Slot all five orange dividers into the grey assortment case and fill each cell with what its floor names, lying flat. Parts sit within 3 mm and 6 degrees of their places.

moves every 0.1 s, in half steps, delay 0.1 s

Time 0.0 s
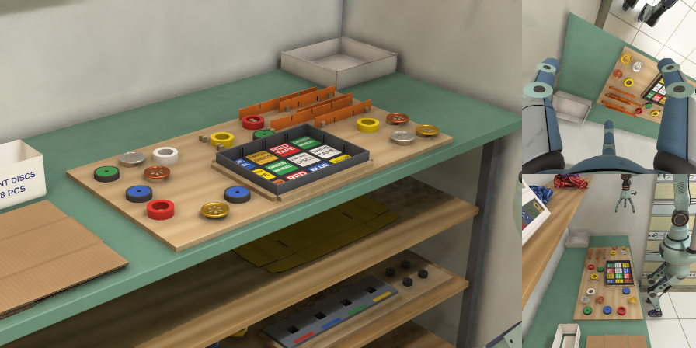C526 R610605706499600500418499443142t500418647i571541647m429541647e638518627

hold
B500501500
B501504501
B502509502
B503513502
B503518503
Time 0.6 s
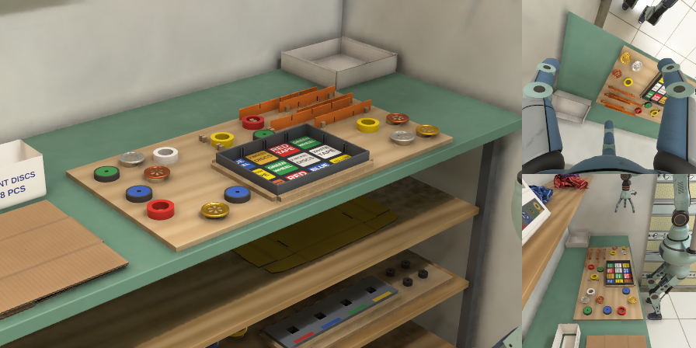C526 R609605705499600500418499442142t500418647i571541647m429541647e636518627

B504522504
B505525505
B506527505
B506530505
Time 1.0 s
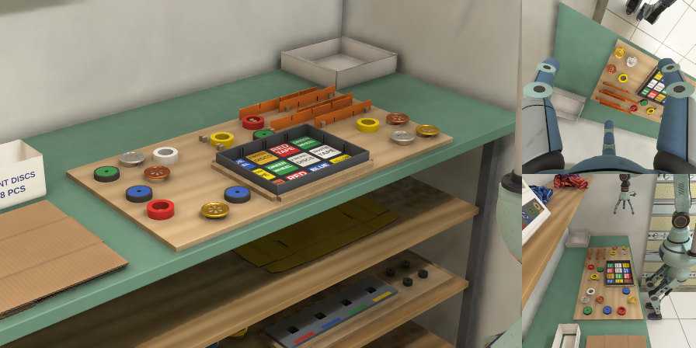C526 R599605701499600500419499441142t500418647i571541647m429541647e628518623

B506533506
B507535507
B507537507
B507538507
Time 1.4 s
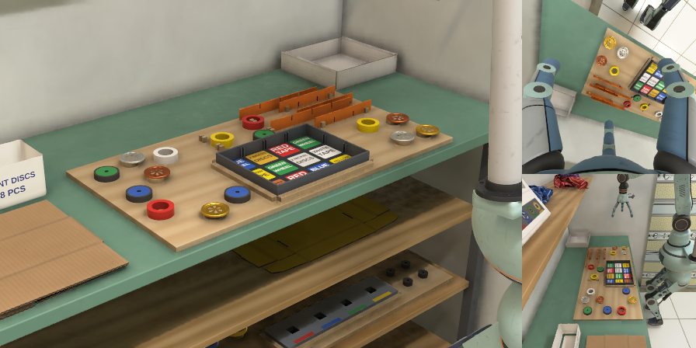C526 R584605694499600500420499440142t500418647i571541647m429541647e614518617

B507538507
B508537507
B507536506
B507535506
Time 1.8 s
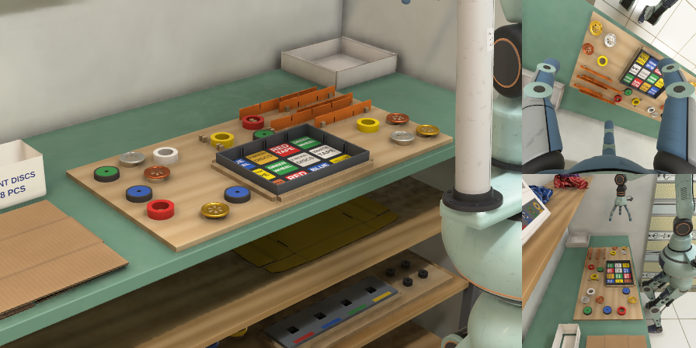C526 R566605686499600500421499438142t500418647i571541647m429541647e599518609

B507534506
B506532506
B505529505
B505525505
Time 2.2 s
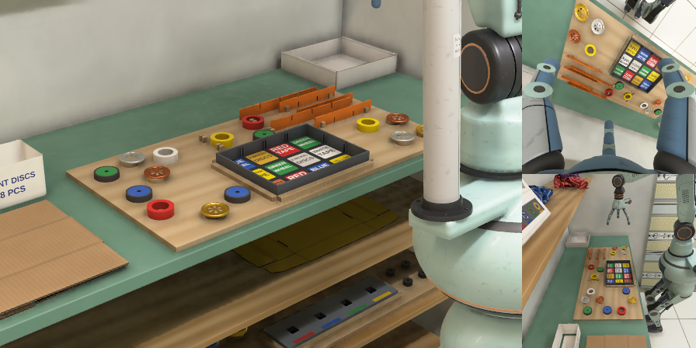C526 R551605678500600500423499437142t500418647i571541647m429541647e585518602

B505521504
B504519504
B503515503
B502511502
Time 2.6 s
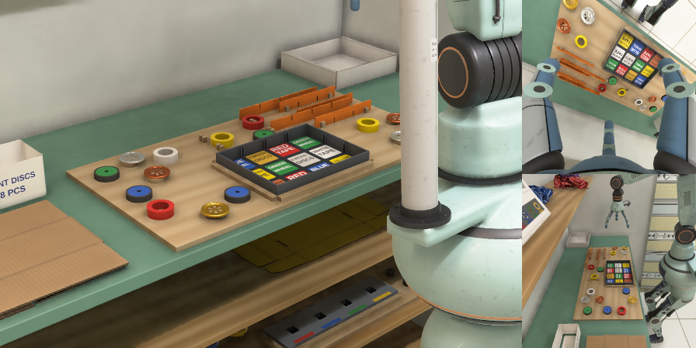C526 R541605673500600500423499436142t500418647i571541647m429541647e575518597

B501506501
hold
hold
hold
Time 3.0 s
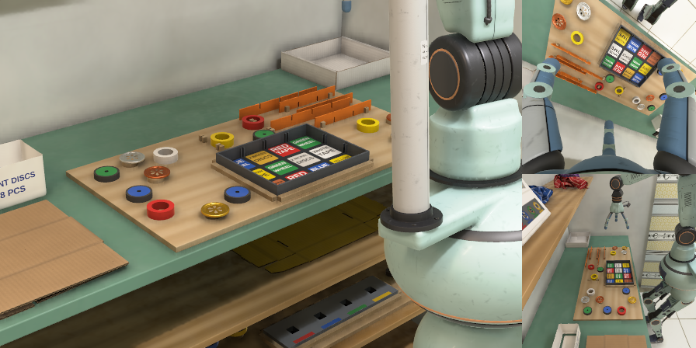C526 R538605671500600500424499435142t500418647i571541647m429541647e573518596

hold
hold
R496506505500504500500t500508500i493496500m507496500
R493514511500510500500t500512500i490494500m510494500
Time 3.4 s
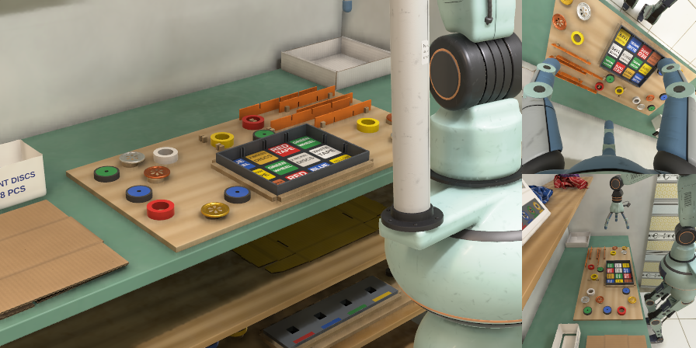C526 R538605671499600500424499435142t500418647i571541647m429541647e573518596

R486526521500518500500t500511500i490495500m510495500
R481536532500526500500t500508499i491495499m509495499
R477544537500532500500t500506500i491495500m509495500
R476548541500536500500t500505500i491494500m509494500
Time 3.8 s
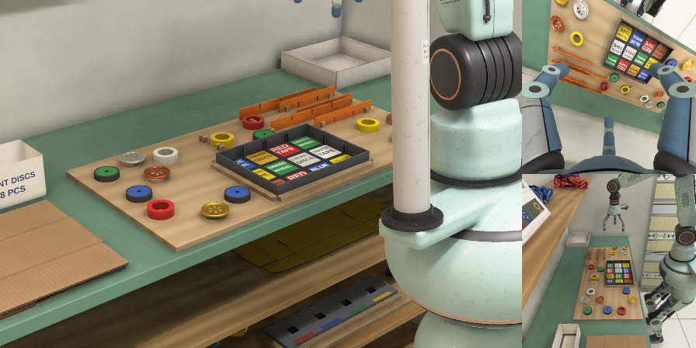C526 R535610675500600499416499446121t500431647i559534647m441534647e570520601

R476548541500536500500t500506500i490494500m510494500
R474548541502534501500t500507500i490494500m510494500
R474548541502534501500t500508500i490494500m510494500
R474546541502534501500t500508500i490494500m510494500
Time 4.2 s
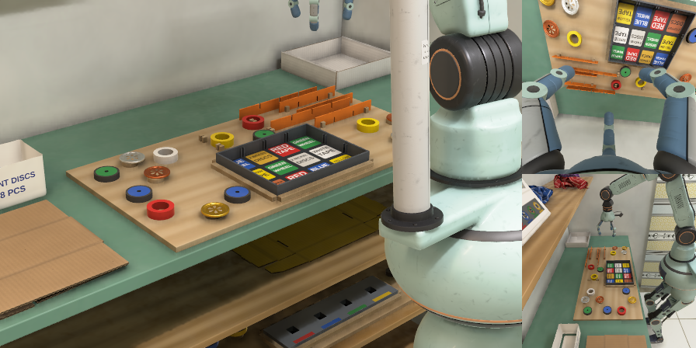C526 R530621685500600499404500470097t500439647i547527647m453527647e564525613

R476548541502536501500t500508500i490494500m510494500
R477548539499536502500t500508500i489494500m511494500
R475546539499534502500t500509500i489494500m511494500
R474546541502534501500t500511500i489494500m511494500
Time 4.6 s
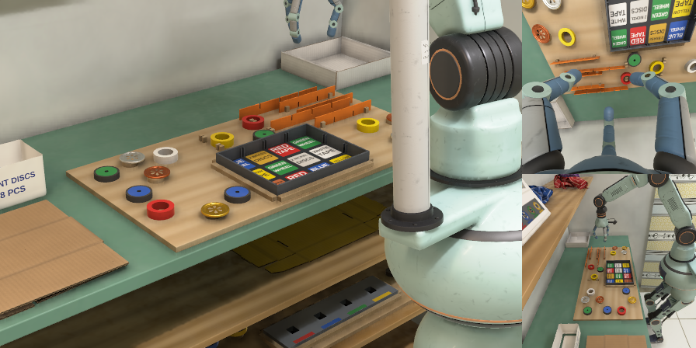C526 R524631693500600499400500497073t500449647i536520647m464520647e559532623

R474546541502534501500t500512500i489494500m511494500
R475548539502536501500t500512500i489494500m511494500
R477548539502536501500t500512500i493496500m507496500
R479548540500534500500t500513500i495497500m505497500
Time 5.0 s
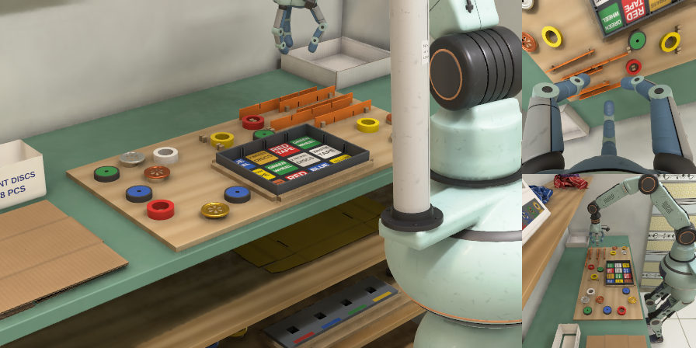C526 R518641702500600499403500524044t500463647i523513647m477513647e554541633

R477548539500534500500t500513500i496498500m504498500
R474548541502534501500t500503499i495497498m505497498
R474546541502534501500t500511495i483490491m517490491
R477546539501536502500t500505499i495497498m505497498
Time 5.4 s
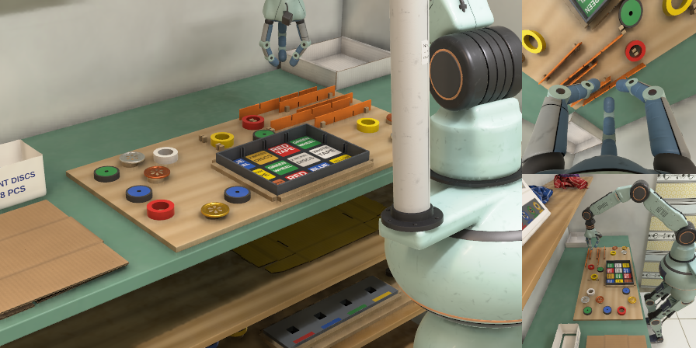C526 R514651710500600499411500546027t500477647i518510647m482510647e549553641

R478544535501536502500t500513495i488493493m512493493
R481538532502532501500t500517492i483490488m517490488
R484534527500526500500t500497502i509505504m491505504
R488534520500520500500
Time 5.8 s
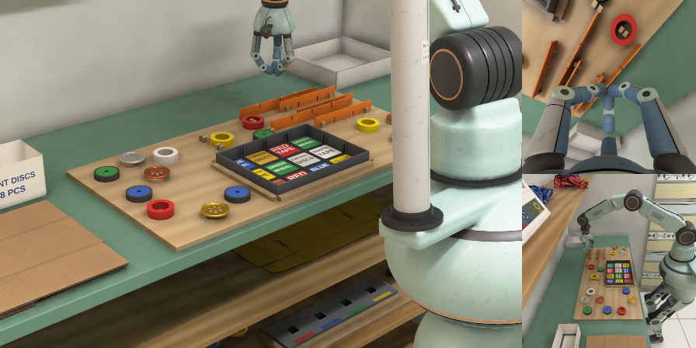C526 R508661719500600500428500570000t500490641i506502641m494502641e546565648

R492542514t500492505
R492546512502502501500
R496542507
R499532502
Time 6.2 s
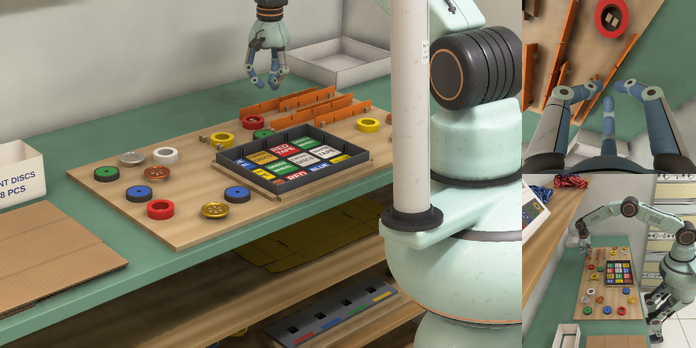C526 R506670723500600500435500576021t500481646i516509646m484509646e544574652

R500516500
hold
R500500500
hold
hold
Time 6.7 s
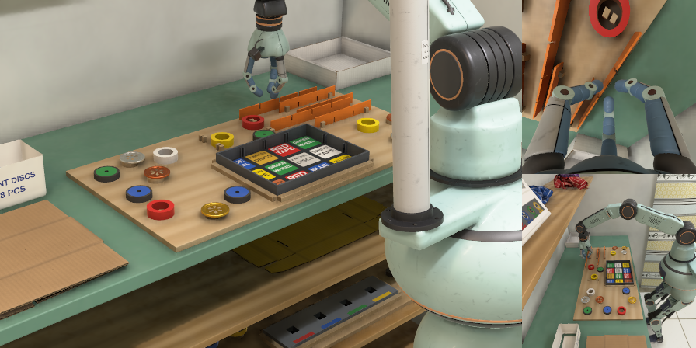C526 R506675723500600500435500576022t500481647i517509646m483509646e543577653

R500512500
R501524498t500505500i496498500m504498500
R501528498
R501524498t500505500i496498500m504498500
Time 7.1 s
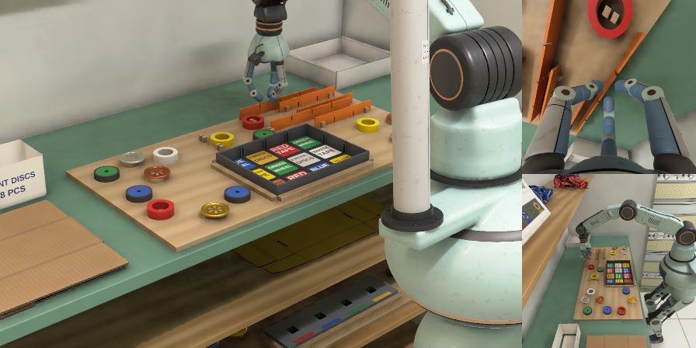C526 R506678723500600500435500576018t500484647i515509646m485509646e543578653

R501516498t500505500i496498500m504498500
Rt500505500i496498500m504498500
Ri496498500m504498500
Rt500507496i492495495m508495495
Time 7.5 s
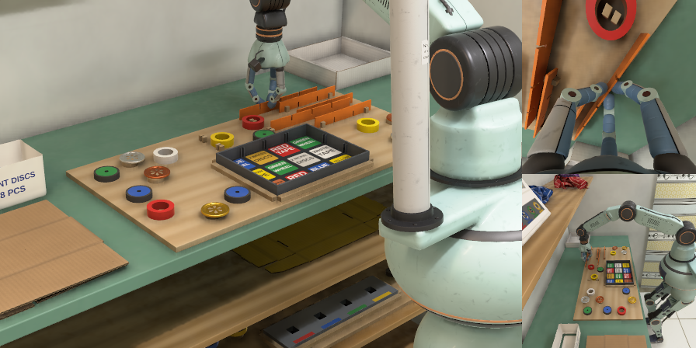C526 R506681722500600500435500576008t500489647i511507647m489507647e543580654

Rt500515491i483489488m517489488
Rt500517490i481488486m519488486
R500498500t500518488i482487486m518488486
R500486500t500526481i475482476m526483476
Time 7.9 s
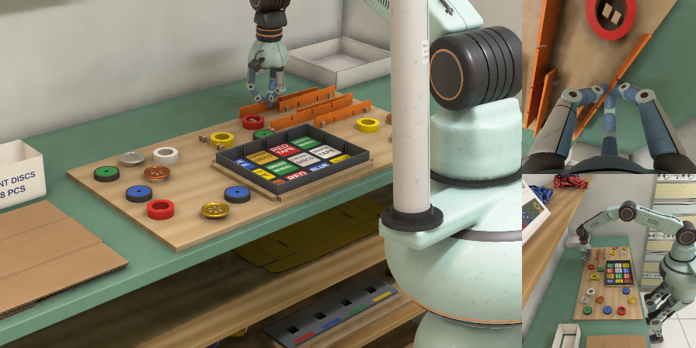C526 R506681722500600500435500576000t500491646i506505644m494505644e543580654

R500472500t500527481i474482475m527482475
R501450496i472482473m528482473
R501434488
R499444465
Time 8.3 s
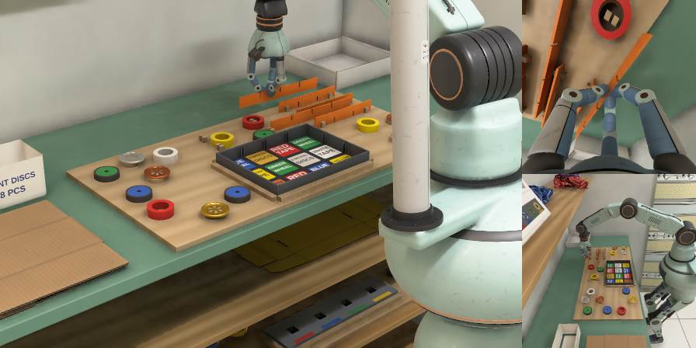C526 R506672722499600500435499576000t500492645i505505644m495505644e543576652

R498464437
R498484415
R499496404
R501498399
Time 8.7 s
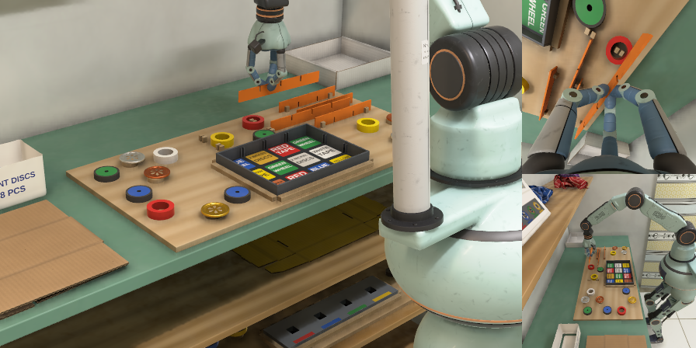C526 R506666707499600501435499576000t500492645i505505644m495505644e544560644

R501498397
R501500397
R501500399
R499500398
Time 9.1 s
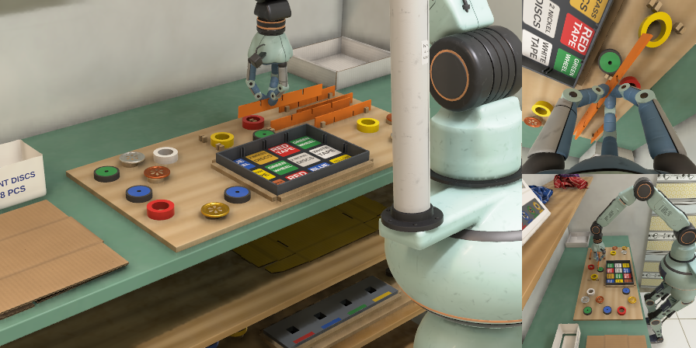C526 R506666687499600501435499576000t500492645i505505644m495505644e544547633

R499500398
R499500398
R500500402
R500510417
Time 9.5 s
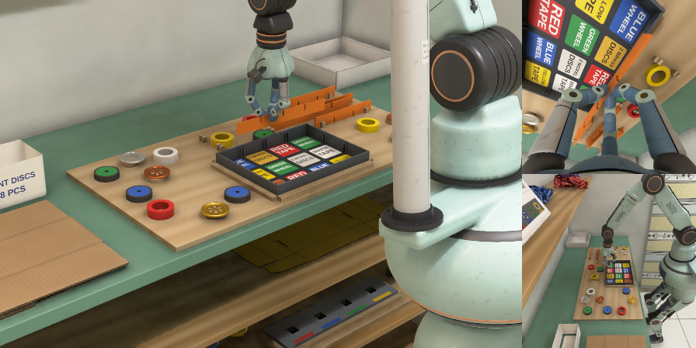C526 R507666662500600501435499576000t500493645i505505644m495505644e545538622

R500520440
R499526466
R499526487
R501518496498500501500
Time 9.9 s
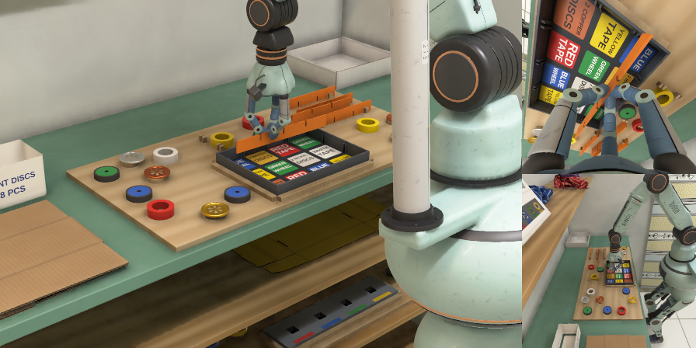C526 R507670650500600500435500576000t500493645i505505644m495505644e544536617

hold
hold
hold
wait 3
R500502500502500499500
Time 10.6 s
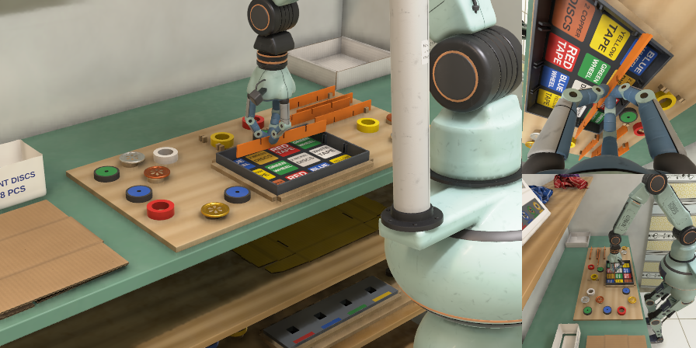C526 R507672650499600499435500576000t500493645i505505644m495505644e543537618

R500504500503500497500
R499508498503500497500
R501510498
R501510498
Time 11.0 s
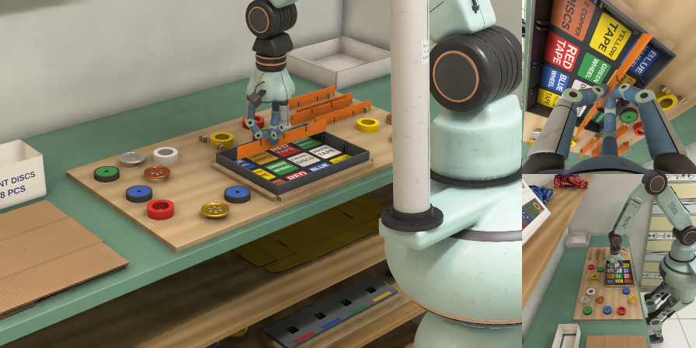C526 R507673650501600501435500576000t500493645i505505644m495505644e542537618

R500510500
R500510500
R500510500
R500510500
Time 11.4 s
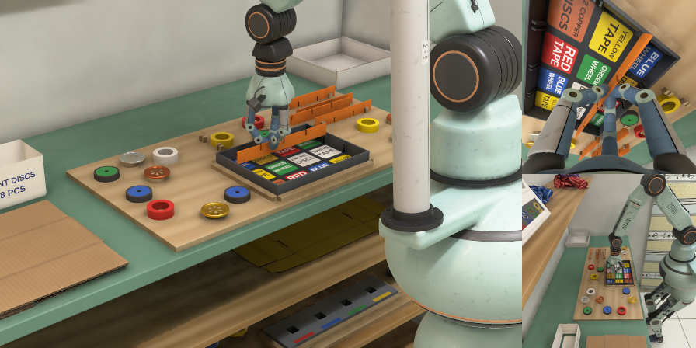C526 R507675650501600502435500576000t500493645i505505644m495505644e541539619

R500510500
R500510500
R500510500
R500510500
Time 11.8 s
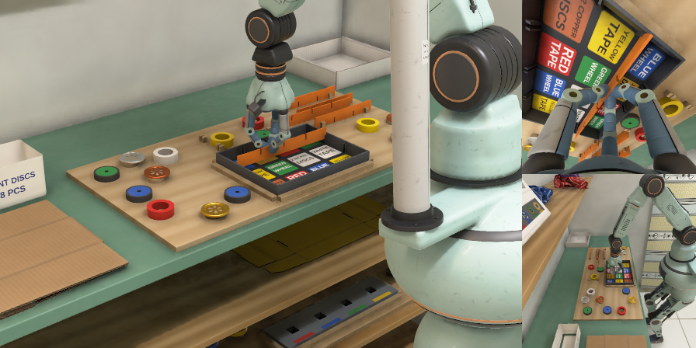C526 R507677650501600502435500576000t500493645i505505644m495505644e540540620

R500510500
R500510500
R500510500
R500508500
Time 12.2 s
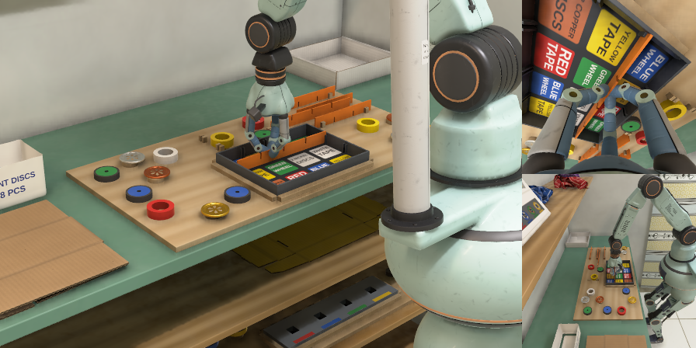C526 R507679650501600502435499576000t500493645i505505644m495505644e539541621

hold
hold
Rt500520487i478485481m522485481
Rt500507496i492494495m508494495
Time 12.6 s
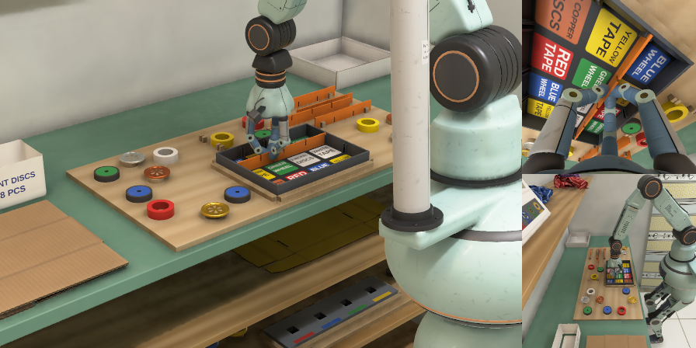C526 R507680650501600502435499576000t500493645i505505644m495505644e538542621

Rt500499500i501500500m499500500
Rt500497500i503502500m497502500
Rt500496500i504502500m496502500
Rt500492500i506502501m494502501
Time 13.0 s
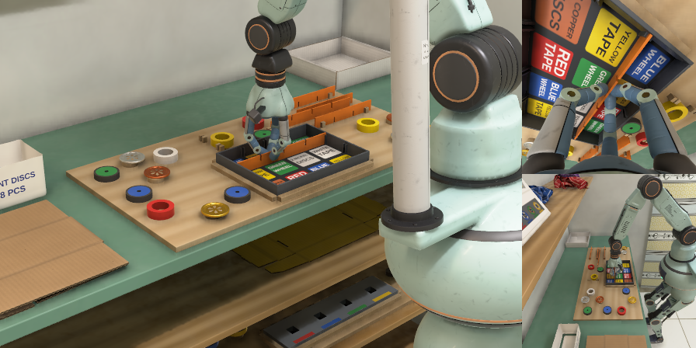C526 R507680650501600502435499576005t500490645i507507644m493507644e538542621

Rt500492501i508502502m492502502
hold
hold
Ri502501501
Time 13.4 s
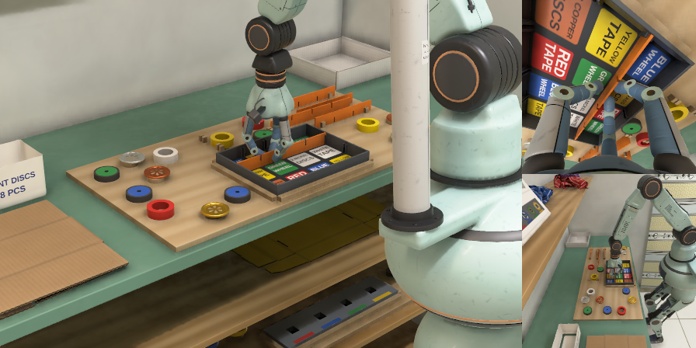C526 R507680650501600502435500576019t500481646i515509646m485509646e538542621

hold
Rm499500501
hold
R500498500
R500488500
R499476502
R500460506
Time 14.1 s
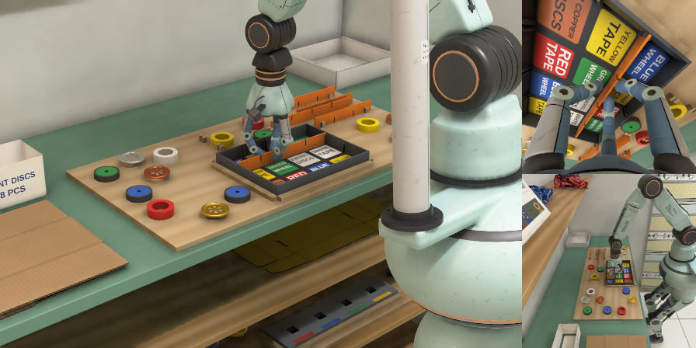C526 R507679650501600502435499576022t500481646i516510646m484509647e539541621

R504452518
R510466540
R515484566
R516496585498502499500
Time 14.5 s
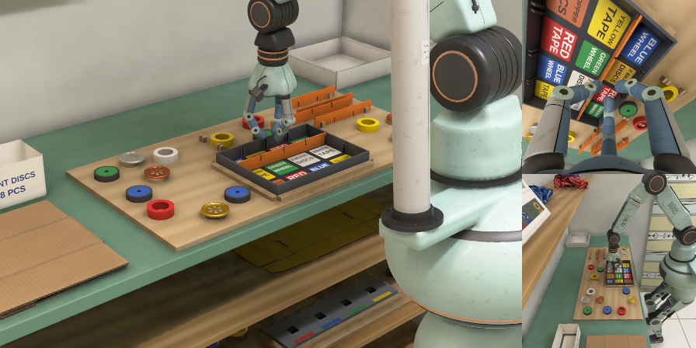C526 R508671656501600502435499576022t500481646i516510646m484509647e543537619

R518500594
R517502596499502502500
R519502596
R519500596
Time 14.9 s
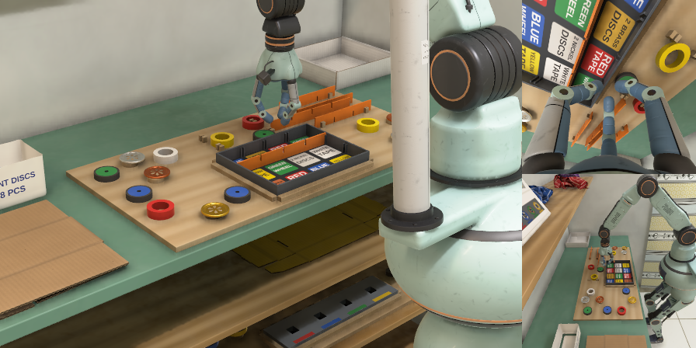C526 R512671677500600500436500577022t500481646i516510646m484509647e545543628

R520500595500502500500
R516506579
R512512561
R507516537
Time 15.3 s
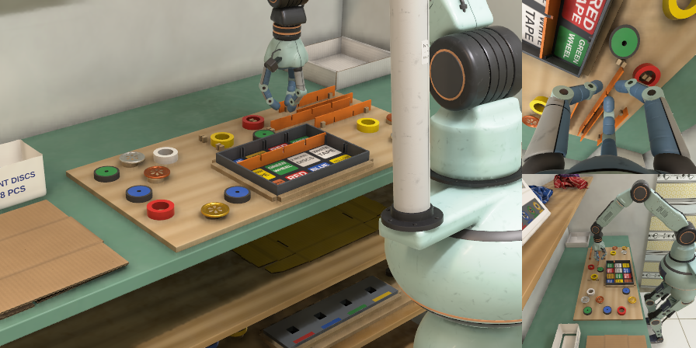C526 R515671696500600499437501578022t500481646i516510646m484509647e547551638

R502520515
R499514504
hold
hold
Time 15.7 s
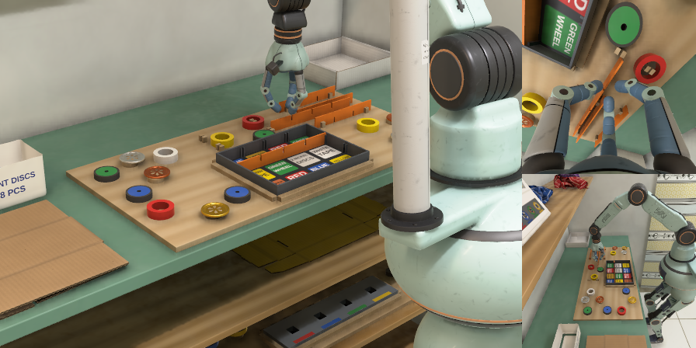C526 R516674699500600500437500578022t500481646i516510646m484509647e547555642

hold
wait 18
R500512500
R500524500t500504500i496497500m505497500
R500530500
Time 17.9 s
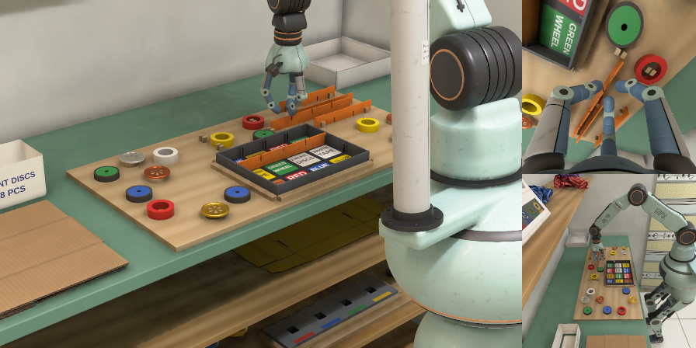C526 R516676699500600500437500578021t500481646i516510646m484509647e547555642

R500526500t500504500m505497499
R500516500t500504500i496497500m505497499
Rt500504500i496498500m504498500
Rt500504500
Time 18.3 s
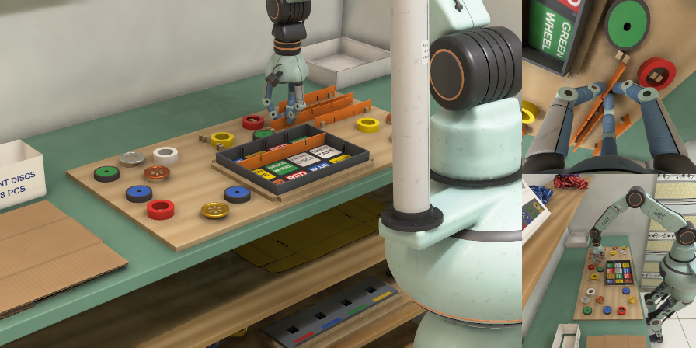C526 R516681699500600500437500578009t500487646i511506647m490506646e546559644

Rt500505498i492496496m507496496
Rt500515491i481489486m519489486
Rt500522486i474485479m526484478
R500498500t500522486i476485480m525485479
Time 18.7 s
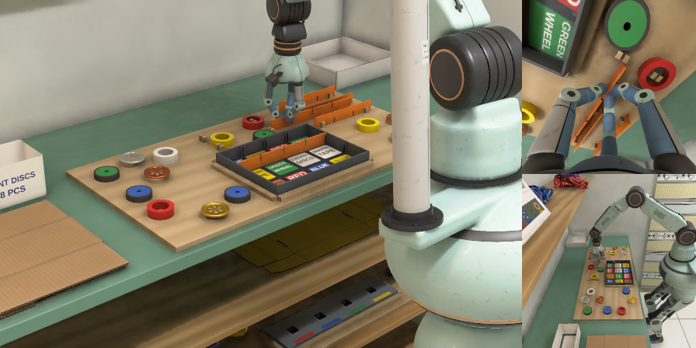C526 R516681699500600500437500578000t500490645i506504644m494504645e546559644

R500490500t500524483i472483474m529483473
R500476500t500525483i471482473m529482472
R500458500t500525482i471482472m530482471
R500446500
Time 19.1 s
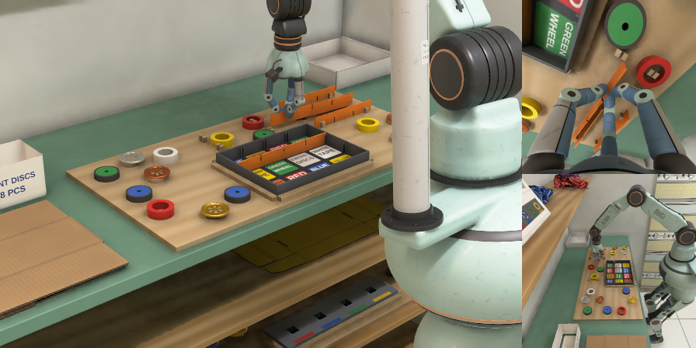C526 R516677699500600500437500578000t500491645i505504644m495504644e546557643

R500452500
R500468500
R500484500
hold
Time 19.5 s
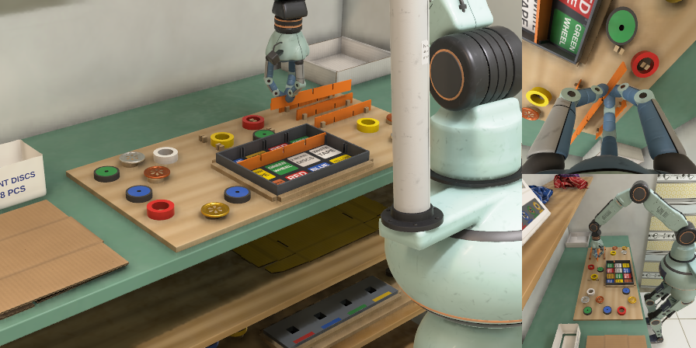C526 R516668699500600500437500578000t500491645i505504644m495504644e548552640

hold
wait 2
R499500487
R496500470
R492500444
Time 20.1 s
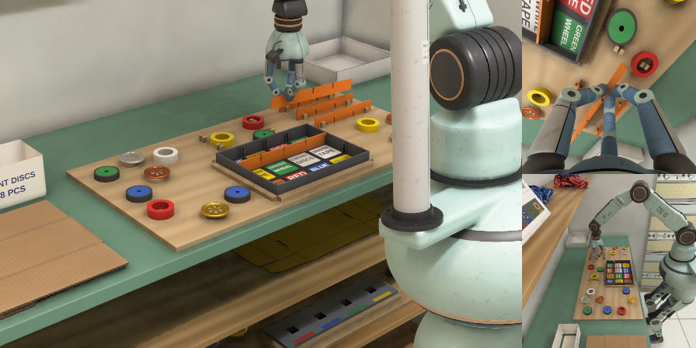C526 R516668698500600500437500578000t500491645i505504644m495504644e548551639

R490500421
R491498404501498498500
R490498398
R487498397
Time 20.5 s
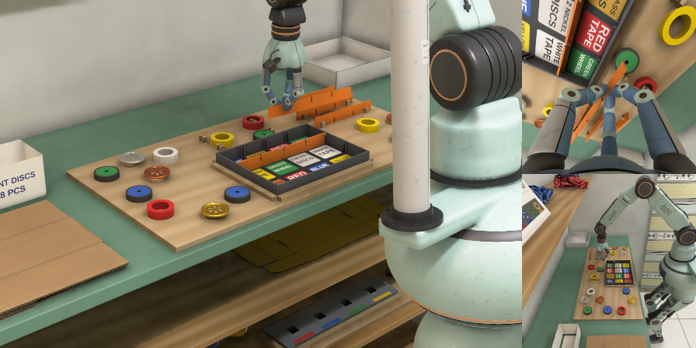C526 R514668682500600500436500577000t500491645i505504644m495504644e547544631

R487500397501500498500
R487500395502498499500
R487500395
R489498395
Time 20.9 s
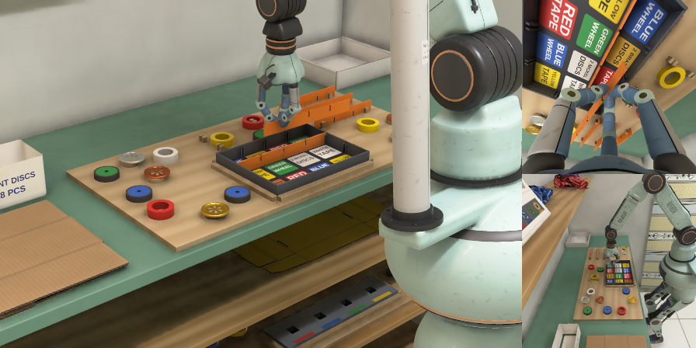C526 R512668659501600502436499577000t500491645i505504644m495504644e546536620

R489500397
R489506412500498500500
R490514429
R495522459
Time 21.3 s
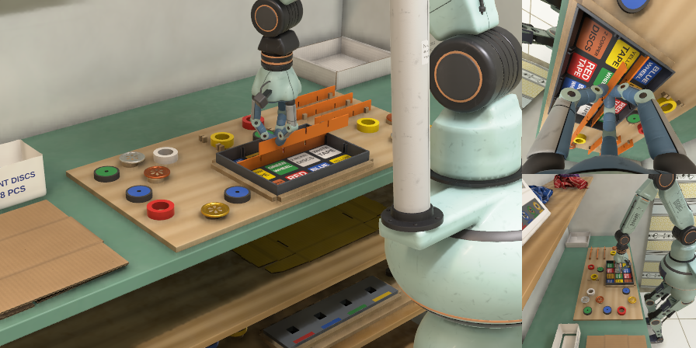C526 R509668638501600503435498576000t500491645i505504644m495504644e545531610

R498526485498500499500
R501518496
hold
hold
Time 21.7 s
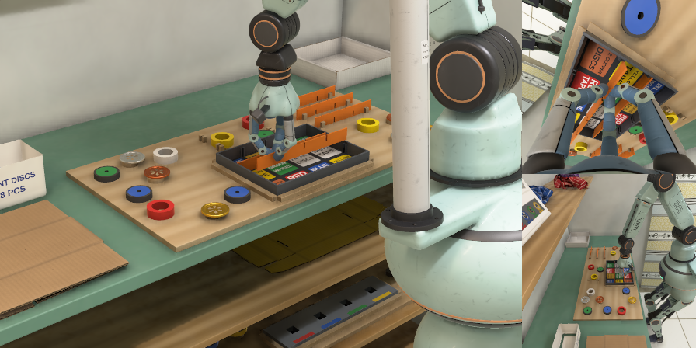C526 R509673632502600503435499576000t500491645i505504644m495504644e542533610

hold
hold
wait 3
R500502500
R499506502
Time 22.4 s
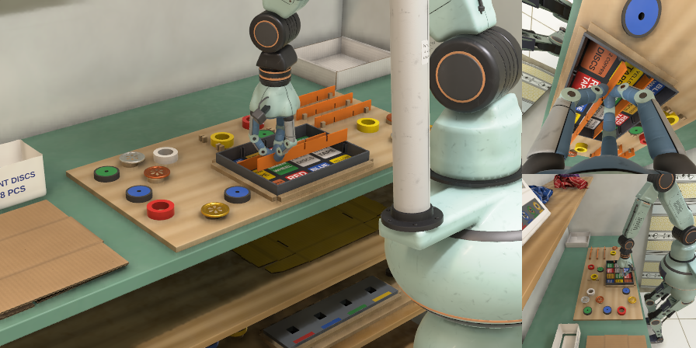C526 R509673632502600502435499576000t500491645i505504644m495504644e542533610

R499510502
R500512500
R501512498
R501512498
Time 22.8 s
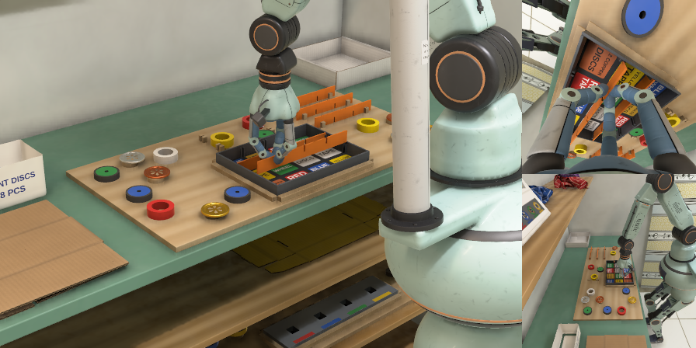C526 R509675632502600502435499576000t500491645i505504644m495504644e541534611

R500510500
R500510500
R500512500
R500512500
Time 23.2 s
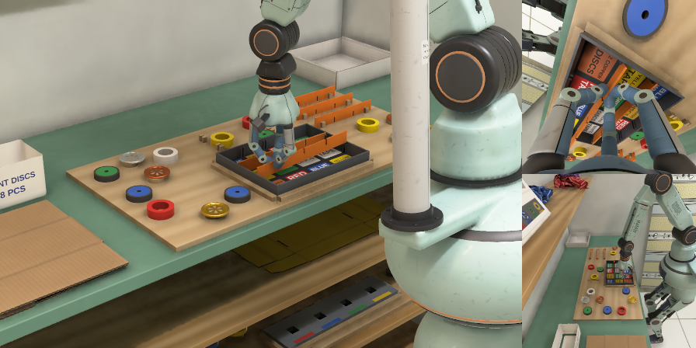C526 R509677632502600503435499576000t500491645i505504644m495504644e539536612

R500512500
R500512500
R500510500
R502510501
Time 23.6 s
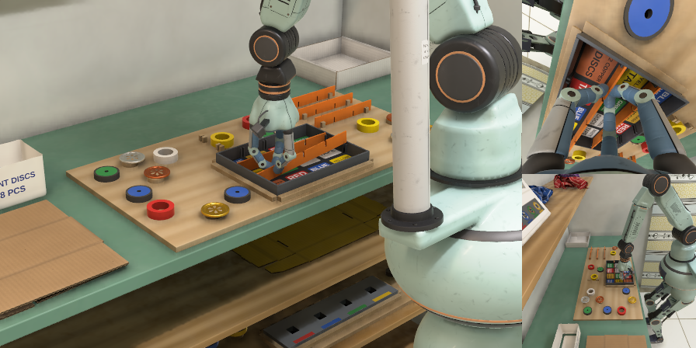C526 R509679632502600503435499576000t500491644i505504644m495504644e537537613

R500500500t500524483m529482472
hold
hold
hold
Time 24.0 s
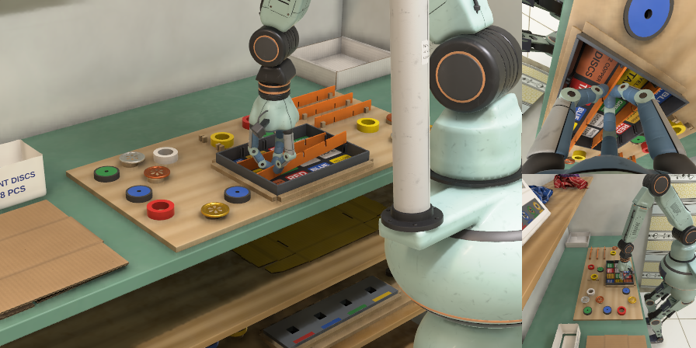C526 R509679632502600503435499576000t500492644i505504644m495504644e537537613

hold
hold
R502496501499500502500
R501490502496500505500
R501486502496500507500
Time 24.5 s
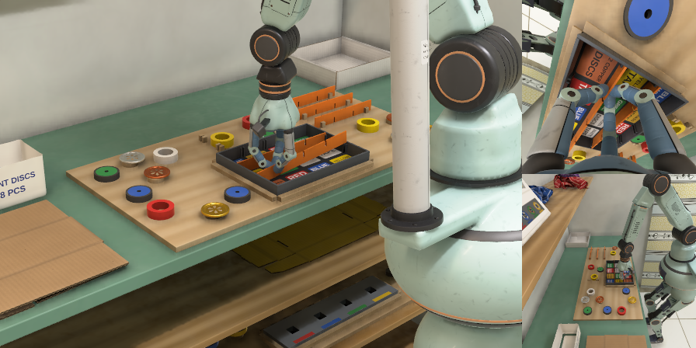C526 R509679632501600502435499576000t500492644i505504644m495504644e538537613

R501484502496500507500
R502482501496500507500
R502482501496500507500
R502484501496500505500
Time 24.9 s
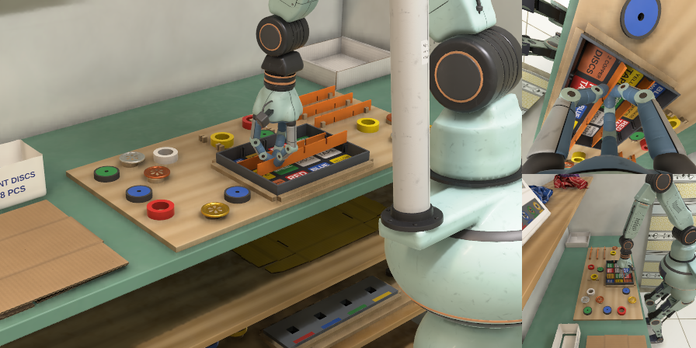C526 R509675632495600499435498576000t500492644i505504644m495504644e542534612

R502486501497500503500
hold
R500498500498500501500
hold
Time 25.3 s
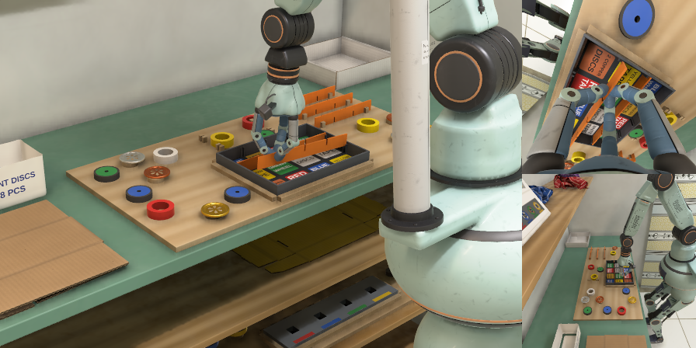C526 R509673632493600497435498576000t500492644i505504644m495504644e544532611

R500500500500500500500
R500500500
hold
hold
R498500499503500497500
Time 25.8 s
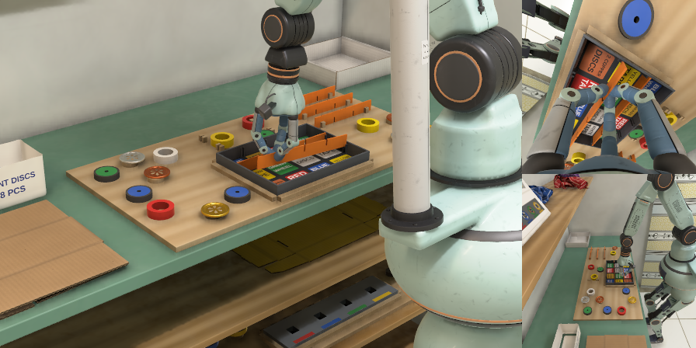C526 R509673632493600497435498576000t500492644i505504644m495504644e545532612

R499500498504500493500
R499500498505500491500
R498500499506500493500
hold
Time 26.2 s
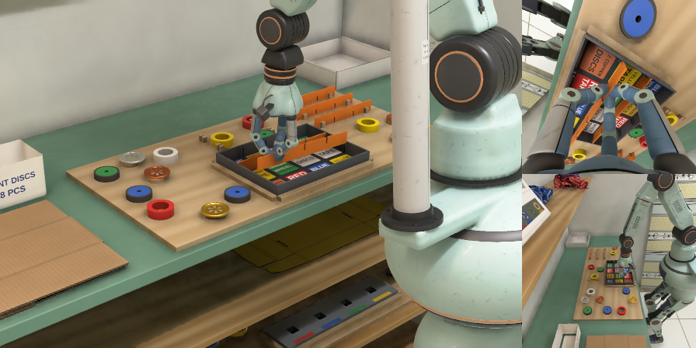C526 R509673632497600499435499576000t500492644i505504644m495504644e543533611

hold
hold
hold
hold
R500500500501500498500
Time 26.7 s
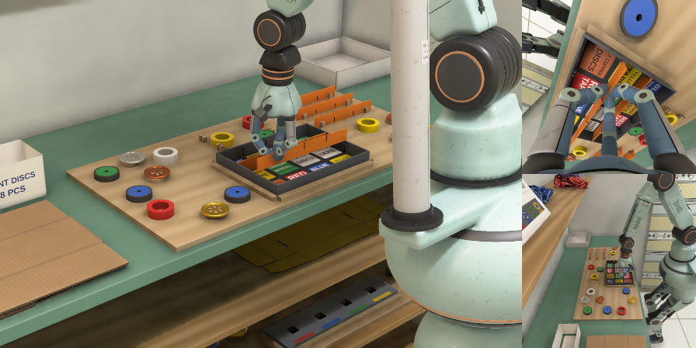C526 R509673632498600501435498576000t500492644i505504644m495504644e543533610

hold
hold
hold
R500502500501500498500
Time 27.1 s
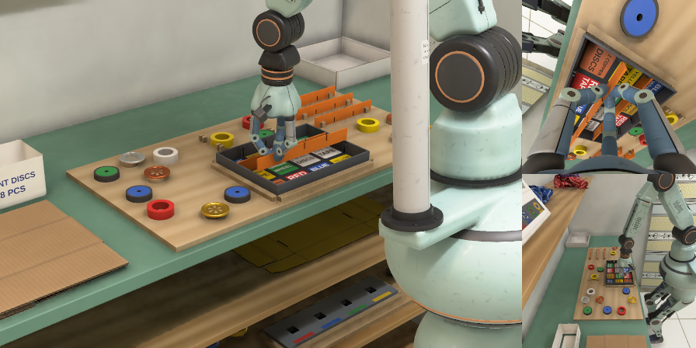C526 R509673632499600501435498576000t500492644i505504644m495504644e543533610

R499506502501500496500
R499510502
R500510500
R501510498
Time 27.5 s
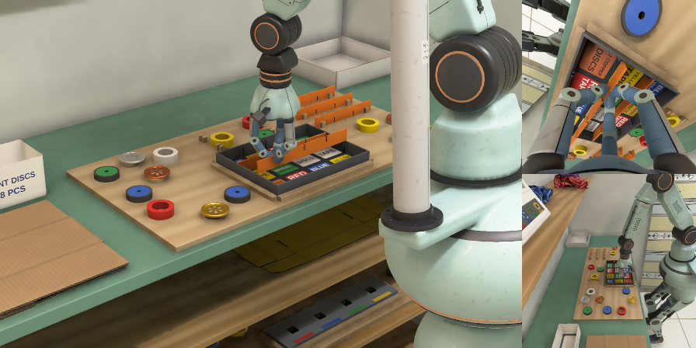C526 R509674632501600502435499576000t500492644i505504644m495504644e541534611

R501512498
R500512500
R500510500
R500510500
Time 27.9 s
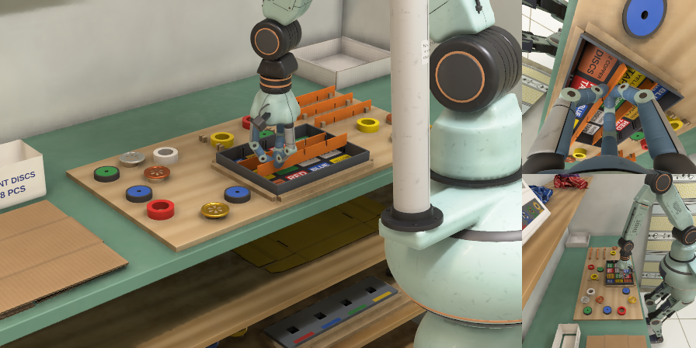C526 R509677632501600502435499576000t500492644i505504644m495504644e540535612

R500512500
R500512500
R500512500
R500510500
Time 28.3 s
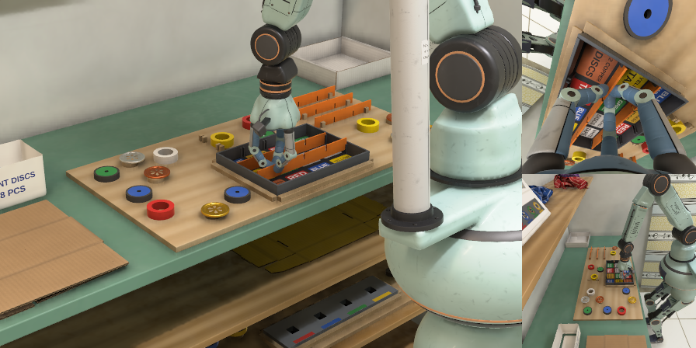C526 R509679632501600502435499576000t500492644i505504644m495504644e538537613

R500510500
hold
hold
hold
Rt500513493i484490488m517490488
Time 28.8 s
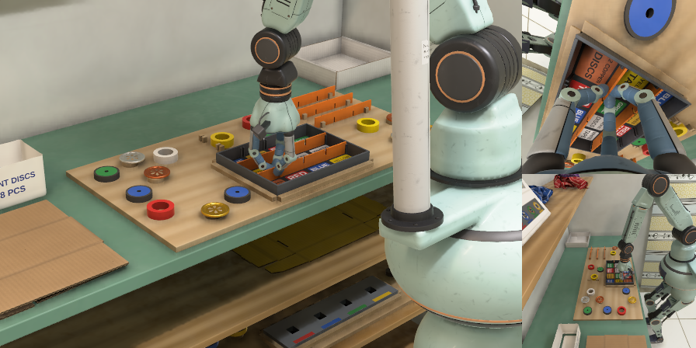C526 R509681632501600502435499576000t500492644i505504644m495504644e537538614

Rt500500501i499500500m501500500
R500504500t500498500i502501500m498501500
Rt500496500i503502500m497502500
Rt500494499i506503500m494503500
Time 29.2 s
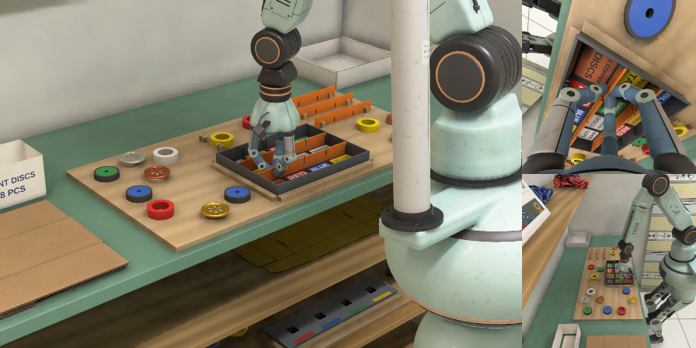C526 R509681632501600502435499576003t500489645i507506645m493506645e537538614

Rt500492500i507503501m493503501
Rt500495502i507503502m493503502
Rt500497502
Ri503501501m497501501
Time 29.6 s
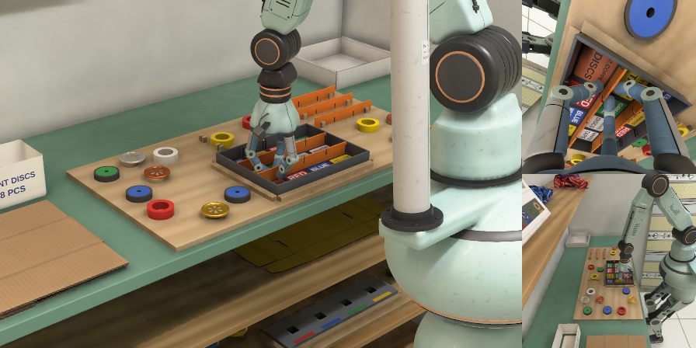C526 R509681632501600502435499576018t500481646i514509646m486509646e537538614

hold
hold
Rm499500500
hold
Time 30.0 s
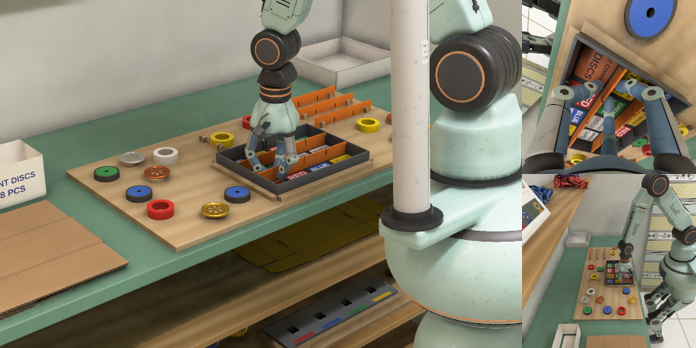C526 R509681632501600502435499576021t500481647i516510646m484510647e537538614

R500490500
R500478500
R503464505
R507450512
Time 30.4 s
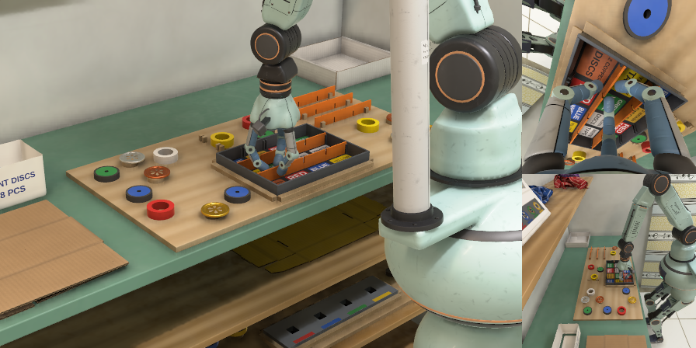C526 R509678632501600502435499576022t500481647i516510646m484509647e538537613

R518458534
R531480560
R541494579
R544498591
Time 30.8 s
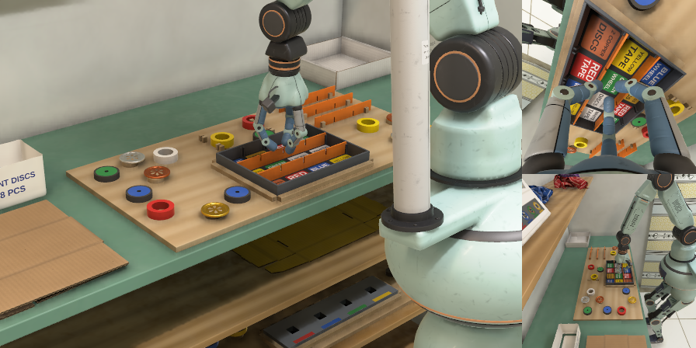C526 R514671642500600501435499576022t500481647i516510646m484509647e546532612

R549500594500500500500
R548500592
R549500594
R547500594
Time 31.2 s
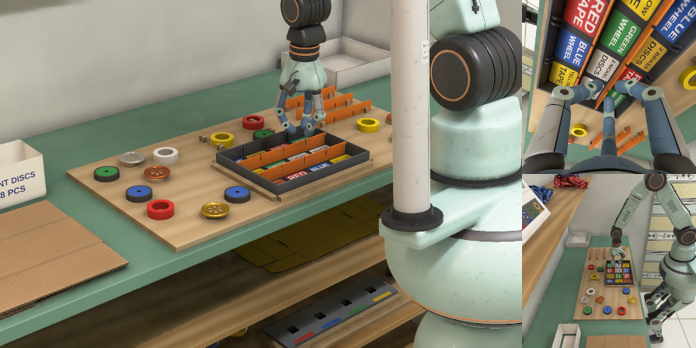C526 R524670662500600501435499576022t500481647i516510646m484509647e551535622

R547500594500500500500
R545502593
R547502594
R549500594
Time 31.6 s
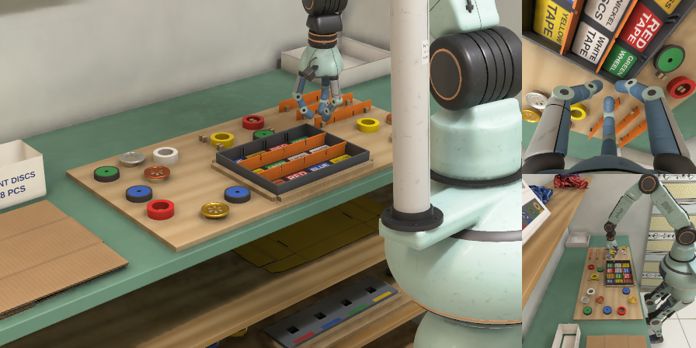C526 R534671683499600500435500576022t500481647i516510646m484509647e555540632

R549500594
R547500594501500498500
R542502582
R536506566500502500500
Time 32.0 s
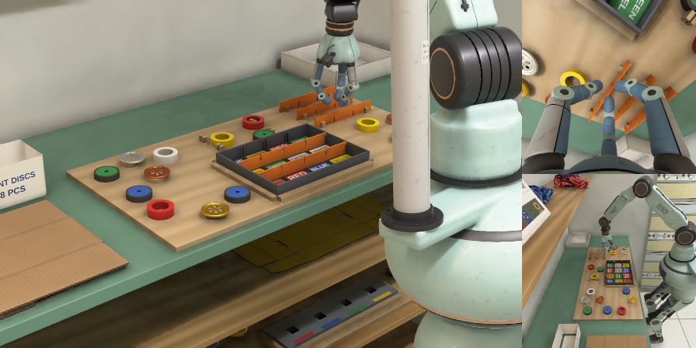C526 R544671704500600500435500576022t500481647i516510646m484509647e560548642

R525514546
R511522522
R502518507
R499508502
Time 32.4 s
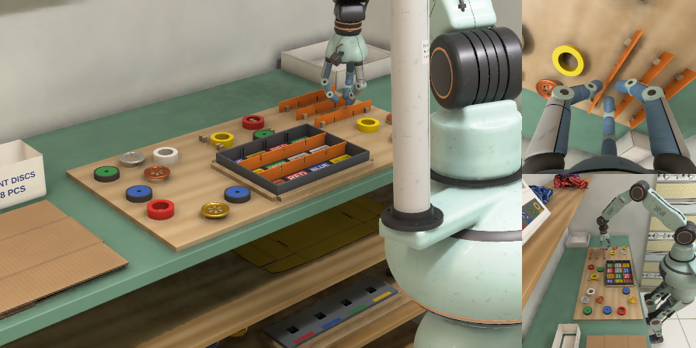C526 R549674712500600499436500576022t500481647i516510646m484509647e563554648

hold
hold
hold
R501512498
R501524498t500505500i497498500m504498500
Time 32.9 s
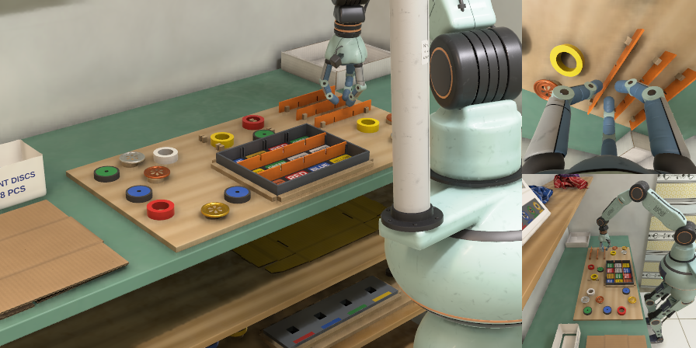C526 R549675712500600500436500577022t500481647i516510646m484509647e563555649

R500528500
R498526501t500505500i496498500m504497500
R498518499t500505500i496498500m504497500
Rt500505500i496498500m504497500
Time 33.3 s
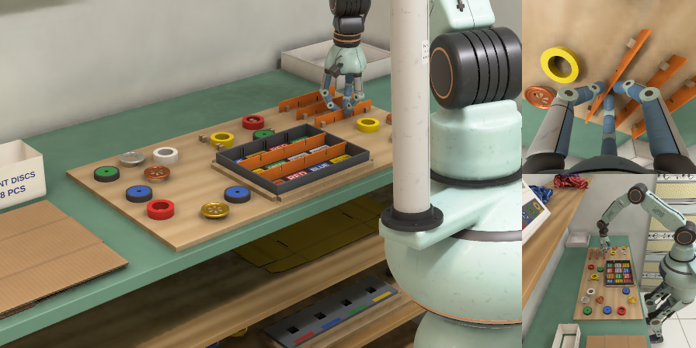C526 R548681712500600500436500576013t500486647i513508646m487507647e562558651

Ri496497500m504498500
Rt500505497i495496497m507496496
Rt500513492i486491490m516491489
Rt500517490i482489486m519488486
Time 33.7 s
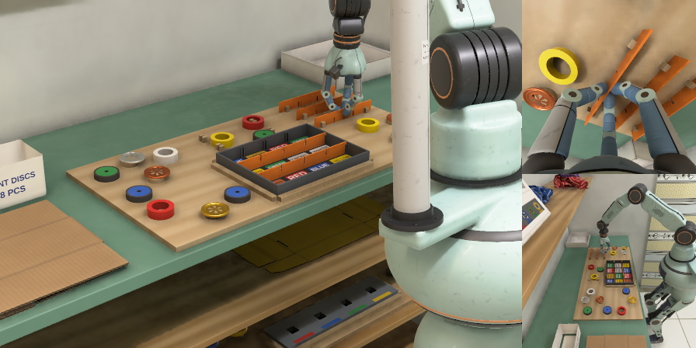C526 R548681712500600500436500576004t500490646i508505646m492505646e562558651

R500496500t500517490i482488487m517488487
R500486500t500525483i474483477m525483477
R500470500t500527481i473483475m527482475
R499448496i472482473m527481474
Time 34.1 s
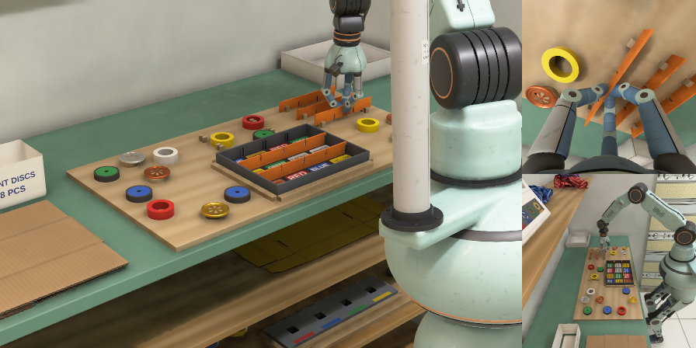C526 R548679712500600500436500577000t500491645i506504644m495504644e562558651

R497432489500498500500m529482472
R493446479500488500500i472482473
R490470475498478499500
R489488472498470499500
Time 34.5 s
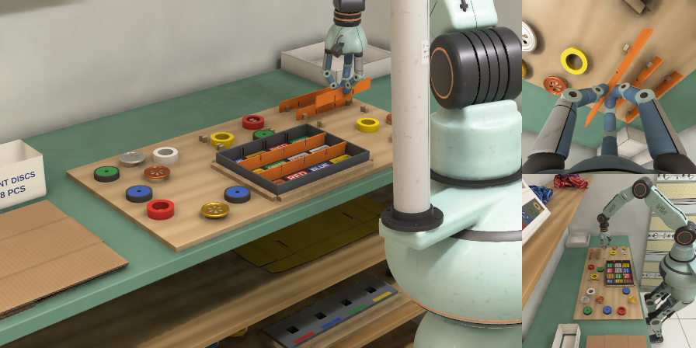C526 R547667709500600500431500572000t500492645i505505644m495505644e563550645

R488494468500466500500
R488498461500464500500
R484498458500464500500
R482500458500464500500
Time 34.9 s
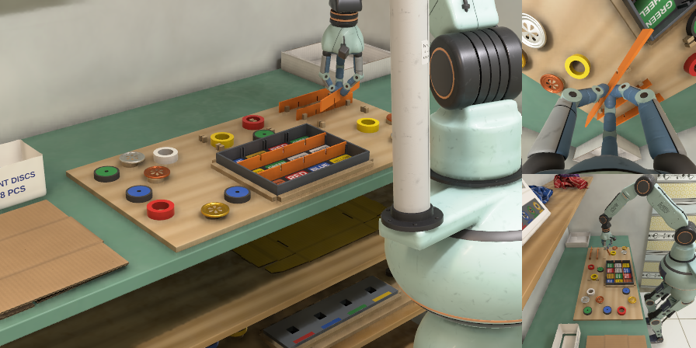C526 R545666701500600500415500552000t500492645i505505644m495505644e562545640

R484500458498462499500
R484500458498462499500
R483500456500464500500
R483500456500464500500
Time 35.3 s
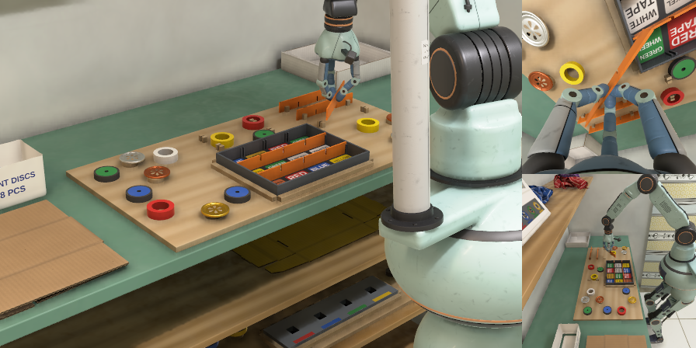C526 R541666692500600500403500526000t500492645i505505644m495505644e560541636

R485498457500464500500
R485500457499464502500
R485500457498464501500
R485500457498464499500
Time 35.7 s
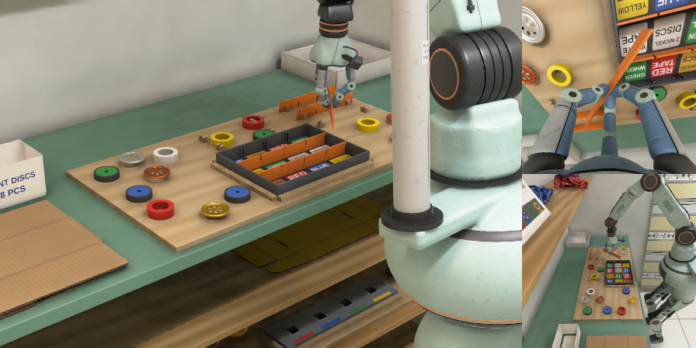C526 R538666682499600500400499499000t500492645i505505644m495505644e559537630

R485500457500462500500
R485500457500462500500
R482500458500464500500
R482500460500464500500
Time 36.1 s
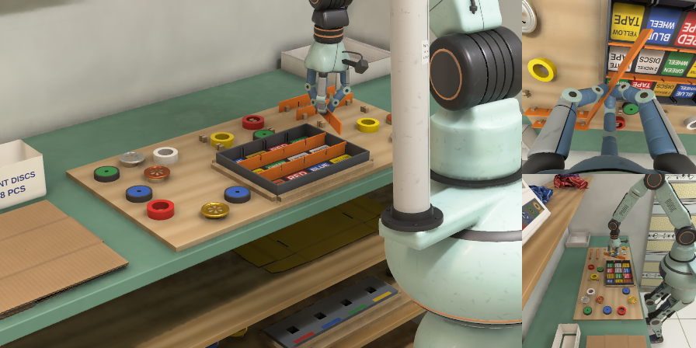C526 R535666673500600500404500470000t500492645i505505644m495505644e558534626

R484500458500464500500
R487500463500464500500
R490504468500464500500
R491512471498472499500
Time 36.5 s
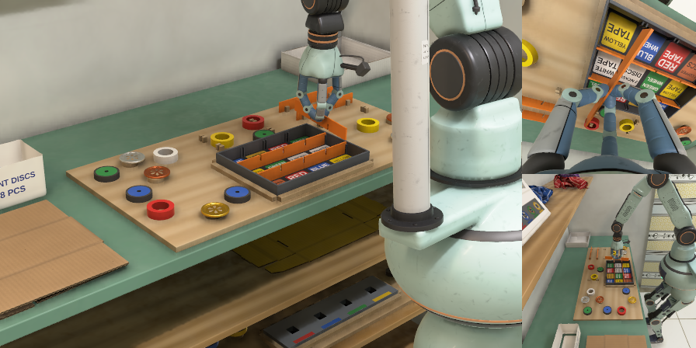C526 R532666664500600500416500445000t500492645i505505644m495505644e556532621

R489520472498480499500
R493528481
R496528491
R499518498
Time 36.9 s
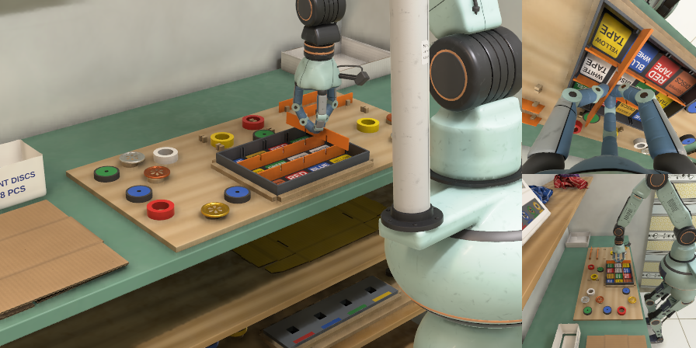C526 R530671659500600500424500435000t500492645i505505644m495505644e554533621

hold
hold
R500500500
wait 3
R500502500
R501504502
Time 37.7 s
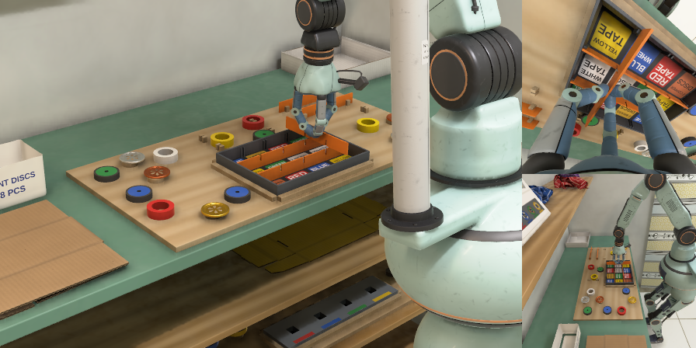C526 R530672659500600500423500436000t500492645i505505644m495505644e553534623

R501506502498502501500
R499508502
R499510502500500500500
R500510500
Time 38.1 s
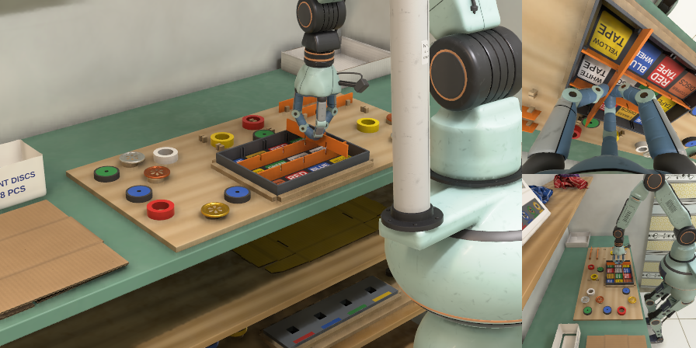C526 R530674660499600499423499436000t500492645i505505644m495505644e553535624

R500510500
R500510500
R500510500
R500510500
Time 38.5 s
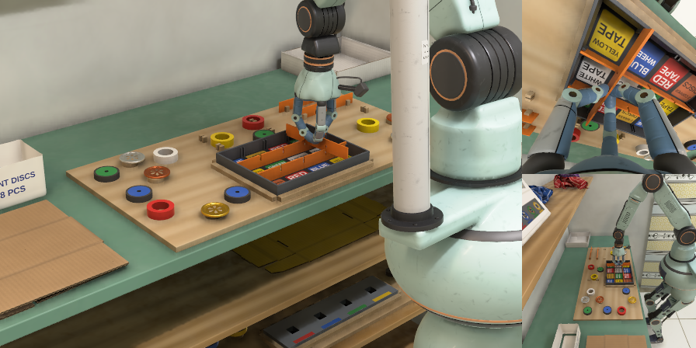C526 R530676660500600499423499436000t500492645i505505644m495505644e552537625

R500510500
R500510500
R501514498
R500500500
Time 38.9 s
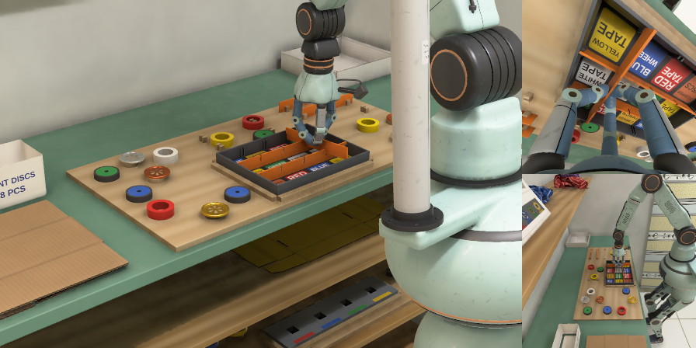C526 R530677660500600499423499436000t500492645i505505643m495505644e551538626

Ri472482474m528481473
hold
hold
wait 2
R501500498
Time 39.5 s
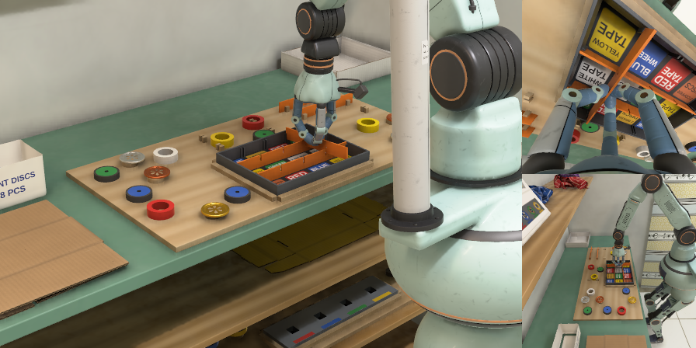C526 R530677660500600499423499436000t500492645i505505643m495505644e551538626

R499500498500502500500
R497500497500504500500
hold
R500502500
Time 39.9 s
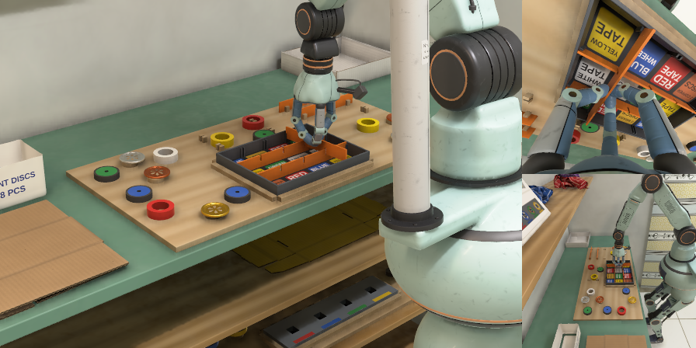C526 R530677659500600499422499437000t500492645i505505644m495505644e551537626

R500506500
R500508500
R500508500
R500510500
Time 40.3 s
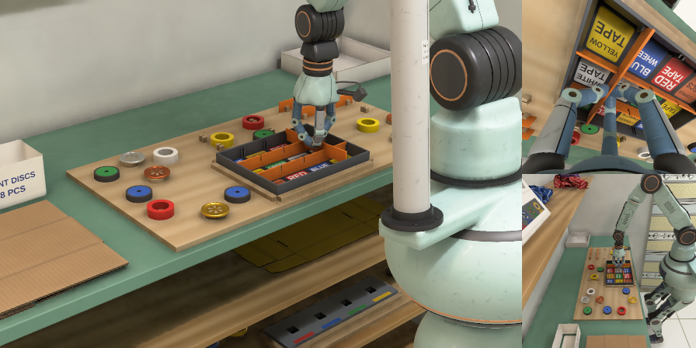C526 R530678659500600499422499437000t500492645i505505644m495505644e551538626

R500510500
R500510500
R500510500
R500508500
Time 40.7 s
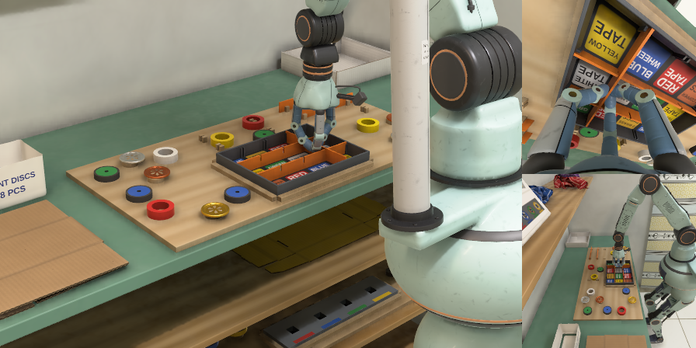C526 R530681659500600499422499437000t500492645i505505644m495505644e550540628

hold
R500504500
hold
hold
R500500500
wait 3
Rt500519488i479486483m521486482
Rt500506497i493496496m507495496
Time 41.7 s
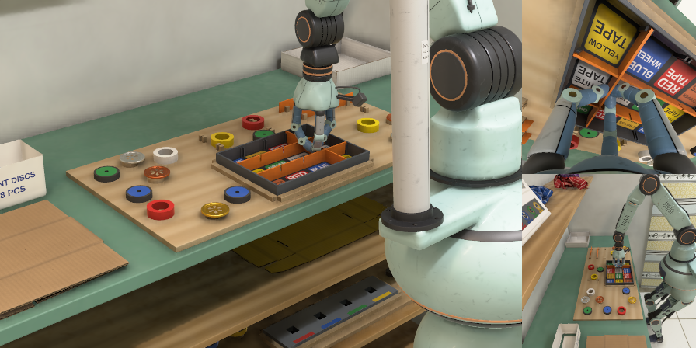C526 R530681659500600499422499437000t500492645i505505644m496505644e550540628

Rt500499500i501501500m498501500
Rt500497500i504502500m496502500
Rt500496500m496502500
Rm497501500
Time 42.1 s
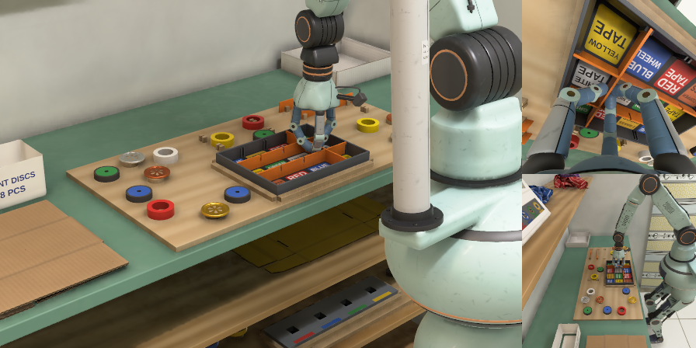C526 R530681659500600499422499437005t500489645i508507644m493507644e550540628

hold
hold
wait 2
R500488500
R499474502
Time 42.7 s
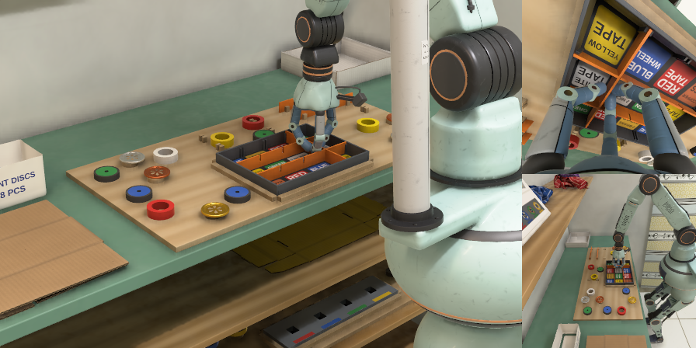C526 R530681659500600499422499437008t500487645i509507644m492507644e550540628

R502458509t500499500i502501501m498501501
R505450518500502500500t500496501i505502502m495502502
R505464526500516500500t500495501i506502502m494502502
R504486532500530500500
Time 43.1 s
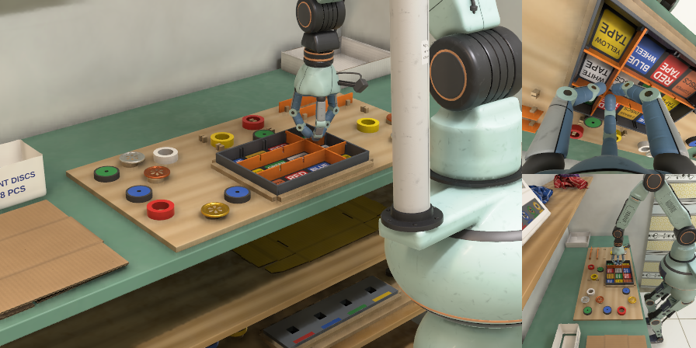C526 R530674661500600499422499438010t500486645i510507644m490508644e553535624

R505498541500536500500i503501501
R510500548500538500500t500499500m498500501
R510500555500538500500t500499500
R510500556500538500500
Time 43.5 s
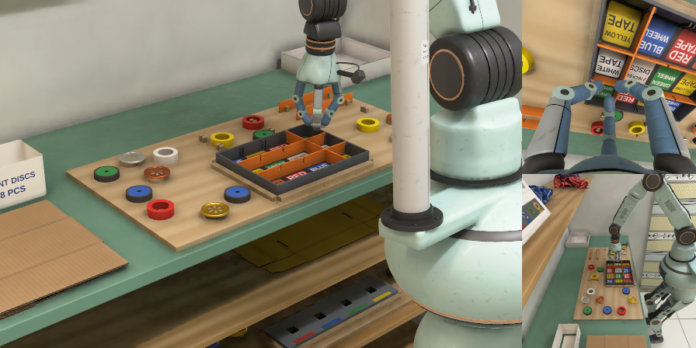C526 R531670670499600499408499460020t500482646i516509646m485510646e555536627

R508500556500538500500
R506502553501538498500
R508500554501536498500
R508500554502536501500
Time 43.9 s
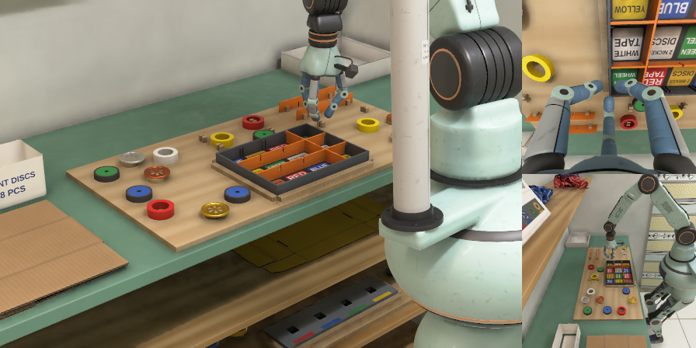C526 R533671682499600499401499488021t500481646i516509646m484509647e555541633

R509500552502538501500
R509500552500538500500
R508500554500536500500
R510500556500536500500
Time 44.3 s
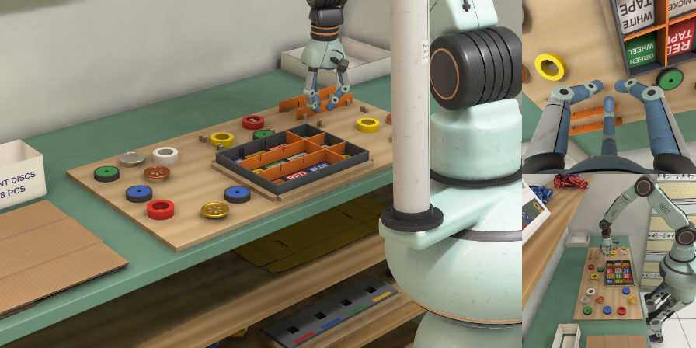C526 R535671694499600499401499516021t500481646i516509646m484509647e557545638

R508502554502536501500
R508502554502538499500
R508500554501538498500
R508500554500538500500
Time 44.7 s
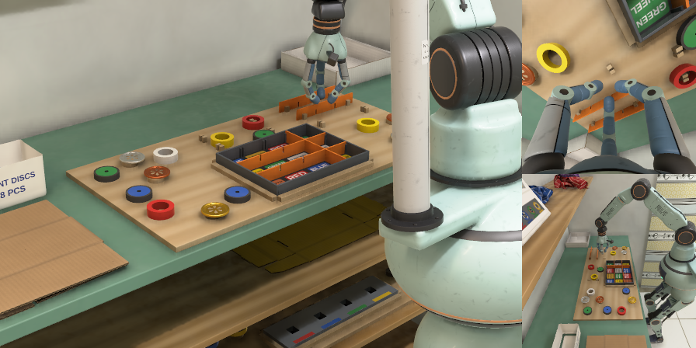C526 R536671706499600499410500544021t500481646i516509646m484509647e558551644

R508500554502538501500
R509500550502536501500
R507502543500532500500
R506508533500526500500
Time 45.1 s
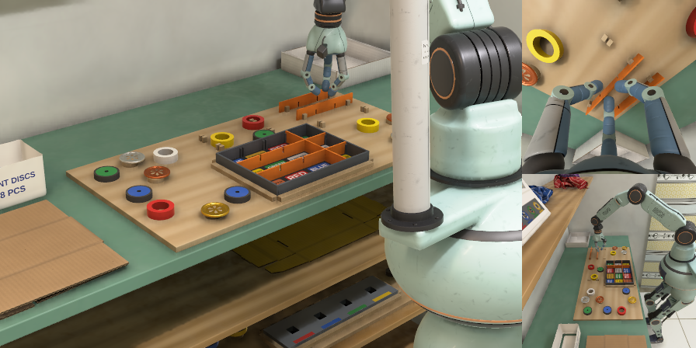C526 R538671718499600500426500567021t500481646i516509646m484509647e559558650

R504518522502516501500
R503524513
R501516504
hold
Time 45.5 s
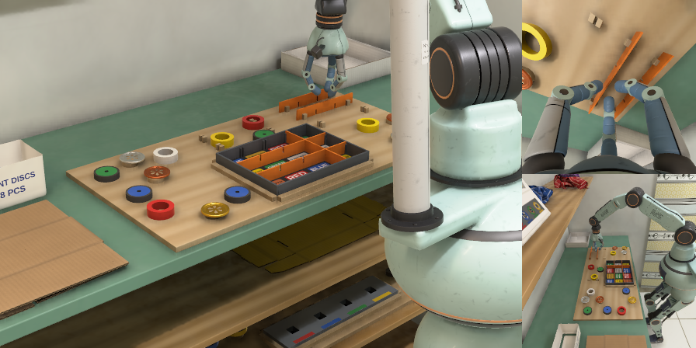C526 R539674723499600500436500576021t500481646i516509646m484509647e559564654

hold
hold
hold
R499512502
R498524501t500505500i496498500m505497500
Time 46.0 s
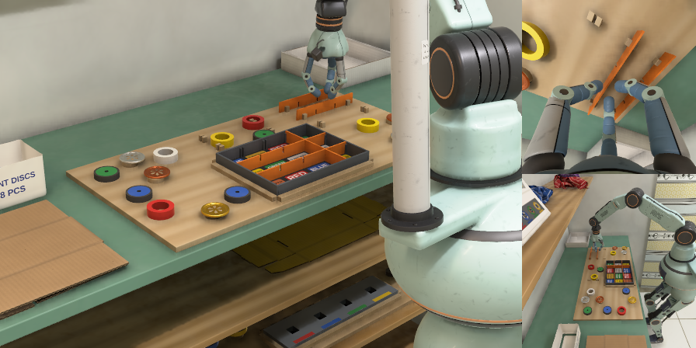C526 R539674723499600500435499576021t500481646i516509646m484509647e559564654

R498530501499500498500
R500528500t500505500i496498500m505497499
R500516500t500505500i496497500m505497499
R500506500t500505500i496497500m504498500
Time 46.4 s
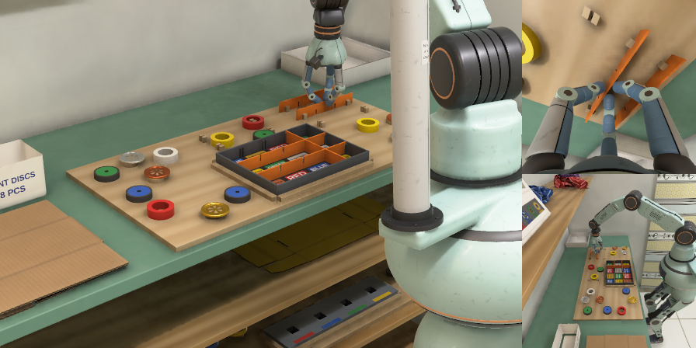C526 R539680724500600499435501576013t500486646i512508646m488507647e558568655

R500500500t500502499i497498499m503498499
Rt500512493i484491490m516490490
Rt500521487i474485480m526484479
Rt500520487i478486482
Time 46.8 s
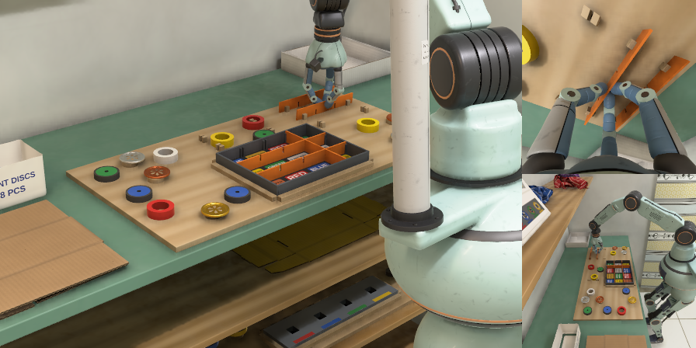C526 R539681724500600499435500576003t500490646i507505645m493505645e558568656

R500498500t500522486i476485479m525485478
R500486500t500525483i473483474m529483473
R500468500t500525482i472483473m529482472
R500446494t500526482m530482471
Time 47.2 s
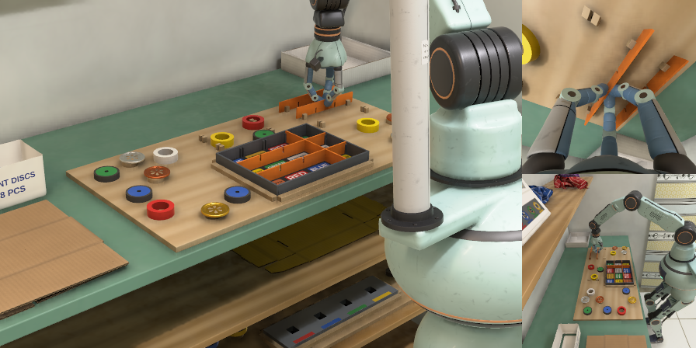C526 R539680724500600499435500576000t500491645i505504644m495504644e558568655

R497434487500498500500i472482473
R494446478500490500500
R490470468498480499500
R486488459498472499500
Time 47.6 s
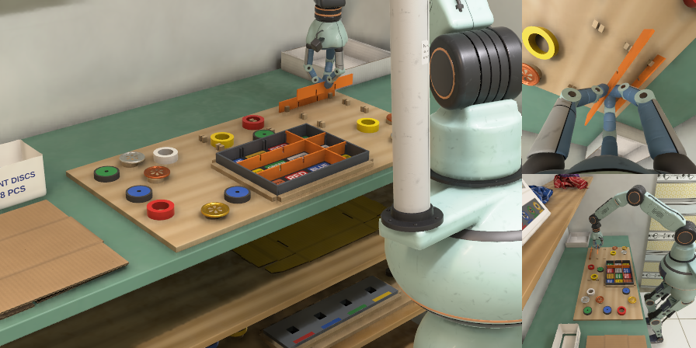C526 R538668721500600500433500574000t500492645i505504644m495504644e559559650

R485494450500466500500
R482498443500462500500
R483500441500462500500
R481500441498464499500
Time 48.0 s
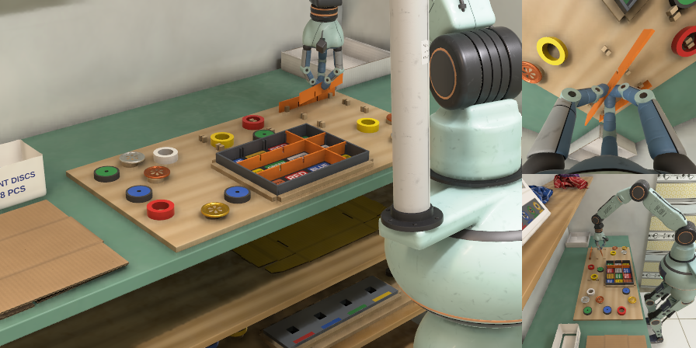C526 R535666710500600500417500555000t500492645i505504644m495504644e557552644

R483500441498464499500
R481500439500462500500
R481498439500462500500
R483500439498464499500
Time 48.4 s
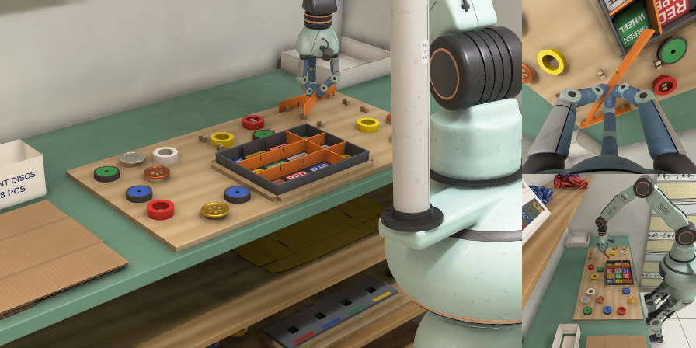C526 R531666697500600500405500530000t500492645i505504644m495504644e556545637

R483500439498464499500
R481500439500464500500
R481500441500464500500
R483500439498462499500
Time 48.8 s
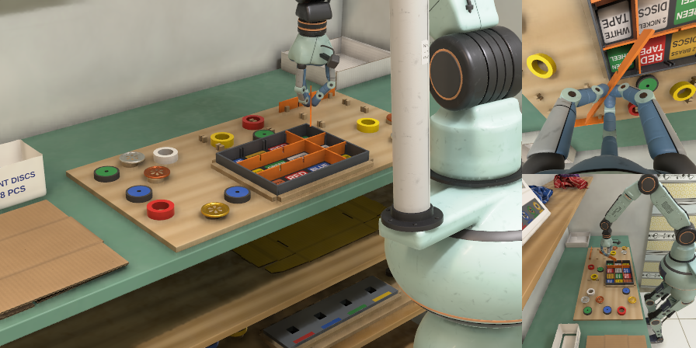C526 R527666683500600500400500502000t500492645i505504644m495504644e554540631

R483500439498462499500
R483500439499464502500
R481500439499464502500
R481500439500462500500
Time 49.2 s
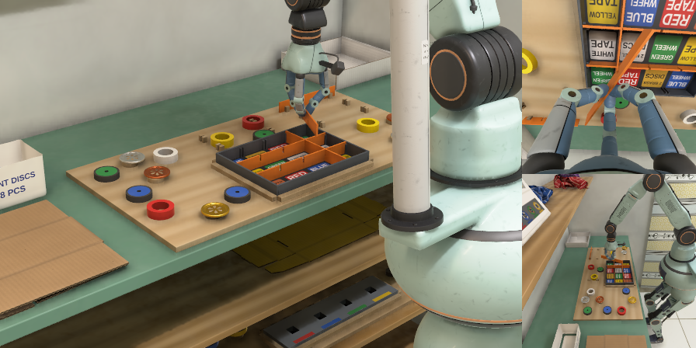C526 R524666670500600500403500474000t500492645i505504644m495504644e553535624

R482500443500464500500
R486500446498464499500
R486502451498466499500
R487512457498472499500
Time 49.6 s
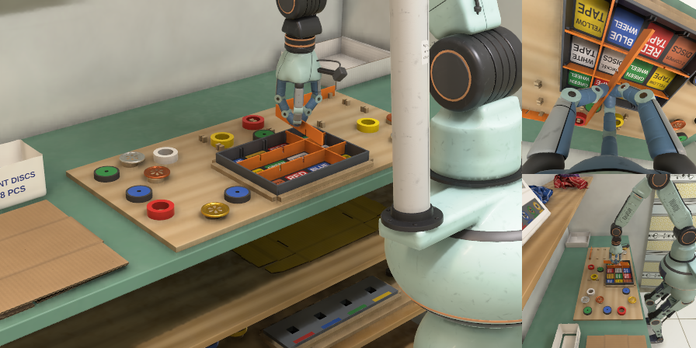C526 R520666657500600501415500448000t500492645i505504644m495504644e551532618

R489522466500480500500
R493528479
R496528491
R499518498
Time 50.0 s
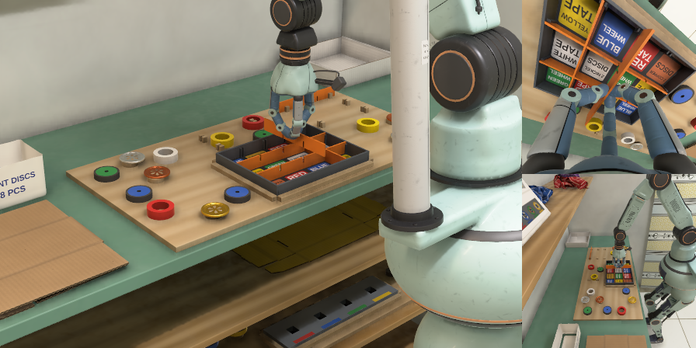C526 R518670650500600501424501435000t500492645i505504644m495504644e548533617

R500506500
hold
hold
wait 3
R501502498
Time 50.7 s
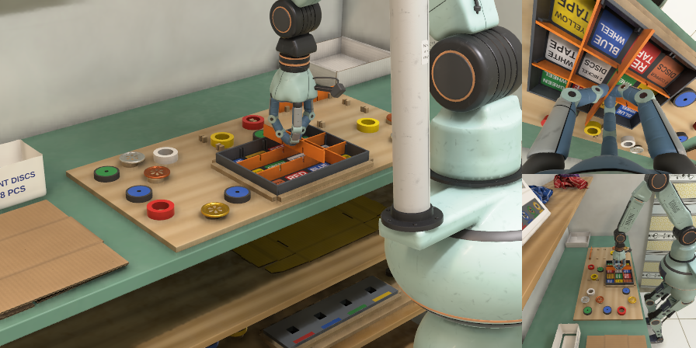C526 R518672649500600500424500436000t500492645i505504644m495504644e547534618

R501506498501500502500
R501508498
R500510500501500502500
R500512500
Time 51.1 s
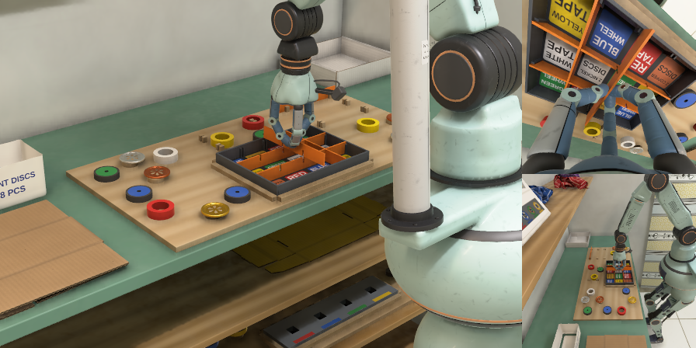C526 R518674649499600501424500436000t500492645i505504644m495504644e547535618

R500512500
R500510500
R500508500
R500510500
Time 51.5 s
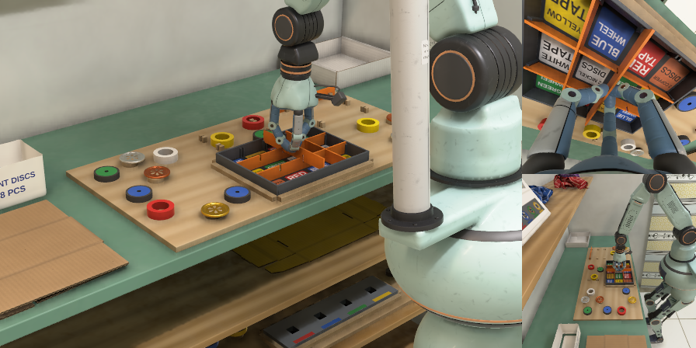C526 R518676649498600501424500436000t500492645i505504644m495504644e546536620

R500512500
R500510500
R500510500
R500510500
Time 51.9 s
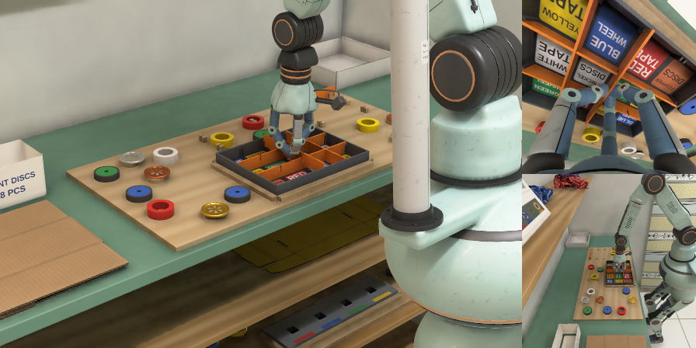C526 R518678649498600501424500436000t500492645i505504644m495504644e545537621

R500512500
R500510500
hold
hold
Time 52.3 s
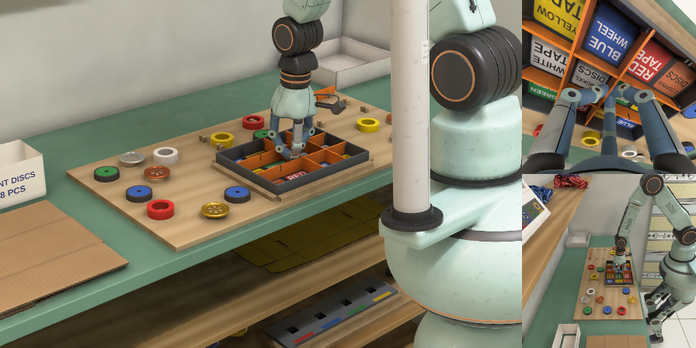C526 R518681649499600501424500436000t500492645i505505644m495504644e544539622

Rt500522486i475484478m526484477
Rt500510495i488493492m512492492
Rt500499500i501500500m499500500
Rt500497500i502501500m498501500
Rt500496500i503502500m497502500
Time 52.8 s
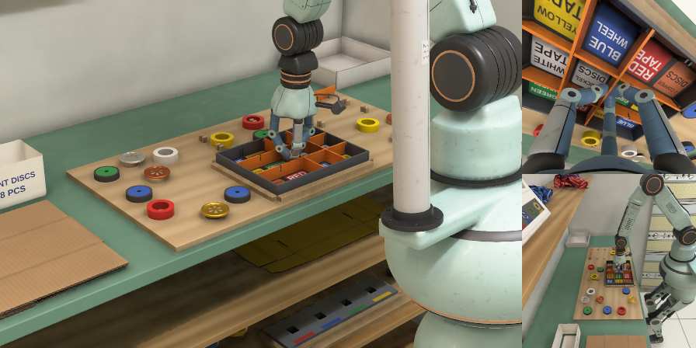C526 R518680649498600501424500436001t500490645i506505644m494505645e544539622

hold
Ri502501500
Rt500500499
Ri502501500
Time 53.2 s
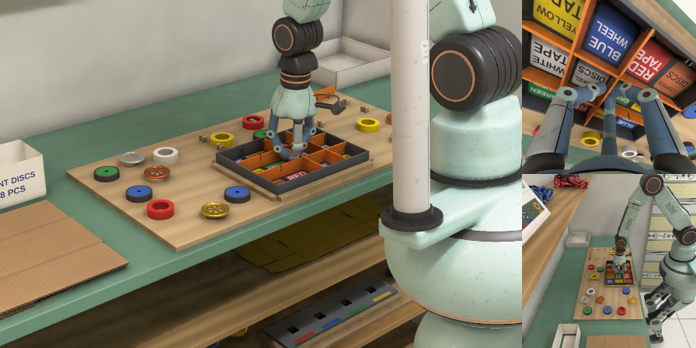C526 R518681649498600501424500436007t500487645i508506644m491507645e544539622

hold
hold
Ri502501501
Ri503501501
hold
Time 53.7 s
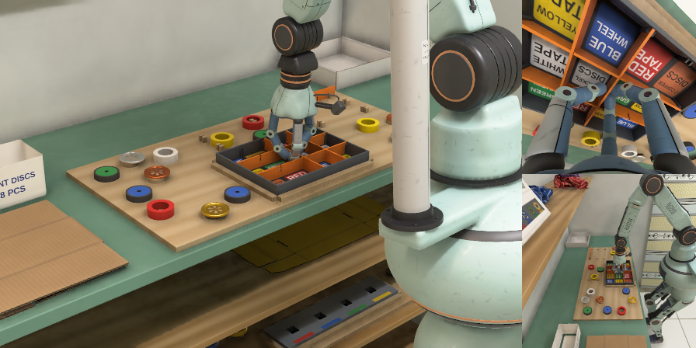C526 R518681649498600501424500436007t500487644i508507643m491507645e544539622

R500490500
R502476501i503501502
R502462507t500499501m497501500
R502452517t500496502i504502502m494502501
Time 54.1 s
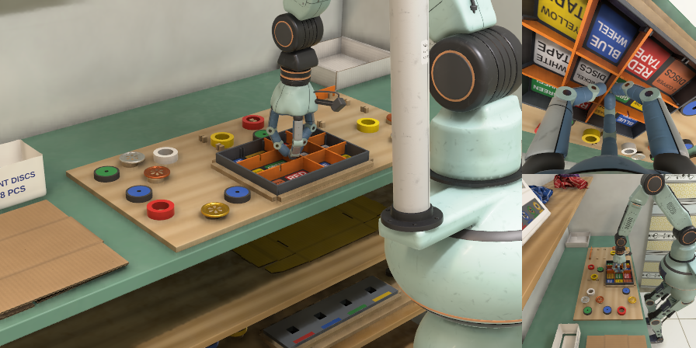C526 R518678649498600501424500436009t500487644i511508644m491507645e545537621

R503462528500510500500t500495502i504501501m494502501
R505482536500524500500i504501501m495502501
R508496548500532500500m497501501
R508500560500536500500t500498500
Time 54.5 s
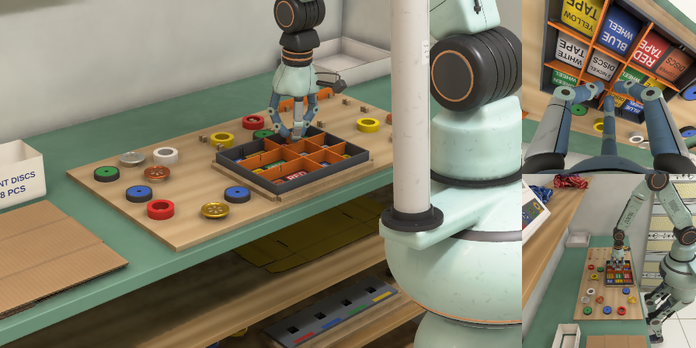C526 R519671655498600502418500442018t500483646i515509646m485509646e549534619

R511500567498536499500t500499500
R510500569500536500500
R508502569500536500500
R509500567500534500500
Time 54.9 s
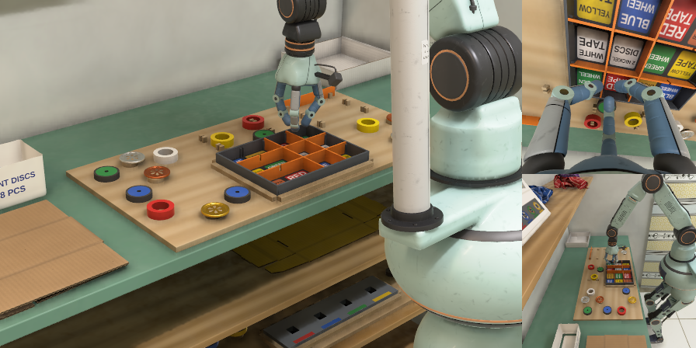C526 R521671669499600501406499467021t500481646i516509646m484509647e550538626

R509500567500534500500
R509500567500536500500
R511500567500536500500
R512500570500536500500
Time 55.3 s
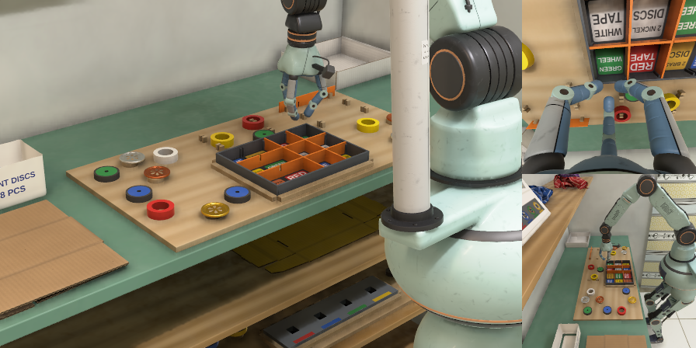C526 R522671684499600500400499493021t500481646i516509646m484509647e551543633

R511502567500534500500
R509500567502534499500
R509500567502536499500
R511500567500536500500
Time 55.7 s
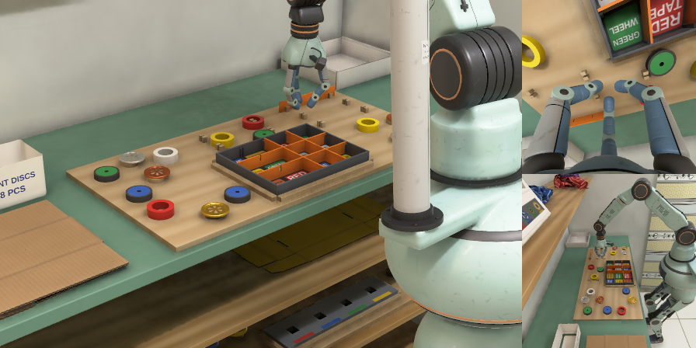C526 R524671699500600500402499520021t500481646i516509646m484509647e552550640

R509500567500536500500
R509500567500536500500
R508502569500534500500
R510502569502534501500
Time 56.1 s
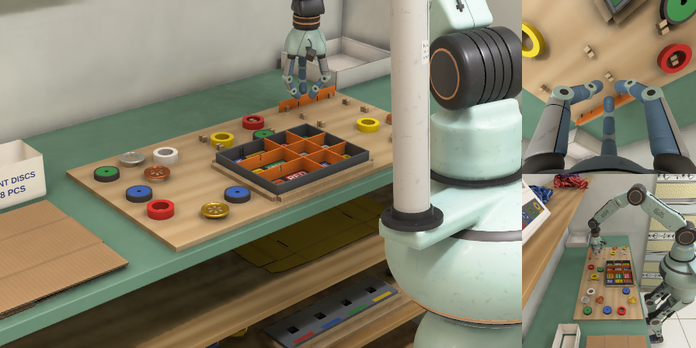C526 R526670713500600500411500546021t500481646i516509646m484509647e553558647

R510500569502536501500
R509500567500534500500
R508504556500530500500
R505508541502524501500
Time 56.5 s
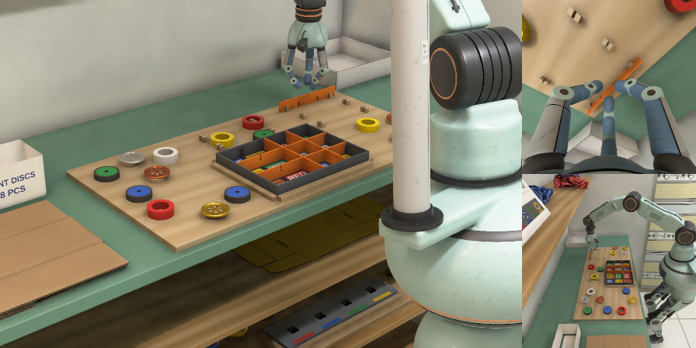C526 R528670728500600499426500567021t500481646i516509646m484509647e554570655

R503516526502516501500
R504522516
R502518507
hold
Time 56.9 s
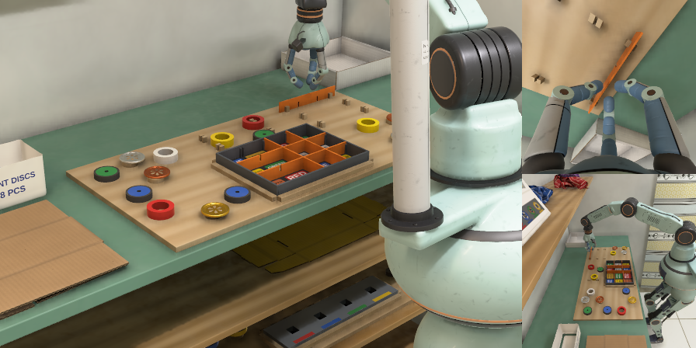C526 R529674735500600500435500576021t500481646i516509646m484509647e555579659

hold
hold
hold
R500512500
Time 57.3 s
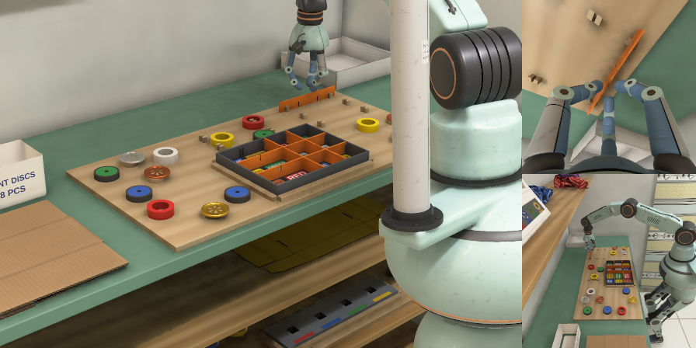C526 R529675735500600500435500576021t500481646i516509646m484509647e555579659

R500522500t500505500i496498500m504498500
R500528500
R500526500t500505500i496498500m504497500
R500516500t500505500i496497500m505497500
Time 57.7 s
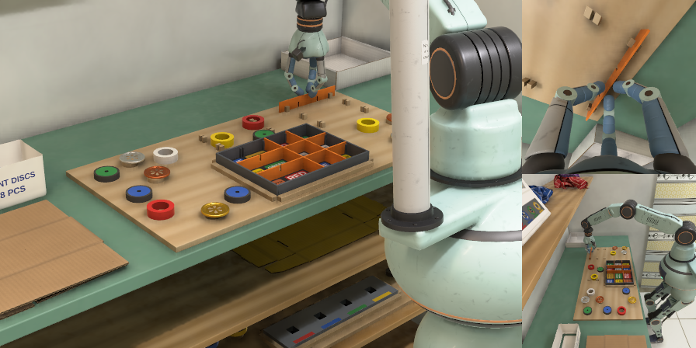C526 R529679735500600500435500576014t500485646i513508647m487508647e555582660

Rt500505500i496497500
Rt500507497i491495495m509495495
R500500500t500516490i479488485m521488485
Rt500521486i474485479m526485479
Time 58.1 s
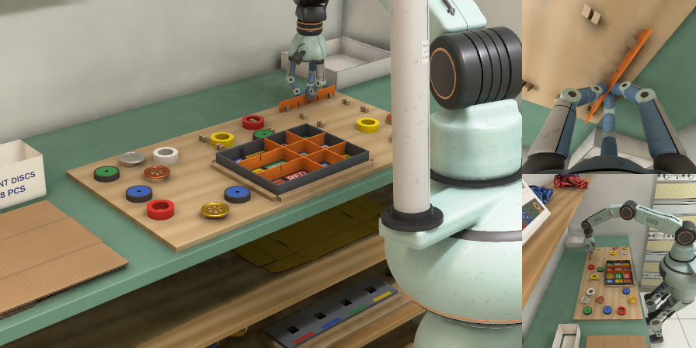C526 R529681735500600500435500576005t500489647i509506646m491506646e555583660

Rt500519488i481487484m520487484
R500498500t500522486i476485479m525485479
R500486500t500525483i472482474m528482474
R500468500t500525482i471482473m529482473
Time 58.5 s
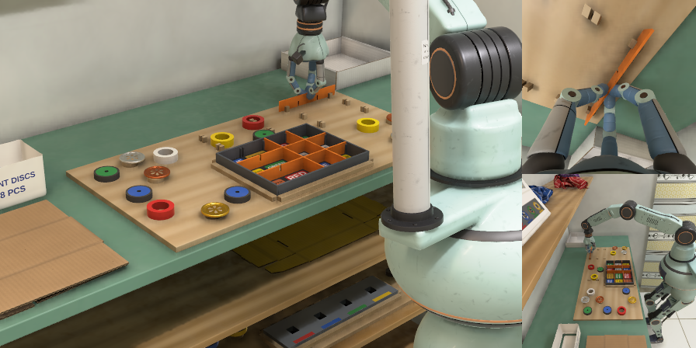C526 R529680735500600500435500576000t500491645i505505644m495505644e555583660

R498446493t500525482
R495434486500498500500m529482472
R493444473500490500500
R492470461498480499500
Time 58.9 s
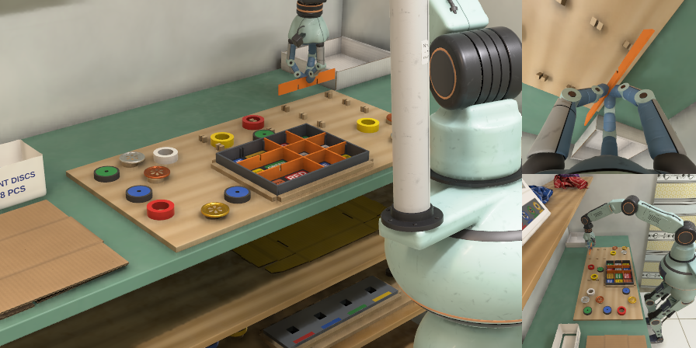C526 R528668733500600500434499575000t500492645i505504644m495504644e555575657

R488488447498470499500
R481496433500464500500
R479498424500464500500
R480500420500464500500
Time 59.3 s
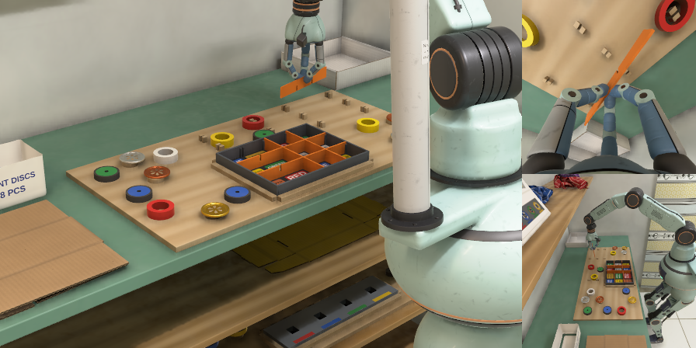C526 R525666720500600500418499558000t500492645i505504644m495504644e554563651

R482500422498462499500
R482500422498462499500
R480500422498464499500
R478500420498464499500
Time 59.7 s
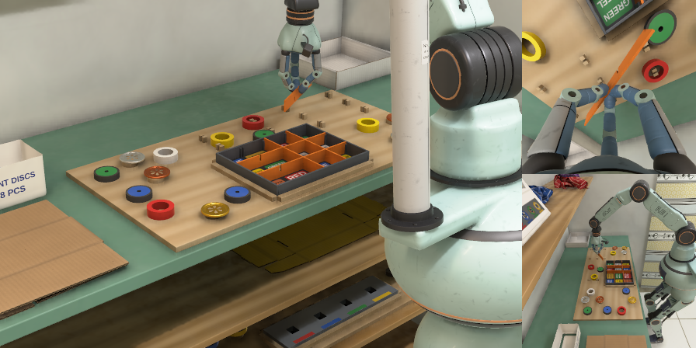C526 R522666703500600500405500532000t500492645i505504644m495504644e552552642

R480500422500464500500
R480500422500462500500
R480500422498462499500
R479500424498464499500
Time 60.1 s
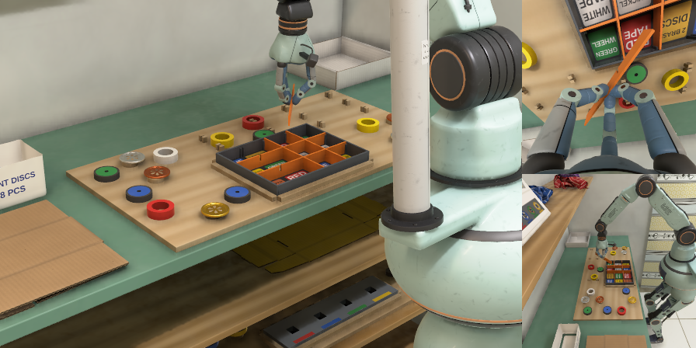C526 R517666685500600501400500504000t500492645i505504644m495504644e550544633

R481500424498464499500
R482498422498462499500
R480500420500462500500
R480500422500464500500
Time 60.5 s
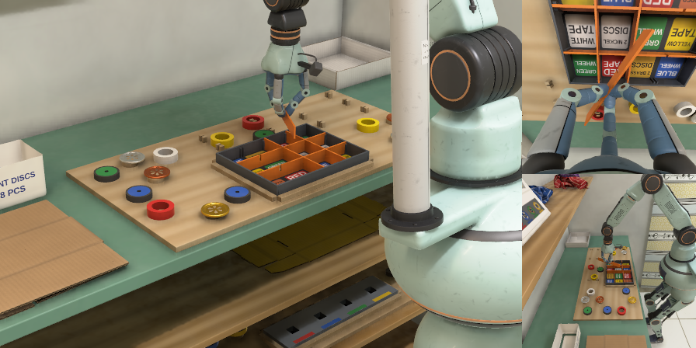C526 R513666668500600500403500476000t500492645i505504644m495504644e548538624

R480500422498464499500
R480500422498464499500
R481500426498464501500
R483502433498466501500
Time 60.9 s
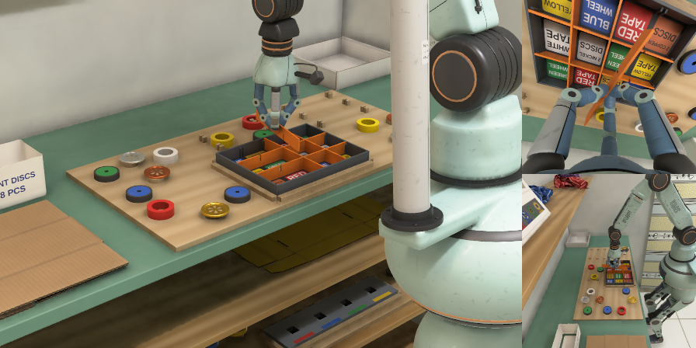C526 R509666651500600500413500450000t500492645i505504644m495504644e546534616

R487510449500472500500
R490520460500480500500
R492528475
R497530489
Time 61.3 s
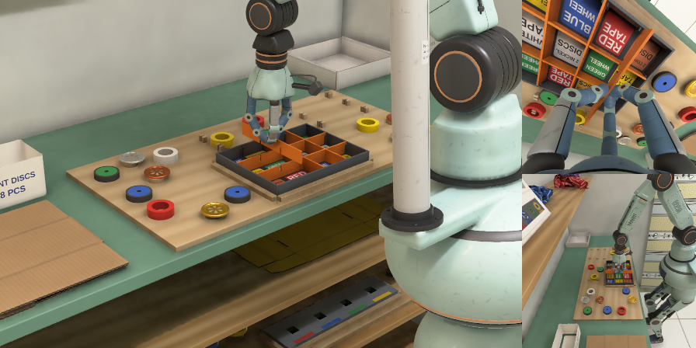C526 R506669640500600500424500435000t500492645i505504644m495504644e544533612

R499520498
hold
R500500500
hold
hold
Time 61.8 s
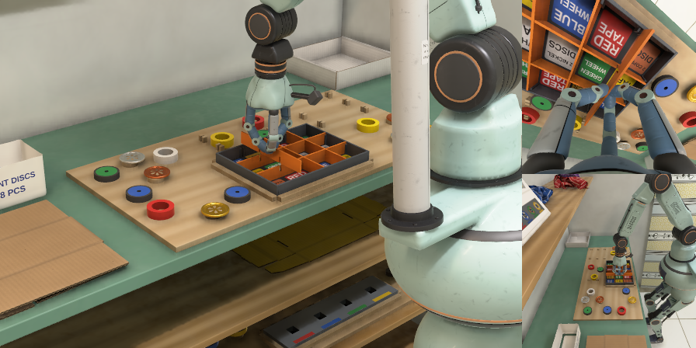C526 R506672639500600500424500435000t500492645i505504644m495504644e542535613

hold
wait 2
R502504501499498502500
R504508499499498504500
R502510499
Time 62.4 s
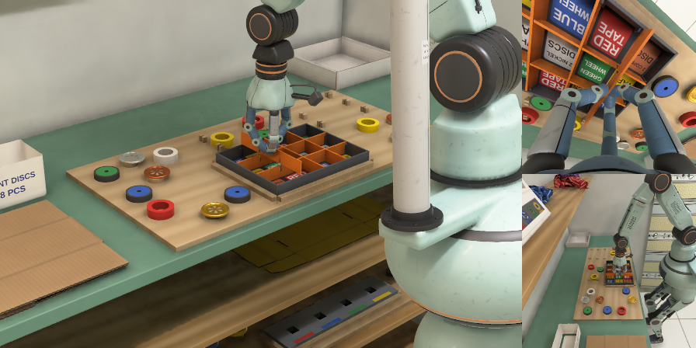C526 R506673639499600500424499435000t500492645i505504644m495504644e542535614

R500510500
R500512500
R500512500
R501512498
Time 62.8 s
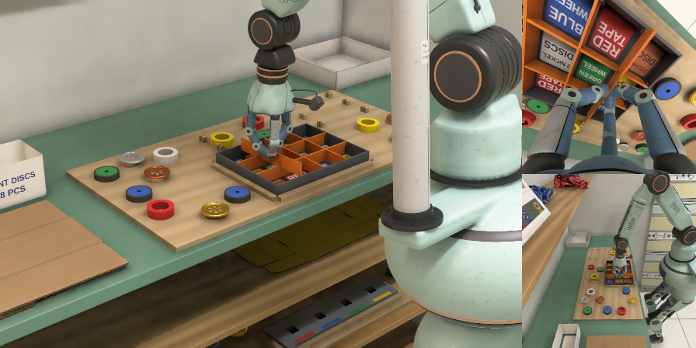C526 R506675639498600500424498435000t500492645i505504644m495504644e541536615

R502512499
R502512499
R500512500
R500512500
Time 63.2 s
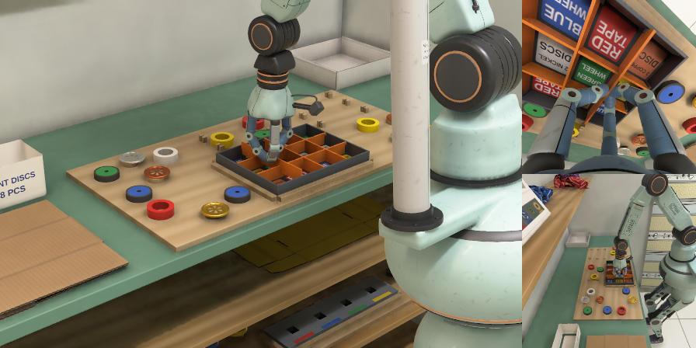C526 R507678639498600499424498435000t500492645i505505644m495505644e539538616

R500512500
R500510500
R500508500
hold
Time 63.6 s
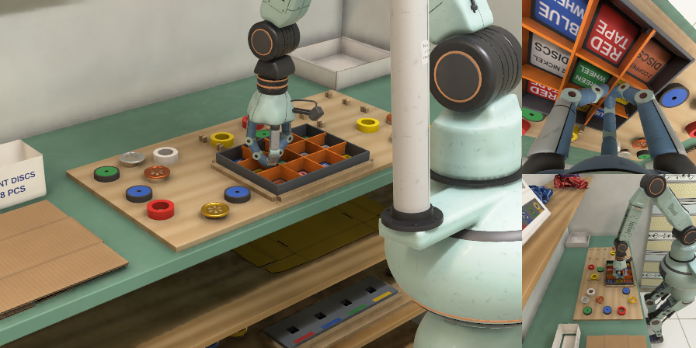C526 R507680639498600499424498435000t500492645i505505644m495504644e538539617

hold
R500500500
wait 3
Rt500516490i481488485m519488485
Rt500503499i496498498m504498498
Rt500498500i502501500m498501500
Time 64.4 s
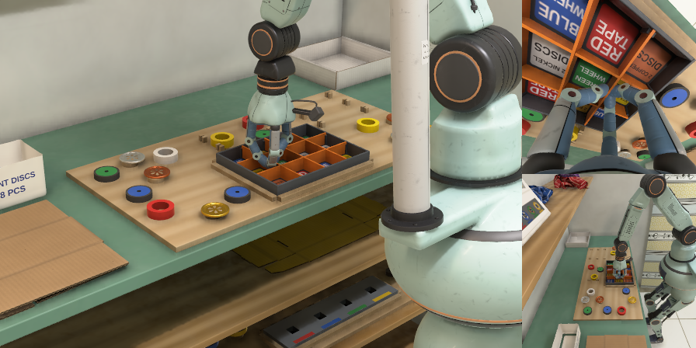C526 R507680639498600500424498435000t500491645i505505644m495505644e538539617

Rt500497500i504502500m496502500
Rt500497500m496501500
Rt500498500
hold
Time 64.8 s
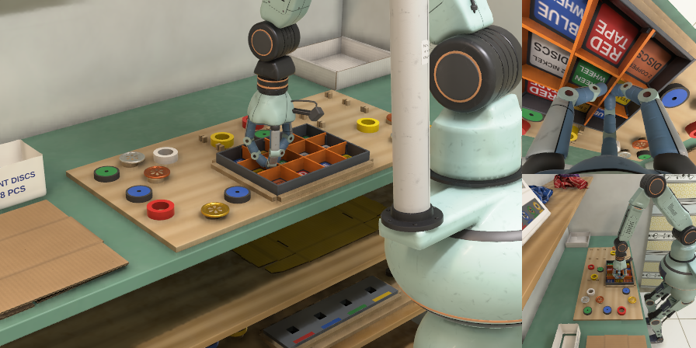C526 R507680639498600500424498435007t500488645i508507644m491507644e538539617

hold
Rm500501500
Rt500498500i503501501m498501501
Rt500497501i504501502m497501501
Rt500497501i504501502m496501502
Ri504501502
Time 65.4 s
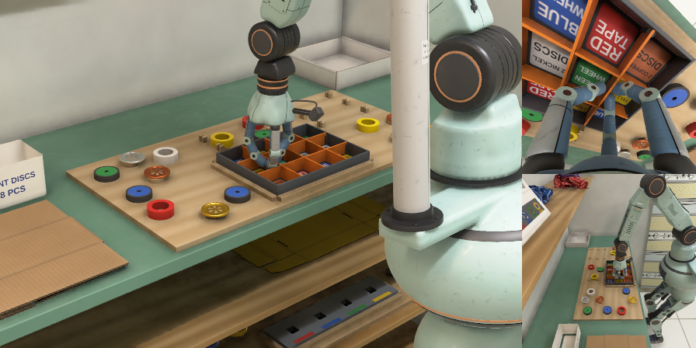C526 R507680639498600500424498435011t500485645i511507645m489507645e538539617

Rm497501501
R500494500i504501501m497501501
R500484500i504501501m497501501
R494468498m499500500
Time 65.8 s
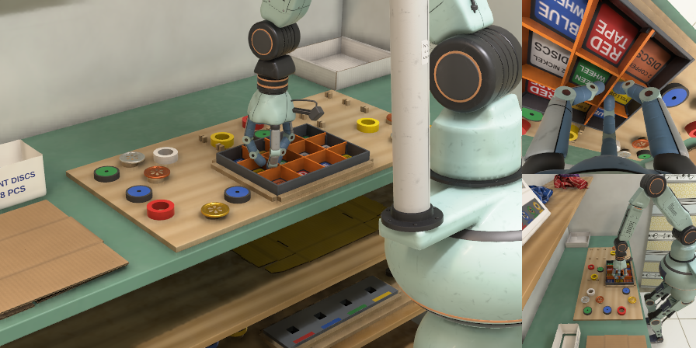C526 R507680639498600500424498435016t500484646i513508646m486508646e538539617

R486452496t500498500m499501500
R464458486t500486500i511506500m489506500
R436480474t500479500i517510500m482510500
R416494467
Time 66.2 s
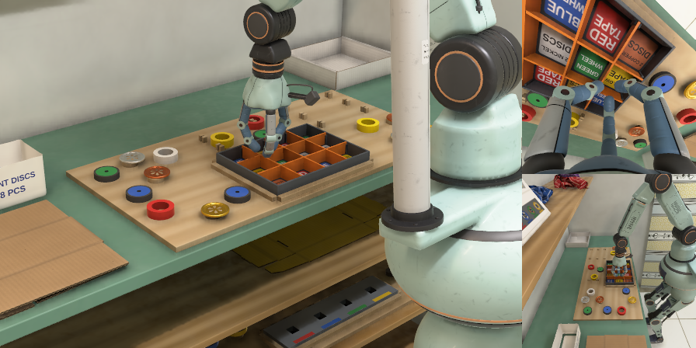C526 R503671638498600500424498435024t500480646i517510647m483510647e541535612

R405498462
R406502458501500498500t500497500
R404502457m499501500
R405500460
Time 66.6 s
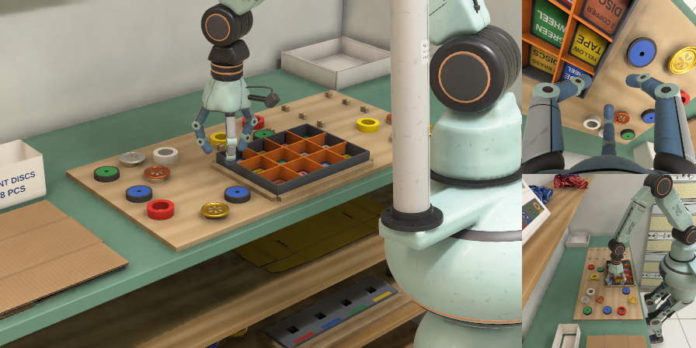C526 R483671630499600500424500435058t500463646i532518647m468518647e532539608

R405500462
R405500462
R403500459
R412504464500500500500
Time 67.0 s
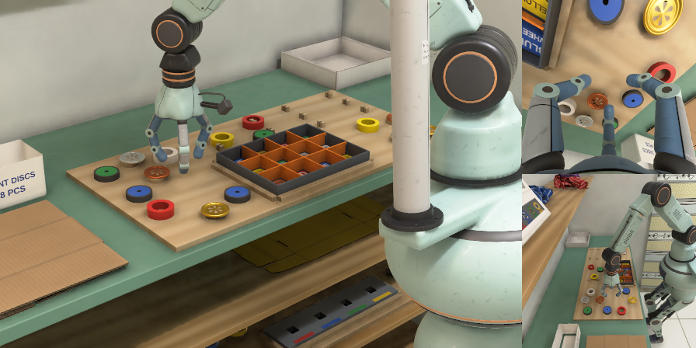C526 R462670620500600500424500435059t500462646i532519647m468519647e521546603

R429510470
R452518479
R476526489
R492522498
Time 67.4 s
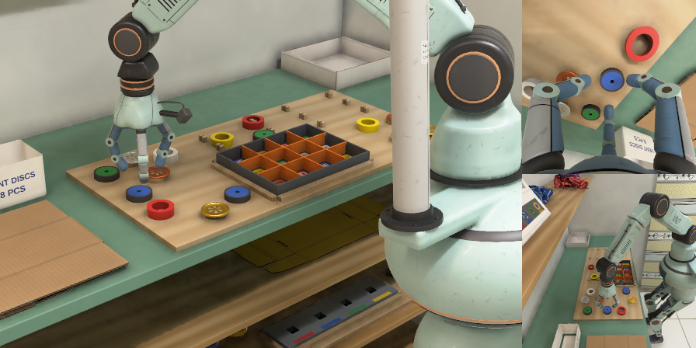C526 R447673613501600500424500435059t500462646i532519647m468519647e512555600

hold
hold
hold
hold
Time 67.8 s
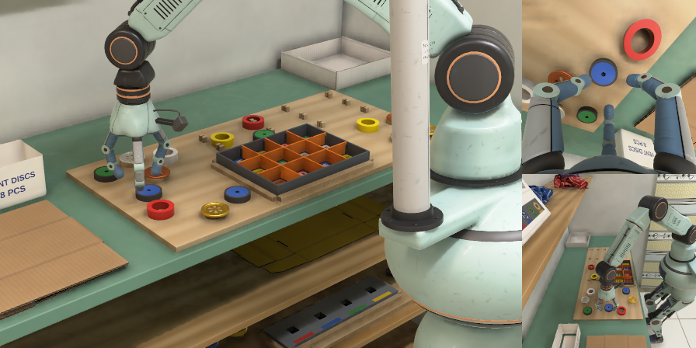C526 R446675613500600500424500435059t500462646i532519647m468519647e511557600

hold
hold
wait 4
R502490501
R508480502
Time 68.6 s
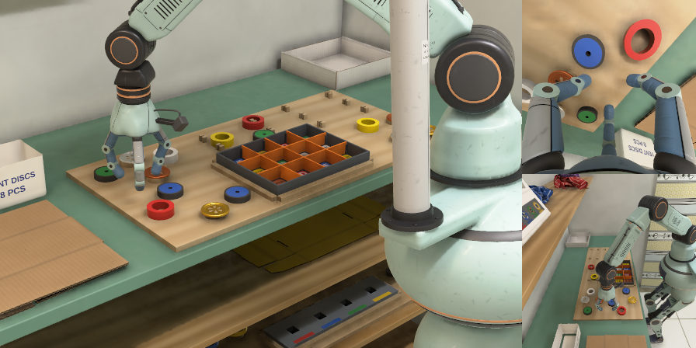C526 R446675613500600500424500435059t500462646i532519647m468519647e511557600

R528482505
R547490511
R556498513
R558506514
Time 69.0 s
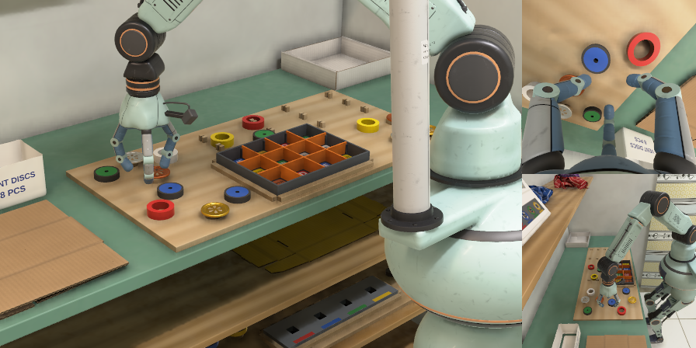C526 R451672615500600500424500435059t500462646i532519647m468519647e515552601

R539514510
R517518505
R504512501
R502504501
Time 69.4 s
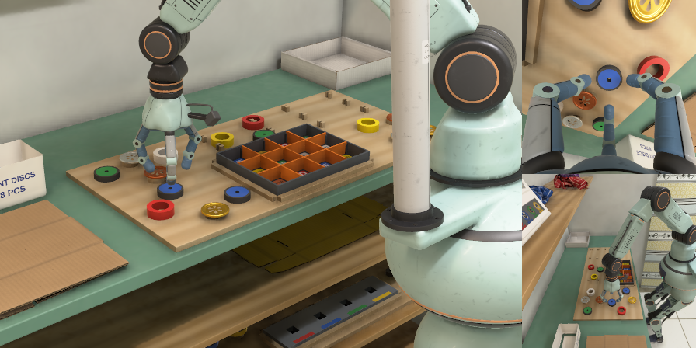C526 R460674617500600500424500435059t500462646i532519647m468519647e518549602

hold
R500500500
hold
hold
hold
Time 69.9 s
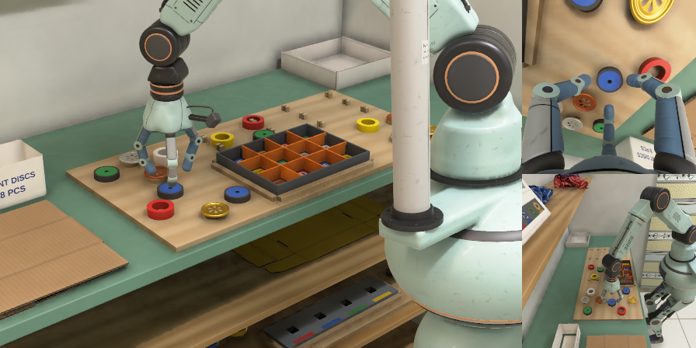C526 R460675617500600500424500435059t500462646i532519647m468519647e518549602

R500508500
R500518500
R500526500
R500532500
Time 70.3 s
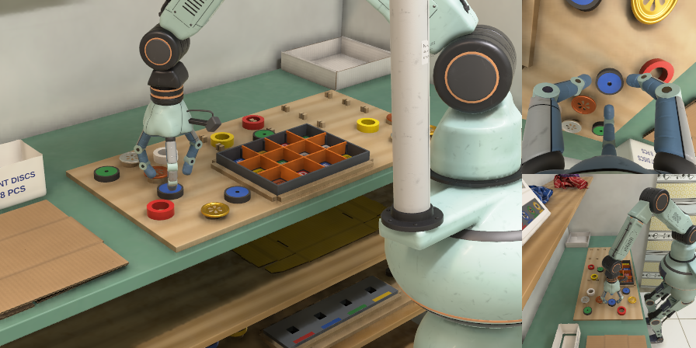C526 R460678617500600500424500435059t500462646i532519647m468519647e517551603

R500528500
R498522499t500505500i495497500m504497500
R498512499
Rm504498500
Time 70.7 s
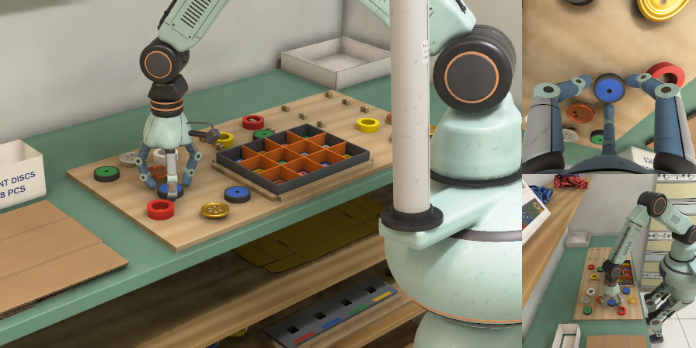C526 R460683617500600500424500435054t500465646i530517647m469518647e514554603

Rt500504500i495497500m504498500
Rt500504500m504498500
Rt500504499i493496498m506497498
Rt500516494i479488490m520488491
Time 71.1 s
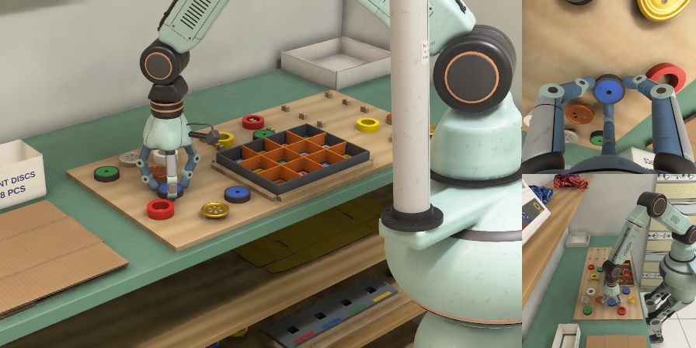C526 R460683617500600500424500435047t500469647i527515647m473516647e514554603

Rt500526488i468482480m532482481
Ri468482481
R500498500t500524489i470483482m530483483
R500486500i470483483
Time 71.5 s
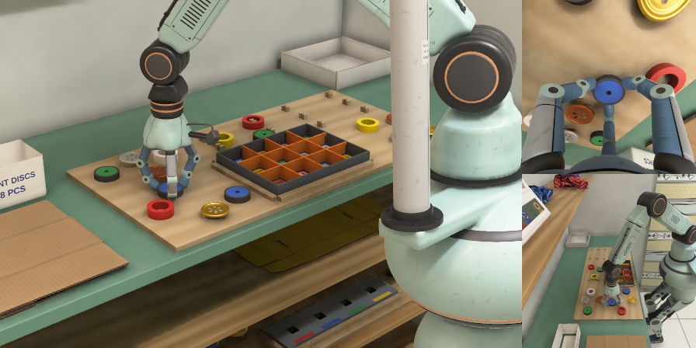C526 R460683617500600500424500435042t500471646i525514646m475515646e514555603

R500472500t500523490
R505454504
R511444511
R531460529
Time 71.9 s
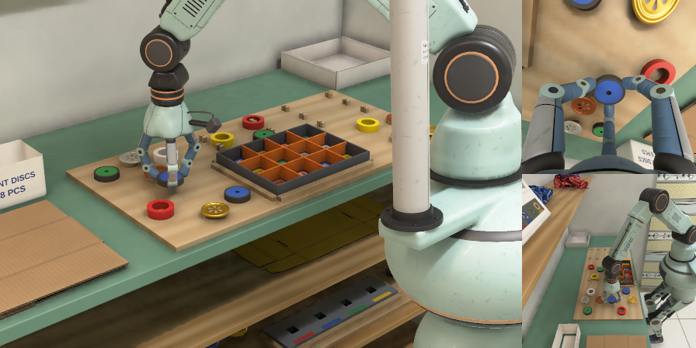C526 R460676617500600500424500435042t500471645i525514646m475515646e517551603

R551484547
R564496561
R572498569
R578500571
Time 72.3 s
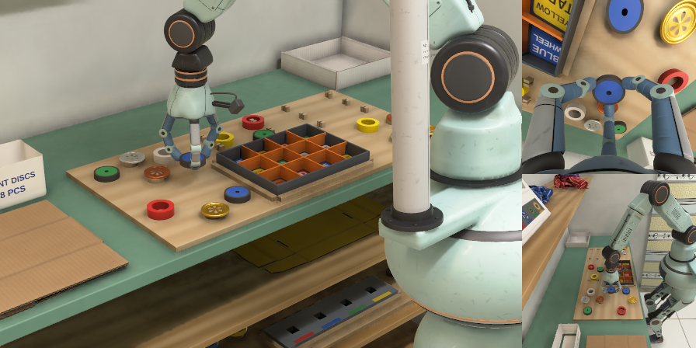C526 R472672629500600500424500435042t500471645i525514646m475515646e524545607

R577500569
R570500563
R557502551
R535512532
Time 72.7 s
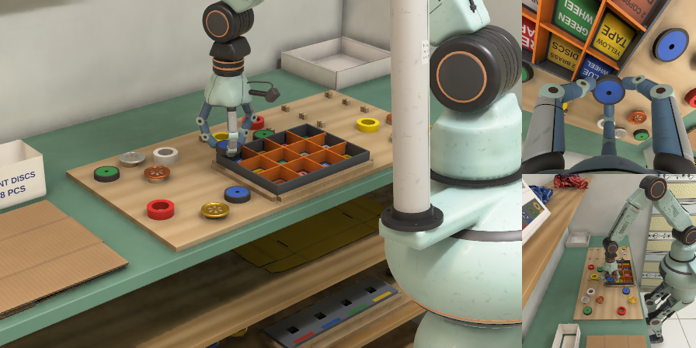C526 R488672643499600500424499435042t500471645i525514646m475515646e533541614

R515518514
R505514505
hold
R500500500
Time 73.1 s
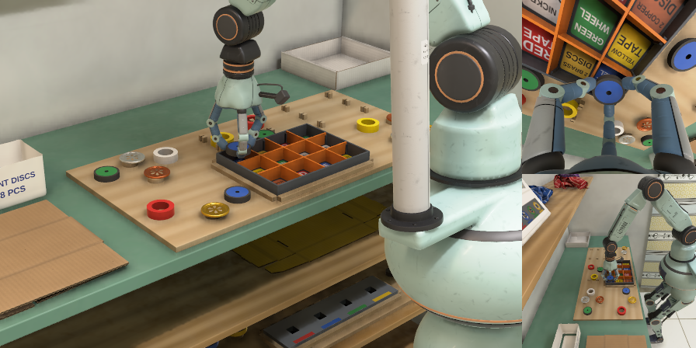C526 R491675646500600500424500435042t500471645i525514646m475515646e534543617

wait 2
R500500500
R502502499t500518493i476487488m522486489
R502502499498500499500t500506498i491495497m508495497
Rt500499500i501500500m499500500
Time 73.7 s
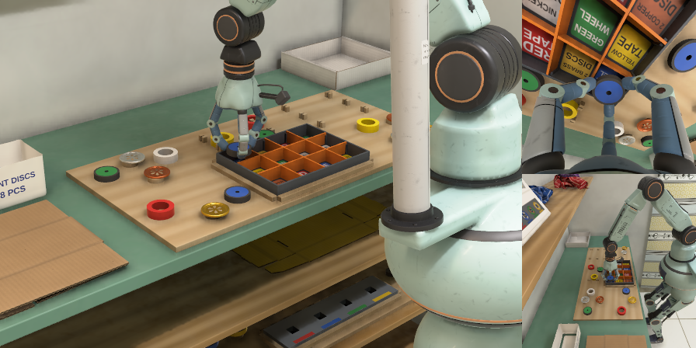C526 R491675646500600500424500435043t500470646i525514646m474515646e534543617

Rt500497500i503501500m498502500
Rt500496500i504502500m496503500
Rt500494500i506504500m495503500
Ri505503500
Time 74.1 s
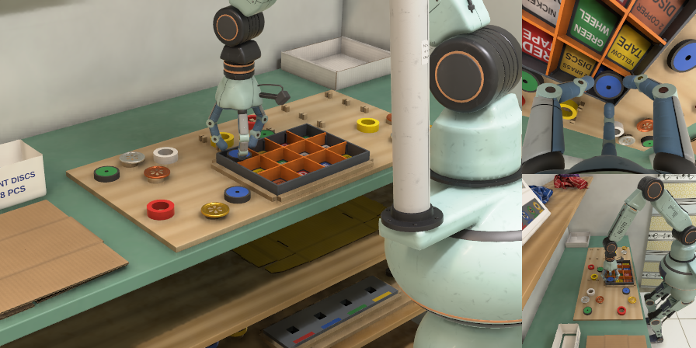C526 R491675646500600499424500435051t500466646i529516646m471517646e534543617

Ri503502500
Rt500500501
Rt500500501m499500501
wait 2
R498488499
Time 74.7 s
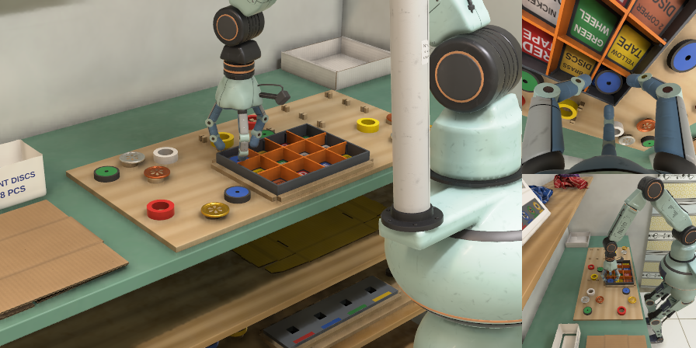C526 R491675646500600499424500435059t500462647i533519646m467519647e534543617

R490478497500498500500
R467484491500494500500
R444494485500490500500
R419500476500486500500
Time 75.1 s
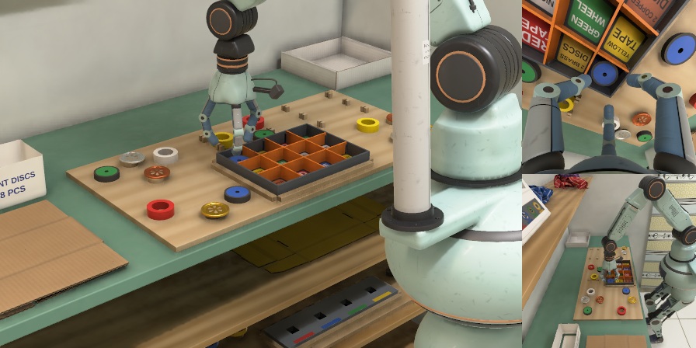C526 R487672645500600499426500432059t500462647i533519646m467519647e533542616

R403500469500482500500
R397500468500480500500
R396500470499480502500
R410502473499482502500
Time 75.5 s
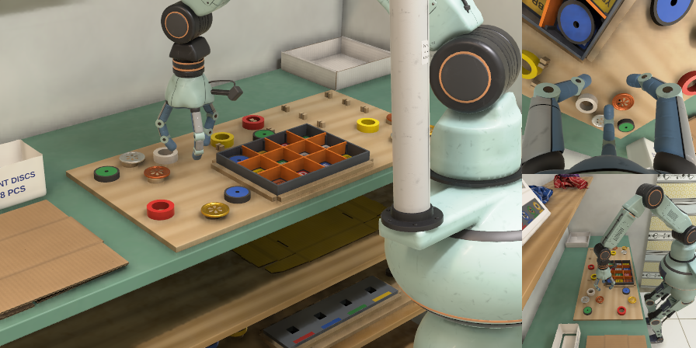C526 R465672638501600499436500423059t500462647i533519646m467519647e524549613

R427504478500486500500
R456514486500492500500
R479522494
R492514500
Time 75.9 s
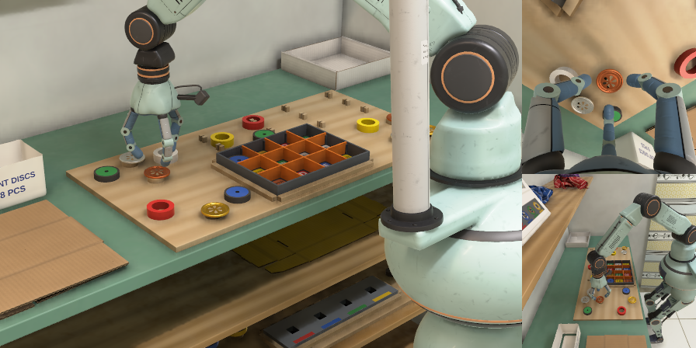C526 R452674634501600499444500417059t500462647i533519646m467519647e515557610

hold
R502500501
hold
hold
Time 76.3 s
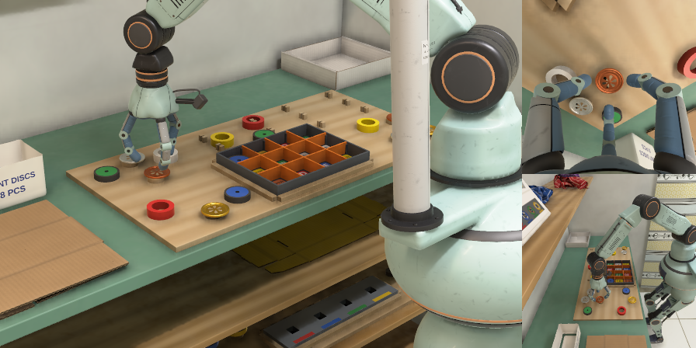C526 R452675634501600499443500418059t500462647i533519646m467519647e514558610

hold
R500506500
R500514500
R500524500
R502530499
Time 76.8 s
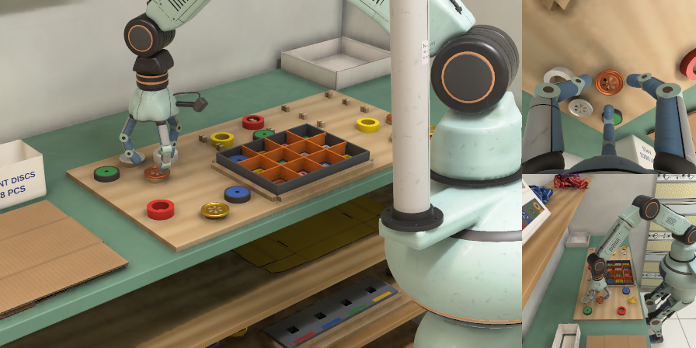C526 R451677634500600499443500418059t500462647i533519646m467519647e514559610

R502528499
R502518501501500502500t500505500i496498501m505497500
R500510500
R500504500t500506500i496498500m505497500
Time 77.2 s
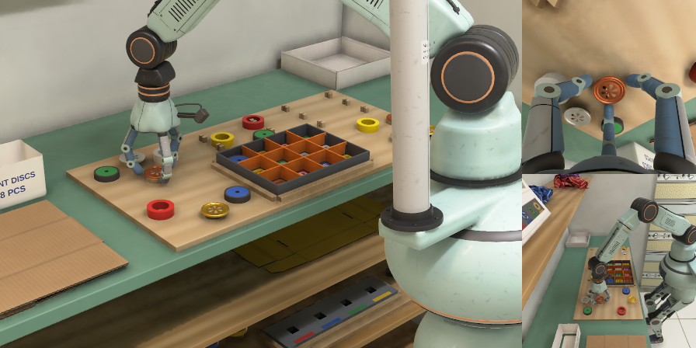C526 R452683634500600500443500418055t500465647i531518647m469517647e512562611

Rt500502500m501499500
Rt500508498i489494497m510494497
Rt500516494i480488492m520488491
Rt500522491i474485487m527485486
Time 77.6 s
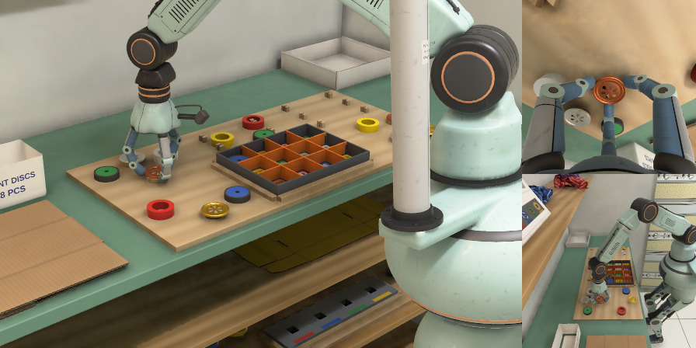C526 R452683634500600500443500418046t500469647i527516646m473515647e512562611

Rt500519492i477487489m524487488
Rt500517493i479488490m521488490
R500498500t500515494i480489491m520489491
R500486500
R502470501i480488491m520488491
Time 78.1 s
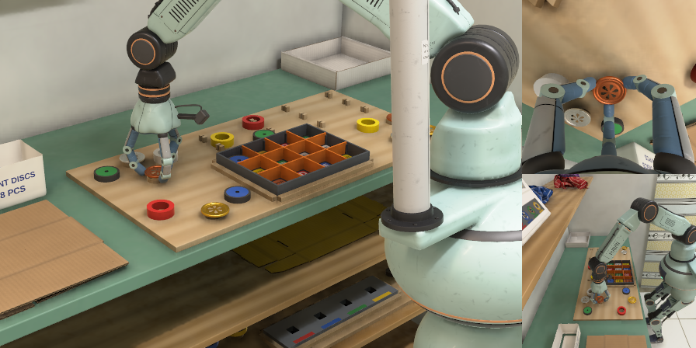C526 R452683634500600500443500418044t500470646i527515646m474515646e512562611

R509454498
R520448495
R548464490t500517494i479488491m521488491
R578486486
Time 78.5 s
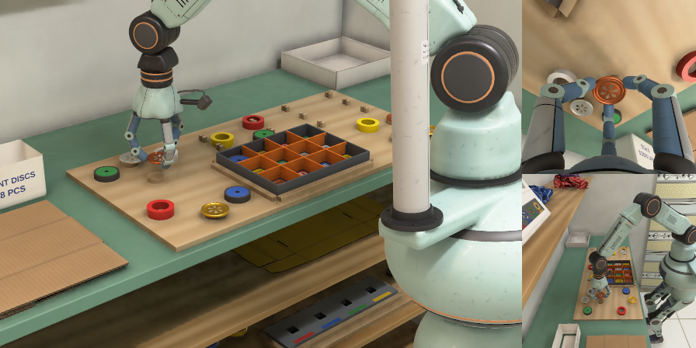C526 R454674633499600500443500418044t500470646i527515646m474515646e516555610

R598498483
R605500479
R607498479
R609498480
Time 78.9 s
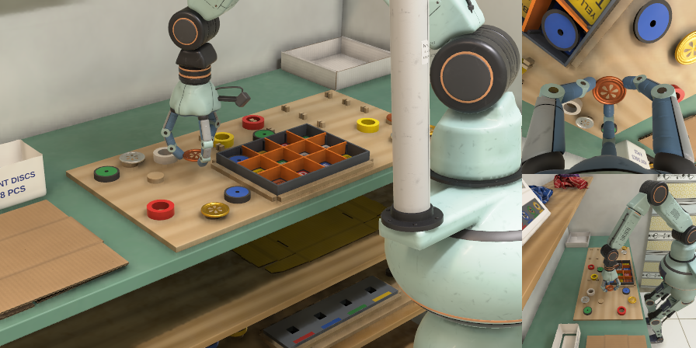C526 R474672630499600500443499418044t500470646i527515646m474515646e527543608

R607500479t500516494i480488491m520489491
R607500479
R596502481
R583504485
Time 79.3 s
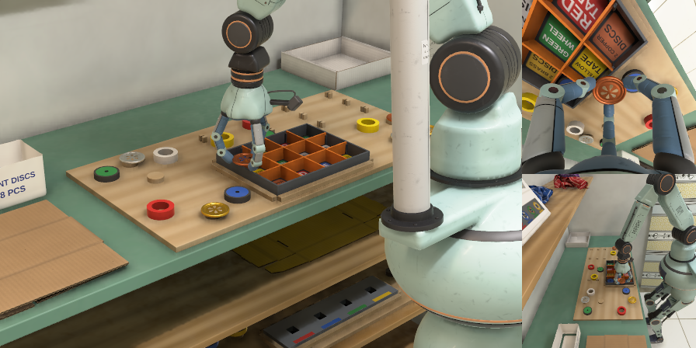C526 R495672626499600500443499418044t500470646i527515646m474515646e538534607

R555512490
R526518495499500498500
R509514498
hold
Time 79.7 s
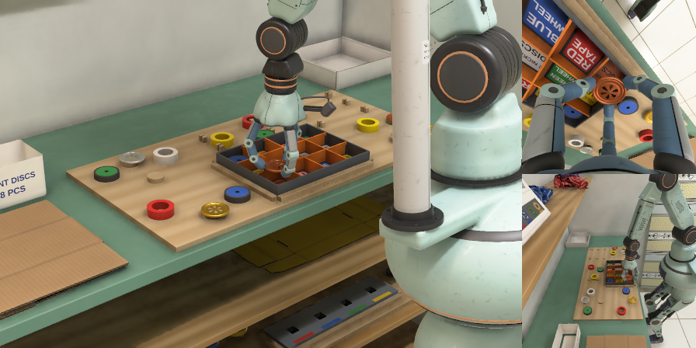C526 R511674623499600500443499418044t500470646i527515646m474515646e542532607

hold
R500500500
hold
hold
Rt500508497i489494496m511494496
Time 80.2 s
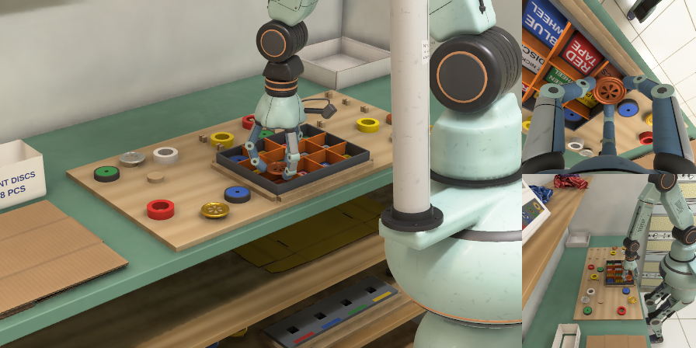C526 R511675623500600500443500418045t500470646i527515646m474515646e541533608

Rt500501500i499500500m501500500
Rt500498500i502501500m498501500
Rt500496500i503502500m497502500
Rt500494500i504502500m495503500
Rt500495500i504502500
hold
Ri501501500
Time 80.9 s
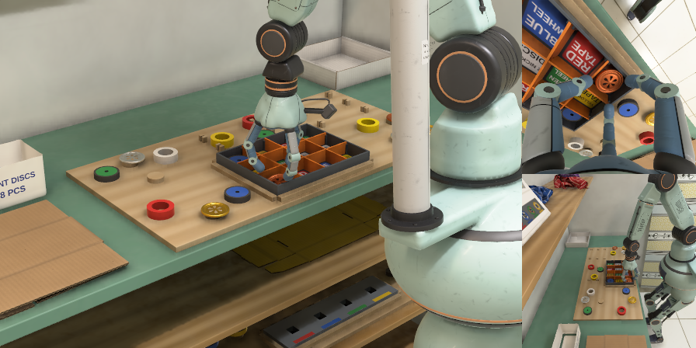C526 R511675623500600500443500418056t500464646i531518646m469518646e541533608

hold
hold
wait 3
R499490498
R493480494
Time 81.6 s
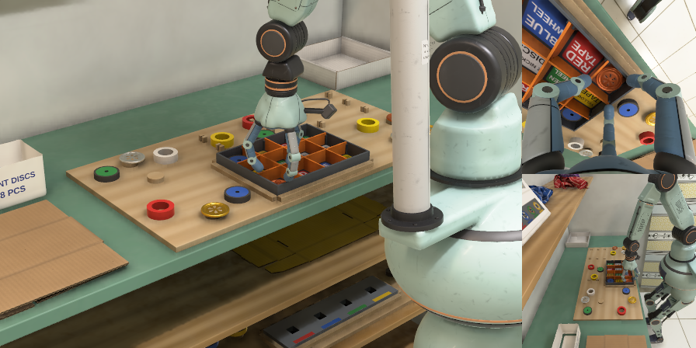C526 R511675623500600499443500418059t500463646i532519646m468519646e541533608

R477484479
R459494462
R440500446
R427500434
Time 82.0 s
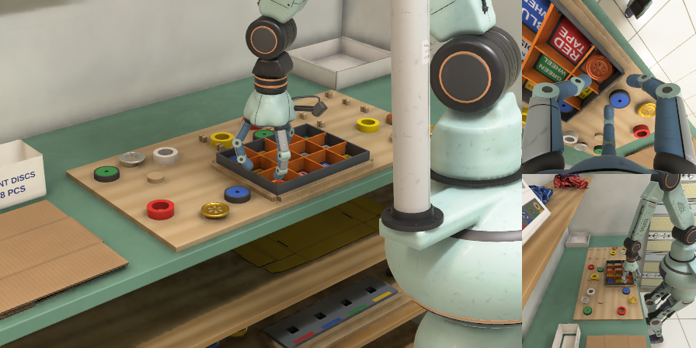C526 R505672617500600500443500418059t500463646i532519646m468519646e541531604

R424500430
R426500430
R434502438
R445506450
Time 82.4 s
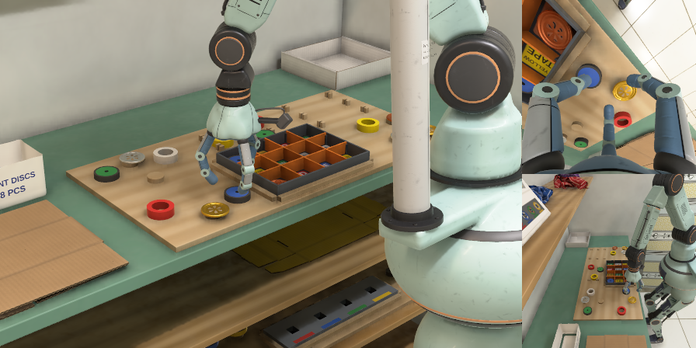C526 R488672602501600500443500418059t500463646i532519646m468519646e533534597

R467514470
R485520488
R497514497
hold
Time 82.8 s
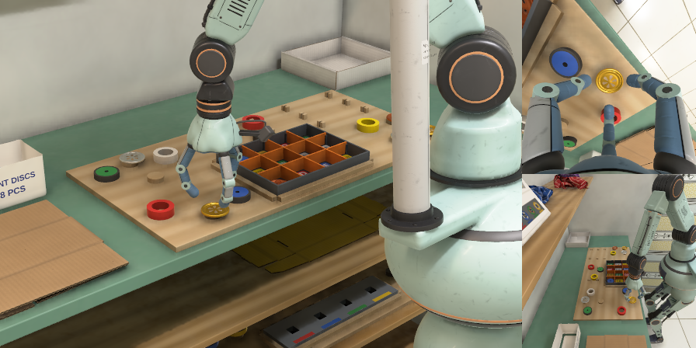C526 R482675596500600500443500418059t500463646i532519646m468519646e527538594

hold
hold
hold
R500506500
R500514500
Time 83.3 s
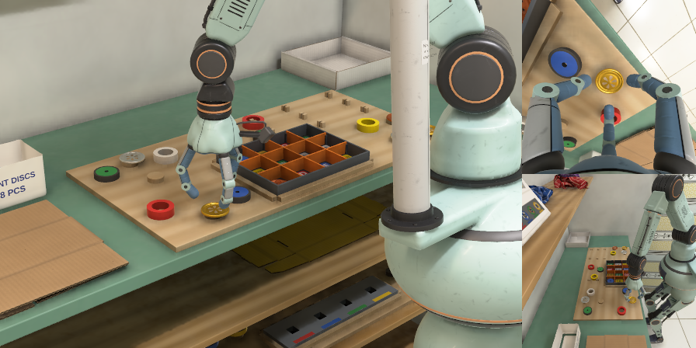C526 R482675596500600499443500418059t500463646i532519646m468519646e526538594

R500524500
R500530500
R500526500
R500518500t500504500i496497500m504498500
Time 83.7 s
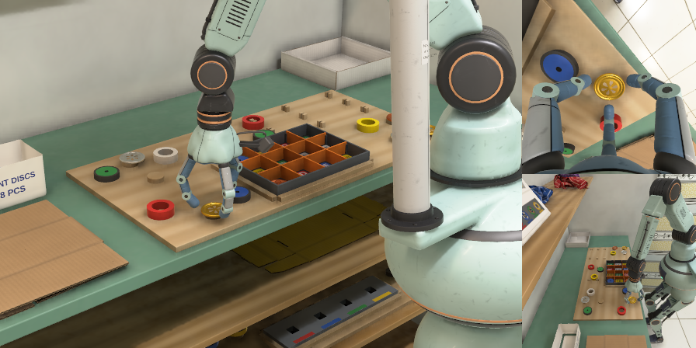C526 R482681596500600499443500418059t500463646i532519646m468519646e523541594

R500508500
Ri496498500m504498500
Rt500504500i496498500m504498500
Rm503498500
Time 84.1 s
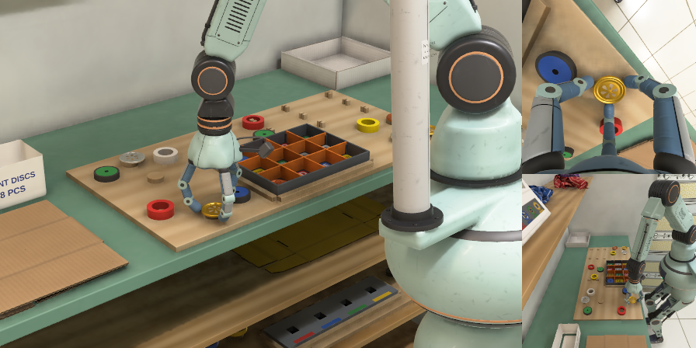C526 R482682596500600499443500418050t500466646i528516646m471517646e522543595

Rt500499500i499499500m501499500
Rt500510497i485491494m515491494
Rt500522492i472484486m528484486
Rt500528488i467481480m533481480
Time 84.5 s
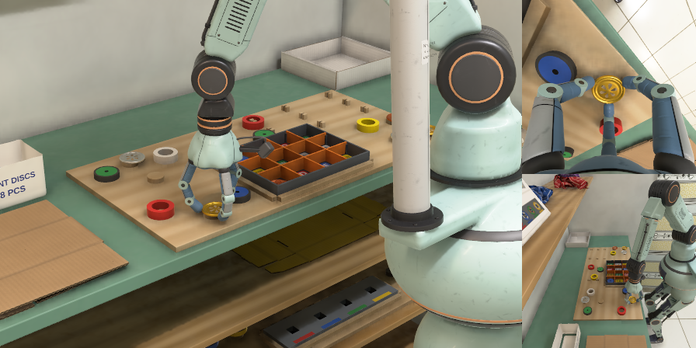C526 R482682596500600499443500418045t500468646i526515646m474515646e522543595

Rt500525489i470483483m530483483
R500488500t500522490i472485485m527485485
R500474500t500520492i475486487m525486487
R503458505t500519493m524486488
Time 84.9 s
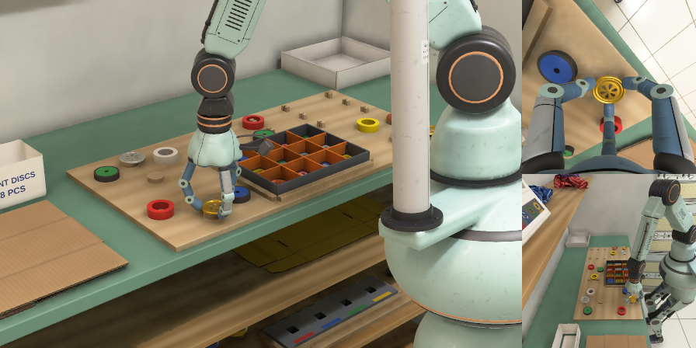C526 R482681596500600499443500418044t500470646i525515646m474515646e522542595

R504450516t500518493i476486488
R512464539
R523484562i477486489m523487489
R529496583
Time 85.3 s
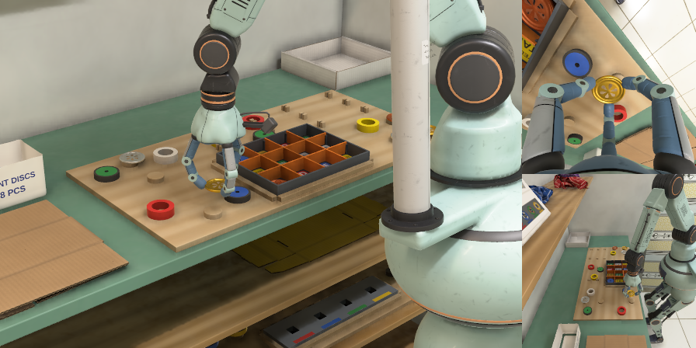C526 R484672602500600499443499418044t500469646i526515646m474515646e529536595

R533498594
R534500596t500518493
R534500594i477487489m522487489
R534500594
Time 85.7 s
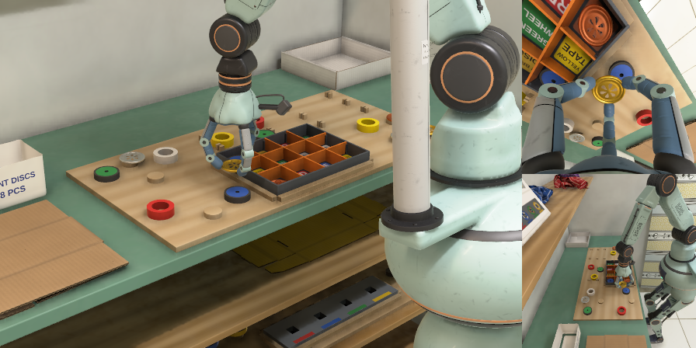C526 R491672622500600499443499418044t500469646i526515646m474515646e534536605

R536500597
R534500596
R531500593
R529502583
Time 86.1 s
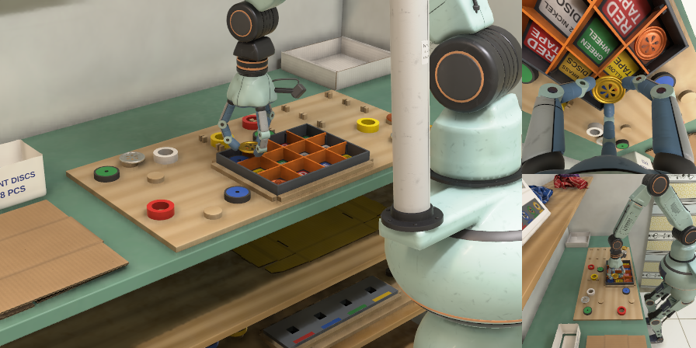C526 R498672641500600499443499418044t500469646i526515646m474515646e538538614

R525504567
R516512542
R508518517
R503514505
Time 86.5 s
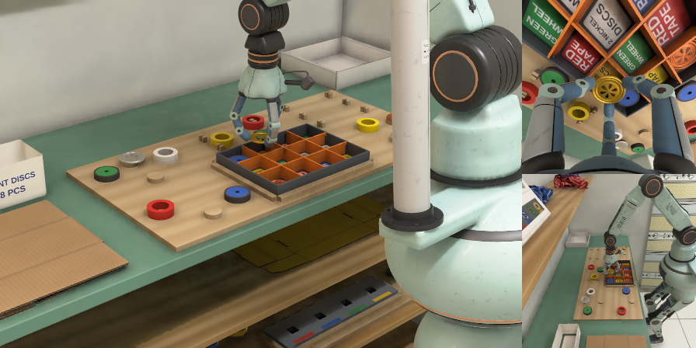C526 R503674656500600499443499418044t500469646i526515646m474515646e540541621

hold
hold
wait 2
R498502499
R496502499t500514495i483490492m517490492
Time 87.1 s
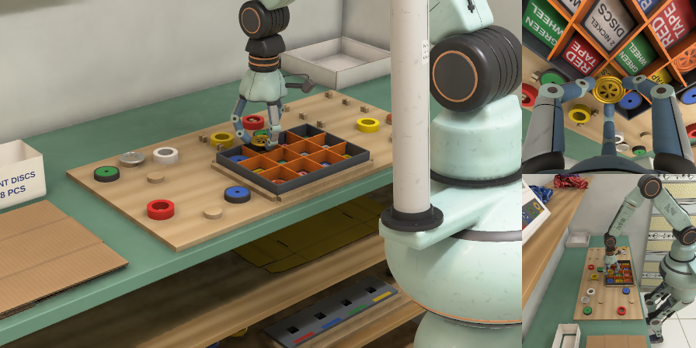C526 R503675656500600499443499418044t500469646i526515646m474515646e540542622

Rt500505499i494496498m506496498
Rt500499500i501500500m499500500
Rt500497500i502501500m498501500
Rt500496500i504502500m496502500
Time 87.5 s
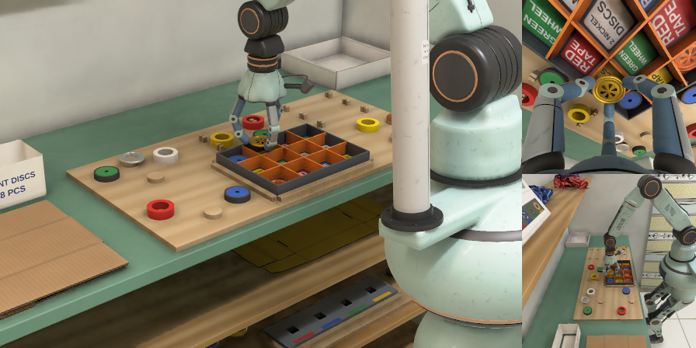C526 R502675656500600499443499418046t500468646i527515646m473515646e539542622

Ri503502500
Ri503502500m497502500
Rt500499500i502502500
Rt500499500i502501500m498501500
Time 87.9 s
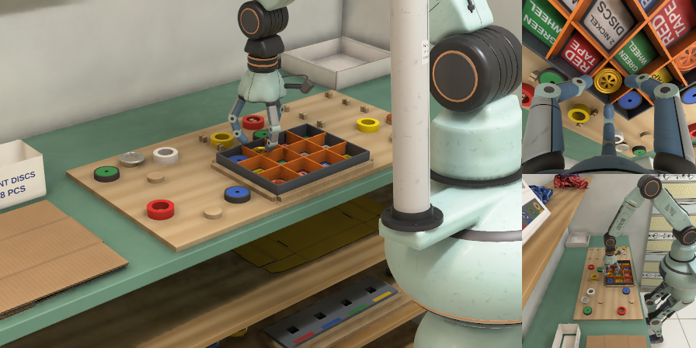C526 R503675656500600499443499418054t500464646i530517646m470517646e539542622

Rt500499500
Rt500499500
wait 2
R500486500
R500472500
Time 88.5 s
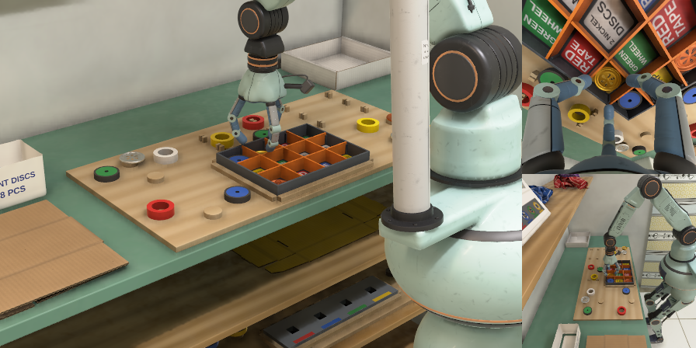C526 R503675656500600499443499418058t500463646i532518646m468518646e539542622

R500468500
R500472500
R498482501
hold
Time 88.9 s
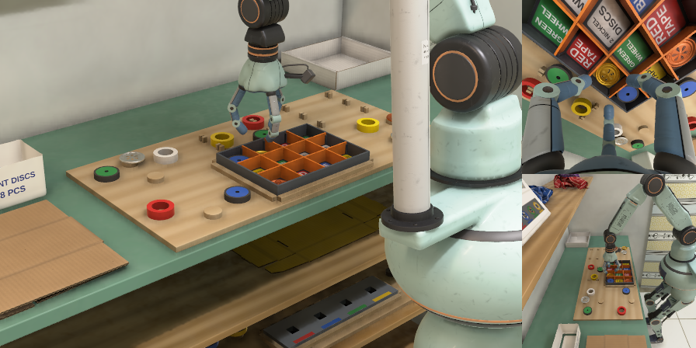C526 R503669656500600500443499418058t500463646i532518646m468518646e542538620

R500500500
hold
Rt500500501m500500501
Rt500507502i497499502m503498502
Rt500529502i492498507m507496507
Rt500550495i487497509m511493508
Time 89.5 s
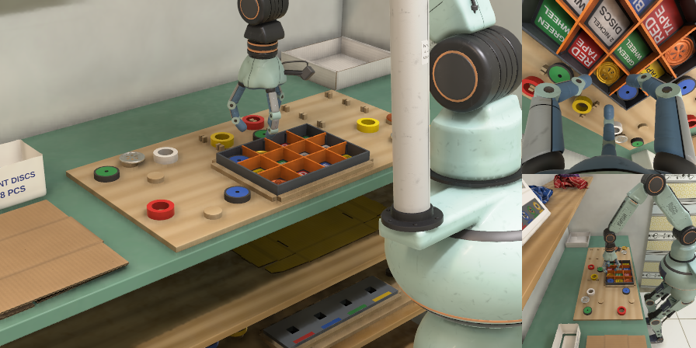C526 R502668656500600499443499418057t500464647i532518647m468518647e542538619

Rt500557485i481494505m516490505
Rt500541483i487496502m511493502
Ri493497500
Rt500507495i496498500m504497500
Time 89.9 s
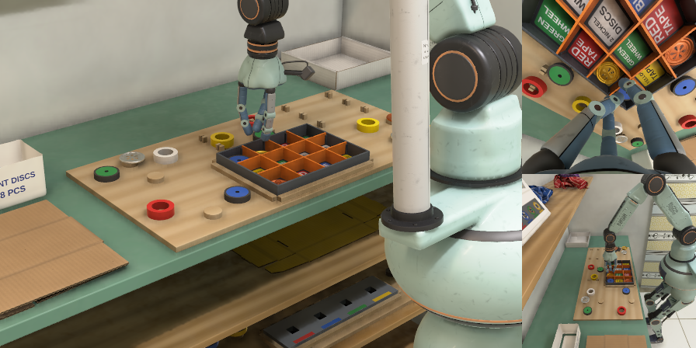C526 R502668656500600499443499418029t500523638i517515655m481510655e542538619

Rt500500501i496497497m505497497
Rt500492505i495494486m507497486
Rt500479511i499495467m504498468
Rt500471514i506499459m496503460
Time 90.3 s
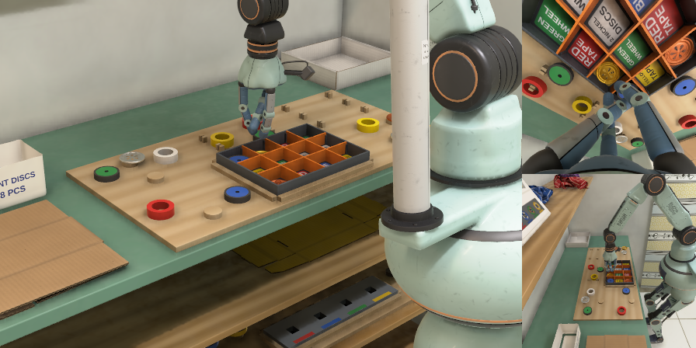C526 R502668656500600499443499418020t500528635i510510651m488506651e542538619

Rt500481509i509503468m492505469
Rt500486507
Rt500492503i503503497m497503496
Rt500495501i501501498m498501497
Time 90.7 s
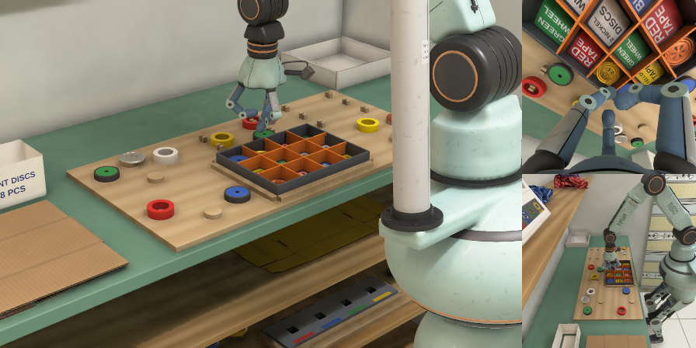C526 R502668656500600499443499418010t500504646i515508610m485508611e542538619

Rt500497501m499501498
R500502500500494500500
R500504500500488500500
R499508502500478500500
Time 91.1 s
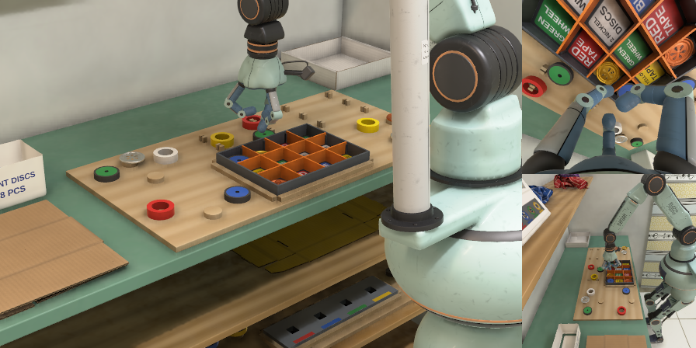C526 R502669656500600499445499417009t500500647i516509608m484509608e542538619

R501510502500470500500
R501510502500466500500
R501510502500466500500
R501512502500466500500
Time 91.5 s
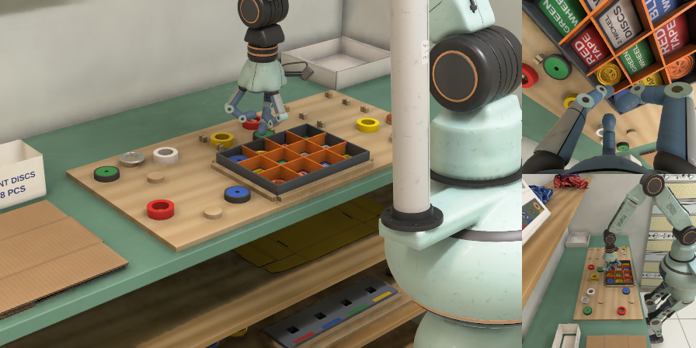C526 R502670657500600499463499407009t500500647i516509608m484510608e541539620

R501514502500466500500
R501520502500472500500
R499524502500478500500
R499532502
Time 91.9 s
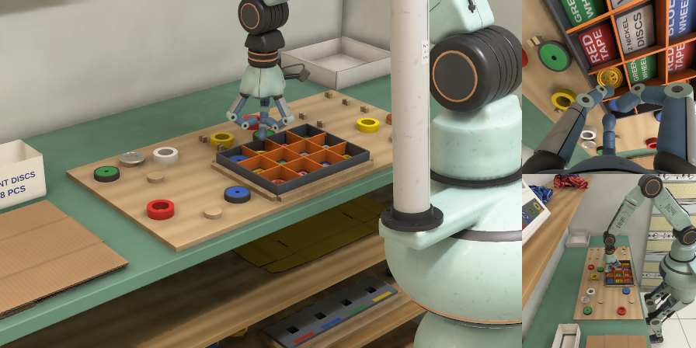C526 R503674657500600499487499401009t500500647i516509608m484510608e540541622

R500538500
R500530500502500501500
R500518500
hold
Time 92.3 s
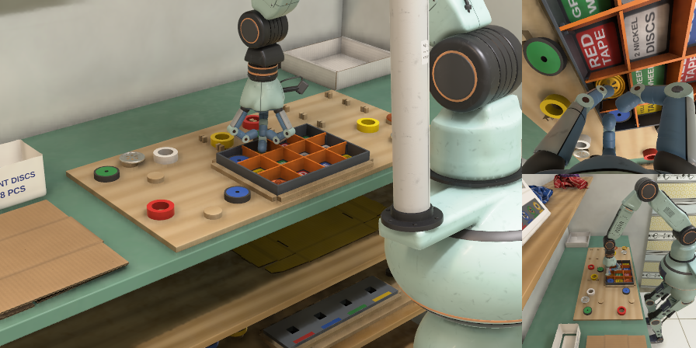C526 R503681657500600500492500400009t500500647i516509608m484510608e537546625

R500502500t500499500
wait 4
Rt500498500
hold
hold
R500502500
hold
R501502498t500499501
hold
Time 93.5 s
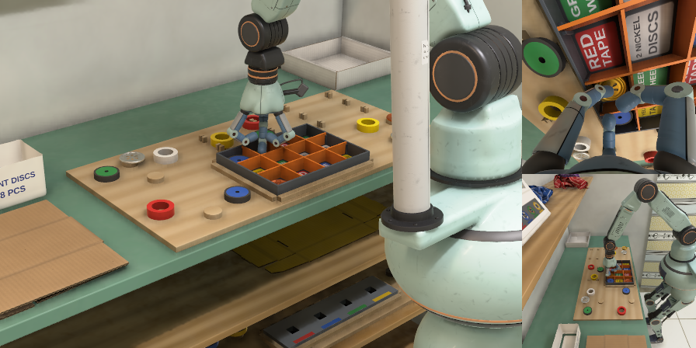C526 R503682657500600500492500400009t500500646i516509608m484510608e537546625

R501502496
R501502496
R501502496
R499502496t500499502
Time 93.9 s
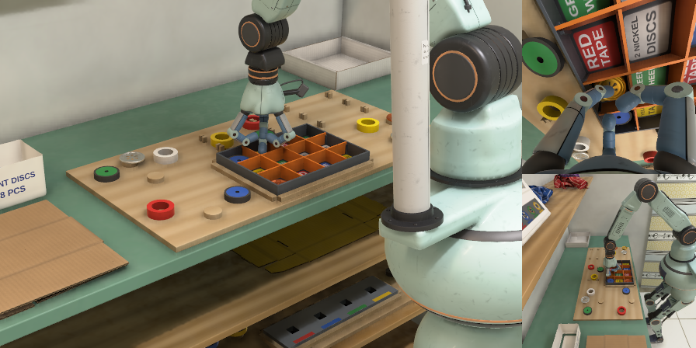C526 R503682657500600500492500400009t500500646i516509608m484510608e537546625

hold
hold
R500498500
R500492500
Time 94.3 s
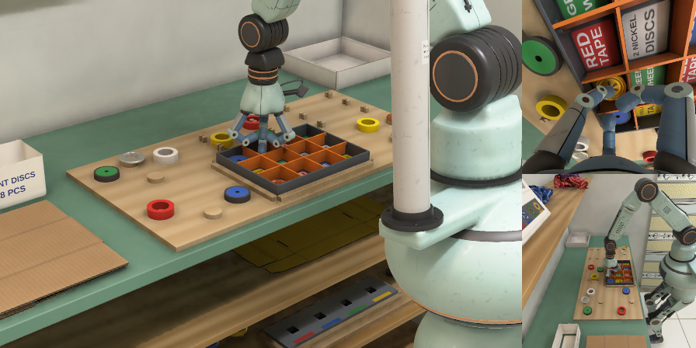C526 R503682656500600500492500400010t500501647i516509608m484510608e537546625

R500480500t500498501
R500468500t500500499
R500458500
R500458500t500501499
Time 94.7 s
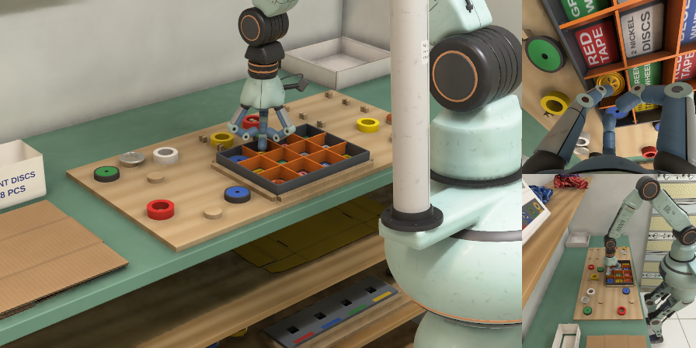C526 R503678656500600500492500400010t500499648i516509608m484510608e538543623

R500474500
R500490500
hold
hold
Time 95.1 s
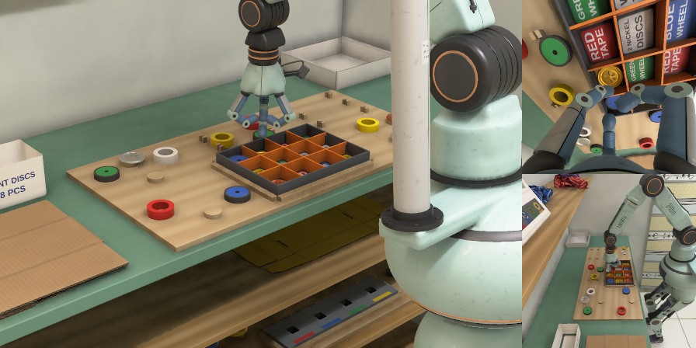C526 R503671656500600500492500400009t500500647i516509608m484510608e541540621

hold
R500494500
R500488500
R500486500
R500486500
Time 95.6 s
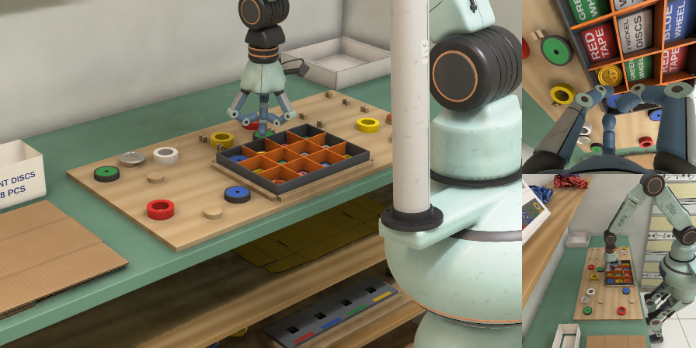C526 R503670656500600500492500400009t500500647i516509608m484510608e541539620

hold
R500498500
hold
hold
Rt500496502i501501504m499500504
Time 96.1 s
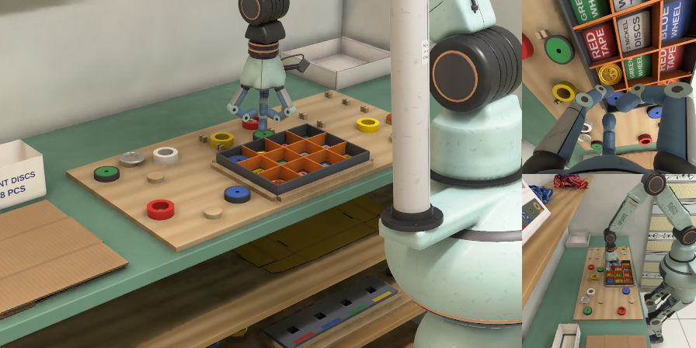C526 R503668656500600500492500400009t500500647i516509608m484510608e542538619

Rt500476507i509505521m492505521
Rt500452508i529517537m471517537
Rt500435501i543525533m457525533
Rt500443494i545526517m455526517
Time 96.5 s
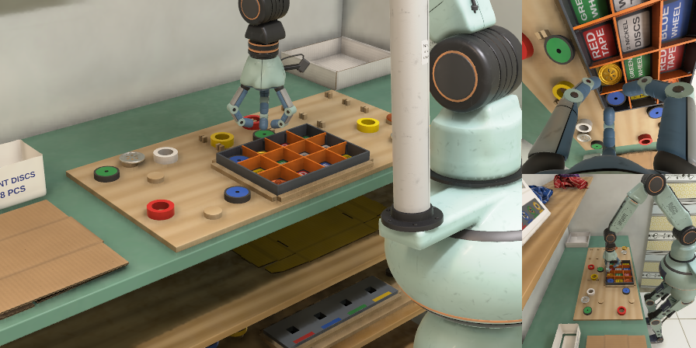C526 R503668656500600500492500400057t500466655i533519638m467519639e542538619

hold
Rt500483494
Rt500494497i505502499m495502499
Rm498501499
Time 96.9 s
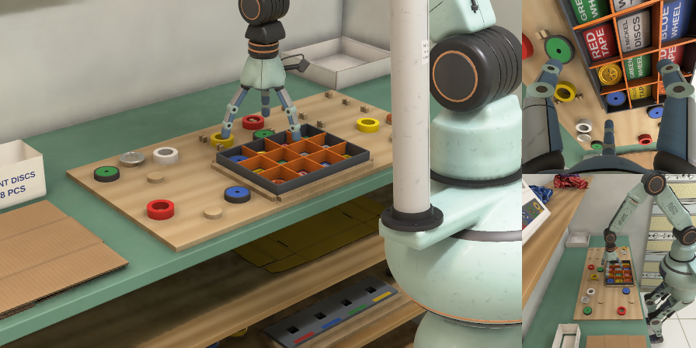C526 R503668656500600500492500400142t500419647i570540647m430540647e542538619

R494500500t500511500i490494500m510494500
R480502499t500514500m510494500
R466504497i491495499m509495499
R455502496t500507499i492496499m508495499
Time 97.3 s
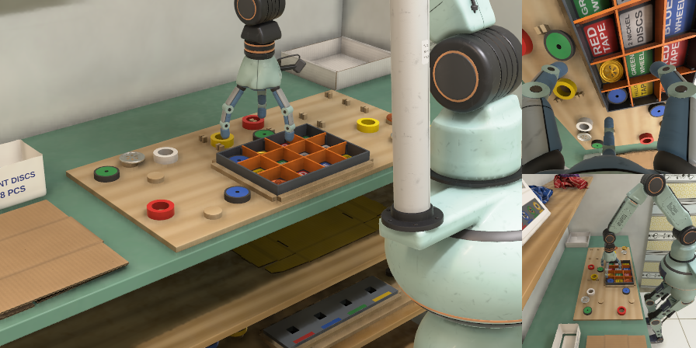C526 R500669656500600500492500400125t500430647i561535647m439535647e541539619

R450502495t500505500i491495500m509495500
R447502496t500505500i490494500m510494500
R447502498t500505500i490494500m511494500
R449504497t500507500i490494500m510494500
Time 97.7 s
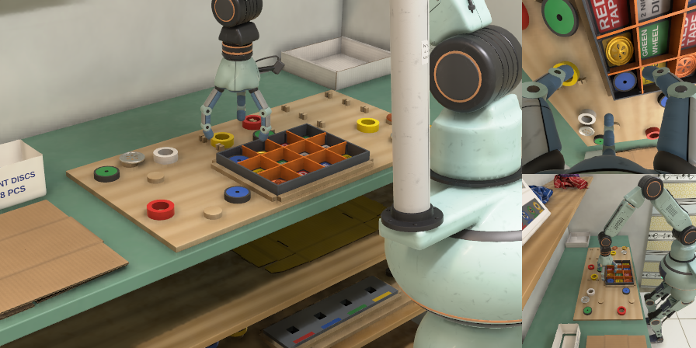C526 R489669655500600500492500400105t500437647i551529647m449529647e536542619

R449504497t500508500i490494500m510494500
R449504497t500508500i490494500m510494500
R447502496t500508500i490494500m510494500
R449502497t500508500i495498500m504498500
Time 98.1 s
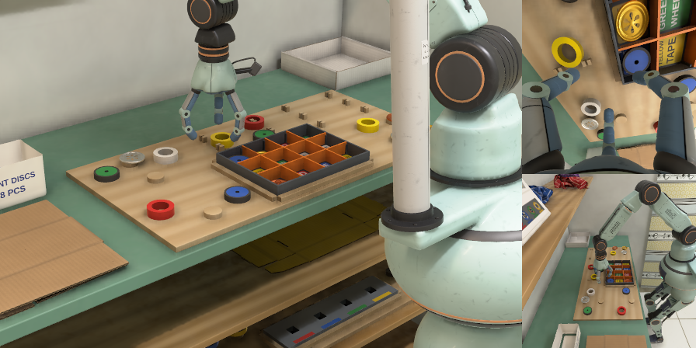C526 R478670654500600500492500400080t500446647i539522647m461522647e530547619

R447502496t500509500i495498500m505498500
R447504496t500512500i497498500m503498500
R447504496t500503500i494497499m506497499
R450504495t500512497i481489494m519489494
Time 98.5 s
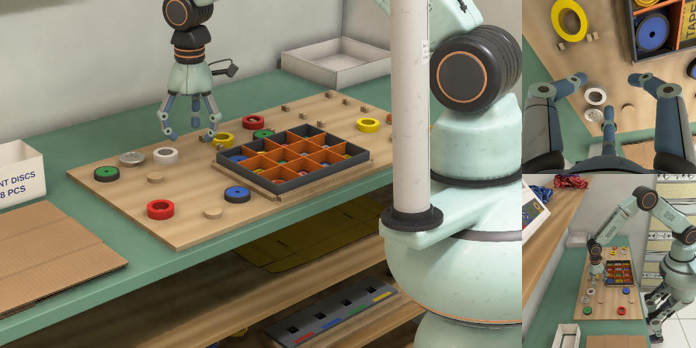C526 R466670653500600500492500400064t500458647i534520647m466519647e524552619

R450504495t500504499i496497499m504498499
R450502495t500515497i488493496m512493496
R447502496t500498502i510505503m490506503
R447504496
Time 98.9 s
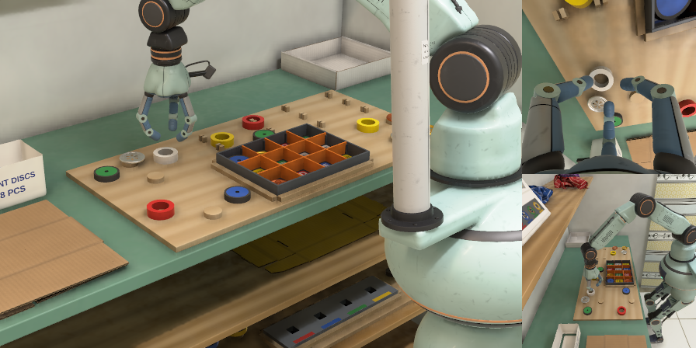C526 R455671652500600500492500400039t500469645i522513644m478513644e518559618

R449504497m490506503
R449504497t500498500
R452504495
R455506496
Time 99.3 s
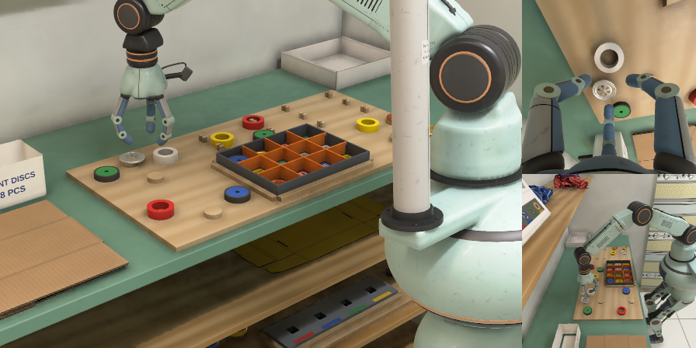C526 R443672651500600500492500400058t500463647i532518647m468519647e512567617

R467512499
R482520499
R492518500
hold
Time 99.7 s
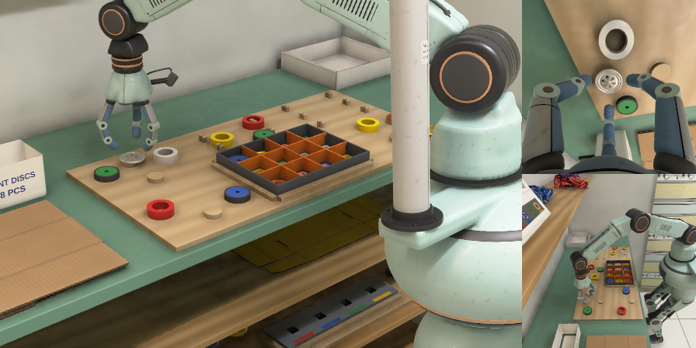C526 R437675650500600500492500400058t500463647i532518647m468519647e508575617

hold
hold
hold
hold
R500508500
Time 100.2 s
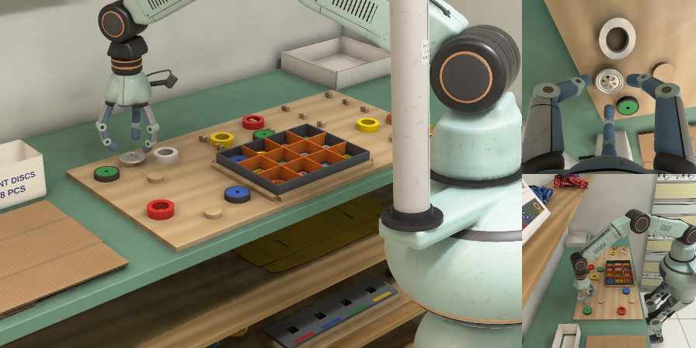C526 R437675650500600500492500400058t500463647i532518647m468519647e508576617

R500516500
R500524500
R500528500
R500526500
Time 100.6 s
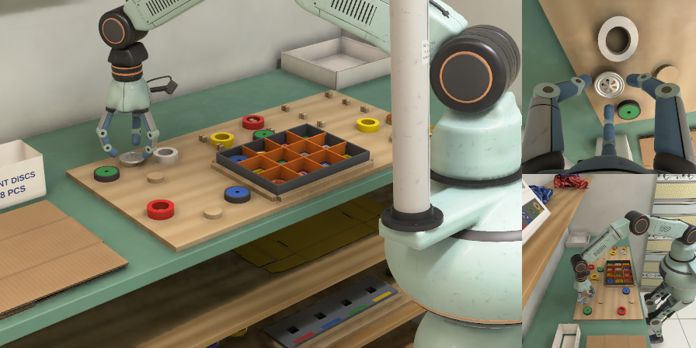C526 R437679650500600500492500400058t500463647i532518647m468519647e507578617

R500518500t500505500i495498500m505497500
R500510500
Rt500505500i495498500
Rt500501500i499499500m501499500
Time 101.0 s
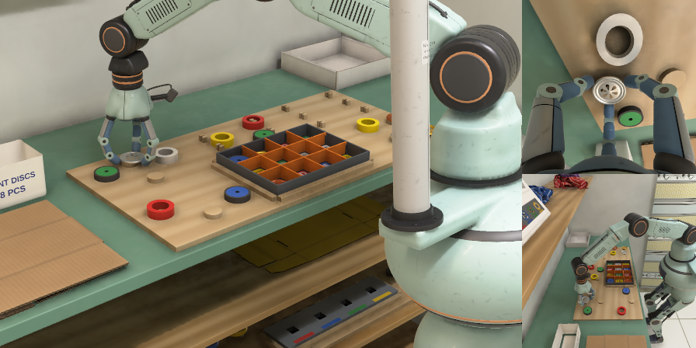C526 R437683650500600500492500400050t500467647i529517647m472516647e507580618

R500500500t500508498i489493496m511493496
Rt500518493i477486489m523486489
Rt500525489i469482483m531482483
Rt500523490i472485485m528485485
Rt500521492i474486487m526486487
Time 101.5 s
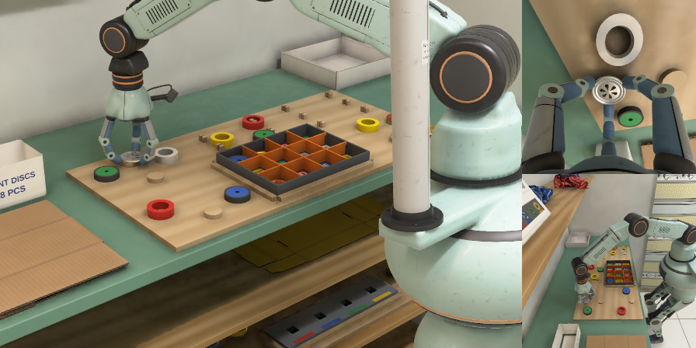C526 R437683650500600500492500400044t500469646i526515646m474514646e507580618

R500498500t500519493i475486488m525486488
R500488500i476486488m524486488
R500474500
R506456500i477487489m523487489
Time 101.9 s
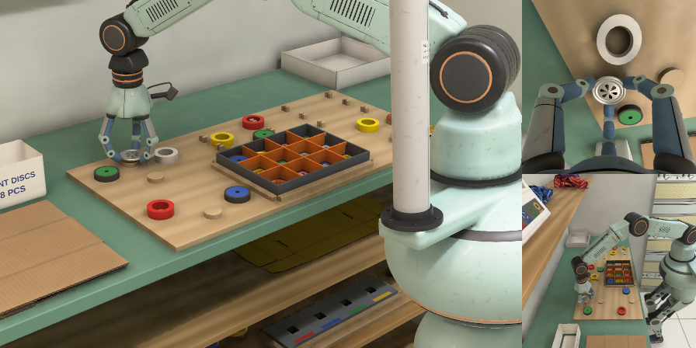C526 R437681650500600500492500400044t500470646i526515646m474515646e507579618

R516448500
R539462502t500518493
R565484503
R588494503
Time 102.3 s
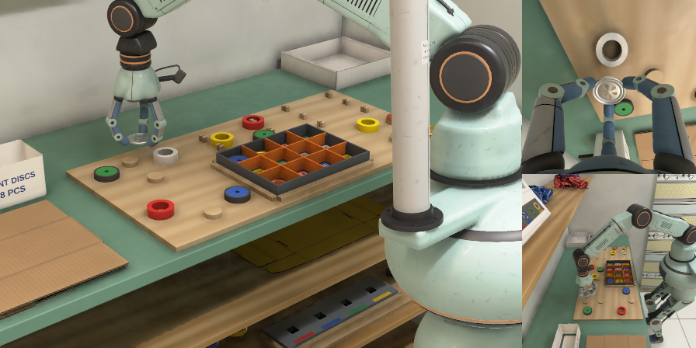C526 R443672651500600500492500400044t500470646i526515646m474515646e511570617

R599498502
R603500503
R603500503
R602500505
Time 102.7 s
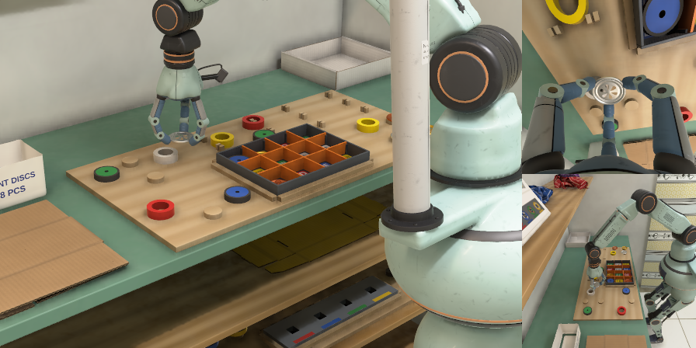C526 R465672652499600500492500400044t500470646i526515646m474515646e521555618

R604500506
R605500504
R601498503
R603500503
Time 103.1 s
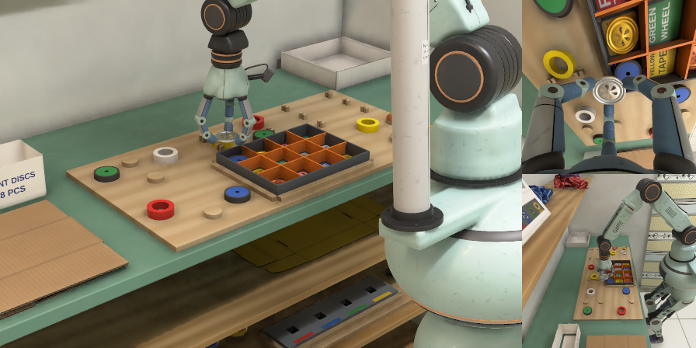C526 R488672653499600500492500400044t500470646i526515646m474515646e532545619

R602500505
R604500506
R598500504
R588502503
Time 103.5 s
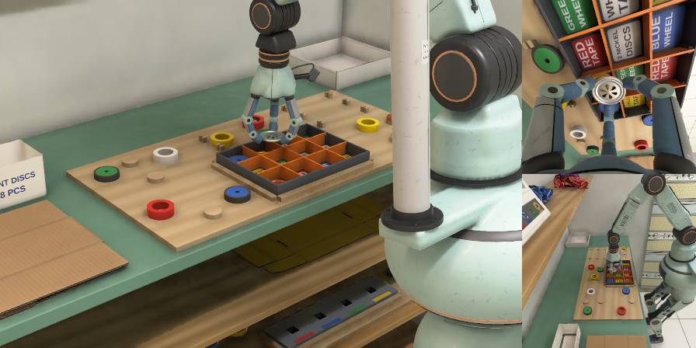C526 R511672654499600500492500400044t500470646i526515646m474515646e543538620

R574504502
R546512500
R520518501
R506514500
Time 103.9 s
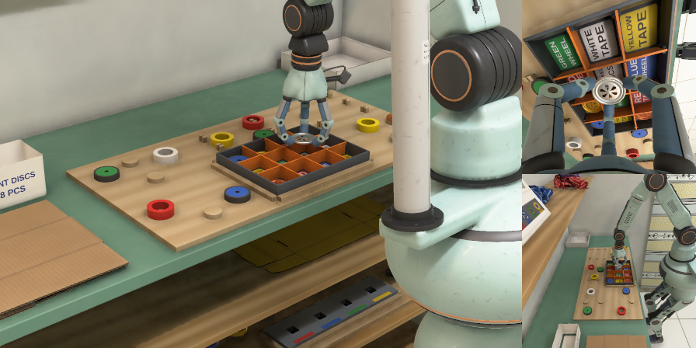C526 R524674654500600500492500400044t500470646i526515646m474515646e550535621

hold
hold
hold
hold
hold
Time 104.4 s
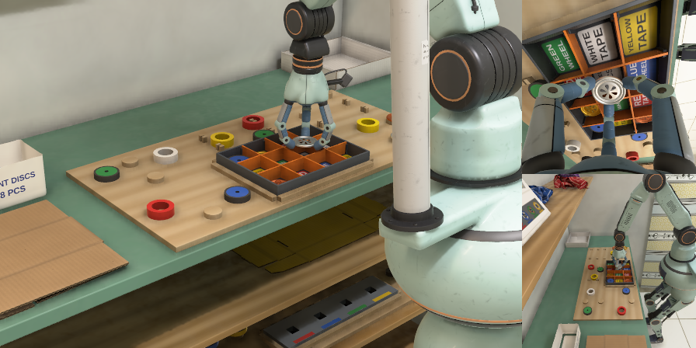C526 R524675654500600500492500400044t500470646i526515646m474515646e549536622

R501502498t500514495i483490493m518490493
Rt500505499i494496498m506496498
Rt500499500i501500500m499500500
Rt500497500i502502500m497501500
Rt500496500i504502500m496502500
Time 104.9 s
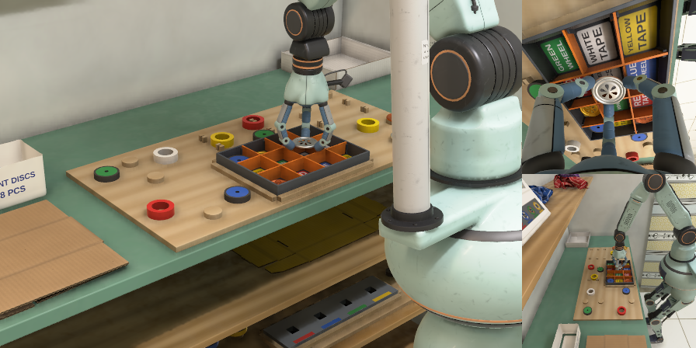C526 R524675654500600500492500400048t500468646i528516646m472515646e549536622

hold
Ri503502500m497502500
Rt500498500
hold
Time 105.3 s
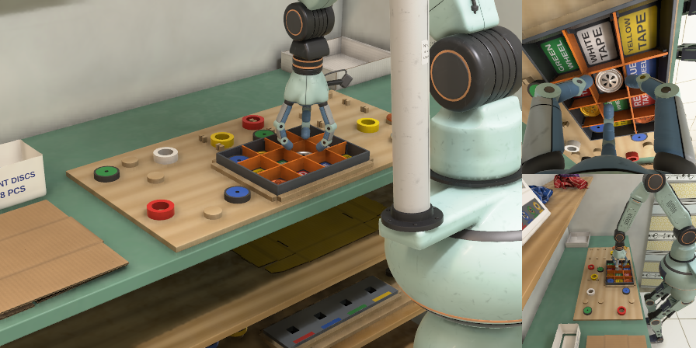C526 R524675654500600500492500400055t500465646i531518646m469517646e549536622

Ri501501500m499501500
Rt500499500
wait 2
R499490498
R494480492
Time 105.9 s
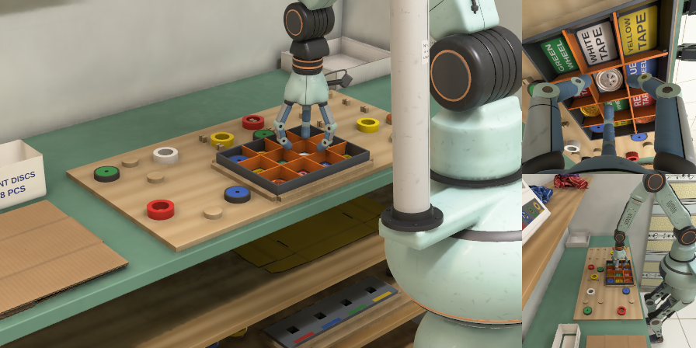C526 R524675654500600500492500400058t500463646i532519646m468518646e549536622

R480482476
R462492458500498500500
R446498440
R437500425500498500500
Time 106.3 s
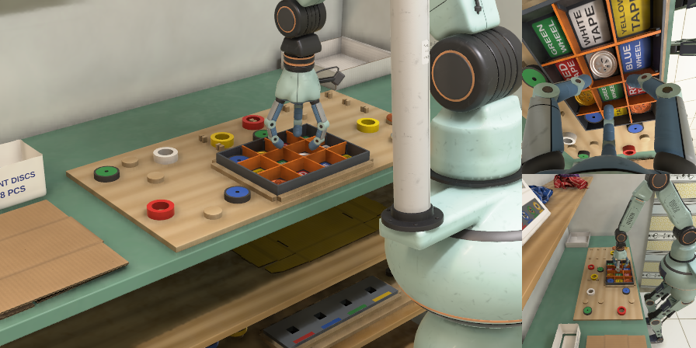C526 R519672647500600500492500400058t500463646i532519646m468518646e548534618

R433500418
R433500418499496502500
R433500418
R433500420498498501500
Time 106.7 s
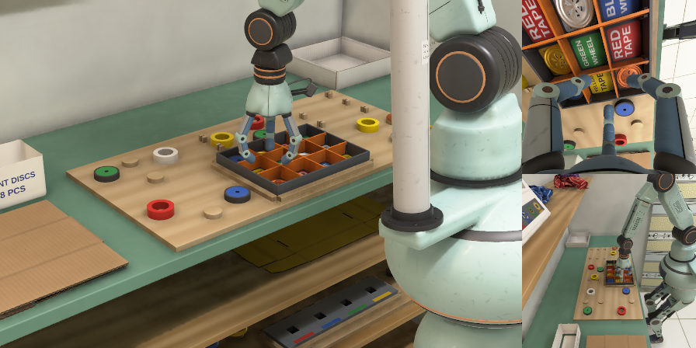C526 R504672630500600501495501400058t500463646i532519646m468518646e541533610

R439502427498498501500
R452506441
R470514465
R486520484
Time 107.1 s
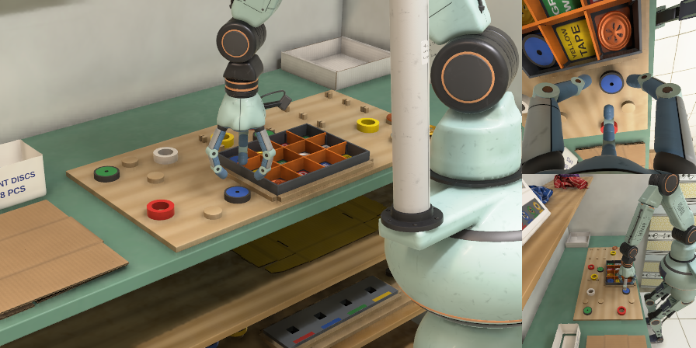C526 R493673615500600500496500400058t500463646i532519646m468518646e535535603

R495514495
hold
hold
hold
hold
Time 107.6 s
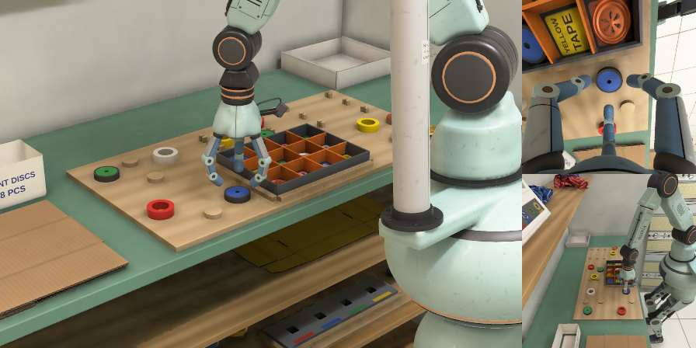C526 R492675614500600500496500400058t500463646i532519646m468518646e532537602

R500508500
R500516500
R500526500
R500532500
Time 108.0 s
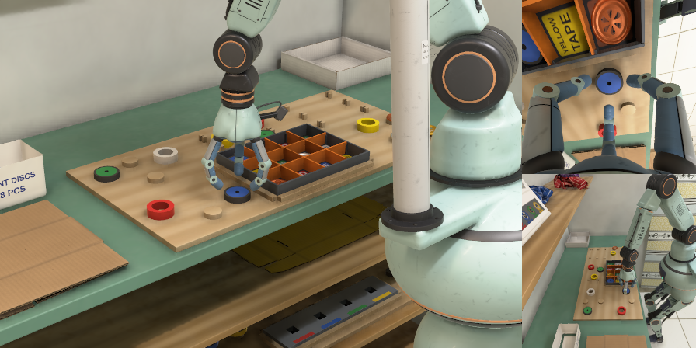C526 R491678614500600500496500400059t500463646i532519646m468518646e531538603

R500528500
R500522500t500504500i496498500m504498500
R500512500500498500500
Rt500504500i496498500m504498500
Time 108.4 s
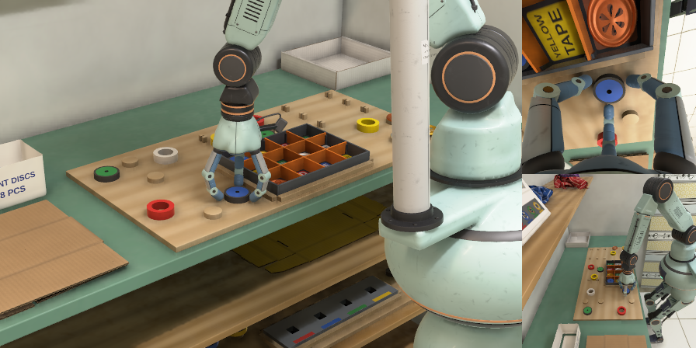C526 R491683614500600500496500400055t500465646i531518646m469517646e527542605

Rt500504500i497498500m504498500
R500500500t500504500i497498500m504498500
Rt500504500i497498500
Rt500505499i493496498m507496498
Rt500516494i479487490m522487490
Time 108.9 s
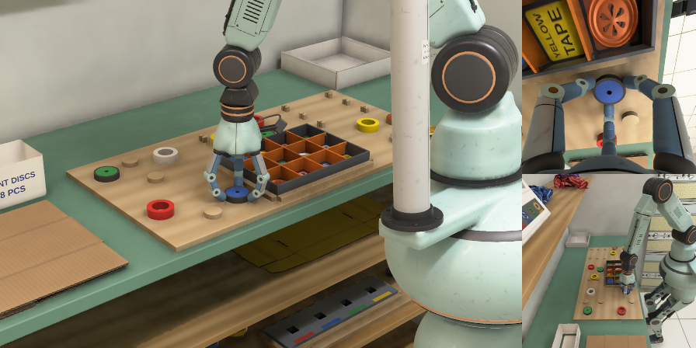C526 R491684614500600500496500400046t500469646i527516647m473516647e526542605

Rt500526487i467481480m533481479
R500498500t500525488i469482482m532482481
R500488500t500524489i471483483m530483482
R502474501m530483483
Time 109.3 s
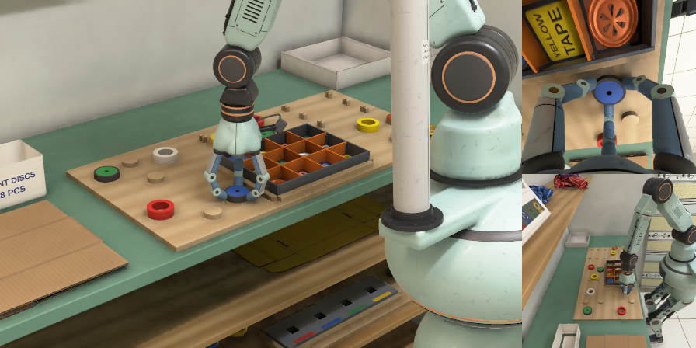C526 R491683614500600500496500400042t500471645i525515645m475514646e526542605

R503456503i470482483
R511444507m530483482
R530460520
R551480535
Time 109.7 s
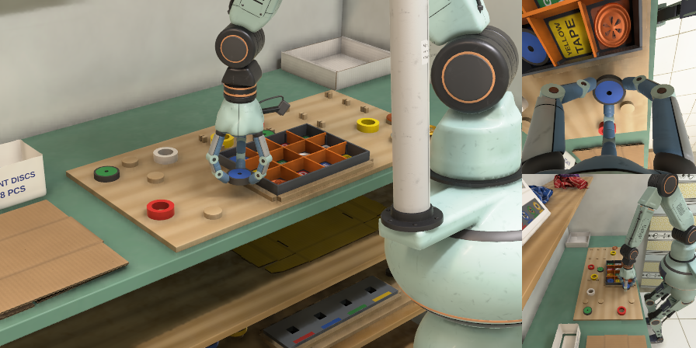C526 R493673615499600500496500400042t500471645i525515645m475514646e533536603

R568492547
R581498553
R584500556
R586500557
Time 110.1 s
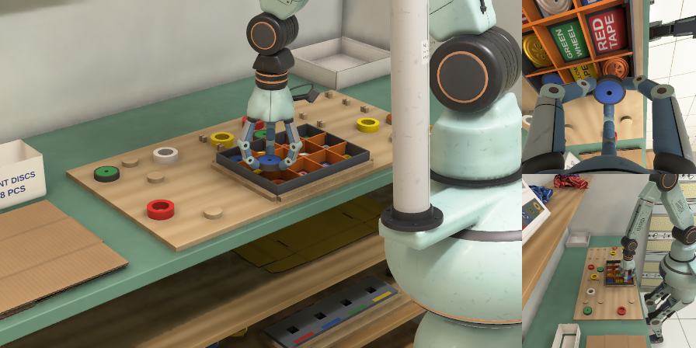C526 R509672626499600499496499400042t500471645i525515645m475514646e542532607

R586500557
R586500557
R574502549
R560504539
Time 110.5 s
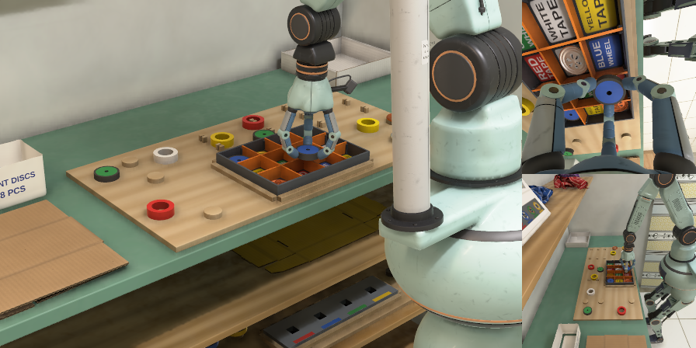C526 R527672638499600499496499400042t500471645i525515645m475514646e551530613

R539512525
R519518513
hold
R500504500
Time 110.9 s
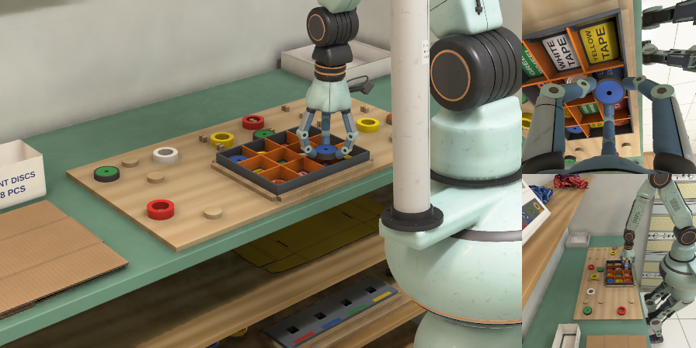C526 R534675643499600499496499400042t500471645i525515645m475514646e553531617

hold
R500500500
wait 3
R500502500t500518493i477486489m524487489
Rt500506498i492495497m509495497
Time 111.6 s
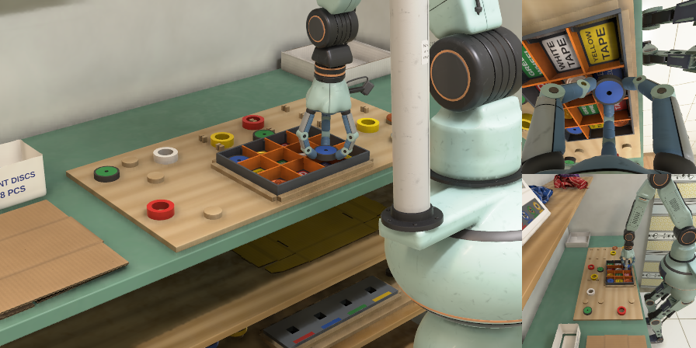C526 R534675643500600500496500400042t500471645i525515645m475514646e553532618

Rt500499500i501500500m499500500
Rt500497500i502501500m498501500
Rt500496500i504502500m496502500
Rt500494500i505503500m495503500
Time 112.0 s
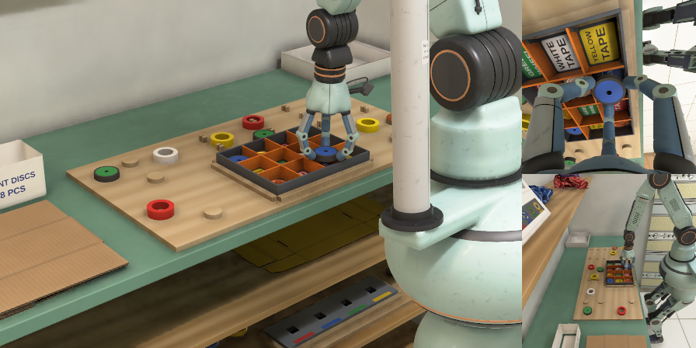C526 R534675643500600500496500400048t500468646i528516646m472516646e553532618

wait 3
Rt500500501i500500501
Rt500500501i500500501
hold
hold
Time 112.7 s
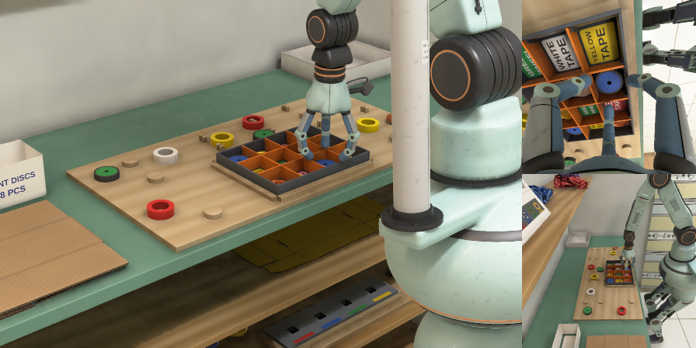C526 R534675643500600500496500400058t500463647i532519647m468518646e553532618

R498488501
R490480499
R468484497
R443492495
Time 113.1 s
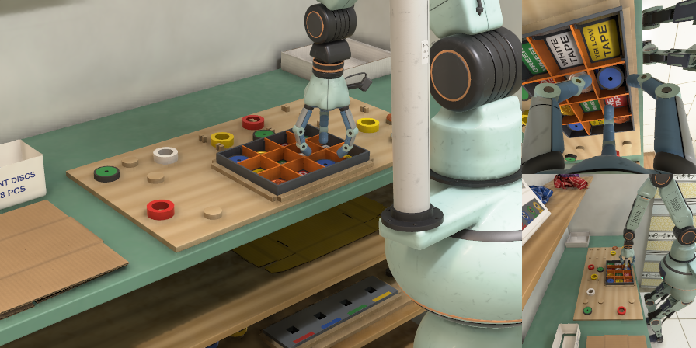C526 R533673643500600500496500400058t500463647i532519647m468518646e554530616

R419498494
R405500493500502500500
R401500492
R396500493
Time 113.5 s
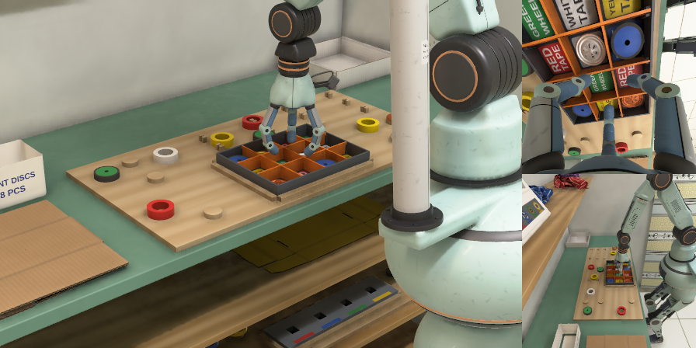C526 R514672641500600500496500400058t500463647i532519647m468518646e547533614

R394500492
R396500493499502502500
R398500493
R396502493
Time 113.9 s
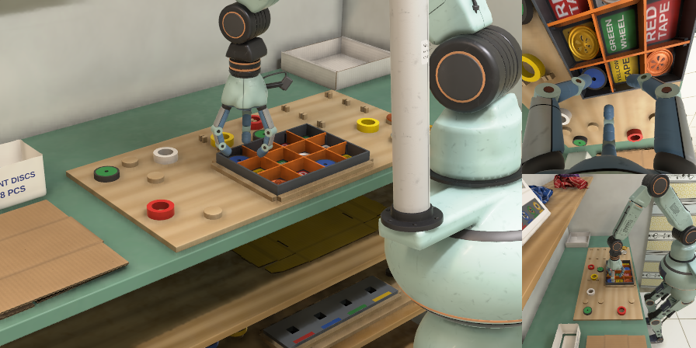C526 R492672639500600500495500400058t500463647i532519647m468518646e536538613

R396502493
R399500491
R399500491499502502500
R398500493
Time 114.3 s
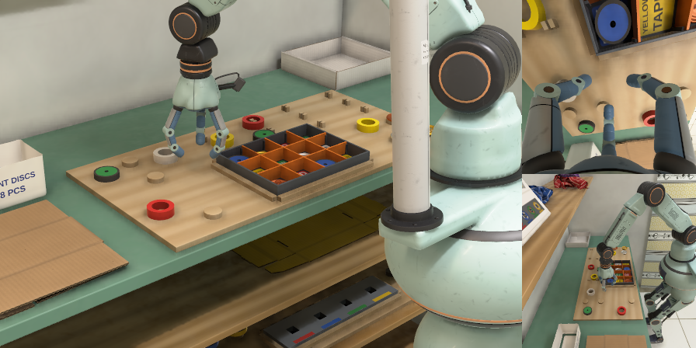C526 R469672637500600500494500400058t500463647i532519647m468518646e525547612

R400500496
R396500493
R396502493502502501500
R398502493
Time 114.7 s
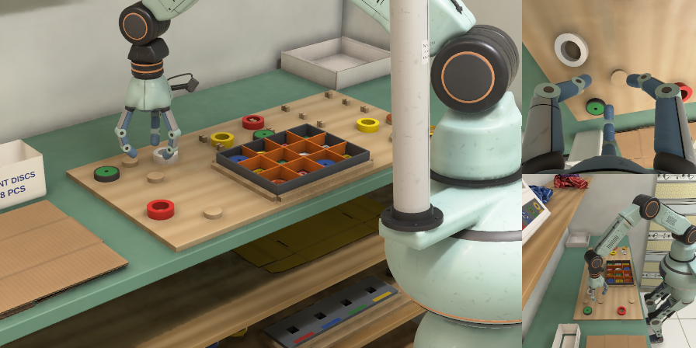C526 R446672635500600499494499400058t500463647i532519647m468518646e514559611

R410502494499502502500
R427504495
R455512496
R480518499
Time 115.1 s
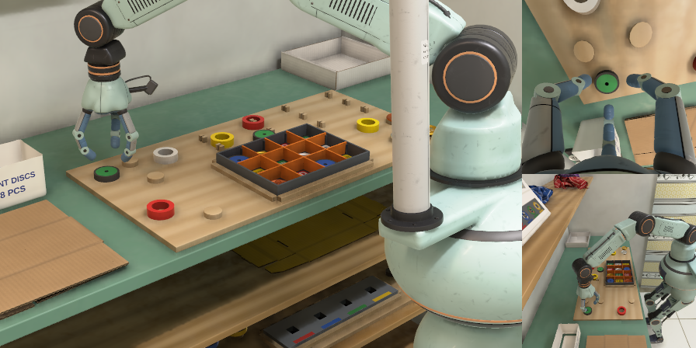C526 R428673634501600499492499400058t500463647i532519647m468518646e504575609

R494512500
R498504501
hold
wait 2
R500508500
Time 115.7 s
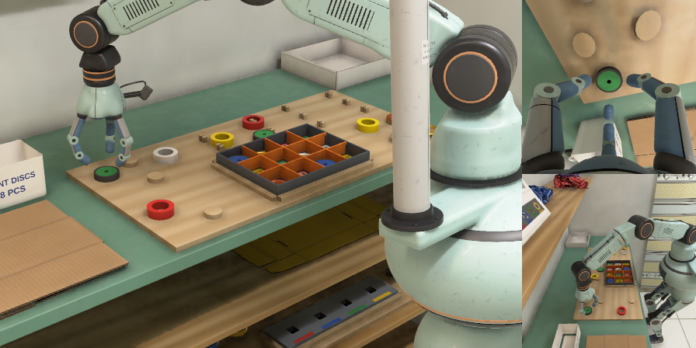C526 R427675634500600499492499400058t500463647i532519647m468518646e503579609

R500516500
R499526502
R499532502
R500530500
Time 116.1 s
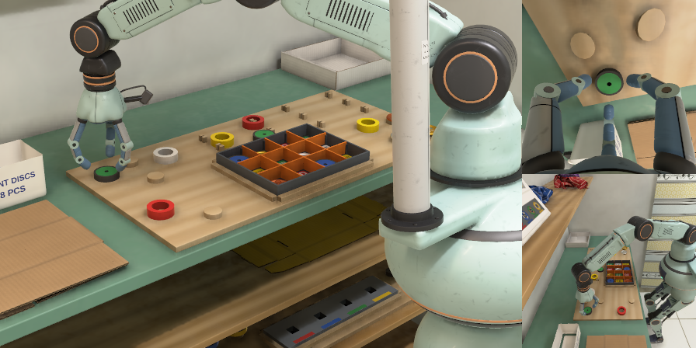C526 R427678634500600499492499400058t500463647i532519647m468518646e502581609

R500520500t500505500i495497500m504498500
R500512500
Rt500506500i495497500m504498500
Rt500505500i495497500m504498500
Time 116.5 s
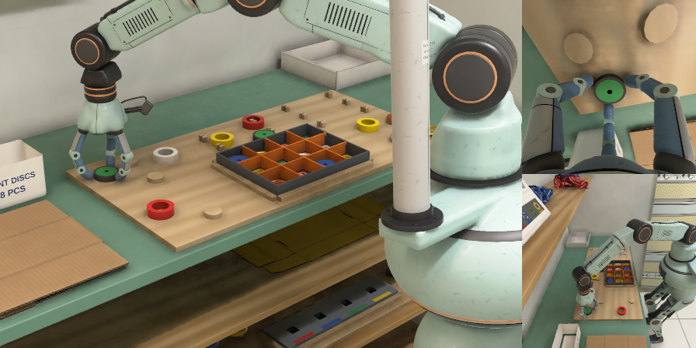C526 R427683634500600499492499400052t500466647i529517647m470517646e501584609

R500500500m504498501
Rt500505499i494496498m505497499
Rt500514495i482489492m516491493
Rt500522490i473484485m525486486
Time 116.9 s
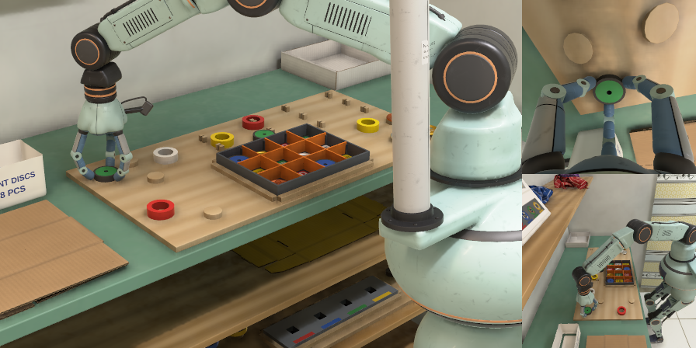C526 R427683634500600499492499400046t500470647i527516647m473516647e501584609

Rt500518492i478487489m521488490
R500498500t500515494i481489491m517490492
R500486500
R502472501t500515494i480488491m519489492
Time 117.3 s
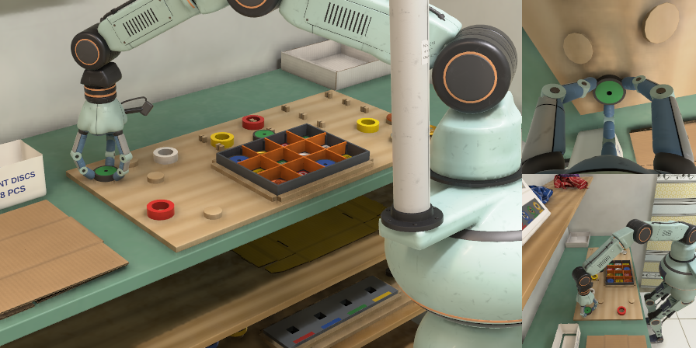C526 R427683634500600499492499400043t500471646i525515646m474515646e501584609

R506456502t500516494i479487490m520489491
R512446501
R534458503i479486490
R562480507
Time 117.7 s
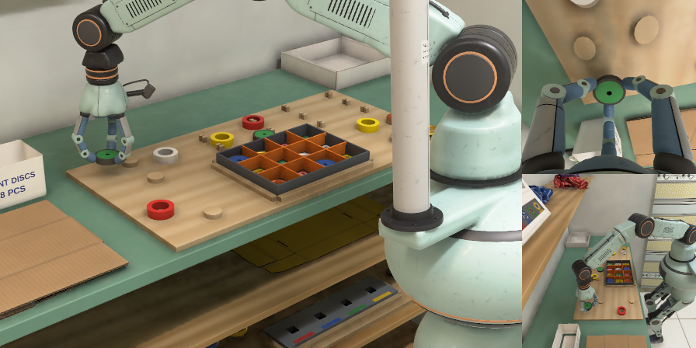C526 R429673634500600500492499400043t500472646i525515646m474515646e503577609

R586492511
R599496510
R603500511
R603502511
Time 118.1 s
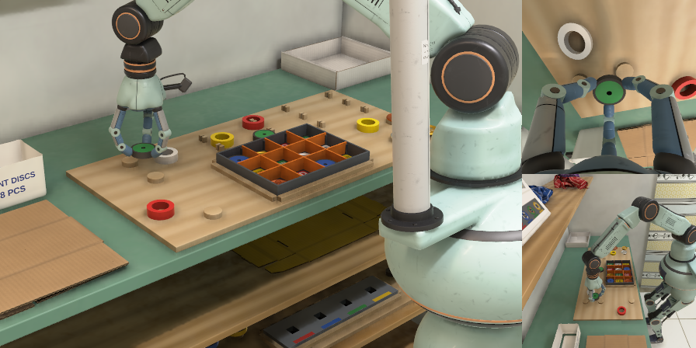C526 R448672637499600500492500400043t500471646i525515646m474515646e513561611

R603500511
R603498511
R603500511
R603500511
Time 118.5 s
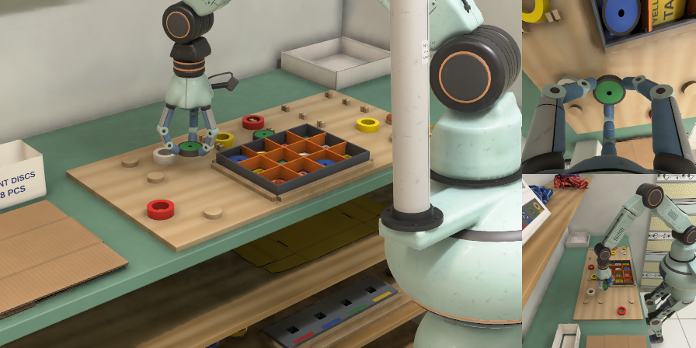C526 R471672640499600500492500400043t500471646i525515646m474515646e524548613

R603500511
R601498511
R603498511
R601500511
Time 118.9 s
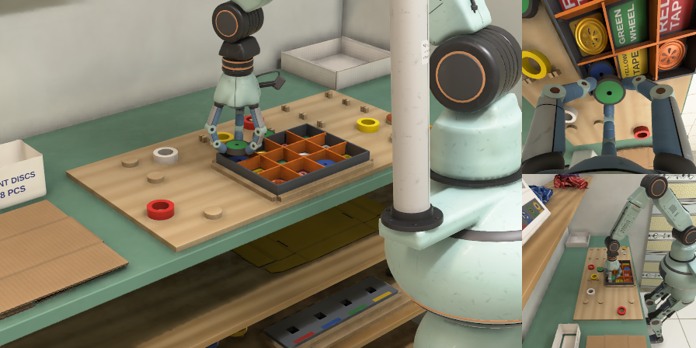C526 R493672642499600500492500400043t500471646i525515646m474515646e535540614

R589502508
R573502507
R546512504
R522518504
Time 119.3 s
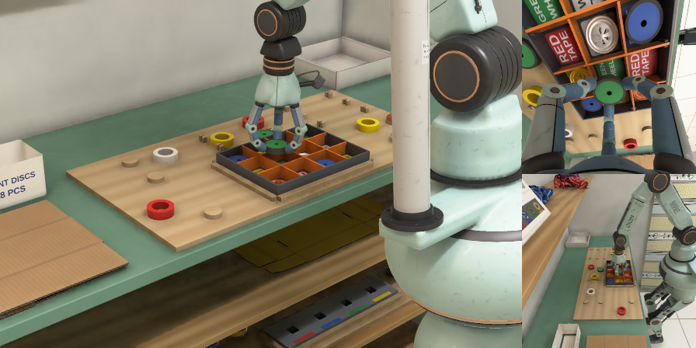C526 R511673644499600500492500400043t500471646i525515646m474515646e544535616

R506514502
hold
hold
hold
hold
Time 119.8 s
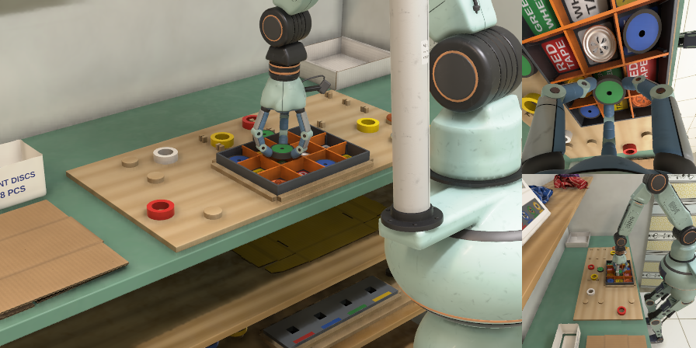C526 R513675645500600500492500400043t500471646i525515646m474515646e544536617

Ri480487490
R500502500t500512496i485490494m515492494
Rt500504499i495496499m505497499
Rt500499500i501500500m499500500
Rt500497500i502502500m497502500
Rt500495500i504502500m496502500
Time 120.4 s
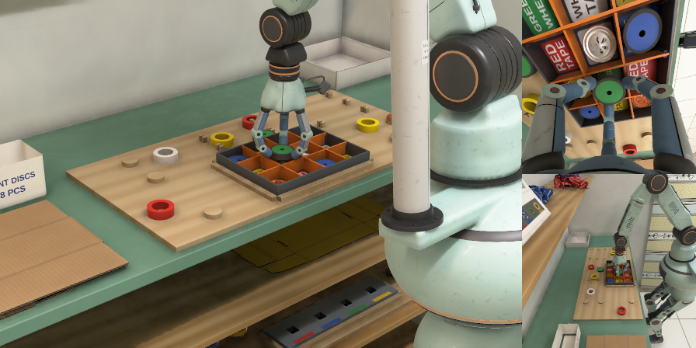C526 R513675645500600500492500400045t500470647i526515647m473515646e543536617

Rt500493500i506503500m494504500
Rm496502500
Rt500497500i503502500
hold
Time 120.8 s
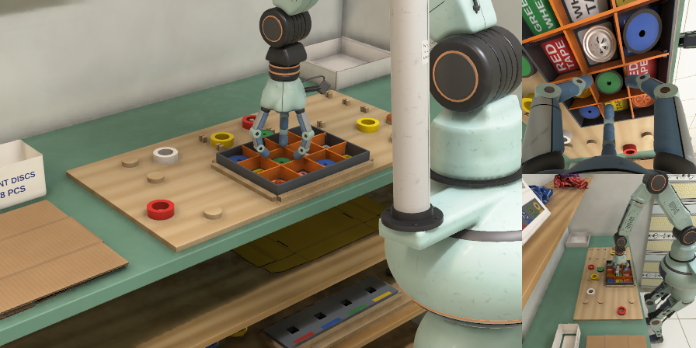C526 R513675645500600500492500400058t500463647i532518647m468519646e543536617

hold
R498490499
R493480496
R478482482500504500500
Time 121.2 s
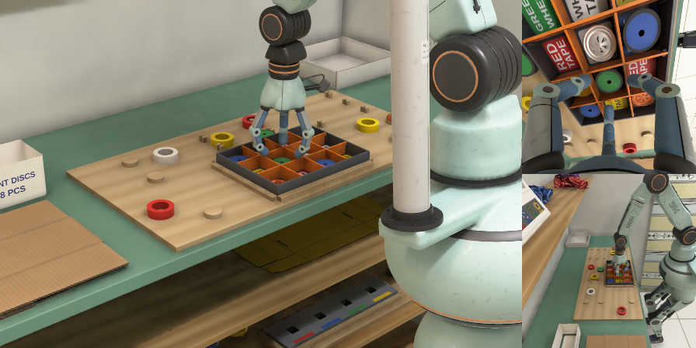C526 R513675645500600500492500400059t500462647i533519647m467519646e544536617

R460492464500508500500
R439498448500510500500
R425500440500512500500
R420500435500514500500
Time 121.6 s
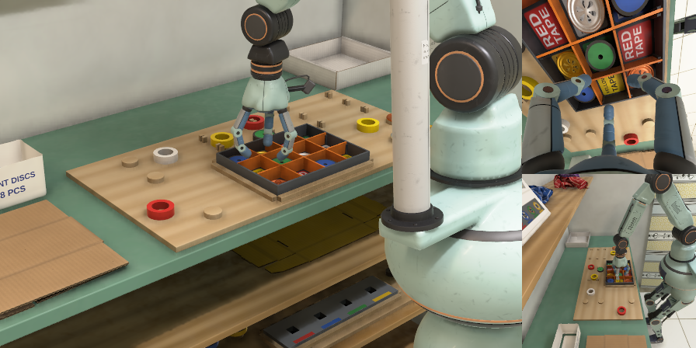C526 R502672636500600500486500401059t500462647i533519647m467519646e541535612

R421500433500514500500
R421500433499514502500
R419500432499514502500
R419500432498514501500
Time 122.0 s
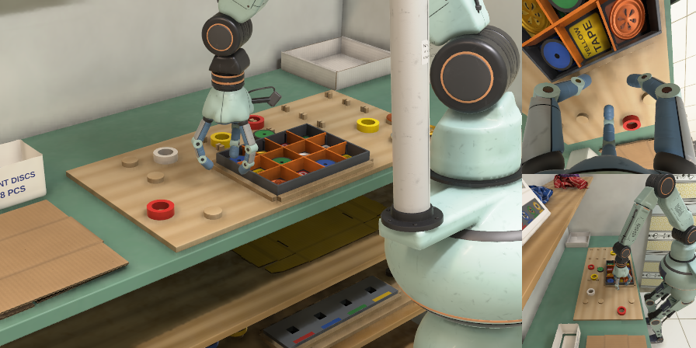C526 R485672621500600501475501403059t500462647i533519647m467519646e532537605

R419500432498514501500
R420500435499514502500
R422500437499512502500
R432502444499512502500
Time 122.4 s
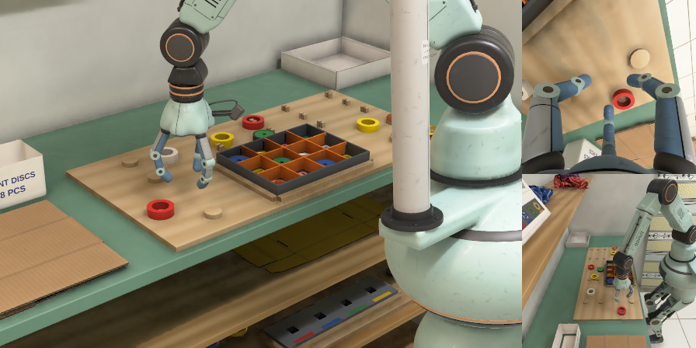C526 R468672606500600500465500406059t500462647i533519647m467519646e523542598

R446506454500510500500
R466514472500506500500
R485518488
R497512497
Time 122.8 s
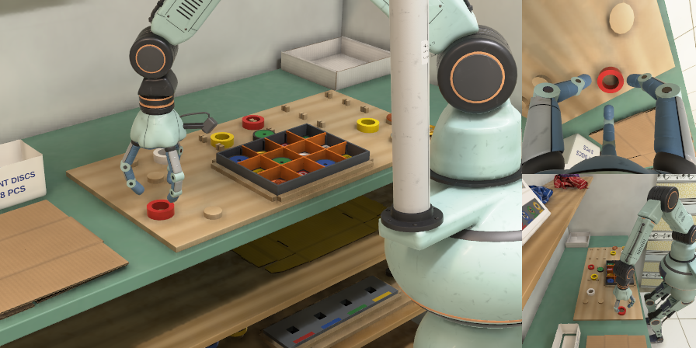C526 R458674597501600501460501408059t500462647i533519647m467519646e517547593

hold
hold
hold
hold
R500508500
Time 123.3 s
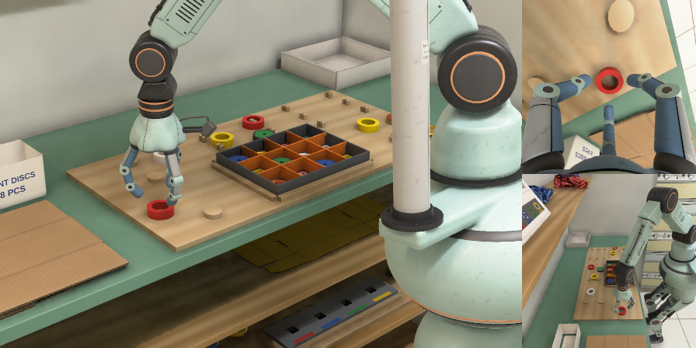C526 R457675597500600500460500408059t500462647i533519647m467519646e516548593

R500518500
R500528500
R500534500t500506500i494496500m505498501
R500528500t500512500i489493500m510495501
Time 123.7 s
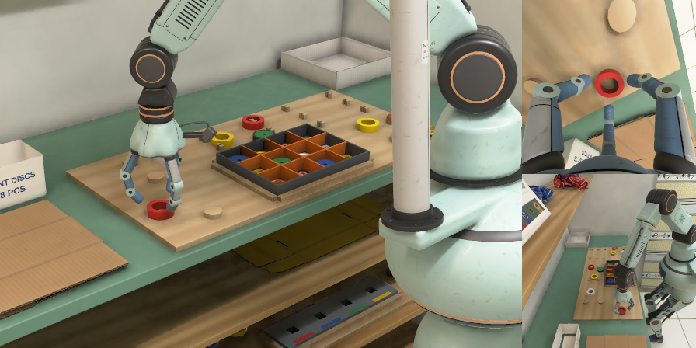C526 R457678597500600500460500408059t500462647i533519647m467519646e514550593

R500520500t500512500i489493500m510494500
R500510500t500503499i495497498m504497498
Rt500511495i484491492m516490492
R500504500t500523489i471484482m529483483
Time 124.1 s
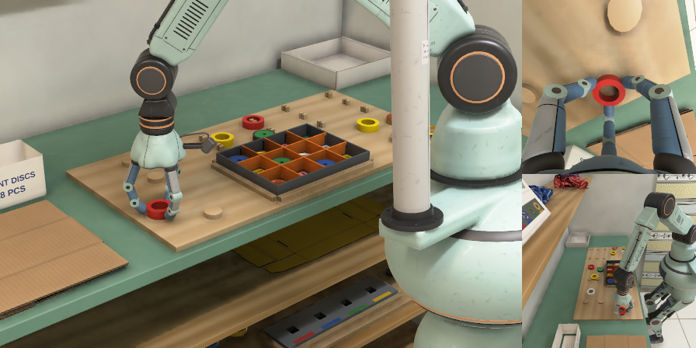C526 R457683597500600500460500409044t500471647i526514648m473516647e512553593

Rt500530485i464480476m537479476
hold
hold
R500488500t500528486
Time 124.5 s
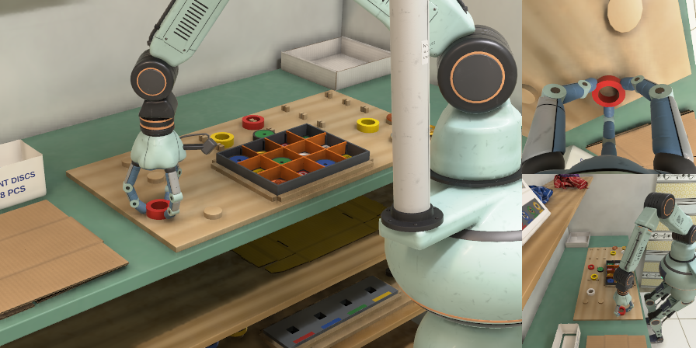C526 R457683597500600500460500409040t500473645i524513645m474515646e512553593

R500474500
R503456503
R511446507
R533458517
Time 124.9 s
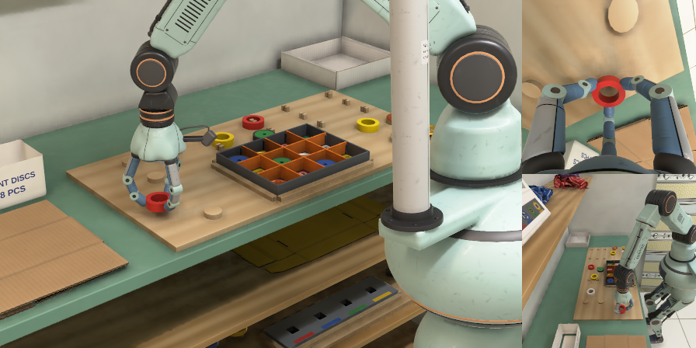C526 R458678598500600500460500408040t500473645i524513645m474515646e515550593

R556480530i465482478
R576494541
R587498546
R589500547
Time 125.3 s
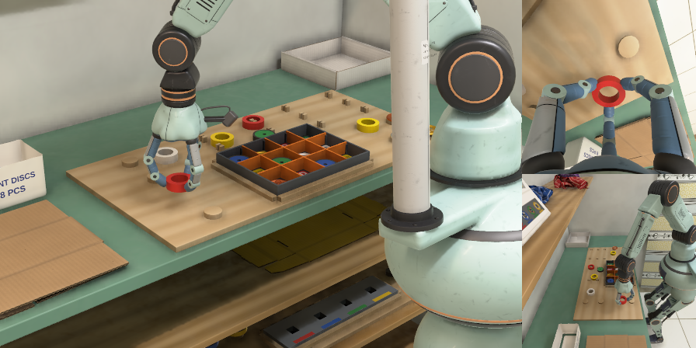C526 R469672604500600500460500408040t500473645i524513645m474515646e523542596

R593500548
R592500550
R590500549
R590500549
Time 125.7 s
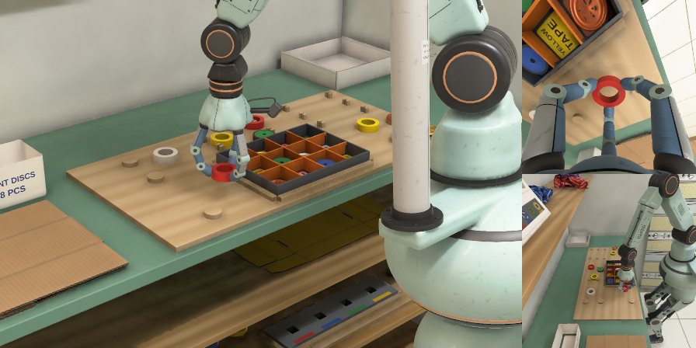C526 R489672615499600500460500409040t500473645i524513645m474515646e533536602

R590500549
R591500547
R589498547
R578500542
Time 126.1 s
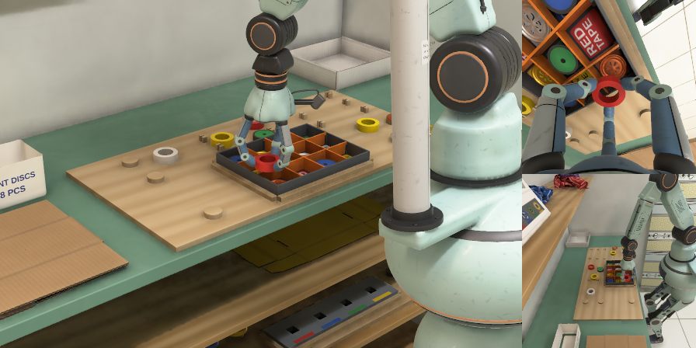C526 R509672626499600500460500409040t500473645i524513645m474515646e543532607

R563504534
R539512523
R518518511
R505514504
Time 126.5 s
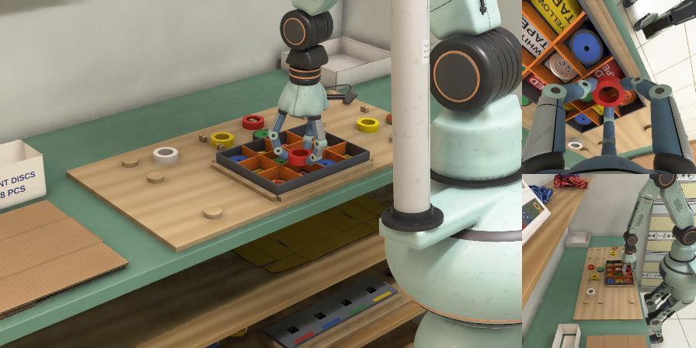C526 R522673633499600500460500409040t500473645i524513645m474515646e548531612

hold
R500500500500500500500
hold
hold
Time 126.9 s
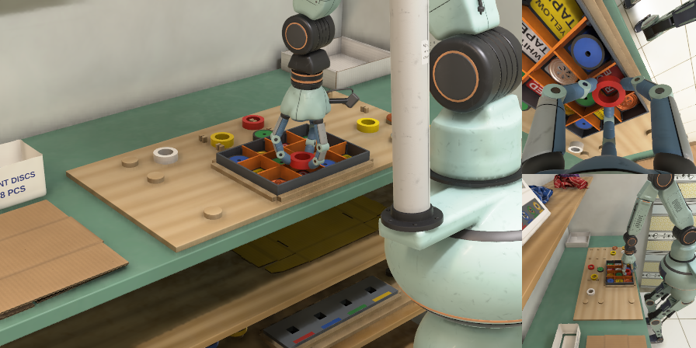C526 R523675634500600500460500409040t500473645i524513645m474515646e547532613

R502500501i465483478
R504502499t500521490i472487485m529483484
Rt500508497i490495496m511494496
Rt500499500i501500500m500501500
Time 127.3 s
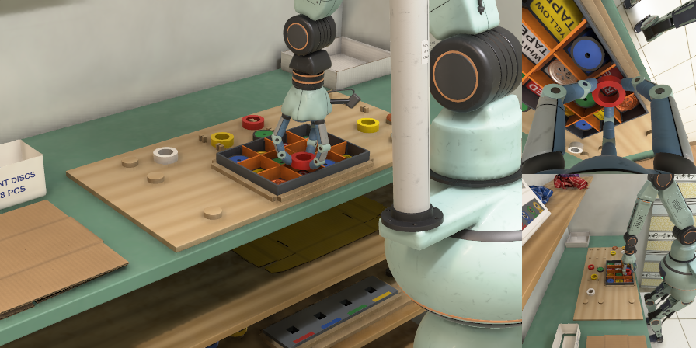C526 R524675634500600500460500408040t500473645i523514645m474515646e547532613

Rt500497500i503501500m498501500
Rt500495500i504502500m496502500
Rt500492500i507504500m494503500
Rt500493501i506504501
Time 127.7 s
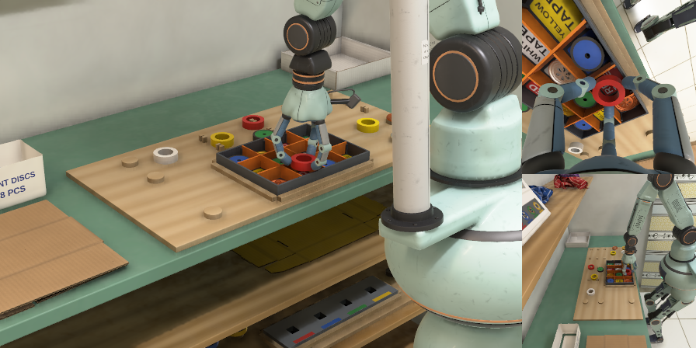C526 R524675634500600500460500409049t500469646i527516646m470517646e547532613

Rm498501501
hold
Rm501500500
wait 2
R501488502
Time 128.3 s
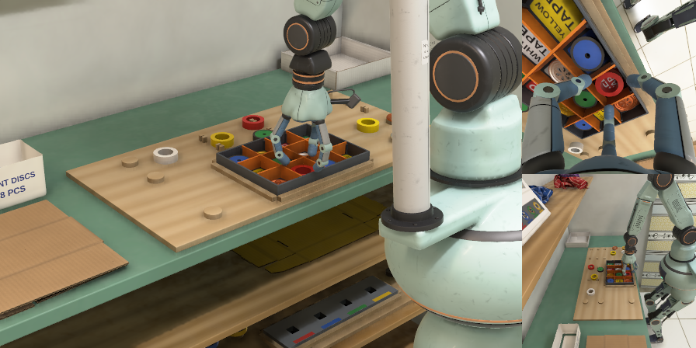C526 R524675634500600500460500409059t500463647i532519647m468519647e547532613

R507480506
R522484518500502500500
R541492534500506500500
R559498551500508500500
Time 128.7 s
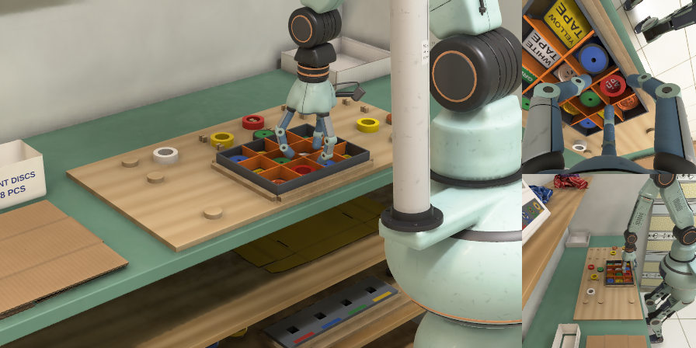C526 R527672637500600500459500409059t500463647i532519647m468519646e550530612

R572500561500508500500
R579500567500510500500
R581500570501510498500
R581500570501510498500
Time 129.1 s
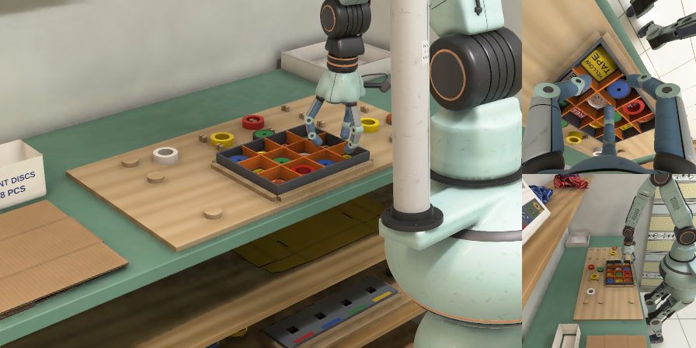C526 R543672650499600500452499412059t500463647i532519647m468519646e558530618

R577500567501508498500
R579500567501508498500
R579500567501510498500
R579500567502510499500
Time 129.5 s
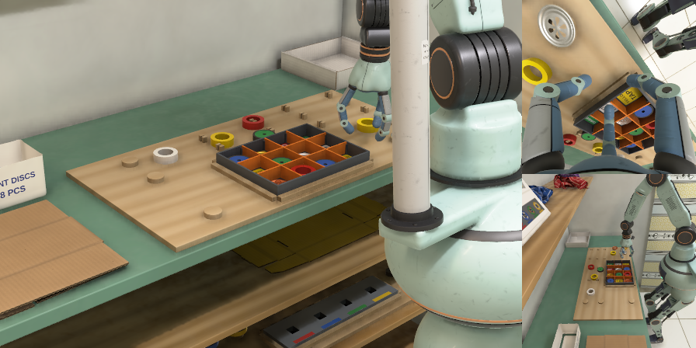C526 R560672666499600499446499416059t500463647i532519647m468519646e566532626

R577502567502510499500
R566502555501508498500
R552504543501508498500
R532514527
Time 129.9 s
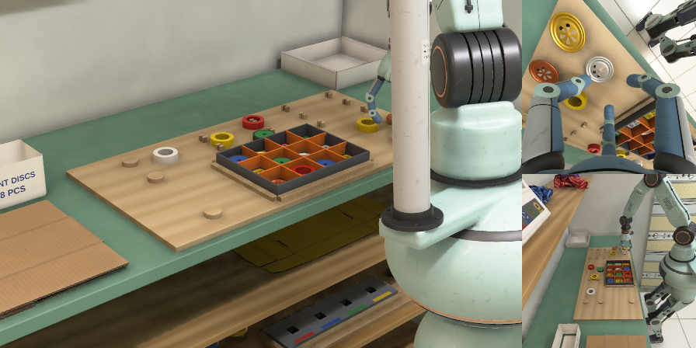C526 R575672679499600500441499420059t500463647i532519647m468519646e574535633

R515520514
R505514505
hold
hold
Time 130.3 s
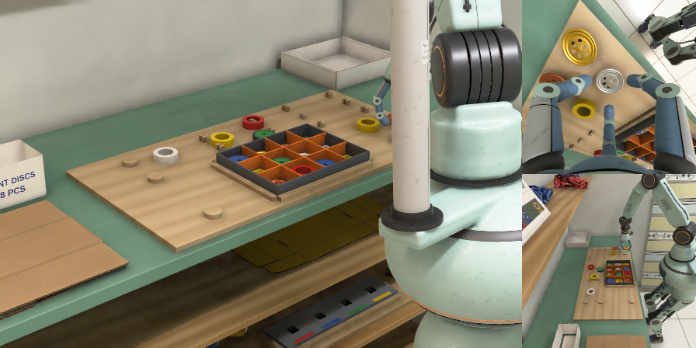C526 R578675682500600500439500420059t500463647i532519647m468519646e576538637

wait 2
R500508500
R500516500
R498524499
R500528500
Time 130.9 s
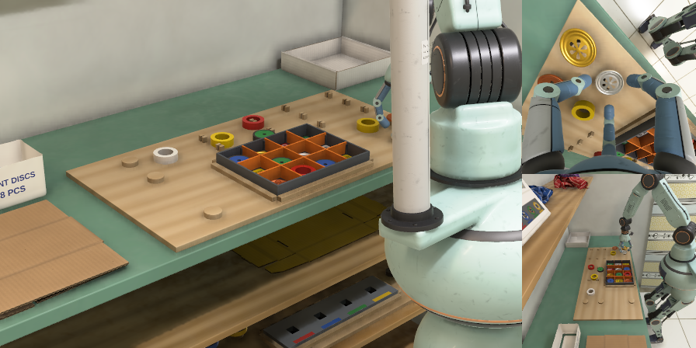C526 R578677682500600500439500420059t500463647i532519647m468519646e576540638

R500526500
R501518498t500505500i496497500m504497500
R501510498
Rt500505500i496497500
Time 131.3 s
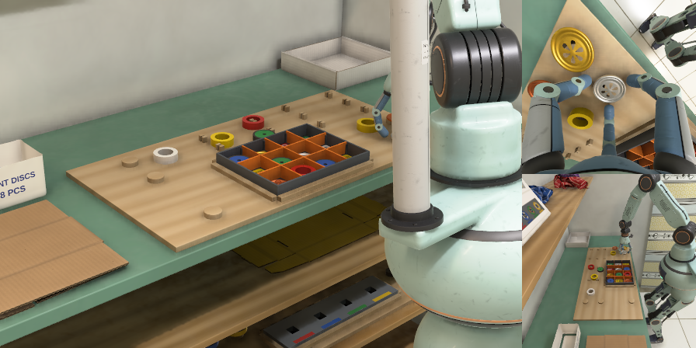C526 R578682682500600500439500420057t500464647i532518647m468519646e576543641

Rt500504500i496498500m504498500
R500500500t500506499i492496498m508496498
Rt500518493i478487490m522488490
Rt500527487i467481480m532481481
Rt500523490i472484485m528484485
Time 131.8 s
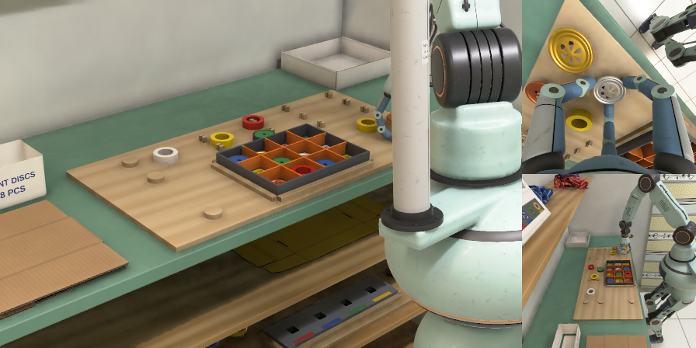C526 R578683682500600500439500420045t500470646i527515646m473516646e576543642

Rt500519492i475485487m525485488
R500498500t500518493i477486489m523486489
R500486500t500517493
R498470499i478487489
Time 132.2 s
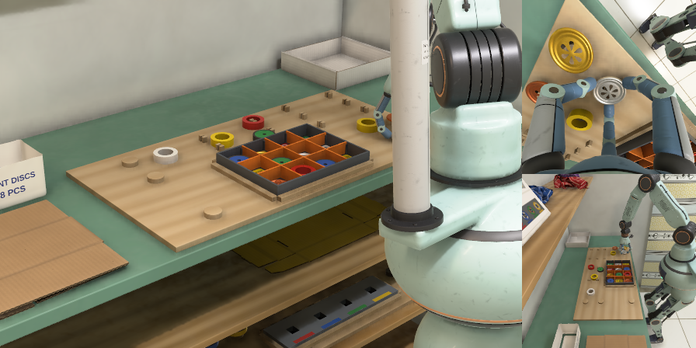C526 R578682682500600500439500420044t500471646i526515646m474515646e576543642

R493456496m522487490
R482450491
R452464479
R425486465
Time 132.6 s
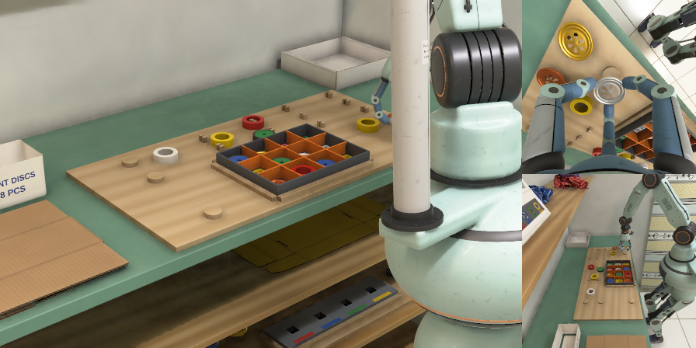C526 R575673680500600501439500420044t500471646i526515646m473515646e575537635

R408496456t500518493i477486489m523487489
R401500452
R401500452
R400500450
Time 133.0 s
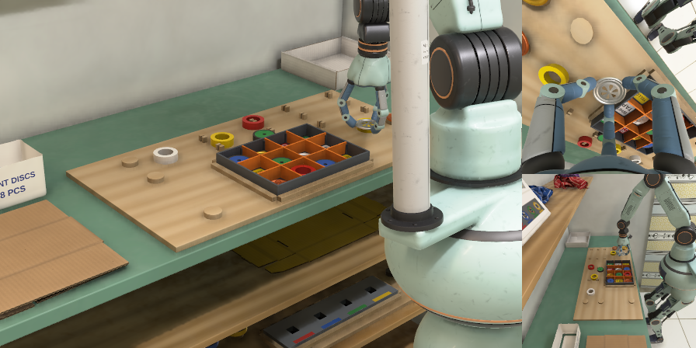C526 R555672670501600500439501420044t500471646i526515646m474515646e566534629

R401500452
R403500453
R410502457
R421504462
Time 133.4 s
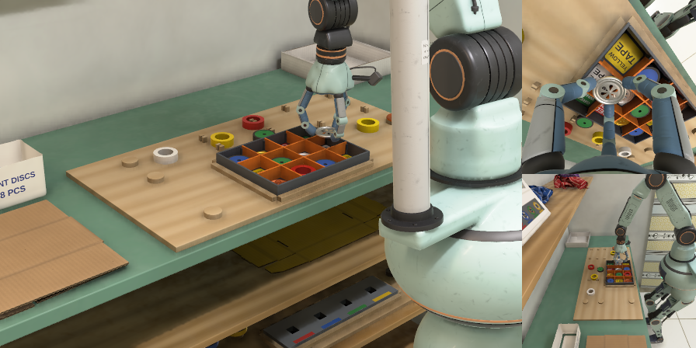C526 R534672659501600500439501420044t500471646i526515646m474515646e556534623

R451512476
R476518489
R492514498
R498504499499500502500
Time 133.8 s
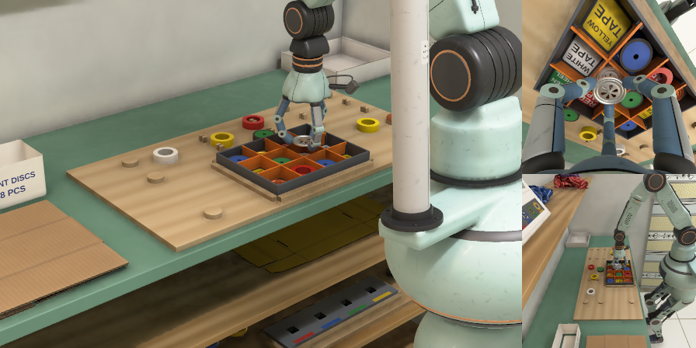C526 R524675655501600500440500420044t500471646i526515646m474515646e549536622

hold
hold
hold
R499502502
Rt500513495i483490493m517490493
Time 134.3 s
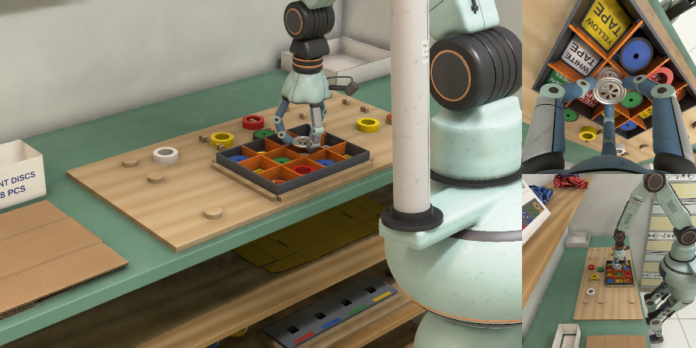C526 R524675654500600500439500420044t500471646i526515646m474515646e549536622

R500502500t500504498i494496498m506496498
Rt500499500i501500500m499500500
Rt500497500i503502500m497502500
Rt500496500i504503500m496503500
hold
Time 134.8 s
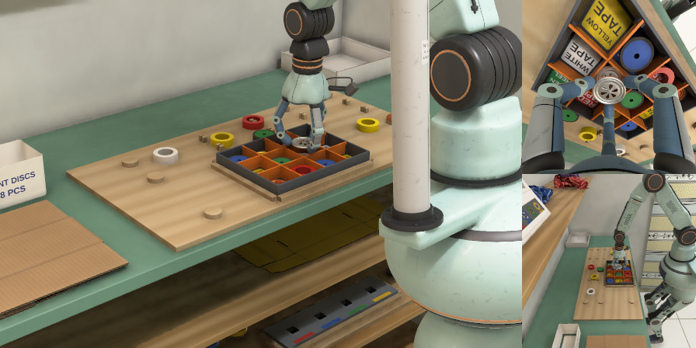C526 R524675655500600500440500420050t500468646i529516646m471516646e549536622

Rt500497500
Ri502501500
Rt500498501m499500501
hold
hold
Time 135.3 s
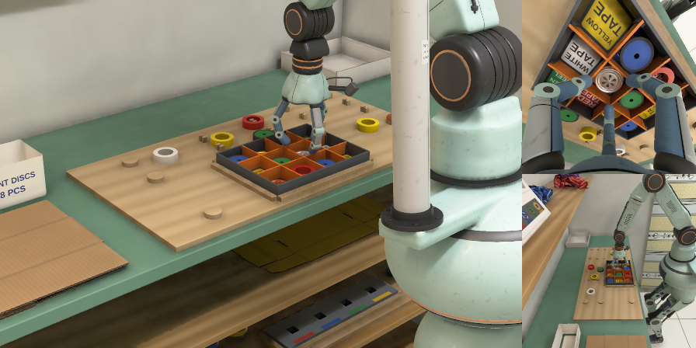C526 R524675655500600500440500420057t500463646i532518646m468518646e549536622

R503488503
R509478506
R523482521500506500500
R539492538500512500500
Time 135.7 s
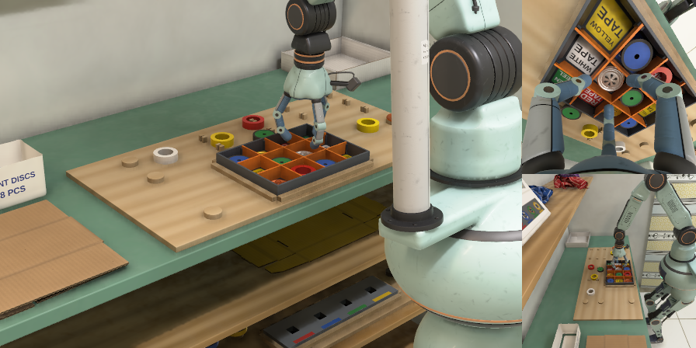C526 R526672656500600500439500421058t500463647i532518646m468518647e550535621

R558500555500514500500
R572500569500518500500
R579500575500520500500
R581500576500520500500
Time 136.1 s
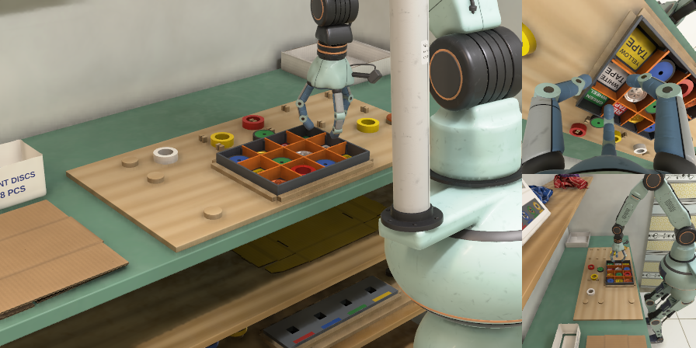C526 R539672669499600499430499429058t500463647i532518646m468518647e557535626

R580500573501520498500m500501500
R580500573501518498500
R580500573502518499500
R580500573502520499500
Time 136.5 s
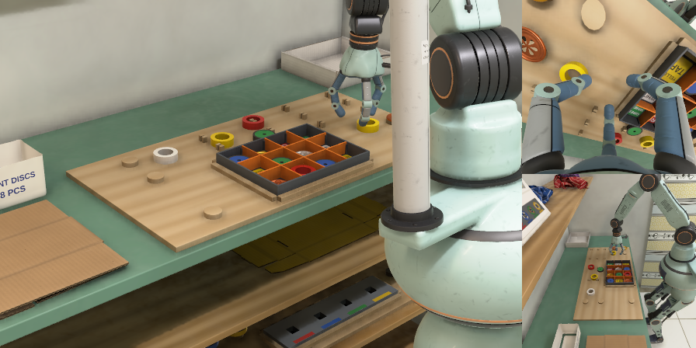C526 R556672685499600499420499440058t500463647i532518646m468519647e565539635

R580500573501520498500
R578502573500520500500
R568502564502518501500
R553504550502514499500
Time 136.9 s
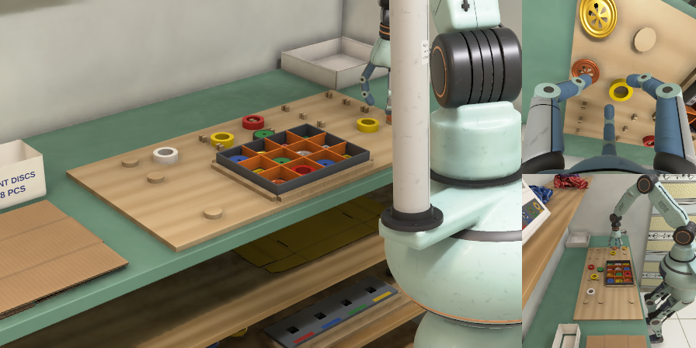C526 R573672702499600499412499453058t500463647i532518646m468519647e574545643

R533512532501508498500
R515520514
R505514505
hold
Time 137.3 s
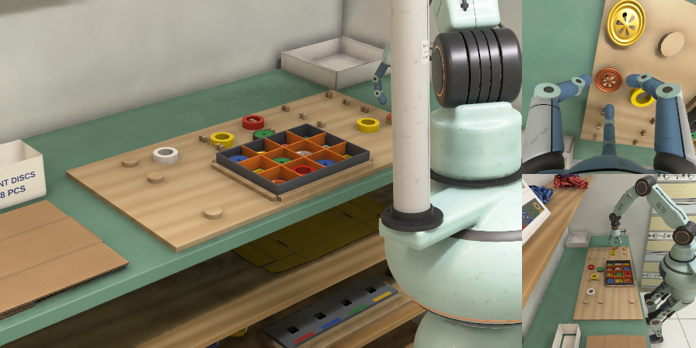C526 R579675708499600499410499457058t500463647i532518646m468519647e578550648

hold
hold
hold
R500508500
R500516500
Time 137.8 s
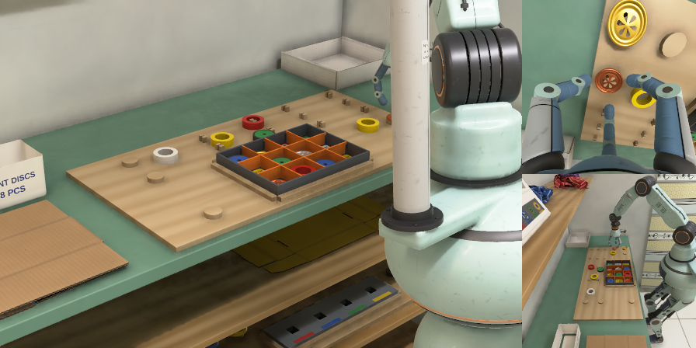C526 R579675708499600500410499457058t500463647i532518646m468519647e578550648

R500524500
R500528500
R500526500
R500518500t500505500i496498501m504497500
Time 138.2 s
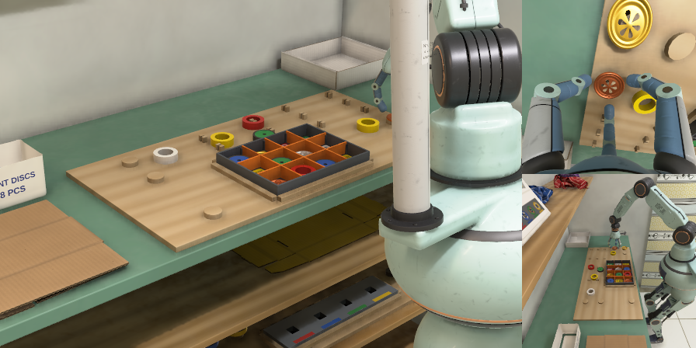C526 R579680708499600500410499457058t500463647i532518646m468519647e578553650

R500510500
R500504500t500506500i496498500m504497500
R500502500t500501500m501499500
Rt500509497i489494496m511494496
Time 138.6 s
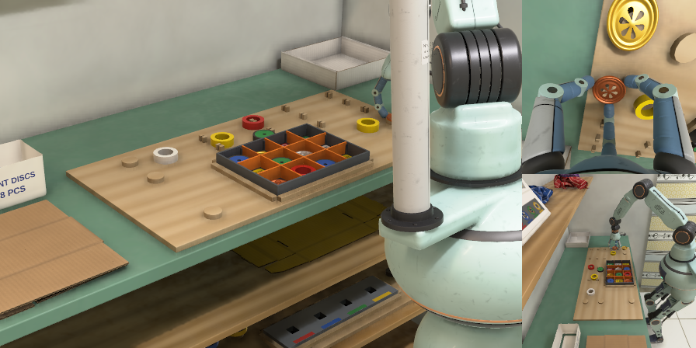C526 R579683708499600500410499457050t500468647i529517647m471517647e578554651

Rt500518493i478487490m522487490
Rt500524490i471483485m529483485
Rt500522491i473485486m527484486
Rt500521491i475485487m526485487
R500498500t500519493i477486489m524486489
R500486500t500518493i477487489m523487489
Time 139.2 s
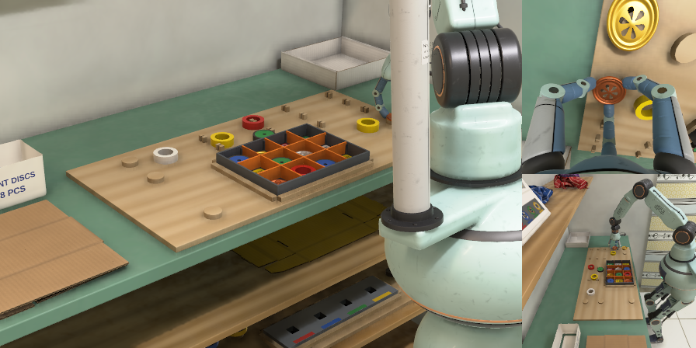C526 R579683708499600500410499457044t500471646i526515646m474515646e578554651

R499470498i478487490m522487490
R495456495
R488448484
R467464460t500517493
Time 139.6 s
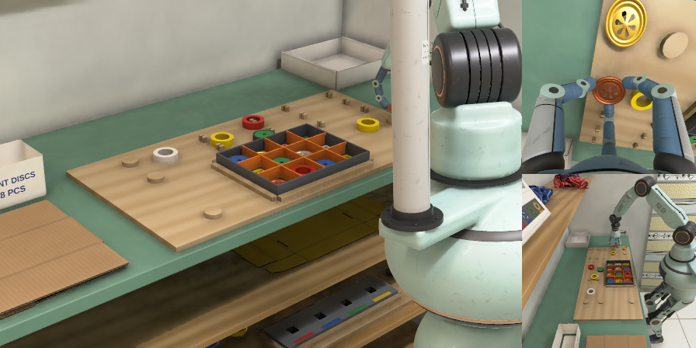C526 R579676707499600500410499457044t500470646i526515646m474515646e577550648

R447484436
R434496422
R431500419
R429500417
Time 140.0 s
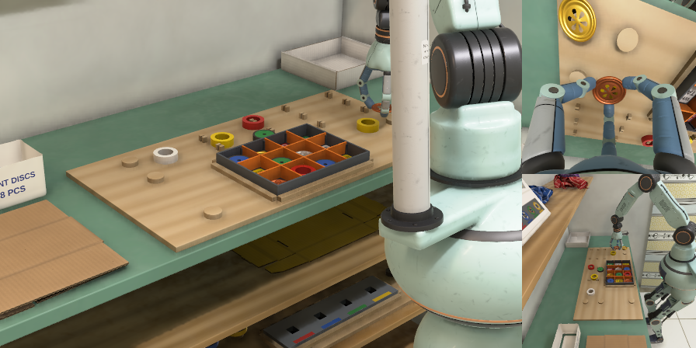C526 R567672692500600500410500457044t500470646i526515646m474515646e572542640

R428500414
R430500415
R429500417
R429500417
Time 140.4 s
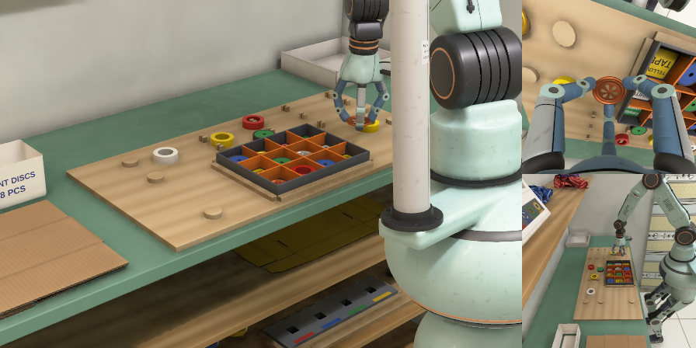C526 R552672673500600500410500457044t500470646i526515646m474515646e564536631

R429500417
R430500415
R429500417
R429500417
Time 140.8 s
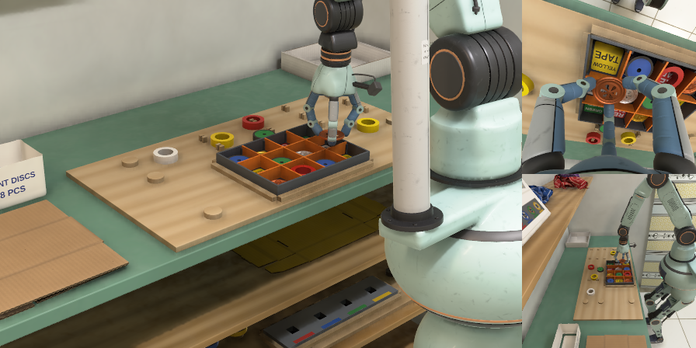C526 R536672654500600500410500457044t500470646i526515646m474515646e557532621

R429500417
R430500415
R431500417
R437502425
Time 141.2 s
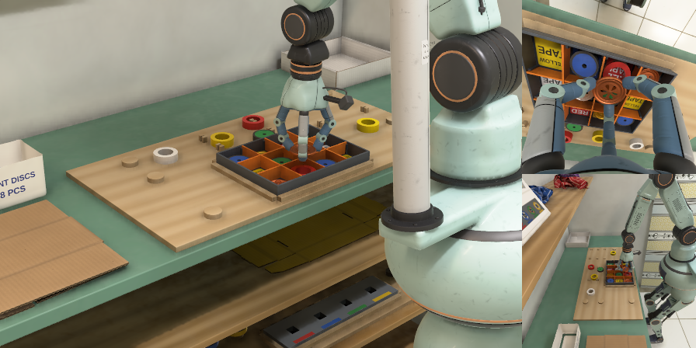C526 R521672635500600500410500457044t500470646i526515646m474515646e549531613

R445504435
R463512459
R484520483
R495514496
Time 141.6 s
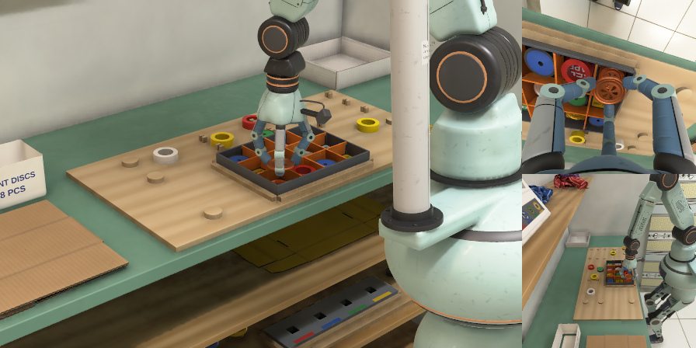C526 R511674623500600500410500457044t500470646i526515646m474515646e543531607

hold
hold
hold
hold
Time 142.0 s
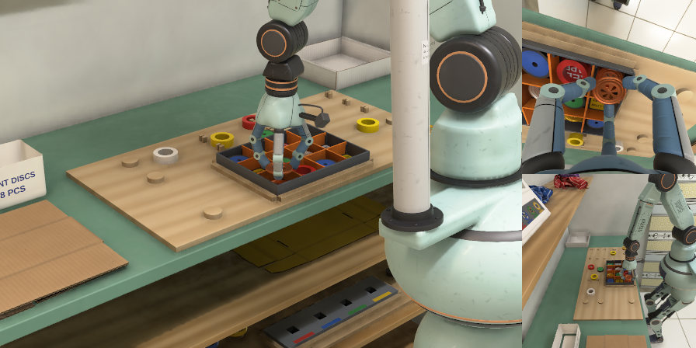C526 R511675623500600500410500457044t500470646i526515646m474515646e541532608

R501502498
Rt500513495i483490493m517490493
Rt500505498i494497498m506496498
Rt500499500i501500500m499501500
Rt500497500i503502500m497502500
Rt500496500i504502500m496502500
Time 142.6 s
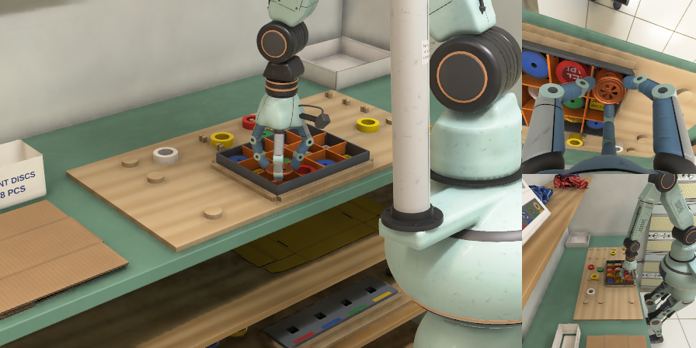C526 R511675623500600500410500457047t500469646i527516646m473515646e541533608

hold
Rt500497500m498501500
Rt500498500i502501500m498501500
Rt500498500
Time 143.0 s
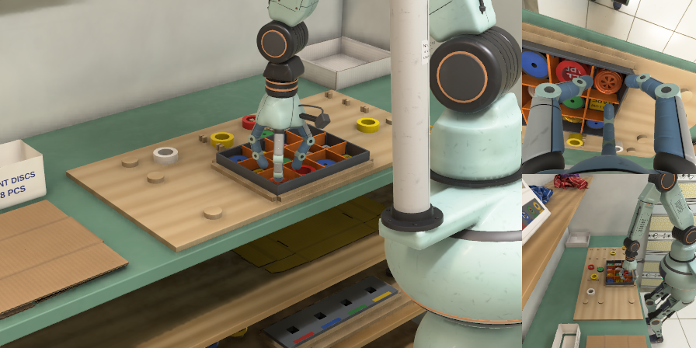C526 R511675623500600500410500457055t500465646i531518646m469517646e541533608

hold
Ri501501501
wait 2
R500488500t500499501
R500474500
R500468500
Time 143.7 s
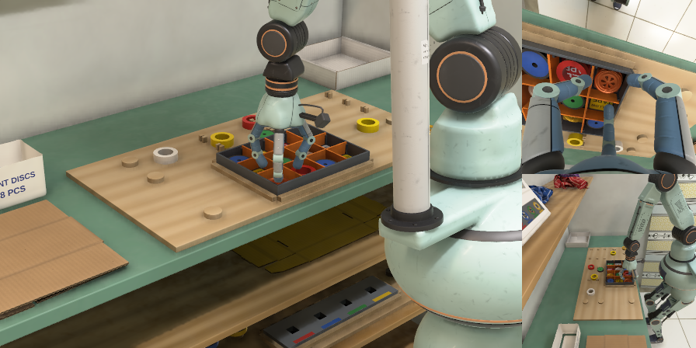C526 R511674623500600500410500457059t500463646i533519647m468518646e542532607

R500470500
R498482499
hold
R500500500
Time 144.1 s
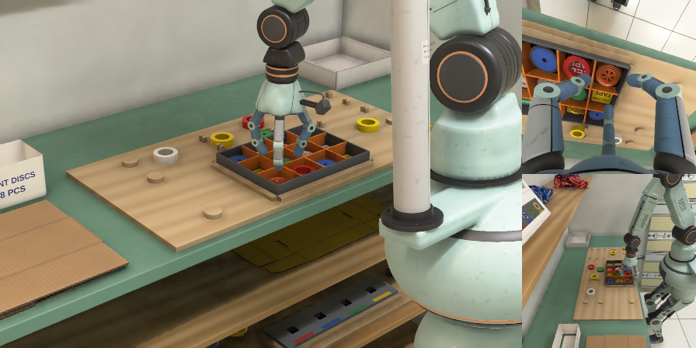C526 R511668623500600500410500457059t500462647i533519647m468518646e546529604

hold
Rt500501500m500501501
Rt500512501i497499502m503498502
Rt500531502i490497506m507496507
Rt500550495i485495507m511493508
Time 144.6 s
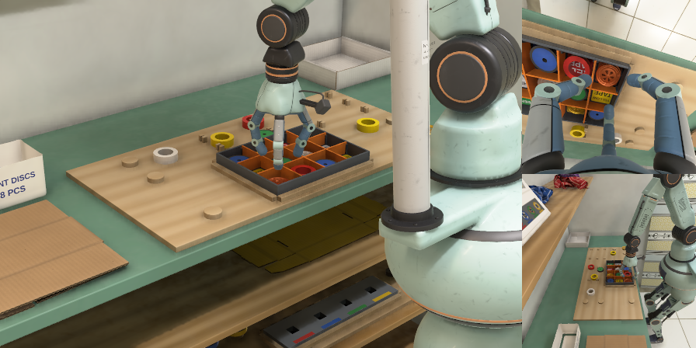C526 R511668623500600500410500457057t500465647i533519647m468518647e546529604

Rt500558482i482494506m516490505
Ri487495503m511493502
hold
Rt500505496i497499500m504497500
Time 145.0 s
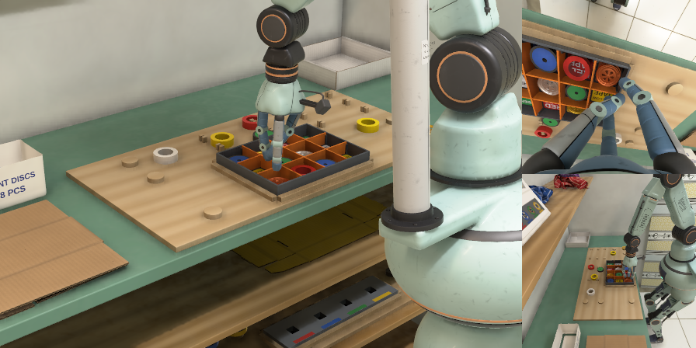C526 R511668623500600500410500457031t500526636i518515656m481510655e546529604

Rt500496503i496497496m505497497
Rt500485510i496495485m507497486
Rt500478513i499496466m504498468
Rt500476511i504498459m496503460
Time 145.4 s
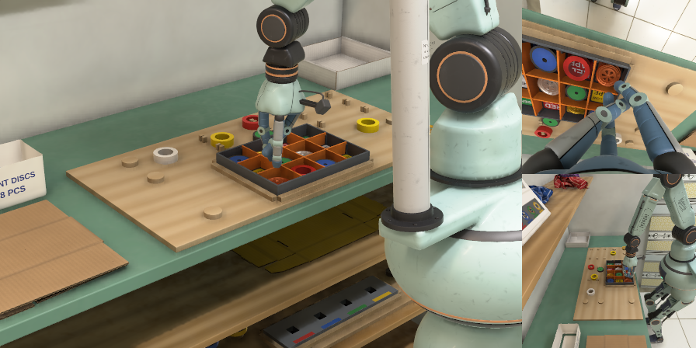C526 R511668623500600500410500457019t500526636i509509651m489506651e546529604

Rt500481508i507503470m492505468
Rt500486506i503504481
Rt500492503i503503496m497503496
Ri502501497m498501498
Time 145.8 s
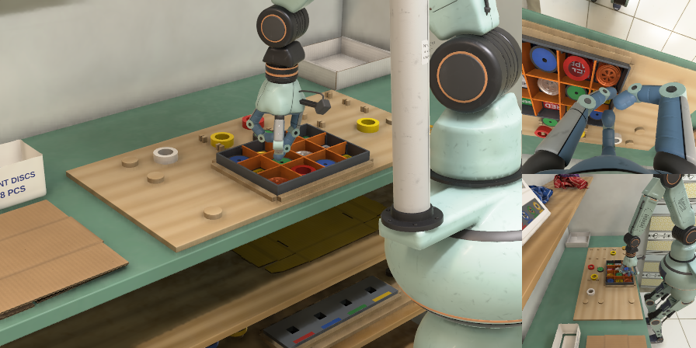C526 R511668623500600500410500457009t500504646i514508612m485508610e546529604

Rt500497501
R500502500500506500500
R500504500500512500500
R499508502500520500500
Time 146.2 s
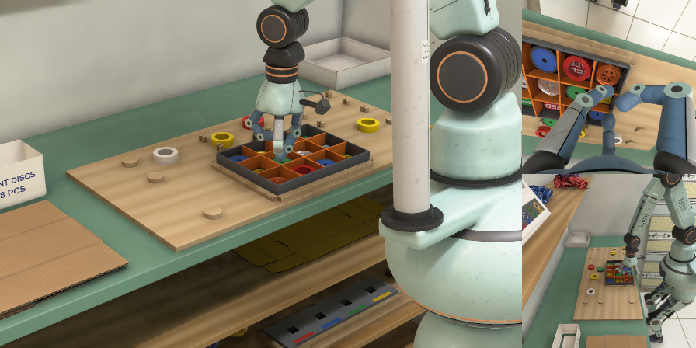C526 R511669623500600500409500459009t500500647i516509609m483509608e546529605

R501510502500528500500
R501510502500534500500
R501510502500534500500
R499510502500534500500
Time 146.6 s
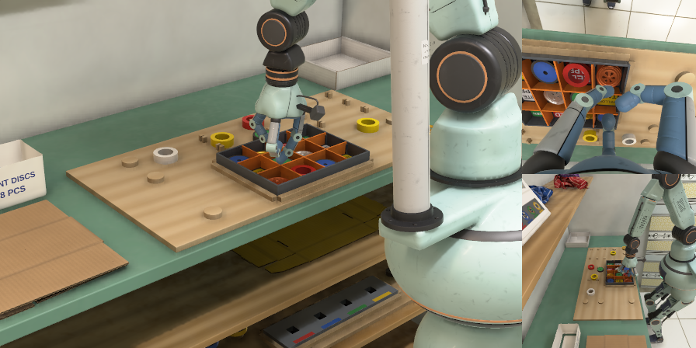C526 R511671623500600500403500478009t500500647i516509609m483509608e545530606

R499512502500534500500
R500516500500530500500
R502522501500524500500
R502530501
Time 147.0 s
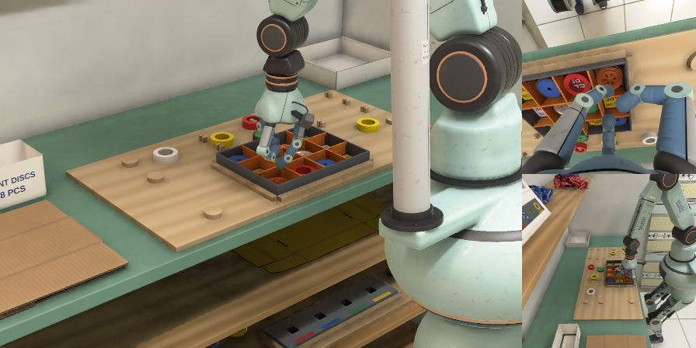C526 R511673624500600500400500502009t500500647i516509609m483509608e543531607

R500534500500504500500
R500528500
R500518500
R500508500
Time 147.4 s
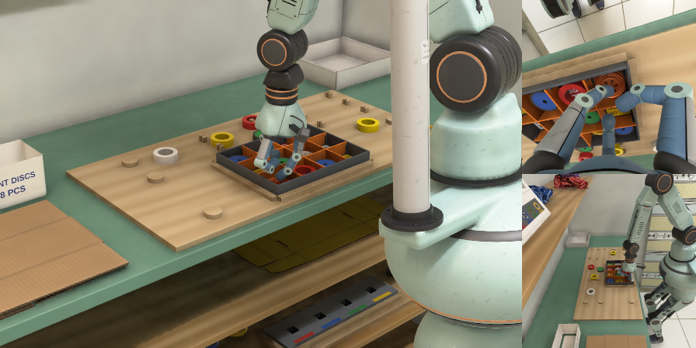C526 R511680624500600500400500509009t500500647i516509609m483509608e538536610

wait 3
Rt500499501
Rt500498501
hold
hold
R501502498
R501502496
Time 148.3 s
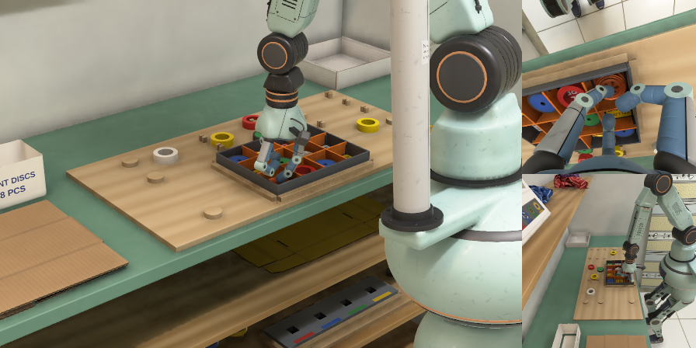C526 R512681624500600500400500508009t500501646i516509609m483509608e537536611

R502502494t500498501
hold
R501500496t500497501
hold
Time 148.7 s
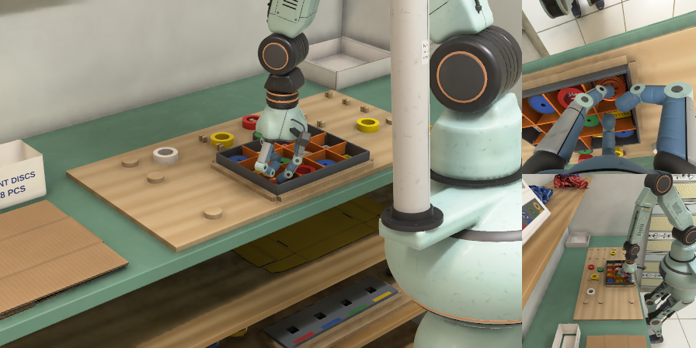C526 R512681623500600500400500508010t500501646i516509609m483509608e537536610

hold
hold
R500496500
R501490498t500499501
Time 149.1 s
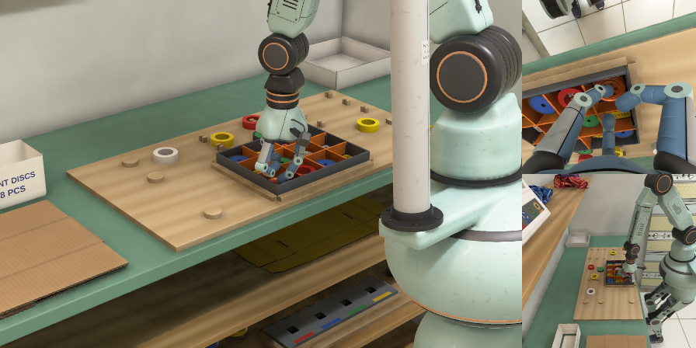C526 R512681623500600500400500508010t500499647i516509609m483509608e537536610

R501478498t500501500
R500468500
R499464502
R499464502t500501500
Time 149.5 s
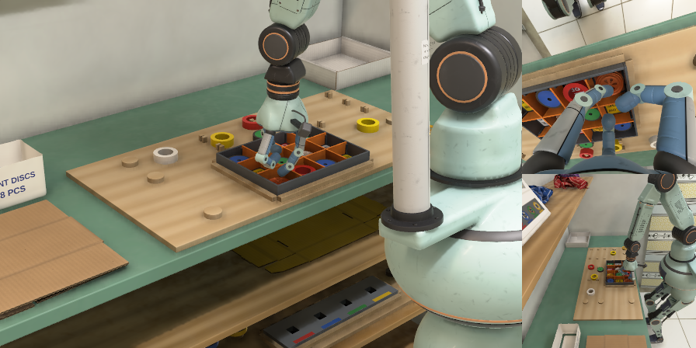C526 R512675623500600500400500508010t500499647i516509609m483509608e541533608

R500478500
hold
hold
hold
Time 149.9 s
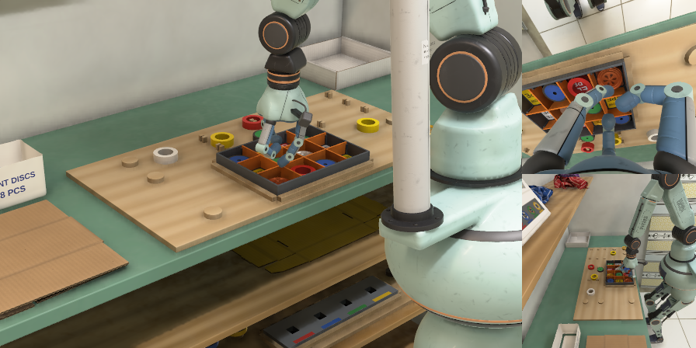C526 R512671623500600500400500508009t500500647i516509609m483509608e544530606

hold
R500494500
R500488500
R500486500
R502488499
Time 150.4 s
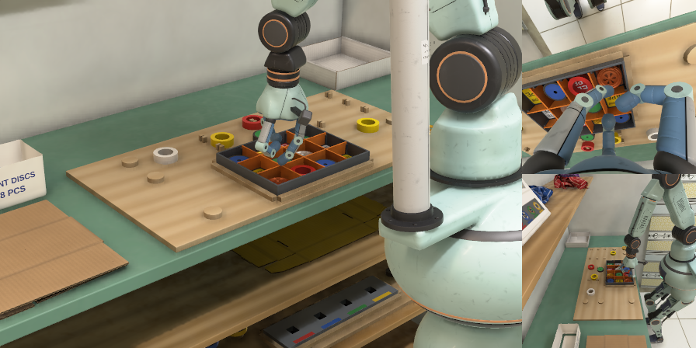C526 R512670623500600500400500508009t500500647i516509609m483509608e545529605

hold
R500498500
hold
hold
Rt500499500
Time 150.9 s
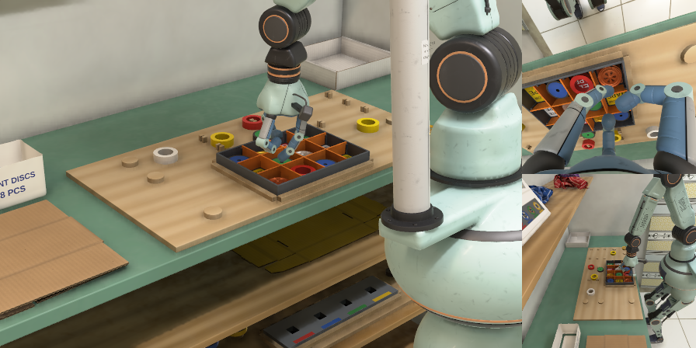C526 R512668622500600500400500508009t500500647i516509609m483509608e547528604

Rt500488504i503502511m497502511
Rt500465508i518510531m483510531
Rt500436504i540524538m460524538
Rt500438498i549528526m452528526
Rt500453492i535520509m465520509
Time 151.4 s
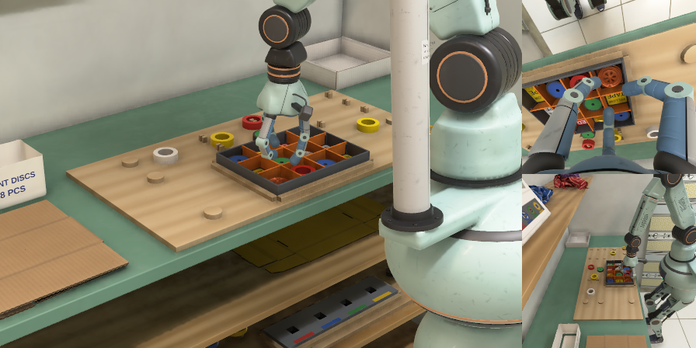C526 R512668622500600500400500508057t500465655i532519639m467518639e547528604

hold
Rt500490496i507504498m492505498
hold
R502500501t500504499i497499499m504498499
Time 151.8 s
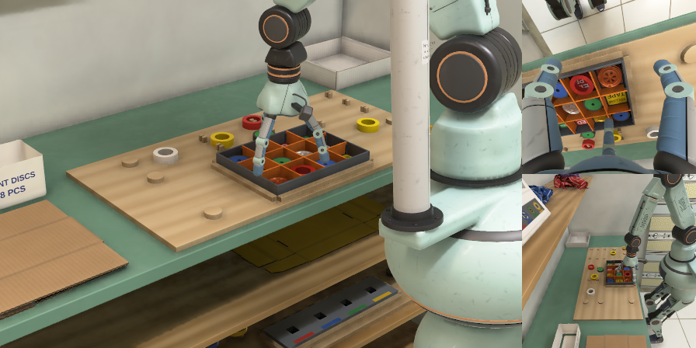C526 R512668622500600500400500508142t500419647i568539648m432539648e547528604

R510500509t500514500i491495500m510495500
R522502518i491495500m510495500
R541502532t500510499i491495499m509495499
R556502544t500506499i492495499m509495499
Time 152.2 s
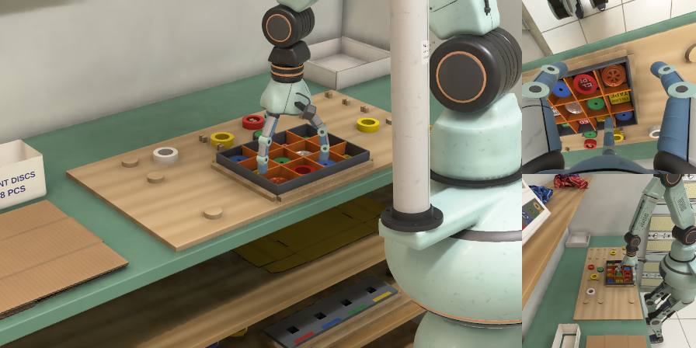C526 R514669624500600500400500508125t500430647i561536647m439536647e548528605

R564502553t500504500i491495500m509494500
R565502557t500505500i490494500m510494500
R566504555t500506500i490494500m511493500
R566504553t500508500i490494500m510494500
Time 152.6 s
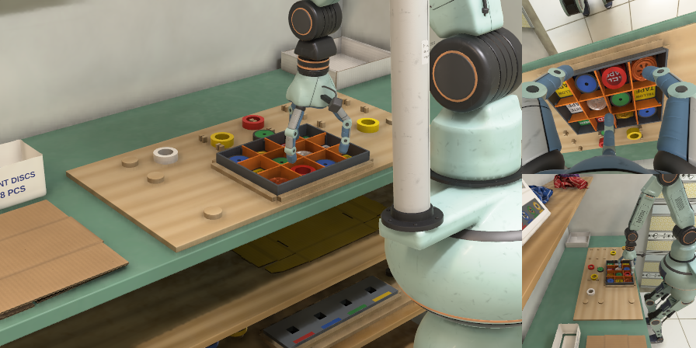C526 R527669636499600499400499508104t500437647i551530647m450529647e554528610

R568504554t500508500i490494500m510494500
R568504554t500508500i490494500m510494500
R566502553t500508500i490495500m505497500
R568502556502500499500t500508500i496497500m504498500
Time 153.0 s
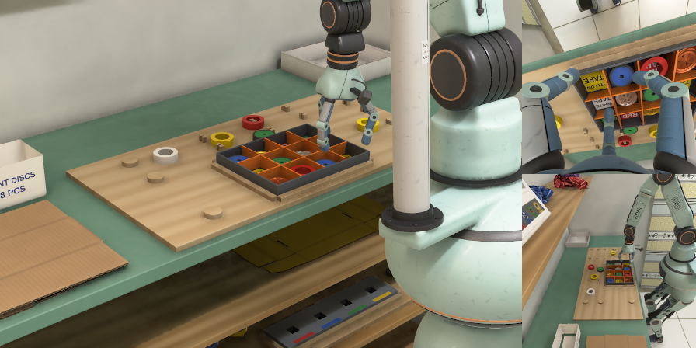C526 R542670647499600499400499508079t500447646i539522647m462522647e559528616

R566504555t500512500i496498500m503498500
R566504553t500501500m502499500
R564504553t500508499i487493497m512493497
R566502553t500505500i499500500m501499500
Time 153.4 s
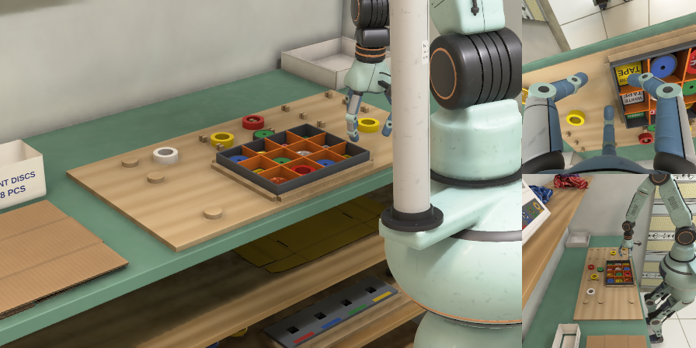C526 R556671660499600500400499508064t500457647i533519647m466520647e566530623

R566502553t500505500i502501500
R566502553t500502500
R566504555t500501500
R566504555
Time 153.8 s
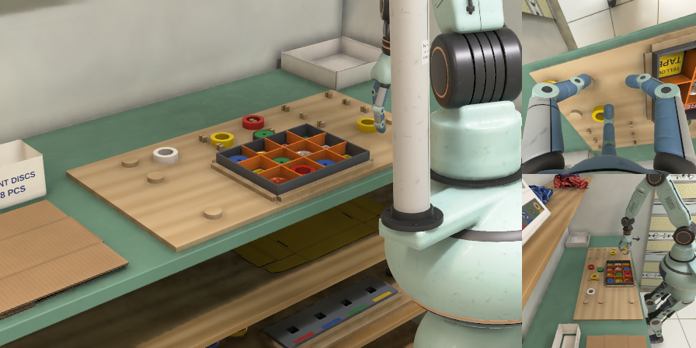C526 R571671672499600500400499508058t500462646i531518646m468518647e573533629

R566504555
R564504553
R561504550
R552506543
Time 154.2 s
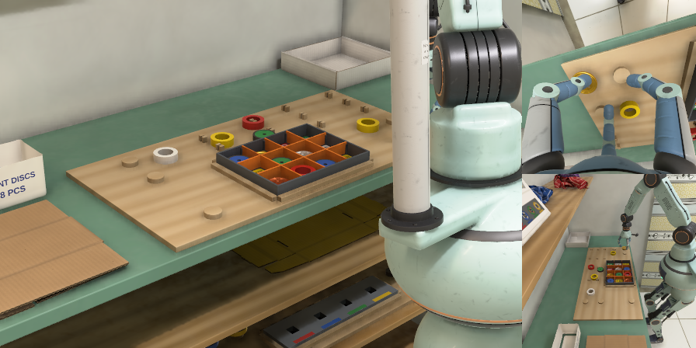C526 R585672684499600500400499508059t500463646i532519646m467518647e580537636

R534514528
R517520513
R505514504
hold
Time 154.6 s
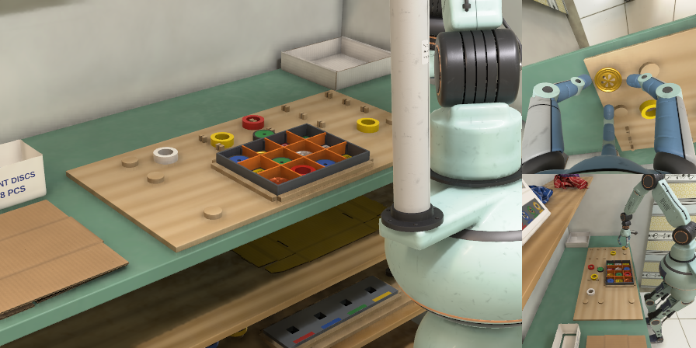C526 R593675691499600500400499508059t500463646i532519646m467518647e584542641

hold
hold
R500502500
hold
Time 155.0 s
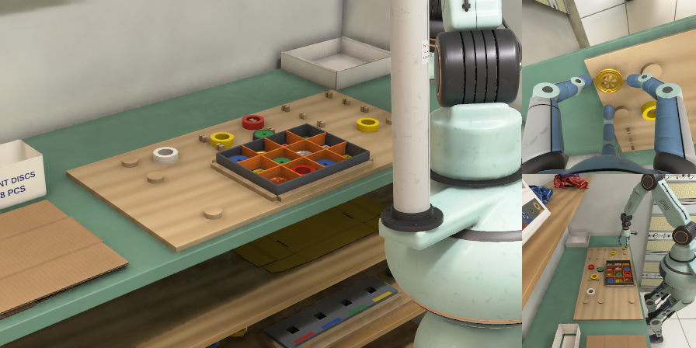C526 R594675691500600500400500508059t500463646i532519646m467518647e584542641

hold
hold
R500506500
R500514500
R500524500
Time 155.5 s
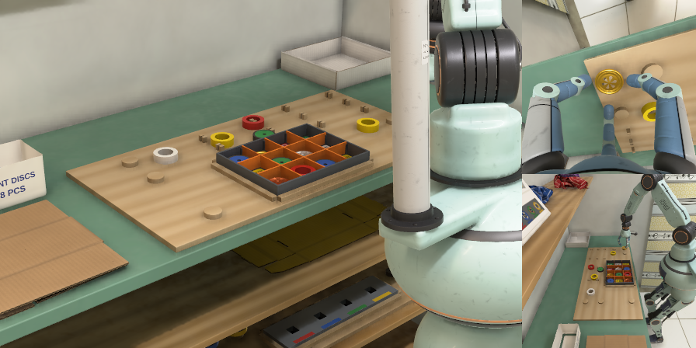C526 R594676691500600500400500508059t500463646i532519646m467518647e584542642

R500530500
R499526502
R500518500t500504500i496498500m505498500
R500510500
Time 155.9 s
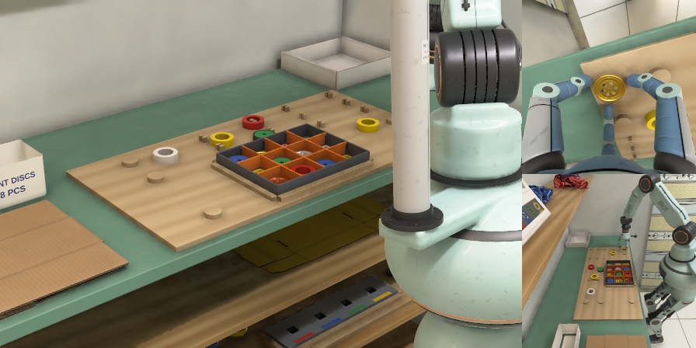C526 R594682691500600500400500508059t500463646i532519646m467518647e584546645

Rt500504500i496498500
Rt500504500i496498500m504498500
Rt500501500i499499500m501499500
Rt500509498i489493496m512493496
Rt500520492i475485488m526485487
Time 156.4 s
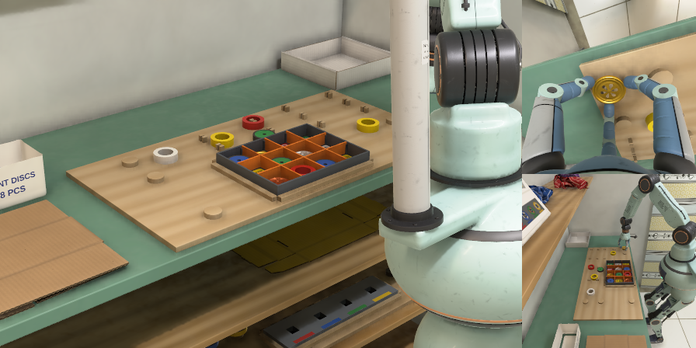C526 R594683691500600500400500508049t500468646i528517647m472516647e585547646

Rt500528487i466480480m534480479
Rt500525489i469483483m530482482
R500498500t500522491i472485486m527484485
R500486500t500520492i474485487m526485487
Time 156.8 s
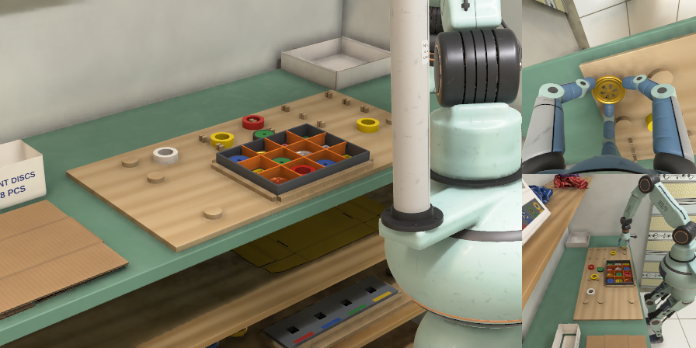C526 R594683691500600500400500508044t500470646i526515646m475515646e585547646

R499472498i475485487m525485487
R491456495t500519493i476486488
R479448494m524486487
R450464484
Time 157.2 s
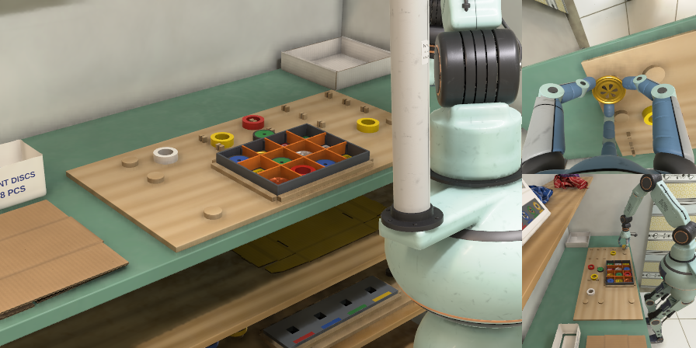C526 R593679691500600500400500508044t500470646i526515646m475515646e584543642

R422486473
R406496466t500519493i476487489m523486489
R396500461
R395500461i477487489m523487489
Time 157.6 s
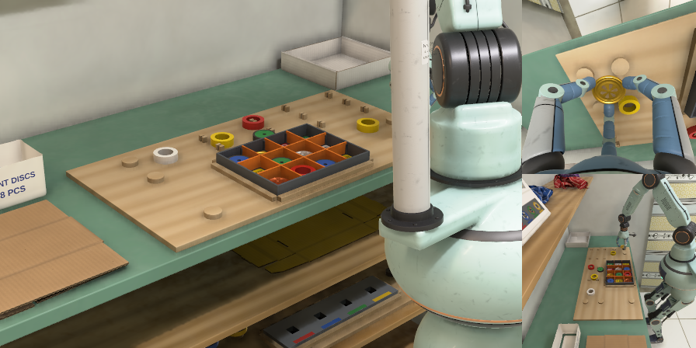C526 R578672685500600501400500508044t500470646i526515646m475515646e576538636

R396500461t500518493
R396500461
R396500461
R395500459
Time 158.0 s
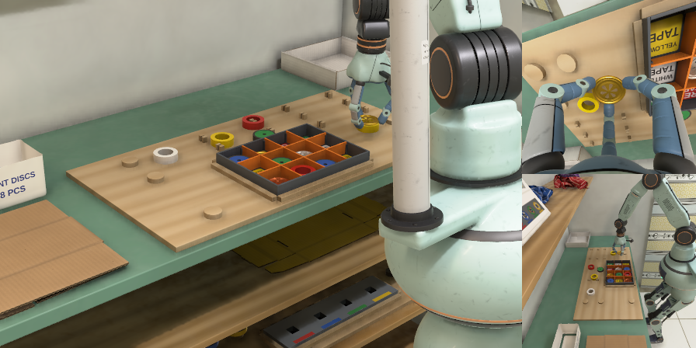C526 R555672676500600501400500508044t500470646i526515646m475515646e565536631

R396500461
R398500464
R396502461
R396500461
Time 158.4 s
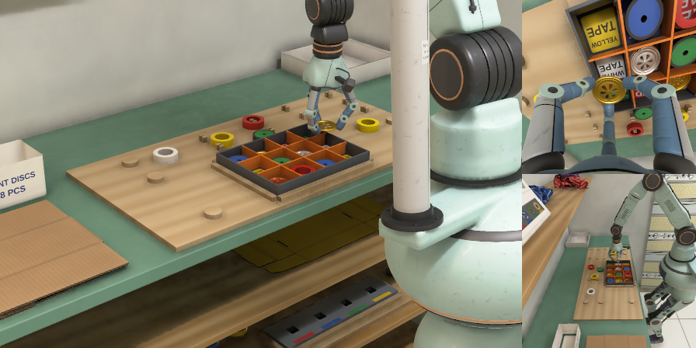C526 R532672667500600501400500508044t500470646i526515646m475515646e554536626

R398500462
R406500466
R419504470
R448512480
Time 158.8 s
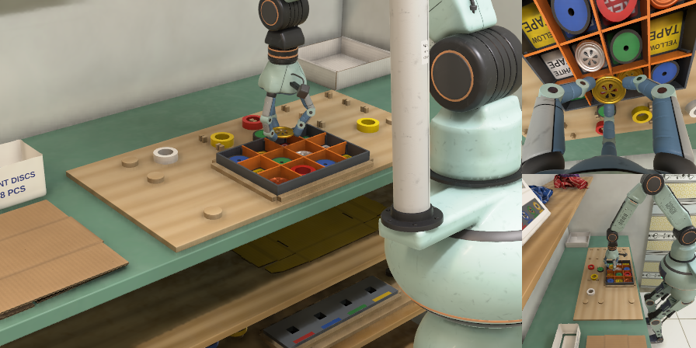C526 R510672659500600500400500508044t500470646i526515646m475515646e544539622

R473520493
R492514500
hold
hold
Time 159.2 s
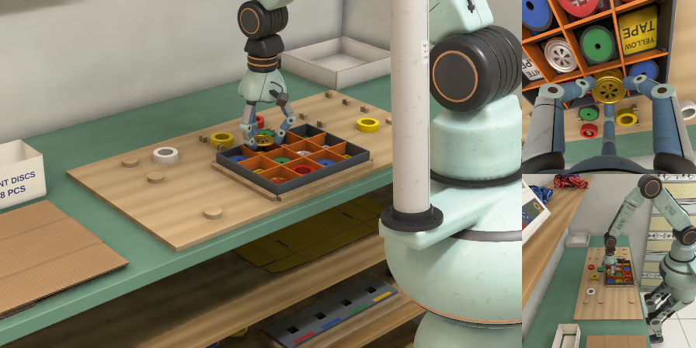C526 R503675656500600500400500508044t500470646i526515646m475515646e539542622

hold
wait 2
Rt500514495i482490493m517490493
R498500501t500505498i494496498m506496498
Rt500499500i501500500m499500500
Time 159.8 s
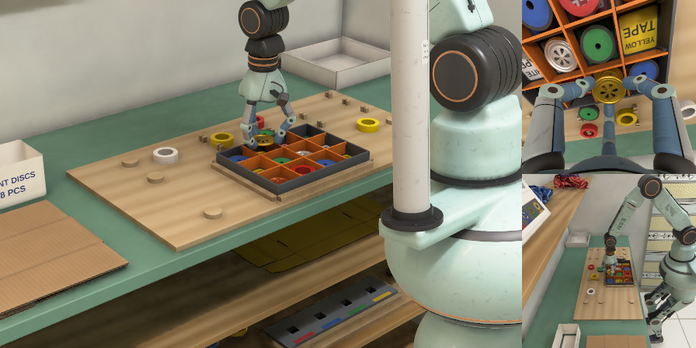C526 R503675656500600500400500508044t500469646i526515646m474515646e539541622

R500502500t500497500i503501500m498502500
Rt500496500i504502500m496502500
Rm497502500
Rm497502500
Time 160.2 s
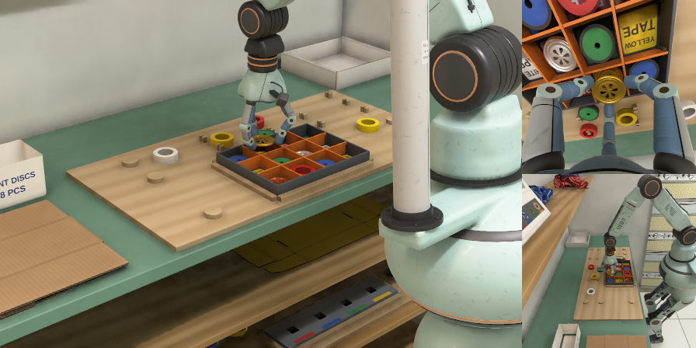C526 R502675656500600500400500508050t500467646i529516646m472516646e539542622

Rt500498500i501501500m498501500
Ri501501500m498501500
hold
hold
hold
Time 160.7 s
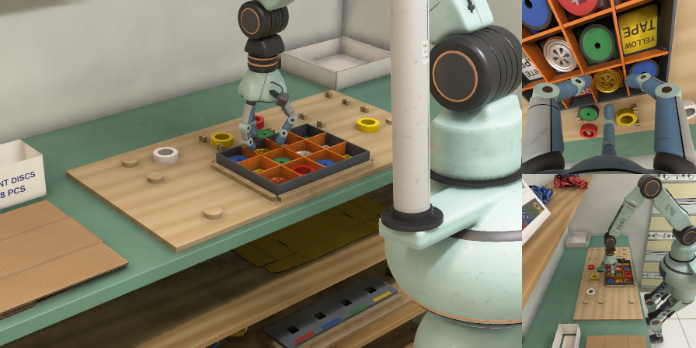C526 R503675656500600500400500508057t500463646i532518646m468518646e539542622

R500486500
R500472500
R500468500
R500472500
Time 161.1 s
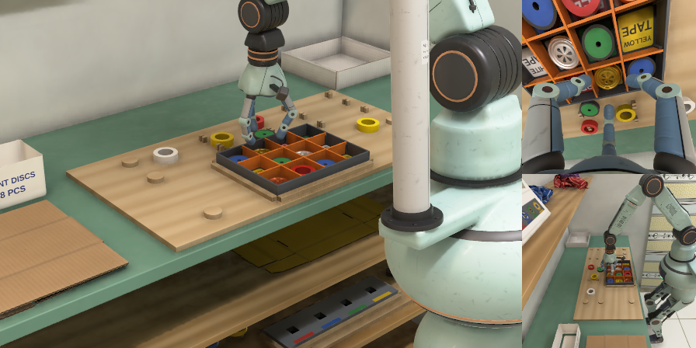C526 R503671656500600500400500508058t500463646i532518646m468518646e541540621

R500484500
hold
R500500500
hold
Rt500500501i501501501
Rt500507502i497499502m503498502
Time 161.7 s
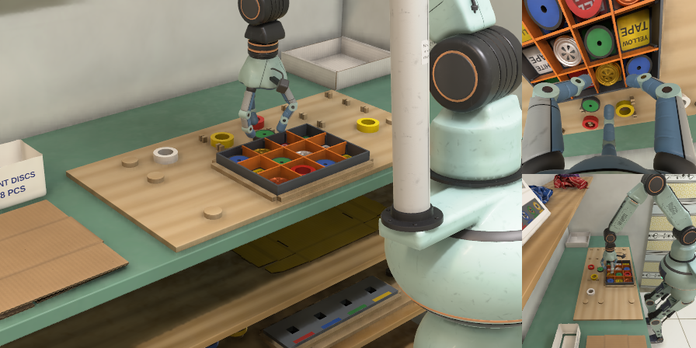C526 R503668656500600500400500508058t500463646i532518646m468518646e542538619

Rt500529503i493498507m506496507
Rt500550496i487497508m510493509
Rt500557485i481494505m516490505
Rt500543481i487496502m511493502
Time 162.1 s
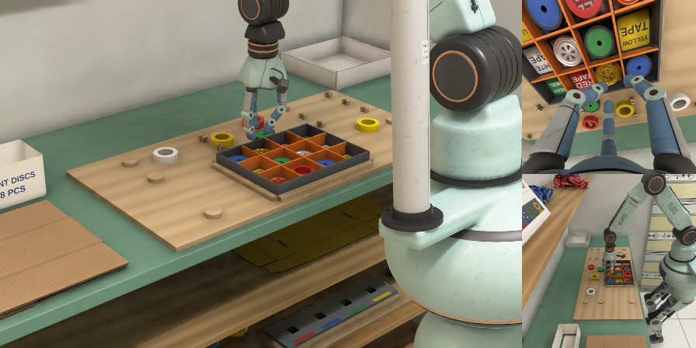C526 R503668656500600500400500508026t500499648i525518654m473515655e542538619

Rt500524485
Rt500507495i495497500m504497500
Rt500498501i496497497m505497497
Rt500487509i494494486m508496486
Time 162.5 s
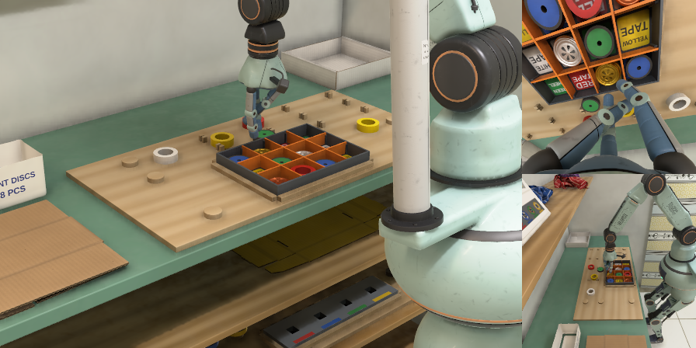C526 R503668656500600500400500508031t500531632i514513655m483509655e542538619

Rt500476514i498495468m505498468
Rt500474512i507500460m496503459
Rt500482508i509503468m491506468
Rt500486506i504504480
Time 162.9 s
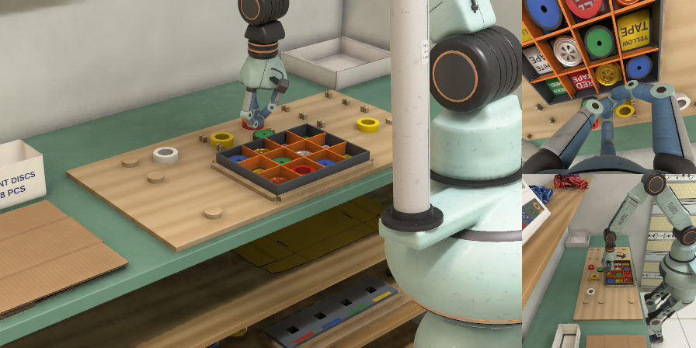C526 R503668656500600500400500508014t500514641i514506622m486505622e542538619

Rt500491503i503503496m497503496
Ri501501498m499501498
R500502500t500497501
R502510501t500499500
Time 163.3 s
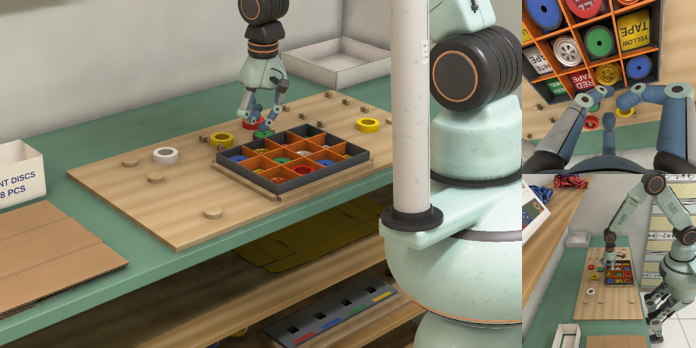C526 R503668656500600500400500508009t500500647i516510610m484509610e542538619

R504520501i500500499
R505532504
R505540504
R504540501
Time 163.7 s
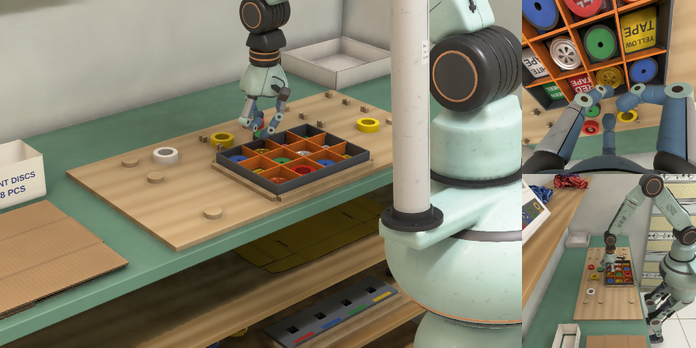C526 R503674657500600500400500508009t500500647i516509608m484509608e541540621

R499534502
R499524502
R500514500
hold
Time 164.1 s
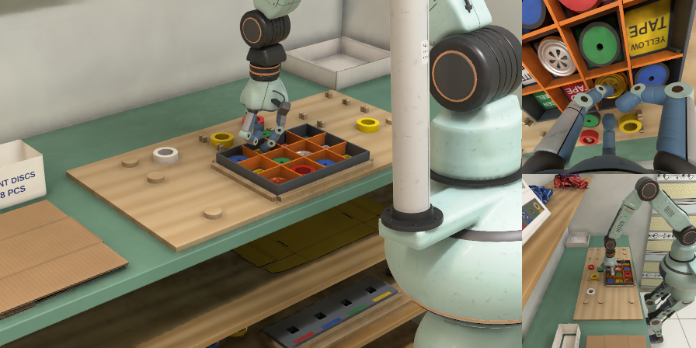C526 R504680657500600500400500508009t500500647i516509608m484509608e538545624

R500502500
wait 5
R500502500t500499501
hold
R499502498
R497502497
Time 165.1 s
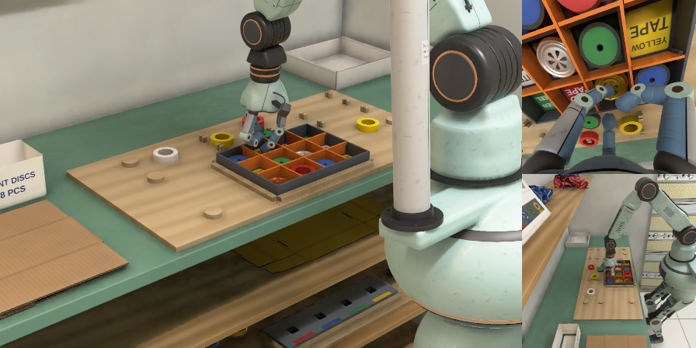C526 R504681657500600500400500508010t500501646i516509608m484509608e537545625

R497502495
R500504494
R500504494
R497502495t500497502
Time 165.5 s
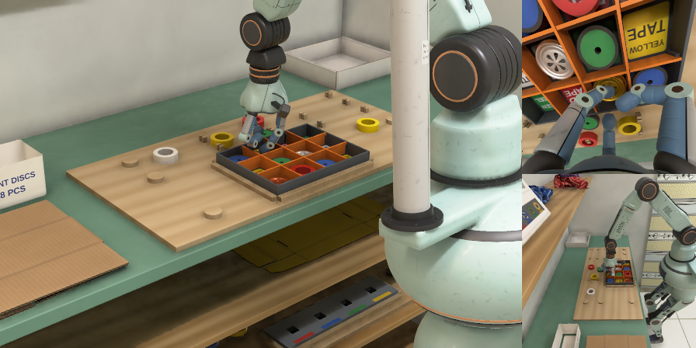C526 R503681656500600500400500508010t500502646i516509608m484509608e537545624

hold
hold
R500498500t500497502
R500492500
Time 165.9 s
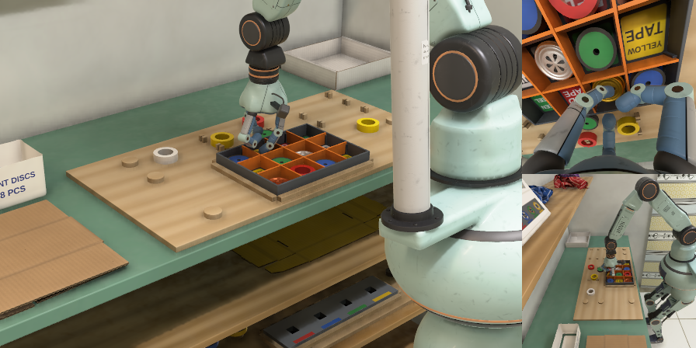C526 R503681656500600500400500508010t500501647i516509608m484509608e537545624

R500480500t500497501
R500468500t500501499
R500462500
R500464500
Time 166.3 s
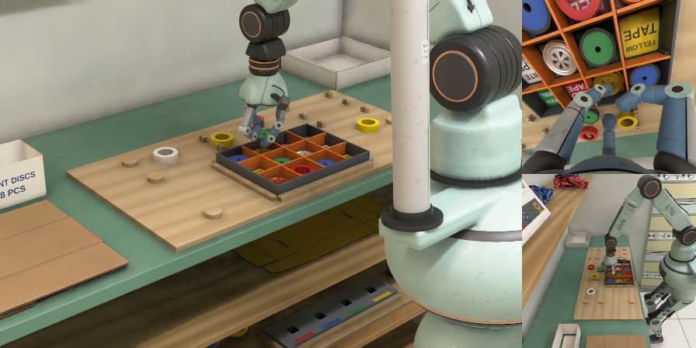C526 R503675656500600500400500508010t500499648i516509608m484509608e539542622

R500478500
hold
hold
hold
hold
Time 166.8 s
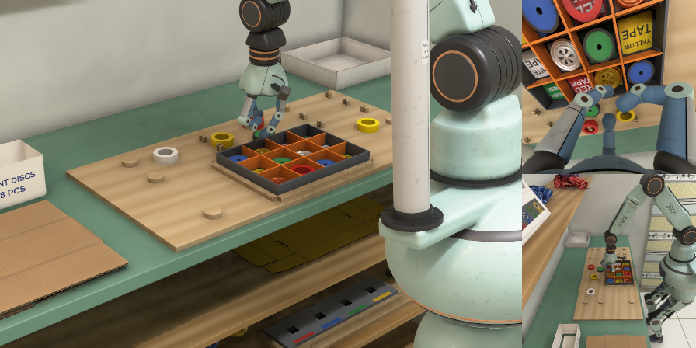C526 R503672656500600500400500508009t500499647i516509608m484509608e541539620

R503510505
R504524509
R502536507
R501540502
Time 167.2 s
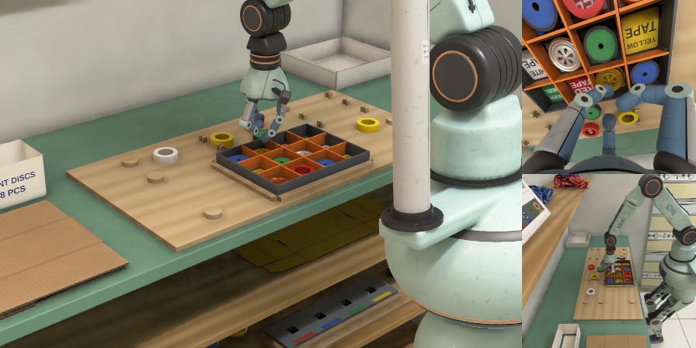C526 R504675657500600500400500508009t500499647i516509608m484509608e540541622

R500530500
R500518500
hold
hold
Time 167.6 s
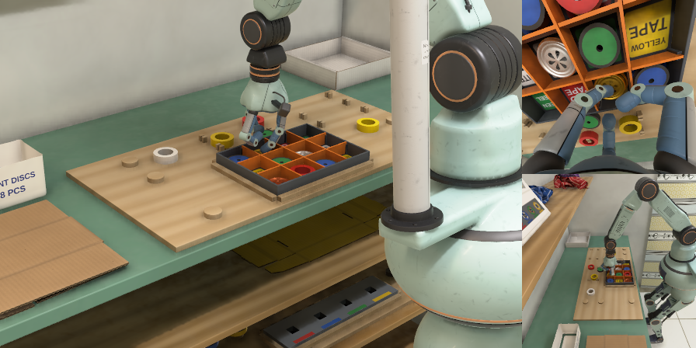C526 R504681657500600500400500508009t500500647i516509608m484509608e538545625

R500502500
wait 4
R499502498
R497502497
R497502495
R497502495
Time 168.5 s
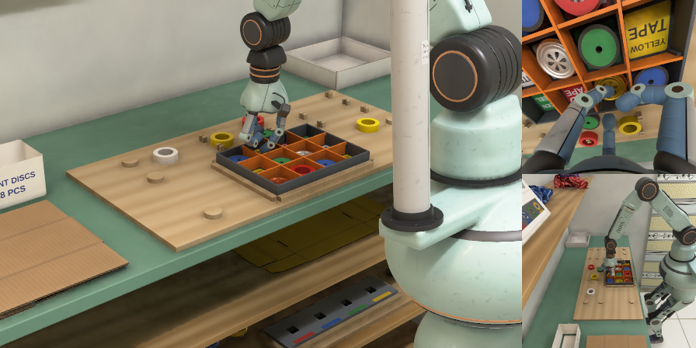C526 R504681656500600500400500508010t500501646i516509608m484509608e537545625

R495500495t500498501
R495500495
Rt500498501
hold
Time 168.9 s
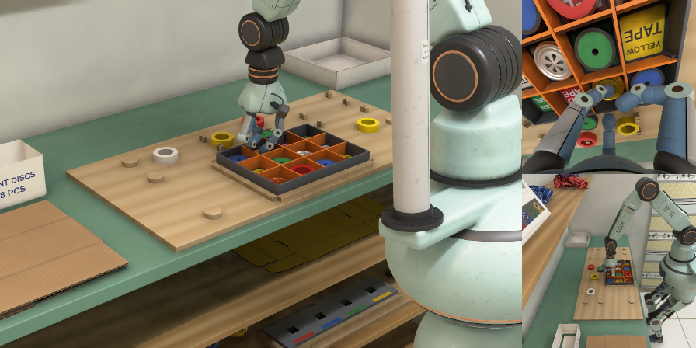C526 R503681655500600500400500508009t500500646i516509608m484509608e537545624

R500496500
R500490500
R500478500
R500468500t500501500
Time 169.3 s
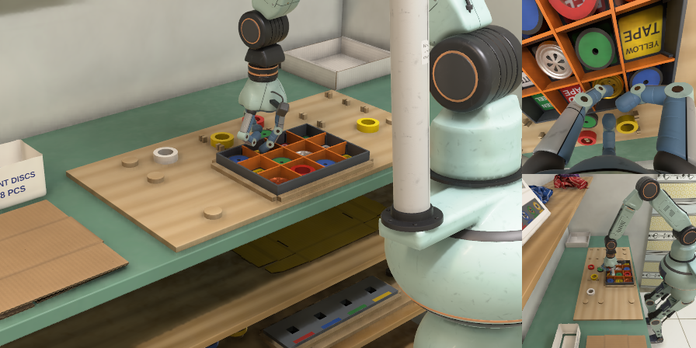C526 R503679655500600500400500508010t500499647i516509608m484509608e537544623

R500462500
R500466500
R500478500
hold
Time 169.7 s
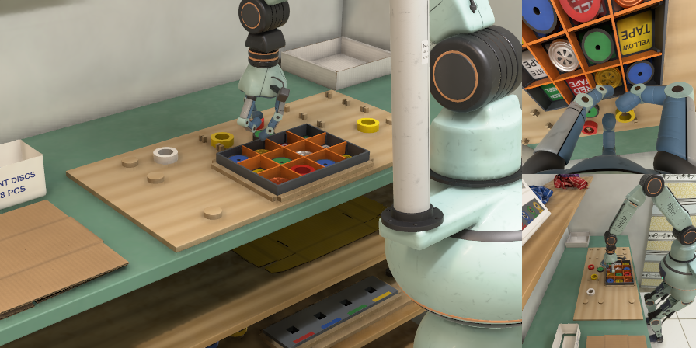C526 R503672655500600500400500508009t500500647i516509608m484509608e541540620

hold
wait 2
R500494500
R500488500
R500486500
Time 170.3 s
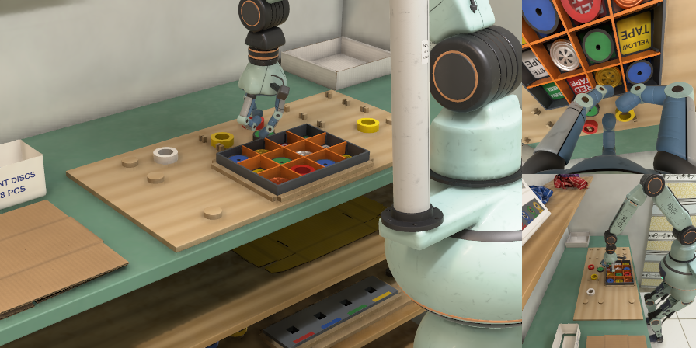C526 R503671655500600500400500508009t500500647i516509608m484509608e541539620

R500488500
hold
R500498500
hold
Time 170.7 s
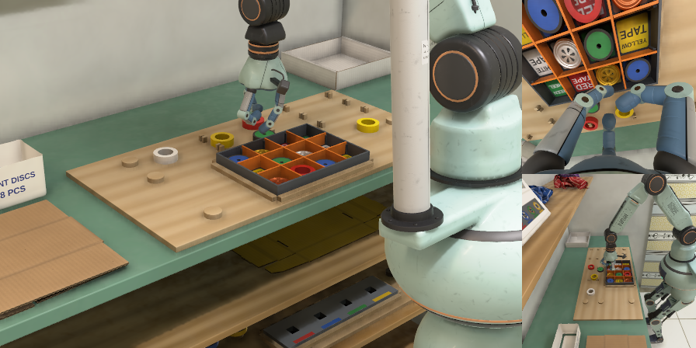C526 R503668655500600500400500508009t500500647i516509608m484509608e542538619

hold
Rt500499500
Rt500488504i503502511m497502511
Rt500465508i518510531m482510531
Rt500436504i540523538m460523538
Rt500438498i548528526m451528526
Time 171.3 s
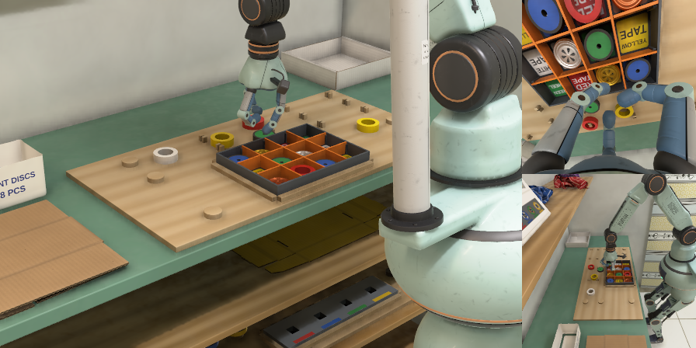C526 R503668655500600500400500508016t500493649i518510615m482510615e542538619

Rt500453492i535520509m465520509
hold
Rt500490496i508504498m493504498
hold
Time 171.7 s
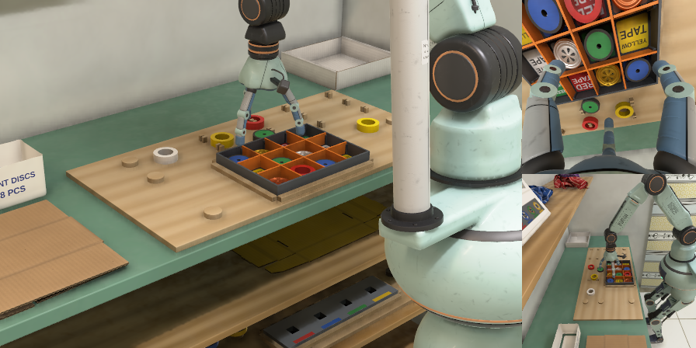C526 R503668655500600500400500508138t500421648i566538648m434538648e542538619

R499500502t500504499i497498499m503498499
R500500508498498499500t500514500i490495500m510495500
R500502516498494499500i490495500m510495500
R502504521500494500500t500510499i491495499m509495499
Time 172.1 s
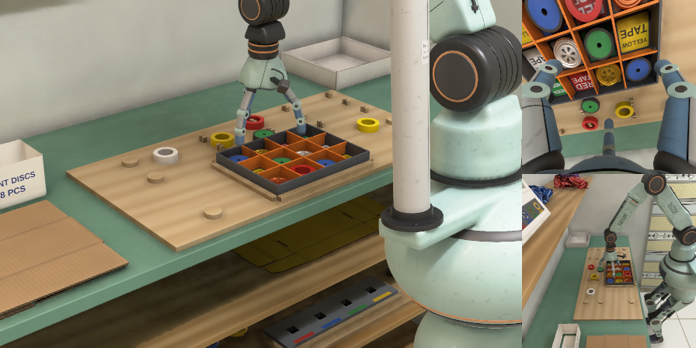C526 R503668656500600500400500508134t500424647i565537647m436537647e542538619

R502506523502494501500t500506499i491495499m509495499
R502504523500492500500t500504500i491495500m509494500
R501502525500492500500t500505500i490494500m510494500
R501502525500494500500t500506500i489494500m511493500
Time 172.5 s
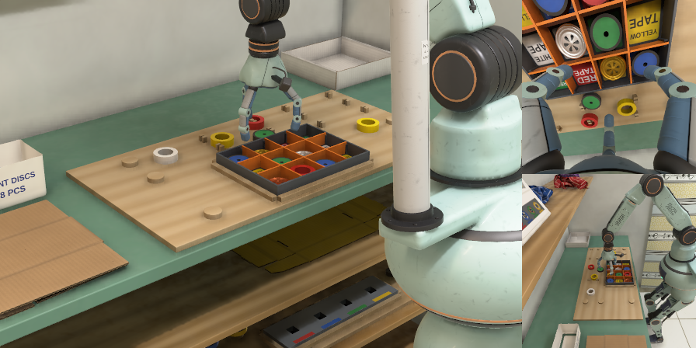C526 R503669661500600499400500502108t500436646i553531646m447531646e542540622

R502504523500494500500t500508500i490494500m510494500
R502504523500494500500t500509500i490494500m510494500
R501502525502492501500t500509500i490494500m510494500
R501504525500492500500t500508500i491495500m504498500
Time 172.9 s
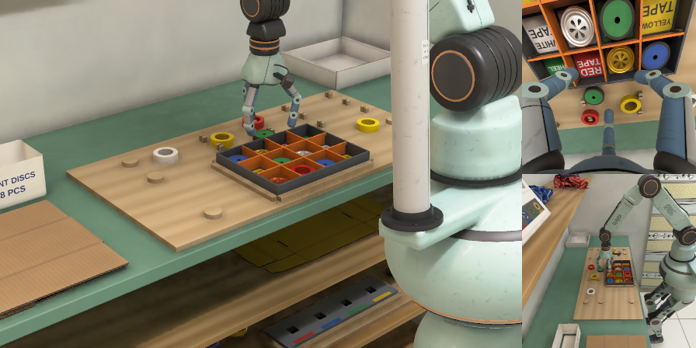C526 R503670666500600499400500497084t500444647i541524647m459523647e542542625

R502504523500494500500t500508500i496497500m504498500
R502504523500494500500t500512500i497498500m503498500
R501502525500494500500t500503500i496497499m505497499
R501504525500494500500t500512498i482490495m518490495
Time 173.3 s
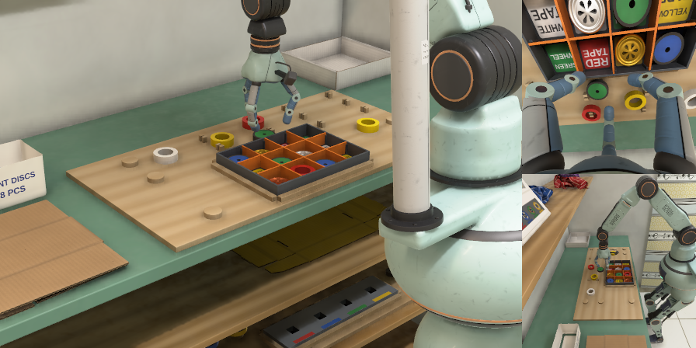C526 R504671672500600499400500492066t500456647i534519647m465520647e542544628

R502504523502492501500t500504499i495498499m504498499
R502504523502492501500t500516496i486492495m515492495
R502502523500494500500t500499501i509505502m492505502
R501504521500494500500
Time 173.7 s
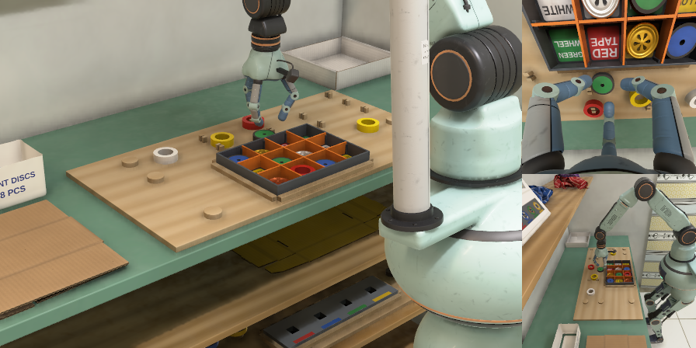C526 R504671677500600500401500486043t500466645i523514644m476514644e542546630

R502508517500492500500m489506503
R501510513
R500512508
R500514506
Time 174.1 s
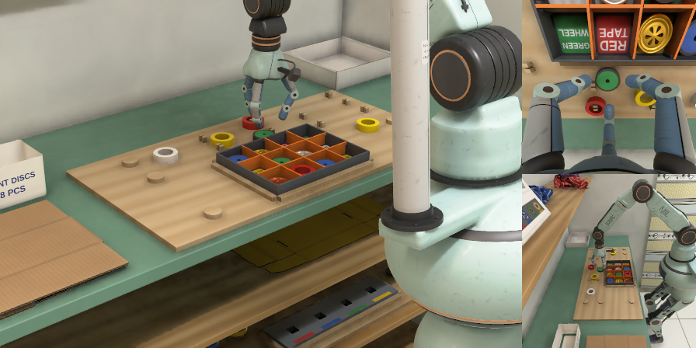C526 R504673681500600499402500482057t500463646i531518646m468518646e541549633

R501512504
R501506502
hold
R500502500
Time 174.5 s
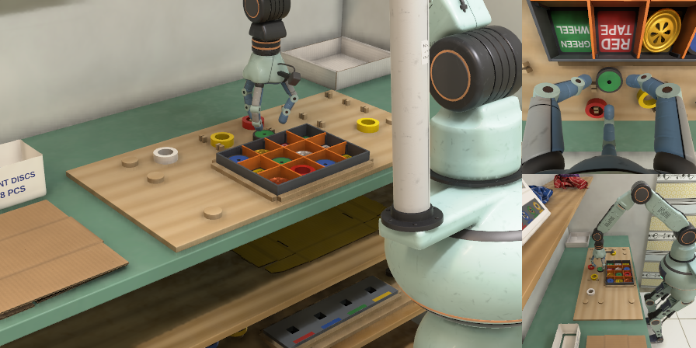C526 R504675682500600499402500482058t500463646i532518646m468519646e541550634

hold
hold
hold
R500506500
R500516500
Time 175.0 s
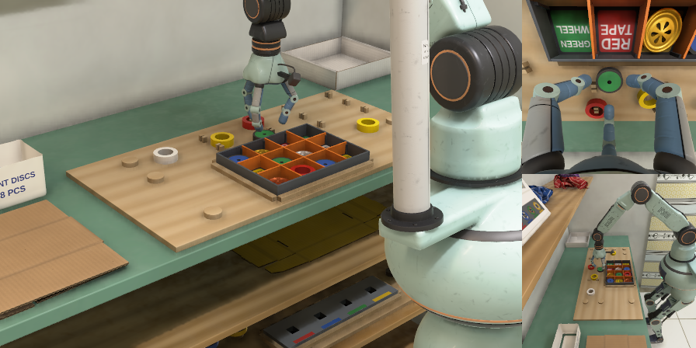C526 R504676682500600499402500482058t500463646i532518646m468519646e541551634

R500526500
R500532500
R498528499
R499520498t500505500i497498500m504498500
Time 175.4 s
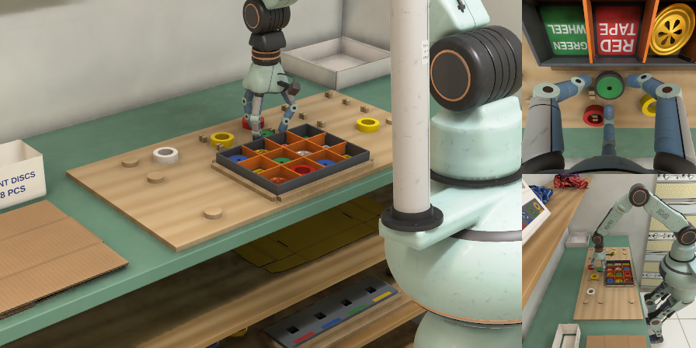C526 R504681682500600499402500482058t500463646i532518646m468519646e539554636

R501510498
R500506500i497498500m504498500
Rt500505500i497498500m504498500
Ri497498500m503498500
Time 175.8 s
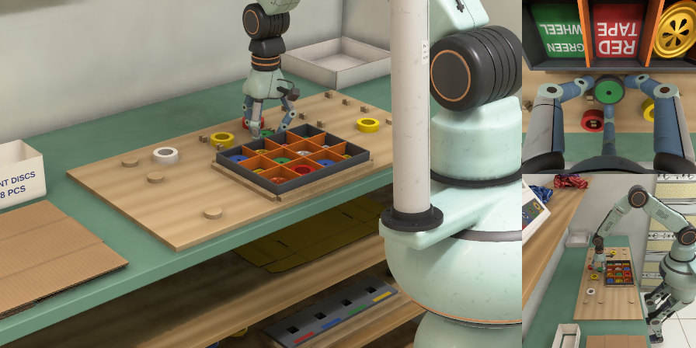C526 R504684682500600499402500482050t500468646i529516646m472517646e539555637

Rt500499500i497498500m503498500
Rt500505498i494497498m506496498
Rt500517493i480489491m521488491
Rt500528487i468482482m532481481
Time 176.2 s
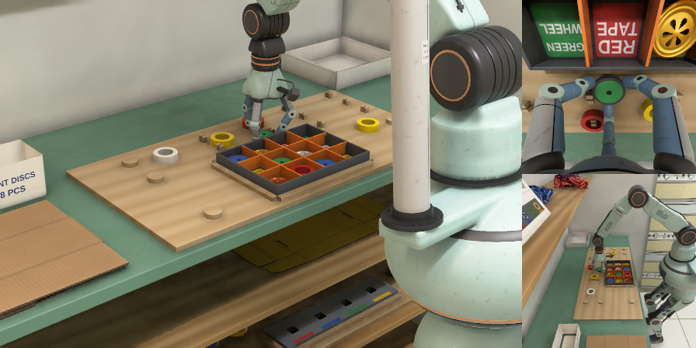C526 R504684682500600500402500482046t500469646i527515646m473515646e539556637

R500498500t500530485i465480478m535479477
R500488500t500529486m534479478
R500476500t500528487i467481480m533480479
R502460501t500527487
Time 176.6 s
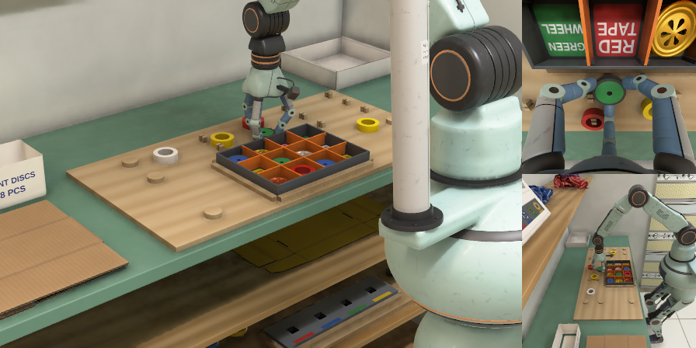C526 R504682682500600500402500482042t500472645i526515645m475515646e539555636

R507448498m532480480
R522456494t500526488i468482481
R542474489
R563490482m531480481
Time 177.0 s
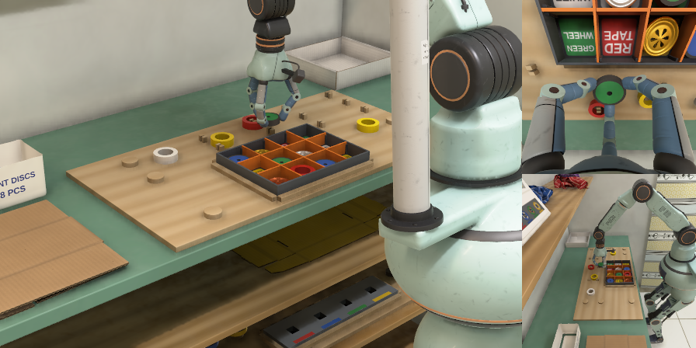C526 R507673681500600500402499482042t500472645i526515645m475516646e542548633

R577496477
R572502480
R556506484t500525489i469482482
R534512491
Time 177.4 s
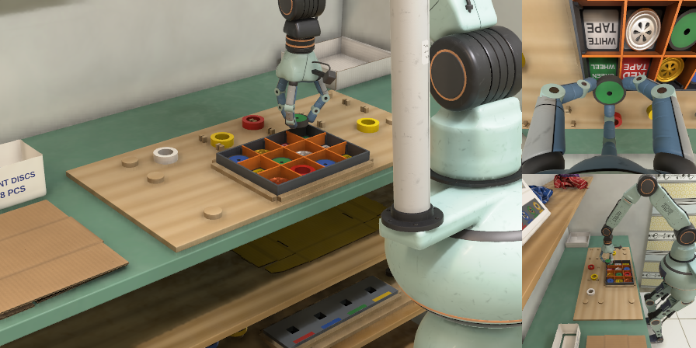C526 R523673677499600500402499482042t500472645i526515645m475515646e550542631

R516516496
R505512497
hold
hold
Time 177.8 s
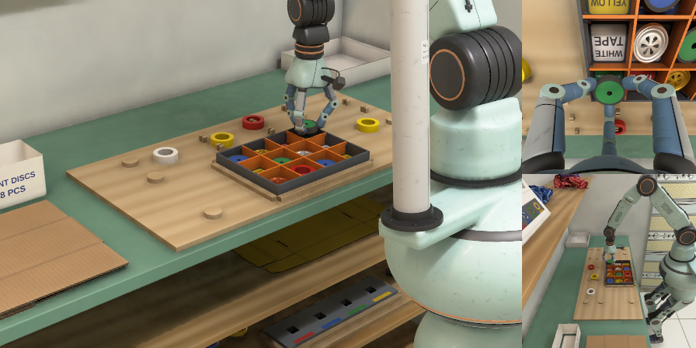C526 R526675676500600500402500482042t500472645i526515645m475515646e551542632

Rm530481482
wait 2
R499500502
R501502502t500519492i476487488m523485487
Rt500507498i491495497m508494497
Rt500499500i501500500m499500500
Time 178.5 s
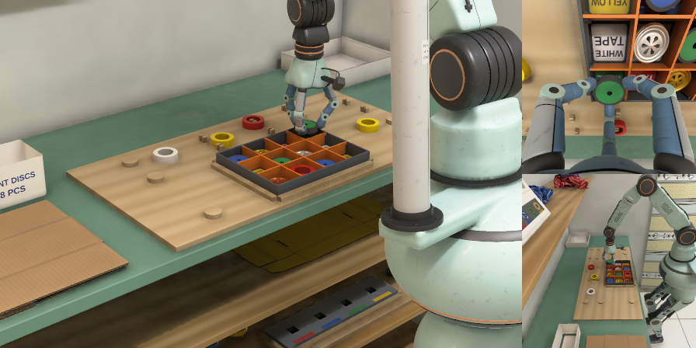C526 R526675676500600499402500482043t500471645i526515645m475515646e551542632

Rt500497500i503501500m498502500
Rt500496500i504502500m496502500
Rt500494500i505503500m495503500
Ri504503501
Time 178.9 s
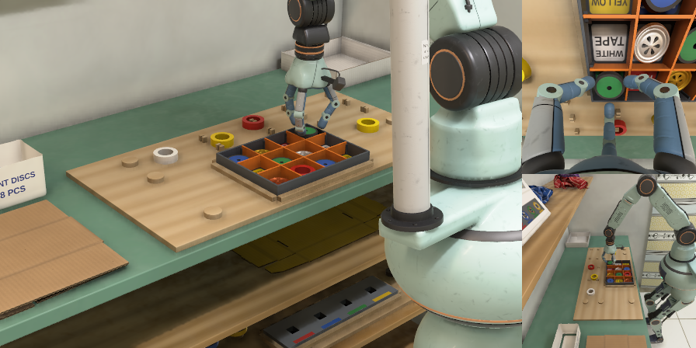C526 R526675676500600500402500482051t500467646i529516646m471517646e551542632

Rt500497501i502502501
Rm499500501
hold
Rt500499500
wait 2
R498490501
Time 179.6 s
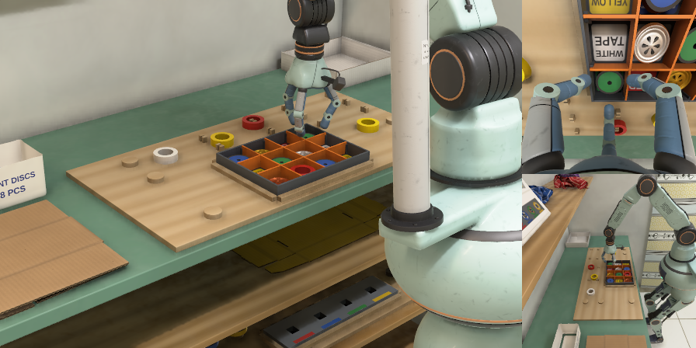C526 R526675676500600500402500482059t500462647i532519647m468519647e551542632

R493480504
R479482517500498500500
R462492533500494500500
R445498551500492500500
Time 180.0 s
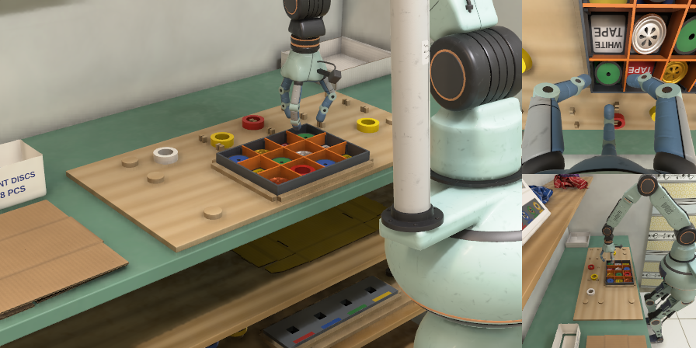C526 R523672679500600500402500481059t500462647i532519647m468519647e551542631

R431500562500490500500
R426502565500490500500
R426502565502492501500
R437502557502492501500
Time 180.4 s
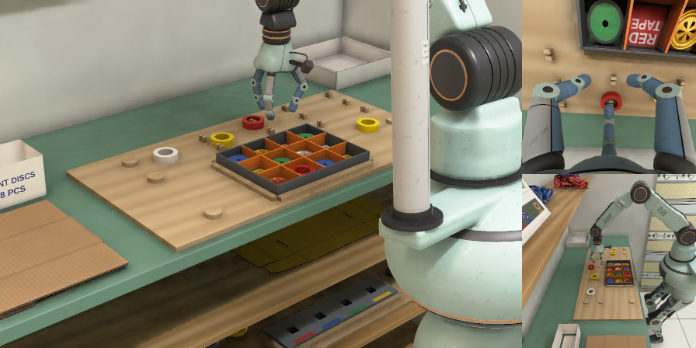C526 R508672692500600499404500474059t500462647i532519647m468519647e544551637

R448504546502492501500
R470514527
R487520511
R495514503499500502500
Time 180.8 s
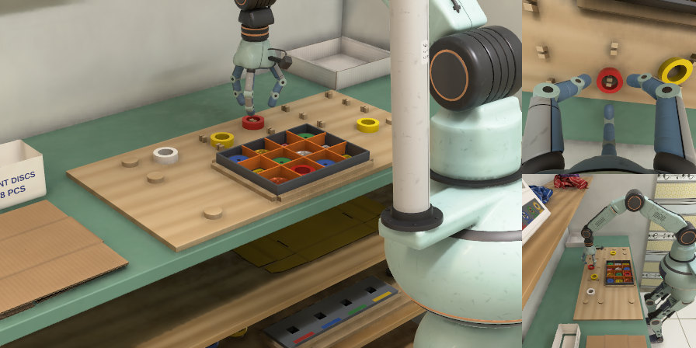C526 R498674700500600500405500470059t500462647i532519647m468519647e539561642

R498504501
hold
hold
hold
R500508500
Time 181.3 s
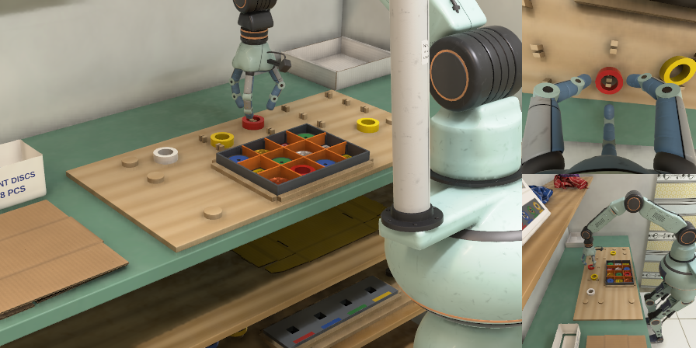C526 R498675700500600499405499470059t500462647i532519647m468519647e538563642

R500516500
R500526500
R500532500t500506500i495497500m506497500
R500528500t500512500i490494500m511494500
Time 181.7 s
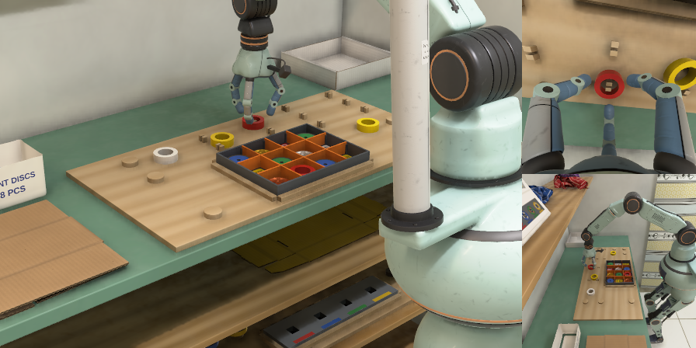C526 R498680700500600499405500470059t500462647i532519647m468519647e538565643

R499520502t500512500i490494500m511493500
R499510502t500502499i496498499m504497498
Rt500513494i482490491m517490491
Rt500524488i469482481m530483481
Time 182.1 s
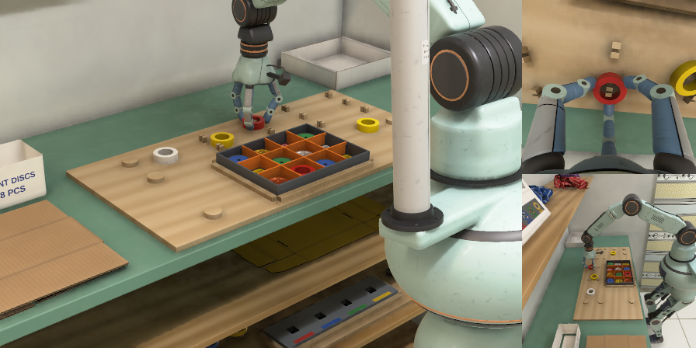C526 R498683701500600499405499470044t500470647i527516647m475514647e537568644

Rt500529485i463479476m536480476
Ri464479476m535481477
hold
R500498500t500527487m535482478
R500488500
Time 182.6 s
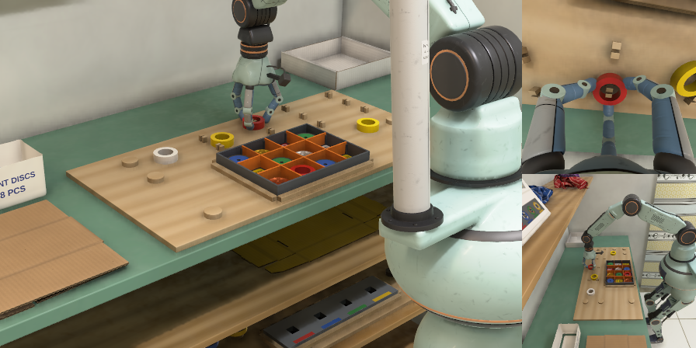C526 R498683701500600499405499470040t500473645i525515646m476513645e537568645

R501476498
R503458497
R505446491
R514458473
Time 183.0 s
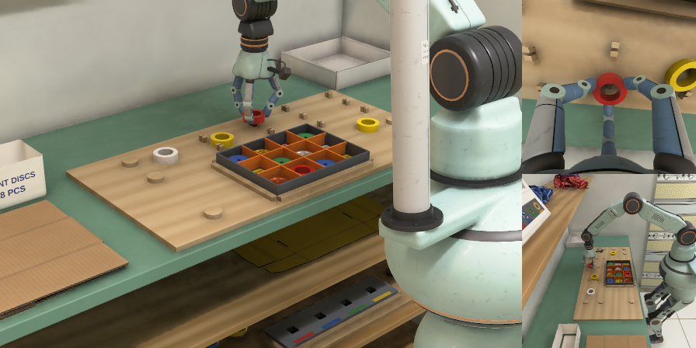C526 R498678700500600499405499470040t500473645i526515646m476513645e538564643

R524480449
R534492428i464478476m535483478
R540496415
R545498411
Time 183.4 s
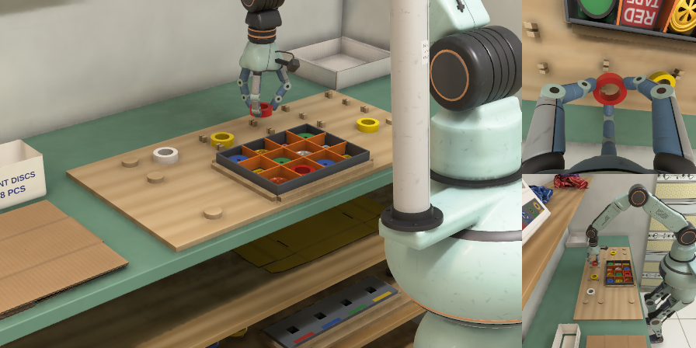C526 R503672690499600500405499470040t500473645i526515646m476513645e541553637

R544500413
R537502423
R529506439
R519512462
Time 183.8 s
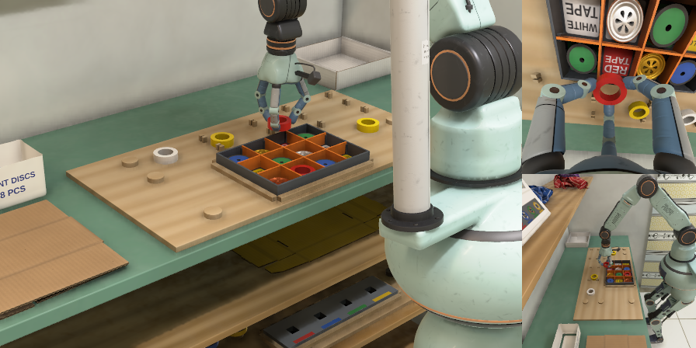C526 R512672672499600500405499470040t500473645i526515646m477513645e545542628

R509516484
R501512496
R500506500
hold
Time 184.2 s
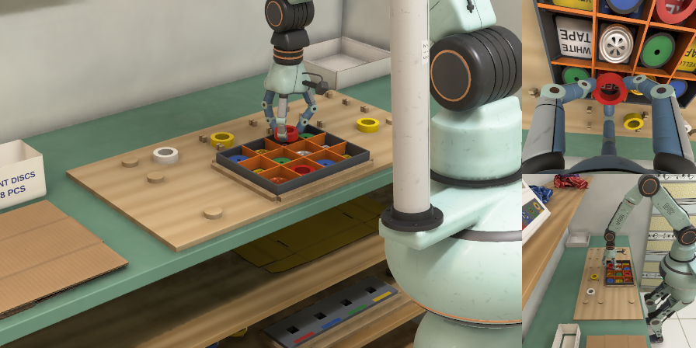C526 R515675666500600500405500470040t500473645i526515646m477513645e546541627

hold
Ri464478476m535484478
hold
hold
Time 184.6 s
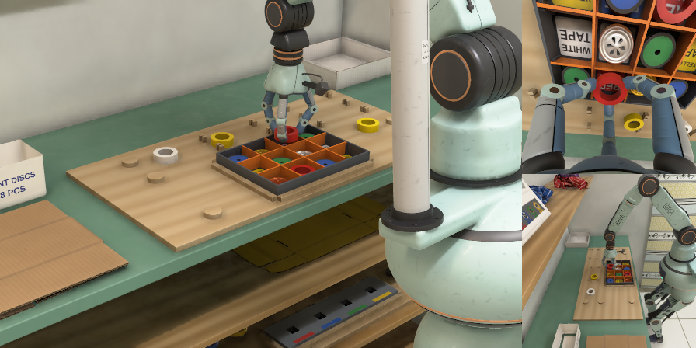C526 R515675666500600500405500470040t500473645i526515646m477514645e545541627

R499500502
R499502504t500521491i471483484m527487485
Rt500507498i489494497m510495497
Rt500499500i501500500m499500500
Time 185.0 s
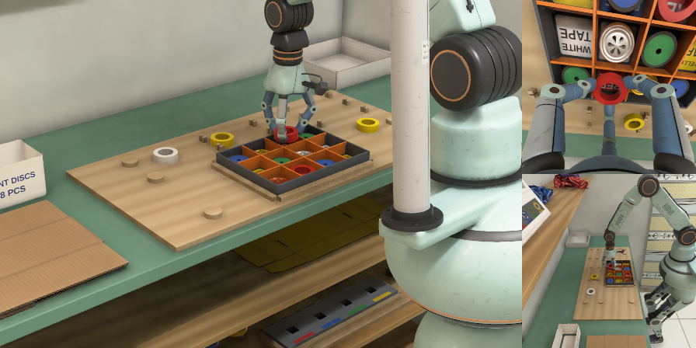C526 R515675667500600499405500470041t500472645i527515646m477514645e545542627

Rt500497500i502501500m497501500
Rt500495500i503502500m496502500
Rt500493500i504503499m492504500
Rt500494501i504503500
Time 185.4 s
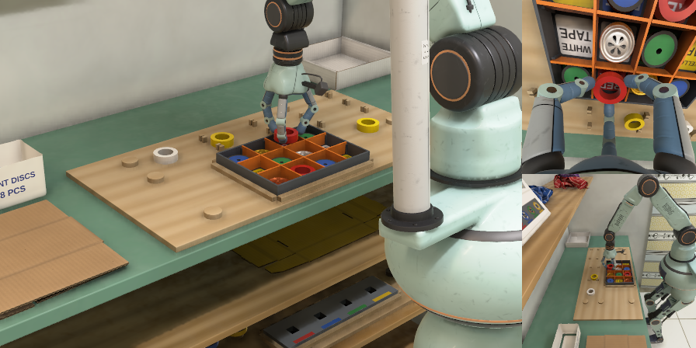C526 R515675667500600500405500470049t500468646i530516647m474516646e545542628

Ri502502500
hold
hold
R501488502
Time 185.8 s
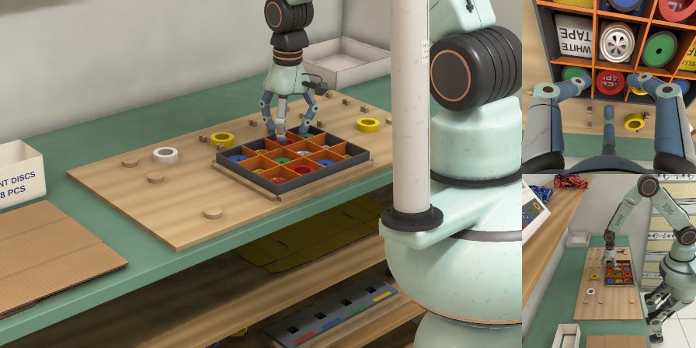C526 R515675667500600500405500470059t500463646i533519646m468519646e545542627

R509478506
R532482519
R555494534
R574500549
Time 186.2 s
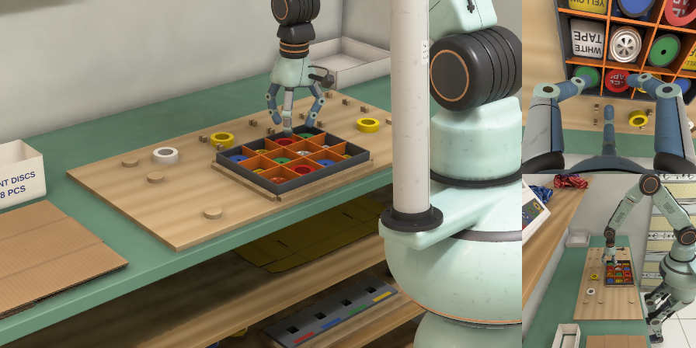C526 R520672670500600500405500470059t500463646i532519646m467519646e548540627

R588500557
R593500561
R593500561
R591500560
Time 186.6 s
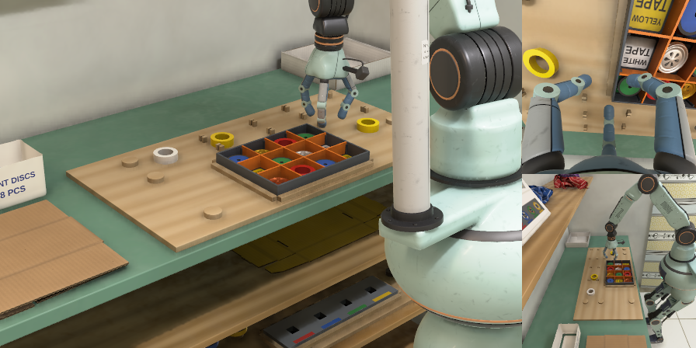C526 R539672683499600499405499470059t500463646i532519646m467519646e557540633

R590500560
R583502554
R570504546
R544514530
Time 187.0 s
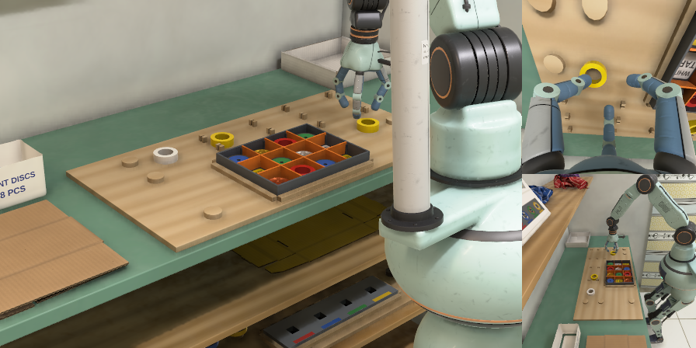C526 R557672695499600499405499470059t500463646i532519646m467519646e566543640

R519520515
R507514506
R502504501
hold
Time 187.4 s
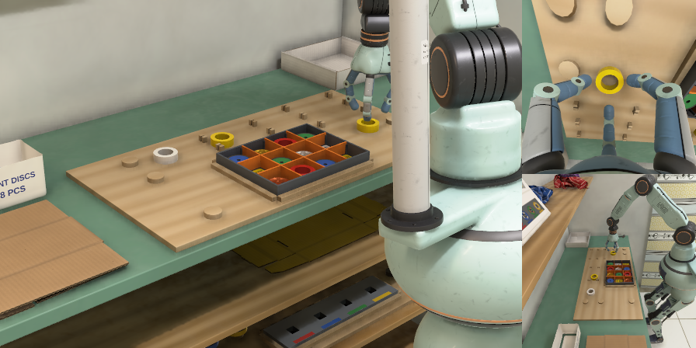C526 R562675699499600499405499470059t500463646i532519646m467519646e569546643

hold
hold
R500508500
R500516500
R500526500
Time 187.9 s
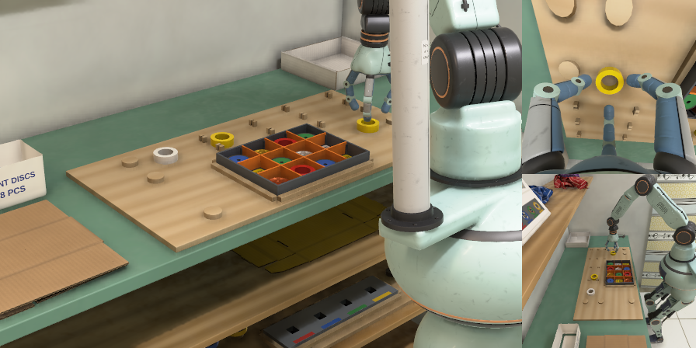C526 R562676698500600500405500470059t500463646i532519646m467519646e569547644

R501532498t500506500i495497500m504498500
R501530498t500512500i490494500m510494500
R500522500t500512500i490494500
R500512500t500505500i491495500m509495500
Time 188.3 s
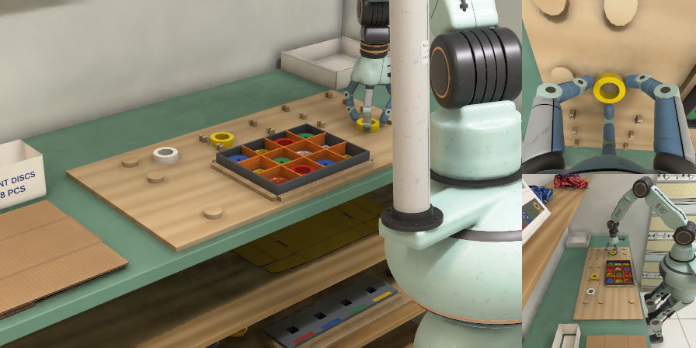C526 R562682698500600499405500470050t500468647i529516646m471517646e568550647

Rt500505498i493497497m506496498
Rt500517493i478489489m521488490
Rt500527486i467482479m533481479
Rt500530484i464480476m537479476
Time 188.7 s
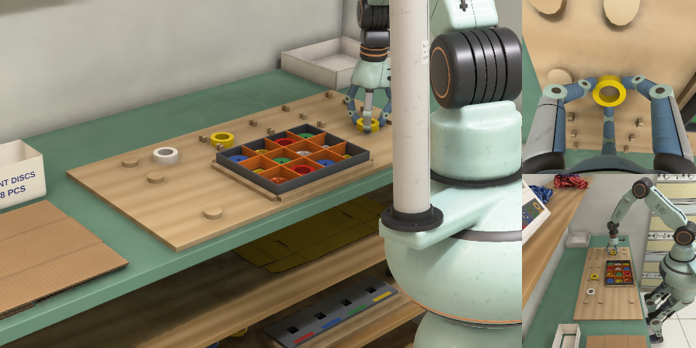C526 R562683698500600500405500470042t500472646i525514646m474515647e568551647

Rm536479476
Rt500528485i465481477
R500490500
R500474500
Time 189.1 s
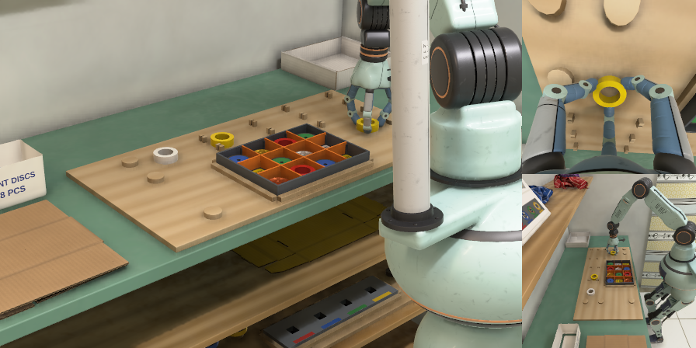C526 R562684698500600500405500470040t500474646i524513646m474515646e568551647

R499456498
R496446491
R491458473
R483478450
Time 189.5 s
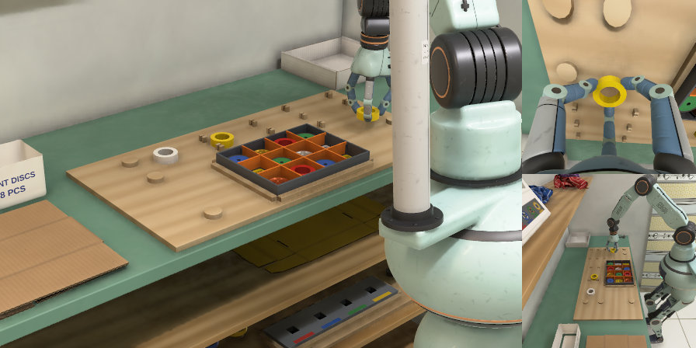C526 R561675697500600500405500470040t500474645i524513646m474515646e568545642

R474492429
R469498415t500527486i464482477
R467500408
R467500406
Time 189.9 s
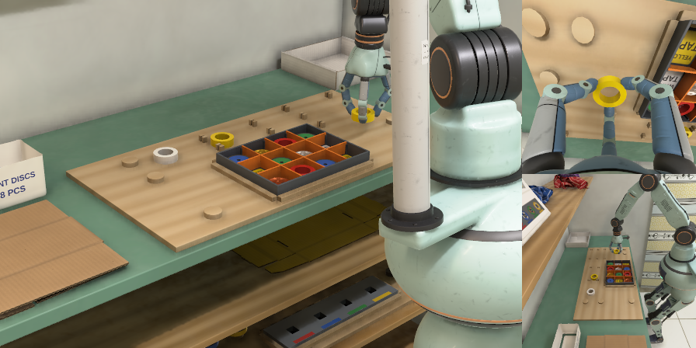C526 R556672683500600500405500470040t500474645i524514646m474515646e566538634

R467500408
R466500410
R472502422
R479504438
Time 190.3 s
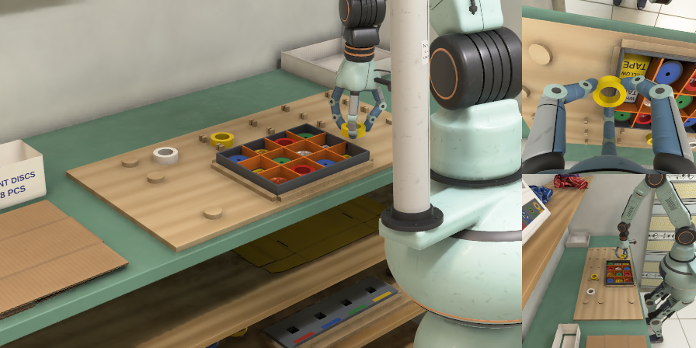C526 R549672662500600500405500470040t500474645i524514646m474515646e562532625

R487512463
R494518484500500500500
R499512496
R500504500
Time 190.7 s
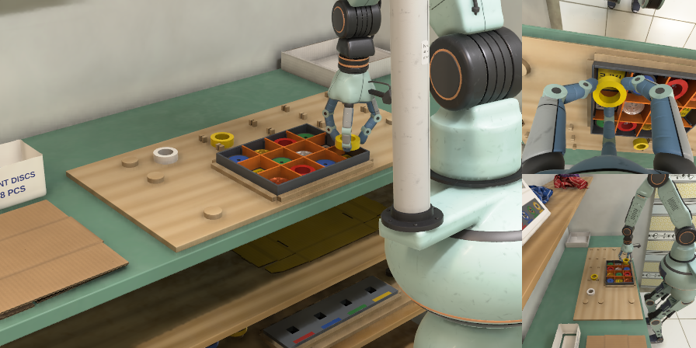C526 R547675653500600500405500470040t500474645i524514646m474515646e559532622

hold
hold
hold
R502500499
R505502497t500521490i471487484m529482483
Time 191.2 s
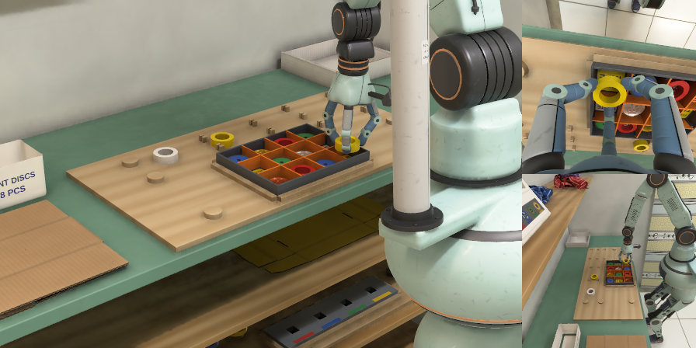C526 R547675653500600500405500470040t500474645i524514646m474515646e559532623

Rt500507497i489495496m511493496
Rt500499500i501500500m499500500
Rt500497500i503501500m498502500
Rt500496500i504502500m497503500
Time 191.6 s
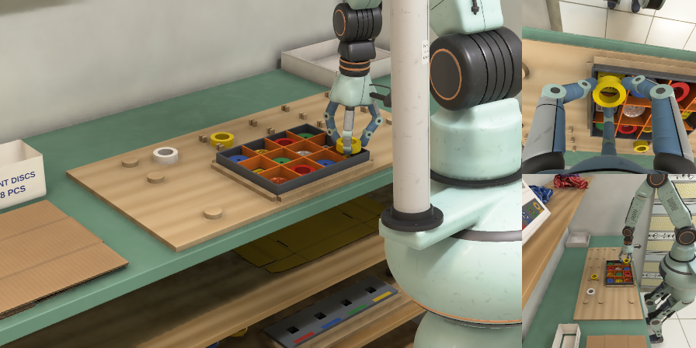C526 R547675653500600500405500470044t500472646i525515646m472516646e559532623

Rt500491500i507504500m494504500
Rt500492501m495503500
Ri504502500m498501500
hold
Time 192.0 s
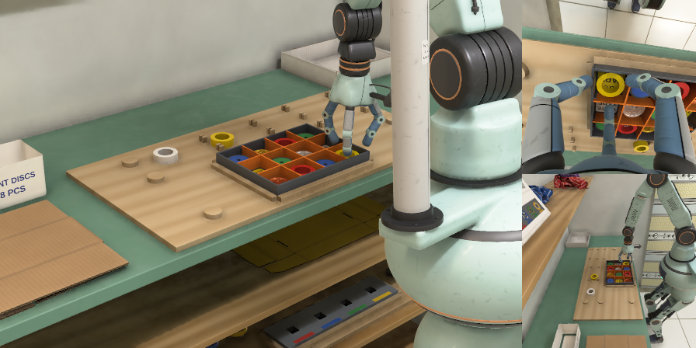C526 R547675653500600500405500470058t500464646i532518646m467520647e559532623

hold
R498488499
R492480500
R471484500500498500500
R447492504500496500500
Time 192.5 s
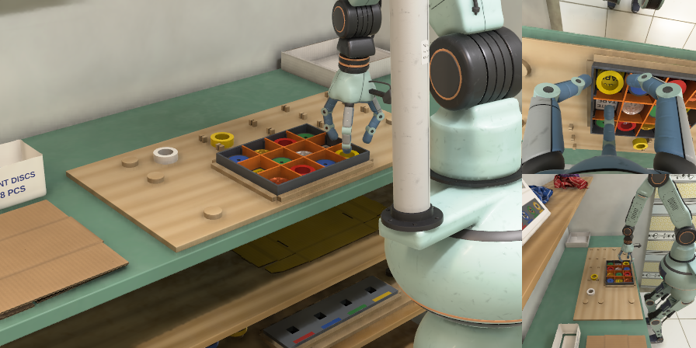C526 R546673653500600500405500470059t500463647i533518646m467519647e560531621

R422498504500496500500
R406500503500496500500
R399500504500494500500
R399500504499494502500
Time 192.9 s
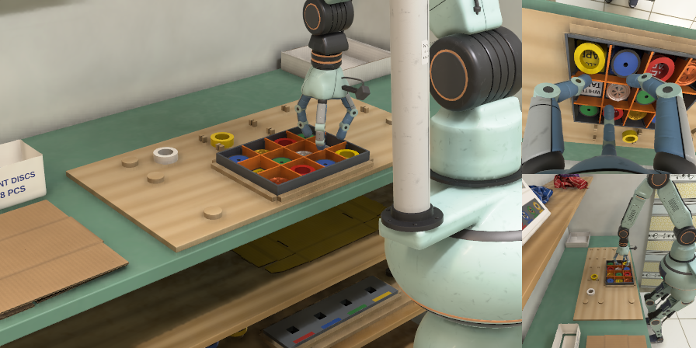C526 R531672653501600500406501467059t500463647i533518646m467519647e553533620

R399500504499496502500
R399500504499496502500
R399500504499494502500
R398500503499494502500
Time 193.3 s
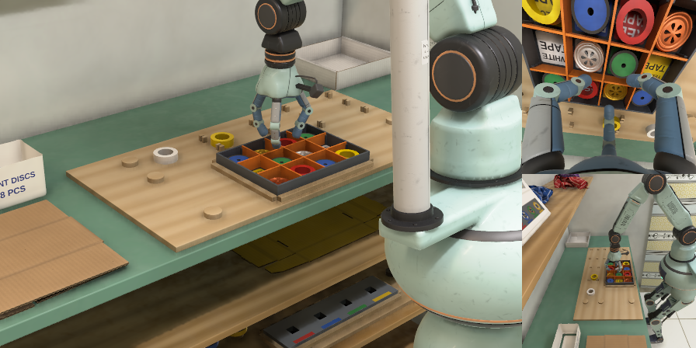C526 R508672654501600500407501464059t500463647i533518646m467519647e543538620

R398500503499496502500
R399500504499496502500
R399500504499494502500
R399502504502494501500
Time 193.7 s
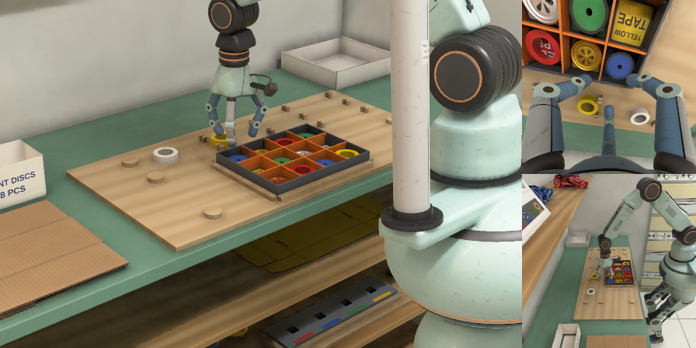C526 R486672654500600499408500460059t500463647i533518646m467519647e533545620

R399502504502494501500
R401500504499496502500
R414502504499496502500
R431506502
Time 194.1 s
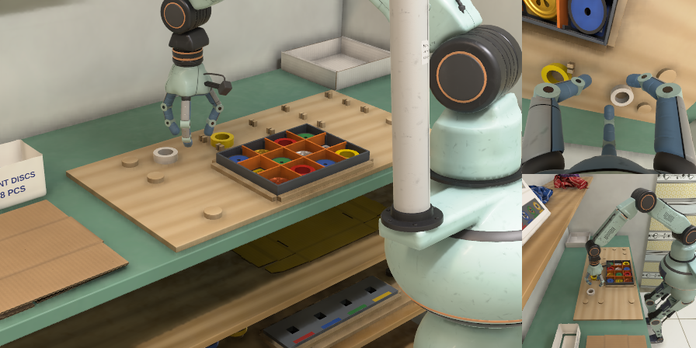C526 R464672655501600500410500456059t500463647i533518646m467519647e522556620

R458512501
R483518502
R495512503499498502500
R499504502
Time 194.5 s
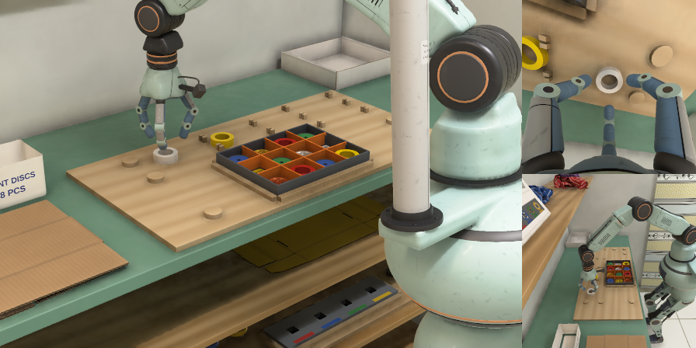C526 R454675655500600500411500455059t500463647i533518646m467519647e516564620

hold
hold
hold
R500508500
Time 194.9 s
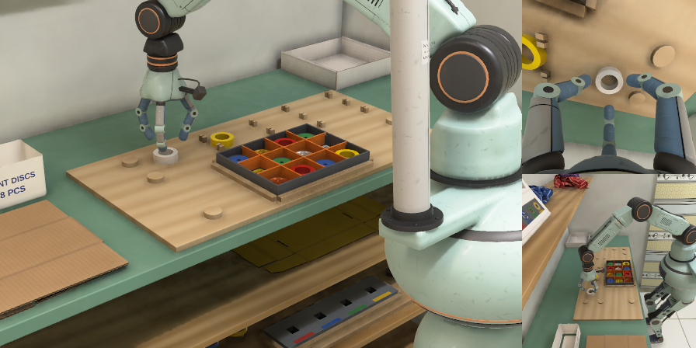C526 R454675655500600499411499454059t500463647i533518646m467519647e516564620

R500518500
R500528500
R500532500t500506500i495498500m505497500
R500528500t500512500i490495500m510494500
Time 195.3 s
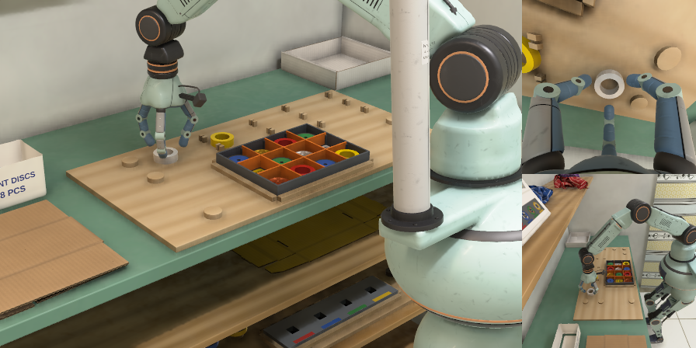C526 R454680655500600499411499454059t500463647i532518646m467519647e515566621

R500520500t500512500i490495500m510494500
R500512500t500505500i491495500m509495500
Rt500505498i494496498m507496498
Rt500517492i479488490m521487489
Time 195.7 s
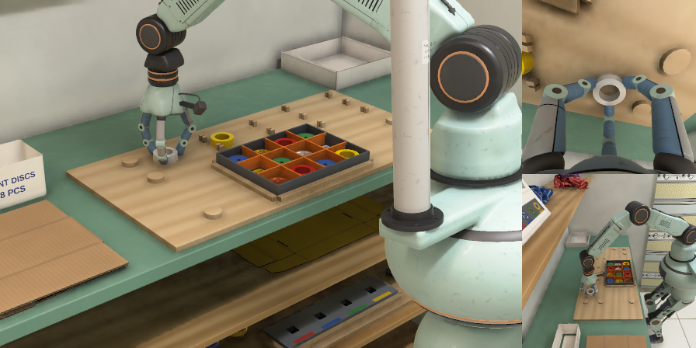C526 R454683655500600499411499454044t500471647i526515647m474515648e514568621

Rt500528486i467482479m533480478
Rt500531484i464480476m536479475
Rt500530484
R500500500i465481477
R500488500t500529485
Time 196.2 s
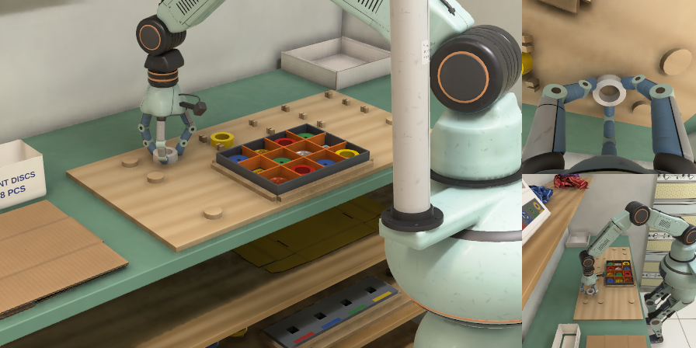C526 R454683655500600500411499454040t500473646i525513646m475515646e514568621

R500472500m535478476
R506454502
R520444503
R548462505
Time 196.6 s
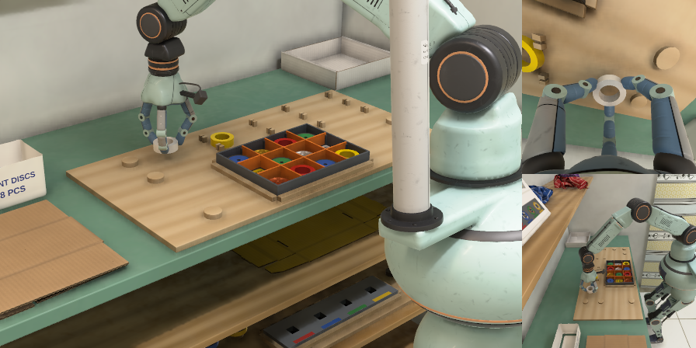C526 R455676655500600500411499454040t500473646i525514646m475515646e516565621

R576484508i464482477
R595496509
R607498510
R609500511
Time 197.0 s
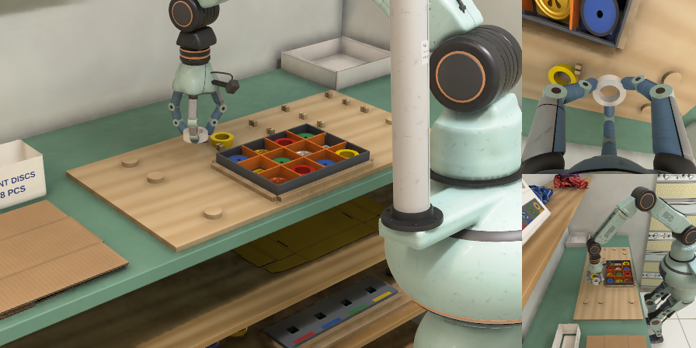C526 R469672657499600500411499454040t500473646i525514646m475515646e525553621

R609500511
R609500511
R613498512
R611498511501500498500
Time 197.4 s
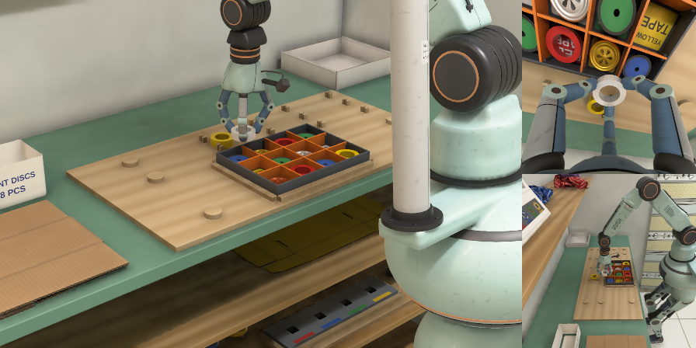C526 R497672660499600500411499454040t500473646i525514646m475515646e537544622

R609500511
R609500511
R609500511
R599500510
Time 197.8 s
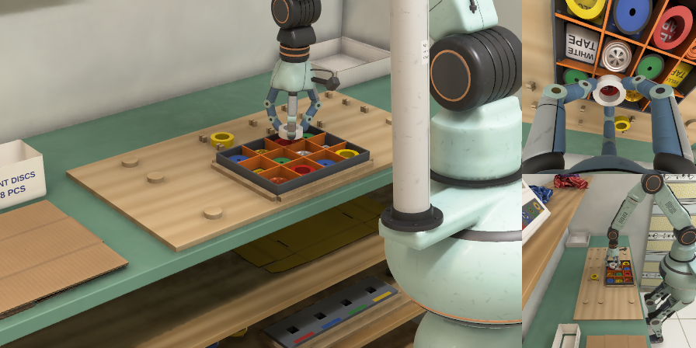C526 R521672663499600500411499454040t500473646i525514646m475515646e548538624

R581504507
R550512505
R524518502
R508514500
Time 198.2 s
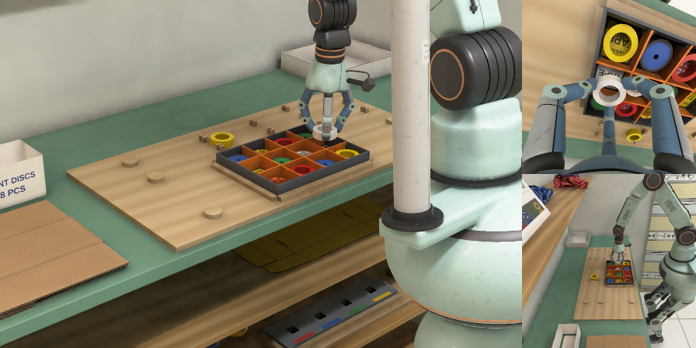C526 R536673665499600500411499454040t500473646i525514646m475515646e556536626

hold
Ri464483477
hold
hold
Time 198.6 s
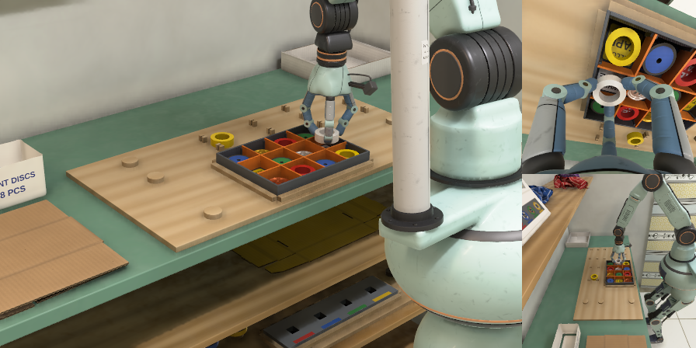C526 R537675665500600500411500454040t500474646i524514646m475515646e555536627

R500502500
R502502501t500522490i472486484m529482483
Rt500508497i490495496m511493496
Rt500499500i501500500m500501500
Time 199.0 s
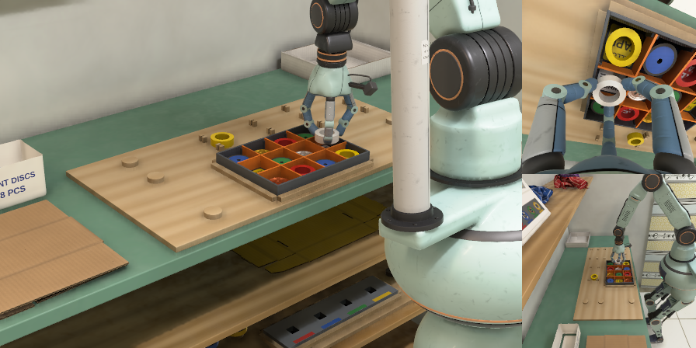C526 R537675665500600500411500454041t500473646i524515646m474515646e555537627

Rt500497500i503501500m498502500
Rt500495500i504502500m497502500
Rt500491500i507504500m495503499
Ri506503501m495503500
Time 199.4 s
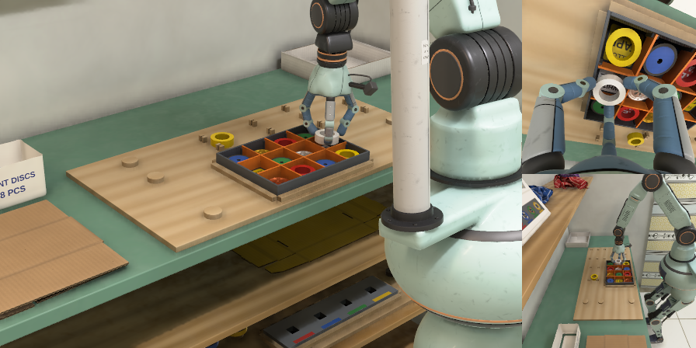C526 R537675665500600500411500454049t500469646i528517646m471517647e555537627

Rm497502500
hold
Rt500500501
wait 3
R498490501
R491480502500502500500
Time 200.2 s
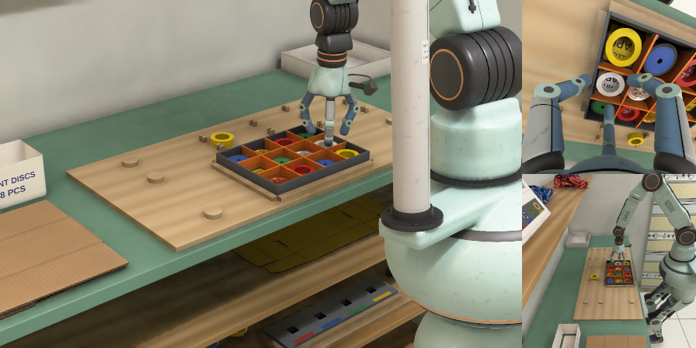C526 R537675665500600500411500454059t500463647i533519647m467519647e555537627

R478484504500510500500
R462494508500518500500
R443498511500526500500
R427500515500532500500
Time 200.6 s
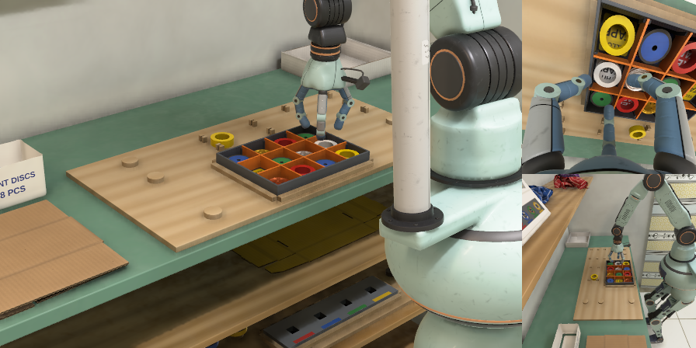C526 R532672666500600500408500461059t500463647i533519647m467519647e554536626

R421500516500536500500
R421500516500536500500
R421500516499536502500
R421500516499536502500
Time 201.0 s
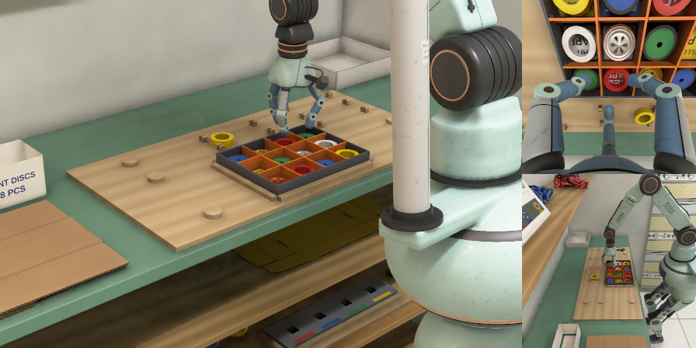C526 R516672669501600500401501486059t500463647i533519647m467519647e547540627

R419500517502536501500
R419500515502536501500
R421500516499536502500
R425502517499534502500
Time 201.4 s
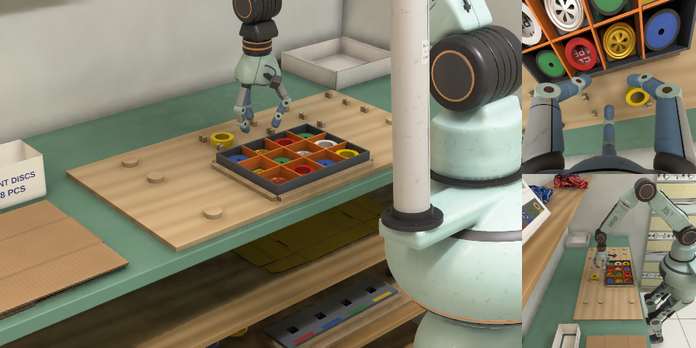C526 R498672672501600500401501514059t500463647i533519647m467519647e538547628

R436502516499532502500
R452504510500526500500
R471512507502514501500
R482522504
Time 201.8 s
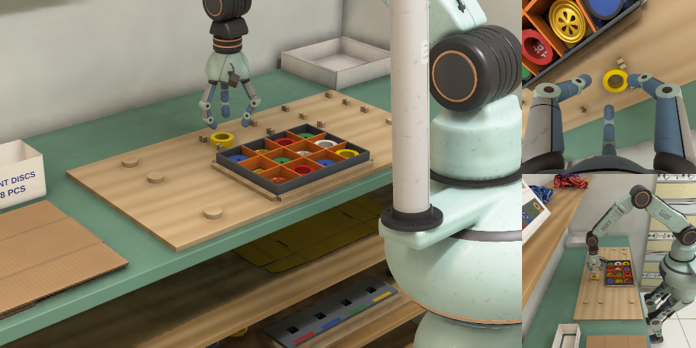C526 R484672675501600499407501537059t500463647i533519647m467519647e532554630

hold
R498506499
R500500500
hold
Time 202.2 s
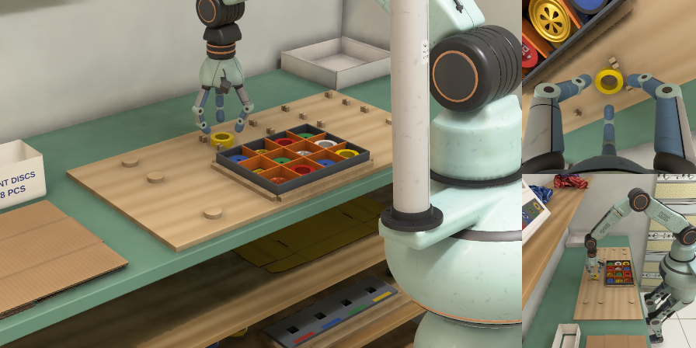C526 R481675675500600500408500538059t500463647i533519647m467519647e530557630

hold
R500508500
R500516500
R500526500
R500532500t500507500i495497500m505497500
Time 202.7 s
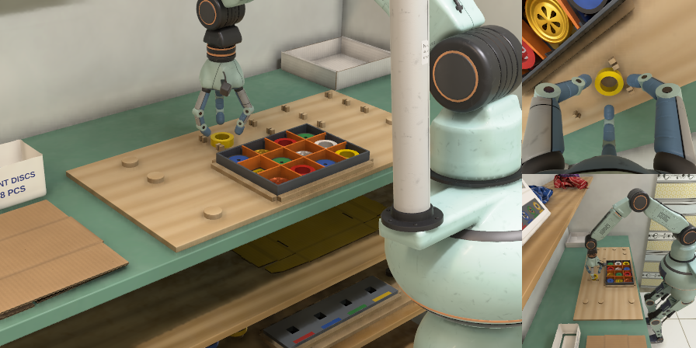C526 R481677675500600500408500538059t500463647i533519647m467519647e529558631

R500528500t500513500i489494500m510494500
R500520500t500513500i489494500m510494500
Rt500506500i494496500m509495500
R500506500t500507497i492495497m507496497
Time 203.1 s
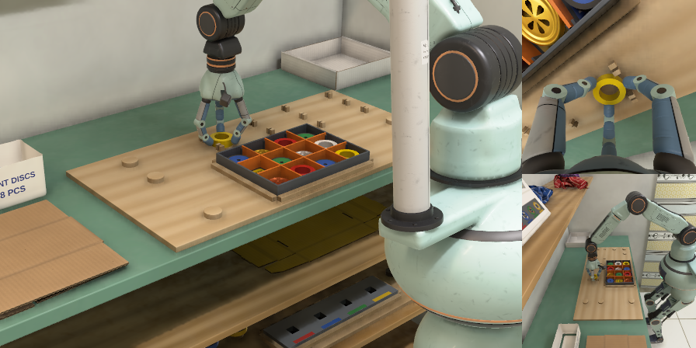C526 R481683675500600500408500538044t500472648i526516647m473516647e528561632

Rt500518492i478487489m522487489
R500504500t500529485i466481478m534480478
Rt500531483i463479475m537478475
Ri463480475
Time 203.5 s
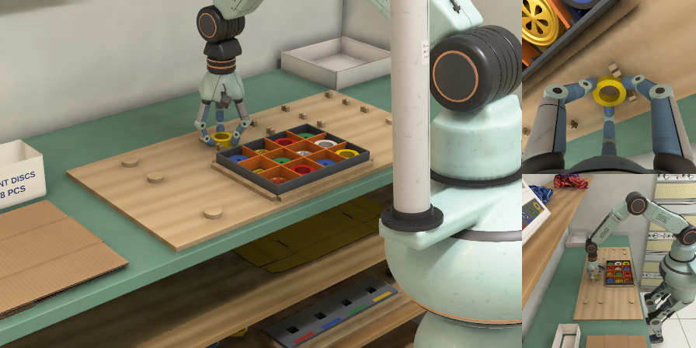C526 R481683675500600500408500538040t500474646i525514646m474515646e528561632

R500500500i464480476
R500486500
R500470500i464480476
R502452494
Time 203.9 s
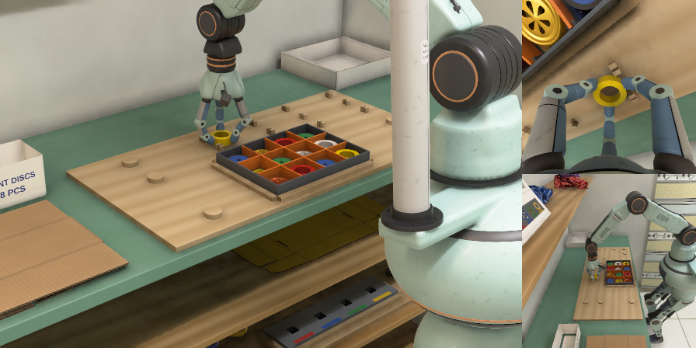C526 R481681675500600500408500538040t500474646i525514646m474516646e528561632

R507446483
R520462458
R533484432
R542496414
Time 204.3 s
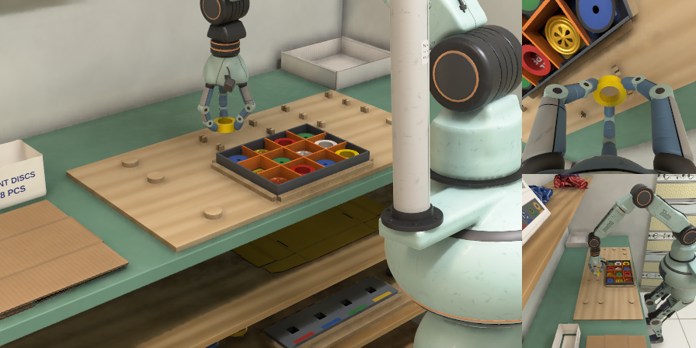C526 R485672669500600500408500538040t500474646i525514646m474516646e532552627

R545498404
R545500402t500529485i463481476
R547500405
R544500413
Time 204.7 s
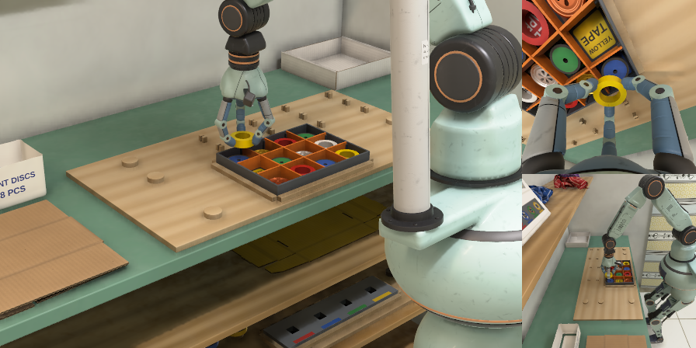C526 R495672648500600501408500538040t500475646i524515646m474516646e536541618

R536504427
R521512452
R510518478
R502514492
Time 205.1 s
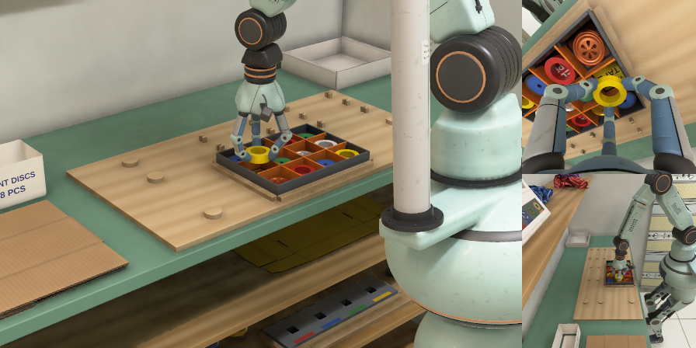C526 R502674635500600501408500538040t500475646i524515646m474516646e539536612

R501506498498500499500
hold
hold
hold
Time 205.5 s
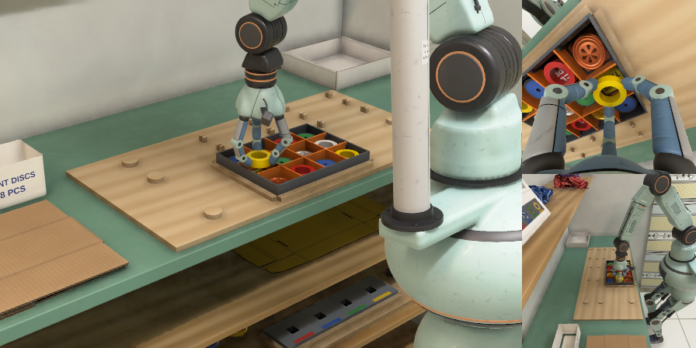C526 R502675634500600500408500538040t500475646i524515646m474516646e538537612

R501502498
R501502496t500522490i471485484m529482484
Rt500508497i489495496m511493496
R501500498t500499500i501500500m499500500
Rt500497500i503501500m498502500
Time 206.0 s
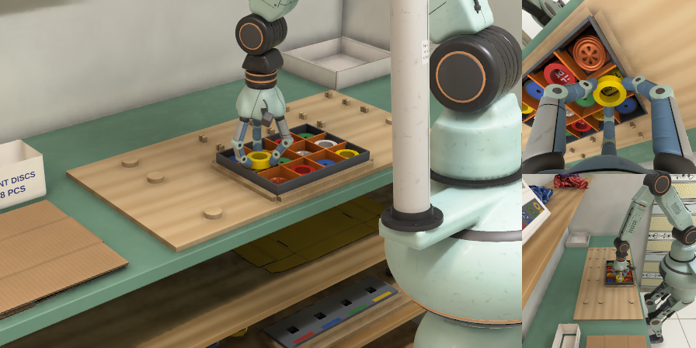C526 R502675634500600500408500538042t500474646i525515646m473516647e538537612

Rt500495500i504502500m497502500
Rt500490500i507504500m494504500
Ri506503500m495503500
Ri504502500m498501500
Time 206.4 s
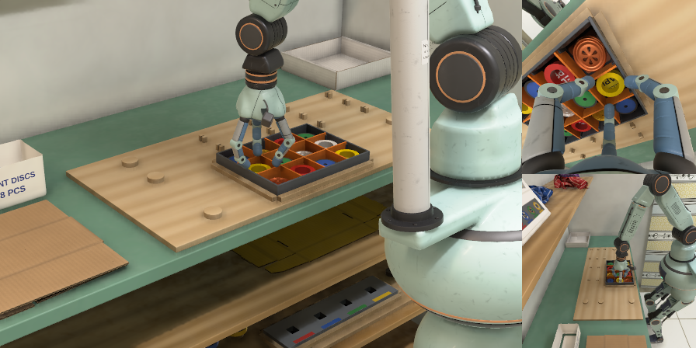C526 R502675634500600500408500538055t500466646i530518647m468519647e538537612

Rt500499500i501500500
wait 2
R500490500t500488500i511506500m489505500
R500476500t500484500i513508500m487507500
R502452499
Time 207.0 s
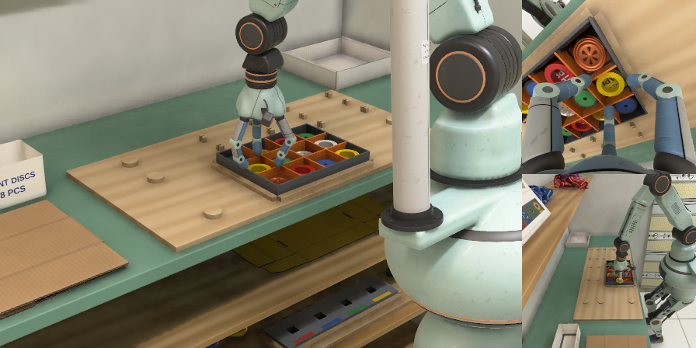C526 R502675634500600500408500538063t500460646i534520647m466520647e538536612

R506434493
R516422479
R528422466
R536426458
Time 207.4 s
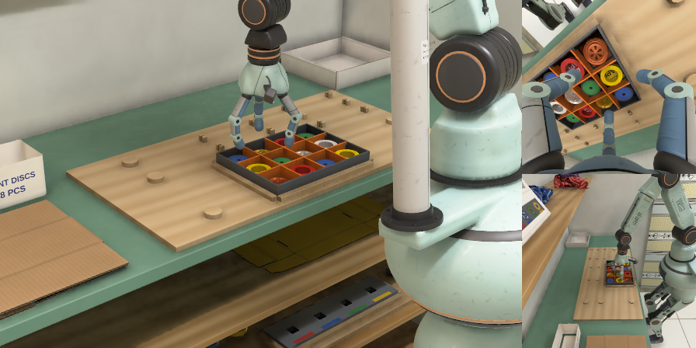C526 R504661632500600500408500538089t500447646i545526647m455526647e547528605

R540430453
R537438454
R534444459
R525460469
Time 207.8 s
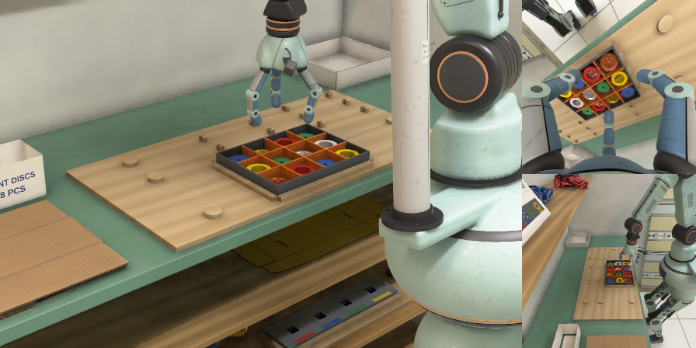C526 R511647623500600500408500538089t500447646i545527647m455526647e564519593

R513478481
R504490493
hold
R500500500
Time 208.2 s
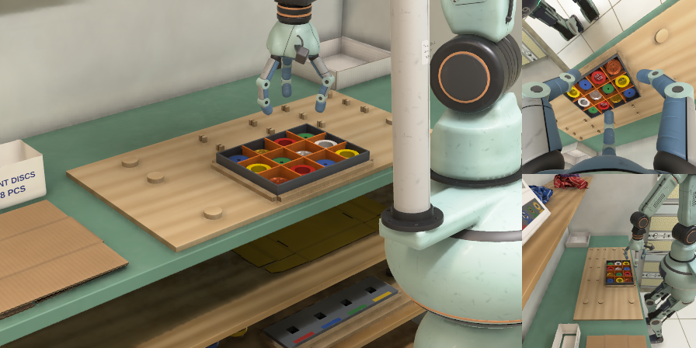C526 R516640617500600500408500538089t500447646i545527647m455526647e571517588

hold
hold
hold
hold
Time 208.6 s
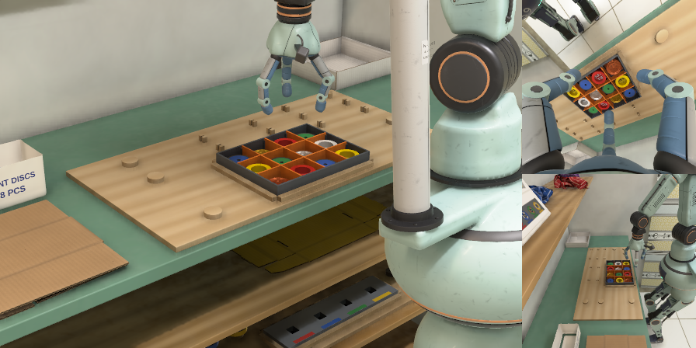C526 R516640617500600500408500538089t500447646i545527647m455526647e571517588

hold
hold
hold
hold
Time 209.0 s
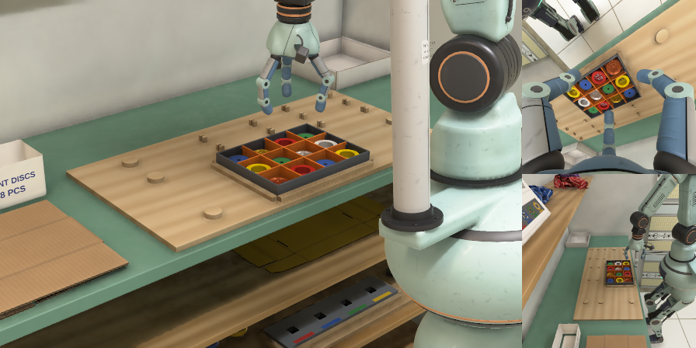C526 R516640617500600500408500538089t500447646i545527647m455526647e571517588

hold
hold
hold
hold
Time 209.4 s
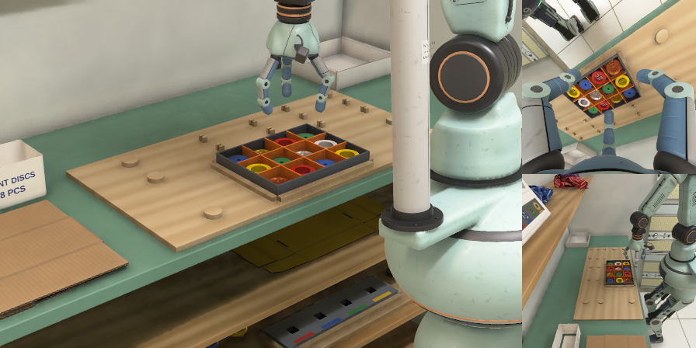C526 R516640617500600500408500538089t500447646i545527647m455526647e571517588

done
